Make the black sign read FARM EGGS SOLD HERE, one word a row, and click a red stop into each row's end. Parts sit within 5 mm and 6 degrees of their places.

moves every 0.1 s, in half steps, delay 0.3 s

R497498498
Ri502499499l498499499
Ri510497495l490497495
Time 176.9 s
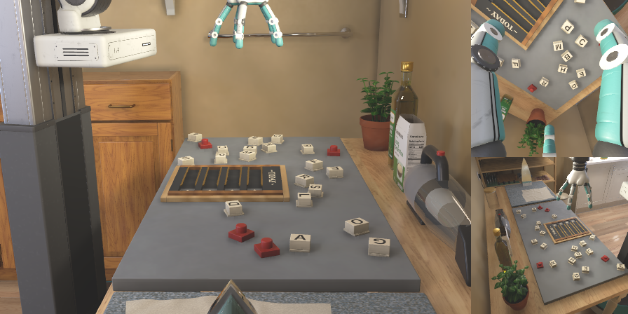C516 R507526611500600500526500597158t500410647i585472647m553573647r447573647l415472647e422408624

Ri519494489l481494489
Ri518494489l482494489
Ri516495489l484495489
Ri512496490l488496490
hold
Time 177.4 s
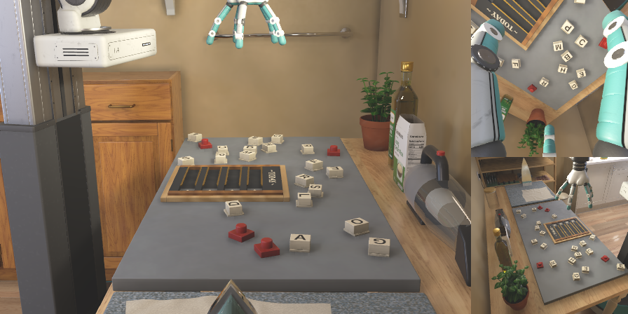C516 R506526611500600500526500597158t500410647i597468641m553573647r447573647l403468641e422408624

Ri505499496l495499496
hold
R502502504500498500500t500504500i501500500m498497500r502497500l499500500
R506508512500494500500t500507500m496494500r504494500
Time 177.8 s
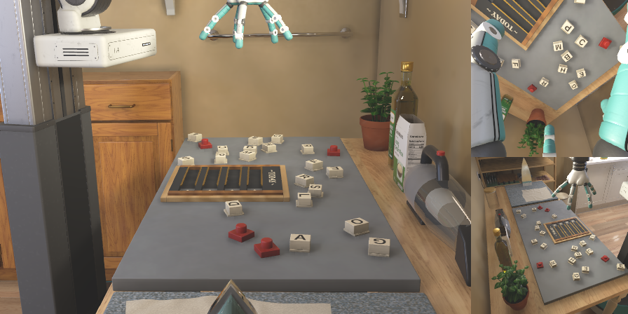C516 R506526611500600500526500597158t500410647i611464630m553573647r447573647l389464630e422408624

R519522532500488500500t500510500m494492500r506492500
R535538557501480498500t500511500m494491500r506491500
R549550572501472498500t500509500m494491500r506491500
R553554580500470500500t500507500m494491500r506491500
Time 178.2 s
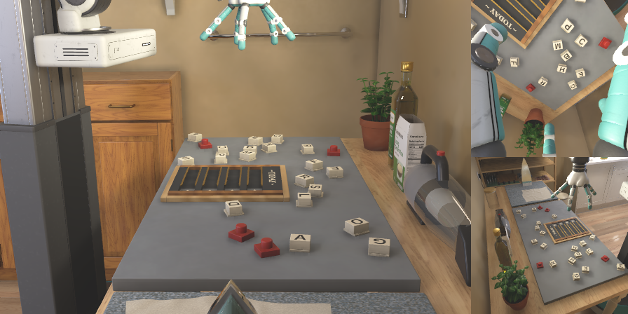C516 R508527613500600500523500597153t500415647i613463629m550568647r450568647l387463629e423408624

R554556581500470500500t500505500m493491500r507491500
R553558583501468498500t500505500m493491500r507491500
R553562583502468497500t500506500m493491500r507491500
R553564583501470498500t500507500m493491500r507491500
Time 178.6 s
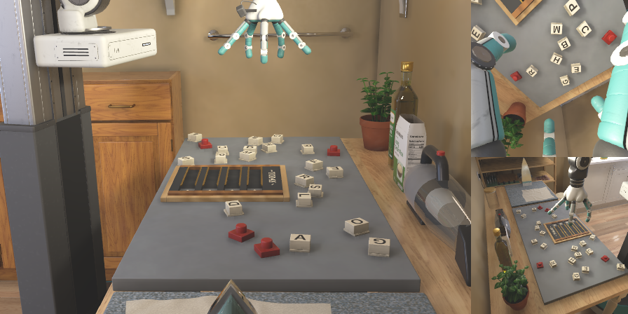C516 R519538630499600499502501600128t500427647i613464629m542558647r458558647l387464629e436413627

R554564581501470498500t500508500m493491500r507491500
R554566581501468498500t500508500m493491500r507491500
R554568581501468498500t500509500m493490500r507490500
R554570581501468498500t500509500m493490500r507490500
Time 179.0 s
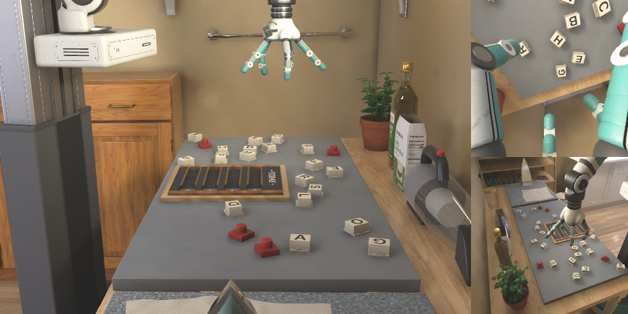C516 R531552648499600499479500598106t500434647i613464629m534547647r466547647l387464629e452423635

R551568579502470497500t500509500m493490500r507490500
R549566575502472497500t500509500m493490500r507490500
R538552559501478498500t500510500m493491500r507491500
R523532535501486498500t500511500m496495500r504495500
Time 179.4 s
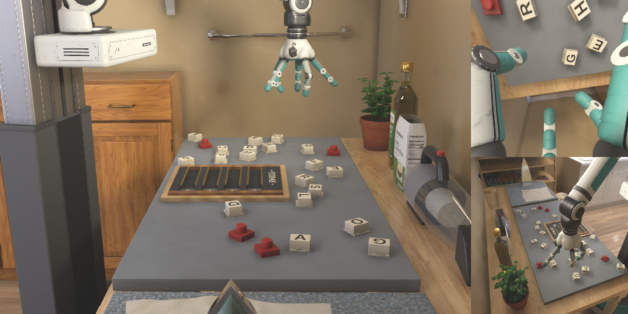C516 R543568666499600499456500590081t500445647i613464629m526536647r474536647l387464629e466438644

R511512516t500511499m497496499r503496499
R502500504502498497500t500511499
Rt500502499m499498499r501498499
Rt500507498i498500501m495493498r505493498l502500501
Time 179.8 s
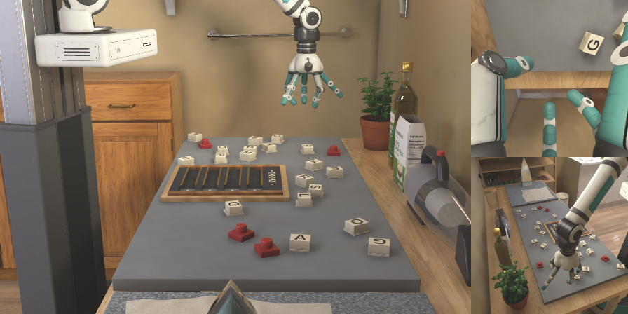C516 R551578677499600500444500583058t500457647i613464629m520527647r480527647l387464629e474452652

R500498497500500500500t500501500i500499500m500500501r500500501l500499500
Rt500503501i501500499m501501501r499501501l499500499
R497498498t500502501r498503501 B500499500
Rt500502500i500501500m499499499r501499499l500501500 B501493500
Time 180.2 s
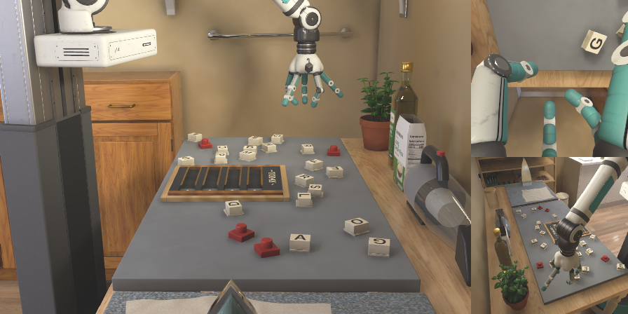C516 R551578677500600500443500582046t500465645i611464630m517523646r483523646l389464630e474453652

Rt500502500i500499500m501501500r499501500l500499500 B504483500
Ri500499500l500499500 B506472500
Rm501501500 B509462500
B510453500
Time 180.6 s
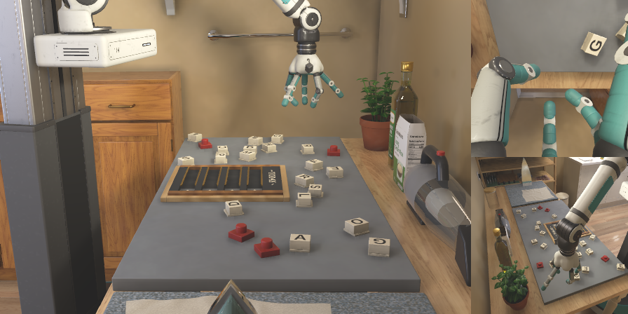C516 R551578676500600500443500582047t500467646i613464629m518525646r482525646l387464629e474453651

B512445500
B513440500
B514437500
B514436500
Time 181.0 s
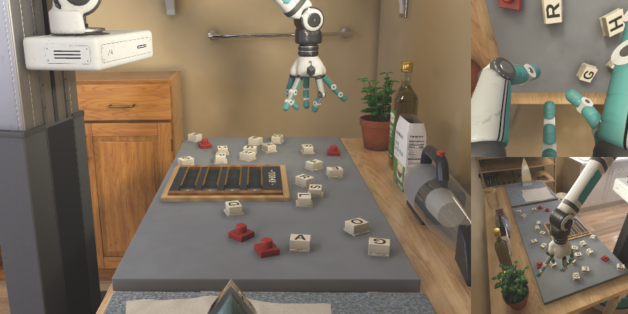C516 R550578657500600500443500582048t500468646i613463629m519526646r481526647l387463629e473452634

B514436500
B513439500
B512445500
B510452500
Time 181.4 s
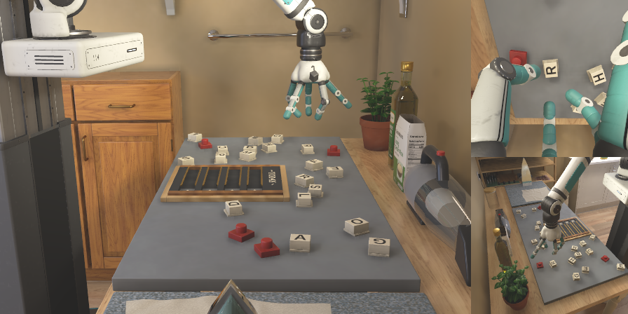C516 R549578629500600500443500582048t500468646i613463629m519525646r481526647l387463629e472453607

B508460500
B506469500
B504480500
B502492500
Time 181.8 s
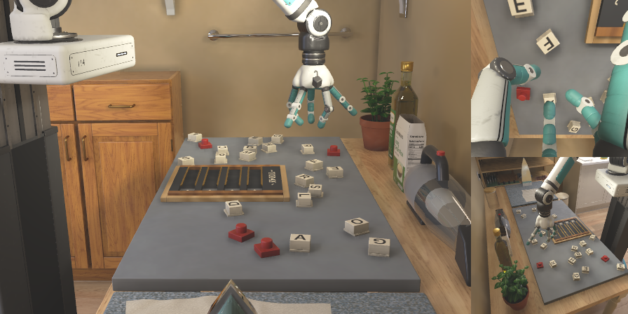C516 R548578605500600500443500582048t500468646i613463629m519525646r481526647l387463629e471453582

hold
hold
hold
hold
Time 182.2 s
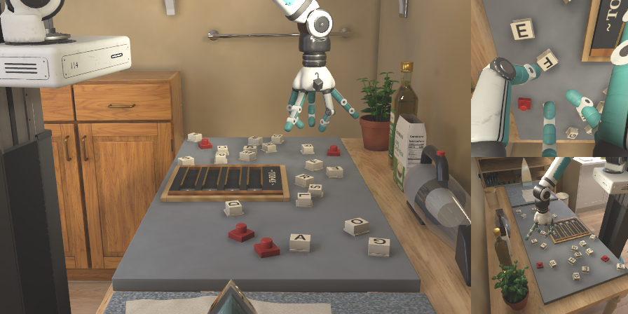C516 R547578598500600500443500582048t500468646i613463629m519525646r481526647l387463629e470453573

hold
hold
hold
hold
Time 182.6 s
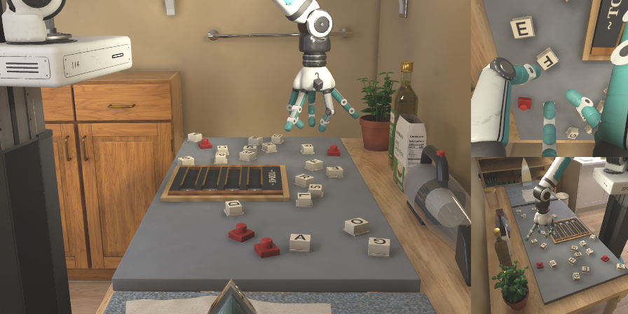C516 R547578598500600500443500582048t500468646i613463629m519525646r481526647l387463629e470453573

R497506498e502512501
R497522498e502528501
R498538499e502542501
R498546499e503550502
R498548499e503550502
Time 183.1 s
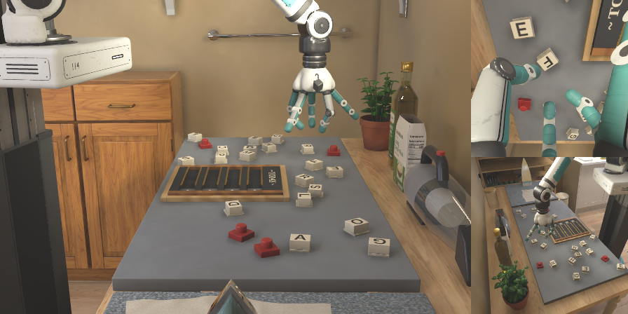C516 R547580598500600500443500582048t500468646i613463629m519525646r481526647l387463629e470453573

R497542498e502546501
R498528499e497538500
hold
hold
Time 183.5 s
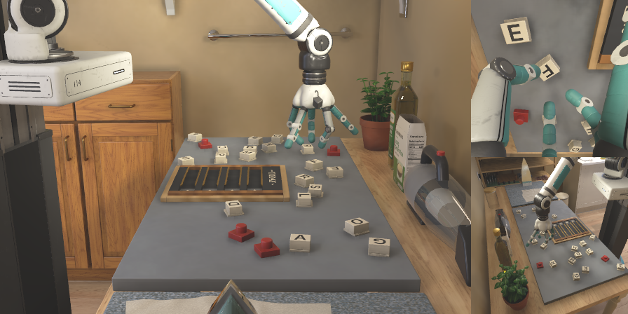C516 R547590598500600500443500582048t500468646i613463629m519525646r481526647l387463629e471463573

hold
hold
hold
R498510499t500501500m499499500r501498500
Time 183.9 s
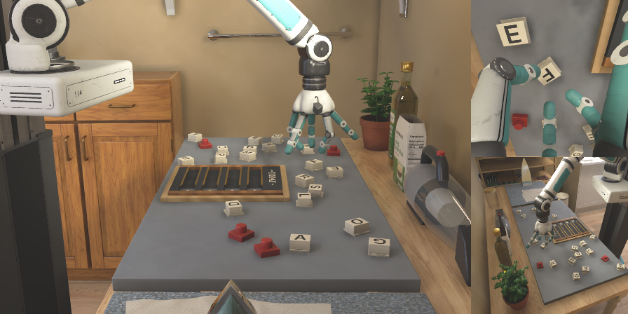C516 R547593598500600500443500582048t500468646i613463629m519525646r481526647l387463629e470467573

R500522500t500505500m497496500r503496500
R500530500
R498530499t500505500r503496500
R497528498t500505500m497496500r503496500
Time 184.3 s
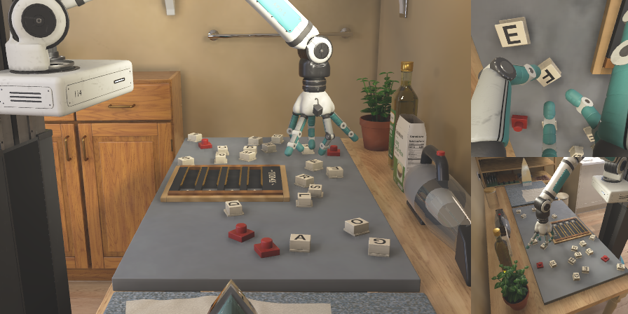C516 R548595598500600500443500582047t500468646i613463629m518525646r481525647l387463629e471468573

R498524499t500505500m497496500r503496500
R498514499t500505500r503496500
Rt500505500m497496500r503495500
Rt500499500m499498500r501499500
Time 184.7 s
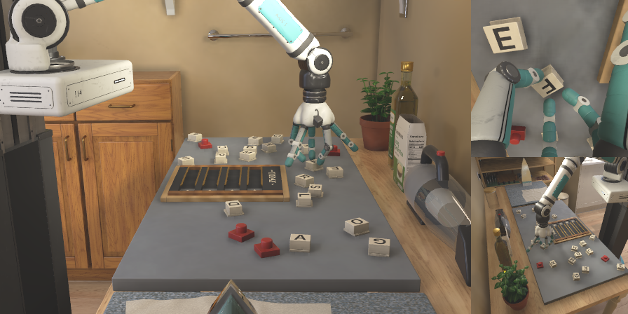C516 R548601598500600500443500582035t500475646i613463629m515521646r485521647l387463629e473473574

Rt500509495i499501501m495493496r505492495l501501501
R498496499t500519489i496502504m490486491r510486490l504502504
R498494499t500527483i493503506m487481486r513481486l507503506
R498488499m490482488r510482488
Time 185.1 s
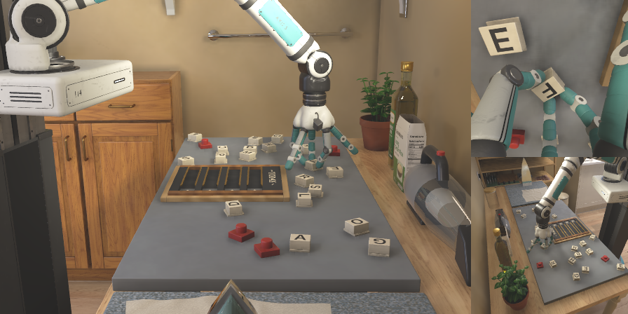C516 R548603598500600500443500582030t500477647i613463629m513519647r487518648l387463629e473474574

R497480498i494502505m494482490r506482490l506502505
R492466491500508503500i494502505m497483491r504482491l506502505
R483454482499522504500i494502504m498482491r503482491l506502504
R471450463499548504500i494502504r503481491l506502504
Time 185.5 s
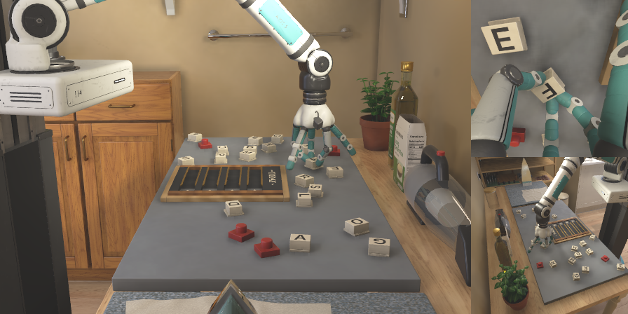C516 R548601598500600500443500582022t500479646i606466635m507517644r493517644l394466635e473473574

R457456445499572504500
R447470435498584506500t500526483i494502503m499481491r502480491l506502503
R443484429495590506500
R441494428495592506500t500525484i494502503m500480491r501480490l506502503
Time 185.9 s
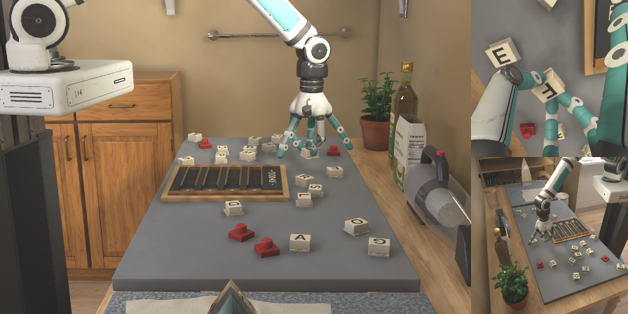C516 R543592593498600500467499594022t500479646i599468640m507516644r493516644l401468640e470466571

R443496429494592505500i494502503r500480490l506502503
R443498429492594507500
R443500429492594507500i496501502m501481491r499480490l504501502
R443500429491592506500
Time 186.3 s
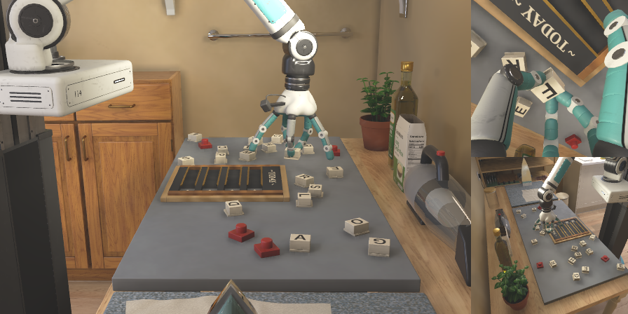C516 R531589578494600501534501594022t500479646i594470643m508516644r493516645l406470643e465455563

R443502429491590506500t500526483m502481491r498480491
R445504431491588506500
R450506437491580506500t500527483m503481492r497480492
R465516456492556504500
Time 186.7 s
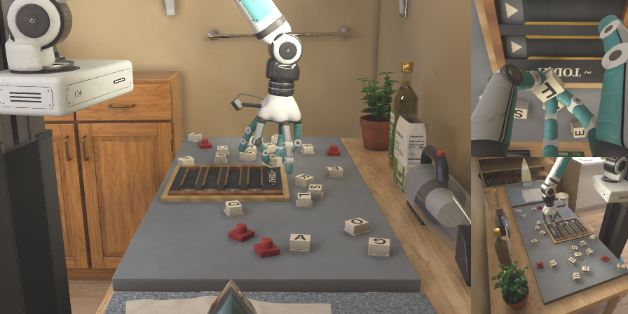C516 R519590562490600500586509550022t500478646i589471645m508515644r492515644l410471645e461449556

R479524474494532501500
R488528489497514500500m503481492r497480491
R495526496
R498514499
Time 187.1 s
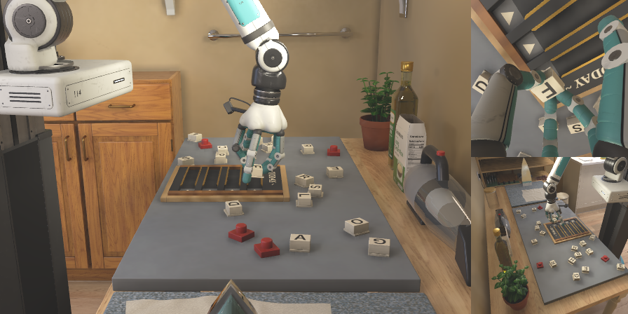C516 R510593551487599501599513501023t500478646i589471645m509515644r491515645l411471645e459447550

Rt500527482m504481492r497480491
hold
hold
Rm505481492r496480491
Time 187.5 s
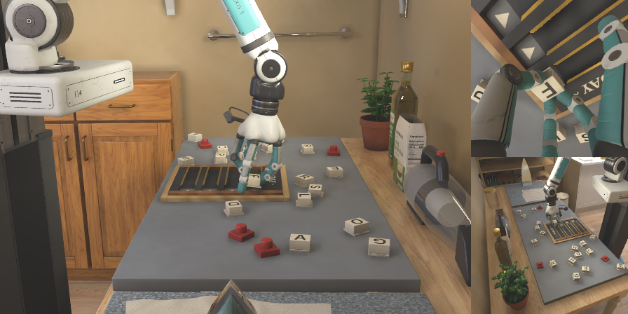C516 R509597550487599500599513497023t500478646i589471645m510515644r490515645l411471645e462449549

hold
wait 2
R497496498
hold
hold
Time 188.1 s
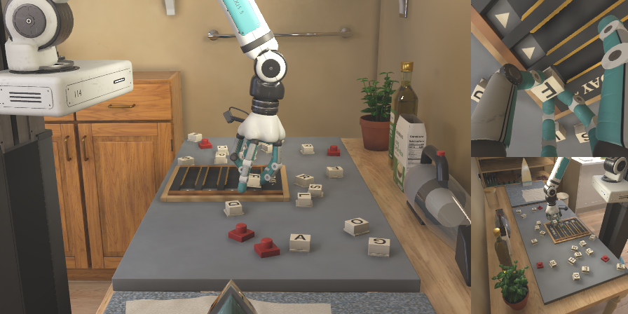C516 R509597550487599500599513497025t500478646i589471645m512515645r487515645l411471645e462449549

hold
R499502502
R499506504
R499508502
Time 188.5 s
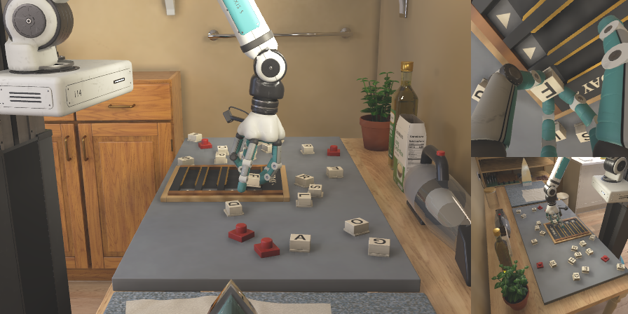C516 R509597550487599500599513497026t500478646i589471645m513515645r487515646l411471645e462449549

R498506499
R500502497t500528481m500482492r499480491
R502500497
R502502497
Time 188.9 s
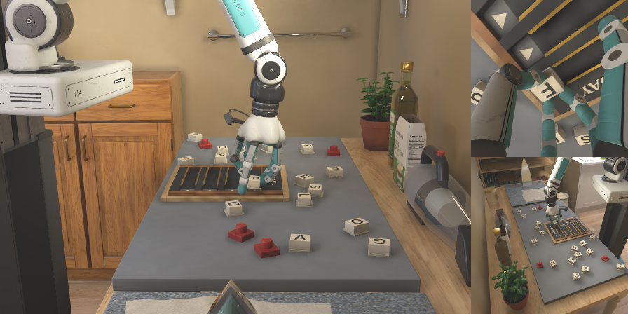C516 R509599551487599500599513497026t500478646i589471645m513515645r487515645l411471645e463450550

R500504497
R498504499
hold
hold
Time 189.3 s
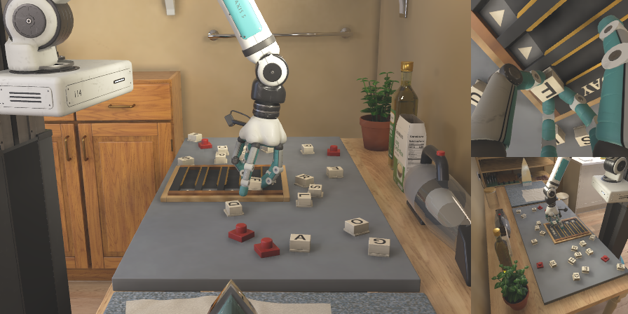C516 R510599550487599500599513497026t500478646i589471645m513515645r487515646l411471645e463451549

hold
R496500499500500493500t500525484m502484493r498483493
R493502500499500484500t500523486m503486495r497485494
R493502500499500482500t500521487m503487495r497486495
R492504501499500484500t500520489m503488496r497487496
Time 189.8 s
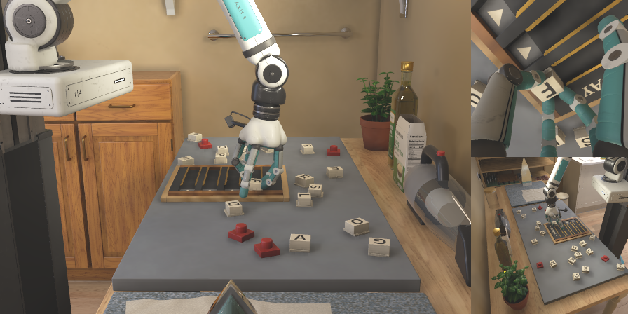C516 R510600550487599500599513497026t500478646i589471645m513515645r487515646l411471645e464452549

R494502508500500490500r497488496
R496502515t500519489m502489496
R500502527t500517491m502490497r498490497
R499500537
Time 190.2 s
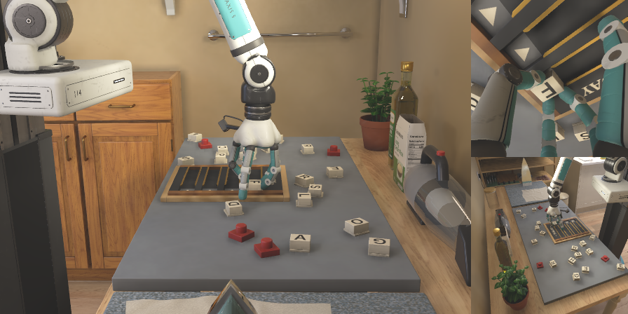C516 R510601551499600500600501497026t500477646i589471645m513515645r487515646l411471645e461449550

R498500539
R497500530
R497500518
hold
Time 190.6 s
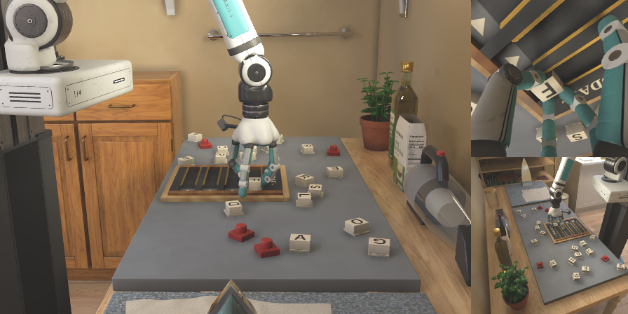C516 R510601556500600499600500497027t500478646i589471645m513516646r487516646l411471645e461448553

hold
hold
Rt500509496m500495498r500495498
R499500502t500499500m500499500r500499500
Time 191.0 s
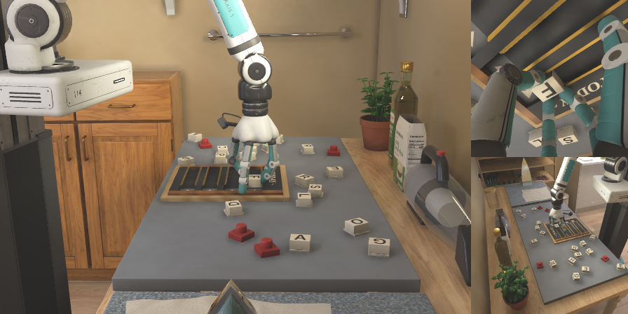C516 R510601560500600499600500497027t500478646i589471645m513516646r487516646l411471645e461448555

R499498502m501500500r500501500
R497494500t500499500m501500500r499501500
R497486500m502501500
R497474498t500500499r498501500
R500464487500494500500t500496500i502500499m504505500r496504500l498500499
R506462469500484500500t500492500i512496493m505507500r495508500l488496493
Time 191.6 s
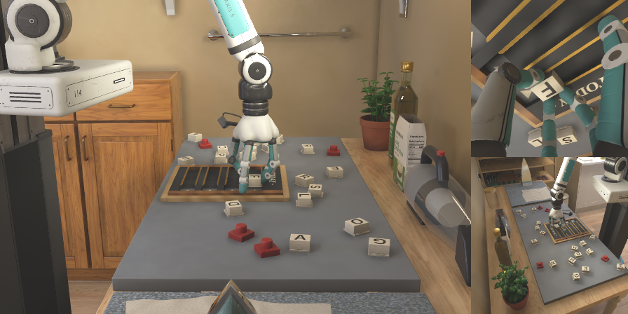C516 R510600561500600500600500497030t500475647i589471645m513517646r487517647l411471645e460448555

R513468437500468500500t500494500i516495491m504507500l484495491
R520476407500454500500i516495490l484495490
R523484390500446500500t500499500i512496491l488496491
R525490384500442500500r500501500l492497493
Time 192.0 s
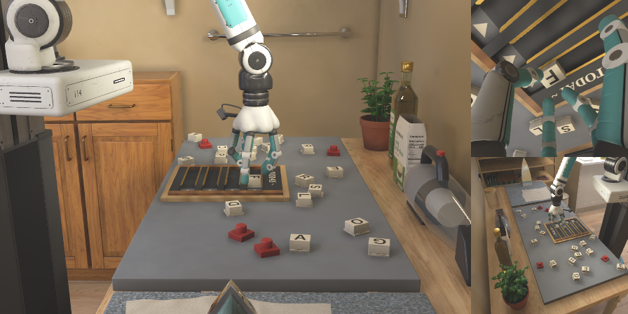C516 R510594558500600500600500503038t500472646i592470644m517521646r483521647l408470644e457444553

R525494381500438500500i507497493
R525496381498438499500l496499497
R525496381497438500500i506498495
R525500381497438500500l499500499
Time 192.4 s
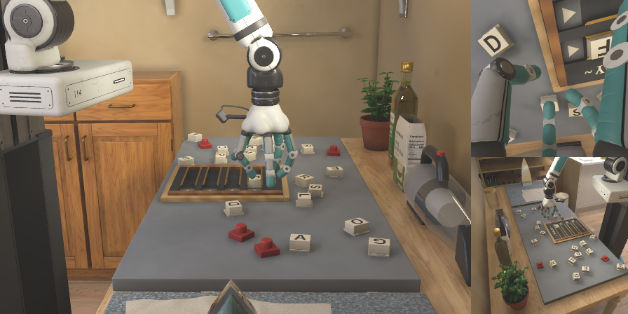C516 R515590535500600500591499541047t500469646i606466635m519525646r481525647l391465633e457444542

R525502381498440499500
R524504382498440499500
R523504387498442499500l497499497
R522508398500448500500
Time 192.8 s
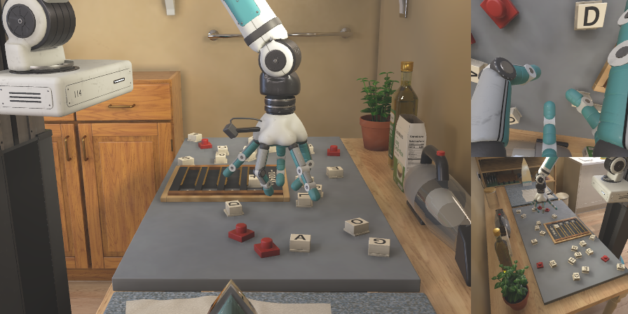C516 R521590510500600500563500578047t500468646i611464631m519525646r481526647l388464630e459449529

R514514428500462500500
R509520459498478499500l498499498
R502520484
R500516497498498499500
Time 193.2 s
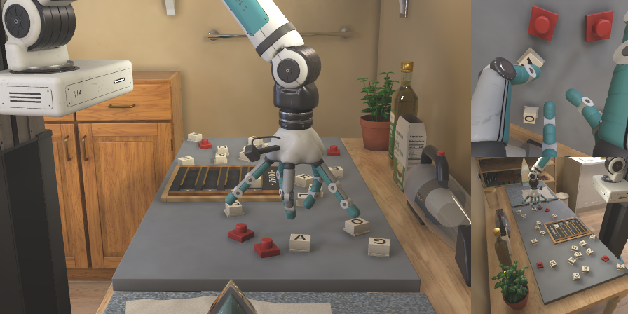C516 R527591485500600501525499597047t500468646i613463629m519525646r481526647l389464631e461457517

R497508500
hold
hold
hold
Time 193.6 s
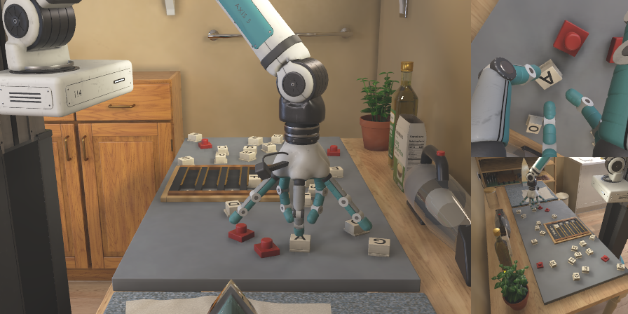C516 R528596480500600501515499599047t500468646i613463629m519525646r481526647l387463629e463462513

R499514502t500503500m498498500r502497500
R499526502t500504500m497497500r503496500
R499528502t500504500
R498520499t500504500m497497500r503496500
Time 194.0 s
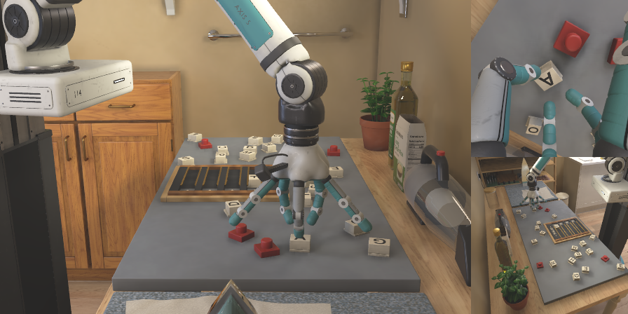C516 R528596480500600500515500599047t500468646i613463629m519525646r481526647l387463629e463462513

R497510500t500504500m497497500r503496500
R497502500t500504500m497496500r503496500
Rt500504500r503496500
Rt500504500m498496500r503496500
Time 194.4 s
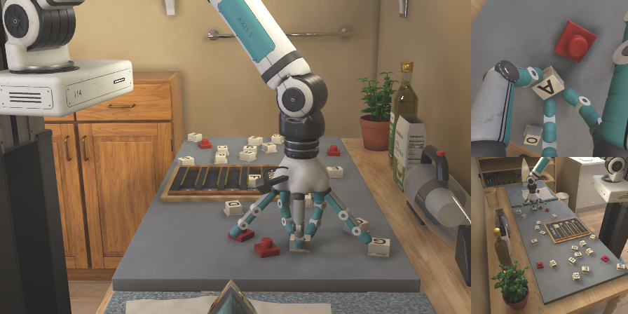C516 R528602480500600500515500599037t500473646i613463629m516522646r485521647l387463629e465466512

Rt500500501m497496500r502498500
R498496499t500501500m500499500
R498490499t500510495i498501502m495493496r505492495l502501502
R499480502500502500500t500521488i495502504m491487491r510485490l504501504
R495466514500508503500t500527483i494502505m487482487r513480486l507502506
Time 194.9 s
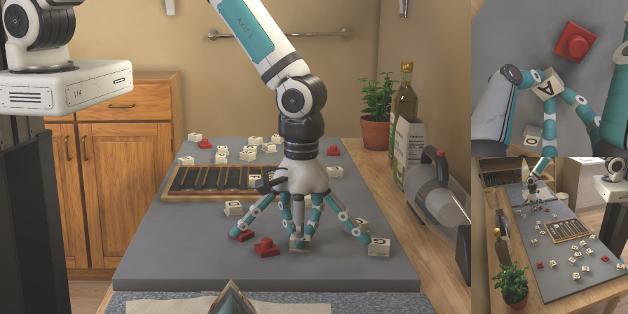C516 R528602480500600500515500599030t500477647i613463629m513518647r487518648l387463629e465466512

R490454530499518504500i494502505m490482488r510481487l507502506
R483452562498536506500i494502505m494482490r507480489l508503506
R475456594498554506500i494502505m496483491r505480490l505502504
R469470614498566506500i494502504m497483491r504480490l503501502
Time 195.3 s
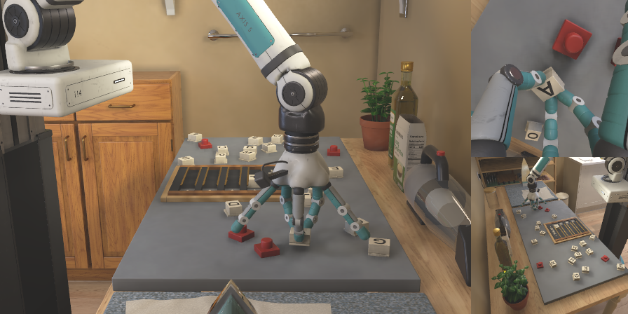C516 R528598481499600500518500598023t500479646i608465633m508517645r492517645l390464632e463463514

R467482620498572506500i494502504m497482491
R467492623498572506500i493502504r503479489
R467498623497572508500i493502504m498482491r502479489
R466502622495572506500i493502504m498481491l498499498
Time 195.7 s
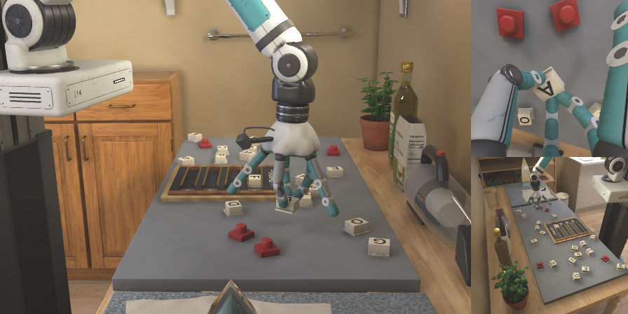C516 R523590499496600500552503585022t500478646i602467638m507516644r493516645l400468640e460452524

R466504622495572506500i494502503m499481491r501478489
R466506617495570506500
R470508606494564505500
R479518574495544504500t500526483i498501501m500481491r500478489
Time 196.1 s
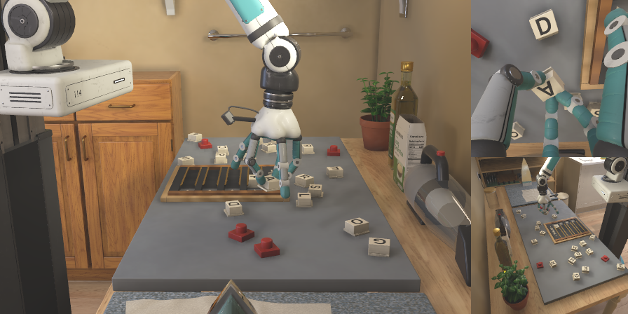C516 R516589526491600499589508545022t500478646i594469643m508516644r493516645l403469642e459447537

R487528540499524502500
R494530515502512501500m501481491r499478489
R498524503
R498514499501500498500m503481492r498478490
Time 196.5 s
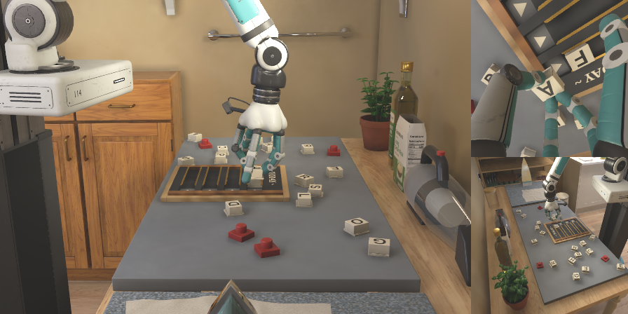C516 R510592548487599499599513502022t500478646i590471644m508516644r493516645l405469643e459446549

hold
hold
Rm504481492r497478490
hold
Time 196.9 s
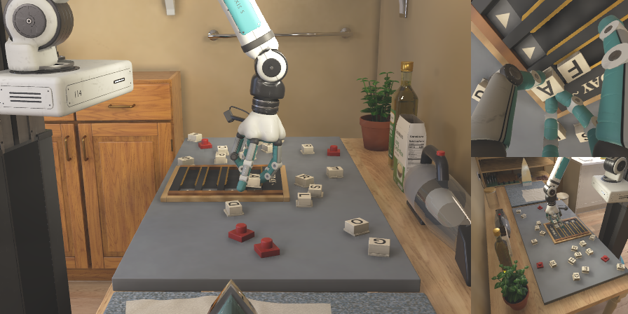C516 R510597550487599500599513497022t500478646i589471645m508515644r492515645l405469643e462449549

R499500502m505481493r495478491
R498502503500498500500
R499504502
R498504499
R500502497t500527482m507481493r494478491
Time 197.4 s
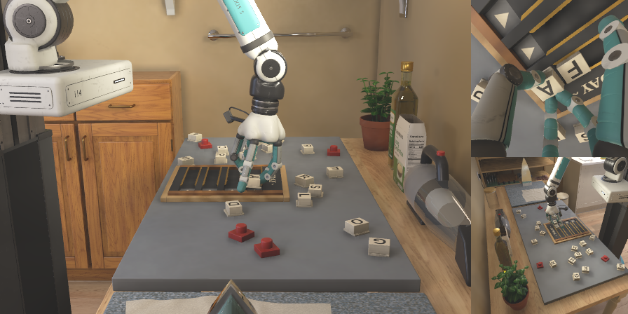C516 R509597551487599500599513497022t500478646i589471645m508515644r492515645l405469643e462449549

R502500497
R502502497
R498506499
hold
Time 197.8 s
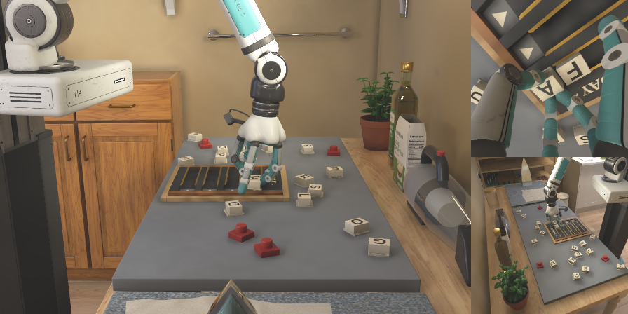C516 R510598551487599500599513498022t500478646i589471645m509515645r492515645l405469643e463450550

hold
hold
R496500499500500493500t500525484m504484493r496481492
R496502499501500486500t500523486m504486494r497484493
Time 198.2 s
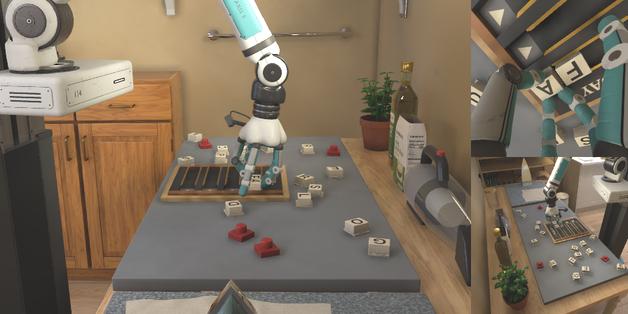C516 R510599551487599500599513498025t500477646i589471645m513515646r488514646l405469643e463451550

R493504500500500483500t500522488m504487495r497485494
R494502501500500483500t500520489m503488496r497486495
R497500508r497487495
R499500514t500519489m503489496
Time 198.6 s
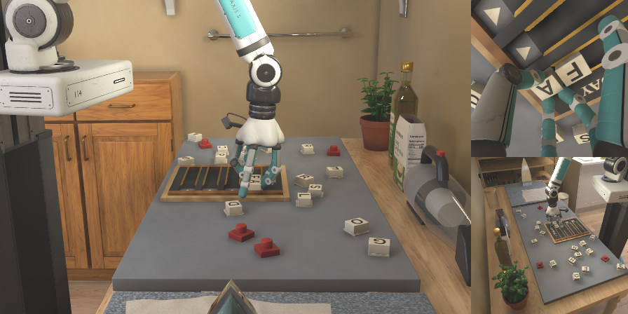C516 R510600551494600500600506498025t500477646i589471645m513515645r488514646l405469643e462450550

R498500526t500519490
R498498536t500518490m503490496r498488495
R497498538r498488496
R498498529
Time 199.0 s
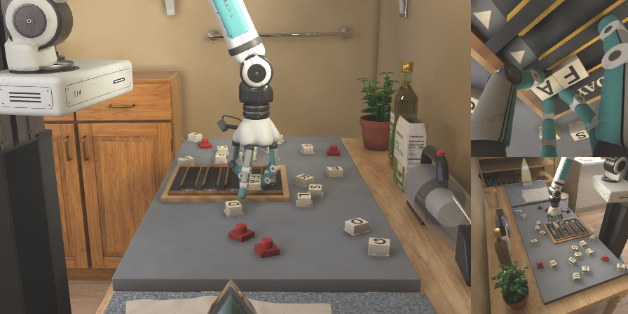C516 R510600553500600500600500498026t500477646i589471645m513515646r488515646l405469643e461448551

R498498516m502490497
hold
R498498499r498488496
hold
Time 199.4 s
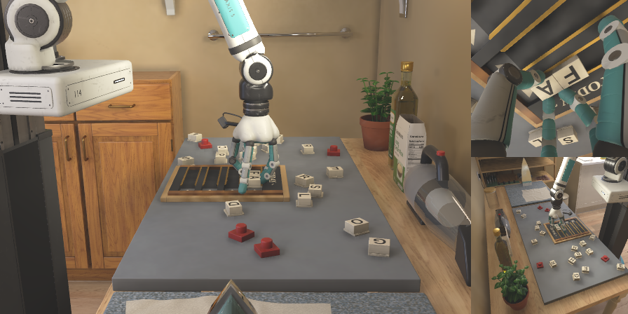C516 R510600560500600500600500498026t500477646i589471645m513516646r488515646l405469643e461448555

Rt500513494m499494498r499491497l496499497
Rt500505498m500497499r499497499l499500499
R499498502t500499500m501500500r500501500l499500500
R499496502m501500500
R498492499t500499500m502501500r499501500
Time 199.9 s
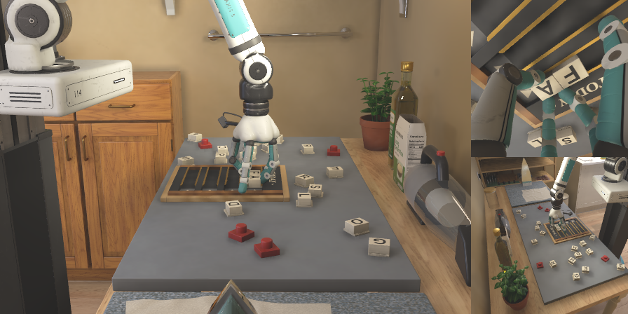C516 R510600561500600500600500498026t500477646i589471645m513516646r488515647l406469643e461448555

R498484499
R498476499t500498500i504499498m503503500r497503500l496499498
R509466502498492499500t500494499i511496494m504506500r494507500l492497495
R526462505498480499500t500493500i513496492m504507501r494508500l488496491
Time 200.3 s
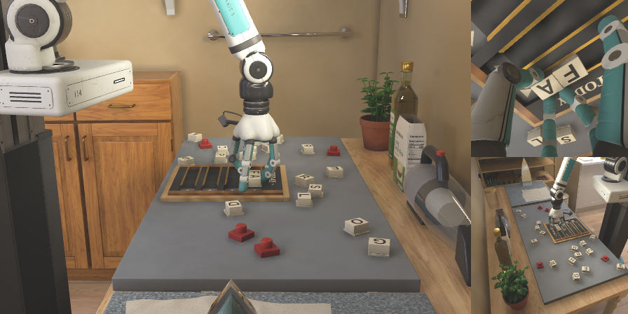C516 R510599561500600500600500498030t500474647i589471645m514517646r487517647l405469643e460448555

R560470510500456500500t500496500i513496492l492497494
R589482515502436501500i512496491m502504500r498504500l493498495
R603494520500426500500i510497492l493498494
R598502519500428500500i508497494l495499496
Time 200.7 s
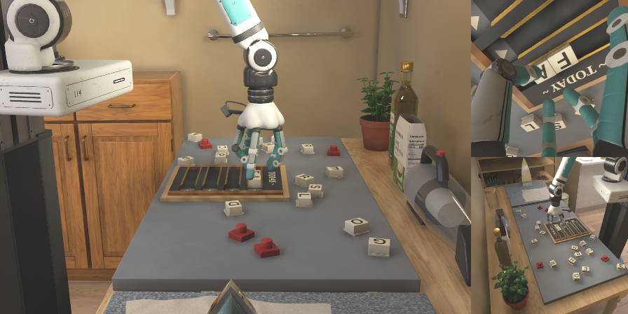C516 R514592562500600499600500509043t500469647i599468639m518523646r482523647l397466638e457445555

R570510513500448500500m500501500
R540518507501470498500l497499497
R513518502
R501516498i501500499l498499498
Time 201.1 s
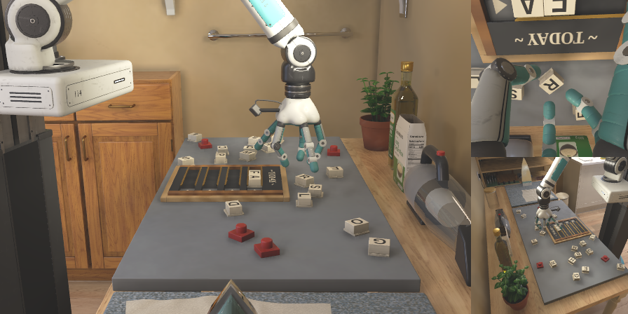C516 R536592566499600500582501558047t500468647i612464630m519525646r481526647l390464632e465454557

hold
R498502499
R498498499i502499498
hold
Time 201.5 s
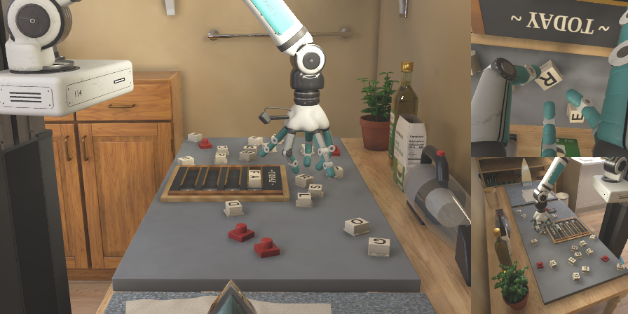C516 R539596566500600500576500565048t500468647i611464631m519526646r481526647l387463629e469459558

R498500499t500502500m499499500r501499500
R498512499t500506500i501500499m497496500r503496500
R498524499
R497526500t500506500m497496500r503496500
R497520500t500506500m497496500r503496500
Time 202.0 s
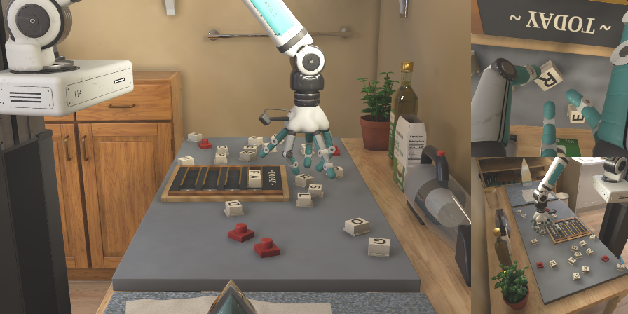C516 R539597566500600500577500564046t500469647i613463629m518525646r481525647l387463629e469460558

R498510499t500506500m497496500r503496500
Rt500506500m497496500r503496500
Rt500501500m497496500r503496500
Rt500510495i500500499m495493496r505493496l501500501
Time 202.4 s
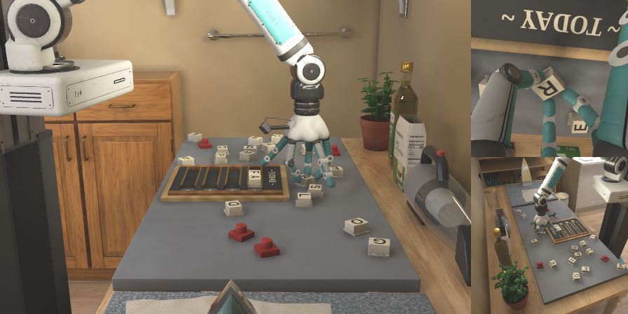C516 R539602567500600500577500564034t500477647i611464631m515521647r485521647l387463629e471463558

Rt500520488i497501502m491486491r510486491l504501504
R497494498t500527482i495501505m487481486r513481486l507502506
R498488499i494502505m490482488r510481488l507502506
R496480499t500526483i495501503m493481489r506480489l506502505
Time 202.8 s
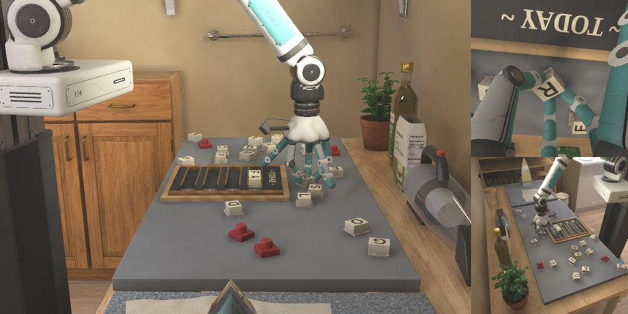C516 R540602566500600500577500564028t500479647i610464632m512518647r488519647l387463629e472464558

R485466494499508504500i495502504m497481490r503480490l506502505
R470454483500520510500i495502504m498480490r502480490l506502505
R439450464499542512500i494502504l506502504
R406458449496564512500i498501501m499480490r501479490l503501502
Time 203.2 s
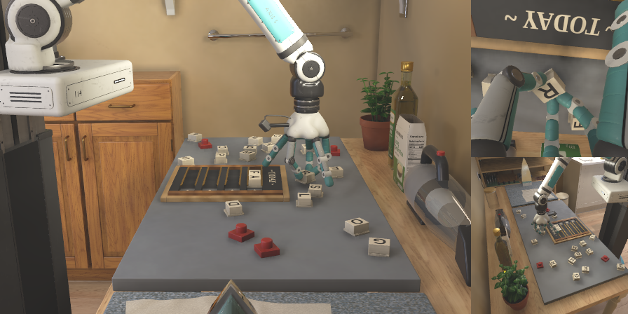C516 R539600566500600500577500564023t500480646i602467638m507518644r493518644l395466636e471462558

R392476441494574511500
R396496442494572511500i499500501m500479491r500479490l503501502
R424514458494554508500i496501502
R455524476495530504500i496501502m501479491r499479491
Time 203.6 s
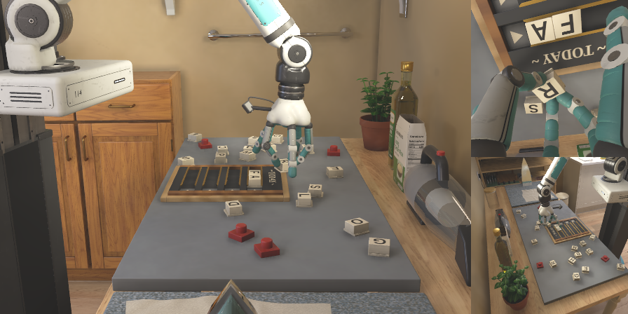C516 R524590558492600500595508531023t500480646i597469641m508518644r492518644l401468640e464452554

R480528490498512503500i499500500
R492526497i498500501m502479491r498479491
R498514499500500500500i497501501
hold
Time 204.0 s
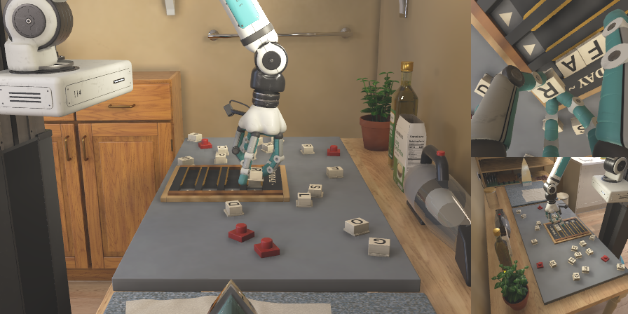C516 R510594551487599500599513498023t500480646i594469643m508517644r492517645l403468642e460447550

R497498498t500527482m502479491r497479491
Ri497501501m502479491
R498500499
R496502502
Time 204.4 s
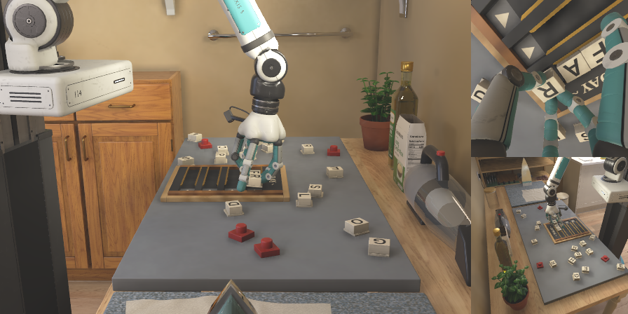C516 R510597550487599500599513497023t500479646i592470644m509517645r491517645l404468642e462449549

R493504502m502480491r497479491
R494506501
R498504499
R502502497m504479491r496479491
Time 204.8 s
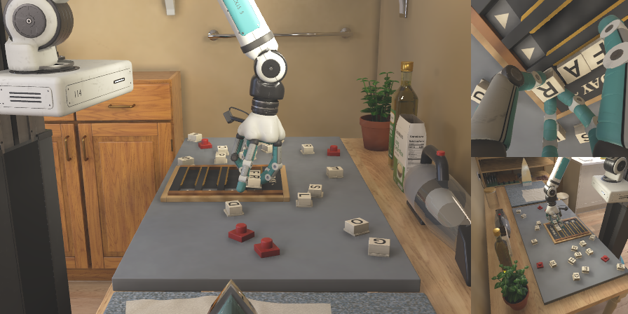C516 R509598551487599500599513497024t500479647i589471645m511516645r490516645l404468642e462449549

R504500495
R501502498
R498504499t500528481r495479491
hold
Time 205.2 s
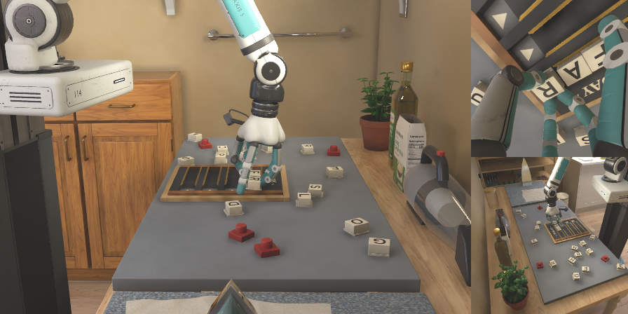C516 R509599551487599500599513497024t500479647i589471645m510516645r490516645l404468642e463450550

Rm505479492r494479492
hold
hold
R496502499500500493500t500526484m508482494r492482494
R494504501499500484500t500524486m507484495r492484495
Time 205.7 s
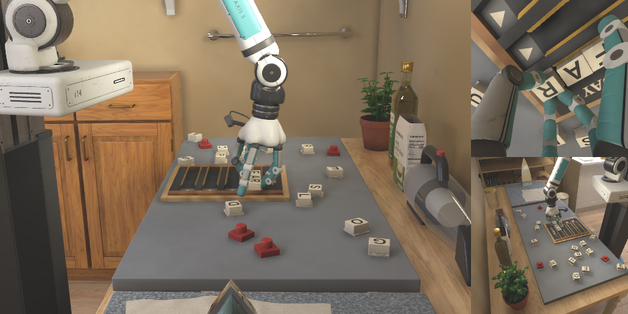C516 R510600550487599500599513497024t500479647i589471645m511516645r490516645l404468642e463451549

R493504500499500482500t500522487m507485495r493485495
R494502501499500484500t500521488m503486495r497486495
R495502506500500490500t500520489m501487495r499487495
R496502515r500487495
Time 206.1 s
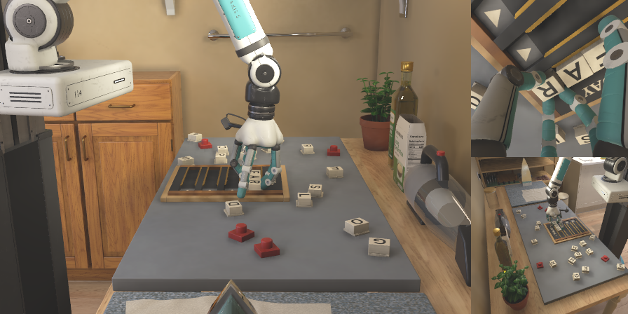C516 R509600551494600500600506497027t500479647i589471645m514516646r485516646l404468642e462450550

R498500529t500519490m501488495r500488495
R499500537
R499500537t500518490
R498500529
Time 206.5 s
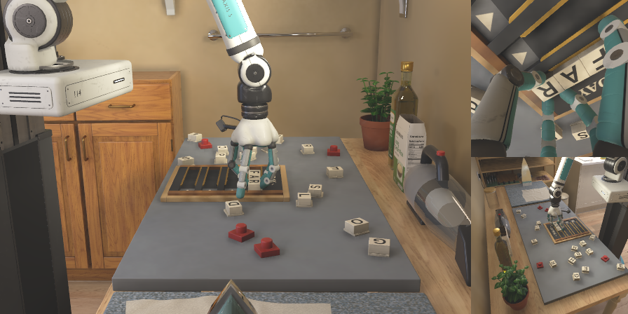C516 R509600553500600500600500497028t500479647i589471645m514517646r485517646l404468642e461448551

R498500516
hold
R497500500
hold
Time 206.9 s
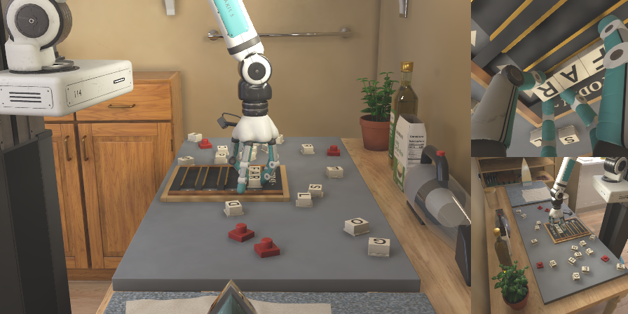C516 R509600560500600499600500497028t500479647i589471645m514517646r485517646l404468642e461448555

Rt500514493m499493497r502493497
R497500500t500505498m500497499r500497499
Rt500499500m501500500r499500500
R497498500m501500500r499500500
R497494500t500499500
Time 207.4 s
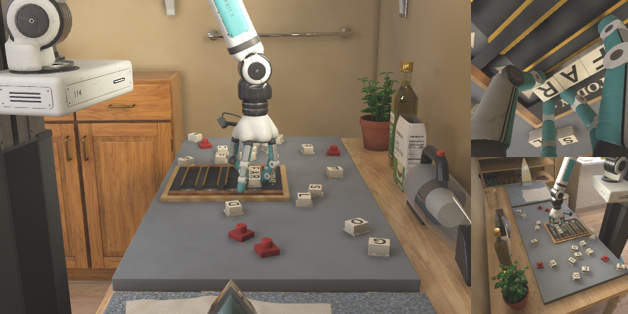C516 R509600560500600500600500497028t500479647i589471645m514517646r486518647l404468642e461448555

R498484499t500499500m501500500r499500500
R497474500500498500500t500497499m502502499r497502499
R496466512500494500500t500493499i508497496m504505499r496505499l495498496
R497462530500488500500t500494500i515495491m503505500r498505500l491497493
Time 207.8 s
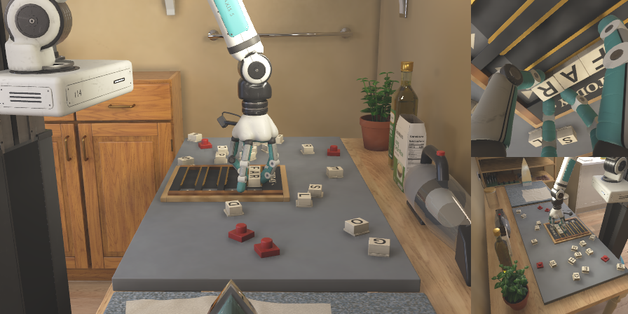C516 R509600561500600500600500497032t500476647i589471645m515519647r485519647l404468642e460448556

R495468566500472500500t500497500i516495491l490497493
R492478600500458500500i515495489m500502501l488497491
R490486620500450500500i510497492l491498493
R489492627502446501500l495498495
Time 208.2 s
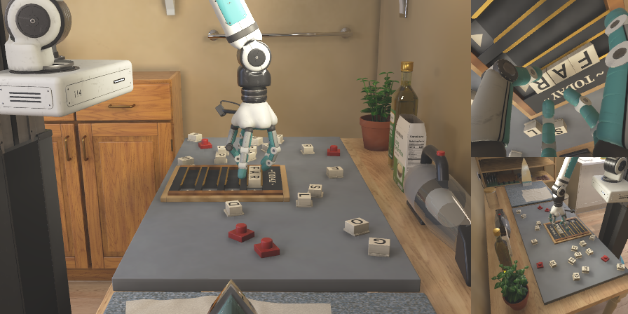C516 R509593566500600499600500505042t500470647i598468640m518523646r482523646l399467638e456444557

R487496630502444501500i506498494l497499497
R490500630503446500500
R489504624503448500500l496499496
R490508613502452501500i504499496l496499496
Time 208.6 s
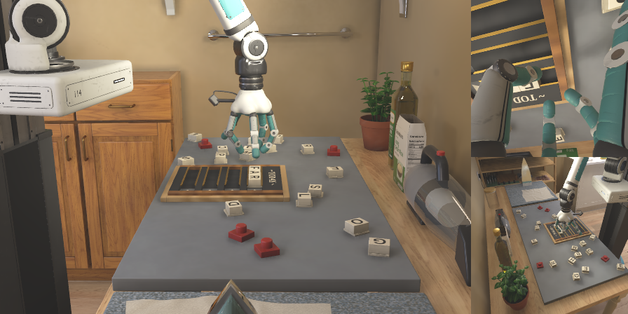C516 R507590592500600499591501542043t500471646i608465634m518524647r482523647l389464631e453444569

R493514580500466500500
R495520544501482498500
R496520515503492500500
R498514503
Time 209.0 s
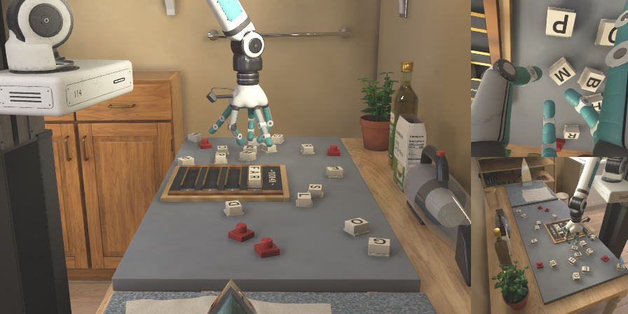C516 R506592618500600499569501572043t500471646i609464632m518524647r482523647l389464631e452449583

R498508499
hold
hold
hold
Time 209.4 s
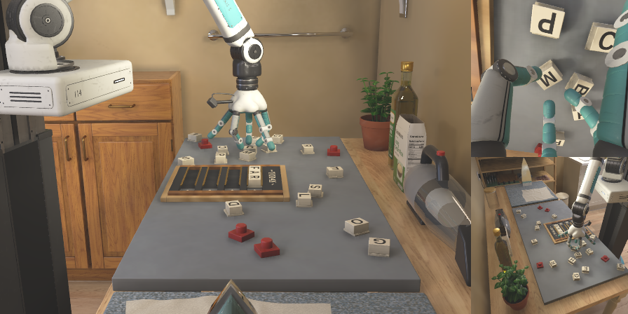C516 R505596622500600500565500576043t500471646i609465633m518524647r482523647l389464631e453453587

R497512498t500503500m498497500r502498500l498499498
R497526498t500505500m497496500r503496500
R498528499m497496500
R500518500t500505500m497496500r503496500
R498508499t500505500m497496500r503496500
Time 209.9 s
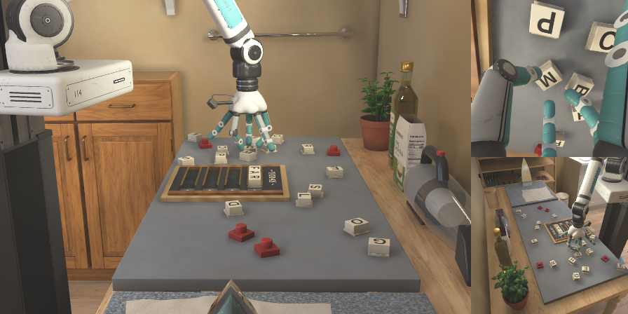C516 R505597622500600500565500576042t500471646i609465633m517524647r483523647l389464631e454454587

Rt500505500m497496500r503496500
Rt500501500m499499500r501499500
Rt500509495i502499498m495492495r505492495l500500499
Rt500519489i499500500m490485490r510485490l503501502
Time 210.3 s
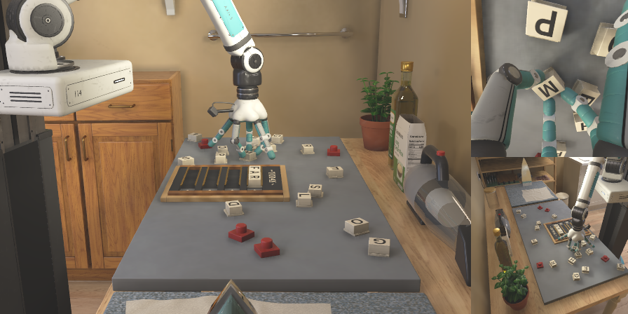C516 R505602622500600500565500576031t500477647i609465633m514519647r486519647l389464631e456457589

R498496499t500526483i497501503m486480486r514480486l506502505
R498488499i495502504m489481487r511482488l506502505
R498480496500502500500i496501503m493482489r508482489l504501503
R498466486500506503500t500525484i496501503m496481490r504481490l502501502
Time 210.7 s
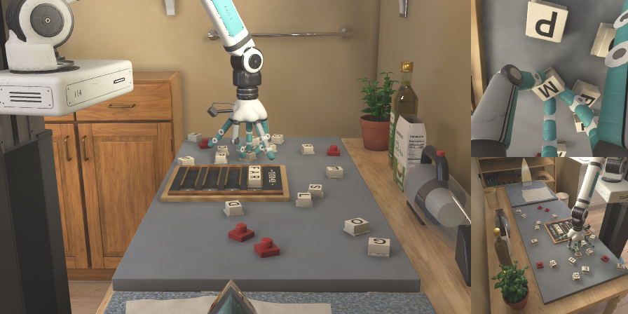C516 R505602622500600500565500576026t500479646i608465634m511518646r489517646l391465633e456457589

R500454470499510504500i495501503l501500501
R504450435499522504500
R505456401499534504500i497501502m497480490r503480490l501500500
R506470382498542506500i496502502m498480490r502480490
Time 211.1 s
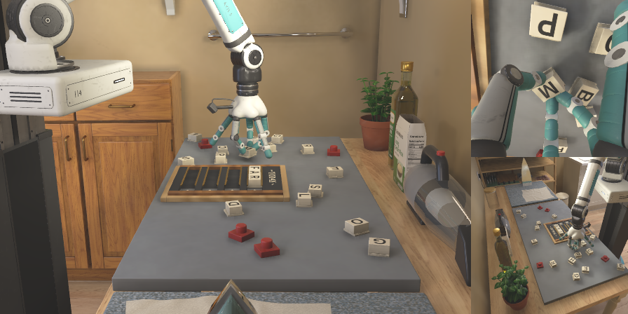C516 R505598621499600500567501575023t500479646i603467638m507517644r493517644l400467640e454454587

R506484376498544506500i495502503
R507492375498544506500i496501502m499479490r501480490
R507496375495544506500i496501502
R507500375495544506500
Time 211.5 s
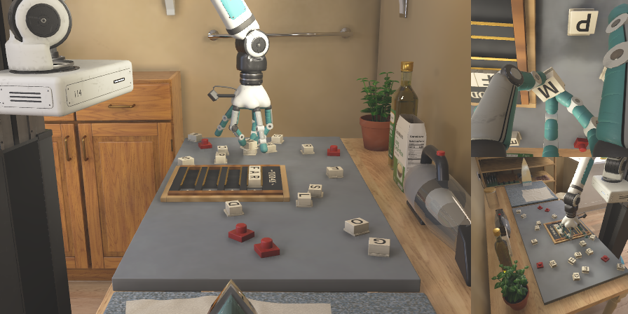C516 R507590602495600500582504557022t500479646i598468641m508517645r492516645l403468642e453446575

R504502375495544506500t500526483i497501502m500479490r500479490
R503506380494542505500i497501501m501479491r499479491
R505510391494538505500
R505518424495526504500
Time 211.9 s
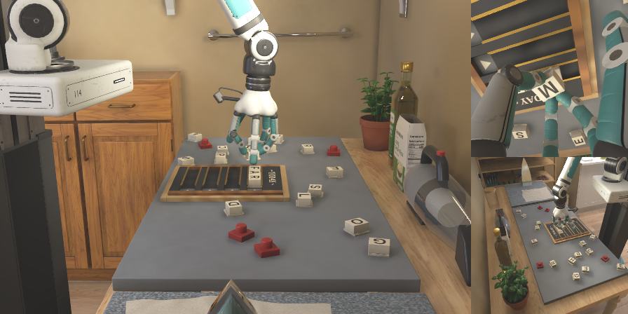C516 R508589575491600501596509527022t500479646i593470643m508516645r492516644l405469643e455444561

R503526457497514500500i499501500m502479491r498479491
R498528483498506499500
R498524496498502499500m504479491r497479491
R498514499
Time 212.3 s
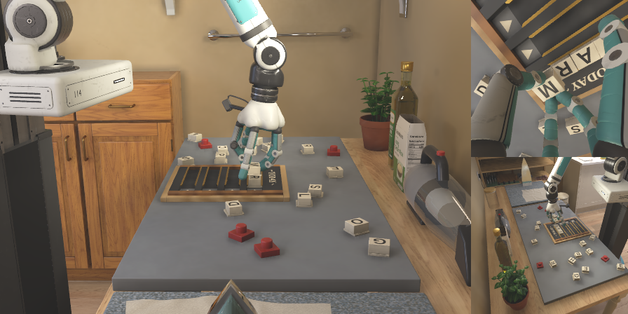C516 R509592553487599501599513500022t500479646i590471645m508516645r492516645l405469643e459446550

Rm504479491r495479491
hold
Rt500527482m505479491r494479491
hold
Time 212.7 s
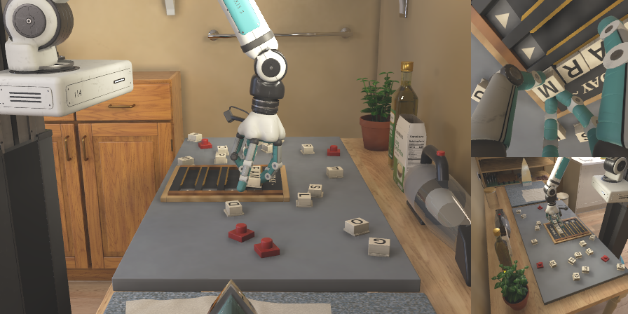C516 R510597550487599500599513497022t500478646i589471645m509516645r492516645l405469643e462449549

R497500500m506479492r494479492
R494504501
R496506499m508479492r493479492
R498504499
R501500498
R502500497
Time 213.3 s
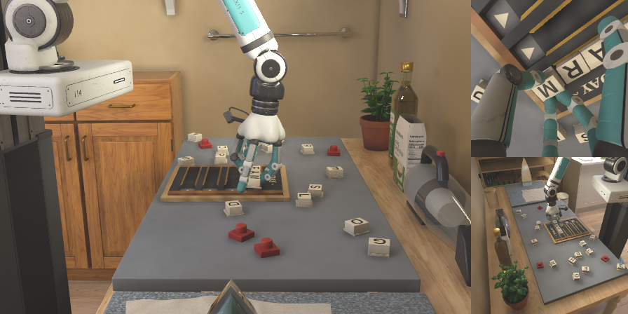C516 R509598551487599500599513497023t500478646i589471645m509516645r491515645l405469643e462450549

R502502497m500481491
R500504497
R498504499r500480490
hold
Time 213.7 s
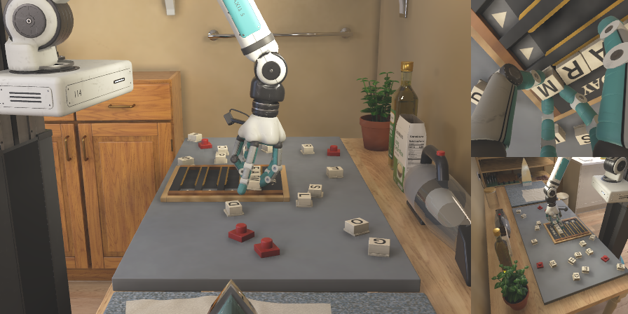C516 R510599550487599500599513497027t500477646i589471645m515515646r486515646l405469643e463450549

hold
Rm498481490r501480490
Rt500527483m499482492r500481491
R496500499500500493500t500524485m500484493r499484493
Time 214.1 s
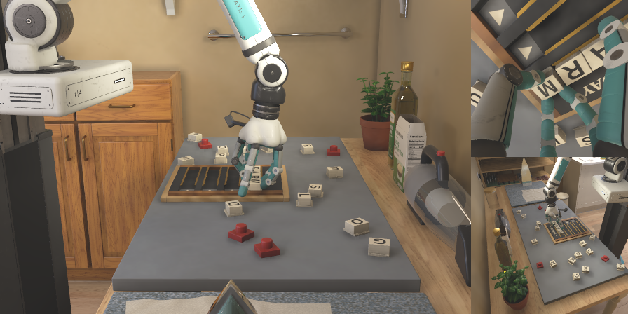C516 R510600550487599500599513497027t500477646i589471645m515515646r486515646l405469643e463451549

R493502500499500484500t500522487m500486494r499485494
R493502500499500482500t500521488m500487494r499486494
R494502501499500484500t500520489r499487495
R495500506500500490500t500519490m500488495r500488495
R498498513
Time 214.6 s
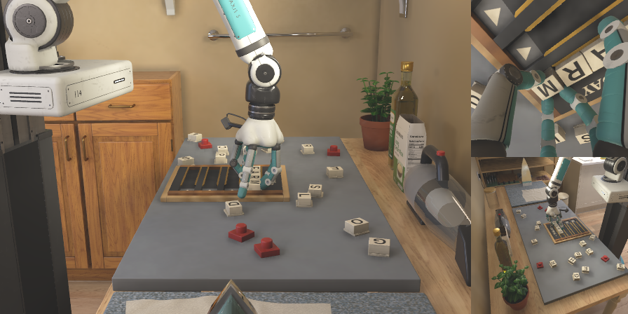C516 R510600550494600500600506497027t500477646i589471645m515515646r485515646l405469643e462450549

R499498524t500518490m500489496r500488495
R500498533r500489495
R499498532
R498498526
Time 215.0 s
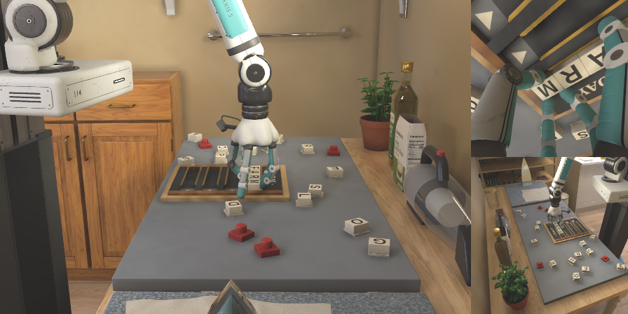C516 R509600553500600500600500497028t500477646i589471645m515516646r486515646l405469643e461448551

R498498519m499489496
R498498509t500517491
R499498502
hold
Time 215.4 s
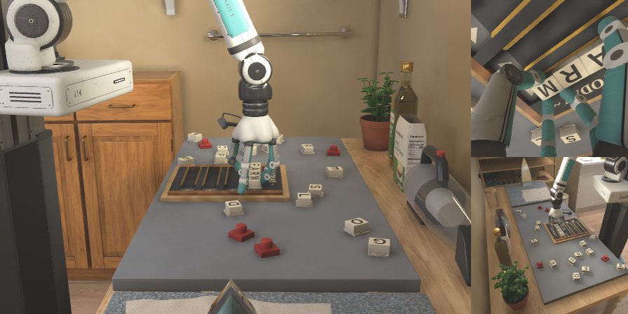C516 R510600559500600499600500497028t500477646i589471645m515516647r486516646l405469643e461448554

hold
Rt500509496m499495498r500495498l498499499
R498496499t500501500m500499500r501500500l499500500
R498494499t500499500m501500500r500501500
R498492499m501501500r499500500
R497486498t500500499r498500499
R498476499500502500500t500500499i502499499m501501499r498501499l498499499
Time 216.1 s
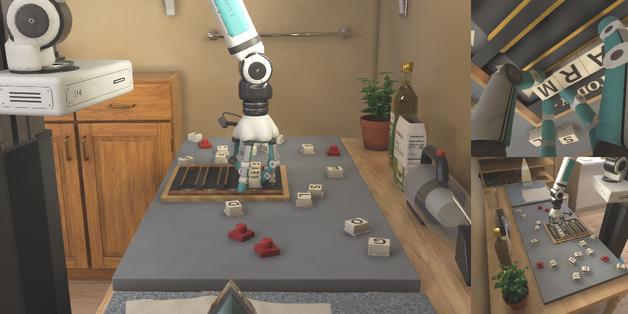C516 R510600560500600500600500497029t500477647i589471645m514516647r486516646l405469643e460448555

R508466503500510500500t500495500i506498497m504505500r497505500l495498496
R524462511500520500500t500492500i514495492m504508500r496508501l490497493
R553470523500544500500t500494500i516495491r497507501l487496491
R580480533500568500500i512496492l487496490
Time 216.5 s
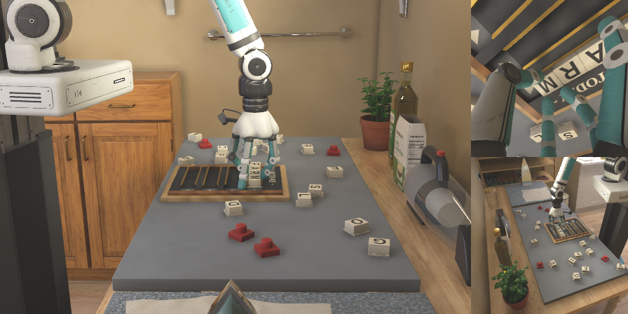C516 R510597560500600500600500497031t500476646i589471645m515517647r484517646l406470644e459446555

R596490542500582500500i511496492
R602494544501588498500i507497494m500501500r500501500
R605496544501590498500i506498495l496499497
R605498544501588498500i503499497
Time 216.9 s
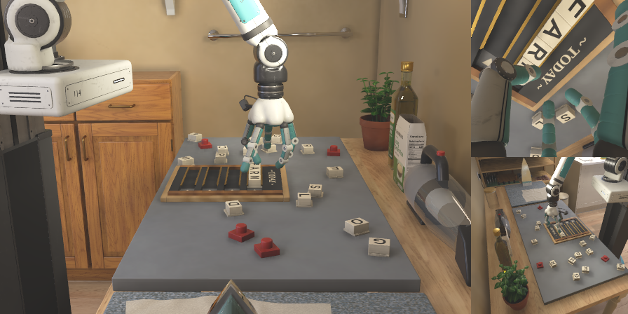C516 R521591565500600499594500465046t500469646i605466636m519525647r481524647l394466635e460447557

R599502542501584498500l496499496
R588506539501578498500l497499497
R562514527500556497500i503499497
R535520514500532497500
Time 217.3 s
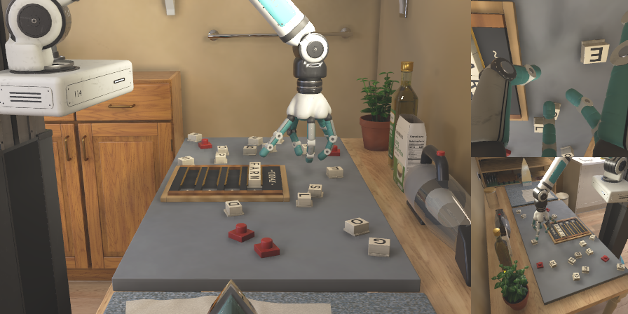C516 R544591575499600499552500415047t500469646i612463630m519525647r481525647l390465632e469460561

R512518504501514498500
R503514500
R498508499
hold
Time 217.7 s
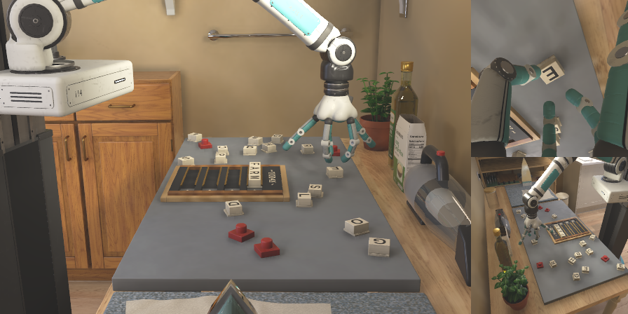C516 R559594581499600499511499401047t500469646i611464631m519526647r481525647l388464629e476474564

hold
hold
hold
R498512499t500501500i501500499m498498500r502499500
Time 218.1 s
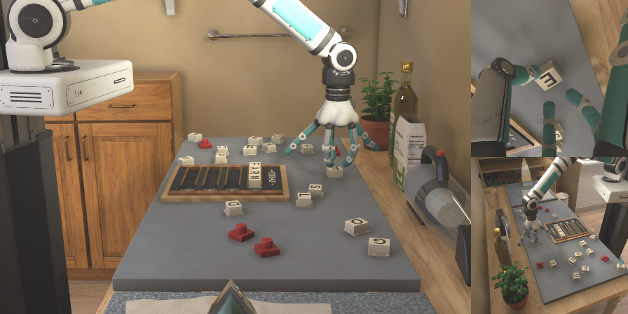C516 R559596581499600500510500400047t500469646i612463630m519526647r481525647l387464629e477476565

R498524499t500505500m496496500r504496500
R497526498m496496500
R498518499t500505500m497495500r503496500
R498510499t500505500m497495500r503495500
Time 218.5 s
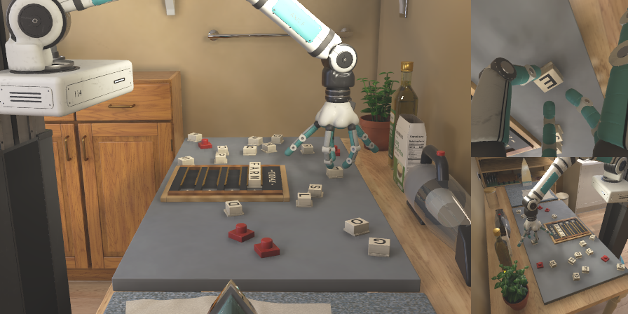C516 R559599581500600500510500400046t500469646i612464630m518525647r482525647l387464629e477477565

Rt500504500m497495500r503495500
Rt500505500m496495499r503495499
Rt500502500m496495499r504495499
R498496499t500505498m497496498r503496498
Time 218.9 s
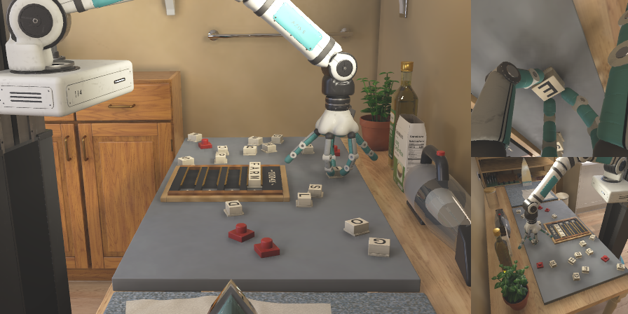C516 R560602581500600500510500400033t500476646i611464631m514520647r486520647l387464629e478480565

R498494499t500515492i499500501m493489493r508489493l504501504
R498488499t500524485i496501503m489483488r511483488l506502505
R495480496500498500500t500526483i493502506m488481487r511481487
R486464492500492503500i493502506m491481489r508481489l506502505
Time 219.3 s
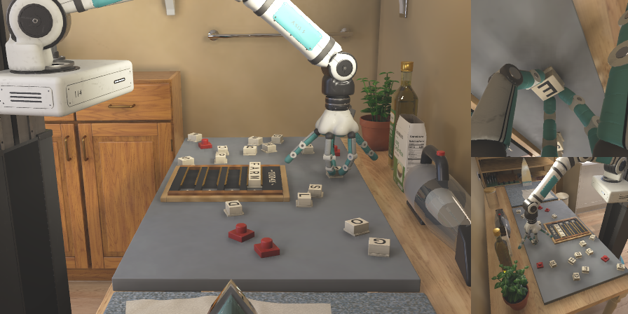C516 R560602581500600500510500400027t500477647i611464631m512517647r488517647l387464629e478480565

R472454487499484504500t500525484i494502505m495481490r505481490l506502505
R443452472501464506500i495502504m497481490l506502505
R414456458502444507500m497480490r504481490l506502504
R396468449504434505500i497501502m498480489l506502504
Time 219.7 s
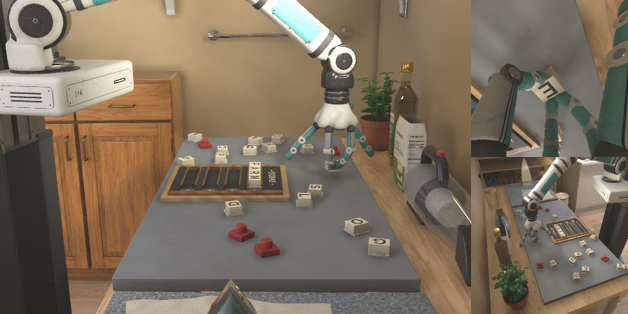C516 R558597580498600500514500401022t500478646i605466636m506516645r493516645l394466635e477477564

R390482447504430505500m498479489r503480490
R388492446504428508500m498479489r502480490l505501503
R388498446504428508500i499500501m499479490r501480490
R389502444505428506500i498501501
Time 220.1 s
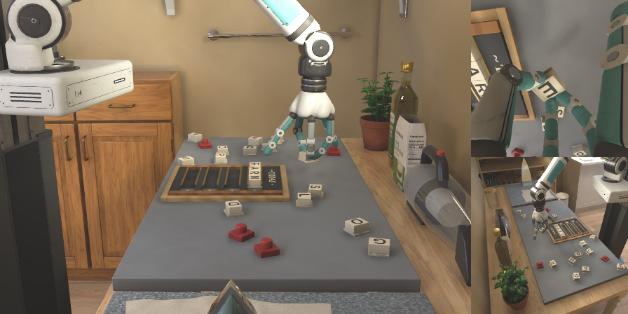C516 R539589571495600500553503415022t500478646i600468640m507516645r493516645l401468640e469460560

R391502445507428508500
R394504448507430508500m500479490r500480491l502501501
R402510454508438506500i498501501
R430518467505456504500t500526483i497501502m501479490r499479490l502501501
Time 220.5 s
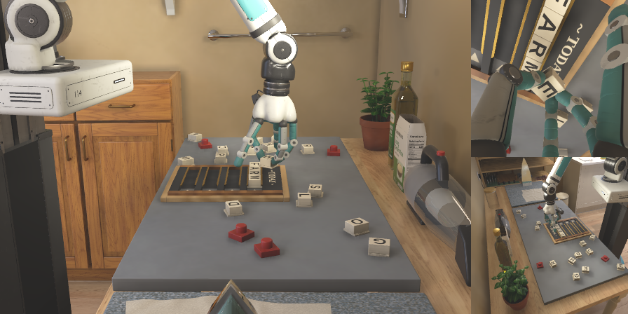C516 R515589560491600500589508456022t500478646i598468641m507515645r492515645l405469643e460447555

R462526481502474501500
R483528492500488503500i497501502m502479490r498479490l502501501
R492526497i499500500r498480491
R497514498
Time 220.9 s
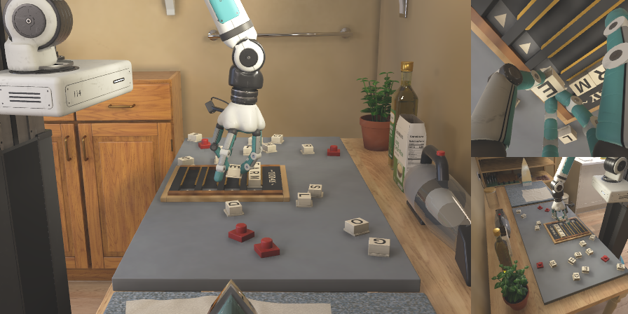C516 R498592551488599500599512494022t500478646i595469643m508515645r492515645l407470644e454442550

Rt500527483m503480491r497480491l502500501
Ri498501501
hold
Ri496501502m504480491r496480491
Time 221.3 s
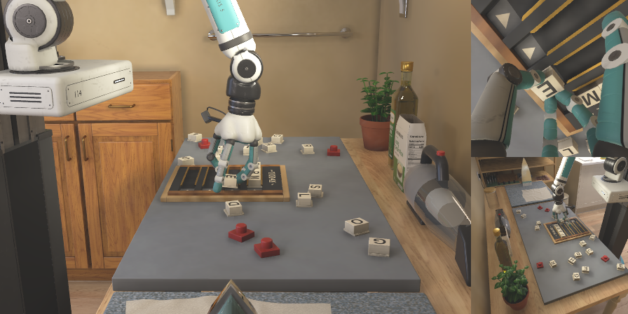C516 R496597551487599500599513497022t500477646i593470643m508514645r491515645l408470644e457445550

R500502500
R499504502501502498500t500528482m505480492r495480492
R499504502
R498504499i499500500m506480492r494480492
R502502497
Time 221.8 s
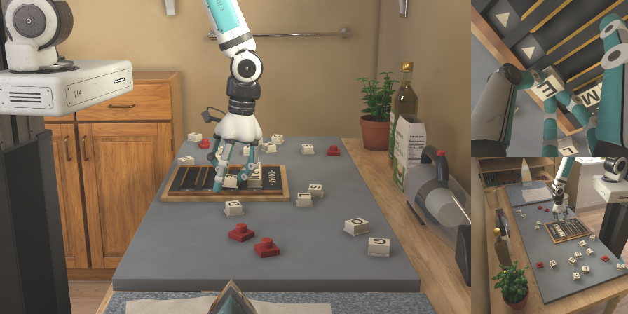C516 R497597551487599500599513497022t500477646i591471645m508514645r491514645l410470645e458445550

R504502495
R500504497m507479492r493480492
R498506499
Rm508479492r492480492
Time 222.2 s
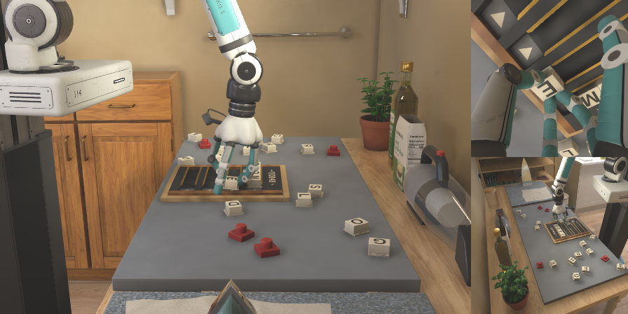C516 R497598551487599501599513496022t500477646i589471645m509514645r491515645l410470645e458446550

hold
hold
R496500499499500492500t500526484m507482493r492483494
R493502500498500486500t500523486m507484494r493484495
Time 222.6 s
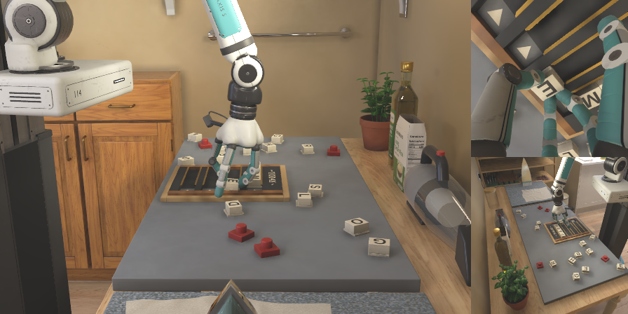C516 R497600551487599501599513496022t500477646i589471645m510514645r490514645l410470645e459446549

R493504500500500483500t500522487m506486495r494486495
R493504500500500483500t500521488r494487495
R495500506t500520489m502487495r498488495
R496500515500500497500t500519489m502488495
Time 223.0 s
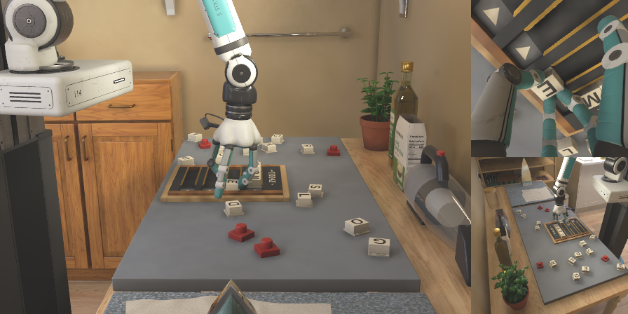C516 R497600551494600500600506496025t500477646i589471645m512514646r488515646l410470645e458445550

R500500527t500519490m502488496r499488496
R498498536
R499498537t500518490m502489496r499489496
R498498529
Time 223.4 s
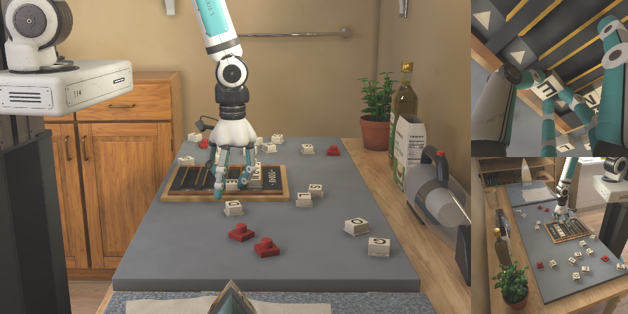C516 R497601553500600500600500496026t500477646i589471645m513515646r487515646l410470645e457444551

R498498516
hold
hold
hold
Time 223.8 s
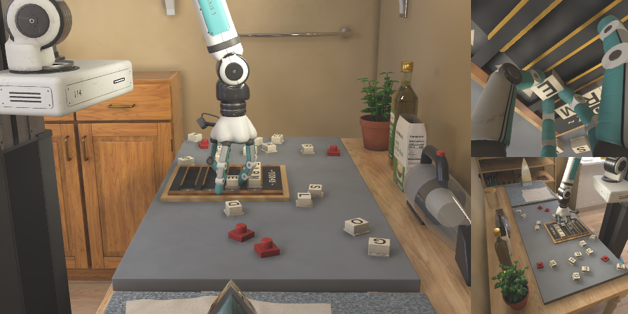C516 R497600560500600500600500496026t500477646i589471645m513515646r487515646l410470645e457444555

Rt500509496m500495498r500495498
R497498500t500499500m500499500r500499500
R497496500m501500500r499500500
R497492500m501500500r499500500
R498484499t500500499m501501500r499501500
R499476502m501501500r499501500
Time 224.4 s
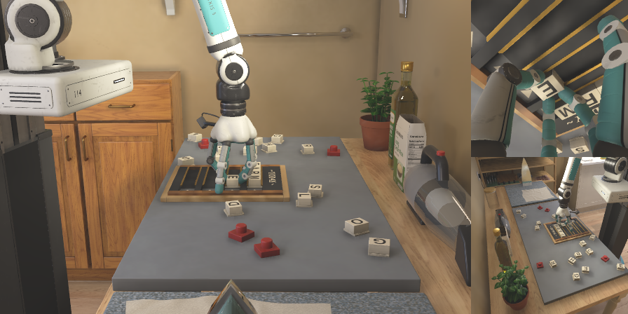C516 R497600561500600500600500496027t500476646i589471645m513516646r487516646l410470645e456444556

R502466511t500496499i502500499m504504499r496504499l499500499
R507462528500502500500t500492501i512496493m506509500r494508500l488496493
R517468558500506500500t500494501i513496492m505508500r495508500l487496492
R525478589500508500500i513496492l487496492
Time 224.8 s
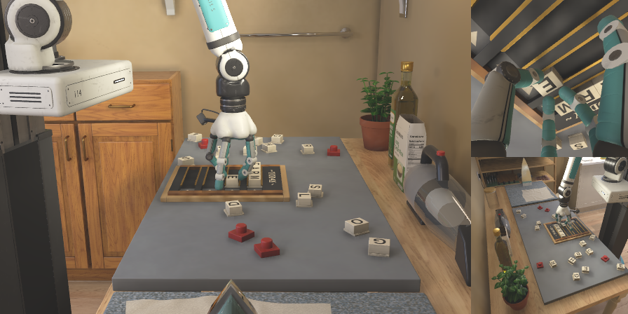C516 R497598561500600500600500496030t500475646i589471645m514516647r486517647l410470645e454442556

R531488608500508500500i511496492m501503500l489497491
R533492615500508500500i509497494l490497492
R534492618503508500500i507498494r500501500l492497493
R532492617503508500500i506498495
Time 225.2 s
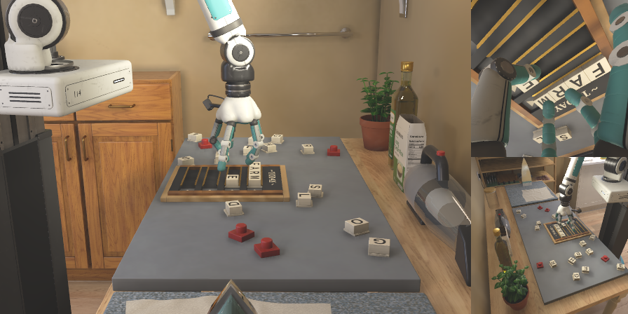C516 R501591573500600499600500493046t500468647i601467638m519524646r481524646l399467638e451440562

R533494615501510498500
R533494615501510498500i503499497
R534496618503508500500i504499496l499500499
R534498618503508500500i503499497
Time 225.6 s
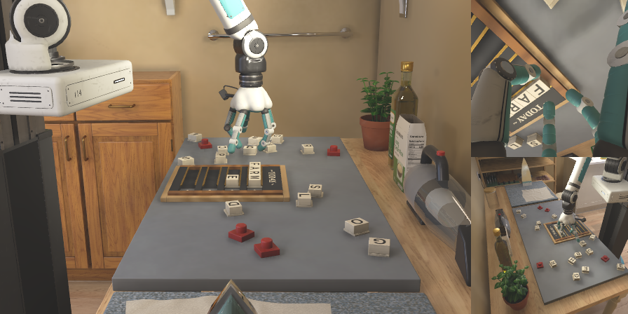C516 R508590599500600499599500486048t500468647i610464632m519525646r481525646l389464630e453445574

R532500617501510498500
R532502617501510498500i503499497
R532504617503508500500
R533504615503508500500
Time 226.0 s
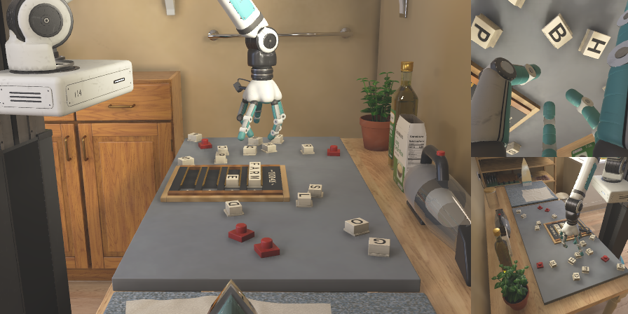C516 R516589625500600499598500479048t500468647i611464631m519526646r481526647l388463629e455455586

R530504606501508498500
R528506596501508498500
R519512572501506498500
R510518543
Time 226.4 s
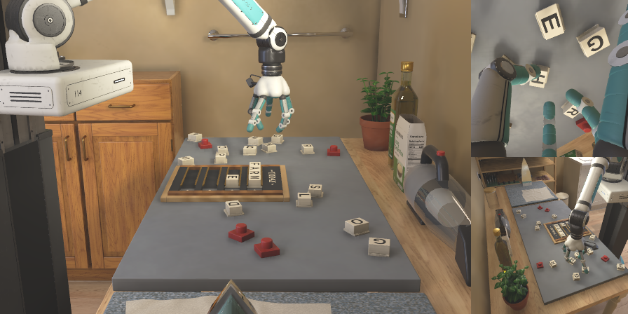C516 R524591651500600499596500473048t500468647i611464631m519526646r481526647l387463629e458470598

R504518518
R500516503
R498508499
hold
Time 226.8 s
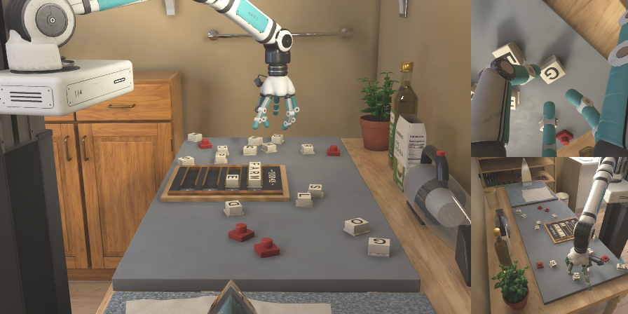C516 R529594667500600499595500468048t500468647i611464631m519526646r481526647l387463629e460487606

R498498499
hold
Rt500502500i501500499m499500500r501500500
R497508498t500505500m497497500r503497500
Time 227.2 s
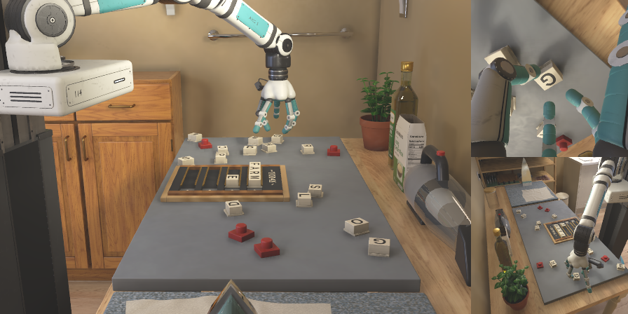C516 R529596668500600499595500469048t500468647i611464631m519526646r481526647l387463629e460489606

R498522499t500506500r503496500
R498526499t500506500i502499498m497496500
R498522499t500506500m497496500r503496500
R497510498t500506500m497496500r503496500
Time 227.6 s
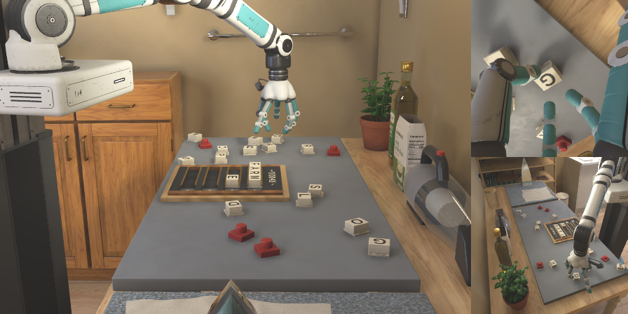C516 R529597668500600500595500469046t500470647i611464631m518525646r482525647l387463629e460490606

R497502498t500506500m497496500r503496500
Rt500506500m497496500r503496500
Rt500504498m499498499r501498499
R498496499t500513492i499500501m494490494r507490494l503501503
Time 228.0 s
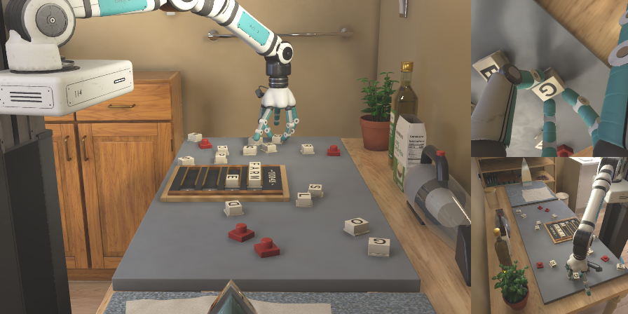C516 R529602668500600499595500469033t500477647i611464631m515521647r485521647l387463629e461494607

R498496499t500522486i496501503m489483489r511483489l505502505
R497490498t500526483i493502506m487481487r513480487l506502505
R497482498m490481488r509481488l506502505
R496466489502500501500i494502505m494481490r506481490l506502505
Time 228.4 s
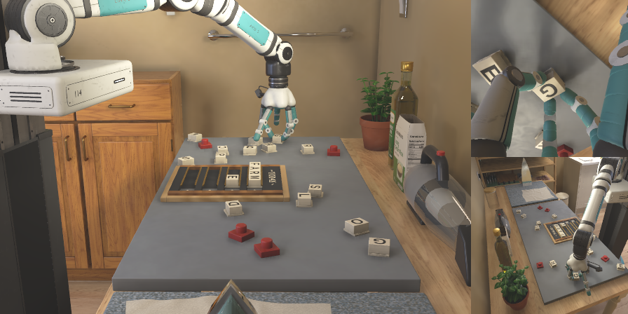C516 R529602668500600500595500469028t500480646i611464631m512519646r488519646l388464630e461494607

R491454476500500503500i494502505m497481491r503481490l506502505
R484452448500496503500i494502504m498481491r502480490l506502504
R476456419499494504500t500526483i497501502m498480491l506502504
R470466397499492504500t500525483i498501501m499480490r501480490l506502504
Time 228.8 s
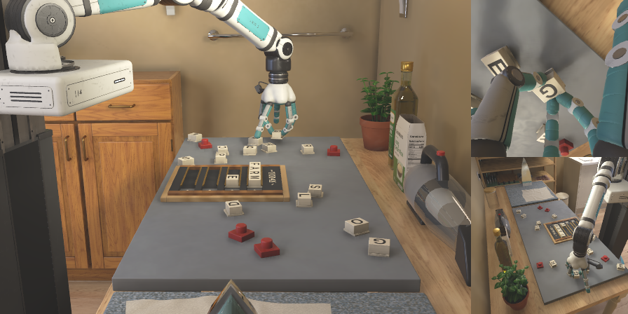C516 R529597667500600500595500468023t500480646i604466637m507518644r493518644l395466636e460490606

R468478386499492504500r501479490l507502504
R466488382499492504500
R465492383499492504500t500526483m500480491r500480491
R465492383499492504500m501480492r500480491l503501502
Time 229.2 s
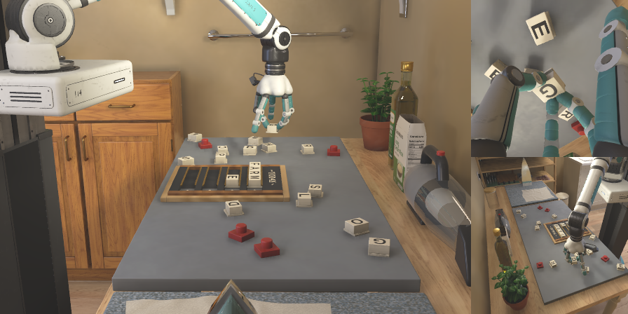C516 R524590648497600500596503473023t500480646i596469642m508518644r492518644l402468641e459471598

R465494383499492504500m502480492r499480491l503501502
R466496382500492503500
R468498383500492503500m502480491r498480491l501500500
R468498383499492504500
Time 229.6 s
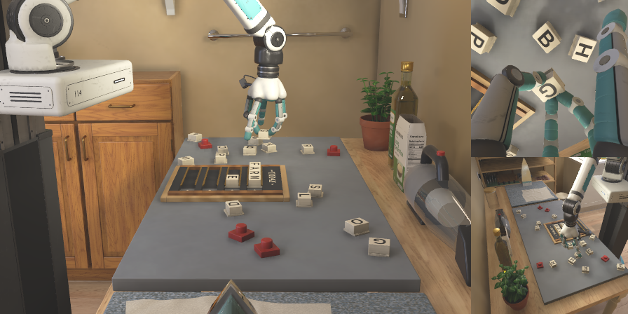C516 R517588623494600500598506479023t500479646i595469643m508517644r492517644l407470644e457456586

R465500383499492504500
R465500383499492504500t500527482m503480491r497480491l501501500
R467502385499492504500
R468504383499492504500
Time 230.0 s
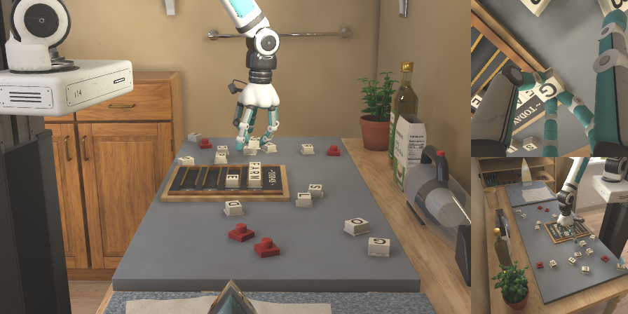C516 R510588598492600501599508485023t500479647i595469643m509517645r491517644l409470645e455447574

R466504382499492504500
R467504387500492503500m504480492r497480492
R470506394500492503500
R476514419499494502500
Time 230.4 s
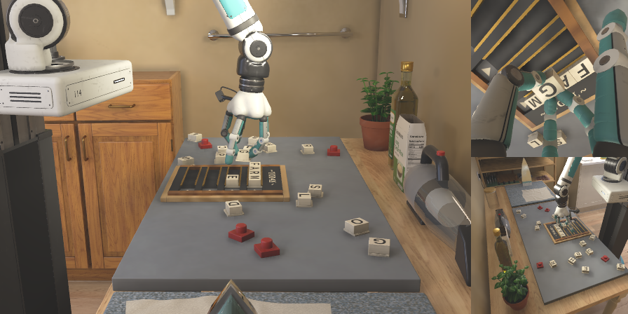C516 R503589572489599501599511491024t500479647i595469643m510516645r490516645l411471645e454443562

R486524452497496500500t500528481m505480492r496480492
R492528477
R496526492
R498516499500500500500m506480492r495480492
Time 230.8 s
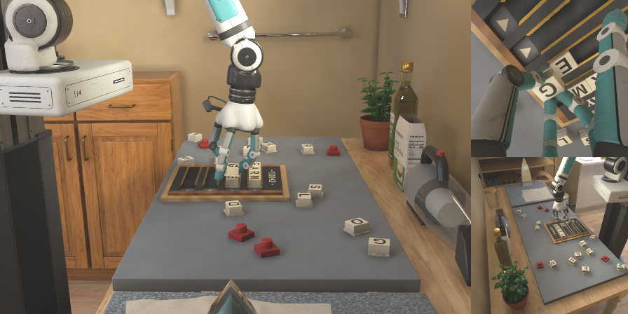C516 R497592552487599501599513496024t500479647i595469643m510516645r490516645l411471645e453441551

hold
R498500499
Rm507480493r493479492
hold
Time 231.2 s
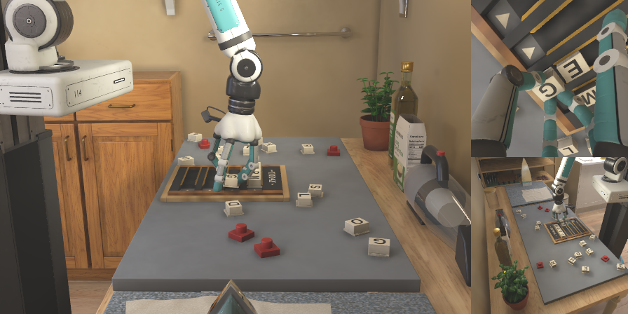C516 R496597551487599500599513497024t500479647i595469643m510516645r490516645l411471645e457444550

R497500500
R497502500
R497504500
R497504500t500529481m502480491r499480491
R500502497
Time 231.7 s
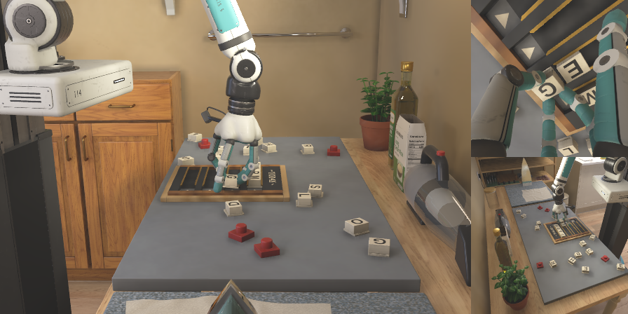C516 R496597551487599500599513497027t500478647i595469643m514516646r486516646l411471645e457445550

R502500497
R502502497r501481491
R498506499
hold
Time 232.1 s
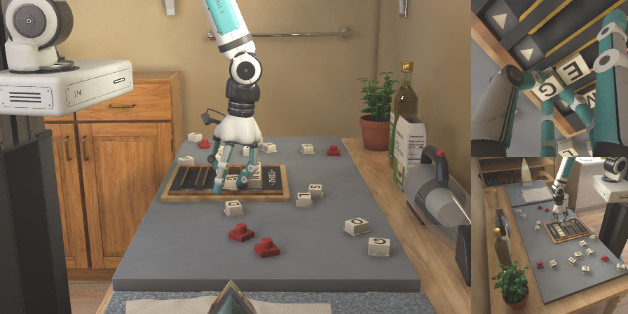C516 R496598551487599500599513497027t500478647i595469643m514516646r485516646l411471645e458445550

hold
R498498499
hold
Rm501481491r501481491
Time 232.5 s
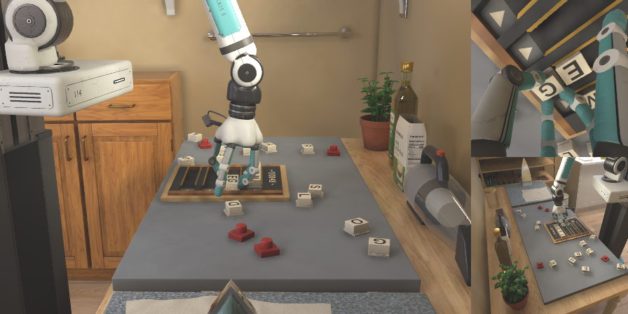C516 R497599551487599500599513497027t500478647i595469643m514516646r485516646l411471645e459446550

R496500499499500494500t500526484m503483493r500484493l501500500
R494502498500500487500t500523486m503485494r499485494
R493504500500500483500t500522487m503487495r499487495
R493504500500500483500t500521488
R496502505500500487500t500520488m503488495r500488495
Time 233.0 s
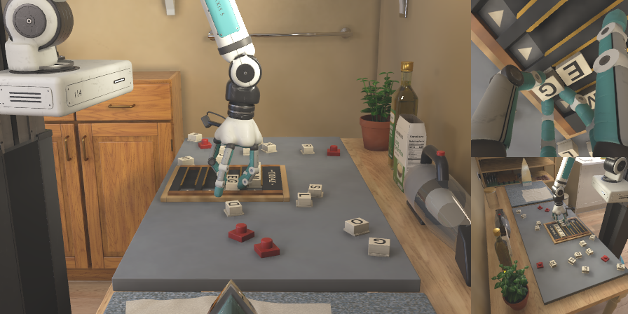C516 R497600551490599500599510497027t500479647i595469643m514516646r485516646l411471645e459446550

R499500512t500519489
R499500524m502489496r500489496
R498498536t500518490
R498498539
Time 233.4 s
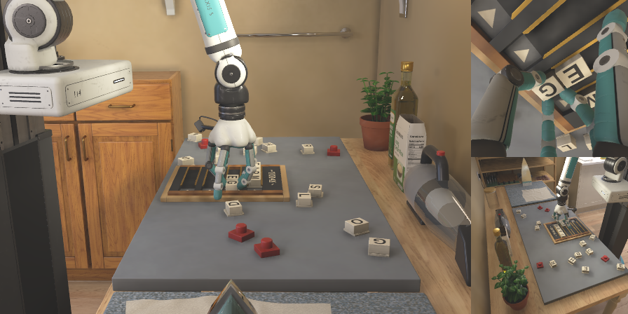C516 R496600552500600500600500497028t500479646i595469643m514517646r485517646l412471645e457444550

R499498532
R498498519m502489496
hold
hold
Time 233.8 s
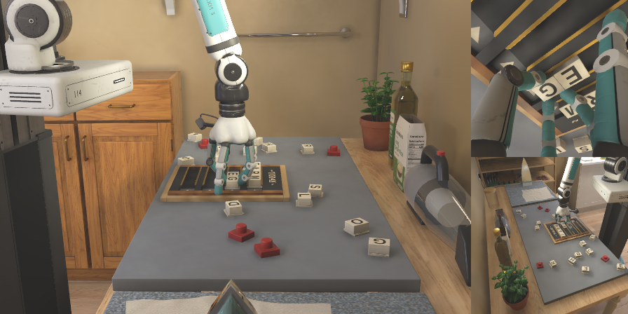C516 R496600559500600499600500497028t500479646i595469643m514517646r485517646l412471645e456444554

R498498499t500516491i504499497m498493497r502491496
R499498502t500507497i502499499m501496499r500495499
R499496502t500499500i501500500m501500500r499500500
R500492500m501500500
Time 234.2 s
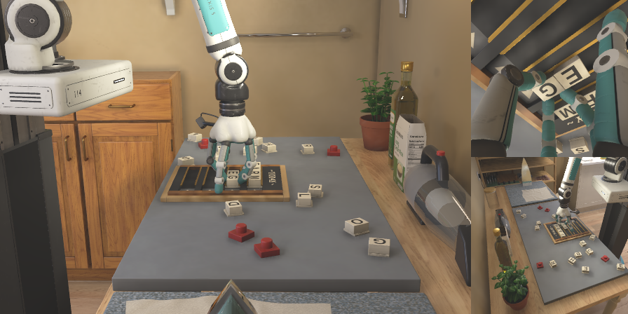C516 R496600561500600500600500497028t500479646i595469643m514517646r485517646l412471645e456444556

R498484499m501500500r499501500
R498474496t500500499m501501500
R504464488t500498500i503499498m502502500r499502500l496499498
R515462476500502500500t500494500i509497494m503505500r497505500l487496493
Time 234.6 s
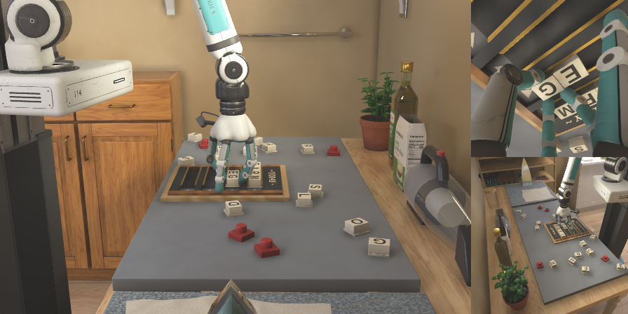C516 R497599561500600500600500497031t500476647i595469643m515518646r485518647l412471645e456444556

R536470449500504500500t500491500i509497493m505508500r496508500l485495492
R555480424500506500500t500490500i508497494m506509500r495509500l483494489
R566488409500508500500i508497494m504507500l487496491
R571490406500508500500i509497492l491497493
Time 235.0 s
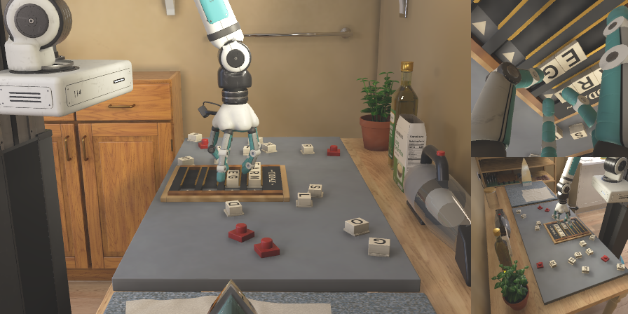C516 R499592557500600500600500496038t500473647i600468640m517521646r483521647l405469642e452440554

R571492403500506500500t500498500l495498495
R572494401498506499500
R572494401498508499500i502499498l499500499
R571496403498508499500l496499496
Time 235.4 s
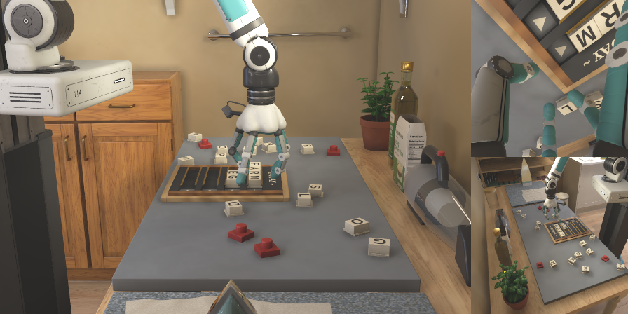C516 R514590538500600500600500491055t500465647i608465633m521529646r479528647l389464631e455443544

R571498403498506499500l496499496
R571498403498506499500
R571500403498508499500i504499496l496499496
R571502403498508499500l496499496
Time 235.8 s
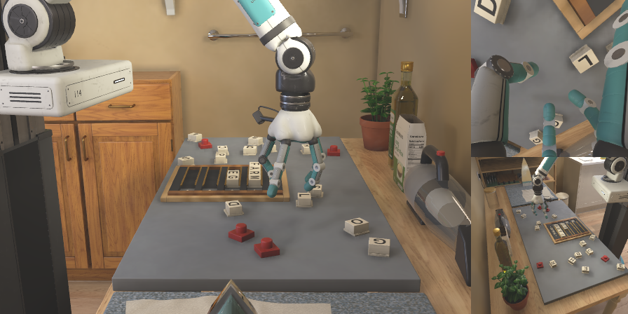C516 R530589517500600500599500485056t500464647i608465634m521529646r479529647l390464632e462451534

R571504403498508499500
R569504405500506497500
R561506416500506497500
R555506427498506499500
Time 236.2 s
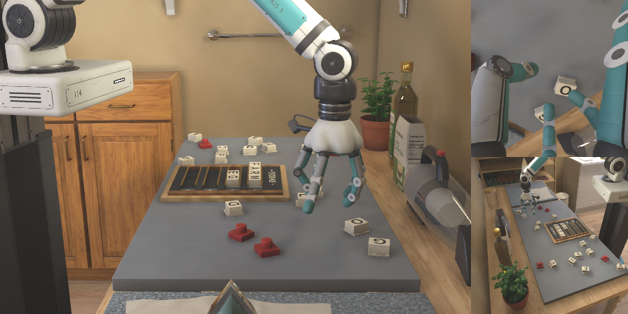C516 R546590495499600500598501480056t500464647i608465634m521529646r479529647l390464631e468464524

R543508443498504499500
R529516462
R514520478500502497500
R505518494
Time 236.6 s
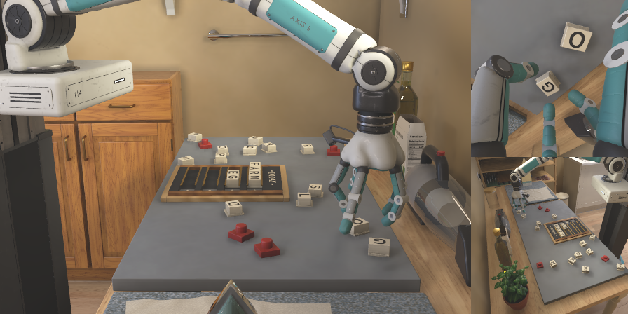C516 R560592478499600500597501476056t500464647i608465634m521529646r479529647l389464631e474484515

R500510500
R499504502
hold
hold
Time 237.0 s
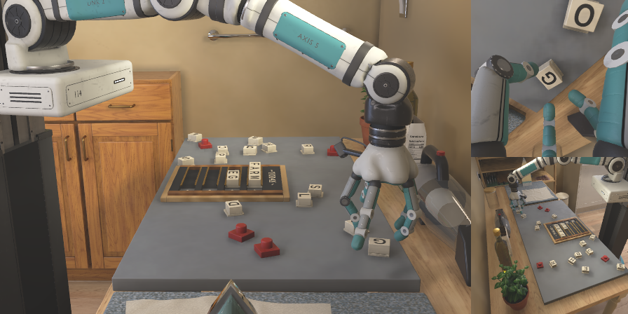C516 R563596474500600500597500475056t500464647i608465634m521529646r479529647l389464631e476495512

hold
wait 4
R497510500t500504500i505498495m498498500r503497500l498499498
R497524500500502500500t500505500m497497500r504496500
R497528500t500505500m497497500r504496500
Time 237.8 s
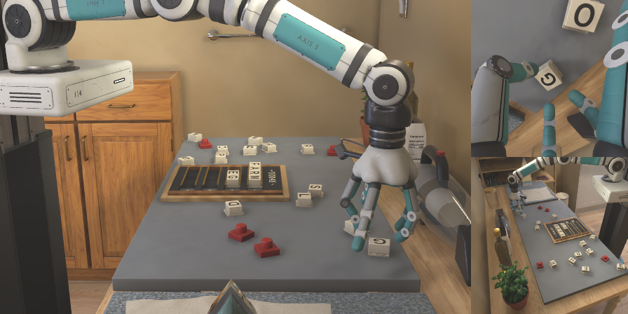C516 R563596474500600500597500475056t500464647i608465634m521529646r479529647l389464631e476496513

R499520502t500505500m497497500r503495500
R497510500t500505500i504499496m498496500r503495500
R497502500t500505500m498496500r503495500
Rt500505500m498496500r504495500
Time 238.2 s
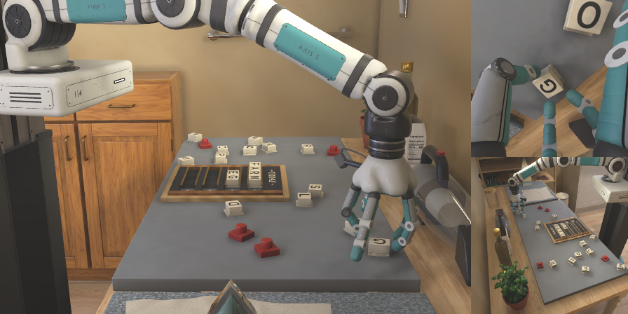C516 R563601474500600500597500474047t500469647i609464633m519526646r482525647l389464631e476499512

Rt500500499m497496500r501499499
Rt500500499
R497494500t500507497m498497498r504494497
R497488500t500518493i501500499m494491495r509487494l501500500
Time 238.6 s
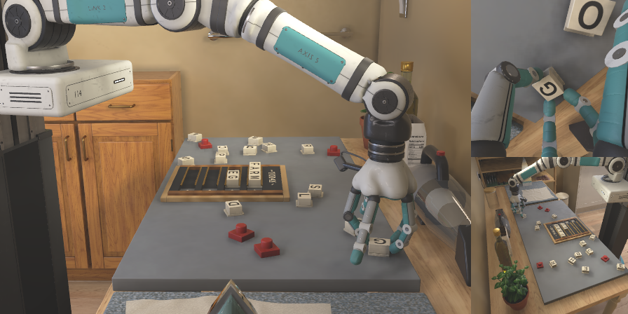C516 R563602474500600500597500474039t500473647i609464633m517522646r484522648l389464631e476500512

R497480500t500526486i498501501m489484490r513481489l503501503
R490470507t500528484i496502504m487482488r514478486l506502505
R480462517t500526484i495502504m489481488r511478487l506502505
R463464532i497501503m492480489r507479489l506502504
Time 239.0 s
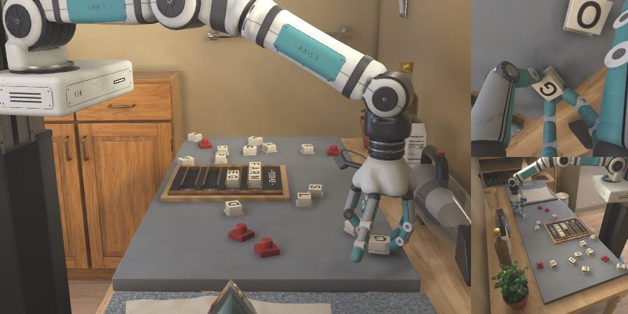C516 R563601474500600500597500474035t500474647i608465634m515521646r486521647l391464633e476499512

R447470547i497501502m495481491r504478490l505502504
R434478561i497501502m499481492r502478490
R427486567r501477490l505502503
R420494573m500480491l502500501
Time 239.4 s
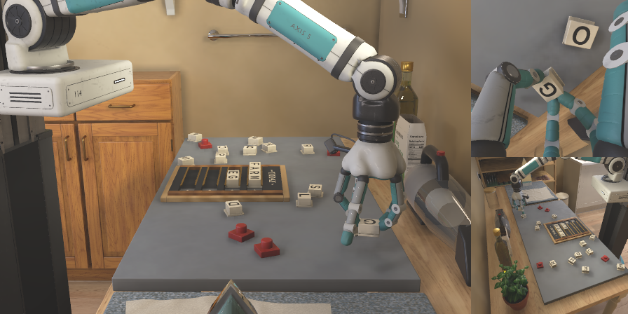C516 R557594479501600500597499474030t500475646i603467638m509521644r493520645l398467638e474486514

R419498574m500480491r500477489
R421514571t500527484m501480492l502501501
R425536566m502480492r499477490l503501502
R441544551
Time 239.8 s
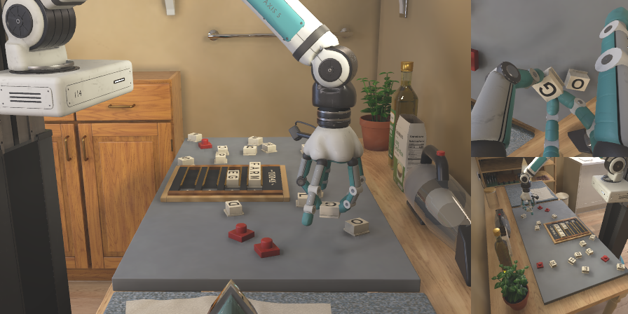C516 R541592494501600499597499474030t500474646i597469642m509520644r492520645l402468641e468465521

R463536532m502480492r497477490l503501502
R482524514
R492514504t500528483m503480492r497477490l501500500
R496506499
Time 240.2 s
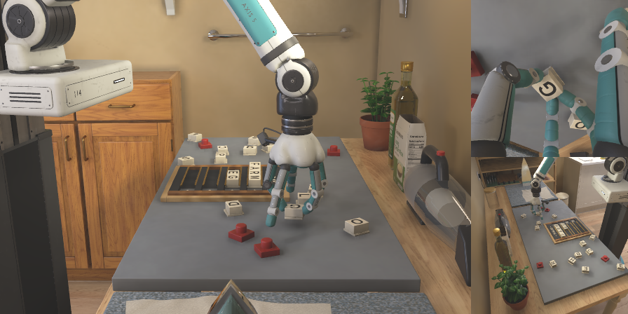C516 R528599507501600499597499474030t500474647i596469642m511519644r491519645l404469642e465458526

Rm503481493r497477491
R498498499r496477491l502501501
Rm504481493l503501501
Rt500528484i504498497m503482493r497479491
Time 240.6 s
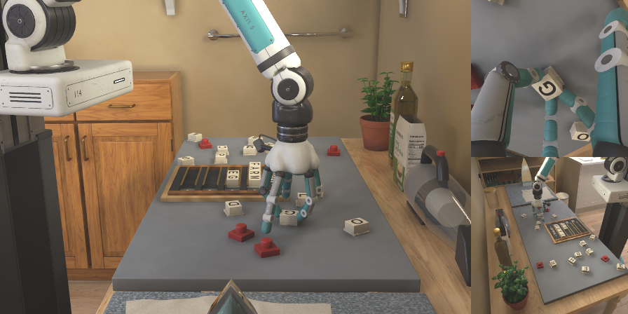C516 R526602508500600500597500474031t500473647i596469642m512519644r490518645l406469643e466459527

Rt500514493i502499499m499493497r500490496l501500500
Rt500499500i501500500m499500500r501500500l497499499
Rm501500500r499500500l497499499
Ri499501501m502500500r499501500
Rt500500499m502501500
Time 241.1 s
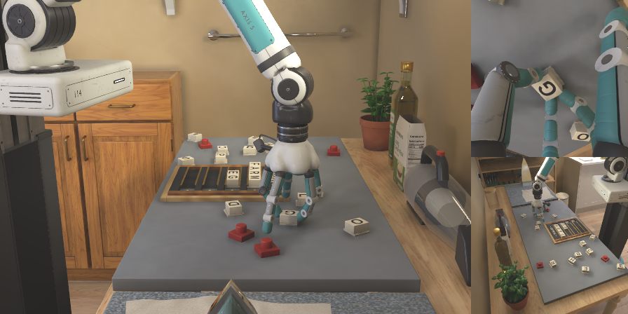C516 R526602508500600500597500474031t500473647i597469642m511519644r490519645l409470644e466459527

Rt500500499i503499498m503501500r497502500l498499499
Rt500496499i504498497m505504500r494505500l496499497
Ri510496493m506505501r492506500l489497493
Rt500497500i510496492r494504501l488496492
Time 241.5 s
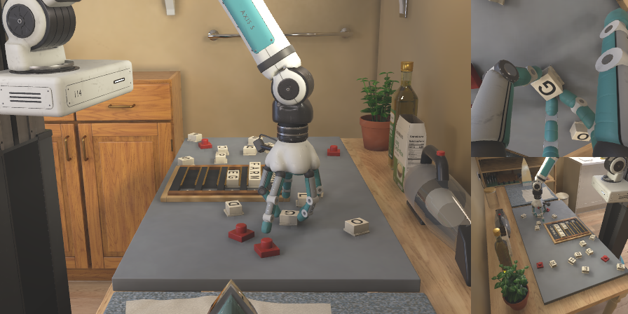C516 R526602508500600500597500474035t500471647i596469643m512521645r489521646l406469643e466459527

Rt500500501i511496491m503502502l488496491
Rt500501500i508498493l493498494
Ri506498495
R497496500l496499497
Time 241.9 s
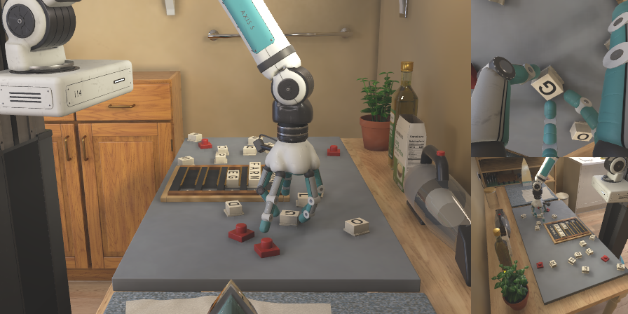C516 R526602508500600500597500474047t500467646i604466637m517525645r483525646l396466637e466459527

R497494500i502499498l494498494
R498484499l496499496
R498474499l497499497
R498474499500508500500
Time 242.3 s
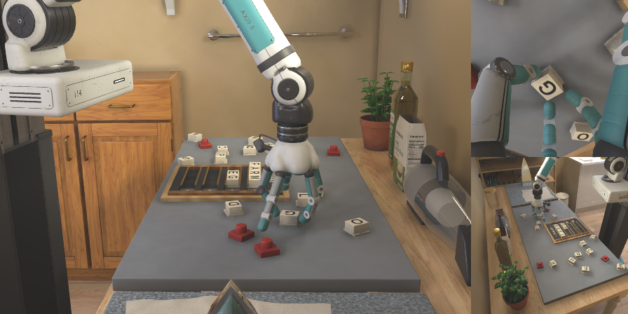C516 R526602508500600500597500474048t500468646i612464630m519526647r481526647l392465634e466459527

R498486499500522500500
R498494499500544500500
R497496498500568500500
R496496499500584500500
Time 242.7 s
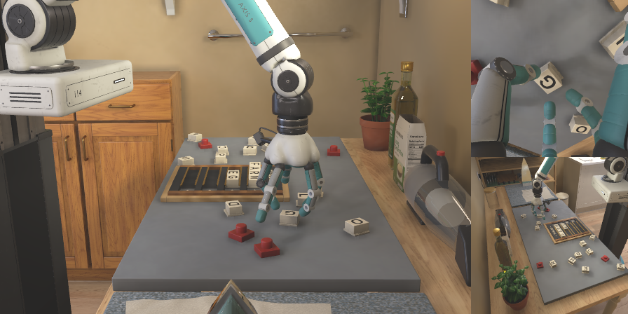C516 R526598508500600500596500472048t500468646i612463629m519526647r481526647l388464629e464456527

R494496498500588500500
R497494498500588500500
R497494498500590500500
R497496498501590498500
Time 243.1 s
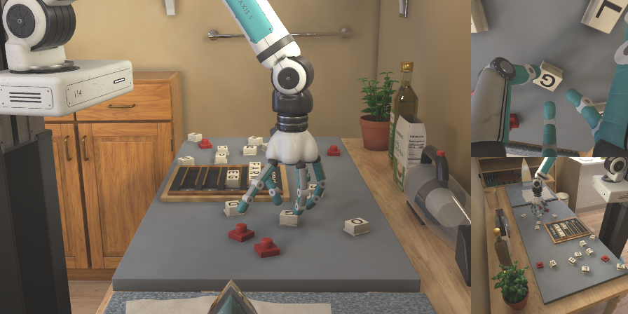C516 R526597508500600500573500431048t500468646i612463629m519526647r481526647l387463629e464456527

R494496498501588498500
R494496498500574500500
R497496498500550500500
R498498499500526500500
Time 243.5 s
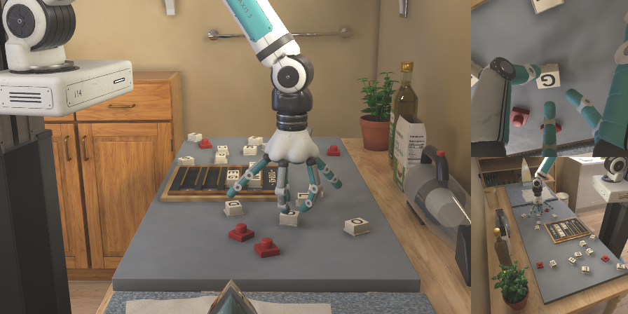C516 R526597508500600500514500401048t500468646i612463629m519526647r481526647l387463629e463455527

R498498499500510500500
hold
hold
R497512500t500502500m498498500r501498500
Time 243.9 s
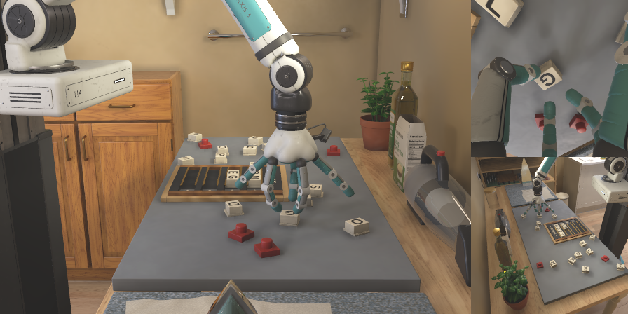C516 R525596507500600500474500404048t500468646i612463629m519526647r481526647l387463629e463455527

R496526502t500504500m497496500r503496500
R497528500500498500500t500504500m497496500r503496500
R498520499t500504500m497496500r503496500
R498510499t500504500m497496500r503496500
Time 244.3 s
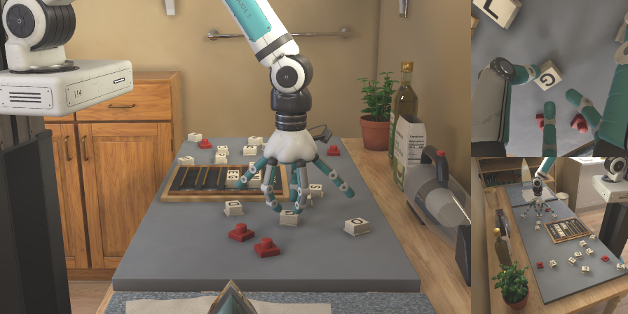C516 R525597507500600500473500404047t500468646i612463629m519525647r482526647l387463629e464456527

Rt500504500m497496500r503496500
Rt500504500m497495500r503495500
Rt500504500m497495500r503495500
R497496500t500502500m497495499r503495499
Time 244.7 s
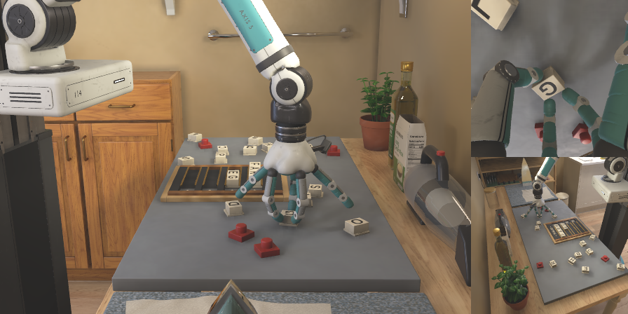C516 R525602508499600500474500404036t500473646i612463629m515521647r485521647l387463629e466459526

R497494500t500505498m497496498r503496498
R498488499t500515492i496502504m492489493r507490493l505501504
R497482500t500524485i494502505m488483487r511484488l506502505
R492468507500492503500t500526483i494502505m488481486r511482487l506502505
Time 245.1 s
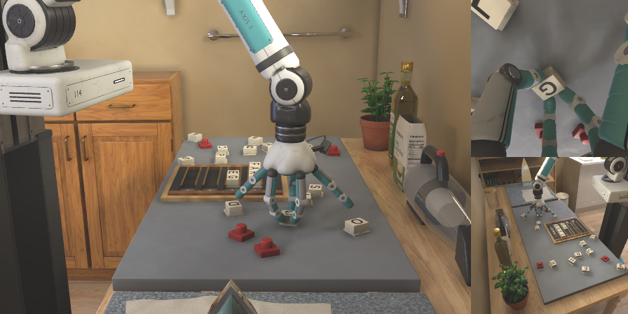C516 R525602508500600500474500404029t500476647i612463629m513517648r488517647l387463629e466459526

R488454516499478504500t500526484i494502505m492481488r509481489l506502505
R474450538501454506500i494502505m495481489r505482490l506502505
R461458558504430505500i494502505r505481490l506502505
R453472569505416506500i494502504m496480490r504481490l506502504
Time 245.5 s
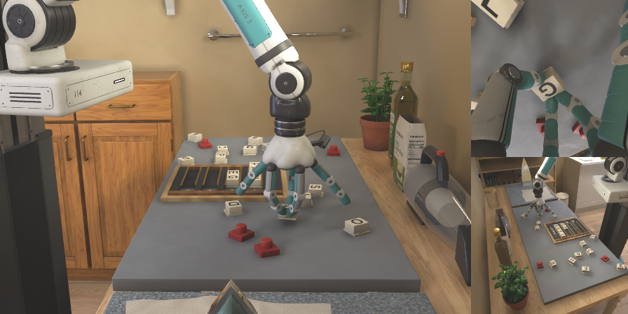C516 R525598508499600500476500403022t500478646i607465634m507516645r493516644l392465633e464456527

R450486573505412506500i494502504m497480490l506502504
R447494573505410506500r503480490l506502504
R447498573508410506500i495502503m497479489l507502504
R449500574510410507500
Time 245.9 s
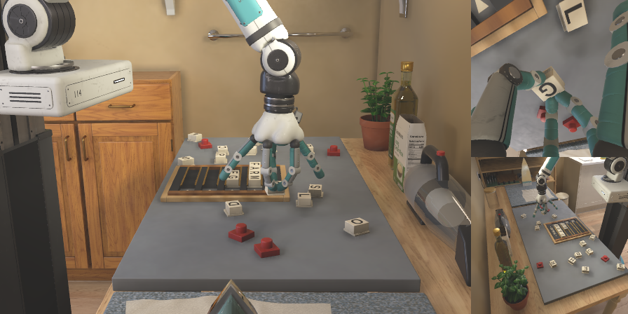C516 R517590520495600500523501403022t500478646i601467639m507516645r493516645l399467639e458447534

R449502574511410506500i496501502m498479489r502480490
R451504571511414506500i497501502m499479489r501480490l503501502
R455506563509422504500i497501502l503501502
R467516543508444503500
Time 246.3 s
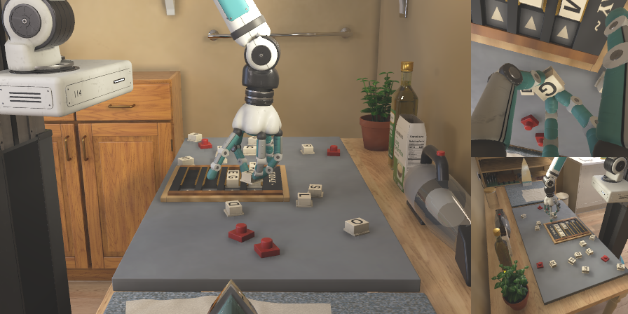C516 R506589536491600500579507439021t500478646i595469642m507515645r493515645l406469643e455443542

R482526524506468502500t500526483i499500500m500479490r500480490l501500500
R491528508
R496524502t500527483m501480491r499480491
R497514500i499500500r498480491l501501500
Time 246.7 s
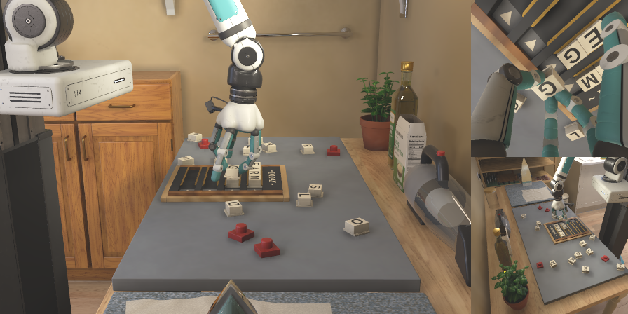C516 R497591550488599500599512491021t500477646i592470644m508514645r492515645l409470645e454441549

Ri498501501m501480490
hold
hold
Ri499500500m502480491r497480491
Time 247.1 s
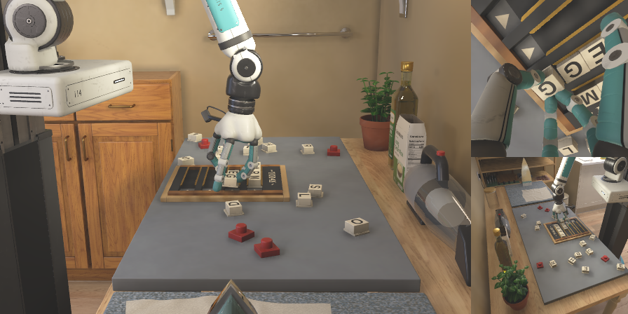C516 R496597551487599500599513497022t500477646i592470644m509514645r492514645l410470645e457444550

R498498496
Rt500528482i499500500m503480491
R500498497
hold
hold
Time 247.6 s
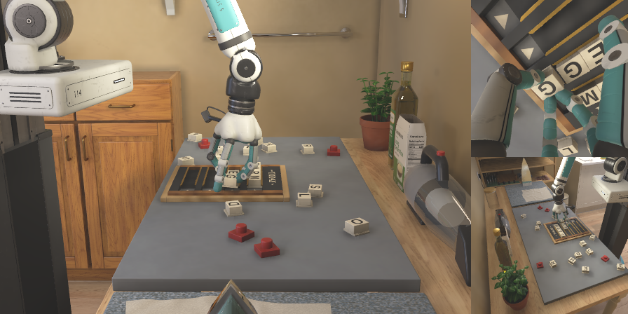C516 R496597551487599500599513497022t500477646i589471645m509514645r491514645l411471645e457444550

Rm502480491r497481491
hold
R498500499500498500500
R500504500m504480491
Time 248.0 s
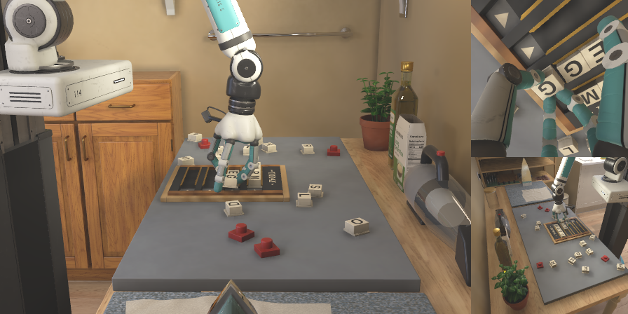C516 R497597551487599500599513497023t500477646i589471645m510514645r490514645l411471645e457444550

R500506500
R498504499r496481492
R500502497
R501500496
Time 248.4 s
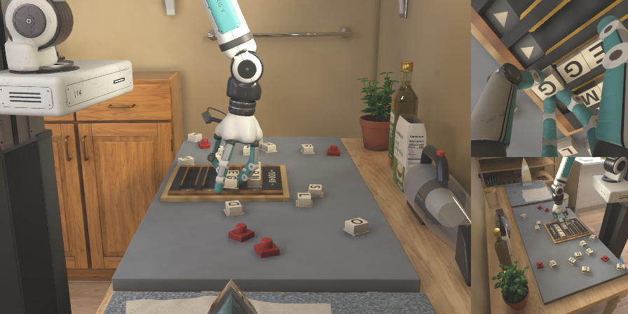C516 R497598551487599500599513497023t500477646i589471645m510514645r490514645l411471645e458445550

R501502496
R498506499t500528481m505480491r495481492
hold
hold
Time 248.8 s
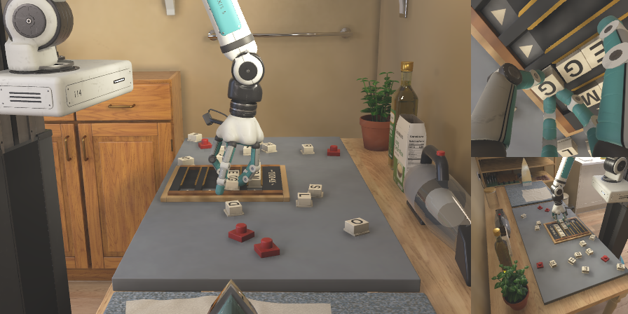C516 R497598550487599500599513497023t500477646i589471645m510514645r490514645l411471645e458446549

hold
R496500499499500492500t500527483m506481493r493482494
R493502500499502484500t500524485m506483494r493484495
R493504500500502483500t500523486m506485495r493486495
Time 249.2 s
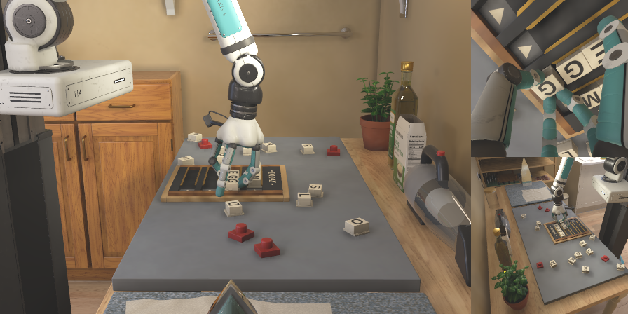C516 R497599551487599500599513497023t500477646i589471645m510514645r490514645l411471645e459446549

R494504501500500483500t500521488m504486495r497486495
R495500506t500520489m500486494r501487494
R496500515m500487495
R500498527t500519490m500488495r501488495
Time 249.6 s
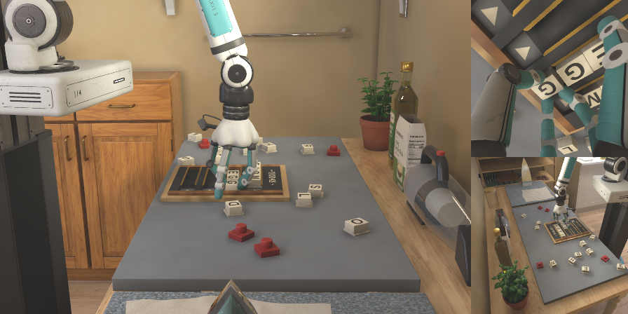C516 R497600551497600500600503497027t500477646i589471645m514514647r486515646l411471645e458445550

R499498537t500518490r500488495
R499498537
R498498529
R496498515m500488495r501489495
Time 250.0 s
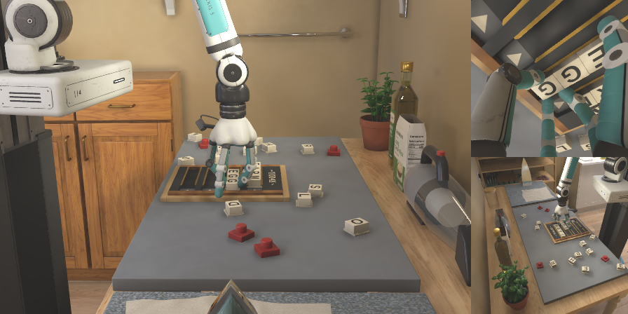C516 R497600555500600500600500497027t500477646i589471645m514515647r486515647l411471645e457444552

R498498503
Rm499489495
hold
Rt500513494m498492497r502492497
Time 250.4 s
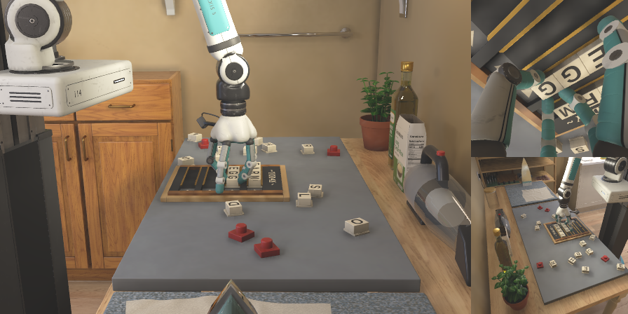C516 R497600561500600500600500497027t500477646i589471645m514515647r486515647l411471645e456444556

R497498500t500505498m500497499r500497499
R499498502t500499500m501500500r499500500
R499496502m501500500r499500500
R498492499t500499500m501500500r499501500
R497484498m501501500
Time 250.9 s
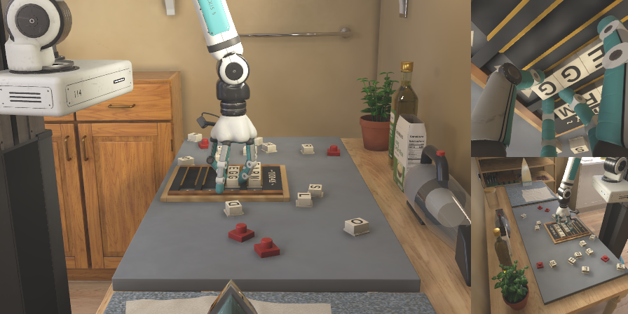C516 R497600561500600500600500497028t500476646i589471645m513516647r486516647l411471645e456444556

R498476499t500498499m503502499r498503499
R508466496500502500500t500494499i508497496m505507499r496507499l492497496
R523460492500504500500t500493500i513496492m505509500r496508500l487496492
R550470483500506500500i513496492l487496492
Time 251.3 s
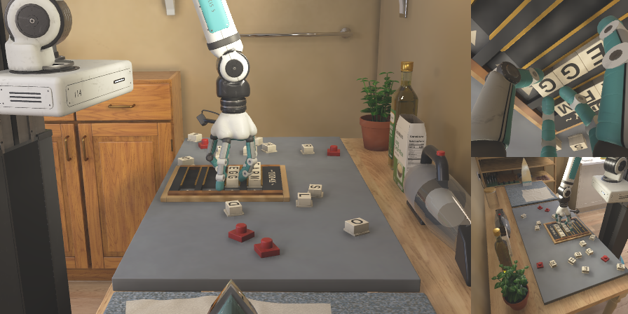C516 R497598561500600500600500497031t500474647i589471645m514517647r485517647l411471645e455443556

R576482475500508500500t500499500i513496491m501504500l487496491
R592490471500508500500i509497494l491497493
R596494469500510500500t500501500i507498495r500501500l493497495
R597496468498510499500i506498496l495498496
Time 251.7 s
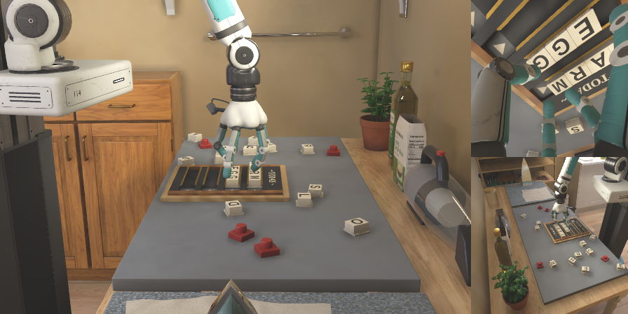C516 R505591558500600500600500493047t500468646i600467638m519525647r481524647l399468638e453441554

R597498471500510497500i505498496
R594502471501510498500l496499497
R585506474501508498500
R558514479498506499500
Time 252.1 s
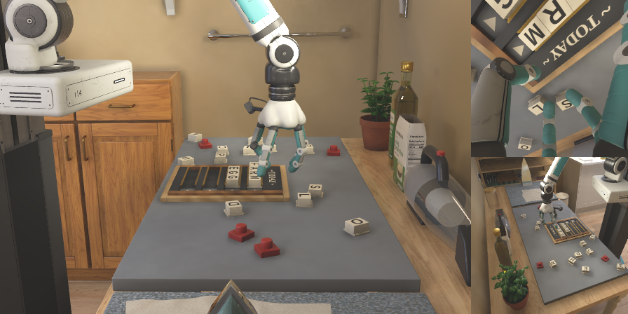C516 R527591552500600500599500486047t500469646i610464632m519525646r481525647l390464632e461448551

R531518488
R511518496
R501516498
R498510499501500498500
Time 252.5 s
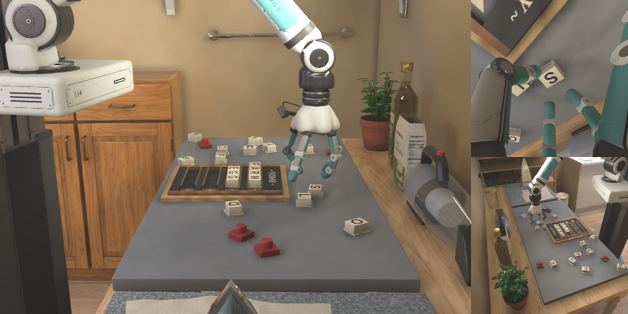C516 R543593547499600500598501481047t500469646i613463629m519525646r481525647l387463629e469458548

hold
hold
hold
hold
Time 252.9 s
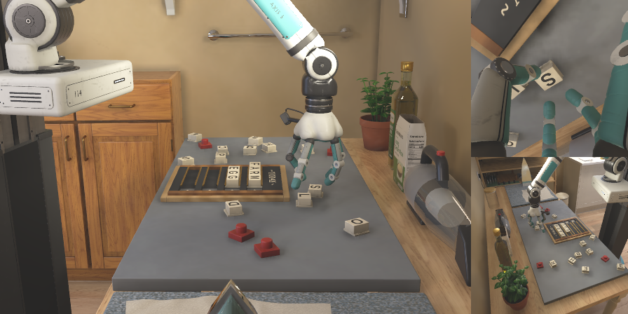C516 R544596547500600500598500481047t500469646i612463629m519525646r481525647l387463629e471462548

R498512499t500501500m499499500r501499500
R498526499t500504500m497497500r503496500
R497528498
R497520498t500504500m497497500r503496500
R498508499t500504500m497496500r503496500
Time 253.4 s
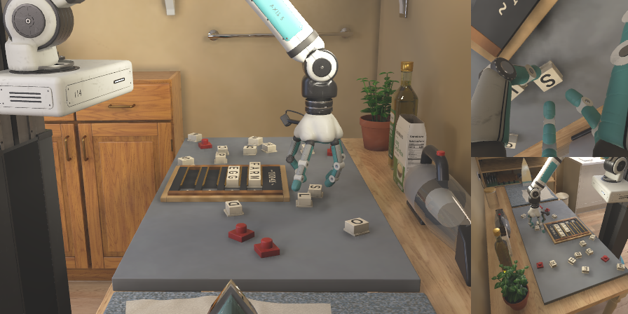C516 R544598547500600500598500481046t500469646i612463629m519525646r482525647l387463629e472462548

Rt500504500r503496500
R497498500t500504500m497496500r503496500
Rt500504500m497496500r503496500
Rt500504500m497496500r504495499
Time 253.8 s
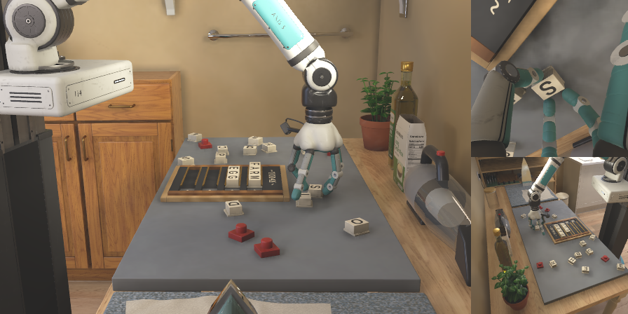C516 R544602547500600500598500481035t500474646i612463629m515521646r485520647l387463629e473465548

R497494498t500501500m500499500r501498499
R497488498t500510495i499501501m495493496r506492495l502501502
R496480499t500520488i496502504m490486490r510485490l505501504
R489466502500498503500t500526483i493503506m487481486r513481486l507502506
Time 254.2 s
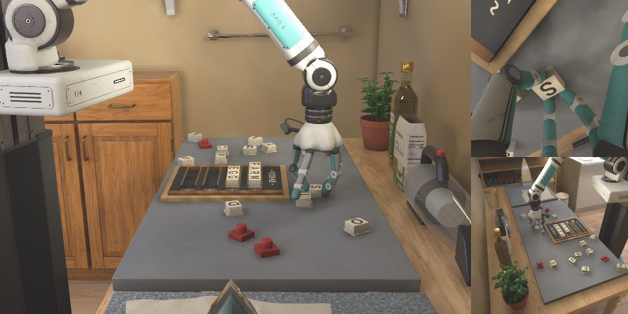C516 R544602547500600500598500481029t500477647i612463629m513518647r488518648l387463629e473465548

R476454502501496506500i494502505m490483488r511480487l506502505
R446452502500494507500t500525484i494502505m494482490r507480488l506502505
R422458504500492507500i494502505m496482491r505480489l506502505
R405472506500492507500i494502505m497482491r504480489l506502505
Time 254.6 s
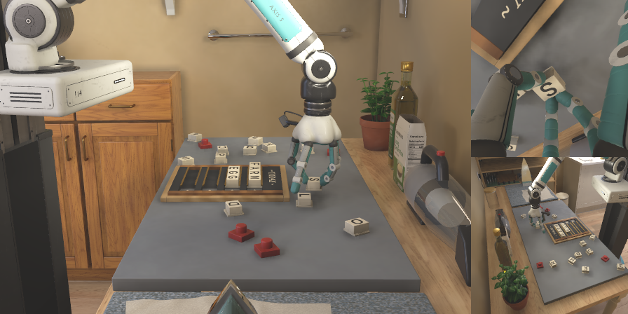C516 R542597547499600500598501482022t500479646i608465634m507516644r493516645l392465633e472462548

R400486507502492507500m497481491r503479490l506502504
R397494507501490508500
R398500506501490508500m498481490r502479489l502500501
R401504505501490508500r502478488l503501502
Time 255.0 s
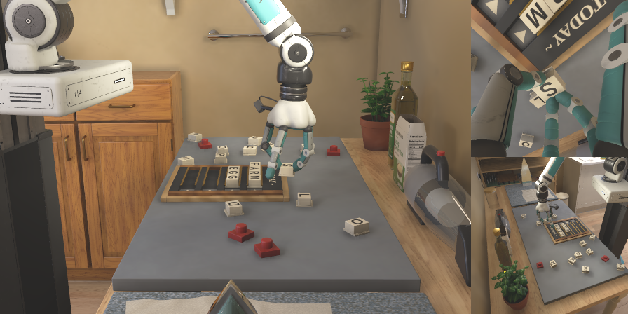C516 R525590549494600500599506487022t500479646i601467639m507516644r493516645l398467639e463451548

R411506505502492507500m499480490l504501502
R438516503502494504500m500481491r501479489
R463526502500496503500
R483530500m501481491r500479490l503501501
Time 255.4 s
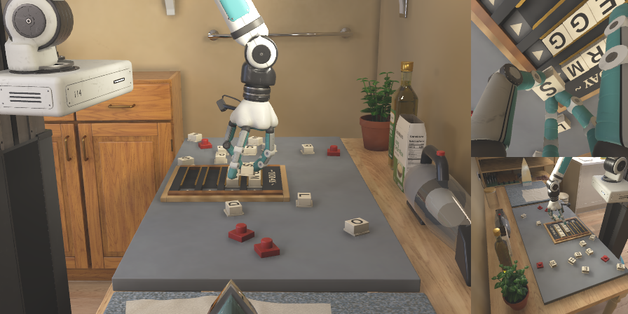C516 R503590550489599500599511495021t500478646i600468640m507515644r493515645l402468641e456443549

R494524498r499479490l503501502
R497512498m501481492l504501502
hold
R498498499t500527483m502481492r498479491l501501500
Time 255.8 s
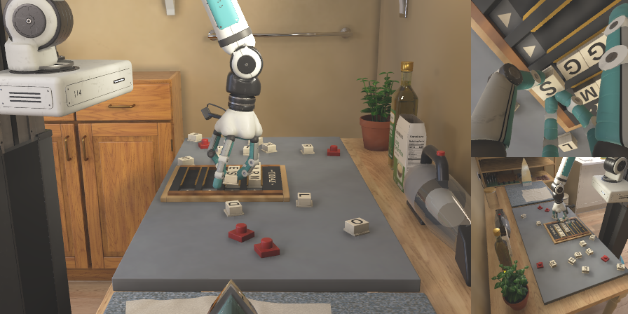C516 R497596551487599500599513497022t500477646i600468640m508515644r492515645l407470643e456443550

Rm503481492l501501500
hold
R500502500
R499504502500498500500
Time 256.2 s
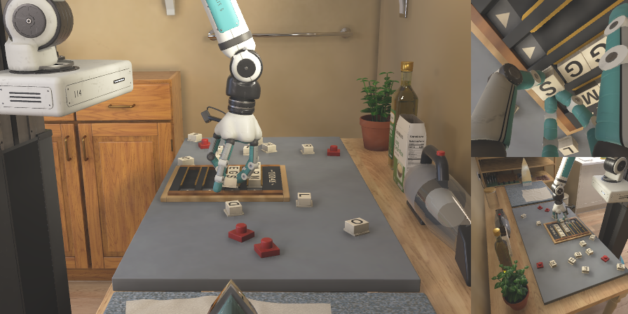C516 R496597551487599500599513497022t500477646i600468640m509515645r491515645l410471645e457444550

R497504500m503481492r497478490
R498504499
R501502496
R504500495
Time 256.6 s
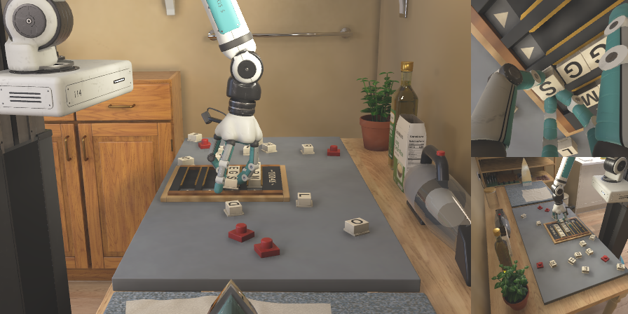C516 R497598551487599500599513498022t500478646i600468640m509515645r491515645l411471645e458445550

R501502498t500527482m504481491r497479490
R498506499
Rm504481492r496479491
hold
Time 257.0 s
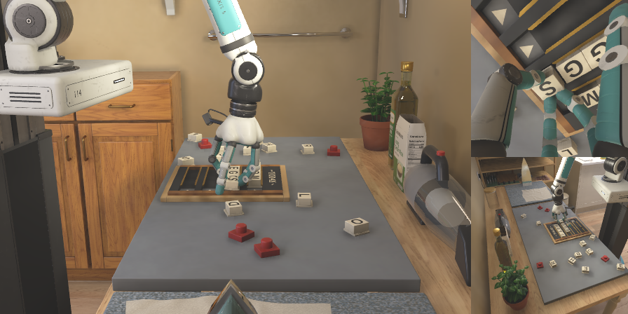C516 R497598551487599500599513498023t500477646i600468640m510515645r491514645l411471645e458446550

hold
R496500499500498493500t500525485m507483494r493481493
R493504500499498484500t500523486m507485495r493483494
R493504500499500482500t500521488m507486496r493485495
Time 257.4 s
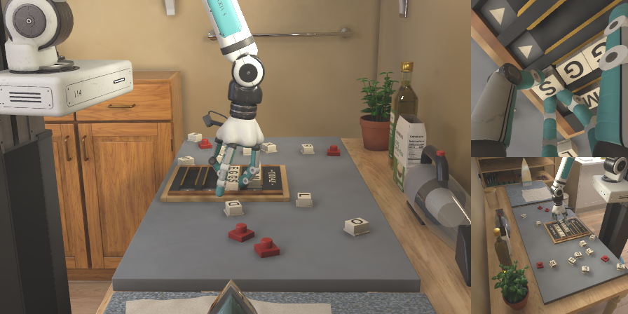C516 R497599551487599500599513498023t500477646i600468640m510515645r491514645l411471645e459446550

R493502502500500483500t500520489m504487496r497486495
R495500506t500519489m502488495
R499500512t500519490r498487495
R499500524t500518490m502488496r499488495
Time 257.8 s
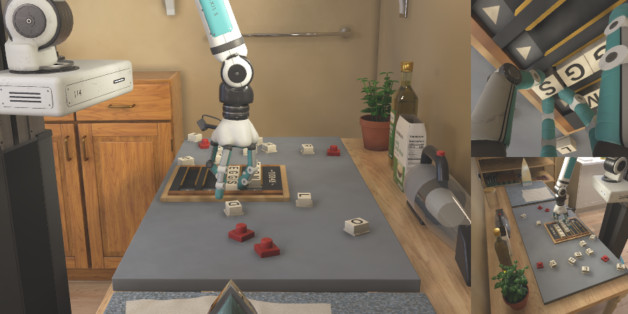C516 R497600551497600500600503499026t500477646i600468640m513515646r487514646l411471645e457445550

R497500533m502489496
R497498533
R498498526t500518491
R500498517
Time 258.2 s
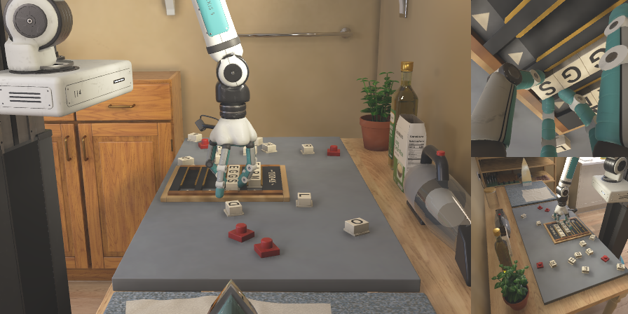C516 R497600555500600500600500499026t500477646i600468640m513515646r487515646l411471645e457444552

R498498509501500498500m502490496r498488496
Rr498489496
hold
hold
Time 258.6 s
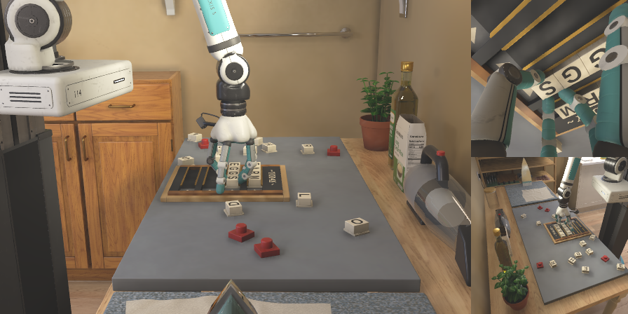C516 R497600560500600500600500499026t500477646i600468640m513515646r487515646l411471645e456444555

Rt500509496m500495498r500495498
R498498499t500499500m500499500r500499500
R498496499m501500500r499500500
R498494499t500499500m501500500r499500500
R498486499m501501500r499501500
R497474500500498500500t500500499m501501500r499501500
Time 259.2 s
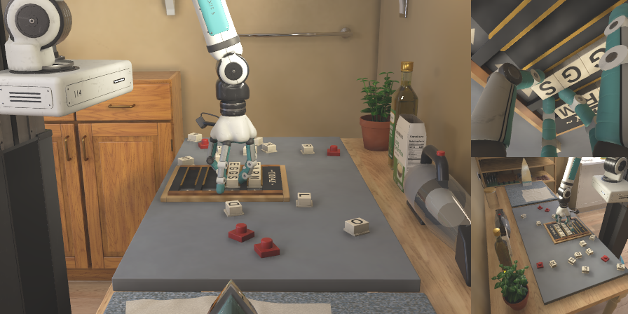C516 R497600560500600500600500499028t500475647i600468640m513516646r488516647l411471645e456444555

R492464507500490500500t500496499i501500499m504504499r496504499l498499499
R485462516500478500500t500492500i506498495m505508500r494509500l489496494
R471470536500454500500t500494500l484495491
R459482554500432500500i509497493l485495490
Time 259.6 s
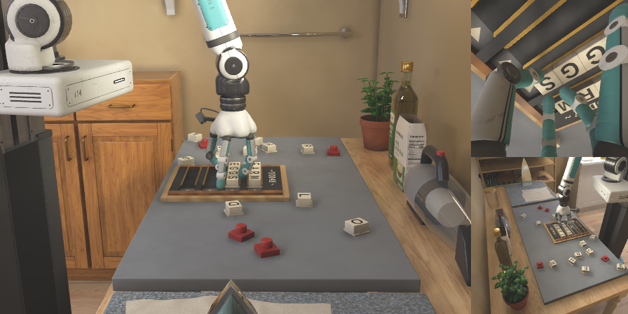C516 R497596561500600500600500500030t500475646i600468640m514517646r486517647l411471645e454442555

R453490565500418500500i509497493m501503501r499503500l488496491
R450492570500410500500i507497494l491497492
R447494570500408500500
R449496571502410501500i502499498
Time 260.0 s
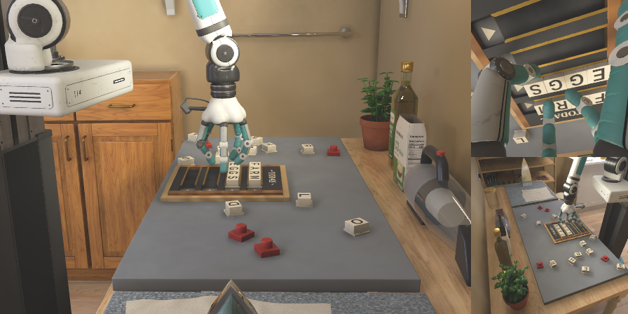C516 R490591570500600500592500539047t500468646i607466635m519524646r481525647l396466636e447437559

R449498571502410501500l498499498
R447500570502410501500
R447500570502410501500
R449502571502410501500
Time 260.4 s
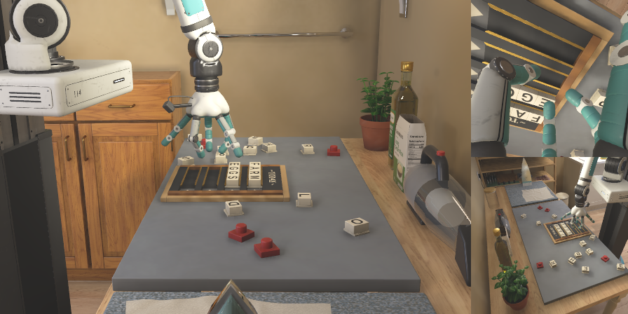C516 R480590586500600500546500589048t500468646i612463630m519526647r481526647l388464630e442435568

R451504568500414500500
R454506561500422500500
R467512543502444501500
R482518524502470501500
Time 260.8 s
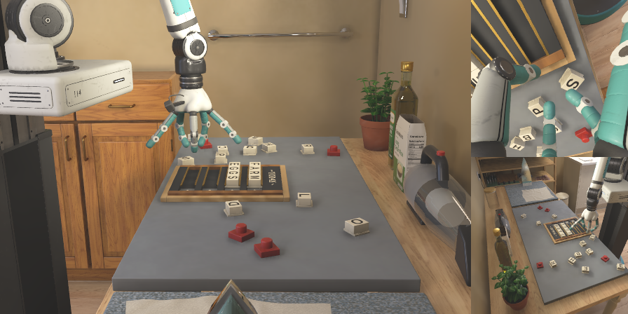C516 R468591602500600500479500598048t500468646i612463630m519526647r481526647l388463629e436435577

R492520507502488501500
R497518500
hold
R500502497
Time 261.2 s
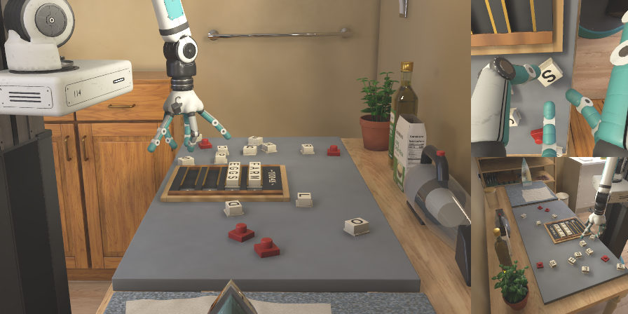C516 R463594610500600499446501584048t500468646i612463630m519526647r481526647l388463629e434437584

hold
hold
R498512499t500501500m499498500r501499500
R497526498501498498500t500504500m497496500r503496500
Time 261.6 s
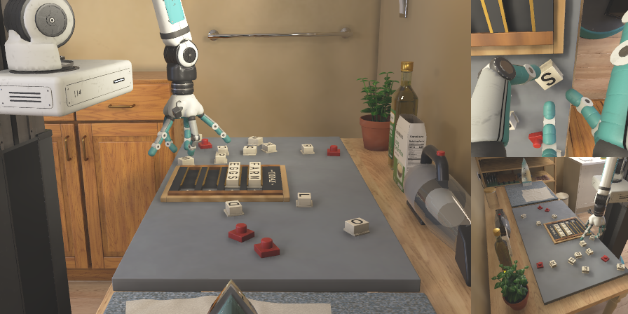C516 R463596610500600500446500584048t500468646i612463630m519526647r481526647l388463629e436438585

R500528497m497496500
R500520497t500504501m496495500r503496500
R498510499t500504501m496495500r503496500
Rt500504500m496495500r503496500
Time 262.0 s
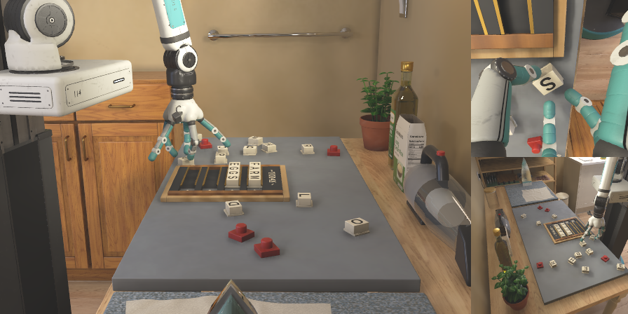C516 R462600610500600500445500583043t500470646i612463629m517524647r482524647l388463629e438440587

R498498499500500500500t500506500m496495500r503496500
Rt500506500m496495500r503496500
Rt500501500m498497500r503496500
R498496499t500505497m497495497r503496498
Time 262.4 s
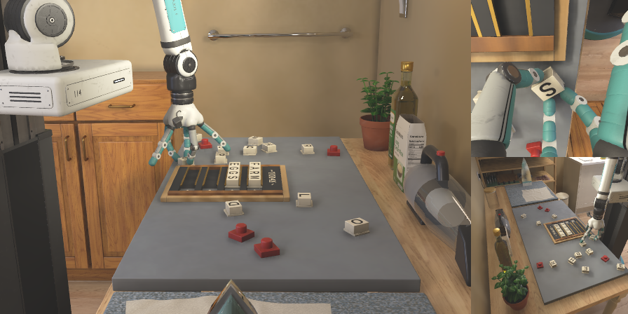C516 R463602610500600500445500584032t500475647i612463630m513518647r486519647l388463629e440442589

R498490499t500516491i498501502m492487492r507489493l502501502
R500482497500502500500t500525485i495502505m488481487r511484488l504502504
R501466488500510503500t500528483i493503507m487480485r512482487l506502505
R507454478499522504500i493502506m489479486r509483489l506502505
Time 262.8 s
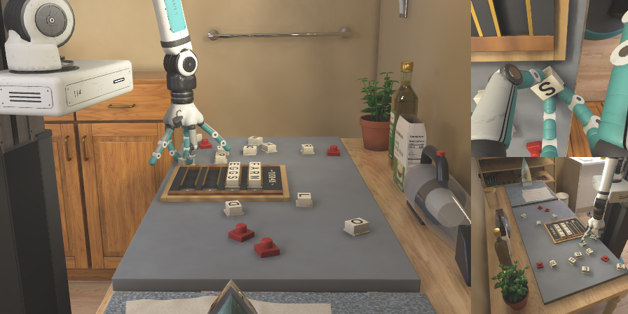C516 R463602610500600500445500584027t500476647i612463630m511516647r488517647l388463629e439442588

R517452455499546504500i493502506m493479487r505483490l506502505
R523458432499570504500i494502504m494479487r505482490l506502505
R529472419498584506500l506502504
R529486414495590506500i497501502m495478487r504482490l506502504
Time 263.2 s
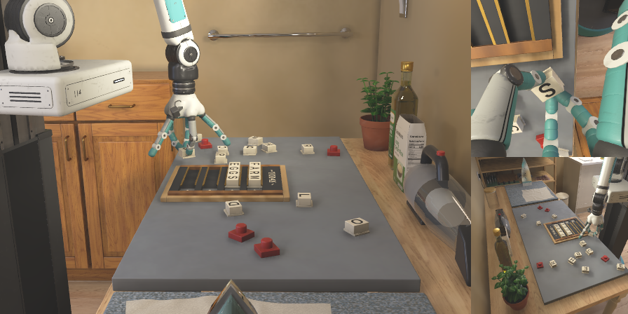C516 R464594607498600500456499590022t500478646i605466636m507516646r492516644l394465634e436438583

R529494414494592505500t500526484i495502503m496478488l506502504
R531496413492590504500i494502504r503481490l507502504
R529498412492590504500i495501503m497477487l507502504
R531500413492592504500i496501502l507502504
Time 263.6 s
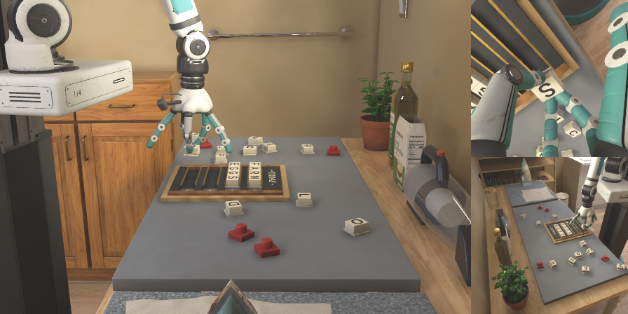C516 R470589589494600501519500598022t500478646i600468640m507516645r492516644l400468639e437433571

R531502413491592506500
R529504414489590504500t500526483m498477488r502481491l504501502
R527504418489586504500i498501501r501481491
R524506425489578504500
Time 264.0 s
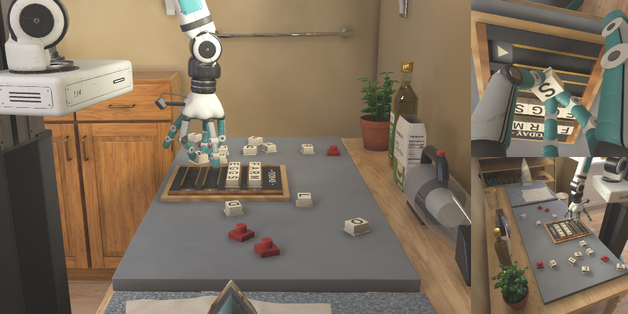C516 R477589570491600501577506563022t500478646i594469643m507515645r492515644l408470644e442433561

R518518446490554503500
R510526470494530501500t500527483i498501501m499477488r500481491
R501528488497514500500
R498524496498504499500m500477489r499481492
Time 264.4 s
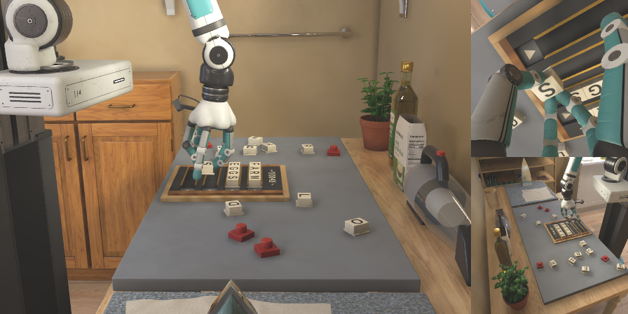C516 R483591553487599501599513507022t500478646i592470644m507515645r492515644l411471645e447436552

R498514499
Ri499500500m501477488r498481492
hold
Rt500527482i499500500m502476488r497481492
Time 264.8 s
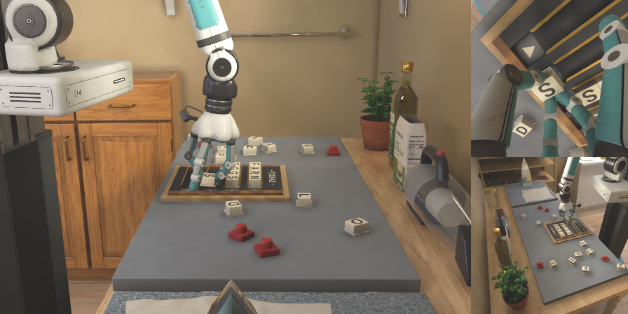C516 R484597551487599500599513497022t500478646i590471645m508515646r492515645l411471645e452440550

hold
R499502502
R498504503t500528482m503477489r496481492
R497506500
R498504499m504477489r495481493
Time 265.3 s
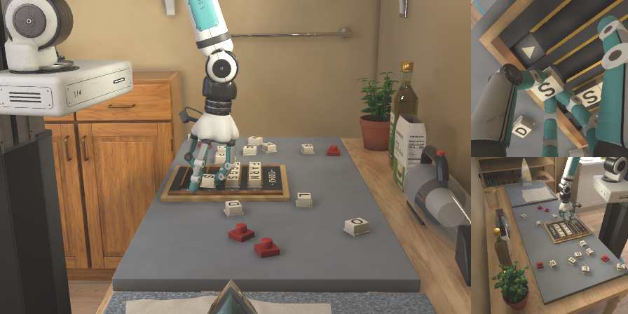C516 R484597551487599500599513497022t500477646i589471645m508515645r491515645l411471645e453440550

R501502498
R502500497
R501504496m505476490r494481493
R498506499
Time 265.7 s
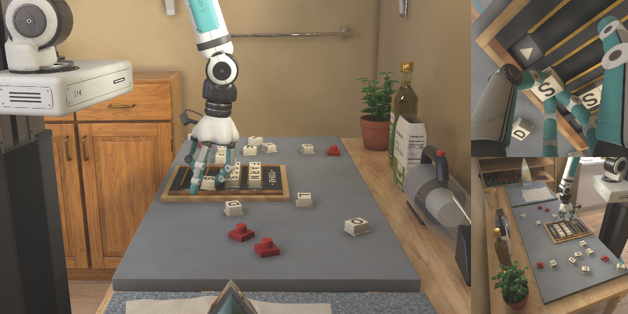C516 R484598552487599500599513497022t500477646i589471645m508515645r491515645l411471645e454441550

hold
Rm506476489r493481493
hold
hold
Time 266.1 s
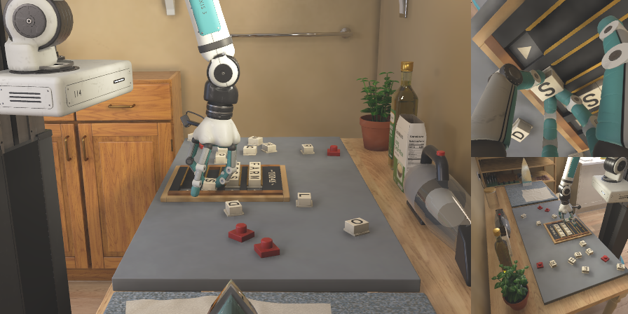C516 R484600551487599500599513497022t500477646i589471645m508514646r491515645l411471645e455442550

R496502499500500493500t500526484m506479491r491483494
R494504498501500486500t500523486m506482492r492485495
R494504498499500482500t500522488m506483494r492487496
R493502500499500484500t500521488m503484493r498487495
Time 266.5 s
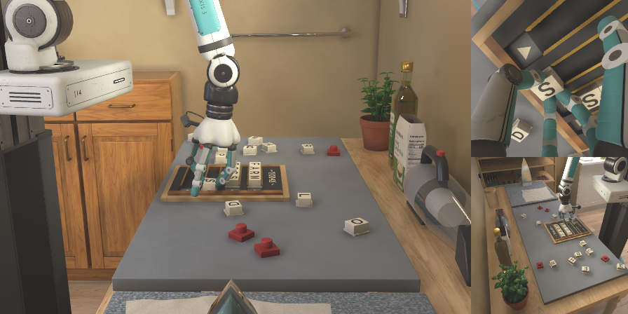C516 R484600551488599500599512497022t500477647i589471645m509514646r490514645l411471645e455442550

R494502508500500490500t500520489m501485494r500488495
R496500515m501486494r501489495
R500500527t500518491m501488495r501490496
R499500537
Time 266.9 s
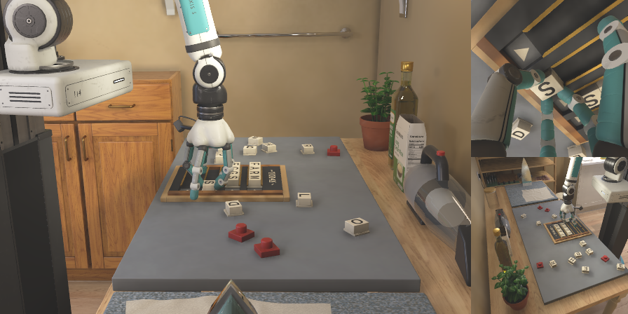C516 R484600552499600500600501497026t500477647i589471645m512514646r485515646l411471645e453441550

R499500537
R497498530
R498498516
hold
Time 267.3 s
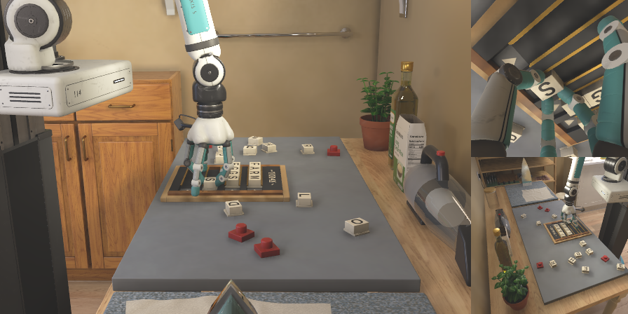C516 R484600558500600499600500497026t500477647i589471645m512515646r485515646l411471645e453441554

Rr502490496
hold
R497500500t500514493m498492496r502492496
Rt500505498m500497499r500497499
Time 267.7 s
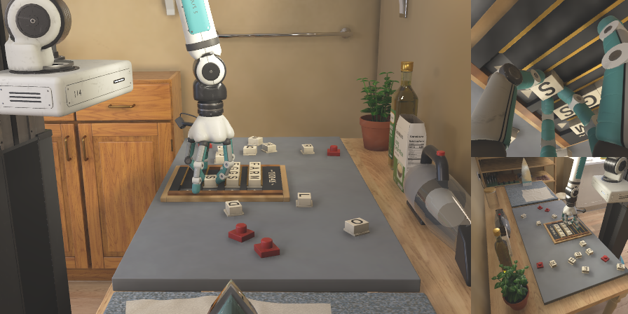C516 R484600561500600500600500497026t500476647i589471645m512515646r486515646l411471645e453441557

R499498502t500499500m501500500r499500500
R499496502m501500500r499500500
R497494500t500499500m501500500r499500500
R497484498m501501500r499501500
R500474497t500498499m502502499r497502499
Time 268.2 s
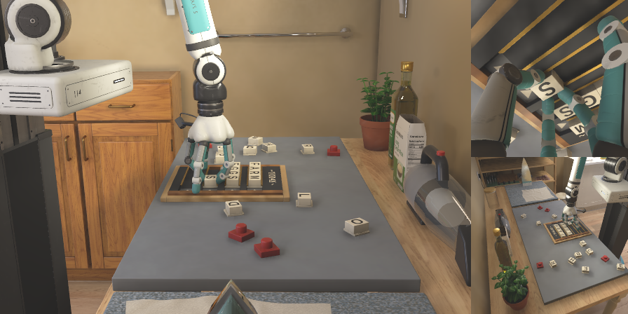C516 R484600561500600500600500497028t500476647i589471645m512516647r486516647l411471645e453441557

R507466490500504500500t500493499i508497496m506507499r496506499l492498496
R520462480500510500500i515495491m506509500r496508500l485495491
R545468457500520500500t500496500i516495491l482494488
R569478435500528500500i514495490l486496490
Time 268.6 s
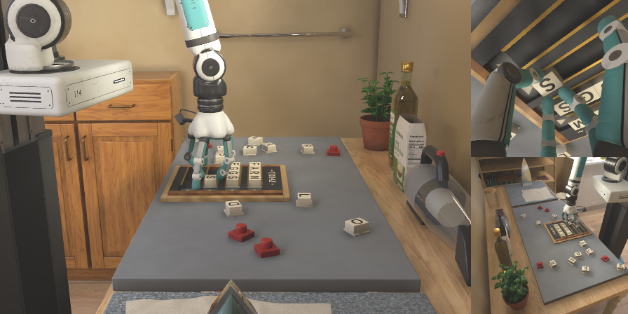C516 R484597561500600500600500497031t500474647i589471645m513517647r484517647l411471645e450439556

R585488421500534500500i511497492r500502500l490497492
R590490417500538500500i505498495l493498495
R591492416498538499500i503499498
R590494417498538499500i504499496l497499498
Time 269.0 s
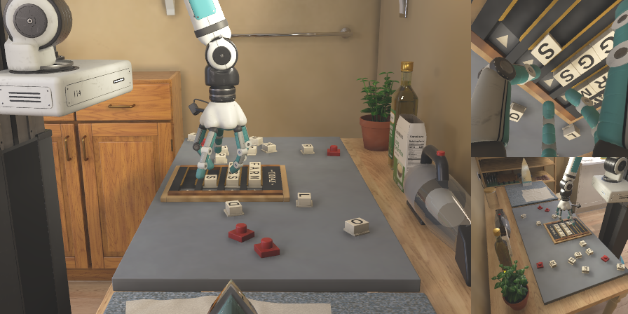C516 R494591553500600500599500483047t500468646i606466635m519525647r481524647l395466635e448437551

R588496416498538499500
R589496415498538499500i504499496
R591498416500538497500
R590502417500538497500
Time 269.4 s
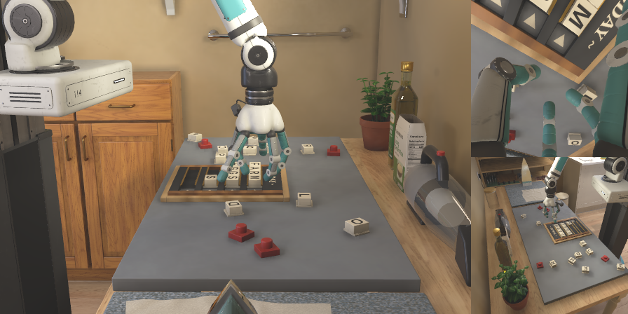C516 R514590535499600500590500456048t500468647i609465633m519526647r481525646l388463630e456443541

R590504417498538499500
R590504417500538500500
R585506421500536500500
R577508428498534499500
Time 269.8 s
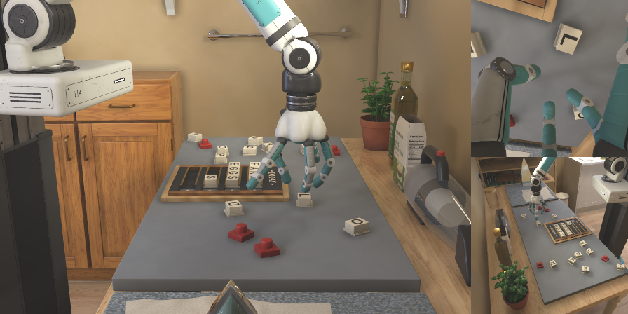C516 R534590517500600500573500432048t500468647i612464629m519526647r481525646l388464630e464454533

R554514448498524496500
R529520472500512497500
R511520488
R502516497498502499500
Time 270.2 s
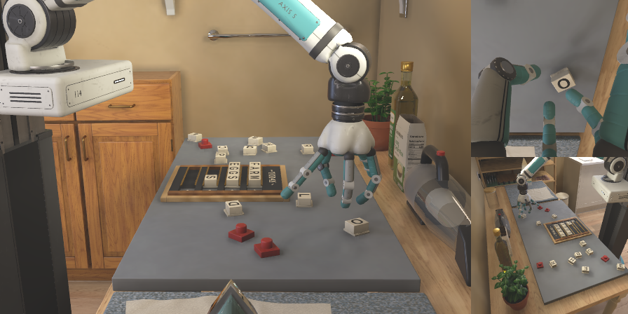C516 R553591499499600500552501415048t500468647i613464629m519526647r481525646l389464630e473471524

hold
R497502500
hold
hold
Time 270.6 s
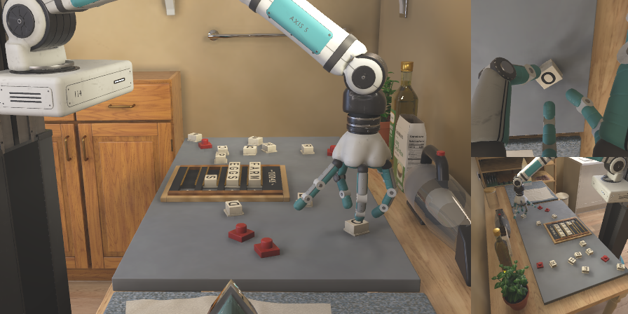C516 R557596495499600500547500412048t500468647i613464629m519526647r481525646l389464630e475479522

R498512499t500502500m498499500r501499500
R498524499501502498500t500505500m497496500r503497500
R498528499m497496500
R498520499t500505500m497496500r503496500
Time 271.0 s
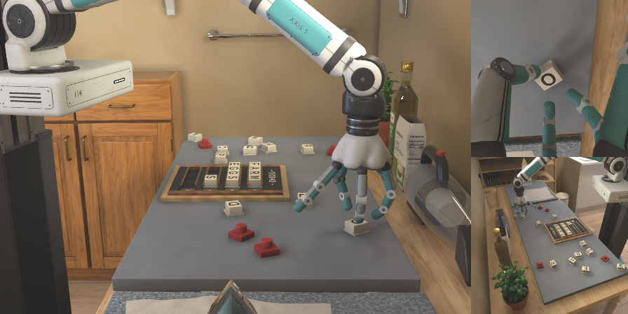C516 R557596496499600500547500411048t500468647i613464629m519526647r481525646l389464630e475479522

R497510500t500505500m497496500r503496500
Rt500505500m497496500r503496500
Rt500505500m497496500r503496500
Rt500505500m497495500r503496500
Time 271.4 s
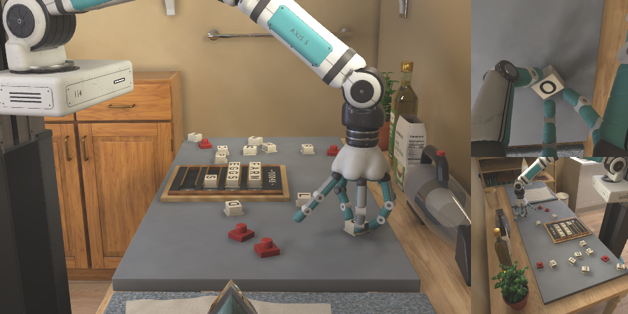C516 R557602495500600500546500411039t500473647i613464629m516522647r484523646l389464630e476482522

R498496499t500501500m499499500r500499500
R498494499t500510495i498501502m494492495r505493496l501500500
R498490499t500519488i495501504m489485489r510486490l503501502
R496482499t500526482i494502505m487480485r513481486l506502505
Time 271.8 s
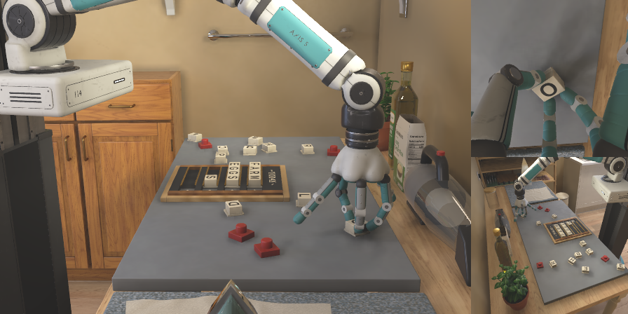C516 R557602496500600500546500411030t500478647i613464629m514519647r486519647l389464630e476482522

R488466506499496502500t500525484i494502505m490481488l505502504
R475454516499490504500i494502505m494480489r506481490l504501503
R452450537501480506500i494502505m496480490r503481491l502501502
R427456553502470504500i494502504m497480490
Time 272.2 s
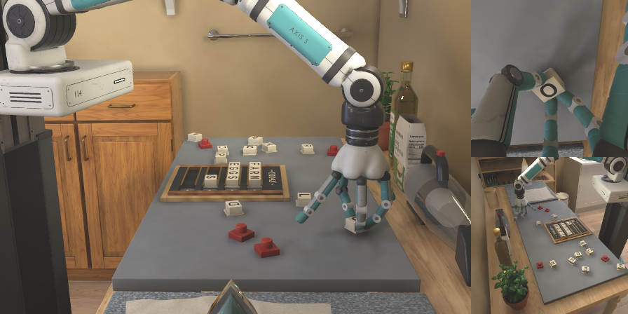C516 R557600495500600500546500411024t500480646i609465632m508518645r492518644l394466636e476481522

R412468564502464504500i494502504r502480491l500500499
R407480567501462506500i493502504m498479490
R405490569502462507500i493502504r501480490l502500501
R407494570504462505500t500525484i493502504m499479490l506502504
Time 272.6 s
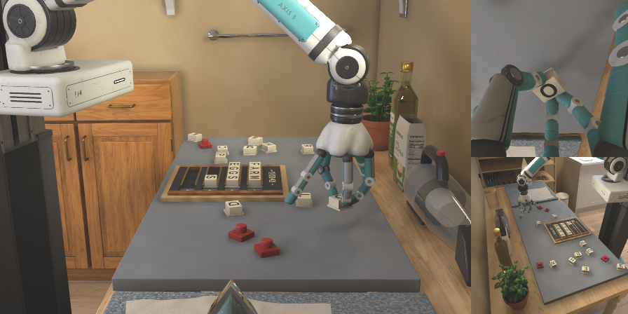C516 R547591503497600500558501419023t500480646i602467638m507517644r493517644l400468640e471466526

R405496569504462505500i494502503m500479490r500480490
R405498569504462505500i495502503r500480491l505502503
R405500569504462505500
R405502569504462505500t500526483m501479490r499480491
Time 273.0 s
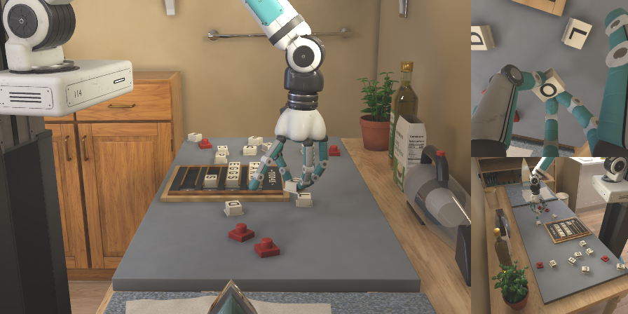C516 R527588518494600500579504438022t500479646i594469642m507517644r492517644l402468641e462451533

R405504569505462506500
R407504567505462506500i499500500m502479491r498480491l501500500
R412506564505462506500
R418510559505466504500m503479492r497480492l502500501
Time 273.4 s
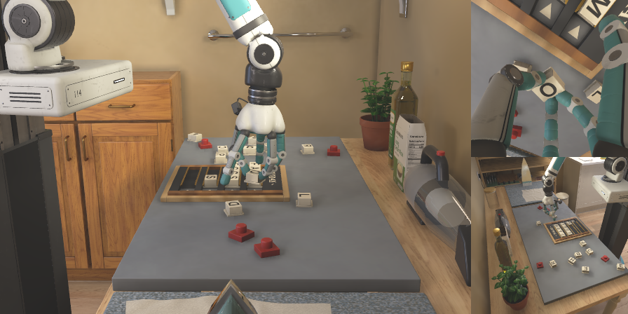C516 R507589534491600499593508464022t500479646i590471645m508516644r492516644l407470644e454442541

R441518541505478504500m502479491l503501501
R466526522503488502500
R487528508
R494524501m503479491r496481492
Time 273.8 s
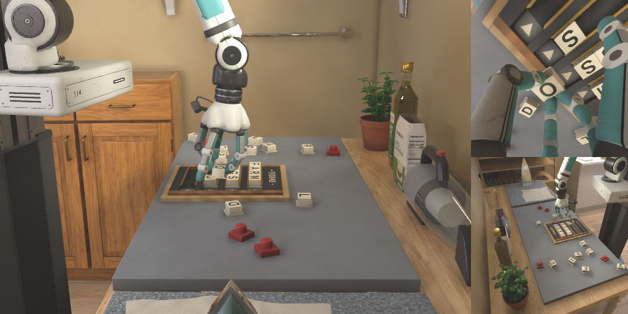C516 R488590548488599499599512491023t500478646i589471645m510516645r491516644l408470644e449437548

R498514499
hold
hold
Rt500527482m504479491r495480492
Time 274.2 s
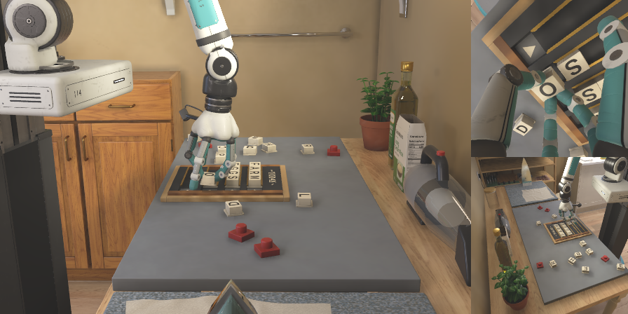C516 R484596551487599500599513497023t500478646i589471645m510515645r491516645l411471645e452440550

hold
R497500500m505479491r494480492
R496504502
R497506500
R500504500t500528482m506479492r493481493
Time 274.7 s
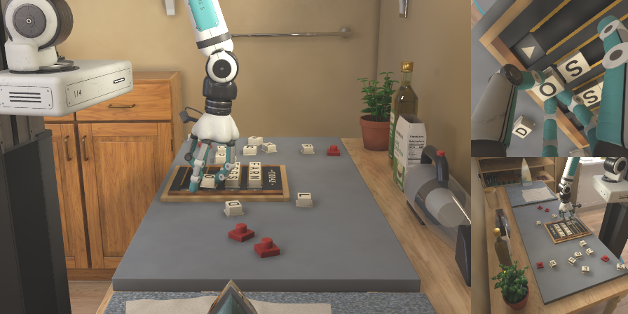C516 R484597551487599500599513497023t500478646i589471645m510515645r491515645l411471645e453441550

R501502498
R502500497
R501504496m507479492r492480493
R498506499
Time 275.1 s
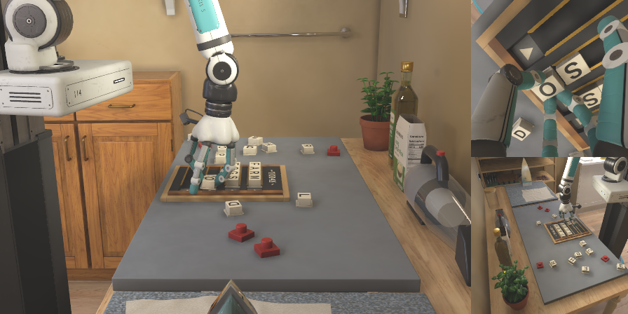C516 R484598551487599500599513497023t500478646i589471645m510515645r490515645l411471645e454441550

R498504499
hold
Rt500528481m500479489r499481490
hold
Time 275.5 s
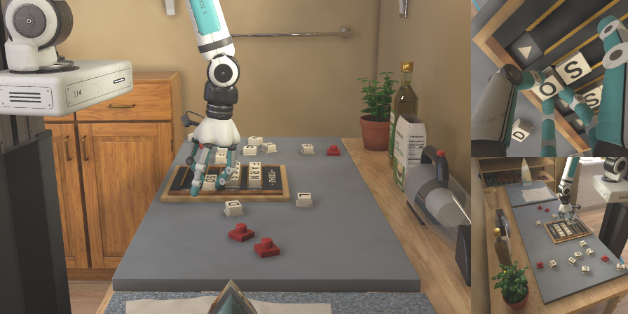C516 R484599551487599500599513497027t500478646i589471645m515515647r485515646l411471645e455442550

R496498499501500498500t500527483m500481491r499482492
R496500499500498493500t500524485m500483492r499484493
R494502498499498484500t500522487m500485493r499486494
R493502500499498482500t500521488m500486494r500487495
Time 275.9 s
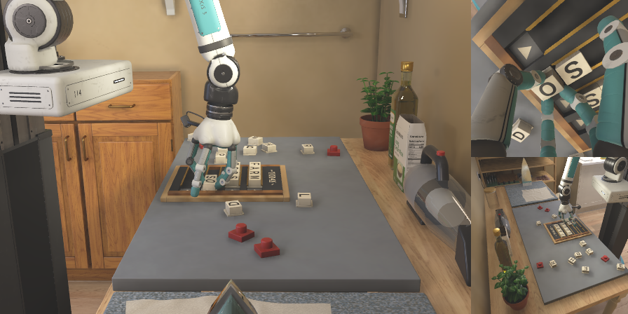C516 R484600551487599500599513497027t500478646i589471645m515515646r485515646l411471645e455442550

R493502502499500484500t500520489r500488495
R495502506500500490500t500519489m499487494
R498500513t500519490m499488495r500489496
R500498527t500518490m500488495
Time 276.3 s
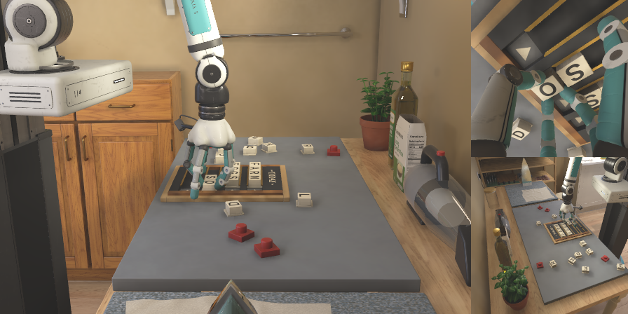C516 R483600551497600500600503498028t500478646i589471645m515516646r485516646l411471645e453441550

R499498537
R498498536
R498498529m499488495
R498498516r501490495
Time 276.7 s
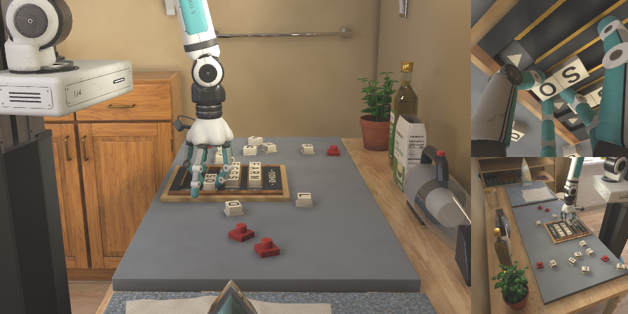C516 R484600556500600500600500498028t500478646i589471645m515516646r485516646l411471645e453441553

hold
Rt500517491
hold
Rt500513493m498492496r501493497
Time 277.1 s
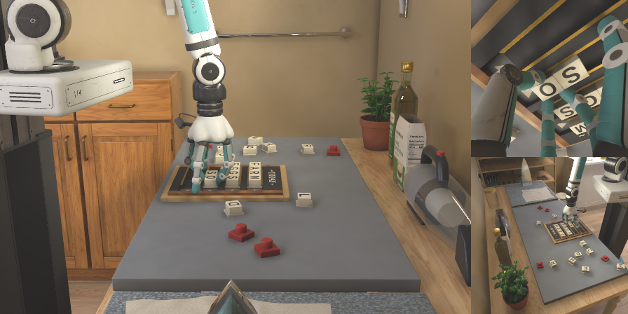C516 R484600561500600499600500498028t500478646i589471645m515516647r485516646l411471645e452441557

Rt500505498m500497499r500497499
R499498502t500499500m501500500r499500500
R499496502m501500500r499500500
R498492499t500499500m501500500r499501500
R497484498m501501500
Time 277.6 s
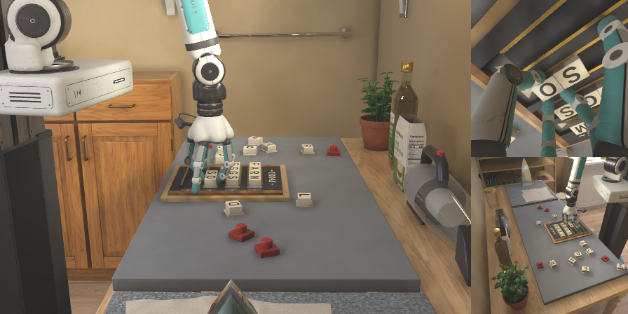C516 R484600561500600500600500498029t500477647i589471645m515517647r485517646l411471645e452441557

R500474497t500498500m502502500r498502500
R510466493t500494499i508497496m504507499r496506500l492497496
R525462484500502500500t500493500i516495491m504507500r497507500l485495491
R556470469i516495491m502506500l484495491
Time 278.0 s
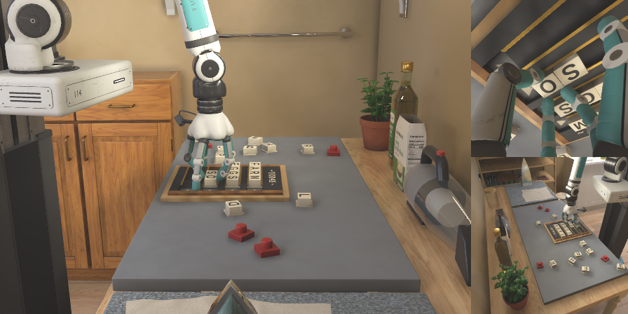C516 R484598561500600500600500498032t500475647i589471645m516518647r484518646l411471645e451439557

R585480454500502500500i514495490l486496490
R603488443500504500500i510497492l490497492
R609492439i505499496m500501500
R611498439500502500500r500501500l496499496
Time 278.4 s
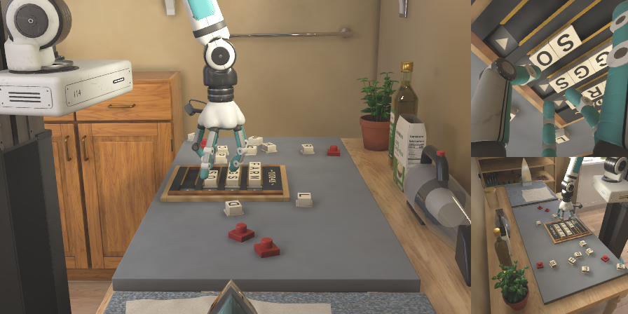C516 R493591557500600500600500497046t500469647i604466637m519524647r481524646l396466637e448437554

R610500440498504499500i504499496
R605504441
R594506448500502497500
R566514462
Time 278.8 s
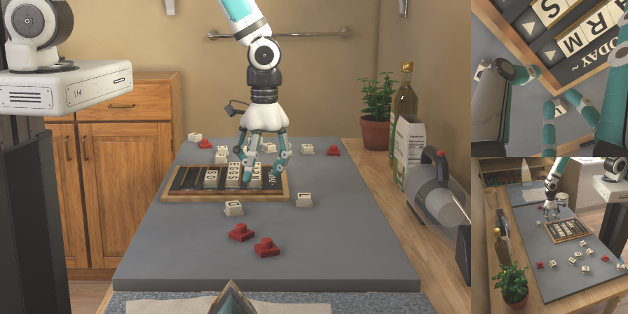C516 R517591544499600500600501495047t500468647i610465632m519525647r481525646l393465634e456444547

R537520478
R514520491
R501516498500502500500
hold
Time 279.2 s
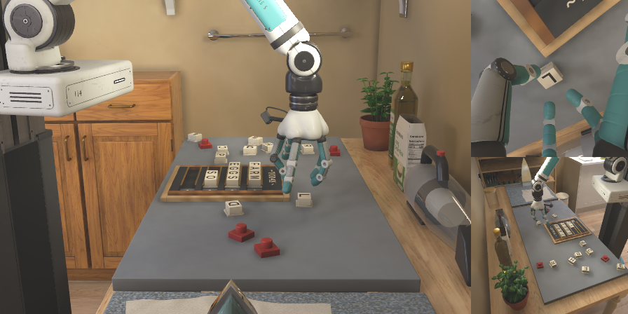C516 R535593534500600500600500493048t500468647i612464630m519526647r481526646l393466635e466454541

hold
R498498499
hold
R498502499t500502500m499499500r501499500l494498494
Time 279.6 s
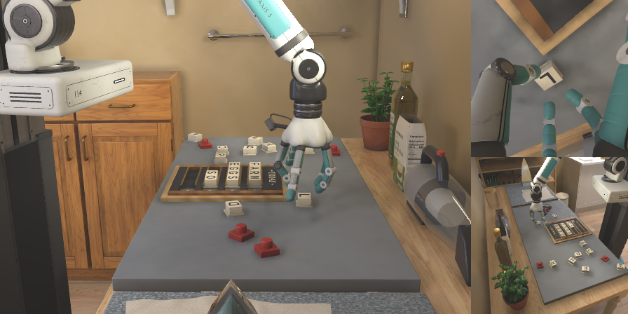C516 R536596533500600500600500492048t500468647i612464629m519526647r481526646l393466635e468458541

R497512498t500506500m497496500r503497500
R497524498
R497526498t500506500m497496500r503497500
R497520500t500506500m497496500r502496500
R497510500t500506500m497496500r502496500
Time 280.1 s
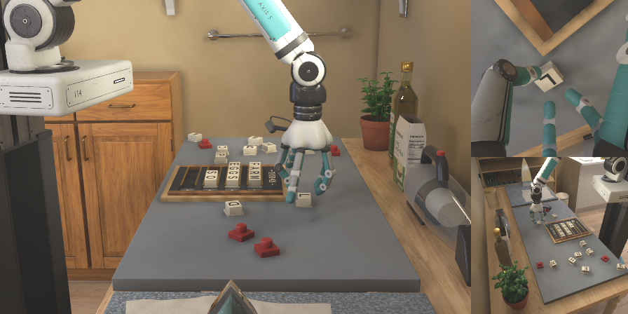C516 R536598533500600500600500492043t500472647i612464629m518524647r482524646l392465634e469459541

Rt500506500m497496500r502496500
Rt500501500m497495500r503496500
Rt500506497m497496498r502497498
Rt500516491i496501504m492489493r507490494l498499498
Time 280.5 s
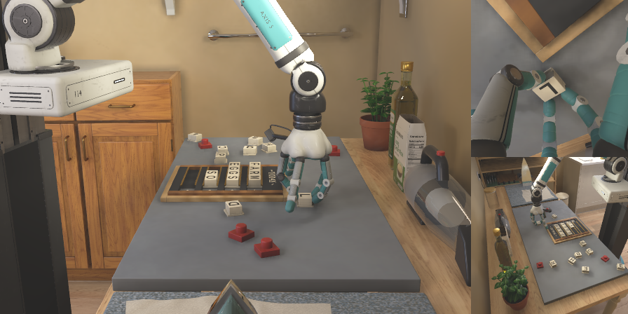C516 R536602533500600500600500492032t500478647i612464629m514520647r485521647l392465633e471462540

R498494499t500525484i494502505m488483487r511484489l501500501
R498488499t500527482m488480486r511482488l504501503
R496480499t500526483i494502505m492480488l505501504
R486468502500498503500i494502505m495479490r505482491l505502504
R471454508499498504500i494502504m497479490r503482492l506502504
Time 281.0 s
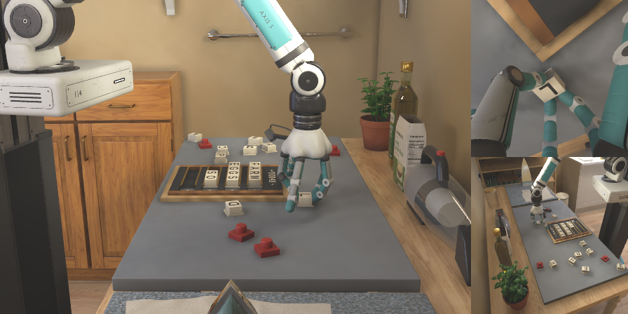C516 R536602533500600500600500492026t500480646i610465632m510519646r489519645l393465634e470461540

R441450518501498506500t500525484i494502504m498479490r502481492l503501502
R411456528500498507500i493502504m498478489l502501501
R395472533500498507500i493502504m498478489r501480491l503501502
R388486536501498508500i493502504m499478489l504501503
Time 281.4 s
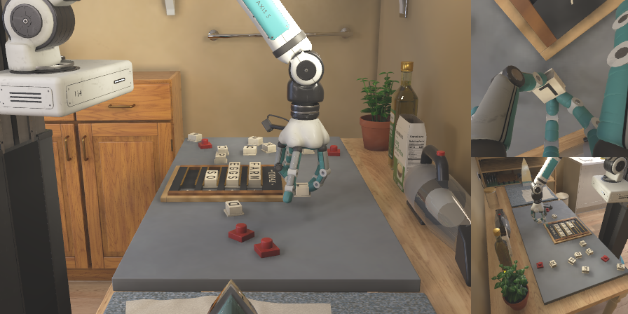C516 R533596534498600500600502493023t500481646i603467638m507518645r492518644l398467639e467456541

R385496536501498508500i493502504r500480491l505501503
R388500536501498508500t500526483i494502503m500478490l502501501
R392504534501498508500m501478490r499481491l499500499
R402508531501498508500l500500499
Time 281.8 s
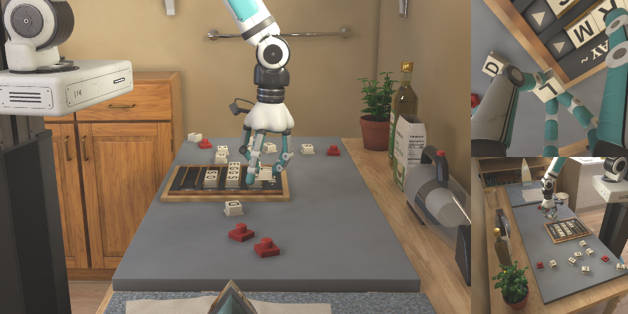C516 R512589542493600500600507495023t500480646i595469642m508518645r492518644l402468641e457444545

R429516521m501478490r498481491l502501501
R459526511
R482528504m502478490r497481492l505501502
R493526500
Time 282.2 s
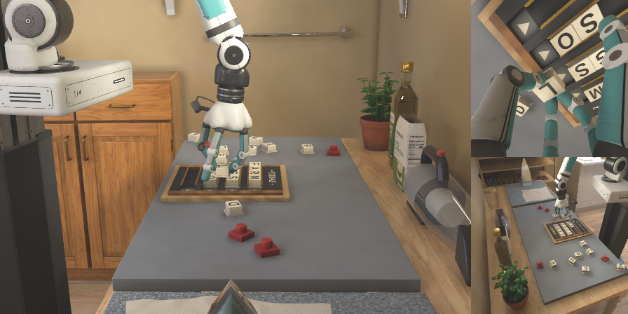C516 R489590549488599500599512496023t500480646i589471645m509517645r491517644l404469642e449438549

R498514499500498500500
Rt500528482m503479491r497481493l502501501
hold
hold
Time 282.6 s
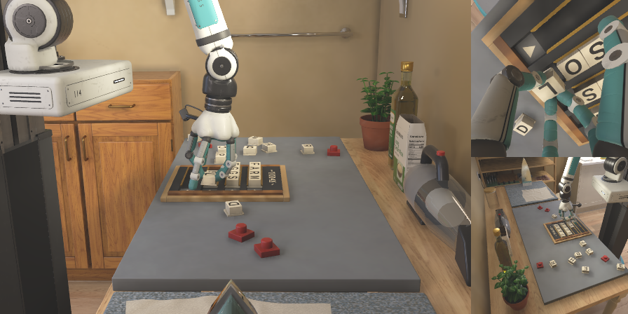C516 R484596551487599500599513496024t500479647i589471645m510516645r490517644l409470644e452440550

R496502502500502500500
R494504501500504500500m504478491r497481492
R494506501
R498504499
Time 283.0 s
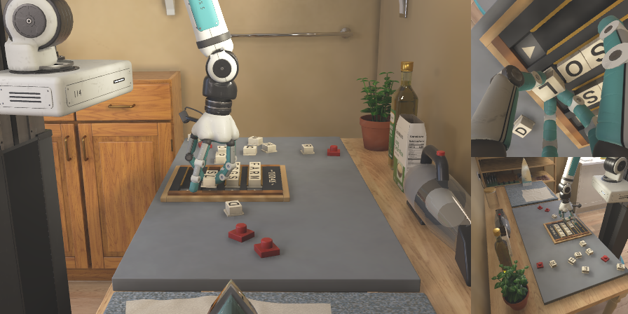C516 R484597551487599500599513497024t500479647i589471645m510516645r489517645l411471645e453441550

R501502498
R504500495
R501502496m504479491r496480492
R498506499
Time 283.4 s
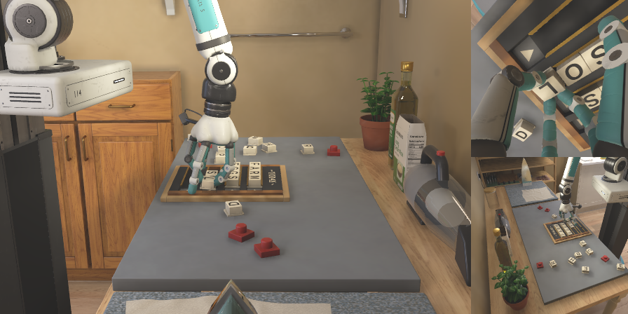C516 R483598551487599500599513495025t500479647i589471645m511516645r488517645l411471645e454441550

hold
Rt500528481m505478491
hold
hold
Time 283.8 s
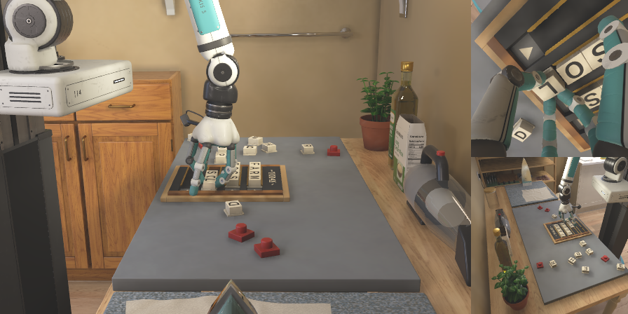C516 R484599551487599500599513496025t500479647i589471645m511516645r488517645l411471645e455442550

R496500499500502493500t500526484m507482493r493483493
R494502498499502484500t500523486m507484495r494484495
R493504500499502482500t500522487m507485495r494486495
R494504501500500483500t500521488m505486495r495487496
R495502506t500520489m500487495r499488495
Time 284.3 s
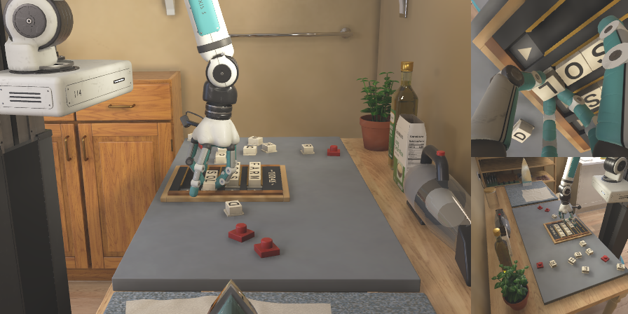C516 R484600551489599500599511495025t500479647i589471645m511516645r488517645l411471645e455442550

R498500513501500496500t500519489r501488495
R498500526m500487495
R499498537t500518490m500488495r501488495
R499498537r501489495
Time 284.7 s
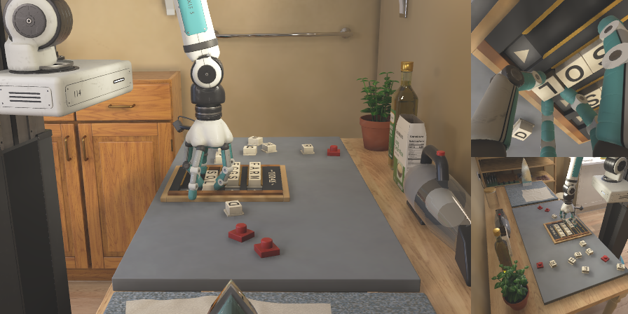C516 R483600552500600500600500495029t500479647i589471645m515517646r484517646l411471645e453441551

R500498530500500500500
R498498516m499488495
Rm499488495
hold
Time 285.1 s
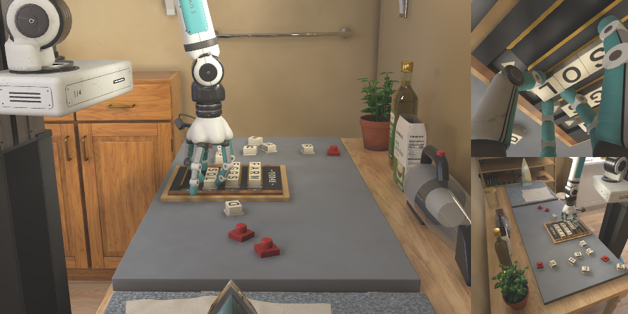C516 R483600559500600500600500494029t500479647i589471645m515517646r484517646l411471645e453441555

hold
R497498500t500509496m499494498r501494498
R499498502t500499500m500499500r500499500
R499496502m501500500r500501500
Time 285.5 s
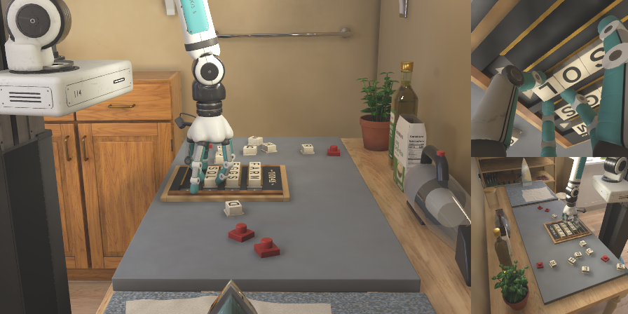C516 R483600561500600500600500495029t500479647i589471645m515517647r484518646l411471645e452441557

R498492499m501500500r499501500
R497484498t500500499m501501500
R497476498500502500500m501501499r499501499
R499466494500510500500t500495499i502499499m503504499r497504499l498499499
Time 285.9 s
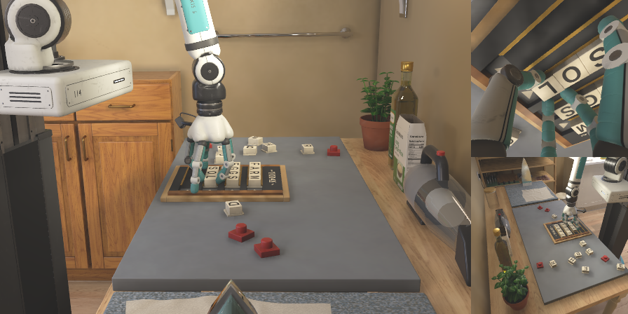C516 R484600561500600500600500495031t500477647i589471645m515518647r484518646l411471645e452440557

R503462490500522500500t500491500i512496494m504507500r496507500l488496493
R505472476500544500500i513496492r497506501l487496492
R509484464500568500500i513496492m501504500r499504501l487496492
R513492457500582500500t500499500i511496492m500502500l489496492
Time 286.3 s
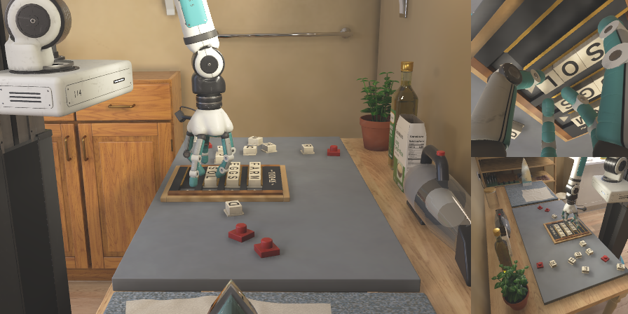C516 R484595561500600500600500491034t500476646i589471645m516519646r483520646l411471645e448437556

R513496457500588500500i511496492l491497494
R513496457500590500500i508497493r501500500l492497494
R513496457500590500500l494498495
R512496454500590500500i503499497
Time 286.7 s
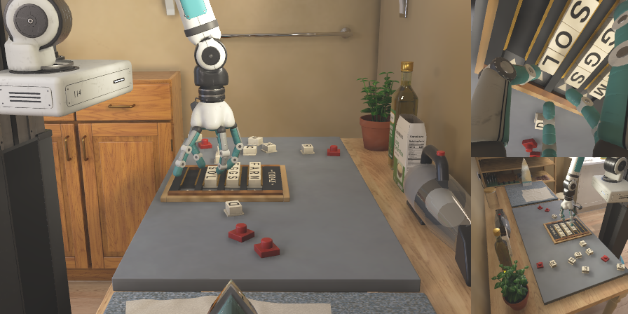C516 R486591554500600500585500448048t500468646i604466636m519525646r481526646l396466636e445435552

R512496454498590499500i504499496
R513498457498590499500
R513500457500590500500
R512500454500590500500
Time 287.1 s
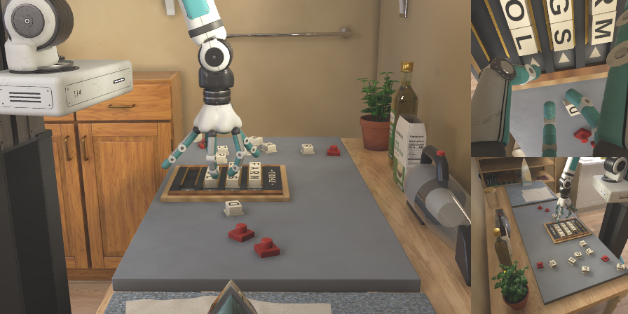C516 R489591545500600500533500406047t500468646i610464632m519525647r481526646l388463630e446436546

R511498456500590500500
R511498456498590499500
R513500457498588499500
R511502458500584500500
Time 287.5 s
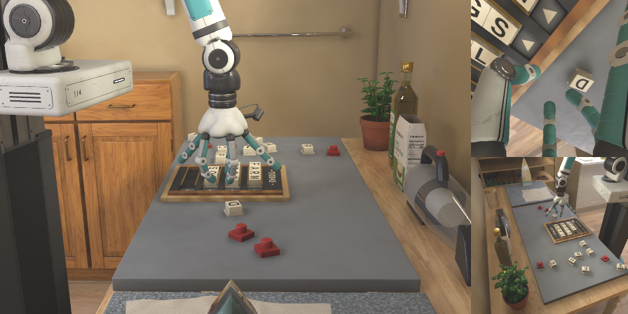C516 R492591535500600500466500406047t500468646i611464631m519525647r482526646l388464630e448437541

R512504461500578500500
R506512472500556500500
R502518484498532499500
R500520493
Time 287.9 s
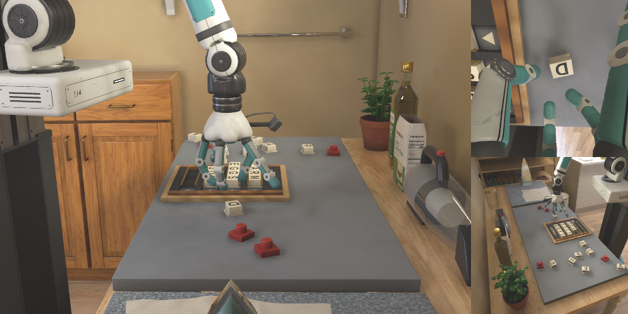C516 R495591526500600500415500447047t500468646i611464631m519525647r482526646l388464630e449438536

R500516497500502500500
R497508500500500500500
R497502500
hold
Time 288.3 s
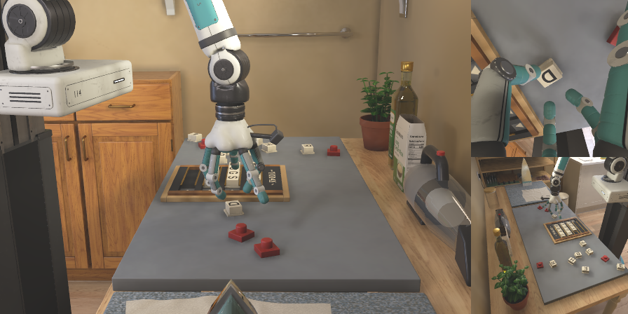C516 R496595522500600500404500474047t500468646i611464631m519525647r482526646l388464630e452441534

hold
R498512499t500503500i502499498m498498500r502497500
R498526499t500505500m497496500r503496500
R498528499
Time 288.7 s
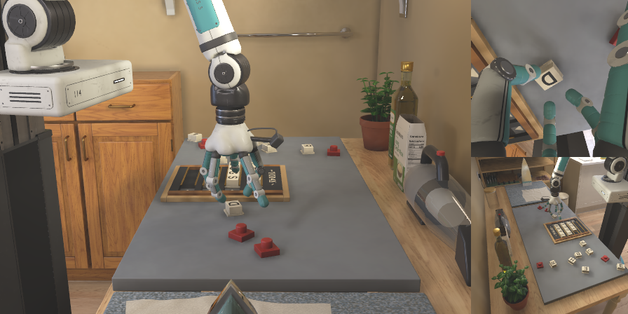C516 R496596522500600500403500474047t500468646i611464631m519525647r482526646l388464630e453442533

R496520499t500505500m497496500r503496500
R496510499t500505500m497496500r503496500
Rt500505500m497496500r503496500
Rt500505500m497496500r503496500
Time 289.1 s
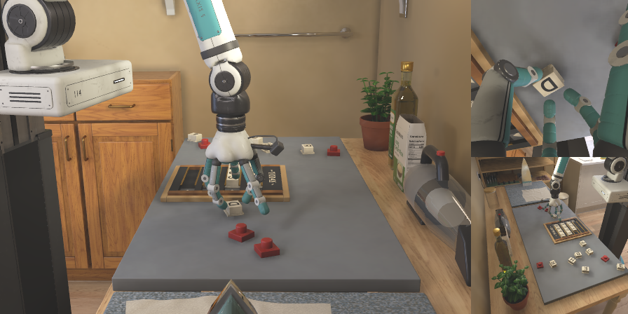C516 R496601522500600500403500474040t500472646i611464631m517522647r484523647l388464630e456445533

Rt500503500m497496500r503496500
Rt500505498m497496498r502496498
R498496499t500514492i499501501m492489493r507489493l502501502
R498490499t500523485i496502504m488483487r512483487l505502504
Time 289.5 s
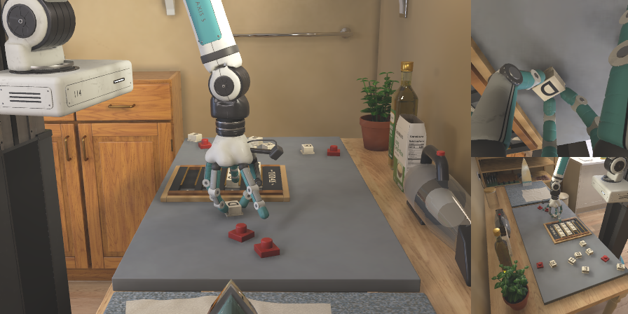C516 R496602522500600500403500474030t500477647i611464630m514519647r487519647l388464630e457446532

R498480499t500526483i493502506m488481487r512482487l507503506
R496466502500492503500i493502506m492481489r509481489l508502506
R495454506500478503500i494502505m496481490r505481490l505501504
R492454517500454503500i495502504m497480490r503481490l502500501
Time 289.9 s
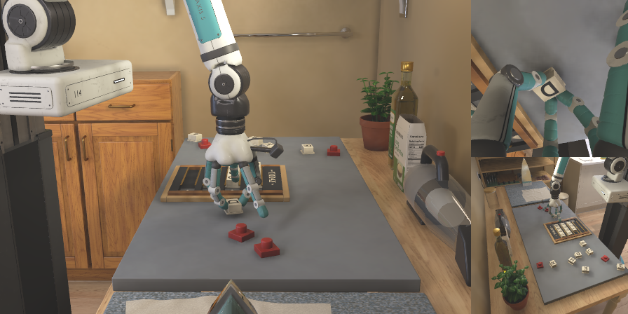C516 R496601522500600500404500474023t500479646i609465633m508517645r492517644l392465633e456445532

R489460524502430504500r503480490
R486474529504416505500
R484488531504412505500i498500501m498480490r502480490l503501502
R484496531505410504500m499479490r501480490l505502503
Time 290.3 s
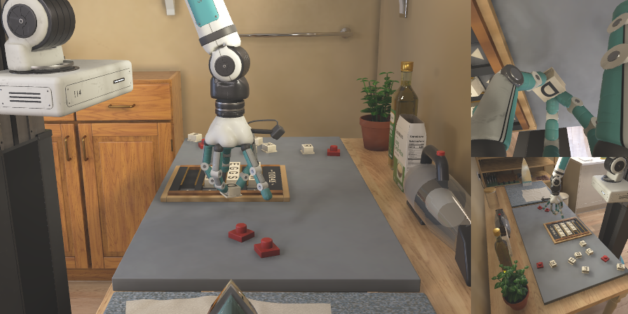C516 R495592525498600500413498450022t500479646i602467639m507517644r493517644l400467640e451440535

R484498531505410504500
R484498531505410504500i498501501m500479490r500480490
R484498531508408503500i497501502r500480491l503501501
R484498531508408503500
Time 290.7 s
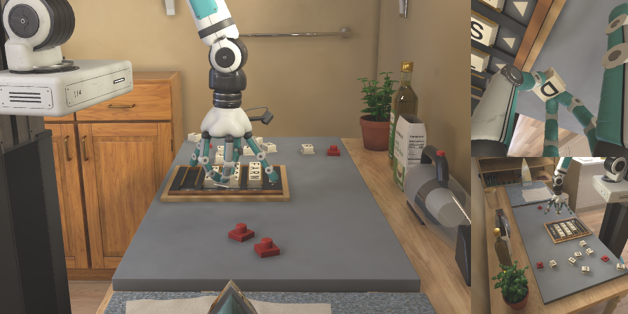C516 R492590532494600500463498407022t500479646i599468640m508517644r492516644l403468642e448437539

R484500531508410503500i497501502m501480491r499480492l503501502
R484500531509410504500t500526483i498501501r498480491l504501502
R484500531509410504500
R484500531510410503500m502479491l502501501
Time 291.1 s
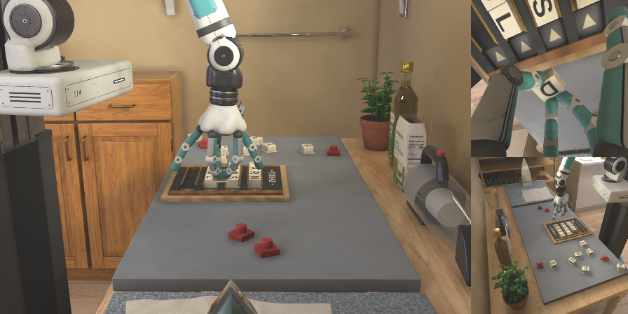C516 R489590539492600499531502405022t500479646i597468642m508516644r492516644l407470643e448437543

R483500530510410503500i498500501m503479491r497480491l501501500
R484500528510414503500
R486504525509422504500
R491514518508444503500
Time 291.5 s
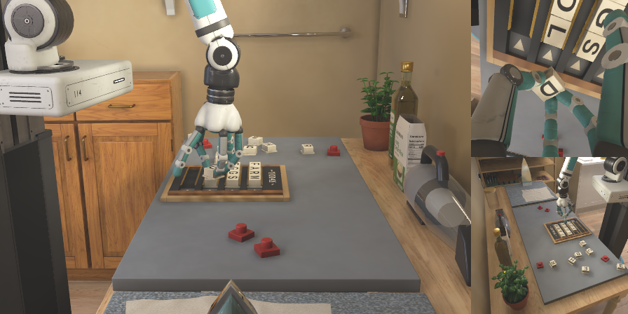C516 R486590546489599500584509446023t500478646i595469643m509516645r492516645l410471645e447436546

R494524511504468501500i499501500m502480491r496480492
R495528504503486500500
R496526499
R498514499t500527482i497501501m503480491r495480491
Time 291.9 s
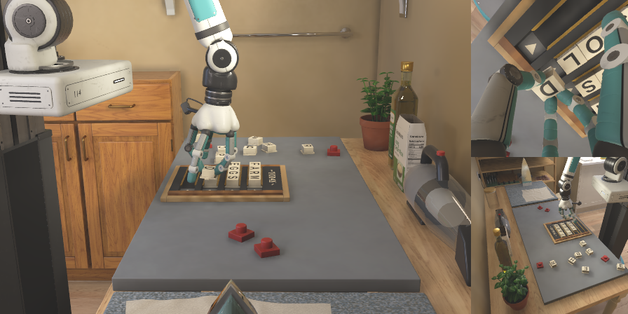C516 R484592551487599500599513494023t500478646i593469644m510515645r491515644l411471645e449437550

hold
hold
hold
R498500499m503480491r495480492
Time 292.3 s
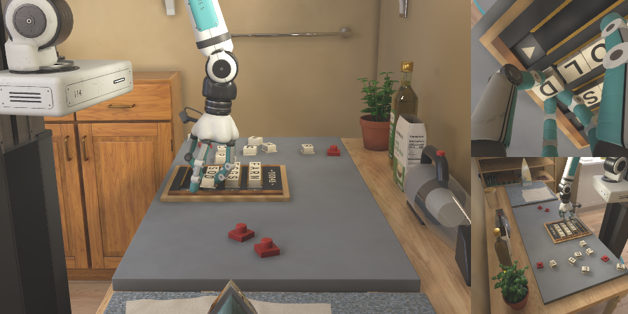C516 R484597551487599500599513497023t500478646i591470644m511515645r490515645l411471645e453441550

R497504500500498500500
R497506500
R500504500t500528482m504479492r494481493
R501502498
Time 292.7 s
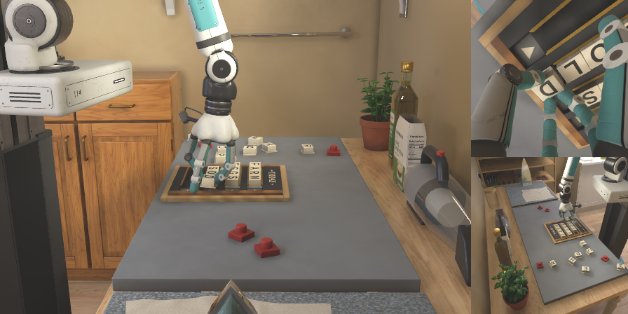C516 R484597551487599500599513497023t500478646i589471645m511515645r490515645l411471645e453441550

R502500497
R501502496
R498506499r498480491
hold
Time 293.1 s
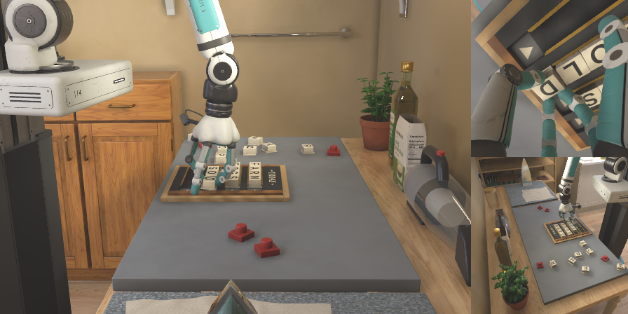C516 R484598551487599500599513498025t500478646i589471645m512515646r487515646l411471645e454442550

R498500499
hold
hold
R496500499500500493500t500526483m504481491r498481491
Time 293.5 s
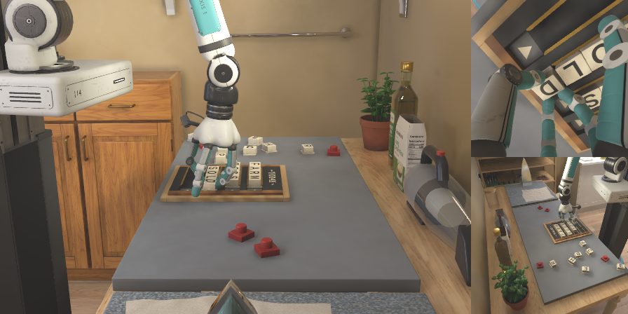C516 R484599551487599500599513498026t500478646i589471645m512515646r486515646l411471645e455442550

R493502500499502484500t500524485m504483493r497483493
R493504500499502482500t500522487m504485494r498485494
R493502500500502483500t500521488m504486495r498486495
R495500504t500520489m504487495r498487495
R497500510t500519489r498488495
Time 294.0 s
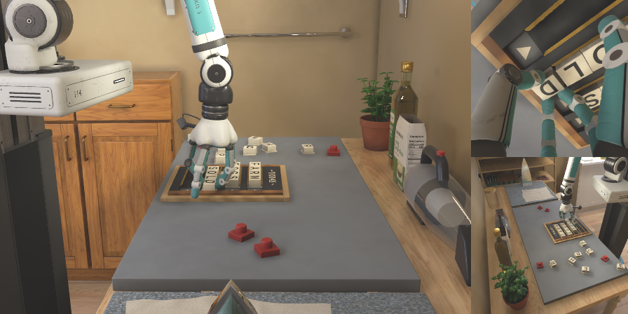C516 R484600551494600500600506497026t500477646i589471645m512515646r487515646l411471645e454441550

R499498524t500519490m504488496
R499498534t500518490
R497498533m504489496
R498498526r499489496
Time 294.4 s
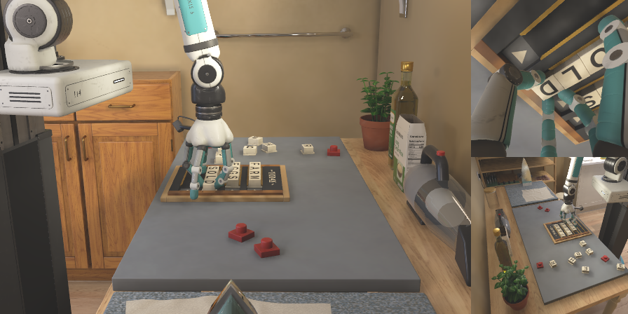C516 R484600553500600500600500497026t500477646i589471645m512515646r486516646l411471645e453441551

R498498516
R498498509t500518491
hold
hold
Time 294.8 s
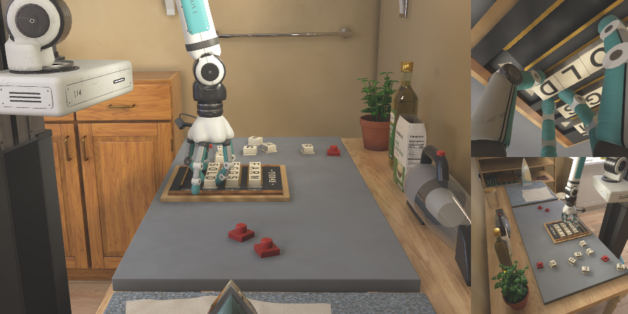C516 R484600560500600500600500497026t500477646i589471645m513516646r487516646l411471645e453441555

hold
Rt500509495m501495498r500495498
R498496499t500500499m499500500r500499500
R498494499t500499500m500501500r499500500
R498492499m501501500r499501500
R497486498t500500499r499501500
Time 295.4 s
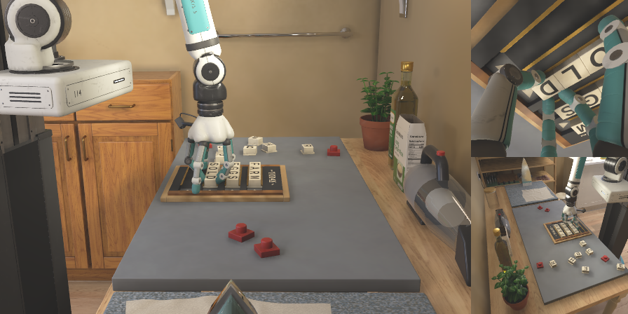C516 R484600561500600500600500497027t500477647i589471645m513516646r487516646l411471645e453441556

R497476500500498500500t500500499m502501500r499501500
R502466504500490500500t500496500i503499499m504504500r496504500l497499499
R507462510500478500500t500492500i512496493m505507500r495507500l488496493
R516468525500456500500t500494500i513496492m504507500r496507500l487495492
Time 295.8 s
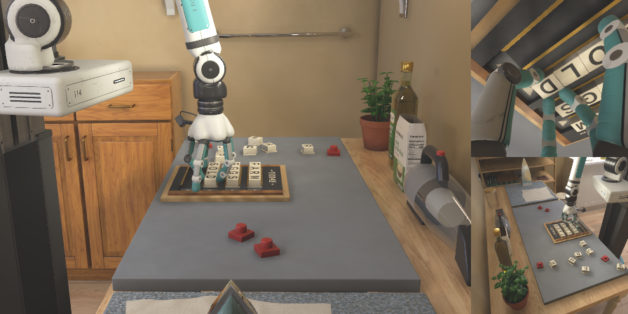C516 R484599561500600500600500497030t500475647i589471645m513517646r486517646l411471645e451439556

R525476539500432500500i513496492m503505501l487496492
R532484547500418500500i511496492l489496492
R535490549501414498500i509497493l491497493
R535494549501412498500i508497494m500501500r500501500l492497493
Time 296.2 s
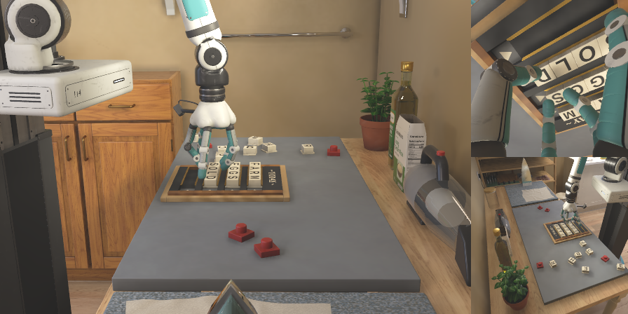C516 R486592564500600500599500515043t500469646i598468640m517523646r482523646l402469640e446436557

R534496548500412500500
R535496549500412500500
R535496549500412500500
R534496548500412500500
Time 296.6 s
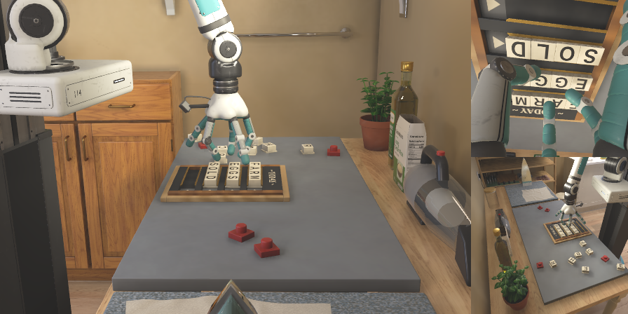C516 R494589574500600500570500571047t500469646i609464632m519525647r481525647l391465632e447437562

R535498549503412500500
R534498551503412500500
R535498549500410500500
R534498548500410500500
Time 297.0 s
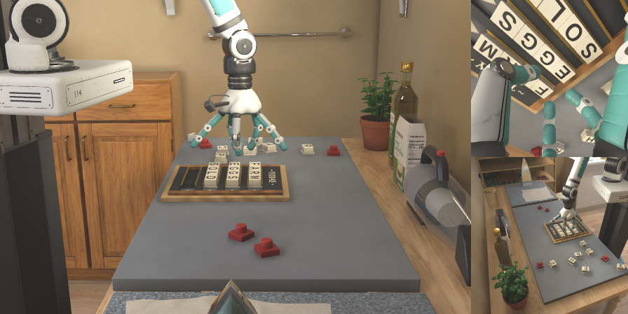C516 R502589585500600499511501599047t500469646i612463630m519526647r481526647l388463629e450440567

R534500548501412498500
R535500549501412498500
R534502551500412500500
R533502550500412500500
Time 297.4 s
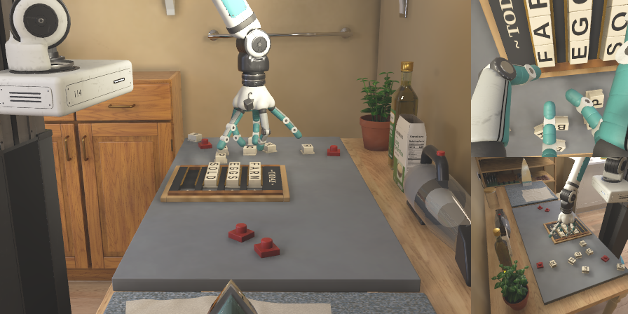C516 R510589596499600500446500584047t500469646i612463630m519526647r481526647l388463629e453445573

R534502548501412498500
R533502545503416500500
R529504542503424500500
R520508530501446498500
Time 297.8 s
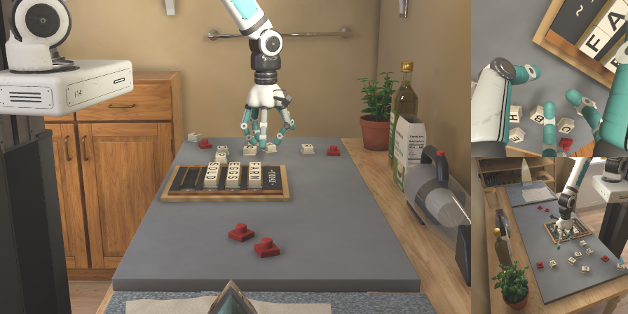C516 R518590608499600499405499532047t500469646i612463630m519526647r481526647l388463629e457451578

R511512516501468498500
R504508505500486500500
hold
hold
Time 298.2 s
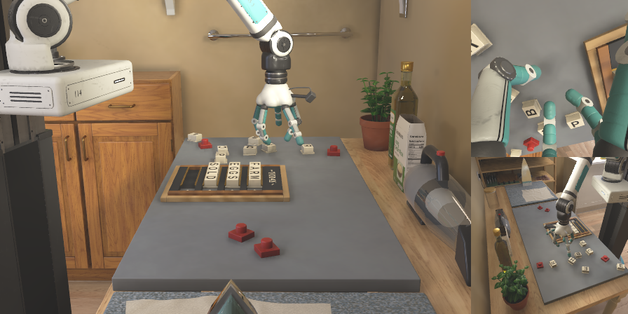C516 R525592617499600500402499479047t500469646i612463630m519526647r481526647l388463629e460457582

hold
B499503500
B495511500
B489521500
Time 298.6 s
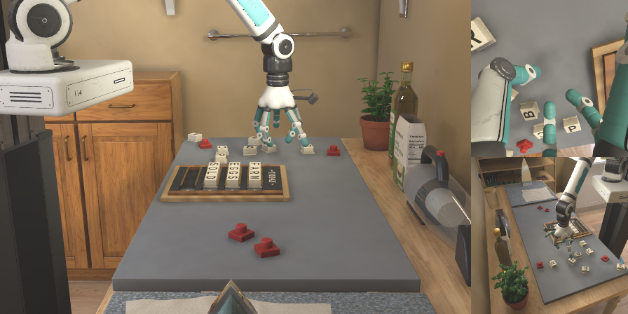C516 R525593617499600500404499472047t500469646i612463630m519526647r481526647l388463629e461459583

R496498505 B485530500
B482535500
B482536500
B484532500
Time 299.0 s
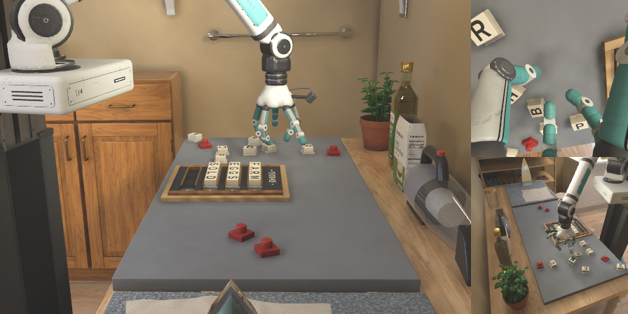C516 R524593624499600500404499473047t500469646i612463630m519526647r481526647l388463629e460459588

B488524500
B494513500
hold
hold
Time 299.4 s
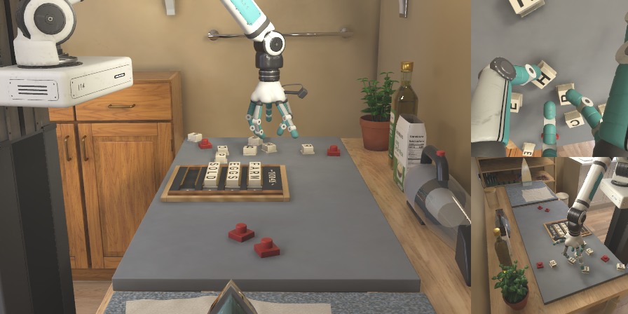C516 R520593641499600500404499473047t500469646i612463630m519526647r481526647l388463629e456459604

hold
hold
hold
hold
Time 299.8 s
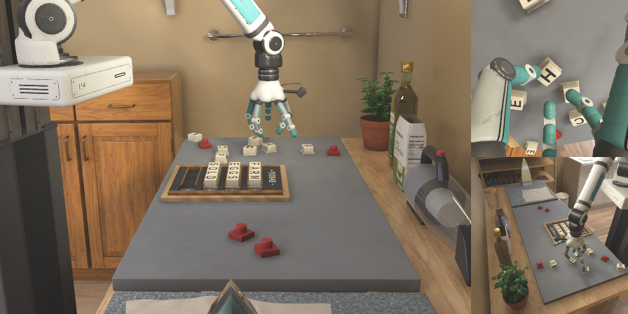C516 R520593642499600500404499473047t500469646i612463630m519526647r481526647l388463629e456459608

hold
hold
R497508498500498500500t500502500m498497500r502497500
R497520498500496500500t500504500m497496500r503496500
R497528498
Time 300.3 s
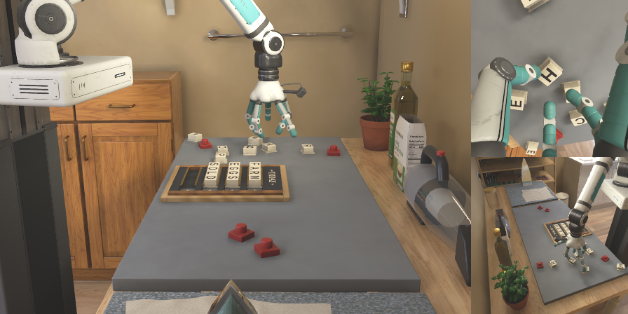C516 R520593642499600500404499473047t500469646i612463630m519526647r481526647l388463629e456459608

R498530499t500504501m497496500r503496500
R497528498t500504500m497496500r503496500
R496522499t500504500m497496500r503496500
R496512499t500505500m497496500r503496500
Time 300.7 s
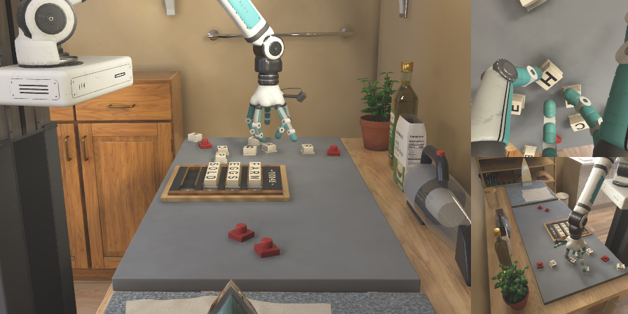C516 R520597642499600500404499471040t500472646i612463630m516523647r484523647l388463629e457461609

R498502499t500505500m497496500r503496500
Rt500499500m497496500r500499500
Rt500505497m497495497r503495497l500500501
Rt500515491i496502504m492488492r508488492l503501503
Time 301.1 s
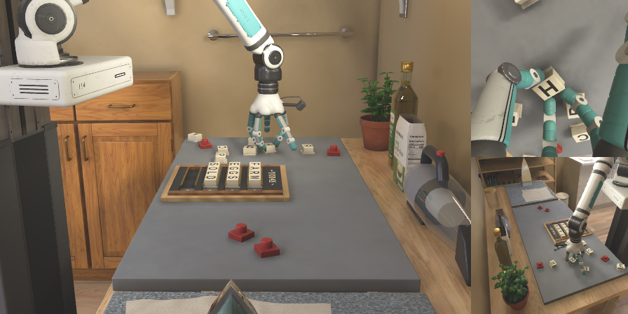C516 R520602642499600500404499471031t500476647i612463630m513519647r487519647l388463629e459465609

R498496499t500525485i494502505m489483487r512482488l506502505
R498488499t500526484m488482487r512482488l506502505
R497478498500502500500i494502505m492482489r508483490l506502505
R492466491500508500500i494502505m496482491r504483491l506502505
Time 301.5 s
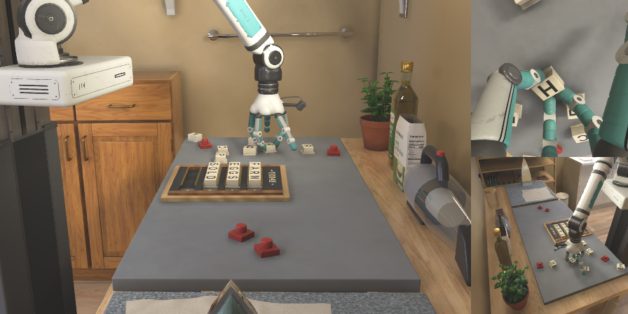C516 R520602642499600500404499471026t500477646i612463630m511516646r488517646l388463630e459465609

R487454480500520503500i494502504l506502505
R477450458500546503500i494502504m497482491r503482491l506502504
R465456436498568503500i494502504m497481490r502482491l506502504
R458470423498582503500t500526484i493502504m498481490l506502504
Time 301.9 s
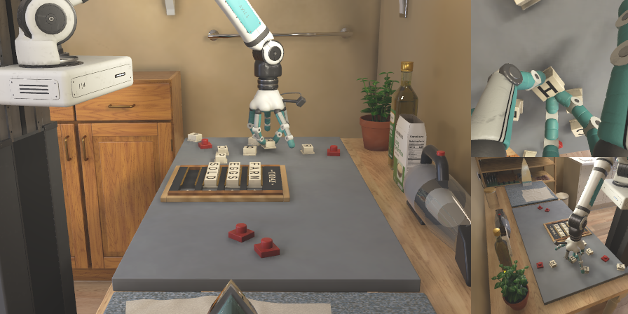C516 R519598641499600500404499473022t500478646i605466636m507516644r493516644l395466636e457462608

R456484419498588503500i493502504r502482491l507502504
R454492418495588504500i494502503m499481490r501482491l506502503
R454494418495588504500i494502503m499480490r501481491
R454494418495588504500t500525484m500480490r500481491l504501502
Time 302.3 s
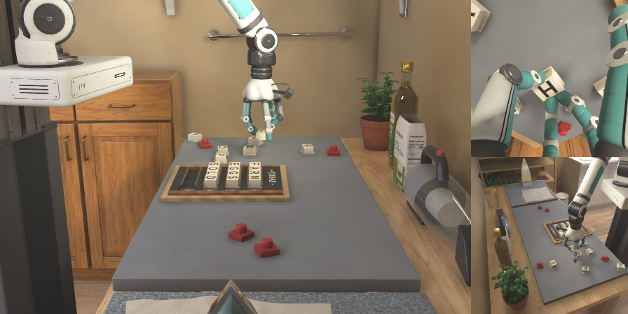C516 R513589629497600500402497519021t500478646i597468641m507515644r493515644l402468641e452451601

R454494418495588504500
R454496418495590504500
R454496418493590502500t500526484m501480491r499481492l502501501
R454498418492588504500
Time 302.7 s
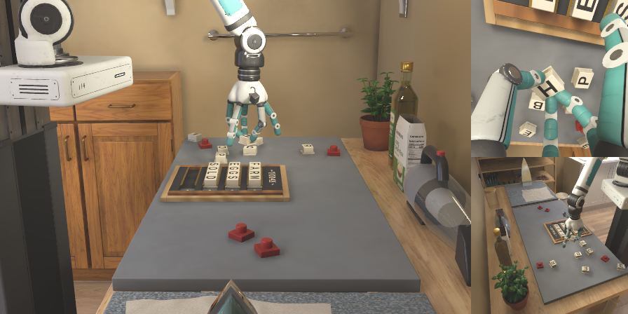C516 R503588612495600500435496576022t500478646i590470644m508515644r492515644l408470644e449444592

R456498419492588504500
R454500418492588504500t500526483m502480491r498481491
R454502418492588504500
R454502418490588503500
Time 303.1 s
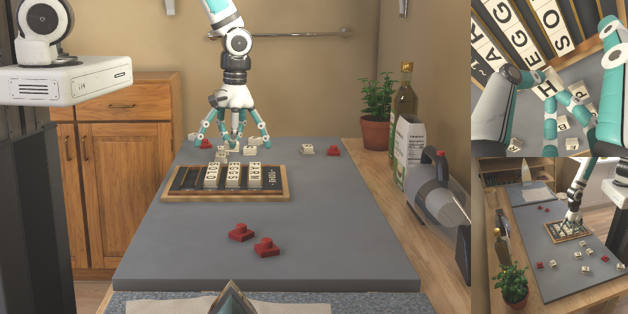C516 R494588594493600500498500600022t500477646i589471645m508515645r492515645l411471645e445439583

R454502418489588504500m503480491r497481492
R453504419489588504500
R456504419489588504500t500527483m504480491r496481492
R458504423489584504500
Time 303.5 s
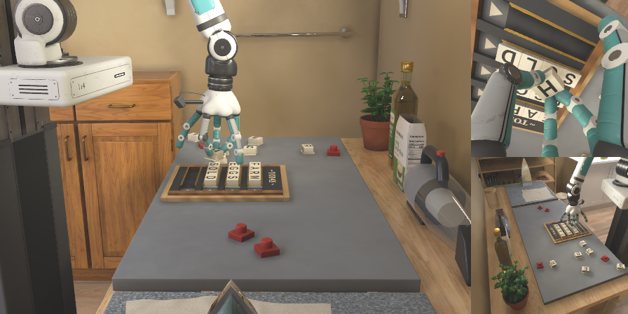C516 R484589576490600501561506579022t500477646i589471645m508515645r492515645l411471645e442436574

R460508430490576503500m505480491r495481492
R470516450492554501500
R482526471494530501500m506480492r494481493
R491528488497512500500
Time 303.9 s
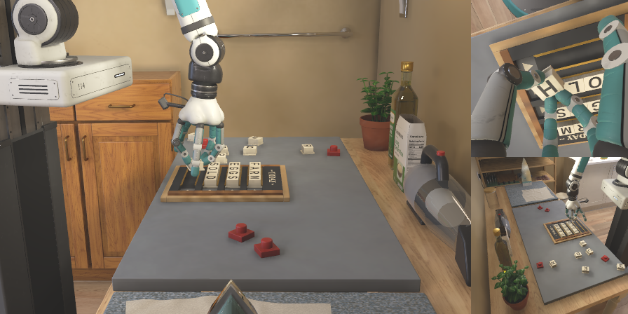C516 R475590559487599501596512525022t500477646i589471645m509515645r492515645l411471645e440435565

R497526498t500527482m507480492r493481492
R498514499
Rm508480492r492481492
hold
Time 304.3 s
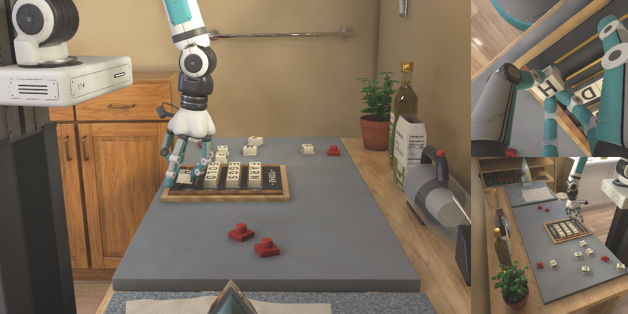C516 R470595552487599501599513497022t500477646i589471645m509514645r492515645l411471645e443438560

hold
R500500500
R503500500500502500500t500528482m500481491r499481492
R501500498
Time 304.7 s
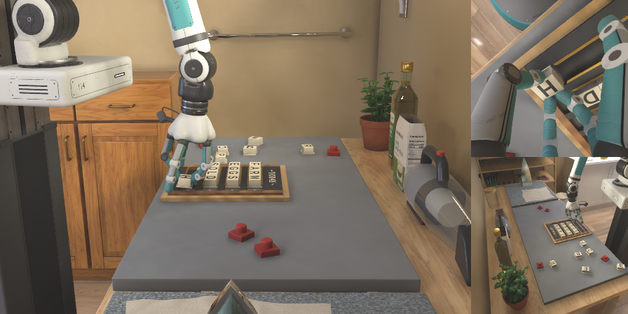C516 R470597551487599501599513497024t500477646i589471645m512514645r488514645l411471645e444439560

R500502500
R497504500m499481491r500481492
R497504500
R501504498
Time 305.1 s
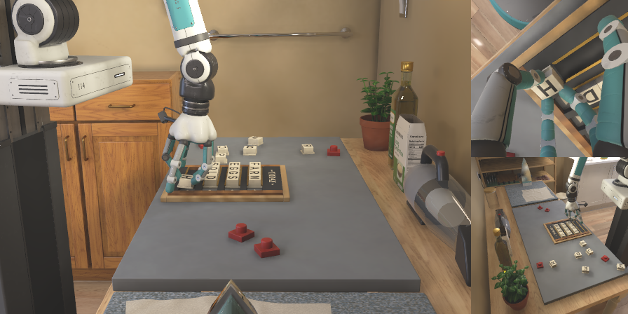C516 R471597552486599501599514496027t500477646i589471645m515514646r486514646l411471645e445439560

R502502497
R501502496m498481490r501482491
R498504499
R498504499
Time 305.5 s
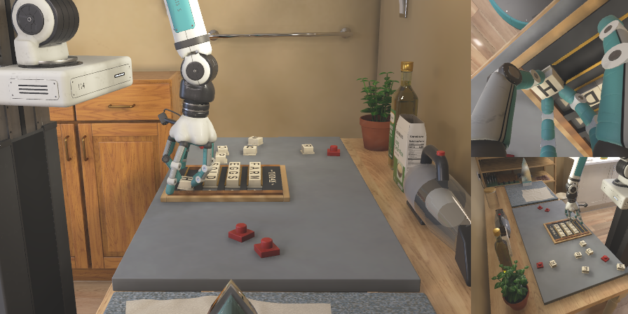C516 R471598552487599501599513496027t500477646i589471645m514514646r486514646l411471645e446440559

hold
Rm497481491r502482491
hold
R497500500500500497500t500526483m497482491r501483492
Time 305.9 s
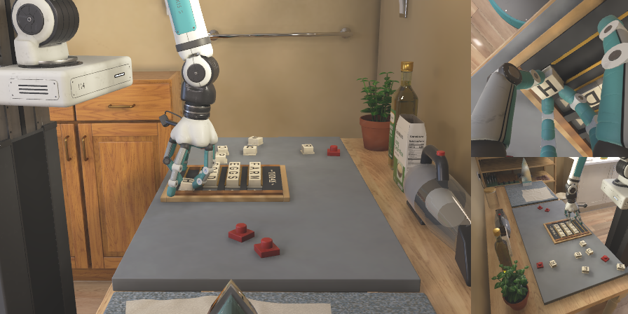C516 R472599551487599501599514496026t500477646i589471645m514514646r486514646l411471645e447441559

R494502501499500492500t500524486m499484493r500485494
R494502501500500487500t500522487m500486494r499487495
R493502500500500483500t500521488m500487494r498488495
R492502501500500483500t500520489m500488495
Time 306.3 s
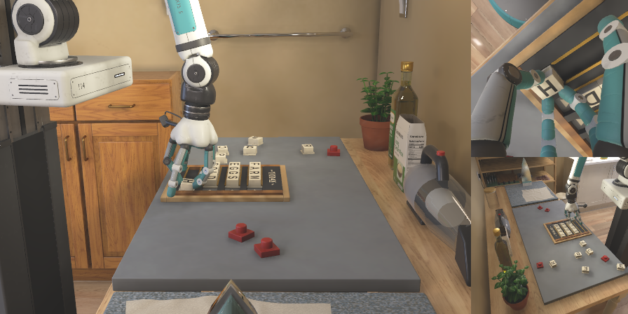C516 R472599551487599501599513496026t500477646i589471645m514514646r486515646l411471645e447441559

R495502506t500519490r499489496
R498500513500500497500t500518490m500488495
R498498529m500489495r499490496
R498498539
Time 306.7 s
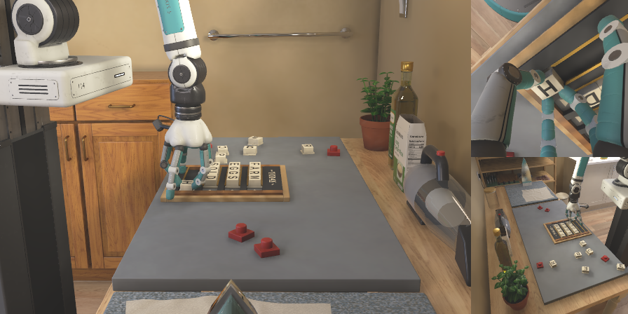C516 R471600552498600500600502496027t500477646i589471645m514515646r486515646l411471645e445440559

R499498537
R498498529t500517491m500489496r500490497
R498498516
Rm499490496r500491497
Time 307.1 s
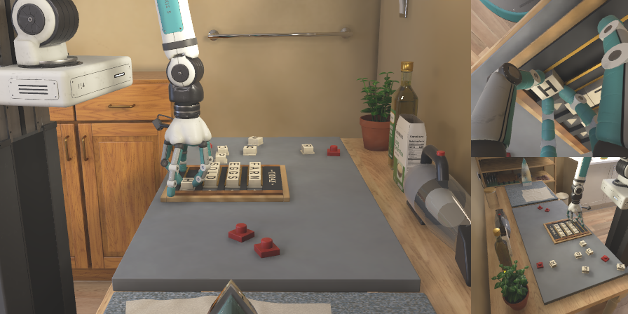C516 R471600557499600500600501496027t500477646i589471645m514515646r486515646l411471645e445439562

hold
hold
Rt500509496m499494498r500495498
R499498502t500499500m500499500r500499500
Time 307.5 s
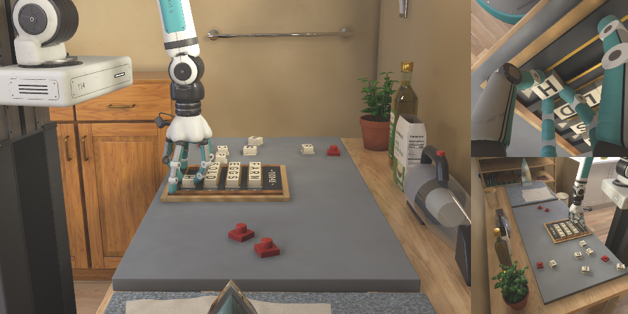C516 R471600562499600500600501496027t500477646i589471645m514515646r486515646l411471645e445439565

R499496502m501500500r499500500
R498494499m501500500r499501500
R498486499t500500499m501501500
R497474500500498500500m501501500r499501500
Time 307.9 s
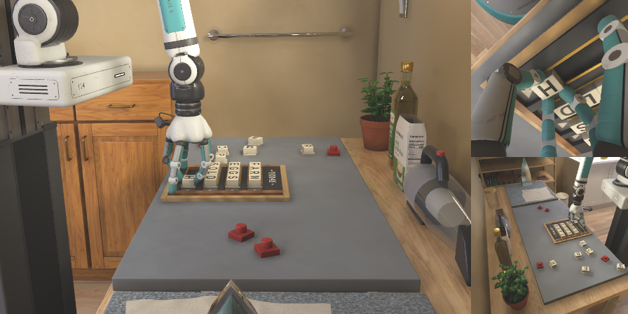C516 R471600562499600500600501496028t500476646i589471645m514516647r486516647l411471645e445439565

R500464510500496500500t500496500i502500499m503504500r497504500l498500499
R508462526500492500500t500492501i512496493m505508500r495508500l488496493
R521472558500482500500t500494501i516495491m504508500r496508500l485495491
R535482587500474500500t500497500i516495490m502506500l484495490
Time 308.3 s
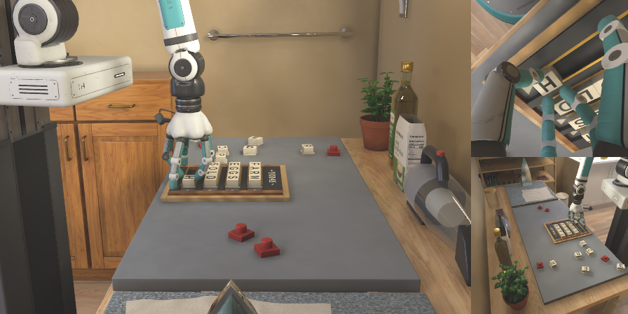C516 R471597562499600500600501497031t500475646i589471645m515517647r485517647l411471645e443437566

R540488603500468500500i512496491l487496490
R542490610500466500500r500501500l491497492
R543492613503466500500i507498493l494498494
R543494613503466500500
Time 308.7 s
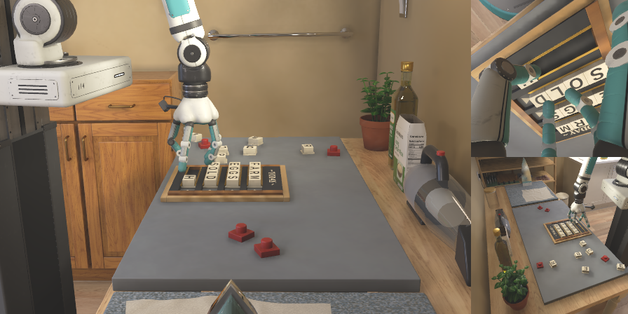C516 R476591574500600499600500509046t500468647i604466637m519524647r481524647l398467638e439434574

R543496613503466500500i506498495l498499499
R543496613503466500500
R543498613503466500500i503499497l499500500
R543500613500466500500i502499498
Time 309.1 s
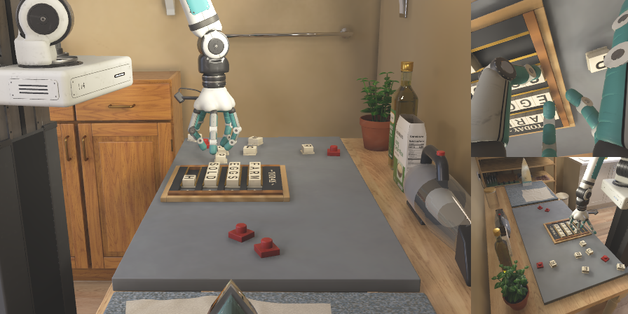C516 R486590598500600499594501534047t500468646i608465634m519525647r481525647l389464630e441436587

R541500611500466500500
R541502611503466500500
R542504610503466500500
R542504610503466500500
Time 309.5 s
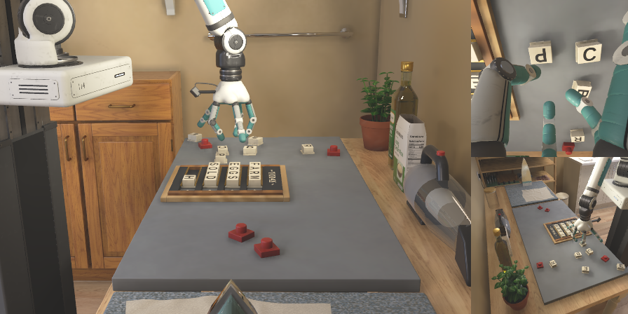C516 R496589623500600499582501557047t500468646i612464630m519525647r481525647l387463629e444442599

R540504606501468498500
R538506596501472498500
R527514568501480498500
R512520537503488500500
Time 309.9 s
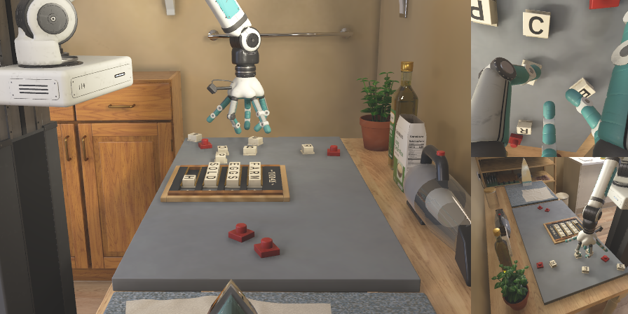C516 R505591648499600499565501576047t500468646i613463629m519525647r481525647l387464629e448452611

R505520514
R500514503501498498500
R498508499
hold
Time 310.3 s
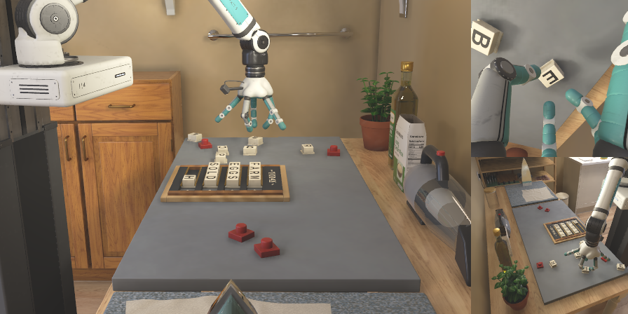C516 R512594663499600499552501586047t500468646i613463629m519525647r481525647l387464629e451462618

R497498498
hold
hold
hold
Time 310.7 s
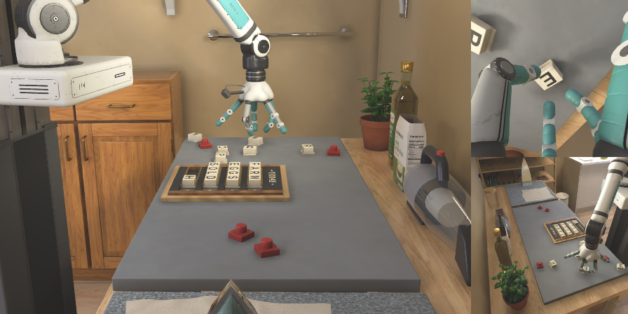C516 R512596664500600500551500586047t500468646i613463629m519525647r481525647l387464629e452464619

R497512498t500503500m497497500r503497500
R497524498500502500500t500504500m497496500r503496500
R497526498t500504500m497496500r503496500
R498520499t500504500m497495500r503496500
R498510499t500504500m497495500r503496500
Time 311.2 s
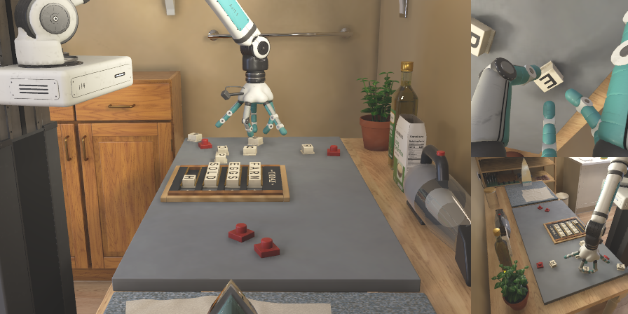C516 R512598664500600499551501586045t500470646i613463629m518524647r482524647l387464629e452464619

Rt500504500m497495500r503496500
Rt500504501m496495500r503496500
Rt500504500m496495499r503496499
Rt500499500m499499500r502497500
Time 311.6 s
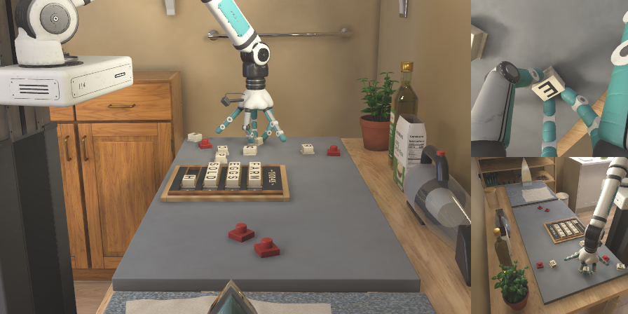C516 R512602664500600499552501586033t500475646i613463629m514519647r485520647l387464629e454467620

R498494499t500510495i498501501m495492495r505492496l502500501
R498488499t500520489i496502504m490485490r510486491l504501504
R497480498t500528483i494502505m487480485r513482486l507502506
R492466487502502501500t500526483i494502505m490481487r510482487l507502506
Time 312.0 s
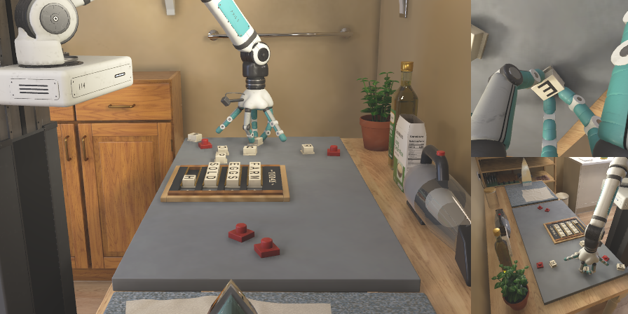C516 R512602664500600500552501586029t500475647i613463629m512517648r488517647l387464629e454467620

R487454470500508503500t500527483i494502505m493480489r506482490l507502505
R477452435499518504500i494502505m495481490r504482491l506502505
R464456402499526504500t500526484i494502504m495480490r503482491l505502503
R456468382499530504500i494502504m496479489r503481490l505502504
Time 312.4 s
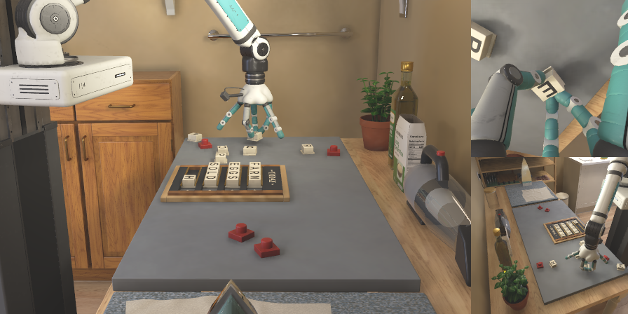C516 R511597662499600500553500585021t500478646i607466634m507515644r494515644l394466636e452464619

R453480377499534504500i494502504r503480490
R454490375498534503500i493502504m497478488l504501503
R454494375496534505500i493502504r502480489l500500499
R452496374496534505500
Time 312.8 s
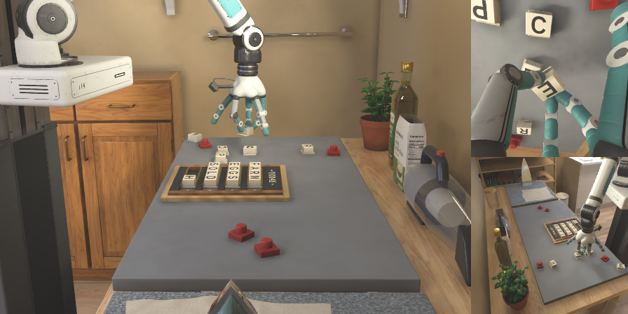C516 R503589640496600500569502573022t500478646i600468639m507515645r493515645l401468640e448451608

R452496374496532505500t500526483i496501502m498478489r501480490
R452496374496532505500
R454498375496534505500t500527483i497501501m500478489r499481491
R454502375496534505500
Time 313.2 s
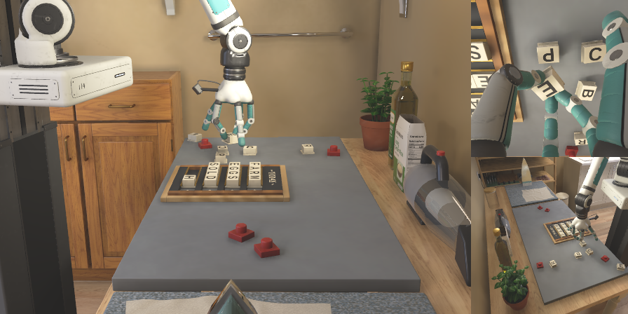C516 R493588613494600500585505553021t500477646i593470643m507515645r493515644l404469643e445441595

R454504375495534504500
R452504374495534504500t500528482i499500500m501478489r498481491
R454504375495532504500
R456506379494532505500m502478490r497481492
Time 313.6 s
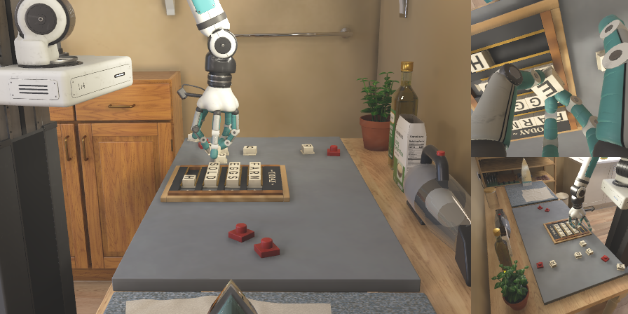C516 R483588586490600501595509529021t500477647i590471645m507514645r493514644l405469643e442436581

R460510390494528505500
R472520424496520502500m503478490r496481492
R483528457497512500500
R493528480m504478490r494480492
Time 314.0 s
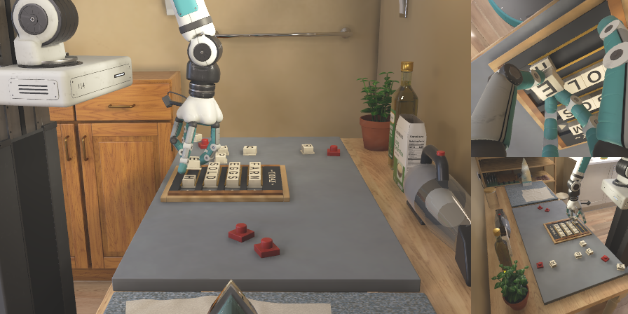C516 R473590560487599501599512505021t500477647i589471645m508514645r492514645l405469643e440435567

R498524493
R498514499m505478490
Rm506478491r493481493
hold
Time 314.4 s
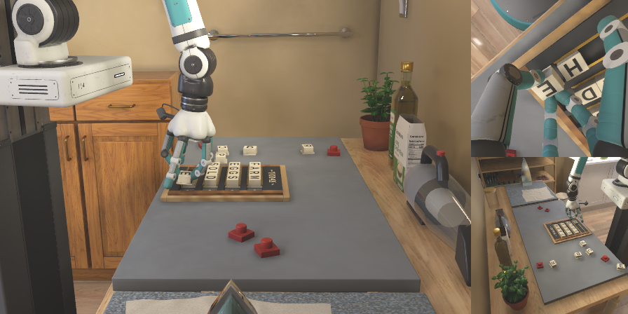C516 R470596551487599501599513497021t500477647i589471645m508514645r492514645l405469643e443438560

hold
R500502500t500529481m507478491r492481493
R502504501
R500506500
R500504497m508478491r491480493
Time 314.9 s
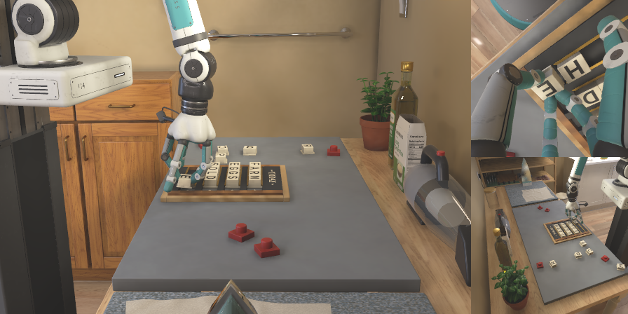C516 R470597552487599500599513497022t500477647i589471645m508514645r492514645l405469643e444439560

R502502497
R502500497
R501504498
R498506499m500478489r500480490
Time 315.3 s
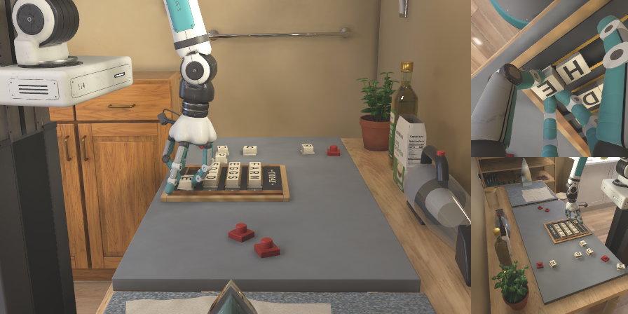C516 R471598552487599500599513497022t500477647i589471645m508514645r491514645l405469643e446440560

Rm498478489r502480490
hold
hold
R496502499500500493500t500526484m499481491r502483492
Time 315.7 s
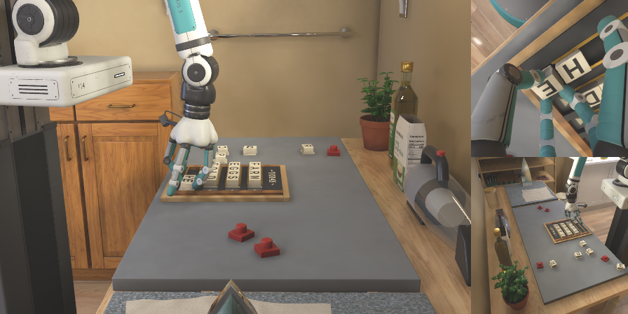C516 R472599551487599500599513497028t500477647i589471645m515514647r484514647l405469643e447441559

R494504501501500486500t500524486m499483492r502484493
R492504501500500483500t500522487m499485493r502486493
R492502501499500484500t500521488m499485493r502487494
R495502506500500490500t500520489m499486494
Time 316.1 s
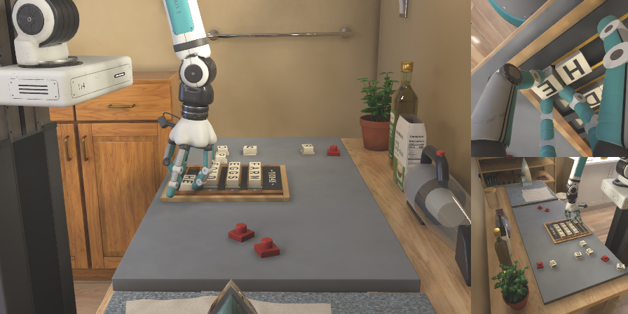C516 R471600551490600500599510497027t500477647i589471645m514514647r484514647l405469643e447441559

R498500516r502488494
R498500529t500519489m498487494
R499500537t500519490r503488495
R499498537r503489495
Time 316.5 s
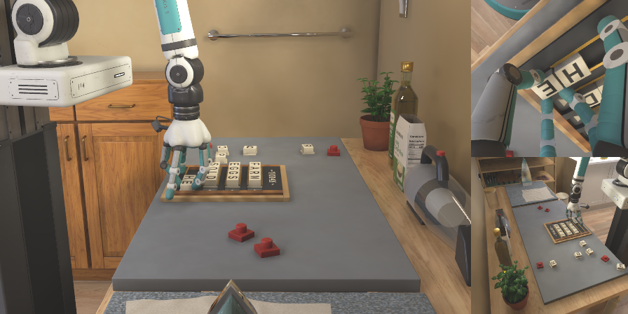C516 R471600552500600500600500497028t500477647i589471645m514514647r484515647l405469643e445439559

R497498530t500518490m499487494
R498498516m498488494
Rr504489494
Rm497488494
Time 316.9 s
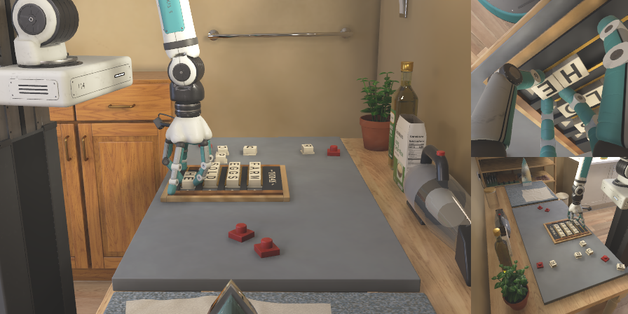C516 R471600560500600500600500497028t500477647i589471645m514515647r485515647l405469643e445439564

hold
Rt500513493m497491496r503491496l496499497
R497500500t500505498m499497499r501497499l499499499
R499498502t500499500m501500500r499500500l499500500
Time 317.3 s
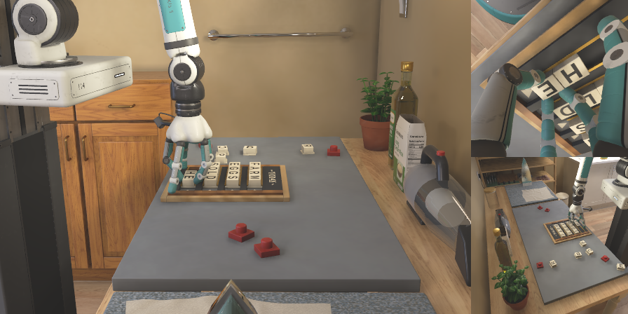C516 R471600561499600500600501497028t500477646i589471645m514515647r485516647l405469643e445439565

R499496502m501501500r499501500
R497494500
R498484499t500500499m501501500r499501500
R500474500t500498500i504499498m503503500r498504500l496499498
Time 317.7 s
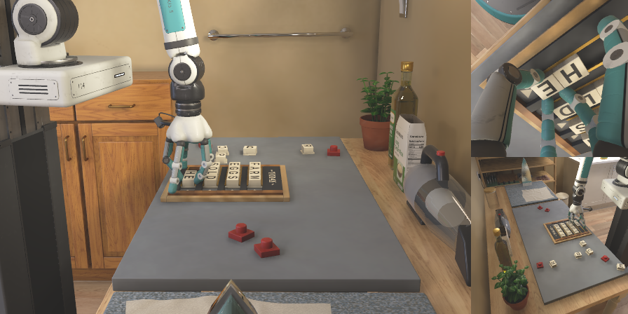C516 R471600562499600500600501497030t500475647i589471645m514516647r485516647l407470644e445439565

R505466506t500493499i510497495m505508499r496507499l492497494
R517462518500498500500t500492500i513496492m504508499r497508499l488496491
R541470541t500495500i516495490r498506500l492497494
R565482564500498500500t500499500i514496490l487495489
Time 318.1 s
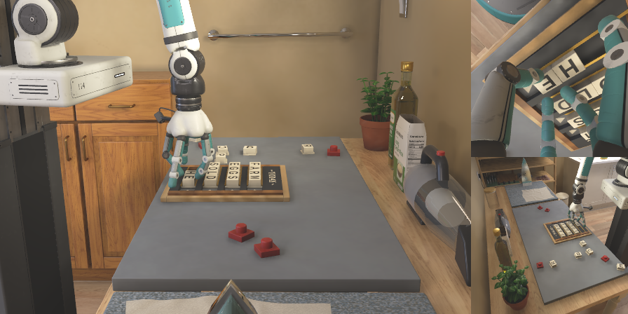C516 R471596562500600500600500497034t500474647i590470644m516518647r483519647l403469642e443437566

R579490577500496500500i511497492m500502500l490497492
R583492583500496500500i506498495r500501500
R583492583500496500500i504499497l494498495
R583492583501496498500i502499498
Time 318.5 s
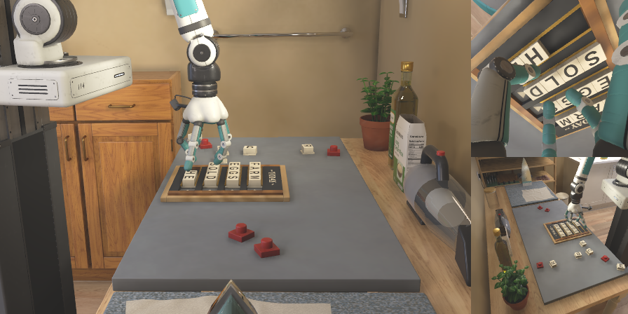C516 R482591573500600500600500499048t500468646i608465634m519525646r481525647l394466636e440435572

R584494581
R584496581503496500500
R583496583i502499498
R583498583501496498500
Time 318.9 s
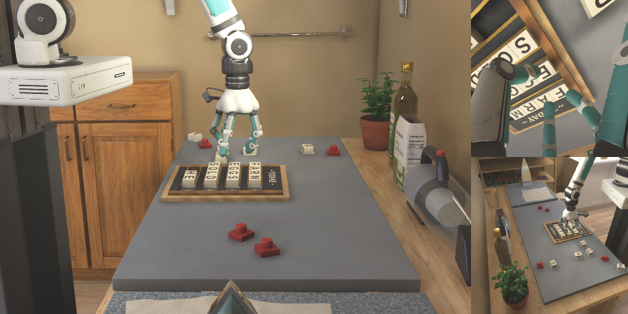C516 R501590591500600499600500502048t500468646i613464629m519526646r481526647l388464630e447440581

R584500581
R584502581501496498500i501500499
R583504583501496498500
R583504583501496498500
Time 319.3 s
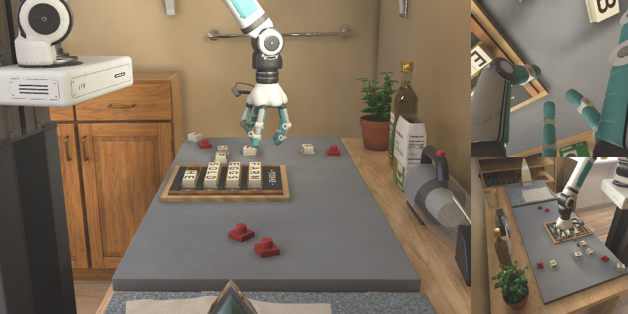C516 R520590609499600499600501504048t500468646i612463630m519526646r481526647l389464630e454449590

R579504577i502499498
R573506570501498498500
R551514549501498498500i502499498
R527520528
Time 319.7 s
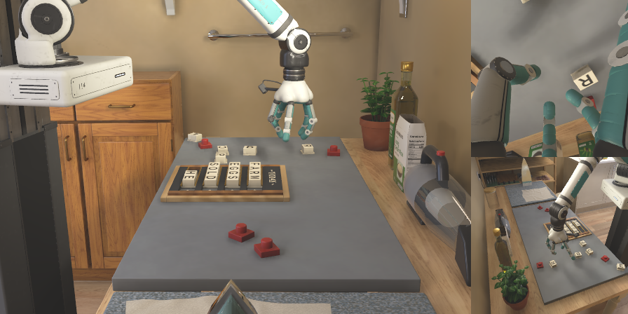C516 R539591627499600499600501507048t500468646i611464631m519526646r481526647l389464630e463463599

R510518510
R502514501
R498508499
hold
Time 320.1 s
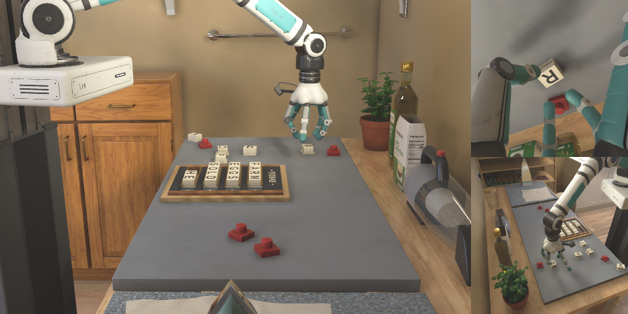C516 R549595637499600499600501508048t500468646i613463629m519526646r481526647l389464630e468478604

hold
hold
R498512499t500501500m499499500r501499500
R498524499t500504500m497497500r503496500
R498528499
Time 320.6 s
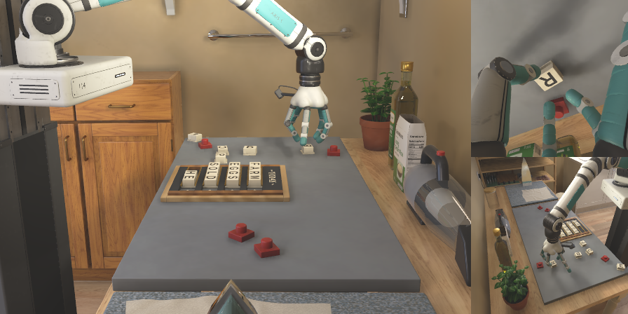C516 R549596637499600500600501508048t500468646i613463629m519526646r481526647l389464630e469480605

R498520499t500504500m497496500r503496500
Rt500504500m498496500r503496500
R497500498t500504500m498496500r503496500
Rt500504500m497496500r503496500
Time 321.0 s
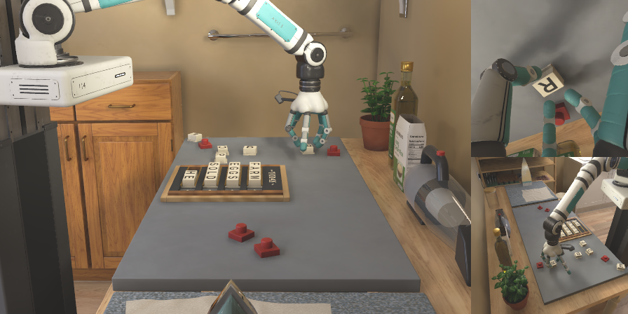C516 R549601637499600500600501508042t500471646i613463629m517524646r483523647l389464630e469483605

Rt500504500m497496500r503496500
Rt500504500m497496500r503496500
R498494499t500499500m497496500r501499500
R497488500t500505497i499500501m497496497r503495497l499500499
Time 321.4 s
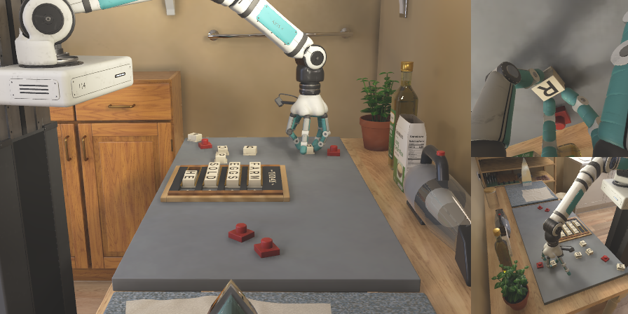C516 R549602637500600500600500508033t500476646i613463629m515520646r486519647l389464630e470484605

R497480498t500516492i497501503m492489493r508488492l502501501
R488466489t500525485i494502506m489484488r512482487l504502504
R476454475500500503500t500526484i493503507m489483488r512482487l506502505
R455450451501502506500i493503506m492482489r509481489l506502504
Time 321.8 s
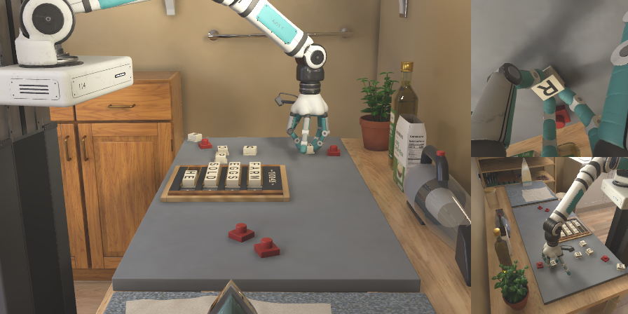C516 R549602637500600500600500508028t500476647i613463629m512517647r488517647l389464631e470483605

R431456425i493502505m495482490r507481489l505501504
R417466410499502504500i495502504m496482490r506481489l506502504
R414478405499504504500i497501502r506480489l507502504
R412490404499504504500m496481490r505480489l503501502
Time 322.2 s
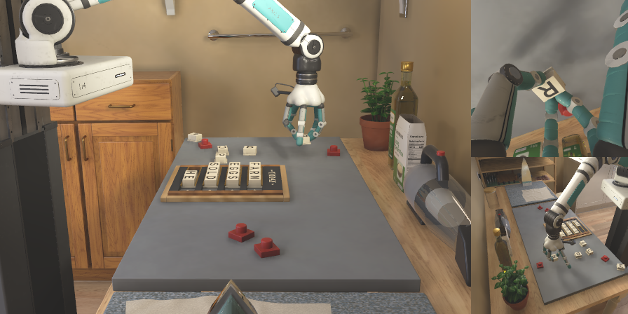C516 R544593632498600500600502507023t500479646i606466635m507516644r492516645l396466637e467472602

R411494403499504504500
R411494403499504504500t500525484i499500501m497481490r504479489
R412496404498504506500i497501502m498481490
R411498405498504506500
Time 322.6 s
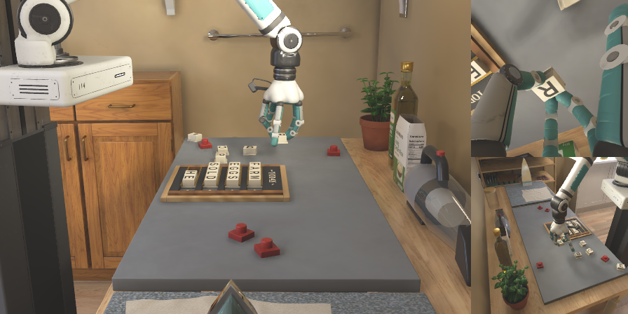C516 R526589612496600500600504505022t500478646i599468640m508516644r492516645l405469643e458454592

R411500405499502504500i499500500m499481490r503479489
R412500404499502504500
R412502404499504504500i499500500m500481491r502479489
R412504404499504504500i497501502
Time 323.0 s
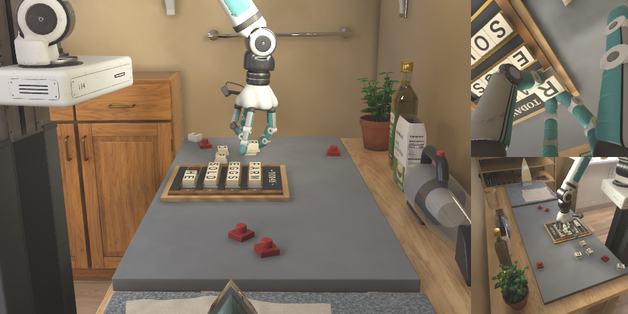C516 R507588591492600500600508502022t500478646i597469642m508516644r492516645l404469642e451444582

R412504404498504506500i495502503r501479490
R416506409498504506500
R424510418i498501501m501481492r500479490
R446518442498502503500
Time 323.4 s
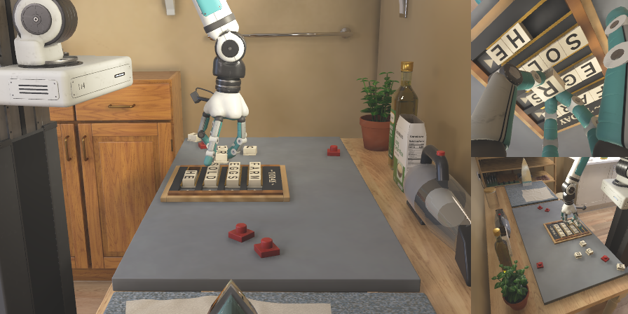C516 R488589570490599501599510500022t500478646i596469642m508516644r492516645l404469642e444438571

R468526466i499500500m502480492r500479490
R486528485
R496526495500500500500i498500500m503480491r499479490
R498514499i498501501r498478490
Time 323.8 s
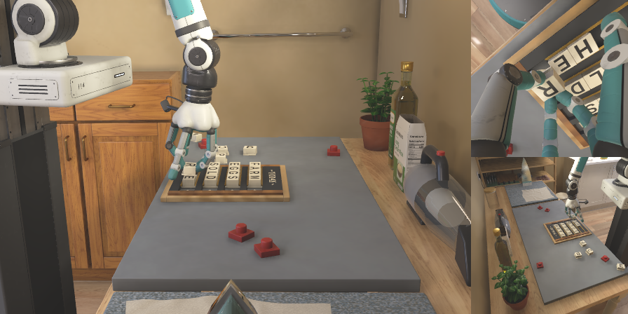C516 R472592553487599501599513497022t500478646i592470644m508516645r491516645l403469642e441436562

hold
Rt500526483m504480491
Ri499500500m505481492r497479491
hold
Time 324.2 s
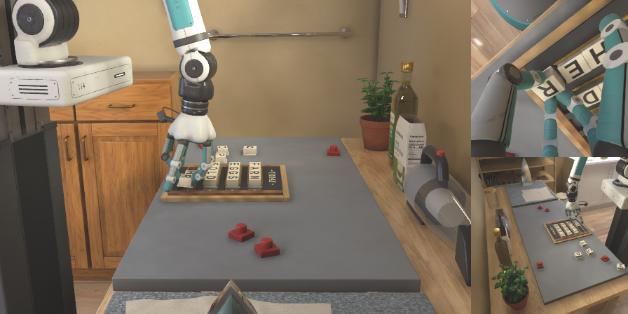C516 R470597552486599501599514497022t500478646i590471644m509515645r491515645l403469642e445439560

R500502500
R500506500500502500500
R500506500t500527483m506481493r496479491
R498504499
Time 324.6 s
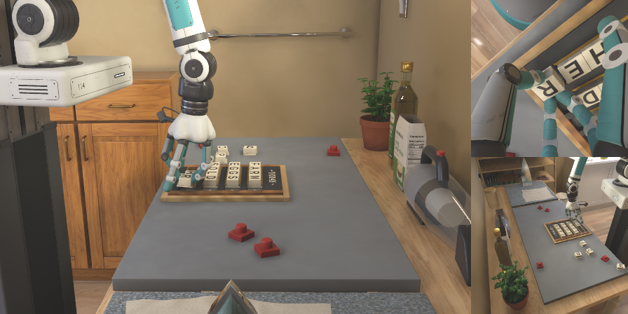C516 R470597552487599500599513497022t500477646i589471645m509515645r491515645l403469642e444439560

R500502497m507481492r495479491
R504502495
R502504497
R498506499m508481493r494479492
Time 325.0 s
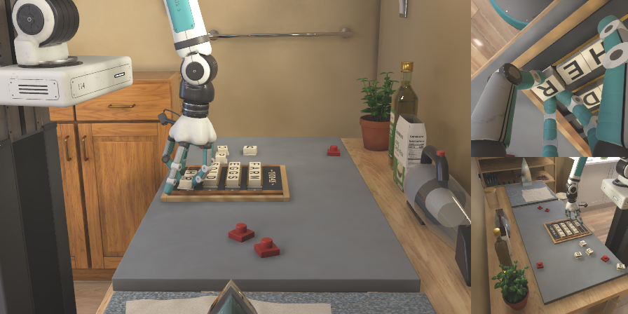C516 R471598552486599501599514496023t500477646i589471645m509515645r491515645l403469642e446440560

hold
hold
hold
R496502499499500492500t500524485m507483494r493481493
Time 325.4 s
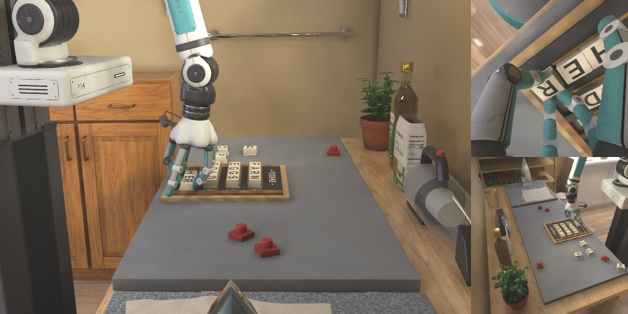C516 R471600551486599501599514496023t500477646i589471645m510515645r490515645l403469642e447441559

R494504501499500484500t500522487m507485495r493483494
R492504501500500483500t500521488m506486496r494485495
R492502501499500484500t500520489m502487495r498486495
R495502506500500490500t500519490m499488495r499487495
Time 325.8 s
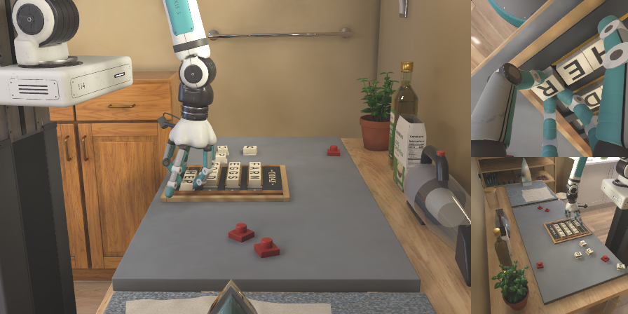C516 R471600551490600500599510496024t500477646i589471645m512515645r490515646l403469642e447441559

R496502515t500518490m499489495r499487495
R497500528r499488495
R498500539
R498500539t500517491m500489496
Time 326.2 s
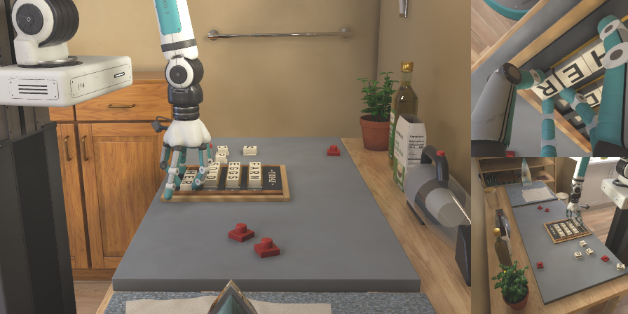C516 R471600552500600500600500496027t500477646i589471645m515515646r486515646l403469642e445440559

R499500532r500489496
R498500516m500490496
hold
hold
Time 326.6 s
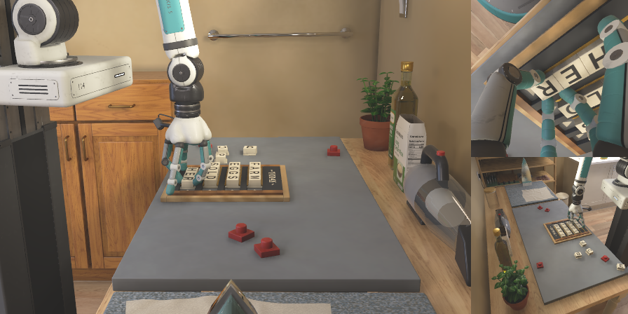C516 R471600560500600500600500496027t500477646i589471645m514515646r486515646l403469642e445439564

R497500500t500513494m499493497r502493497l498499499
R499500502t500504498m500497499r500497499l499500500
R499498502t500499500m501500500r499500500
R497494500m501500500r499500500l501500501
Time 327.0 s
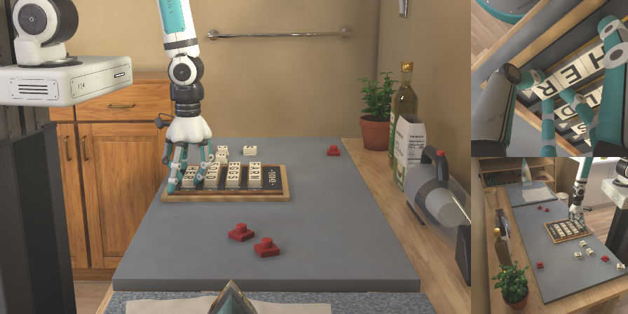C516 R471600561500600500600500496027t500477646i589471645m514515646r486515646l403469642e446439565

R498484499m501501500r499501500
R497474500500498500500t500500499m501501500r499501500
R497466508500490500500t500498500i502500499m502503500r498503500l498500499
R496462522500478500500t500493500i510497495m504507500r495508500l492498495
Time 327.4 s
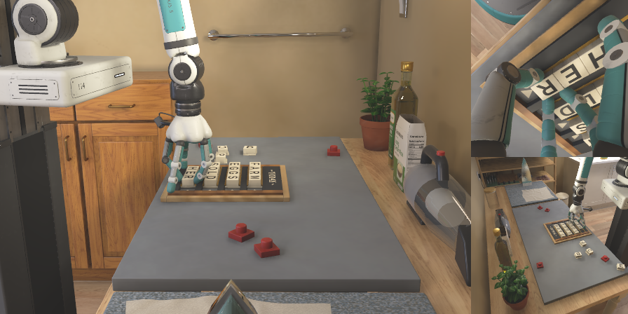C516 R471600562499600500600501496030t500475647i589471645m515517647r486516647l403469642e445439565

R495470546500454500500t500493500i513496492m504508500r496508500l489496491
R494482571500430500500t500496500i516495490l492497494
R492488587500416500500i515495490m501504500
R491490591500410500500i511496492r500502500l490497492
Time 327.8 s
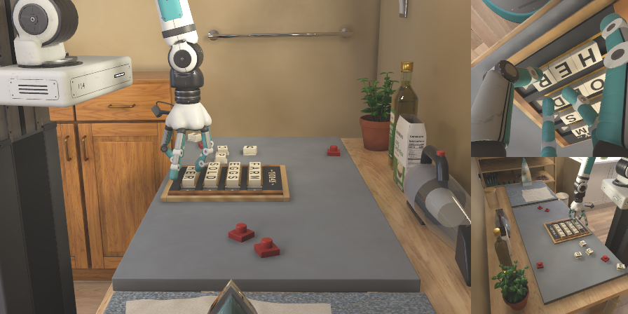C516 R471593565500600500600500509039t500471646i594470643m517520646r483520647l400468640e439434568

R490492593502408501500i507498494r500501500l493498494
R490494593502408501500i503499497l494498494
R491496591503408500500
R493496592503408500500
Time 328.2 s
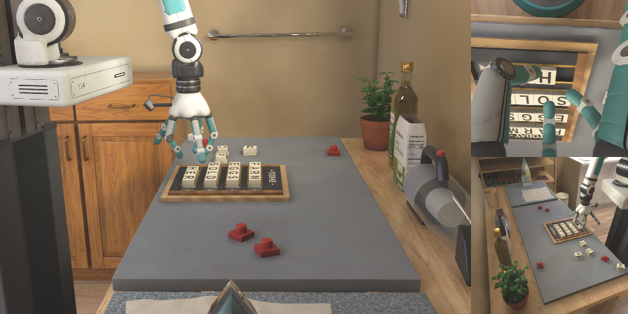C516 R469590584500600499575501567047t500468646i611464631m519525646r481525647l392465634e435432578

R492496594502408501500l496499496
R492496594502408501500l496499496
R491496591503410500500
R491498591503410500500
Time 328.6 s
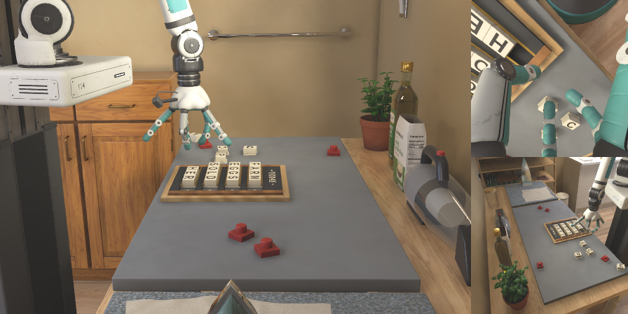C516 R468590605500600499514501599047t500468646i612464629m519526646r481525647l391464633e433432589

R491500591502408501500
R493500592502408501500
R492500594502408501500
R490500593502408501500
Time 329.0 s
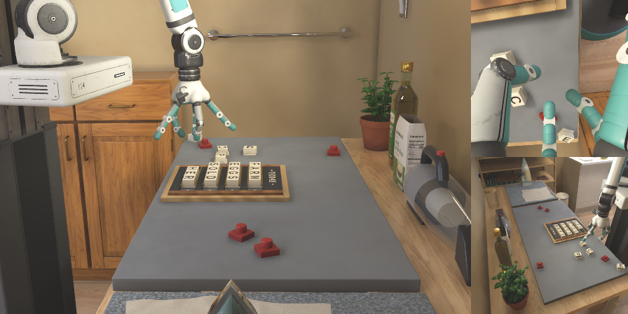C516 R466589625500600499447501585047t500468646i612464629m519526646r481525647l391465632e431434600

R491502591503408500500
R491502591503408500500
R491504591500408500500
R493504592500410500500
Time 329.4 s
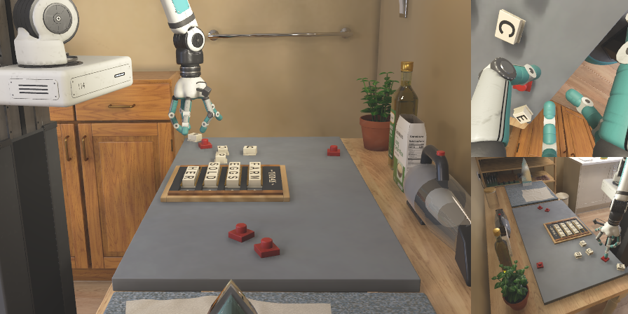C516 R465590646500600499405500531047t500468646i612464629m519526646r481525647l391465632e429437610

R494504588503414500500
R494504578503420500500
R495512554502444501500
R497520530502468501500
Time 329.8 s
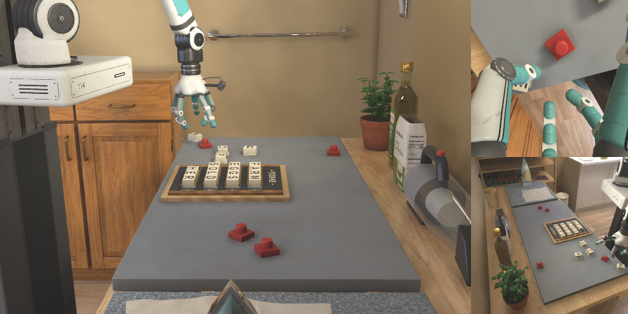C516 R464591667500600499407500463047t500468646i612464629m519526646r481525647l391465632e428443620

R499520512503486500500
R499516502
hold
R498502499
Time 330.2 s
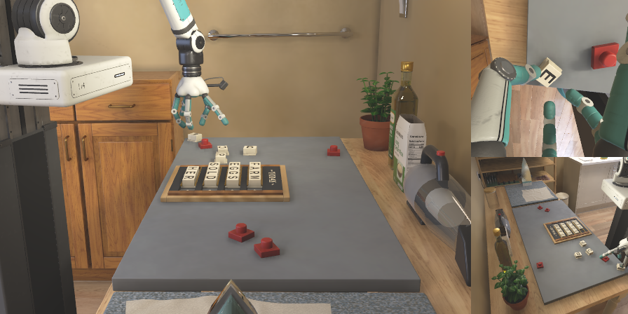C516 R463595677500600500427500432047t500468646i612464629m519526646r481525647l391465632e428449627

hold
hold
R500512497500498500500t500501500m499499500r501498500
R498526496t500504500m497496500r503496500
R498528496500498500500t500504500r503496500
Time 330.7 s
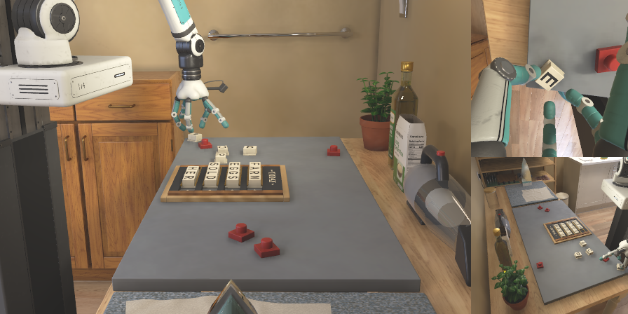C516 R463596677500600501427500431047t500468646i612464629m519526646r481525647l391465632e429450628

R498520499t500504500m497496500r503496500
R498510499t500504500m497496500r503496500
Rt500504500m497496500r503496500
Rt500504500m497496500r503496500
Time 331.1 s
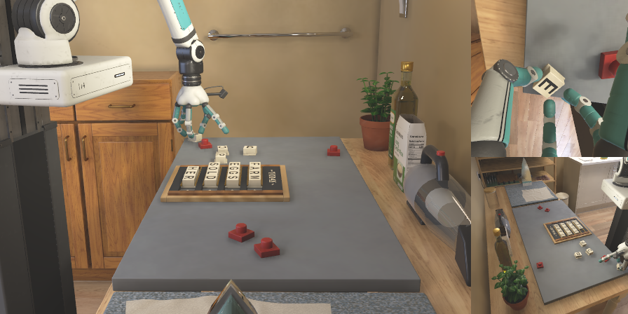C516 R463601677500600500428500430040t500472646i612464629m517523646r484522647l391465632e430453630

Rt500505500m497496500r503495500
Rt500502500m497496500r504495500
R500494497m499499499r501498499
R500488497t500511494i498501502m495492495r506491494l498499498
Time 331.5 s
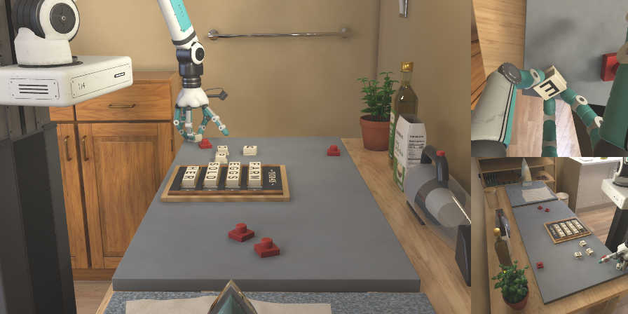C516 R463602677500600501428500430031t500476647i612464629m514518647r487519647l391465632e431454631

R500482497500502500500t500521488i495502504m490486490r510485489l501500501
R500468490499510502500t500527483i494502505m488481487r513481486l504501503
R501454476499522502500i494502505m490483489r511481487l506502504
R503450447500546503500i494502505m493482489r506482489l506502505
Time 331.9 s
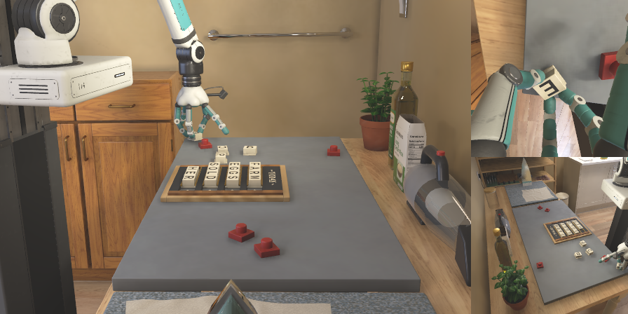C516 R463601677500600500428500430026t500477647i612464630m511517646r489516646l391465633e430453630

R504458418500570503500i494502505m495482490r504481490l506502504
R506472402498584503500i494502504l506502504
R506484399496590505500i494502504m496481490r504481490
R506490399496592502500i493502504r503480490l506502503
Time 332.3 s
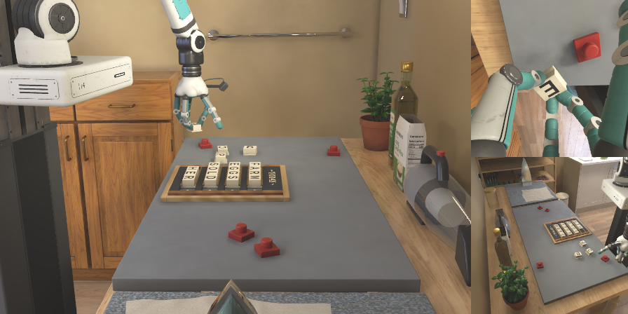C516 R463592669499600501413499451022t500478646i605466636m508516644r493516645l397466637e429446624

R507494398496592502500i493502504m497481490l506502503
R506494396495592504500i493502504r502480490l506502503
R506496396495592504500i494502503m498480490l506502503
R506496396493590502500i495502503r501479490
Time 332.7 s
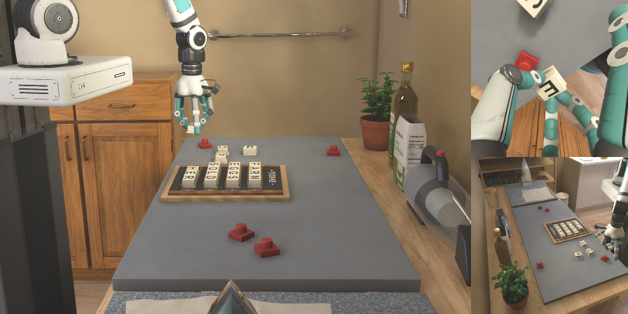C516 R465589647497600501402497517022t500478646i597469641m508516644r493516645l404469642e429438612

R506496396493590502500
R506498396492592504500m499480490r500479490
R506498396492592504500
R504500398492592504500t500526483m500480491
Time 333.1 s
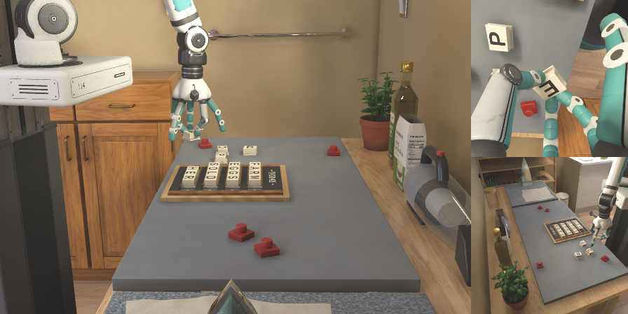C516 R466588625494600501436496577022t500478646i591471644m508515644r492515645l410471645e431434601

R504500398490592503500
R507500398490590503500m501480491r499479490
R507502398490590503500
R506504396489590502500m502480491r498479491
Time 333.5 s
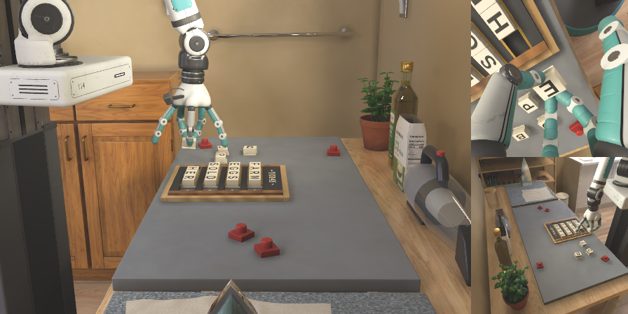C516 R467588602491600501501499600022t500478646i589471645m508515645r492515645l411471645e434432590

R506504396488590503500
R507504398488592503500m503480491r497479491
R507504398488590503500
R506504399488586503500m504480491r496479491
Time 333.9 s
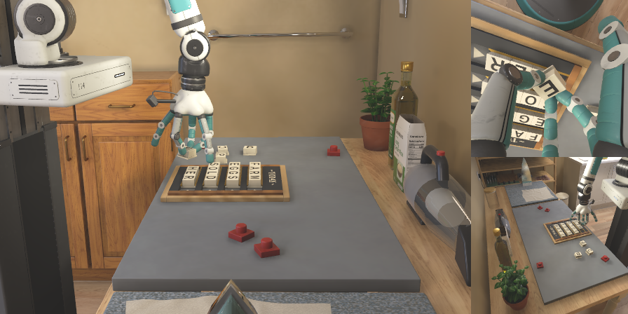C516 R468589580489599501564506576022t500477646i589471645m509515645r492515645l411471645e436432578

R506508409488578503500
R504516435492556501500t500527482r495479491
R501526463494532501500
R501528486m505480492r494479491
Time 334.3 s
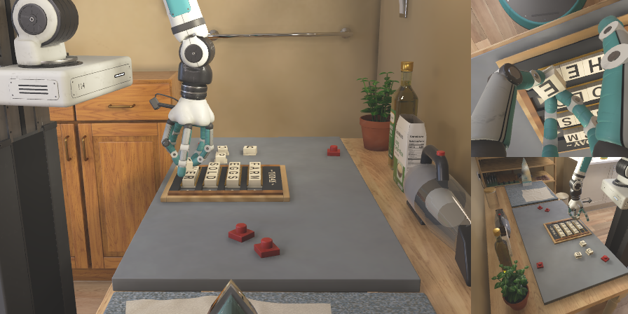C516 R470590558487599501597513519022t500477646i589471645m509515645r492515645l411471645e438434566

R500524497498502499500
R498514499m506480492r493479492
hold
hold
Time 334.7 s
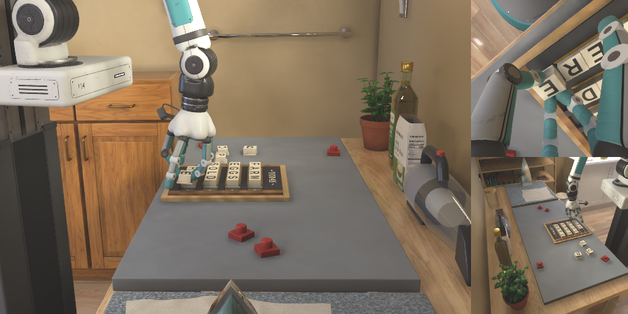C516 R471596552486599501599514497022t500477646i589471645m509515645r492514645l411471645e443438560

Rt500528482m507480492r492479492
hold
R500502497
R501506496500498500500m508480493
R500506497
R498504499
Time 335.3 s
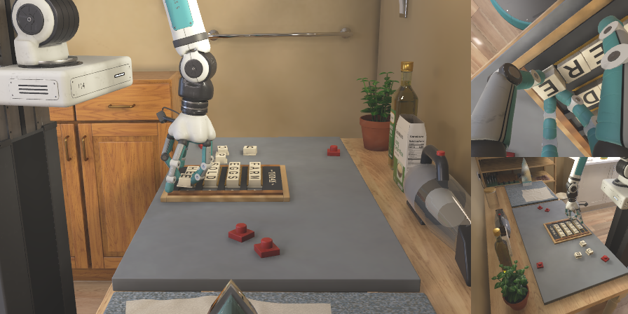C516 R470597552487599500599513497022t500477646i589471645m509514645r490514645l411471645e445439560

R500502497m503480491r495480491
R502502497m500480490r500480490
R501504498
R498504499m498480490r502480490
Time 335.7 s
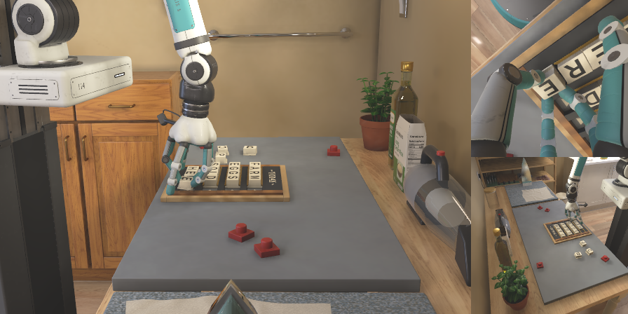C516 R471598551487599500599513498027t500477646i589471645m515514647r485514647l411471645e446440559

R498502499
hold
Rm497480489r503480489
hold
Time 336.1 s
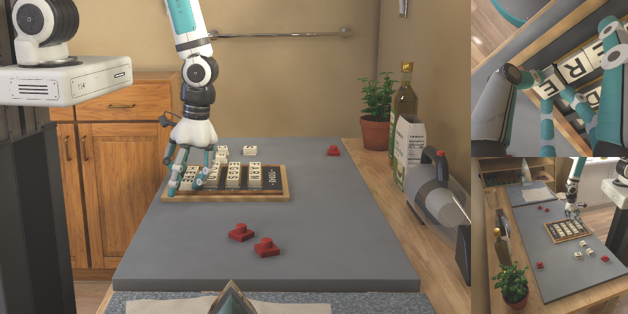C516 R471599551487599500599513498028t500477646i589471645m515515647r485514647l411471645e447441559

Rt500526483m497481490r503481490
R496502499500500493500t500524485m499484492r501484492
R493504500499500484500t500522487m499485493r501486494
R492502501499500482500t500521488m499486494r501487494
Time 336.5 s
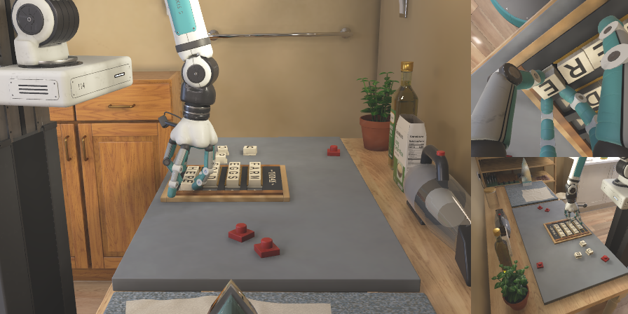C516 R471600551487599500599513498027t500477646i589471645m515514646r485514646l411471645e447441559

R493502502499500484500t500520489m499487494r501487495
R496502505500500490500t500519490m499488495r501488495
R499500512t500518490
R498500526m499489495r502489495
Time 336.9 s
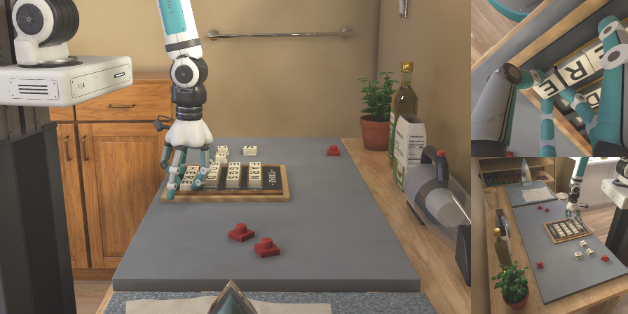C516 R471600551497600500600503498028t500477646i589471645m515515646r485515647l411471645e445440559

R498500536
R497500533
R500498527t500517491m498489495
R498498519r503490495
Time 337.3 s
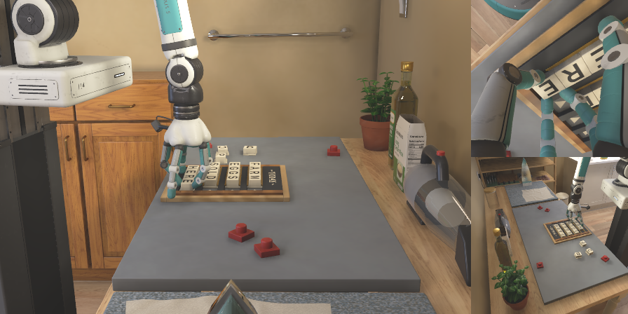C516 R471600555500600500600500498028t500477646i589471645m515515646r485515647l411471645e445439560

R497500510
Rm497489495r503490495
hold
R498498499
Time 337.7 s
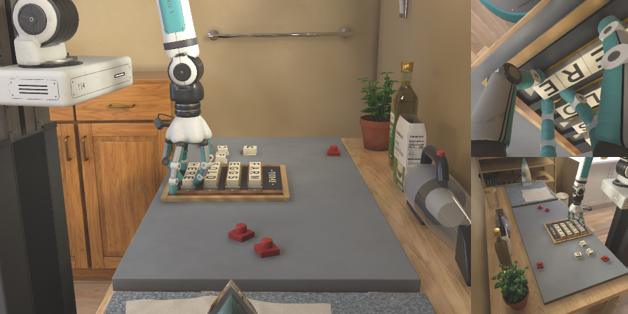C516 R471600560500600499600500498028t500477646i589471645m515515646r485515647l411471645e445439564

Rm496489495r504490495
Rt500513493m497492496r503492496
Rt500504498m499497499r501497499
R498496499t500499500m501500500r499500500
Rm501500500r499500500
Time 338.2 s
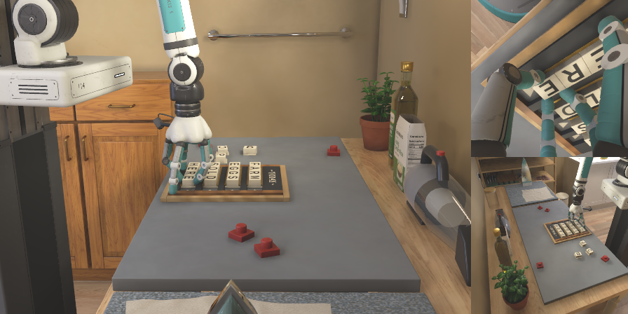C516 R471600561500600500600500498028t500477646i589471645m515516647r485515647l411471645e445439565

R498494499m501501500r499501500
R498486499t500500499
R500476497
R501466488500504500500
R506462475500508500500i511496494m501502500r499503500l489497494
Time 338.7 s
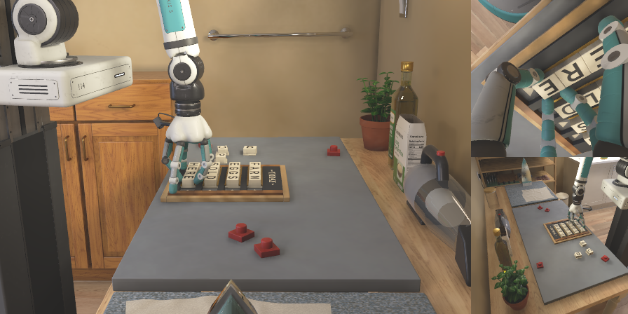C516 R471600560500600500600500498031t500475647i589471645m515517647r485517647l411471645e445439565

R520470447500516500500t500500501i515495491m500503500r500503500l487496492
R535480421500524500500i515495491l487496492
R542488404500528500500i512496491m499502500r501502500l488496491
R544492398500530500500i510497492l491497493
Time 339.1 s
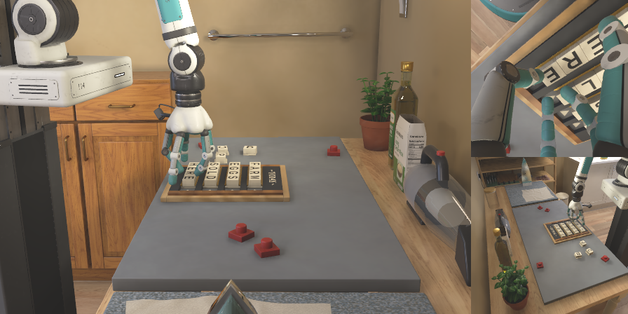C516 R472593558500600500600500495032t500475646i591471645m516517647r484517647l409471644e439434564

R544494395500532500500i505498496l493497495
R543494397500532500500i506498494l496498497
R543498397498532499500i503499497l496499497
R544500398497532500500
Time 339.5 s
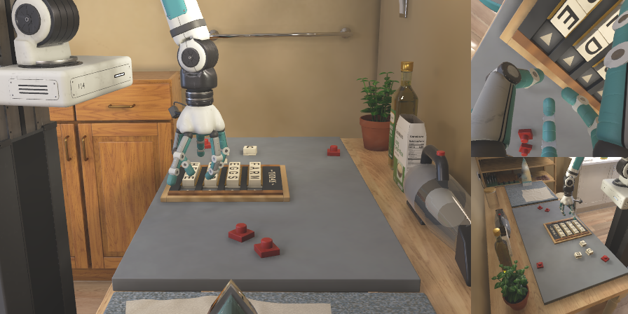C516 R481590539500600500597500476034t500475647i607465634m515520647r485520647l394466634e439436555

R544502398497530500500i501499499
R543504400498530499500
R541504403498530499500
R536506412498528499500
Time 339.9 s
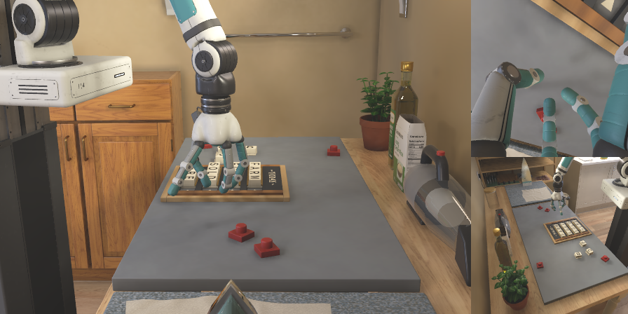C516 R491590516499600501588501453035t500475647i612464630m515520647r485520647l389464630e442442544

R527514438498518499500
R515520466500510500500
R505520486
R500516497498502499500
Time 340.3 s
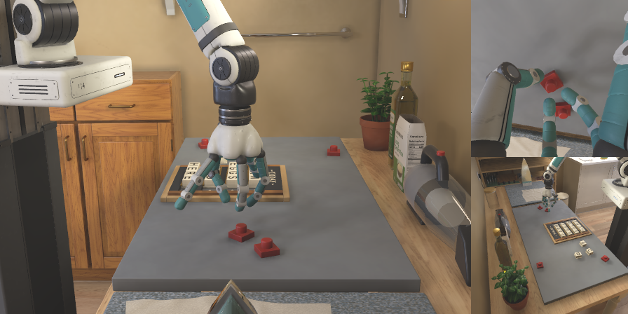C516 R500591495499600500576501435035t500475647i613463629m515520647r485520647l388464630e446451534

R499508502
hold
hold
hold
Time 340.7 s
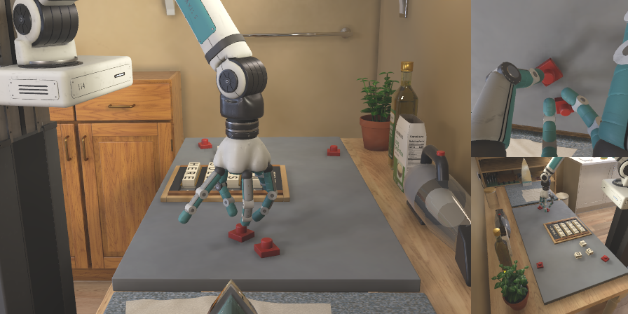C516 R502596490499600500572501431035t500475647i613463629m515520647r485520647l388464630e448456530

hold
hold
R498498503
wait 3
R498514499t500504500m497497500r502497500
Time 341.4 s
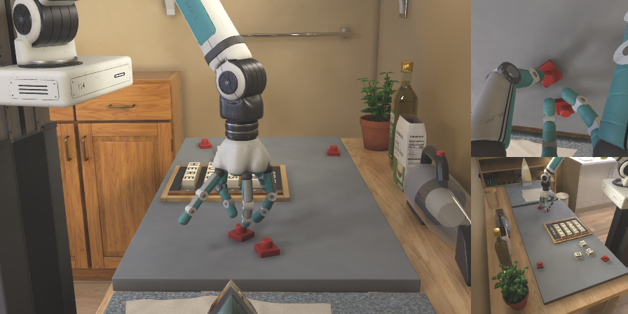C516 R502596491500600500572500431035t500475647i613463629m515520647r485520647l388464630e448456530

R498528499500498500500t500505500m496496500r503496500
R499528502t500505500m496496500r503496500
R499520502t500505500m497495500r504495500
Rt500505500m497495500r504495500
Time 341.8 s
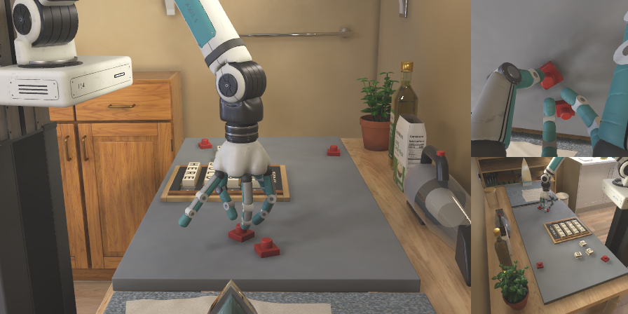C516 R502599491499600500572501431032t500476647i613463629m514519647r486519647l388464630e449457530

R496504502t500501500m497496500r504496500
Rm496495499r504495499
Rm496495499r504495499
Rm496495500r503495500
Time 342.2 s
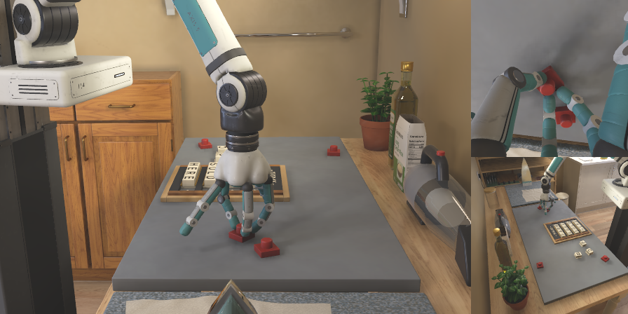C516 R502601491500600500573500431021t500480648i613463629m511514647r489514647l388464630e450460529

Rm497496500r501500500
Rt500508496m497497497r503497497
Rt500518491i496502503m492490492r508490492l504501503
R494498501t500527484i494502505m488483486r513483486l506502505
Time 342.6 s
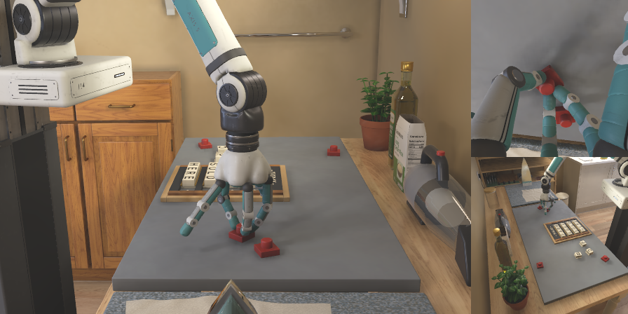C516 R502601491500600500573500431016t500479648i613463629m508510647r492511647l388464630e450460529

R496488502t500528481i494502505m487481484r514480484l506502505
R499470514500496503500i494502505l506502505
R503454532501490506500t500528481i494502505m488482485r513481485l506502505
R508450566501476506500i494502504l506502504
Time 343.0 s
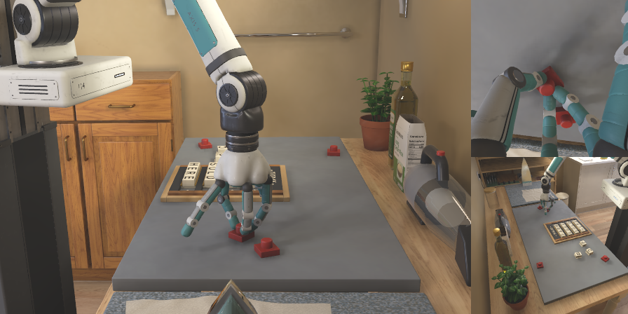C516 R502601491500600500573500431014t500480647i608465633m506510646r493511646l392465633e450460529

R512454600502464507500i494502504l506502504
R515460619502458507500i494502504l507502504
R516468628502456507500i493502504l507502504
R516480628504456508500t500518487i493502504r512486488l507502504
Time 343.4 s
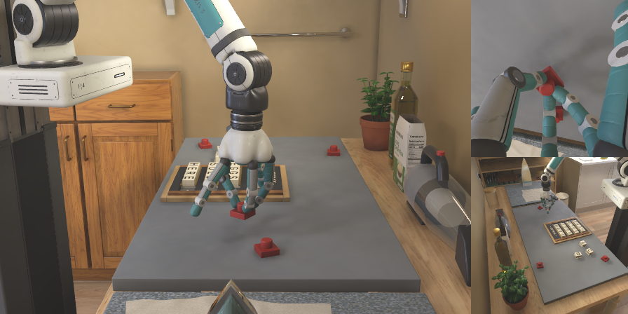C516 R503592501496600500581503442013t500480647i602467638m506509646r493510646l399467638e449454535

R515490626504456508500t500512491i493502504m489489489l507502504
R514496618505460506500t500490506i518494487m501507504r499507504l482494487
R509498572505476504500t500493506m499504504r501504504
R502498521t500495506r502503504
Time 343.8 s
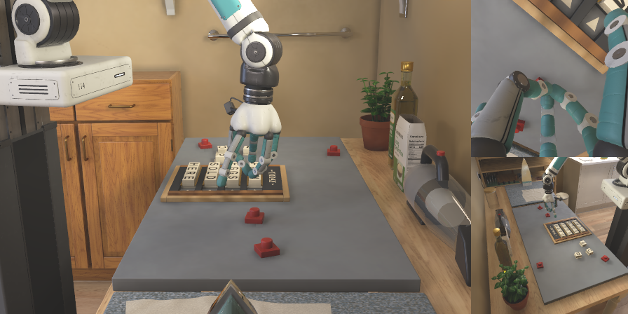C516 R507587529490600500595509471000t500493640i594469642m506502642r494503642l406470643e450447550

Rt500500503m497500502r503499502
R497498498500500500500t500504501m495496503r505495502
Rt500502500r504496502
R499500492500500497500t500497499m502505497r498505497
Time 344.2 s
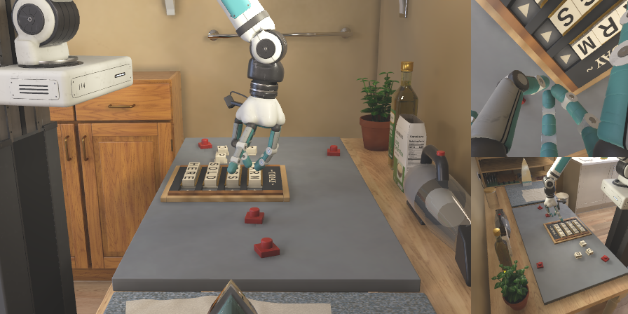C516 R509587542488599500598512486006t500487646i612463630m507507647r493508647l389464631e452447558

R498500476501500496500t500493500m504509498r497506495
R497504445500502493500t500490500m506513497r494511498
R498508413500504493500t500489500m507514500r492513498
R498516393500504493500m506509499
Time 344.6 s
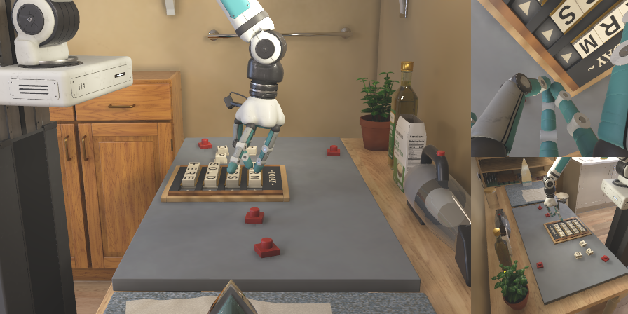C516 R509587541489599499598511486004t500487646i613463629m506505649r493506650l388464630e452446558

R496524389500504493500r496506499
R496526412500502493500
R497524448499502494500
R497520478498500493500
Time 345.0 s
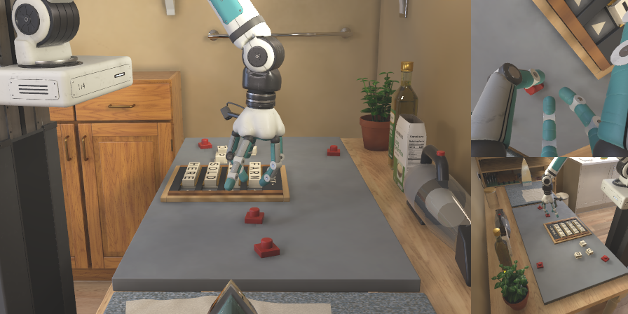C516 R509590522494600500598506484031t500476646i613463629m513519647r486518646l388464629e452449549

R498516493498500493500
R497510500499500494500
hold
hold
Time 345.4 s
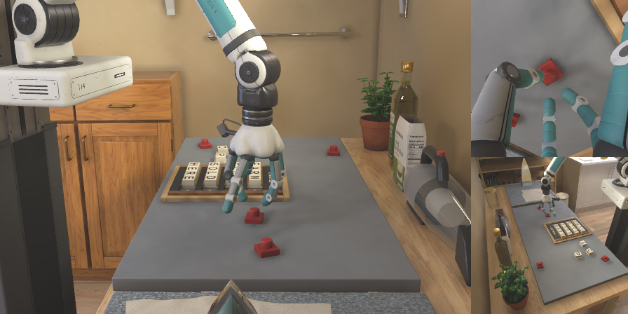C516 R509595511498600500599502483034t500475646i613463629m515520647r485520647l388464629e452453541

R500514503500498500500m499499500
R500528503t500504500m497496499r503497500
R499530502500498500500m497495500r503496500
R500520500t500505500m497495500
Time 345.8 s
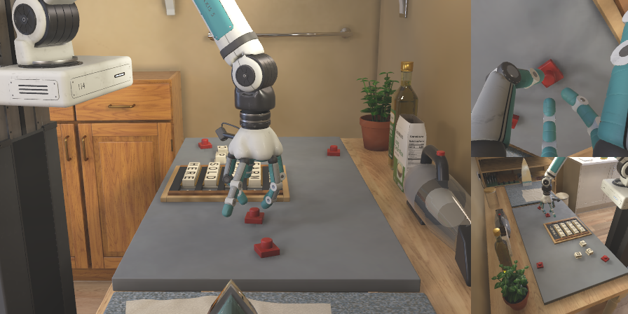C516 R509596511500600500599500483034t500475646i613463629m515520647r485520647l388464629e452454541

R500510500t500505500m497496500r503496500
R497504500t500499500m496496500r503496500
Rt500500499r503496500
Rt500500499m496496500r503496500
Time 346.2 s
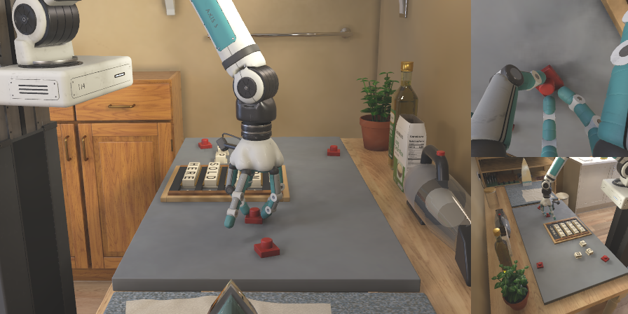C516 R509602512500600500599500484026t500478647i613463629m512516647r488517646l388464629e455457540

Rm496496500r503496500
Rm496496500r504496500
R494506501m496496500r504496500
Rm496495499r504495499
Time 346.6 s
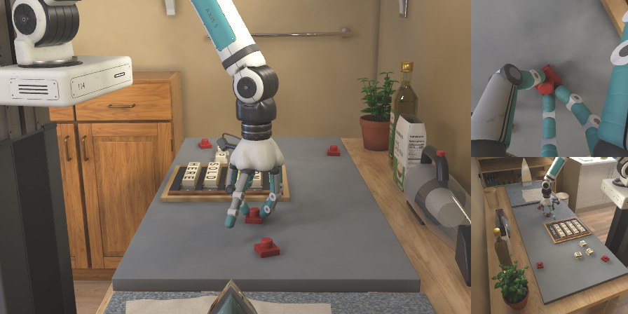C516 R510602512501600500599499484021t500477647i613463629m510512647r490513647l388464629e455457540

R494500501m496495499r504495499
R493490502m495494501r503497500
R496472512501500506500t500503499m496496501r502499499
R501454526500498507500t500513494i498501501m493492493r507492493l502501502
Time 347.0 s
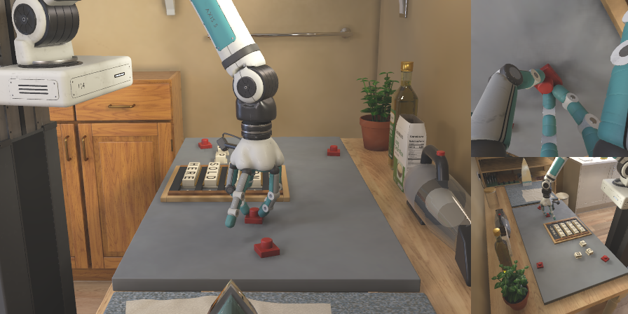C516 R510601512501600500599499484015t500476647i613463629m507509647r493509647l388464629e455457540

R501452556501494508500t500522487i496502504m488485484r512484486l505502505
R500456583501492508500t500522487i494502505l506502505
R501460601500490510500t500519489i494502505m489487487r511486489l506502505
R502466607501490508500t500520489i494502505m488486488r510485489l506502505
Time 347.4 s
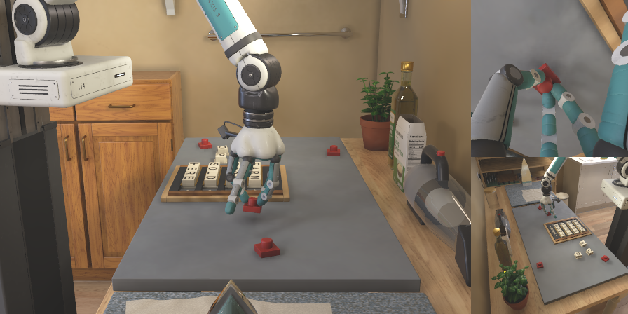C516 R509595516497600500599503486012t500477647i611464630m506506649r493508647l388464630e453454542

R502480604503490510500t500522487i494502505m486485486r511483487l506502505
R502492594503490510500t500524485i494502504m485483484r513481484l506502505
R501510566t500525484i494502504m484482483
R498524536502496501500i495502504r513480483
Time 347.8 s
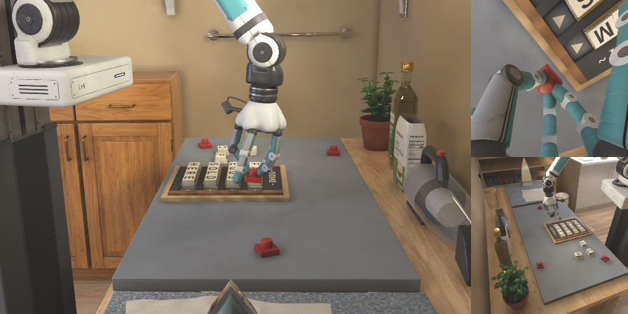C516 R510587538491600500599509493011t500479646i605466636m507506647r495508646l395466636e452447554

R498528513i493502504
R499524502
R498514499i499500501m484483484
Ri498501501
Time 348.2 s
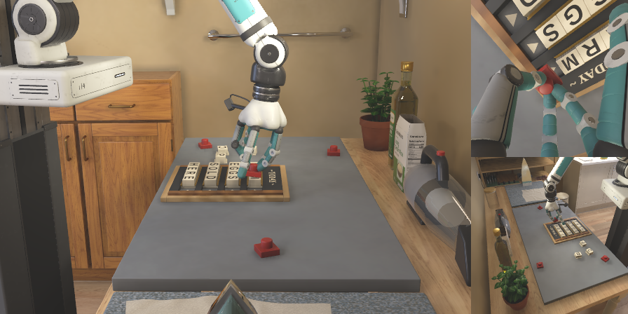C516 R510591551487599500599513498011t500479646i599468640m507506647r495508646l400468640e455448562

hold
Ri503499498
hold
hold
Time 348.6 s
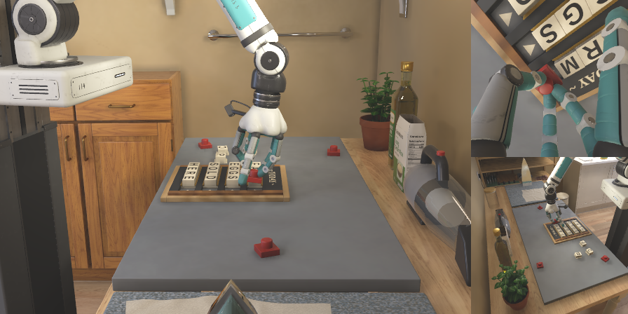C516 R510593551487599500599513498011t500479646i595469643m506507647r495508646l400468640e457450561

R497498498
hold
hold
hold
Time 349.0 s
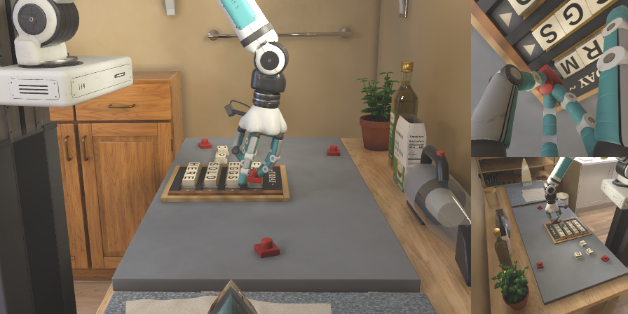C516 R510593551487599500599513498011t500479646i598468641m506507647r495508646l400468640e457450561

R501502498500508500500m485484485
R503506500500516500500
R500514500
R497520500
R497516500
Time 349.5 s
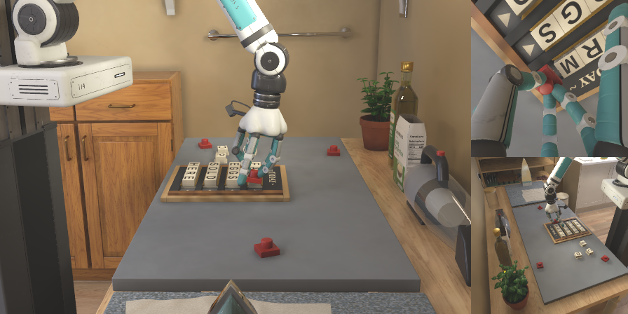C516 R511594551487599501599513493011t500479646i599468640m507507647r495508646l400468640e457451561

R500508500
R501502498
R502500497t501525484r514479482
R501504496
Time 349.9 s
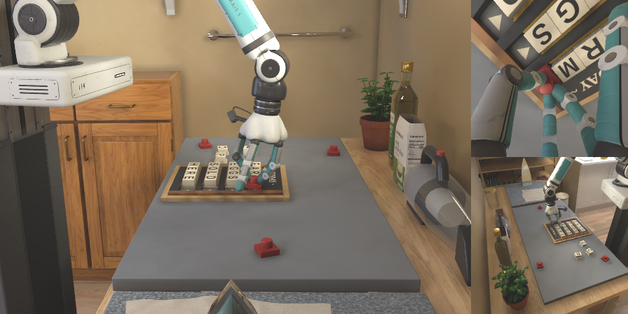C516 R511598551487599501599513491011t500479646i599468640m507507647r495508646l400468640e459453561

R498508499
Rt501525484m484485486
hold
hold
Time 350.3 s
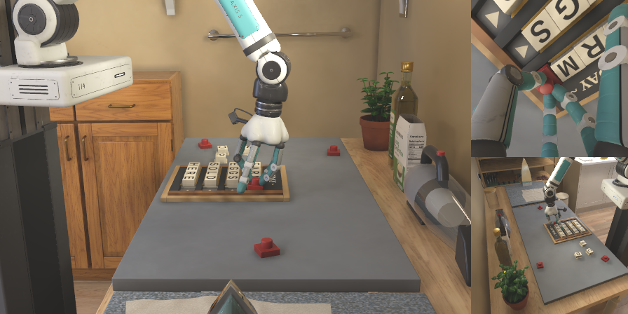C516 R511599551487599501599513491011t500479646i599468640m507507647r495508646l400468640e460454561

R497500498499502492500t501524485m485486487r513480483
R494500498499504484500t501523486m486487488r512480484
R493500500499502482500
R491502498499500484500t501522487m486488489r512481485
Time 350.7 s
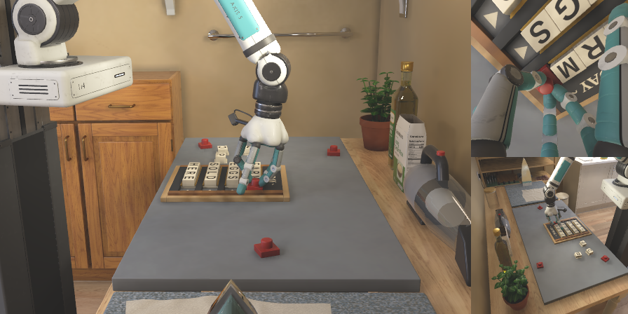C516 R511599551487599501599513490011t500479646i599468640m507507647r495508646l400468640e460455561

R494506498500500490500t501522487m487489489
R496512499t501522487
R496516499t501521487m487489490
R496518499t500521488m487485486r511484487
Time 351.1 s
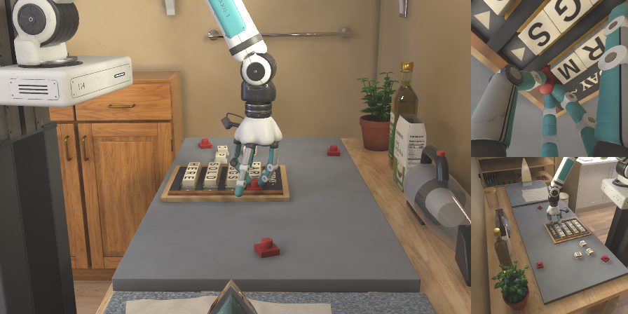C516 R510599551499600500599501489011t500479646i599468640m507507647r495508646l400468640e457451561

R497518498
hold
R497510498
R496502499
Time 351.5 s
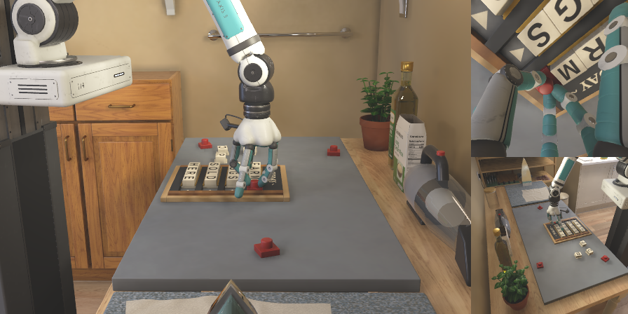C516 R510600551501600501599500489011t500479646i600467640m506506646r495508646l400468640e457451560

R496498499
R498494499
hold
hold
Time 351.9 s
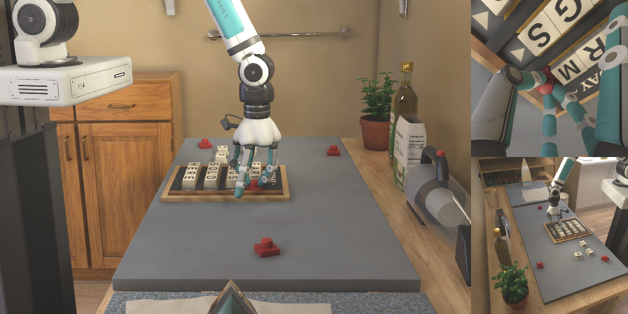C516 R510600551500600501599500489011t500479646i600467640m507506646r495508646l400468640e457451560

R498496499t500516491m490489491r508488491
R498498499t500506497m497496497r503496497
R498496499t500499500m500501500r500501500
R498490496
R498476486500498500500m500501500r500500499
R498464469500494500500t500500499m500501499r500500499
R499462432500488500500t500497500i502499499m502503500r498503500l498499499
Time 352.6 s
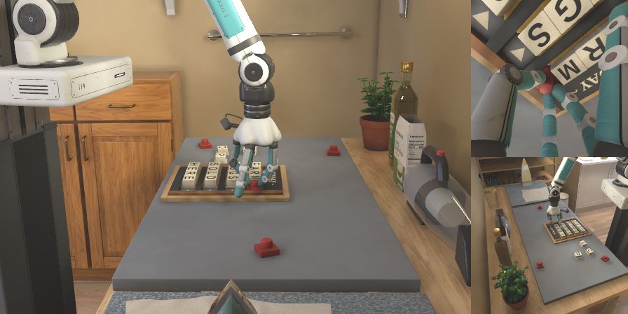C516 R510599551500600501599500489013t500477646i600467640m507507647r494509646l400468640e457451561

R503466397500484500500t500493501i506498495m505509500r493509501l494498495
R504478375500480500500t500493501m507512501r492510501l492497493
R504490368500478500500t500496500i508498494l493498494
R504496368500478500500t500499500i509497493m503506500r496505500l494498495
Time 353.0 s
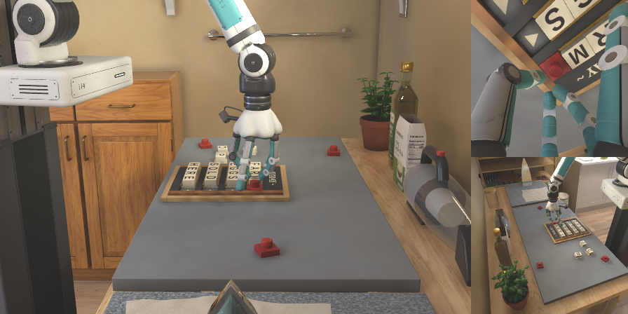C516 R511593543500600500600500494016t500476646i600467640m508508646r493510646l400468640e453447557

R504496368498478499500t500502500i507498494l489496490
R504500368497476500500t500503500
R503504370497476500500t500503500i503499497
R504506375498478499500t500503500
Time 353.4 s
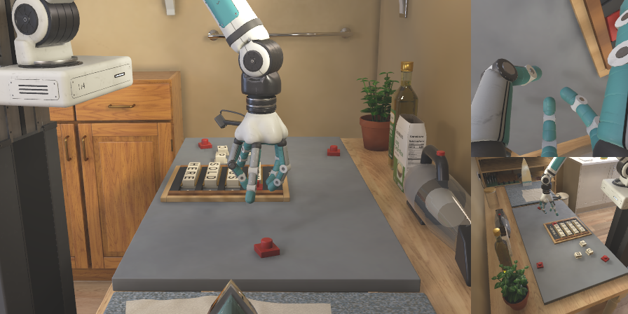C516 R512590515500600501600500510036t500470647i608465633m515519647r486519647l397467638e451451544

R503508387498482499500l496499496
R502514421498488499500
R501520456498492499500
R500520483
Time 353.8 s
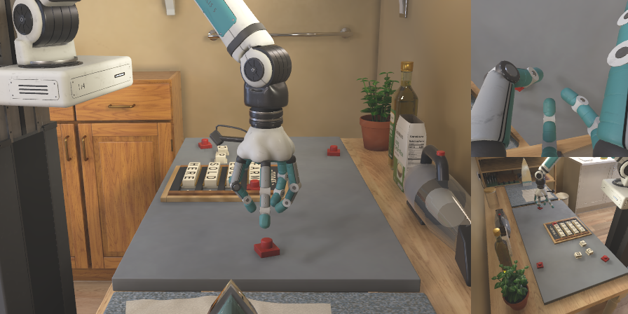C516 R513591487500600501596500527035t500473647i611464631m514520646r485520646l391464633e451460530

R500516497
R499508502
hold
hold
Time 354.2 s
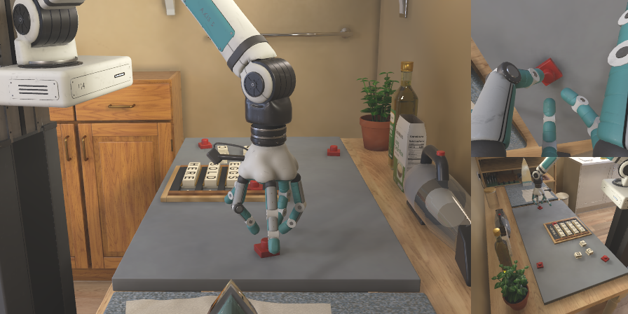C516 R514595475500600501594500534034t500475647i611464631m514520646r485520646l391465633e452468524

hold
hold
hold
R498498503
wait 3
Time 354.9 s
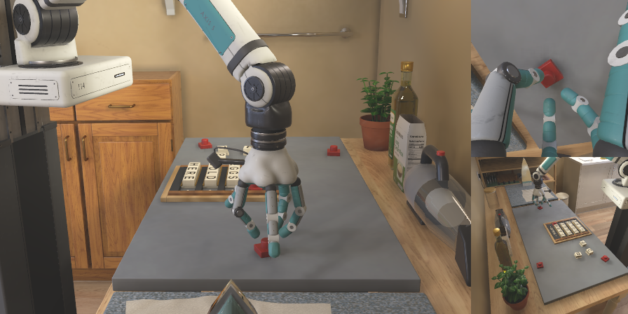C516 R514596475500600500594500534034t500475647i611464631m514520646r485520646l391465633e452468524

R500512500t500504500m498498500r502498500
R502526501t500505500m497496500r503496500
R499528502t500505500
R499520502t500505500m497496500r503496500
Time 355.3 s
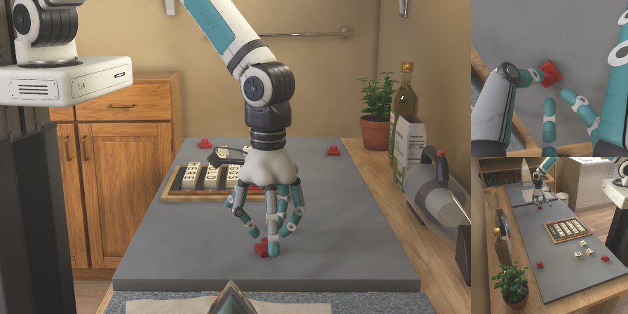C516 R514597475500600500594499534034t500475647i611464631m514520646r485520646l391465633e452468524

R497510500t500505500m497496500r503496500
Rt500500499m497497500
Rt500500499m497496500r503496500
Rm497496500r503496500
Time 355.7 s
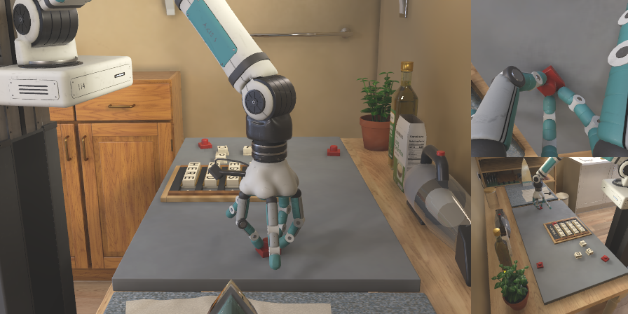C516 R514602475501600500594499534024t500480647i611464631m512516646r488516646l391465633e454472523

Rm497496500r503496500
R496504502m496496500r503496500
Rm496496500r503496500
Rm499500500r504496500
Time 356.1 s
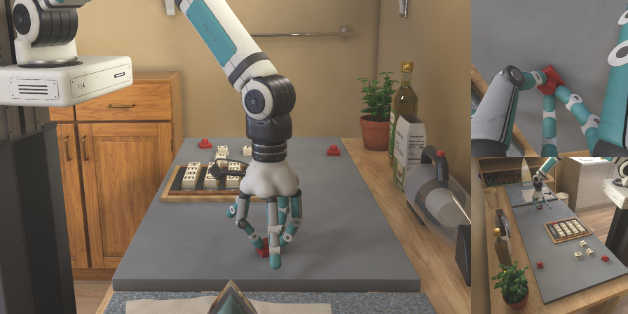C516 R514602475501600500594499534019t500479647i611464631m509512647r490513647l391465633e454472523

R494498501t500502499m499499499r501499499
R493490502500500503500t500512494i500500499m493492494r506492494l497499498
R493472512499500504500t500521488i497501502m488484488r510486488l501500500
R494454528499502504500t500527482i494502505m485480483r514481483l503501503
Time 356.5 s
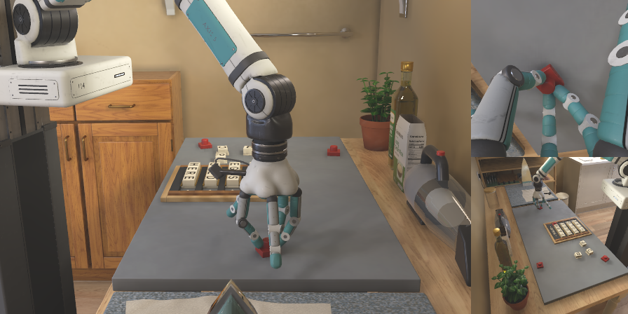C516 R514601475501600500594499534016t500478647i611464631m508510648r492510648l391465633e454472523

R487450558499508504500t500526483i494502505r514482484l506502505
R481454586501512506500t500525484i496501503l506502505
R477462603501514506500i498501502m487481484l506502505
R475470609501516506500l506502504
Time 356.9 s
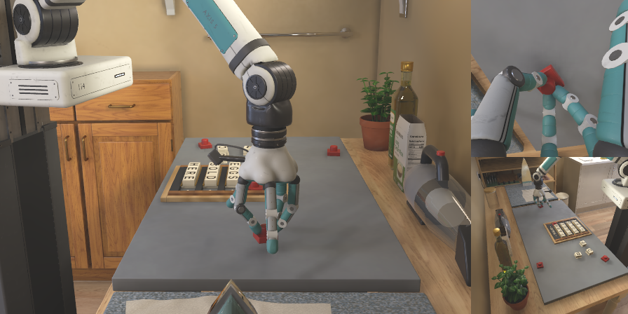C516 R513595479498600500595502532012t500481646i604466637m507509646r493509646l393465634e453467525

R473478612501516506500
R474486611499516504500
R474492611499516504500i499500500l504501502
R474496611501516506500i499500501l505502503
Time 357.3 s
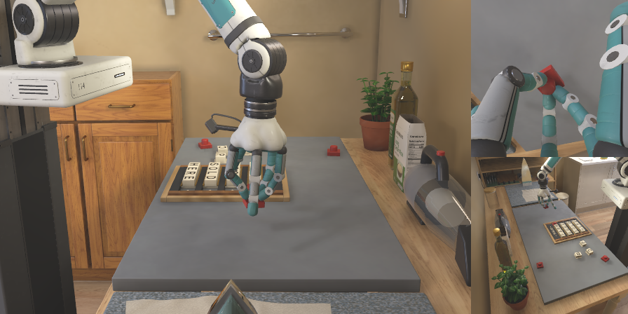C516 R508588502495600500598505521012t500481646i600468640m507509646r493509646l400467640e450454537

R474498611500516507500i498501501m487480484l505502503
R475498609501516506500i496501502l505502502
R476500605501514506500i497501502
R477504593501512506500i496501502l503501501
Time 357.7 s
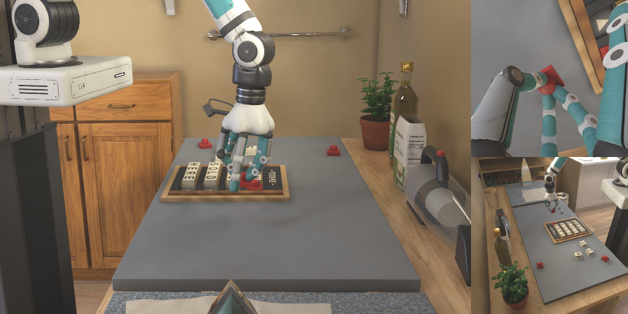C516 R503586526491600500599509509012t500481646i600468640m507509646r493509646l405469642e448446549

R483514565500510503500i496501502l503501501
R488524536i498501501
R495528514i497501501
R498526503
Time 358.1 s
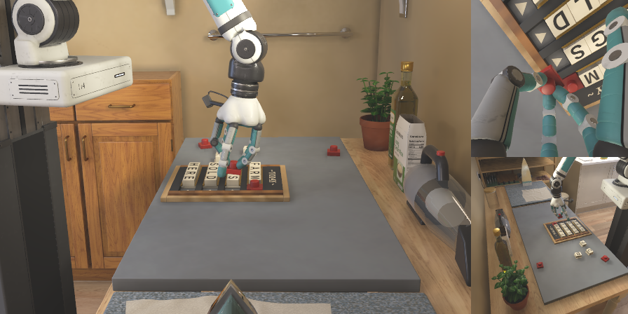C516 R498587548487599500599513499012t500481646i596469642m507509646r493509646l409471644e448442560

R497514500i497501501
R498502499i497501501
hold
hold
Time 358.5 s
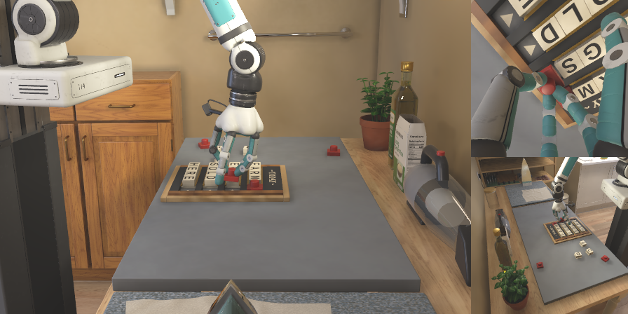C516 R497593551487599501599513498012t500481646i592470644m507509646r493509646l411471645e451445561

hold
hold
R498500496
hold
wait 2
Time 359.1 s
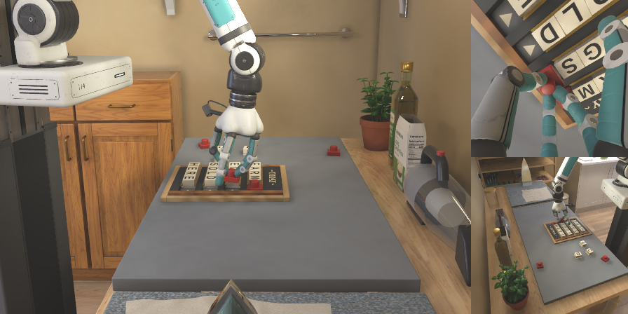C516 R497593551487599501599513498012t500481646i589471645m507509646r493509646l411471645e452445561

R498502499
R497506498500496500500
R496514499
R496518502
R499514502
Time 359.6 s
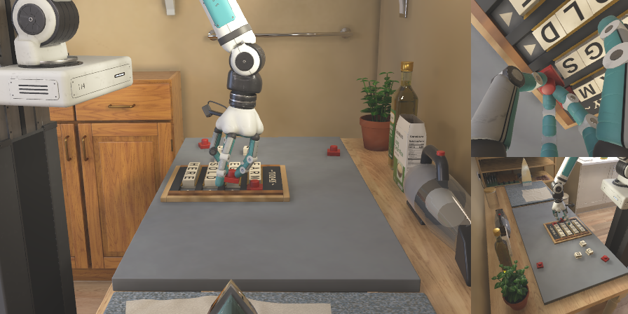C516 R497594551487599501599513498012t500481646i589471645m507509646r493509646l411471645e452445561

R500508500
R500504497
R502500497
R502502497
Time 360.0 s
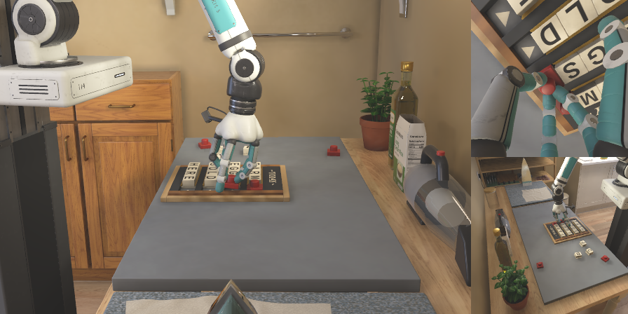C516 R497597551487599500599513500012t500481646i589471645m507509646r493509646l411471645e454447561

R500506497
hold
R498500499
Rm488479483r513483485
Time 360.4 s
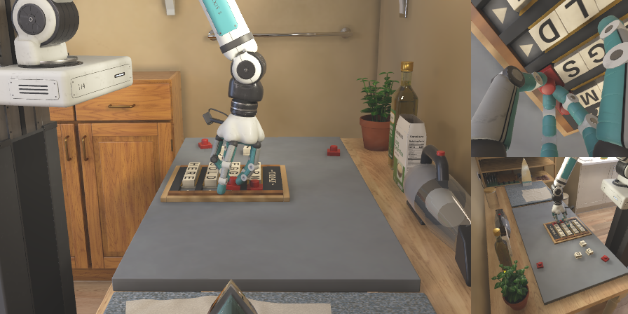C516 R498598551487599500599513500012t500481646i589471645m507509646r493509646l411471645e455448560

hold
R498500499500500497500t500524485m488480484r513483486
R496500499499502492500t500523486m489481485r512484487
R494500501501502486500t500522487m489482486r512485488
R493500500500502483500r511485488
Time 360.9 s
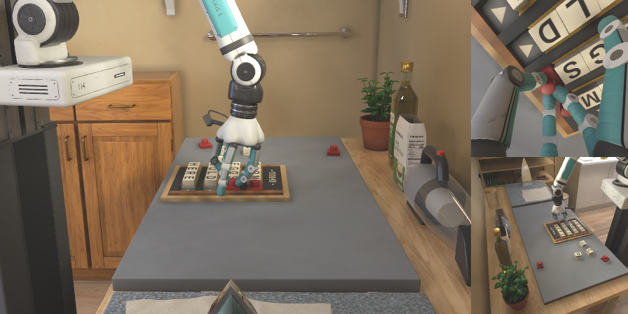C516 R498599551487599500599513500012t500481646i589471645m507509646r493508646l411471645e455449560

R493502500499502484500t500521487
R496506499500500490500m490482487
R497512498
R498516499t500521488m490483488r511486489
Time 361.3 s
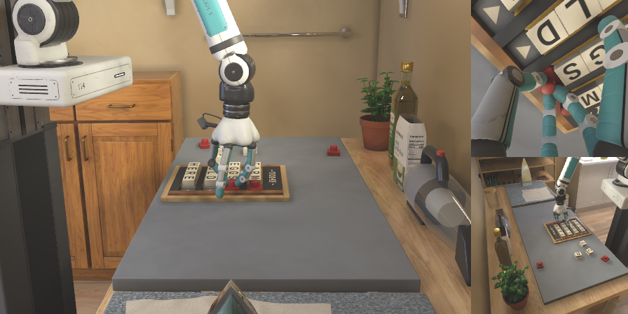C516 R497599551497600500600503498012t500481646i589471645m507509646r493509646l411471645e453447560

R498518499m488485488r511486488
R498518499
R498516499
R498510499
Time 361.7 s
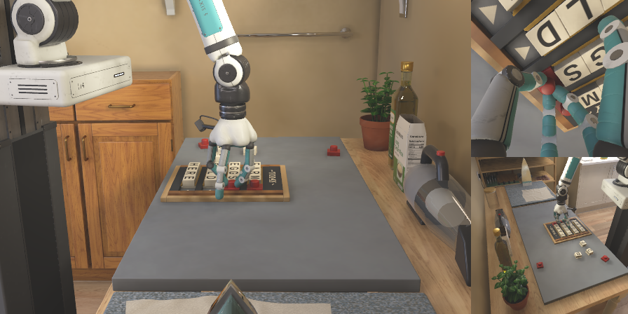C516 R497600551500600500600500498012t500480646i589471645m507509646r493508646l411471645e453446560

R498502499
R498498499
R498496499
R498494499
hold
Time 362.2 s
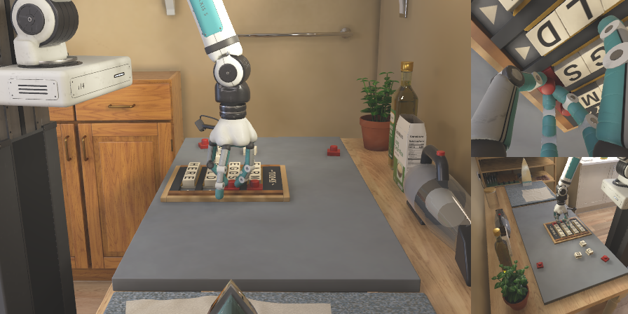C516 R497600551500600500600500498012t500480646i589471645m507509646r493508646l411471645e452446560

hold
R498498499t500516491m491488491r508489492
Rt500506497m497496497r503496497
R498496499t500499500m500501500r500501500
R497490500
R494476511t500499500m500501500r500501500
R491464528500498500500m501500499r499500499
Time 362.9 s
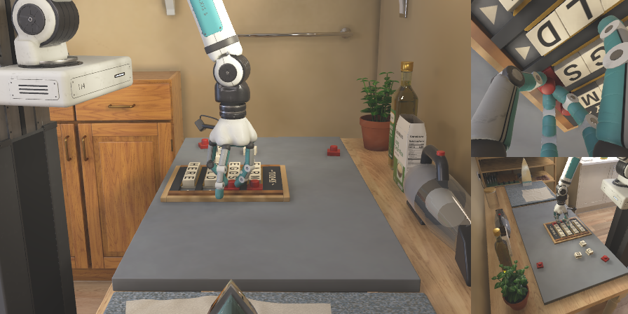C516 R497600551500600500600500498013t500480646i589471645m507509646r493509646l411471645e452446560

R484462561500494500500t500497500i506498497m503503500r497504500l494498497
R478468589500492500500t500493500i514495492m507509500r494509500l488496493
R474478608500490500500i516495491m507510501r494510501l483494490
R473488615502490501500t500497500i513496492l486495491
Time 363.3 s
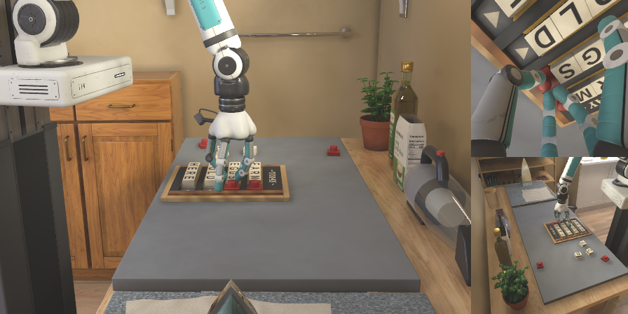C516 R496595554500600500600500499016t500478647i589471645m508510646r492510646l411471645e449442562

R472492617502490501500i511497492l491497493
R472494617503490500500t500502500i508497493l492498494
R473494615503490500500t500503500l494498495
R472496614502490501500t500502500
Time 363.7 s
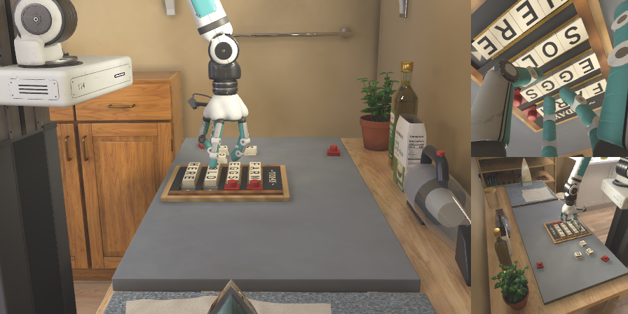C516 R492590576500600500600500506034t500472647i604466636m514519647r487519646l396466636e444437575

R472498617502490501500i503499497l498499498
R472502617503490500500
R472502617503490500500
R472502617502490501500
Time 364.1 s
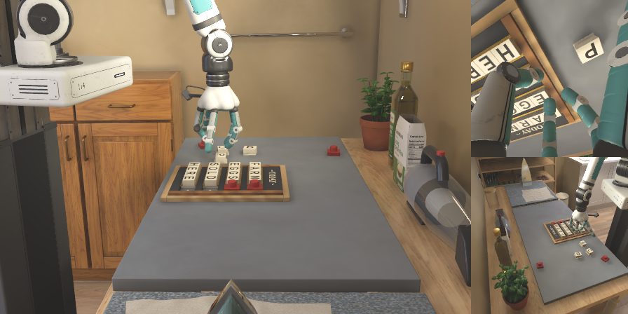C516 R486589601500600500599500513035t500475647i610464631m515520647r486520647l389464630e440436588

R472504617502490501500
R472506617503490500500
R474506611503490500500
R477508600502492501500
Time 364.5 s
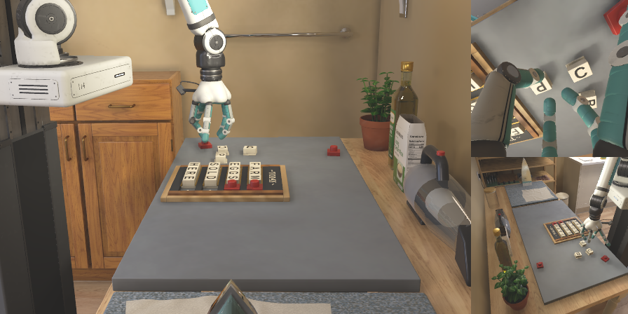C516 R480590627500600499598500521035t500475647i612464630m515520647r486520647l387463629e437438601

R483514572502494501500
R490520540
R496522515
R498518503
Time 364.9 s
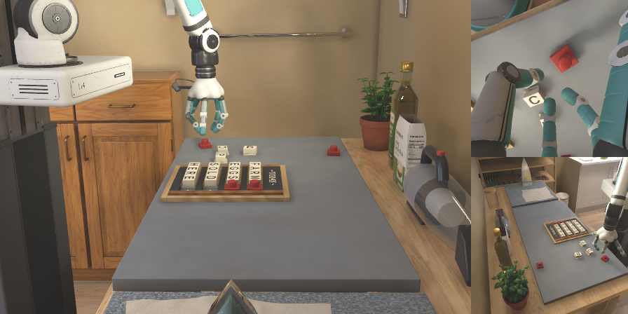C516 R475591651500600500596500527035t500475647i612464630m515520647r486520647l387463629e435443614

hold
R500500497
hold
hold
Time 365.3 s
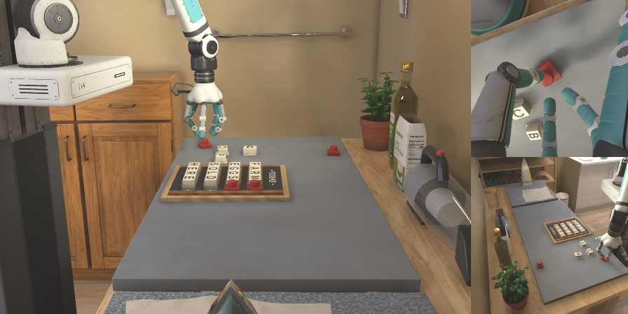C516 R474596657500600500596500528035t500475647i612464630m515520647r486520647l387463629e436447618

R498514499t500502500i501500499m498498500r501498500
R500526497t500505500m496495500r503496500
R500528497t500505500r503496500
R498520499t500505500m496495500r503495500
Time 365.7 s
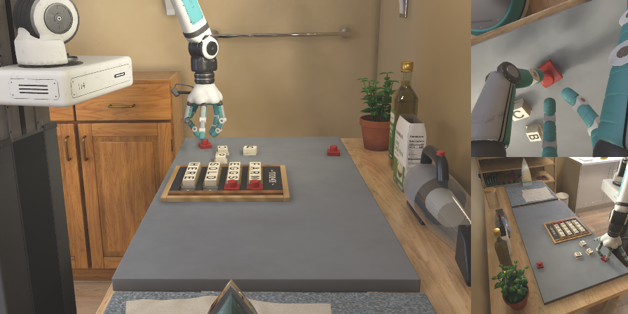C516 R474596657500600500596500528035t500475647i612464630m515520647r486520647l387463629e436447618

R498510499t500505500m496495499r503495500
Rt500501500m497496500r504496500
Rm496495499r504496499
Rt500500499m497495500r504495500
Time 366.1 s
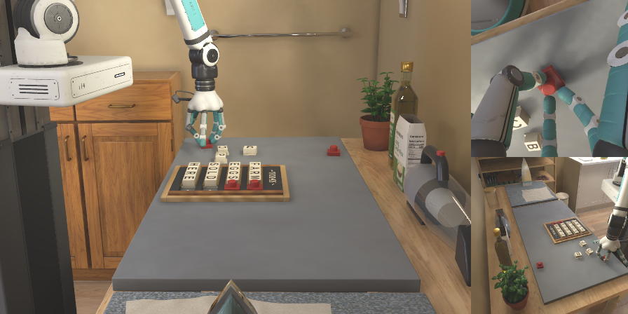C516 R474602657500600500596500528024t500479647i611464631m511516647r488516647l387463629e438450621

R496504499500500500500m497496500
Rm497496500r503496500
Rm500500499r504495499
Rr504495499
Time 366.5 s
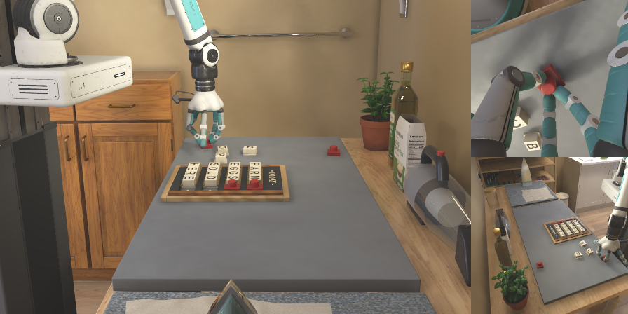C516 R474602657500600500596500529018t500478648i611464631m508511647r491513647l387463629e438450621

R495498496t500503499m499498499r502499499
R496490495t500513494i501500499m493490495r506492494l503501503
R498472486500502503500t500522487i498501502m488483489r510485488l506502505
R502454471t500522487i494502505m488484488r511485488l506502505
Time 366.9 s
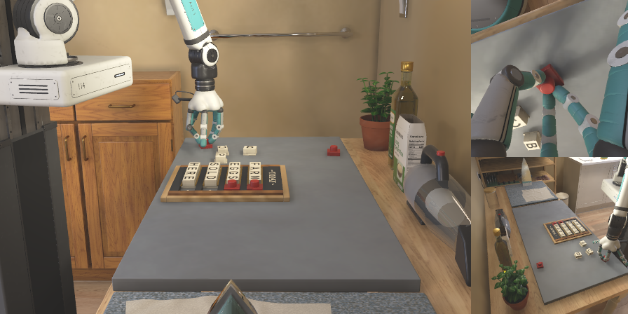C516 R475601657501600500596499529016t500478648i611464631m507510647r493509647l387463629e438450621

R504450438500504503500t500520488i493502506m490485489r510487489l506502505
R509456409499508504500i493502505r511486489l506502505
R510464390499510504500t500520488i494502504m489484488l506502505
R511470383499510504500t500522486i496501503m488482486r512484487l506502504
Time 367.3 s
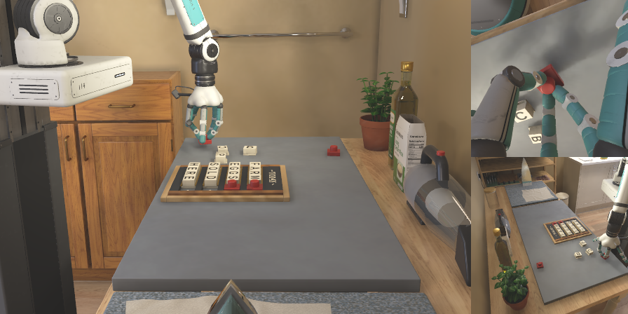C516 R474596654499600500596501528012t500480647i608465633m506509647r493508647l392465633e436446617

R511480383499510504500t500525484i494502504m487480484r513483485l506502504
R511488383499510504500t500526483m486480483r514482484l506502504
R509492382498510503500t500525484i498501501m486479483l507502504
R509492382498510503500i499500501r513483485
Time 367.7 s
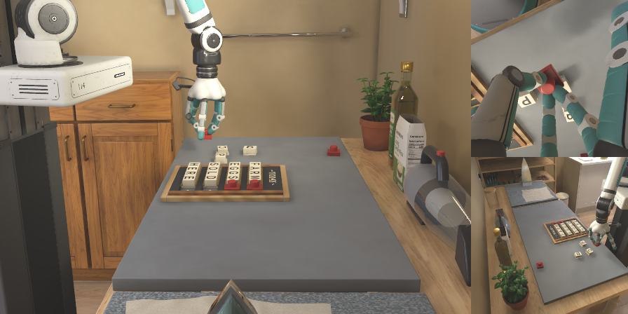C516 R477588632496600501598504522012t500480646i601467639m506509647r493508646l398467638e436438603

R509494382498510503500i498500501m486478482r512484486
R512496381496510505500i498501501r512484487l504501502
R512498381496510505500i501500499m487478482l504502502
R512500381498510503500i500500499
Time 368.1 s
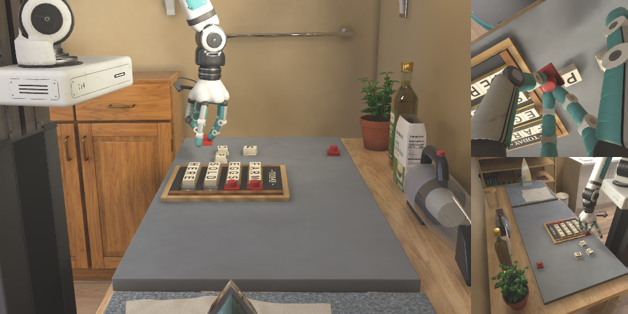C516 R479586606493600501599507514011t500480646i597469642m506509647r494507645l406469643e437434589

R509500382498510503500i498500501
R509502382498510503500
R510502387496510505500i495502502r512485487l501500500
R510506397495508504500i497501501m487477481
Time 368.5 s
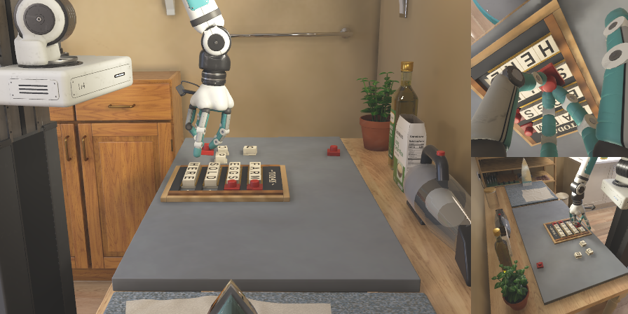C516 R481586581490599502599510506011t500480646i596469642m506509647r494507645l410471645e439434576

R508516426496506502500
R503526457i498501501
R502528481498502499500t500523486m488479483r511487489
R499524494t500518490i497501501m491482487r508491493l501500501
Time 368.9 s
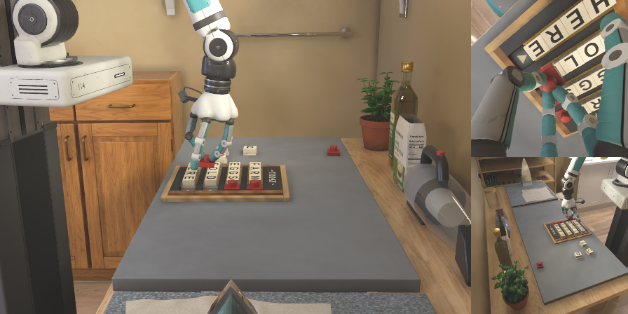C516 R483587557487599501599513499011t500480646i591470644m506509647r494507645l411471645e442436564

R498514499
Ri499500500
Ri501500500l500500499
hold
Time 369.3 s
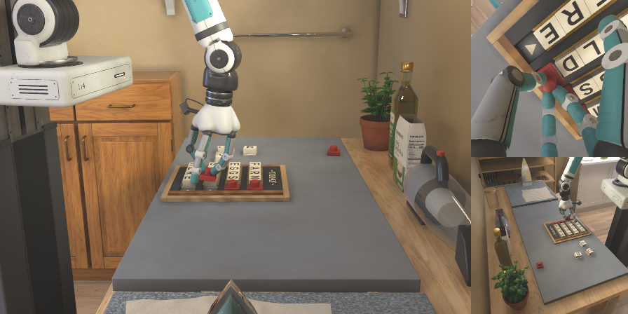C516 R484593551487599501599513497011t500480646i589471645m506509647r494507645l411471645e446440561

R497500500
R498510499m490481486r507491493l499500500
R500520497503500500500
R500516497
R500508497
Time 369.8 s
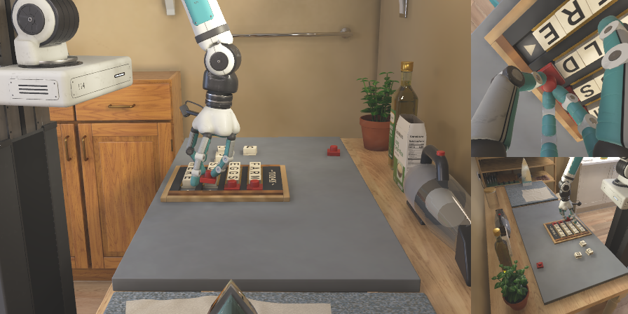C516 R484593551487599501599513497011t500480646i589471645m507509647r494507645l412471645e447441561

R502502497
R502500497
R501504498
R498506499
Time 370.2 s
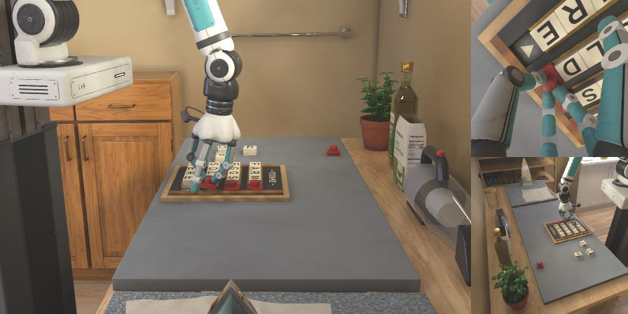C516 R484597551487599502599513497011t500480647i589471645m507509647r494507645l411471645e449443560

R498504499m490480485r507492494
hold
hold
R496500499499502492500t500518490r506492495
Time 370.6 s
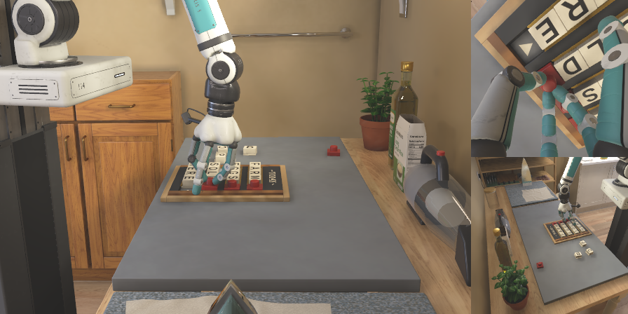C516 R485598551487599502599513497011t500480647i589471645m507509647r494507645l411471645e450444559

R496500499498502486500m491481486r506493496
R494500498498502483500t500517491r505494496
R493502500498500483500
R496506499498500489500
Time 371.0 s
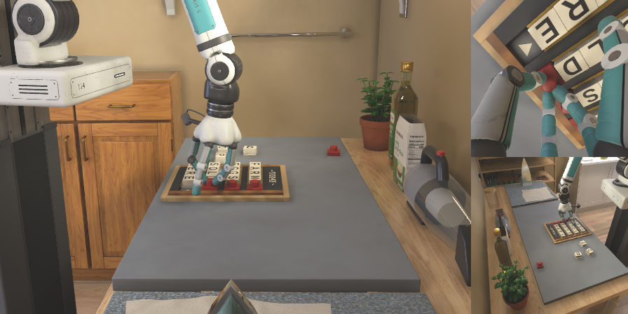C516 R485598550489599502599511497011t500480647i589471645m507509647r494507645l411471645e450444559

R498512499t500516491m491482487r504495496
R498516499t500518490m490481486r505494496
R498516499t500520489m490480485r506493495
R498516499t500523487m488484488r511487489
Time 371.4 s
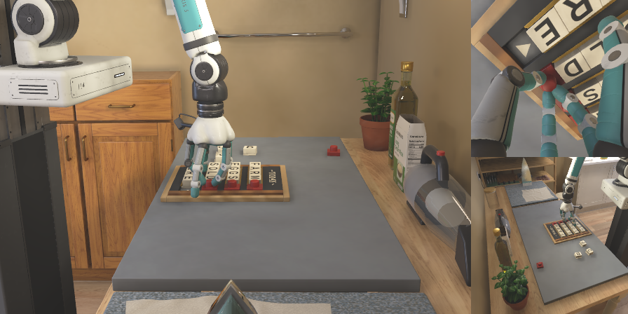C516 R484599550500600500600500496011t500479647i589471645m507508647r494506646l411471645e448442559

hold
R498506499t500522487m488485488
R500498500
R500494500
R500492500
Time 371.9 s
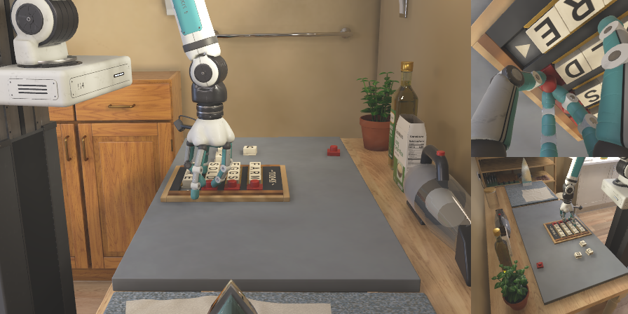C516 R484600550500600500600500496010t500479647i589471645m506508646r494505645l411471645e448442559

hold
hold
hold
Rt500512494m494491494r506494495
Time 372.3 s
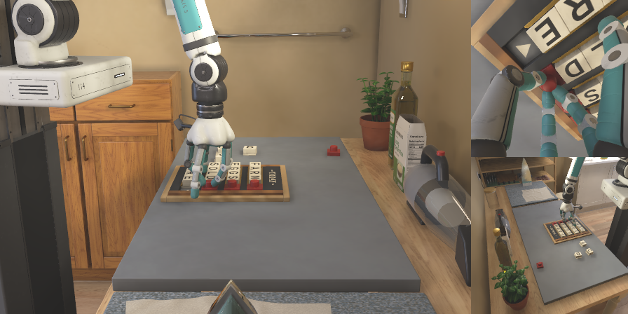C516 R484599550500600500600500496011t500479647i589471645m506508646r494506645l411471645e447442559

R498498499t500499500m500499500r500499500
R498496499m500501500r500501500
R502490501m500501500r500501500
R508476509t500500499m500501499r500501499
R520464520t500500499m501501499r499501499
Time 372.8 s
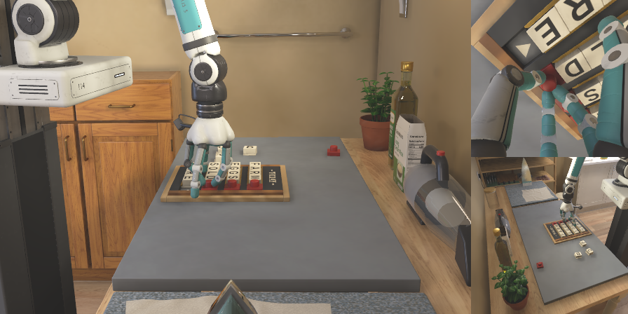C516 R484599550500600500600500496013t500478647i589471645m507509647r493506646l411471645e447442559

R543464545500502500500t500496500i503499499m503504500r497505500l497499499
R568474569500504500500t500493500i513496493m507510500r493511501l488496493
R585482584i517494489r493512501l484495491
R589488587503502500500t500498500i516495489l485495490
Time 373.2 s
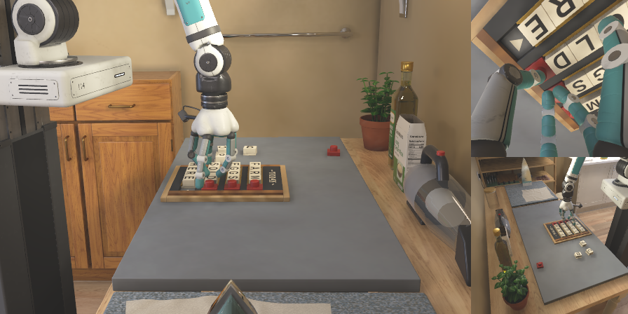C516 R488593554500600500600500496015t500477646i589471645m508510646r493507645l411471645e445439562

R589492587503504500500t500501500i511496492r497506501l488496491
R589494587t500503500i508497493
R588494589501504498500l492497492
R589496587501504498500t500502500i503499497
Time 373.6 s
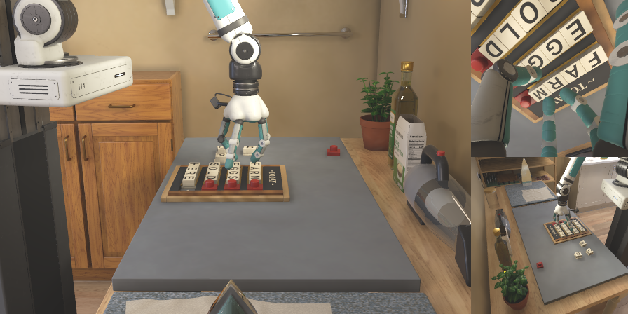C516 R507590572500600500600500493035t500471647i606466635m514519646r486518646l394466636e449442571

R589498587501504498500
R589500587t500501500l494498494
R589500587501502498500i501500499l496499496
R589500587501504498500
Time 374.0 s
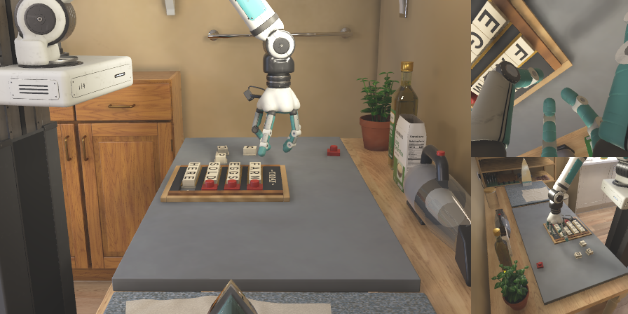C516 R527590591500600500600500490035t500474647i612464630m515520647r485520646l392465633e457450581

R586502585501504498500l496499496
R581504581501504498500l496499496
R569504567
R556502555
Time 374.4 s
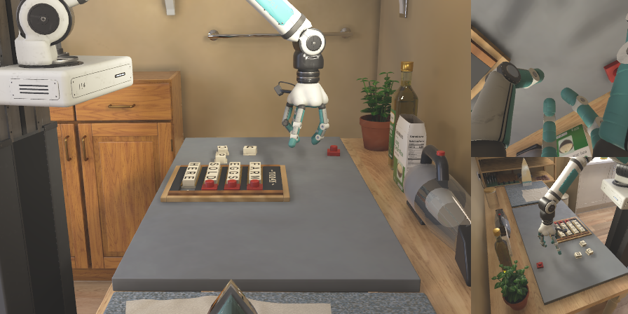C516 R547590611499600500599501488034t500475646i612464629m515520647r485520646l391465633e466465591

R551502549501502498500
R543508540
R528518529
R515520516
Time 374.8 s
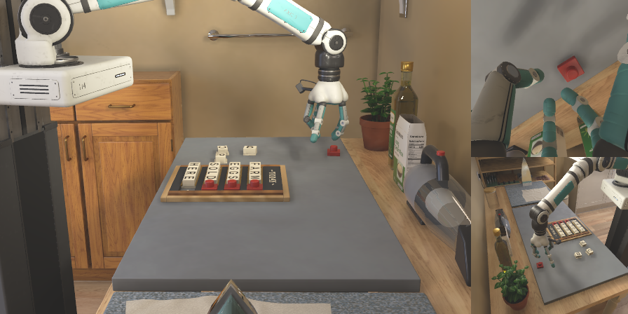C516 R562591626499600500599501486034t500475646i613464629m515520647r485520646l391465632e472484598

R504518505
R498510499
hold
hold
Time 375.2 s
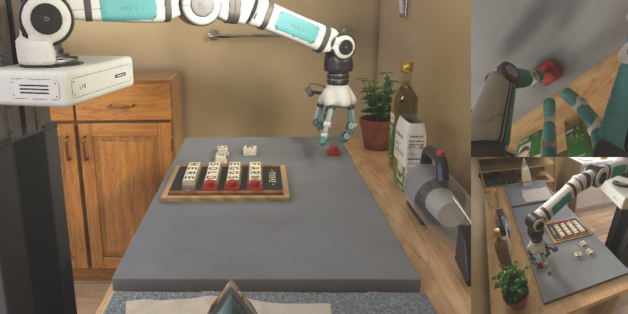C516 R568595631499600500599501485034t500475646i613464629m515520647r485520646l391465632e475502601

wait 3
R497496498
hold
hold
R496498499l497499497
R496510499t500504500m498497500r502497500
R496524499t500505500m497496500r503496500
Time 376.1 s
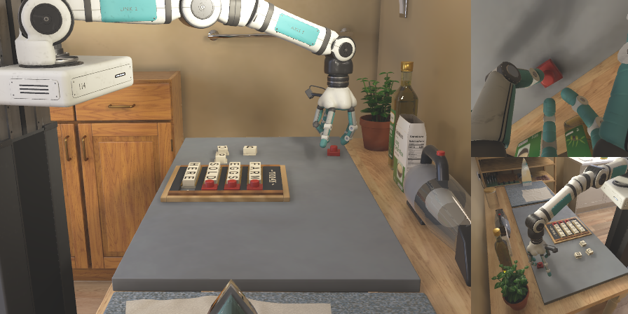C516 R568596631500600500599500485034t500475646i613464629m515520647r485520646l391465632e475504601

R497526498
R497520498t500505500m497496500r503496500
Rt500505500m497496500r503496500
R494502498t500503500m497496500r503496500
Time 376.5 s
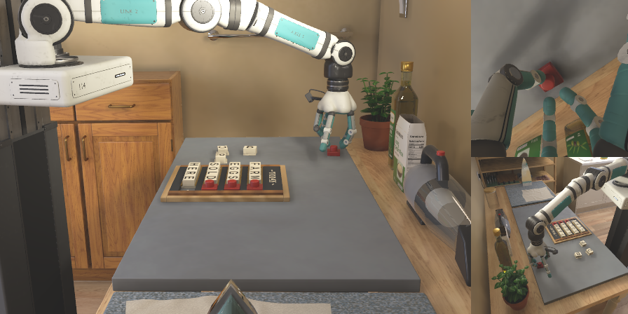C516 R568600631499600500599501485028t500478647i613464629m513517647r487518647l391465633e475506601

R494502498500502500500t500499500m497496500r503496500
Rm497495500r503496500
R495502496500500500500m497495500r503496500
Rm496495500r504496500
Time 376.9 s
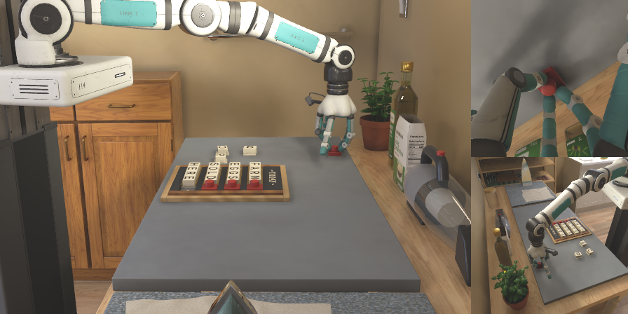C516 R568602631500600500599500485020t500481647i613464629m510514647r490514647l391465633e475509601

R494504498t500506498m497497498r503497498
Rt500517491i497501503m492490492r508490492l499500499
R491498498t500525485i495502505m487484486r512484486l502500502
R492488497t500527482i494502505m486481484r513481484l505501504
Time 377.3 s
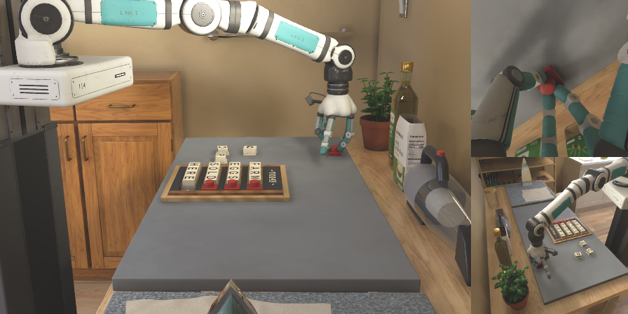C516 R568601631501600500599499485016t500479647i613464629m508510648r492510648l391465633e475508601

R487468490t500526483i494502505r513481484l505502504
R477452480500500503500i494502505l505502504
R463454469500498503500i494502505l505502504
R450466460500498503500i494502504l505502504
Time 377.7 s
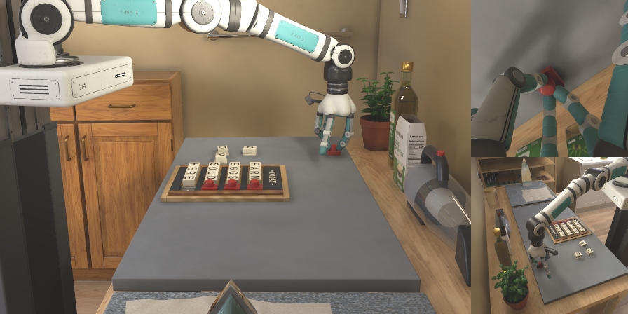C516 R567601631500600500599500485013t500482646i608465634m507510646r493510646l394465636e475507601

R444470455500498503500i494502504l503501502
R435472446500498503500i493502504
R421476435499496504500i493502504
R410478427499496504500
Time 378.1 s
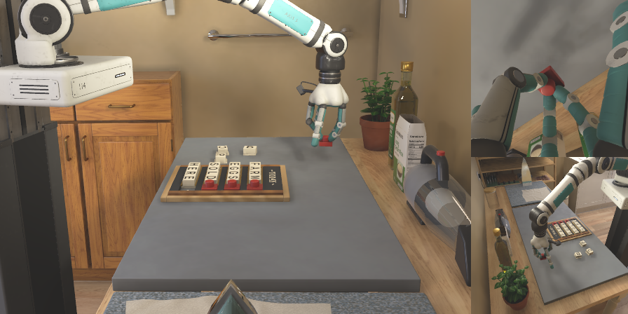C516 R559592624498600501599502486012t500482646i601468639m507510646r493510646l400468640e473486598

R406484422499496504500i494502503
R405488421499496504500
R403492419501498506500i496501502r512480484
R403492419501498506500
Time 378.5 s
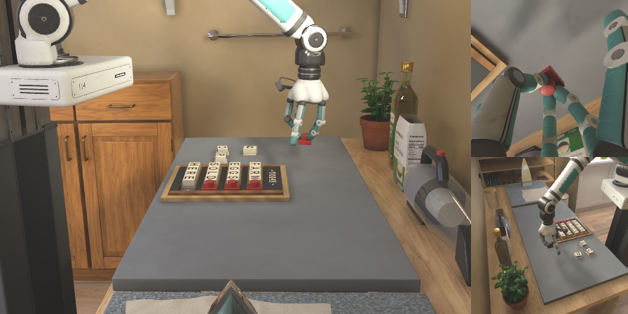C516 R542588610497600501599504488012t500482646i594470643m507510646r493510646l404469642e466465592

R403494419499496504500
R402494421499496504500
R402496421499496504500
R405498421499496504500
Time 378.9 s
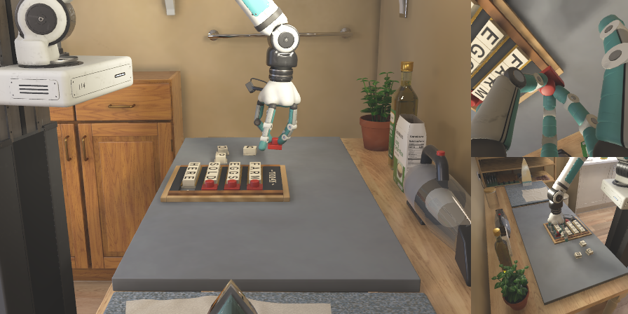C516 R521586593494600501599506491012t500482646i590471645m507510646r493510646l404469642e457450583

R405498421499496504500
R403500419499496504500
R403500419501496506500
R406502422
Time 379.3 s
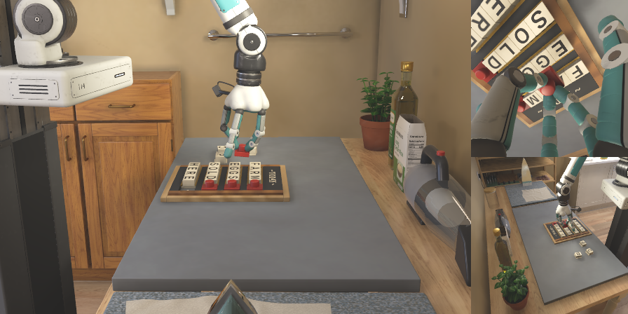C516 R500586576491600501599509494012t500482646i589471645m507510646r493510646l404469642e448441575

R411502425499498504500
R427508440
R453520462498498503500
R477528480
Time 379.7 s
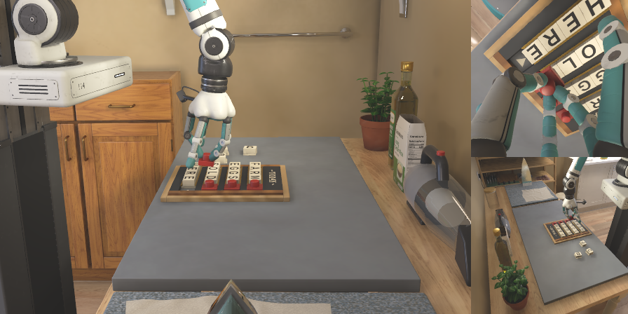C516 R480586559489599502599511496012t500482646i589471645m507510646r493510646l404469642e440435566

R492528494
R498520499500500500500
R498508499
hold
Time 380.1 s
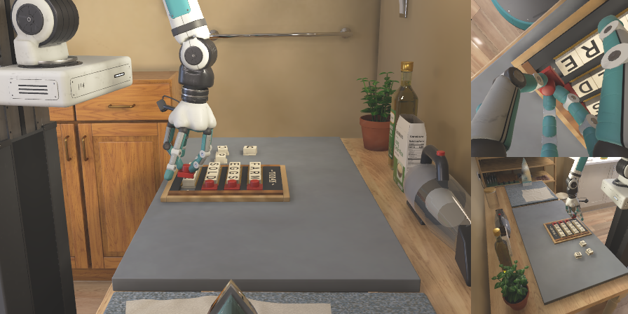C516 R471591551487599501599513497012t500482646i589471645m507510646r493510646l404469642e439435561

hold
hold
hold
hold
R500500500t500525484m487480484r512479484
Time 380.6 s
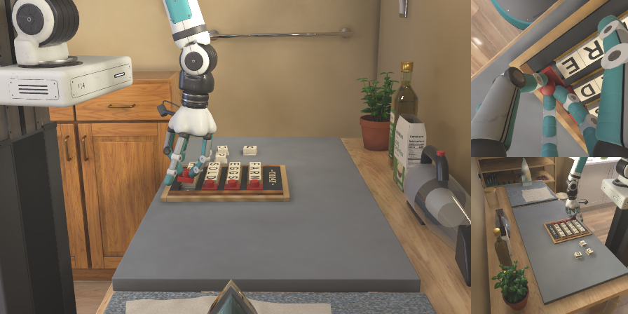C516 R471593551487599501599513497012t500482646i589471645m507510646r493510646l404469642e441437560

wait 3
R497502500500502500500
R496506499500504500500
R497514500
R497520500
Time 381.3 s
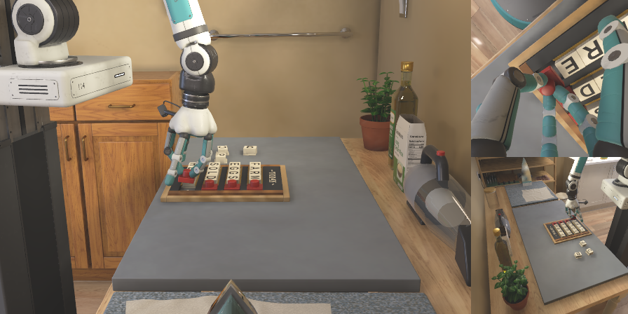C516 R471593551487599501599513497012t500482646i589471645m507509646r493510646l404469642e442437560

R496516502
R497508500
R501504498
R504502495
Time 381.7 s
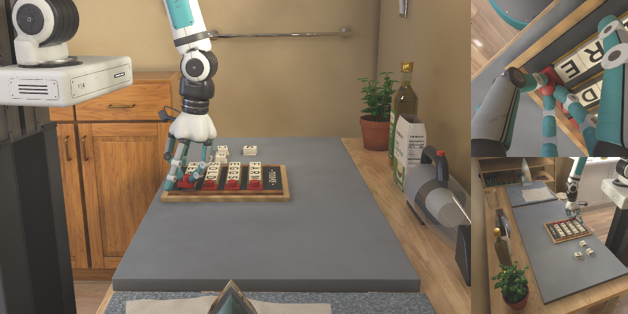C516 R471597552487599501599513496012t500482646i589471645m507509646r493510646l404469642e444439560

R502502497
R498506499
hold
hold
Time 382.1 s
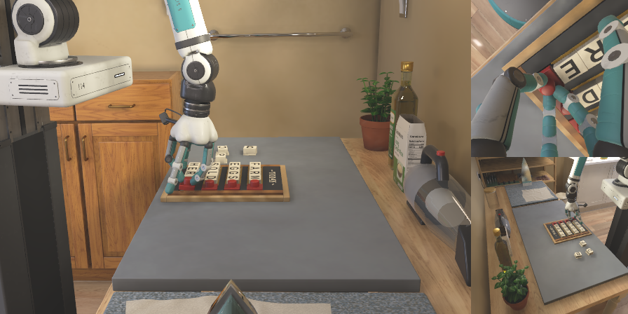C516 R472598552487599501599513496012t500482646i589471645m507509646r493510646l404469642e446440559

hold
R497500500499502492500t500524485m488482485r510480485
R494502501499502484500t500523486m489482486r510481486
R493502500499500482500t500522487m489483487
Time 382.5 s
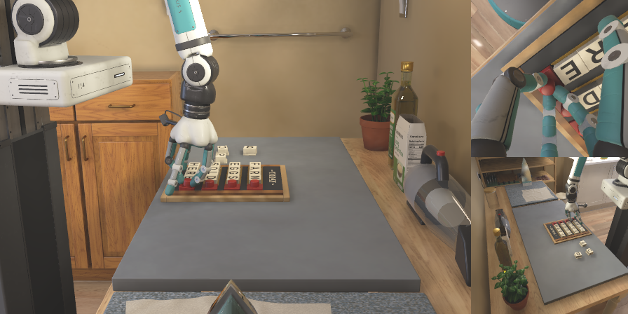C516 R471599552487599501599513496012t500482646i589471645m507509646r493510646l403469642e446441559

R493502500500500483500r509482487
R496506499500500490500t500522487m490484488
R497512500
R497516500
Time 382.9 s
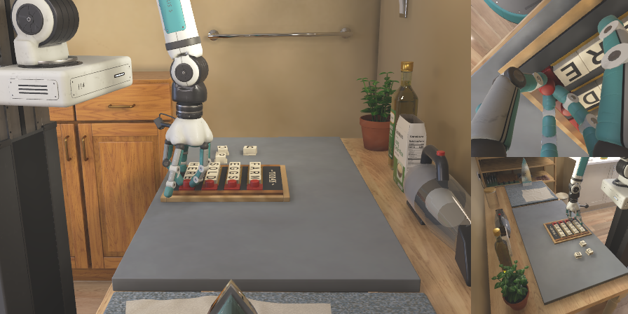C516 R471599552497600500600503495012t500481647i589471645m507509646r492509646l403469642e445439559

R498518499m489485488r512485488
R498518499
hold
R498510499
R498502499
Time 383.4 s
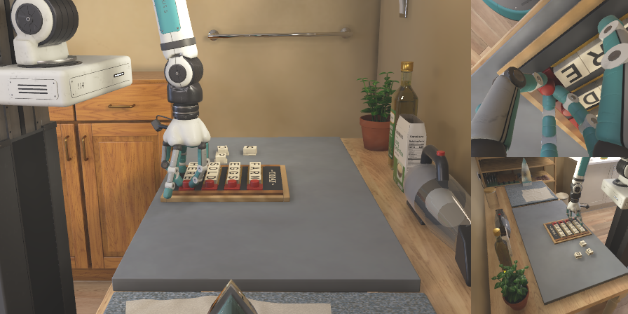C516 R471600552500600500600500495012t500482646i589471645m507509646r492509646l403469642e444439559

R498498499
R498496499
hold
hold
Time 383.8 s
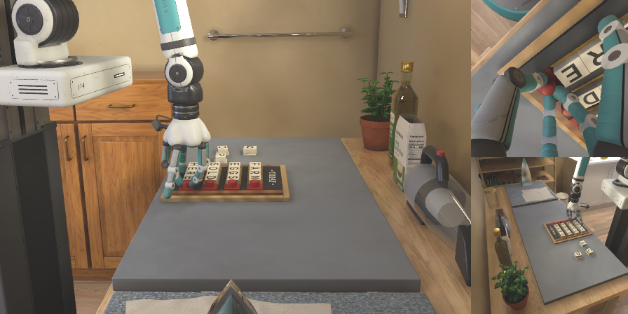C516 R471600552499600500600501495012t500482646i589471645m507509646r493510646l403469642e444439559

Rt500511494m494492495r506492495l499499499
R500498500t500500499m499500500r500499500l499500500
R500496500t500499500m500501500r500501500
R498492499m500501500r500501500l499500499
R497478490501502498500t500501499m501501499r500501499
R496462479500506500500t500500499i502500499m501501499r499501499
R498448456500512500500t500496500i503499499m504504500r496505500
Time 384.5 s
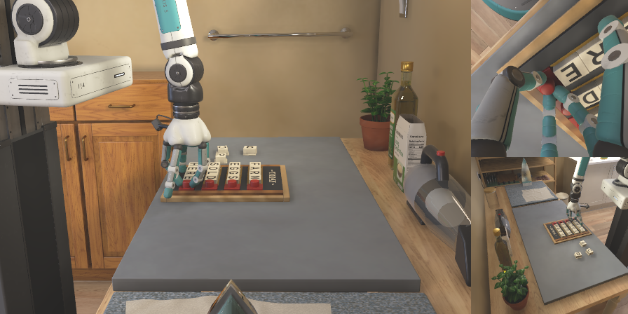C516 R471599552500600500600500495015t500479647i589471645m508510647r492511647l404469642e444439559

R499440434500518500500t500492500i512496493m507510500r493509500l492497494
R499428422500522500500t500490500i515495491m508512501r492511501l488496491
R498420416500524500500t500489500m508512501r492512501l488496491
R497420415500524500500t500488500i512496491m508511501r492511501l490497492
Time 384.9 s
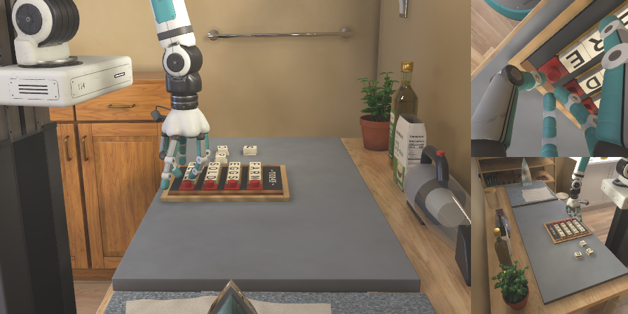C516 R471592547500600500600500490018t500478646i591471645m509512646r491512646l403469642e437434558

R497426418499524502500t500488500i509497493m508511500r492511500l494498495
R499440422499524502500t500488500i507498494m508511500r492510500
R500456427499520502500t500489500m507510500r492510500
R500478447499514502500t500489500i502499498m507510500r493510500
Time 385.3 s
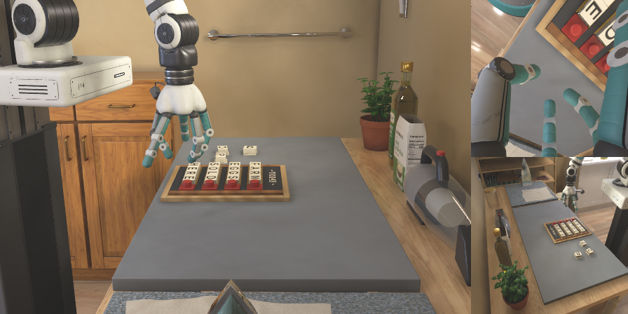C516 R471576529501600501596499473047t500466647i605466636m518524647r482525647l391465633e422427556

R499494472499508502500t500489500m507510500r493510500
R498500489t500488500m507510500r493510500l499500499
R498500496498502499500t500493500
Rt500497500
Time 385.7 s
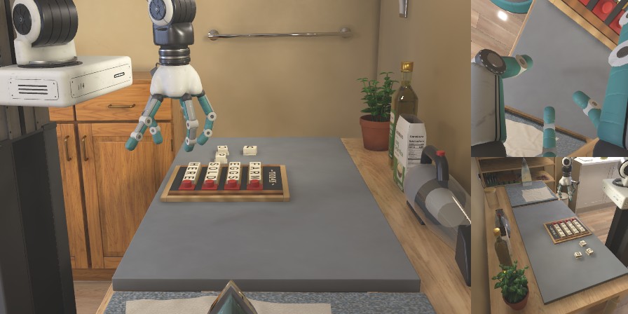C516 R471566514500600501591500459076t500451647i611464631m526536647r473536647l388464630e417426553

Rt500501500
R499498502l498499498
hold
hold
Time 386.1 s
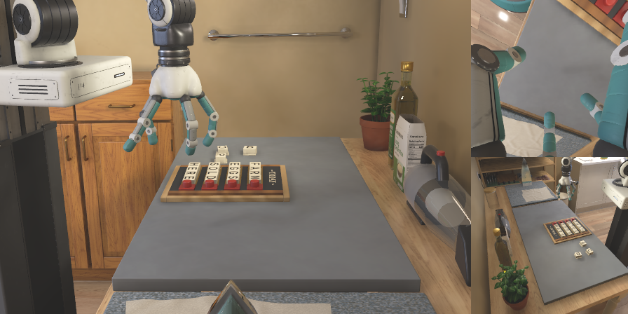C516 R471566513500600500590500457098t500441647i613463629m533545647r467545647l388464631e418426553

Rl500500499
hold
hold
Rl497499497
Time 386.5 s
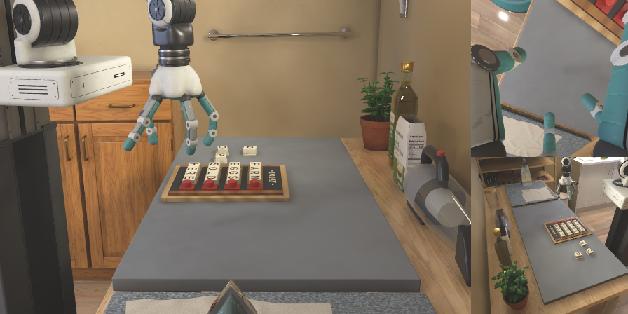C516 R471566513500600500590500457098t500442647i613463629m533546647r467546647l387464629e418426553

Rl496499496
Rl496499496
Rl496499496
hold
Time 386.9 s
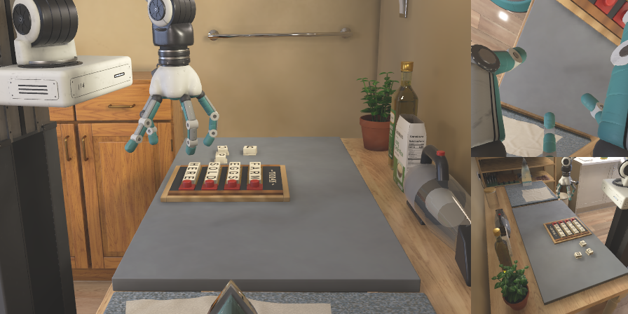C516 R471566513500600500590500457098t500442647i613463629m533546647r467546647l391465633e418426553

Rl496498496
hold
hold
hold
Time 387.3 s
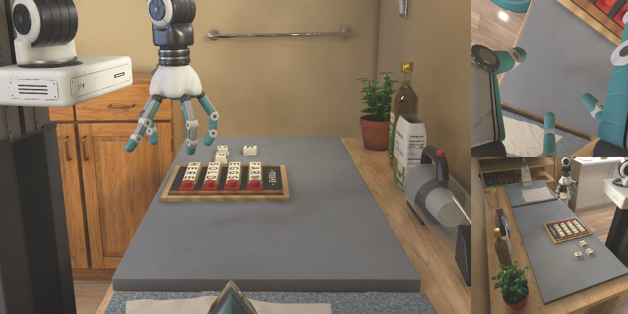C516 R471566513500600500590500457098t500442647i613463629m533546647r467546647l390465632e418426553

hold
Rl499500499
hold
hold
hold
Rl498499498
hold
hold
Rl499500499
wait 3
Rl498499498
done
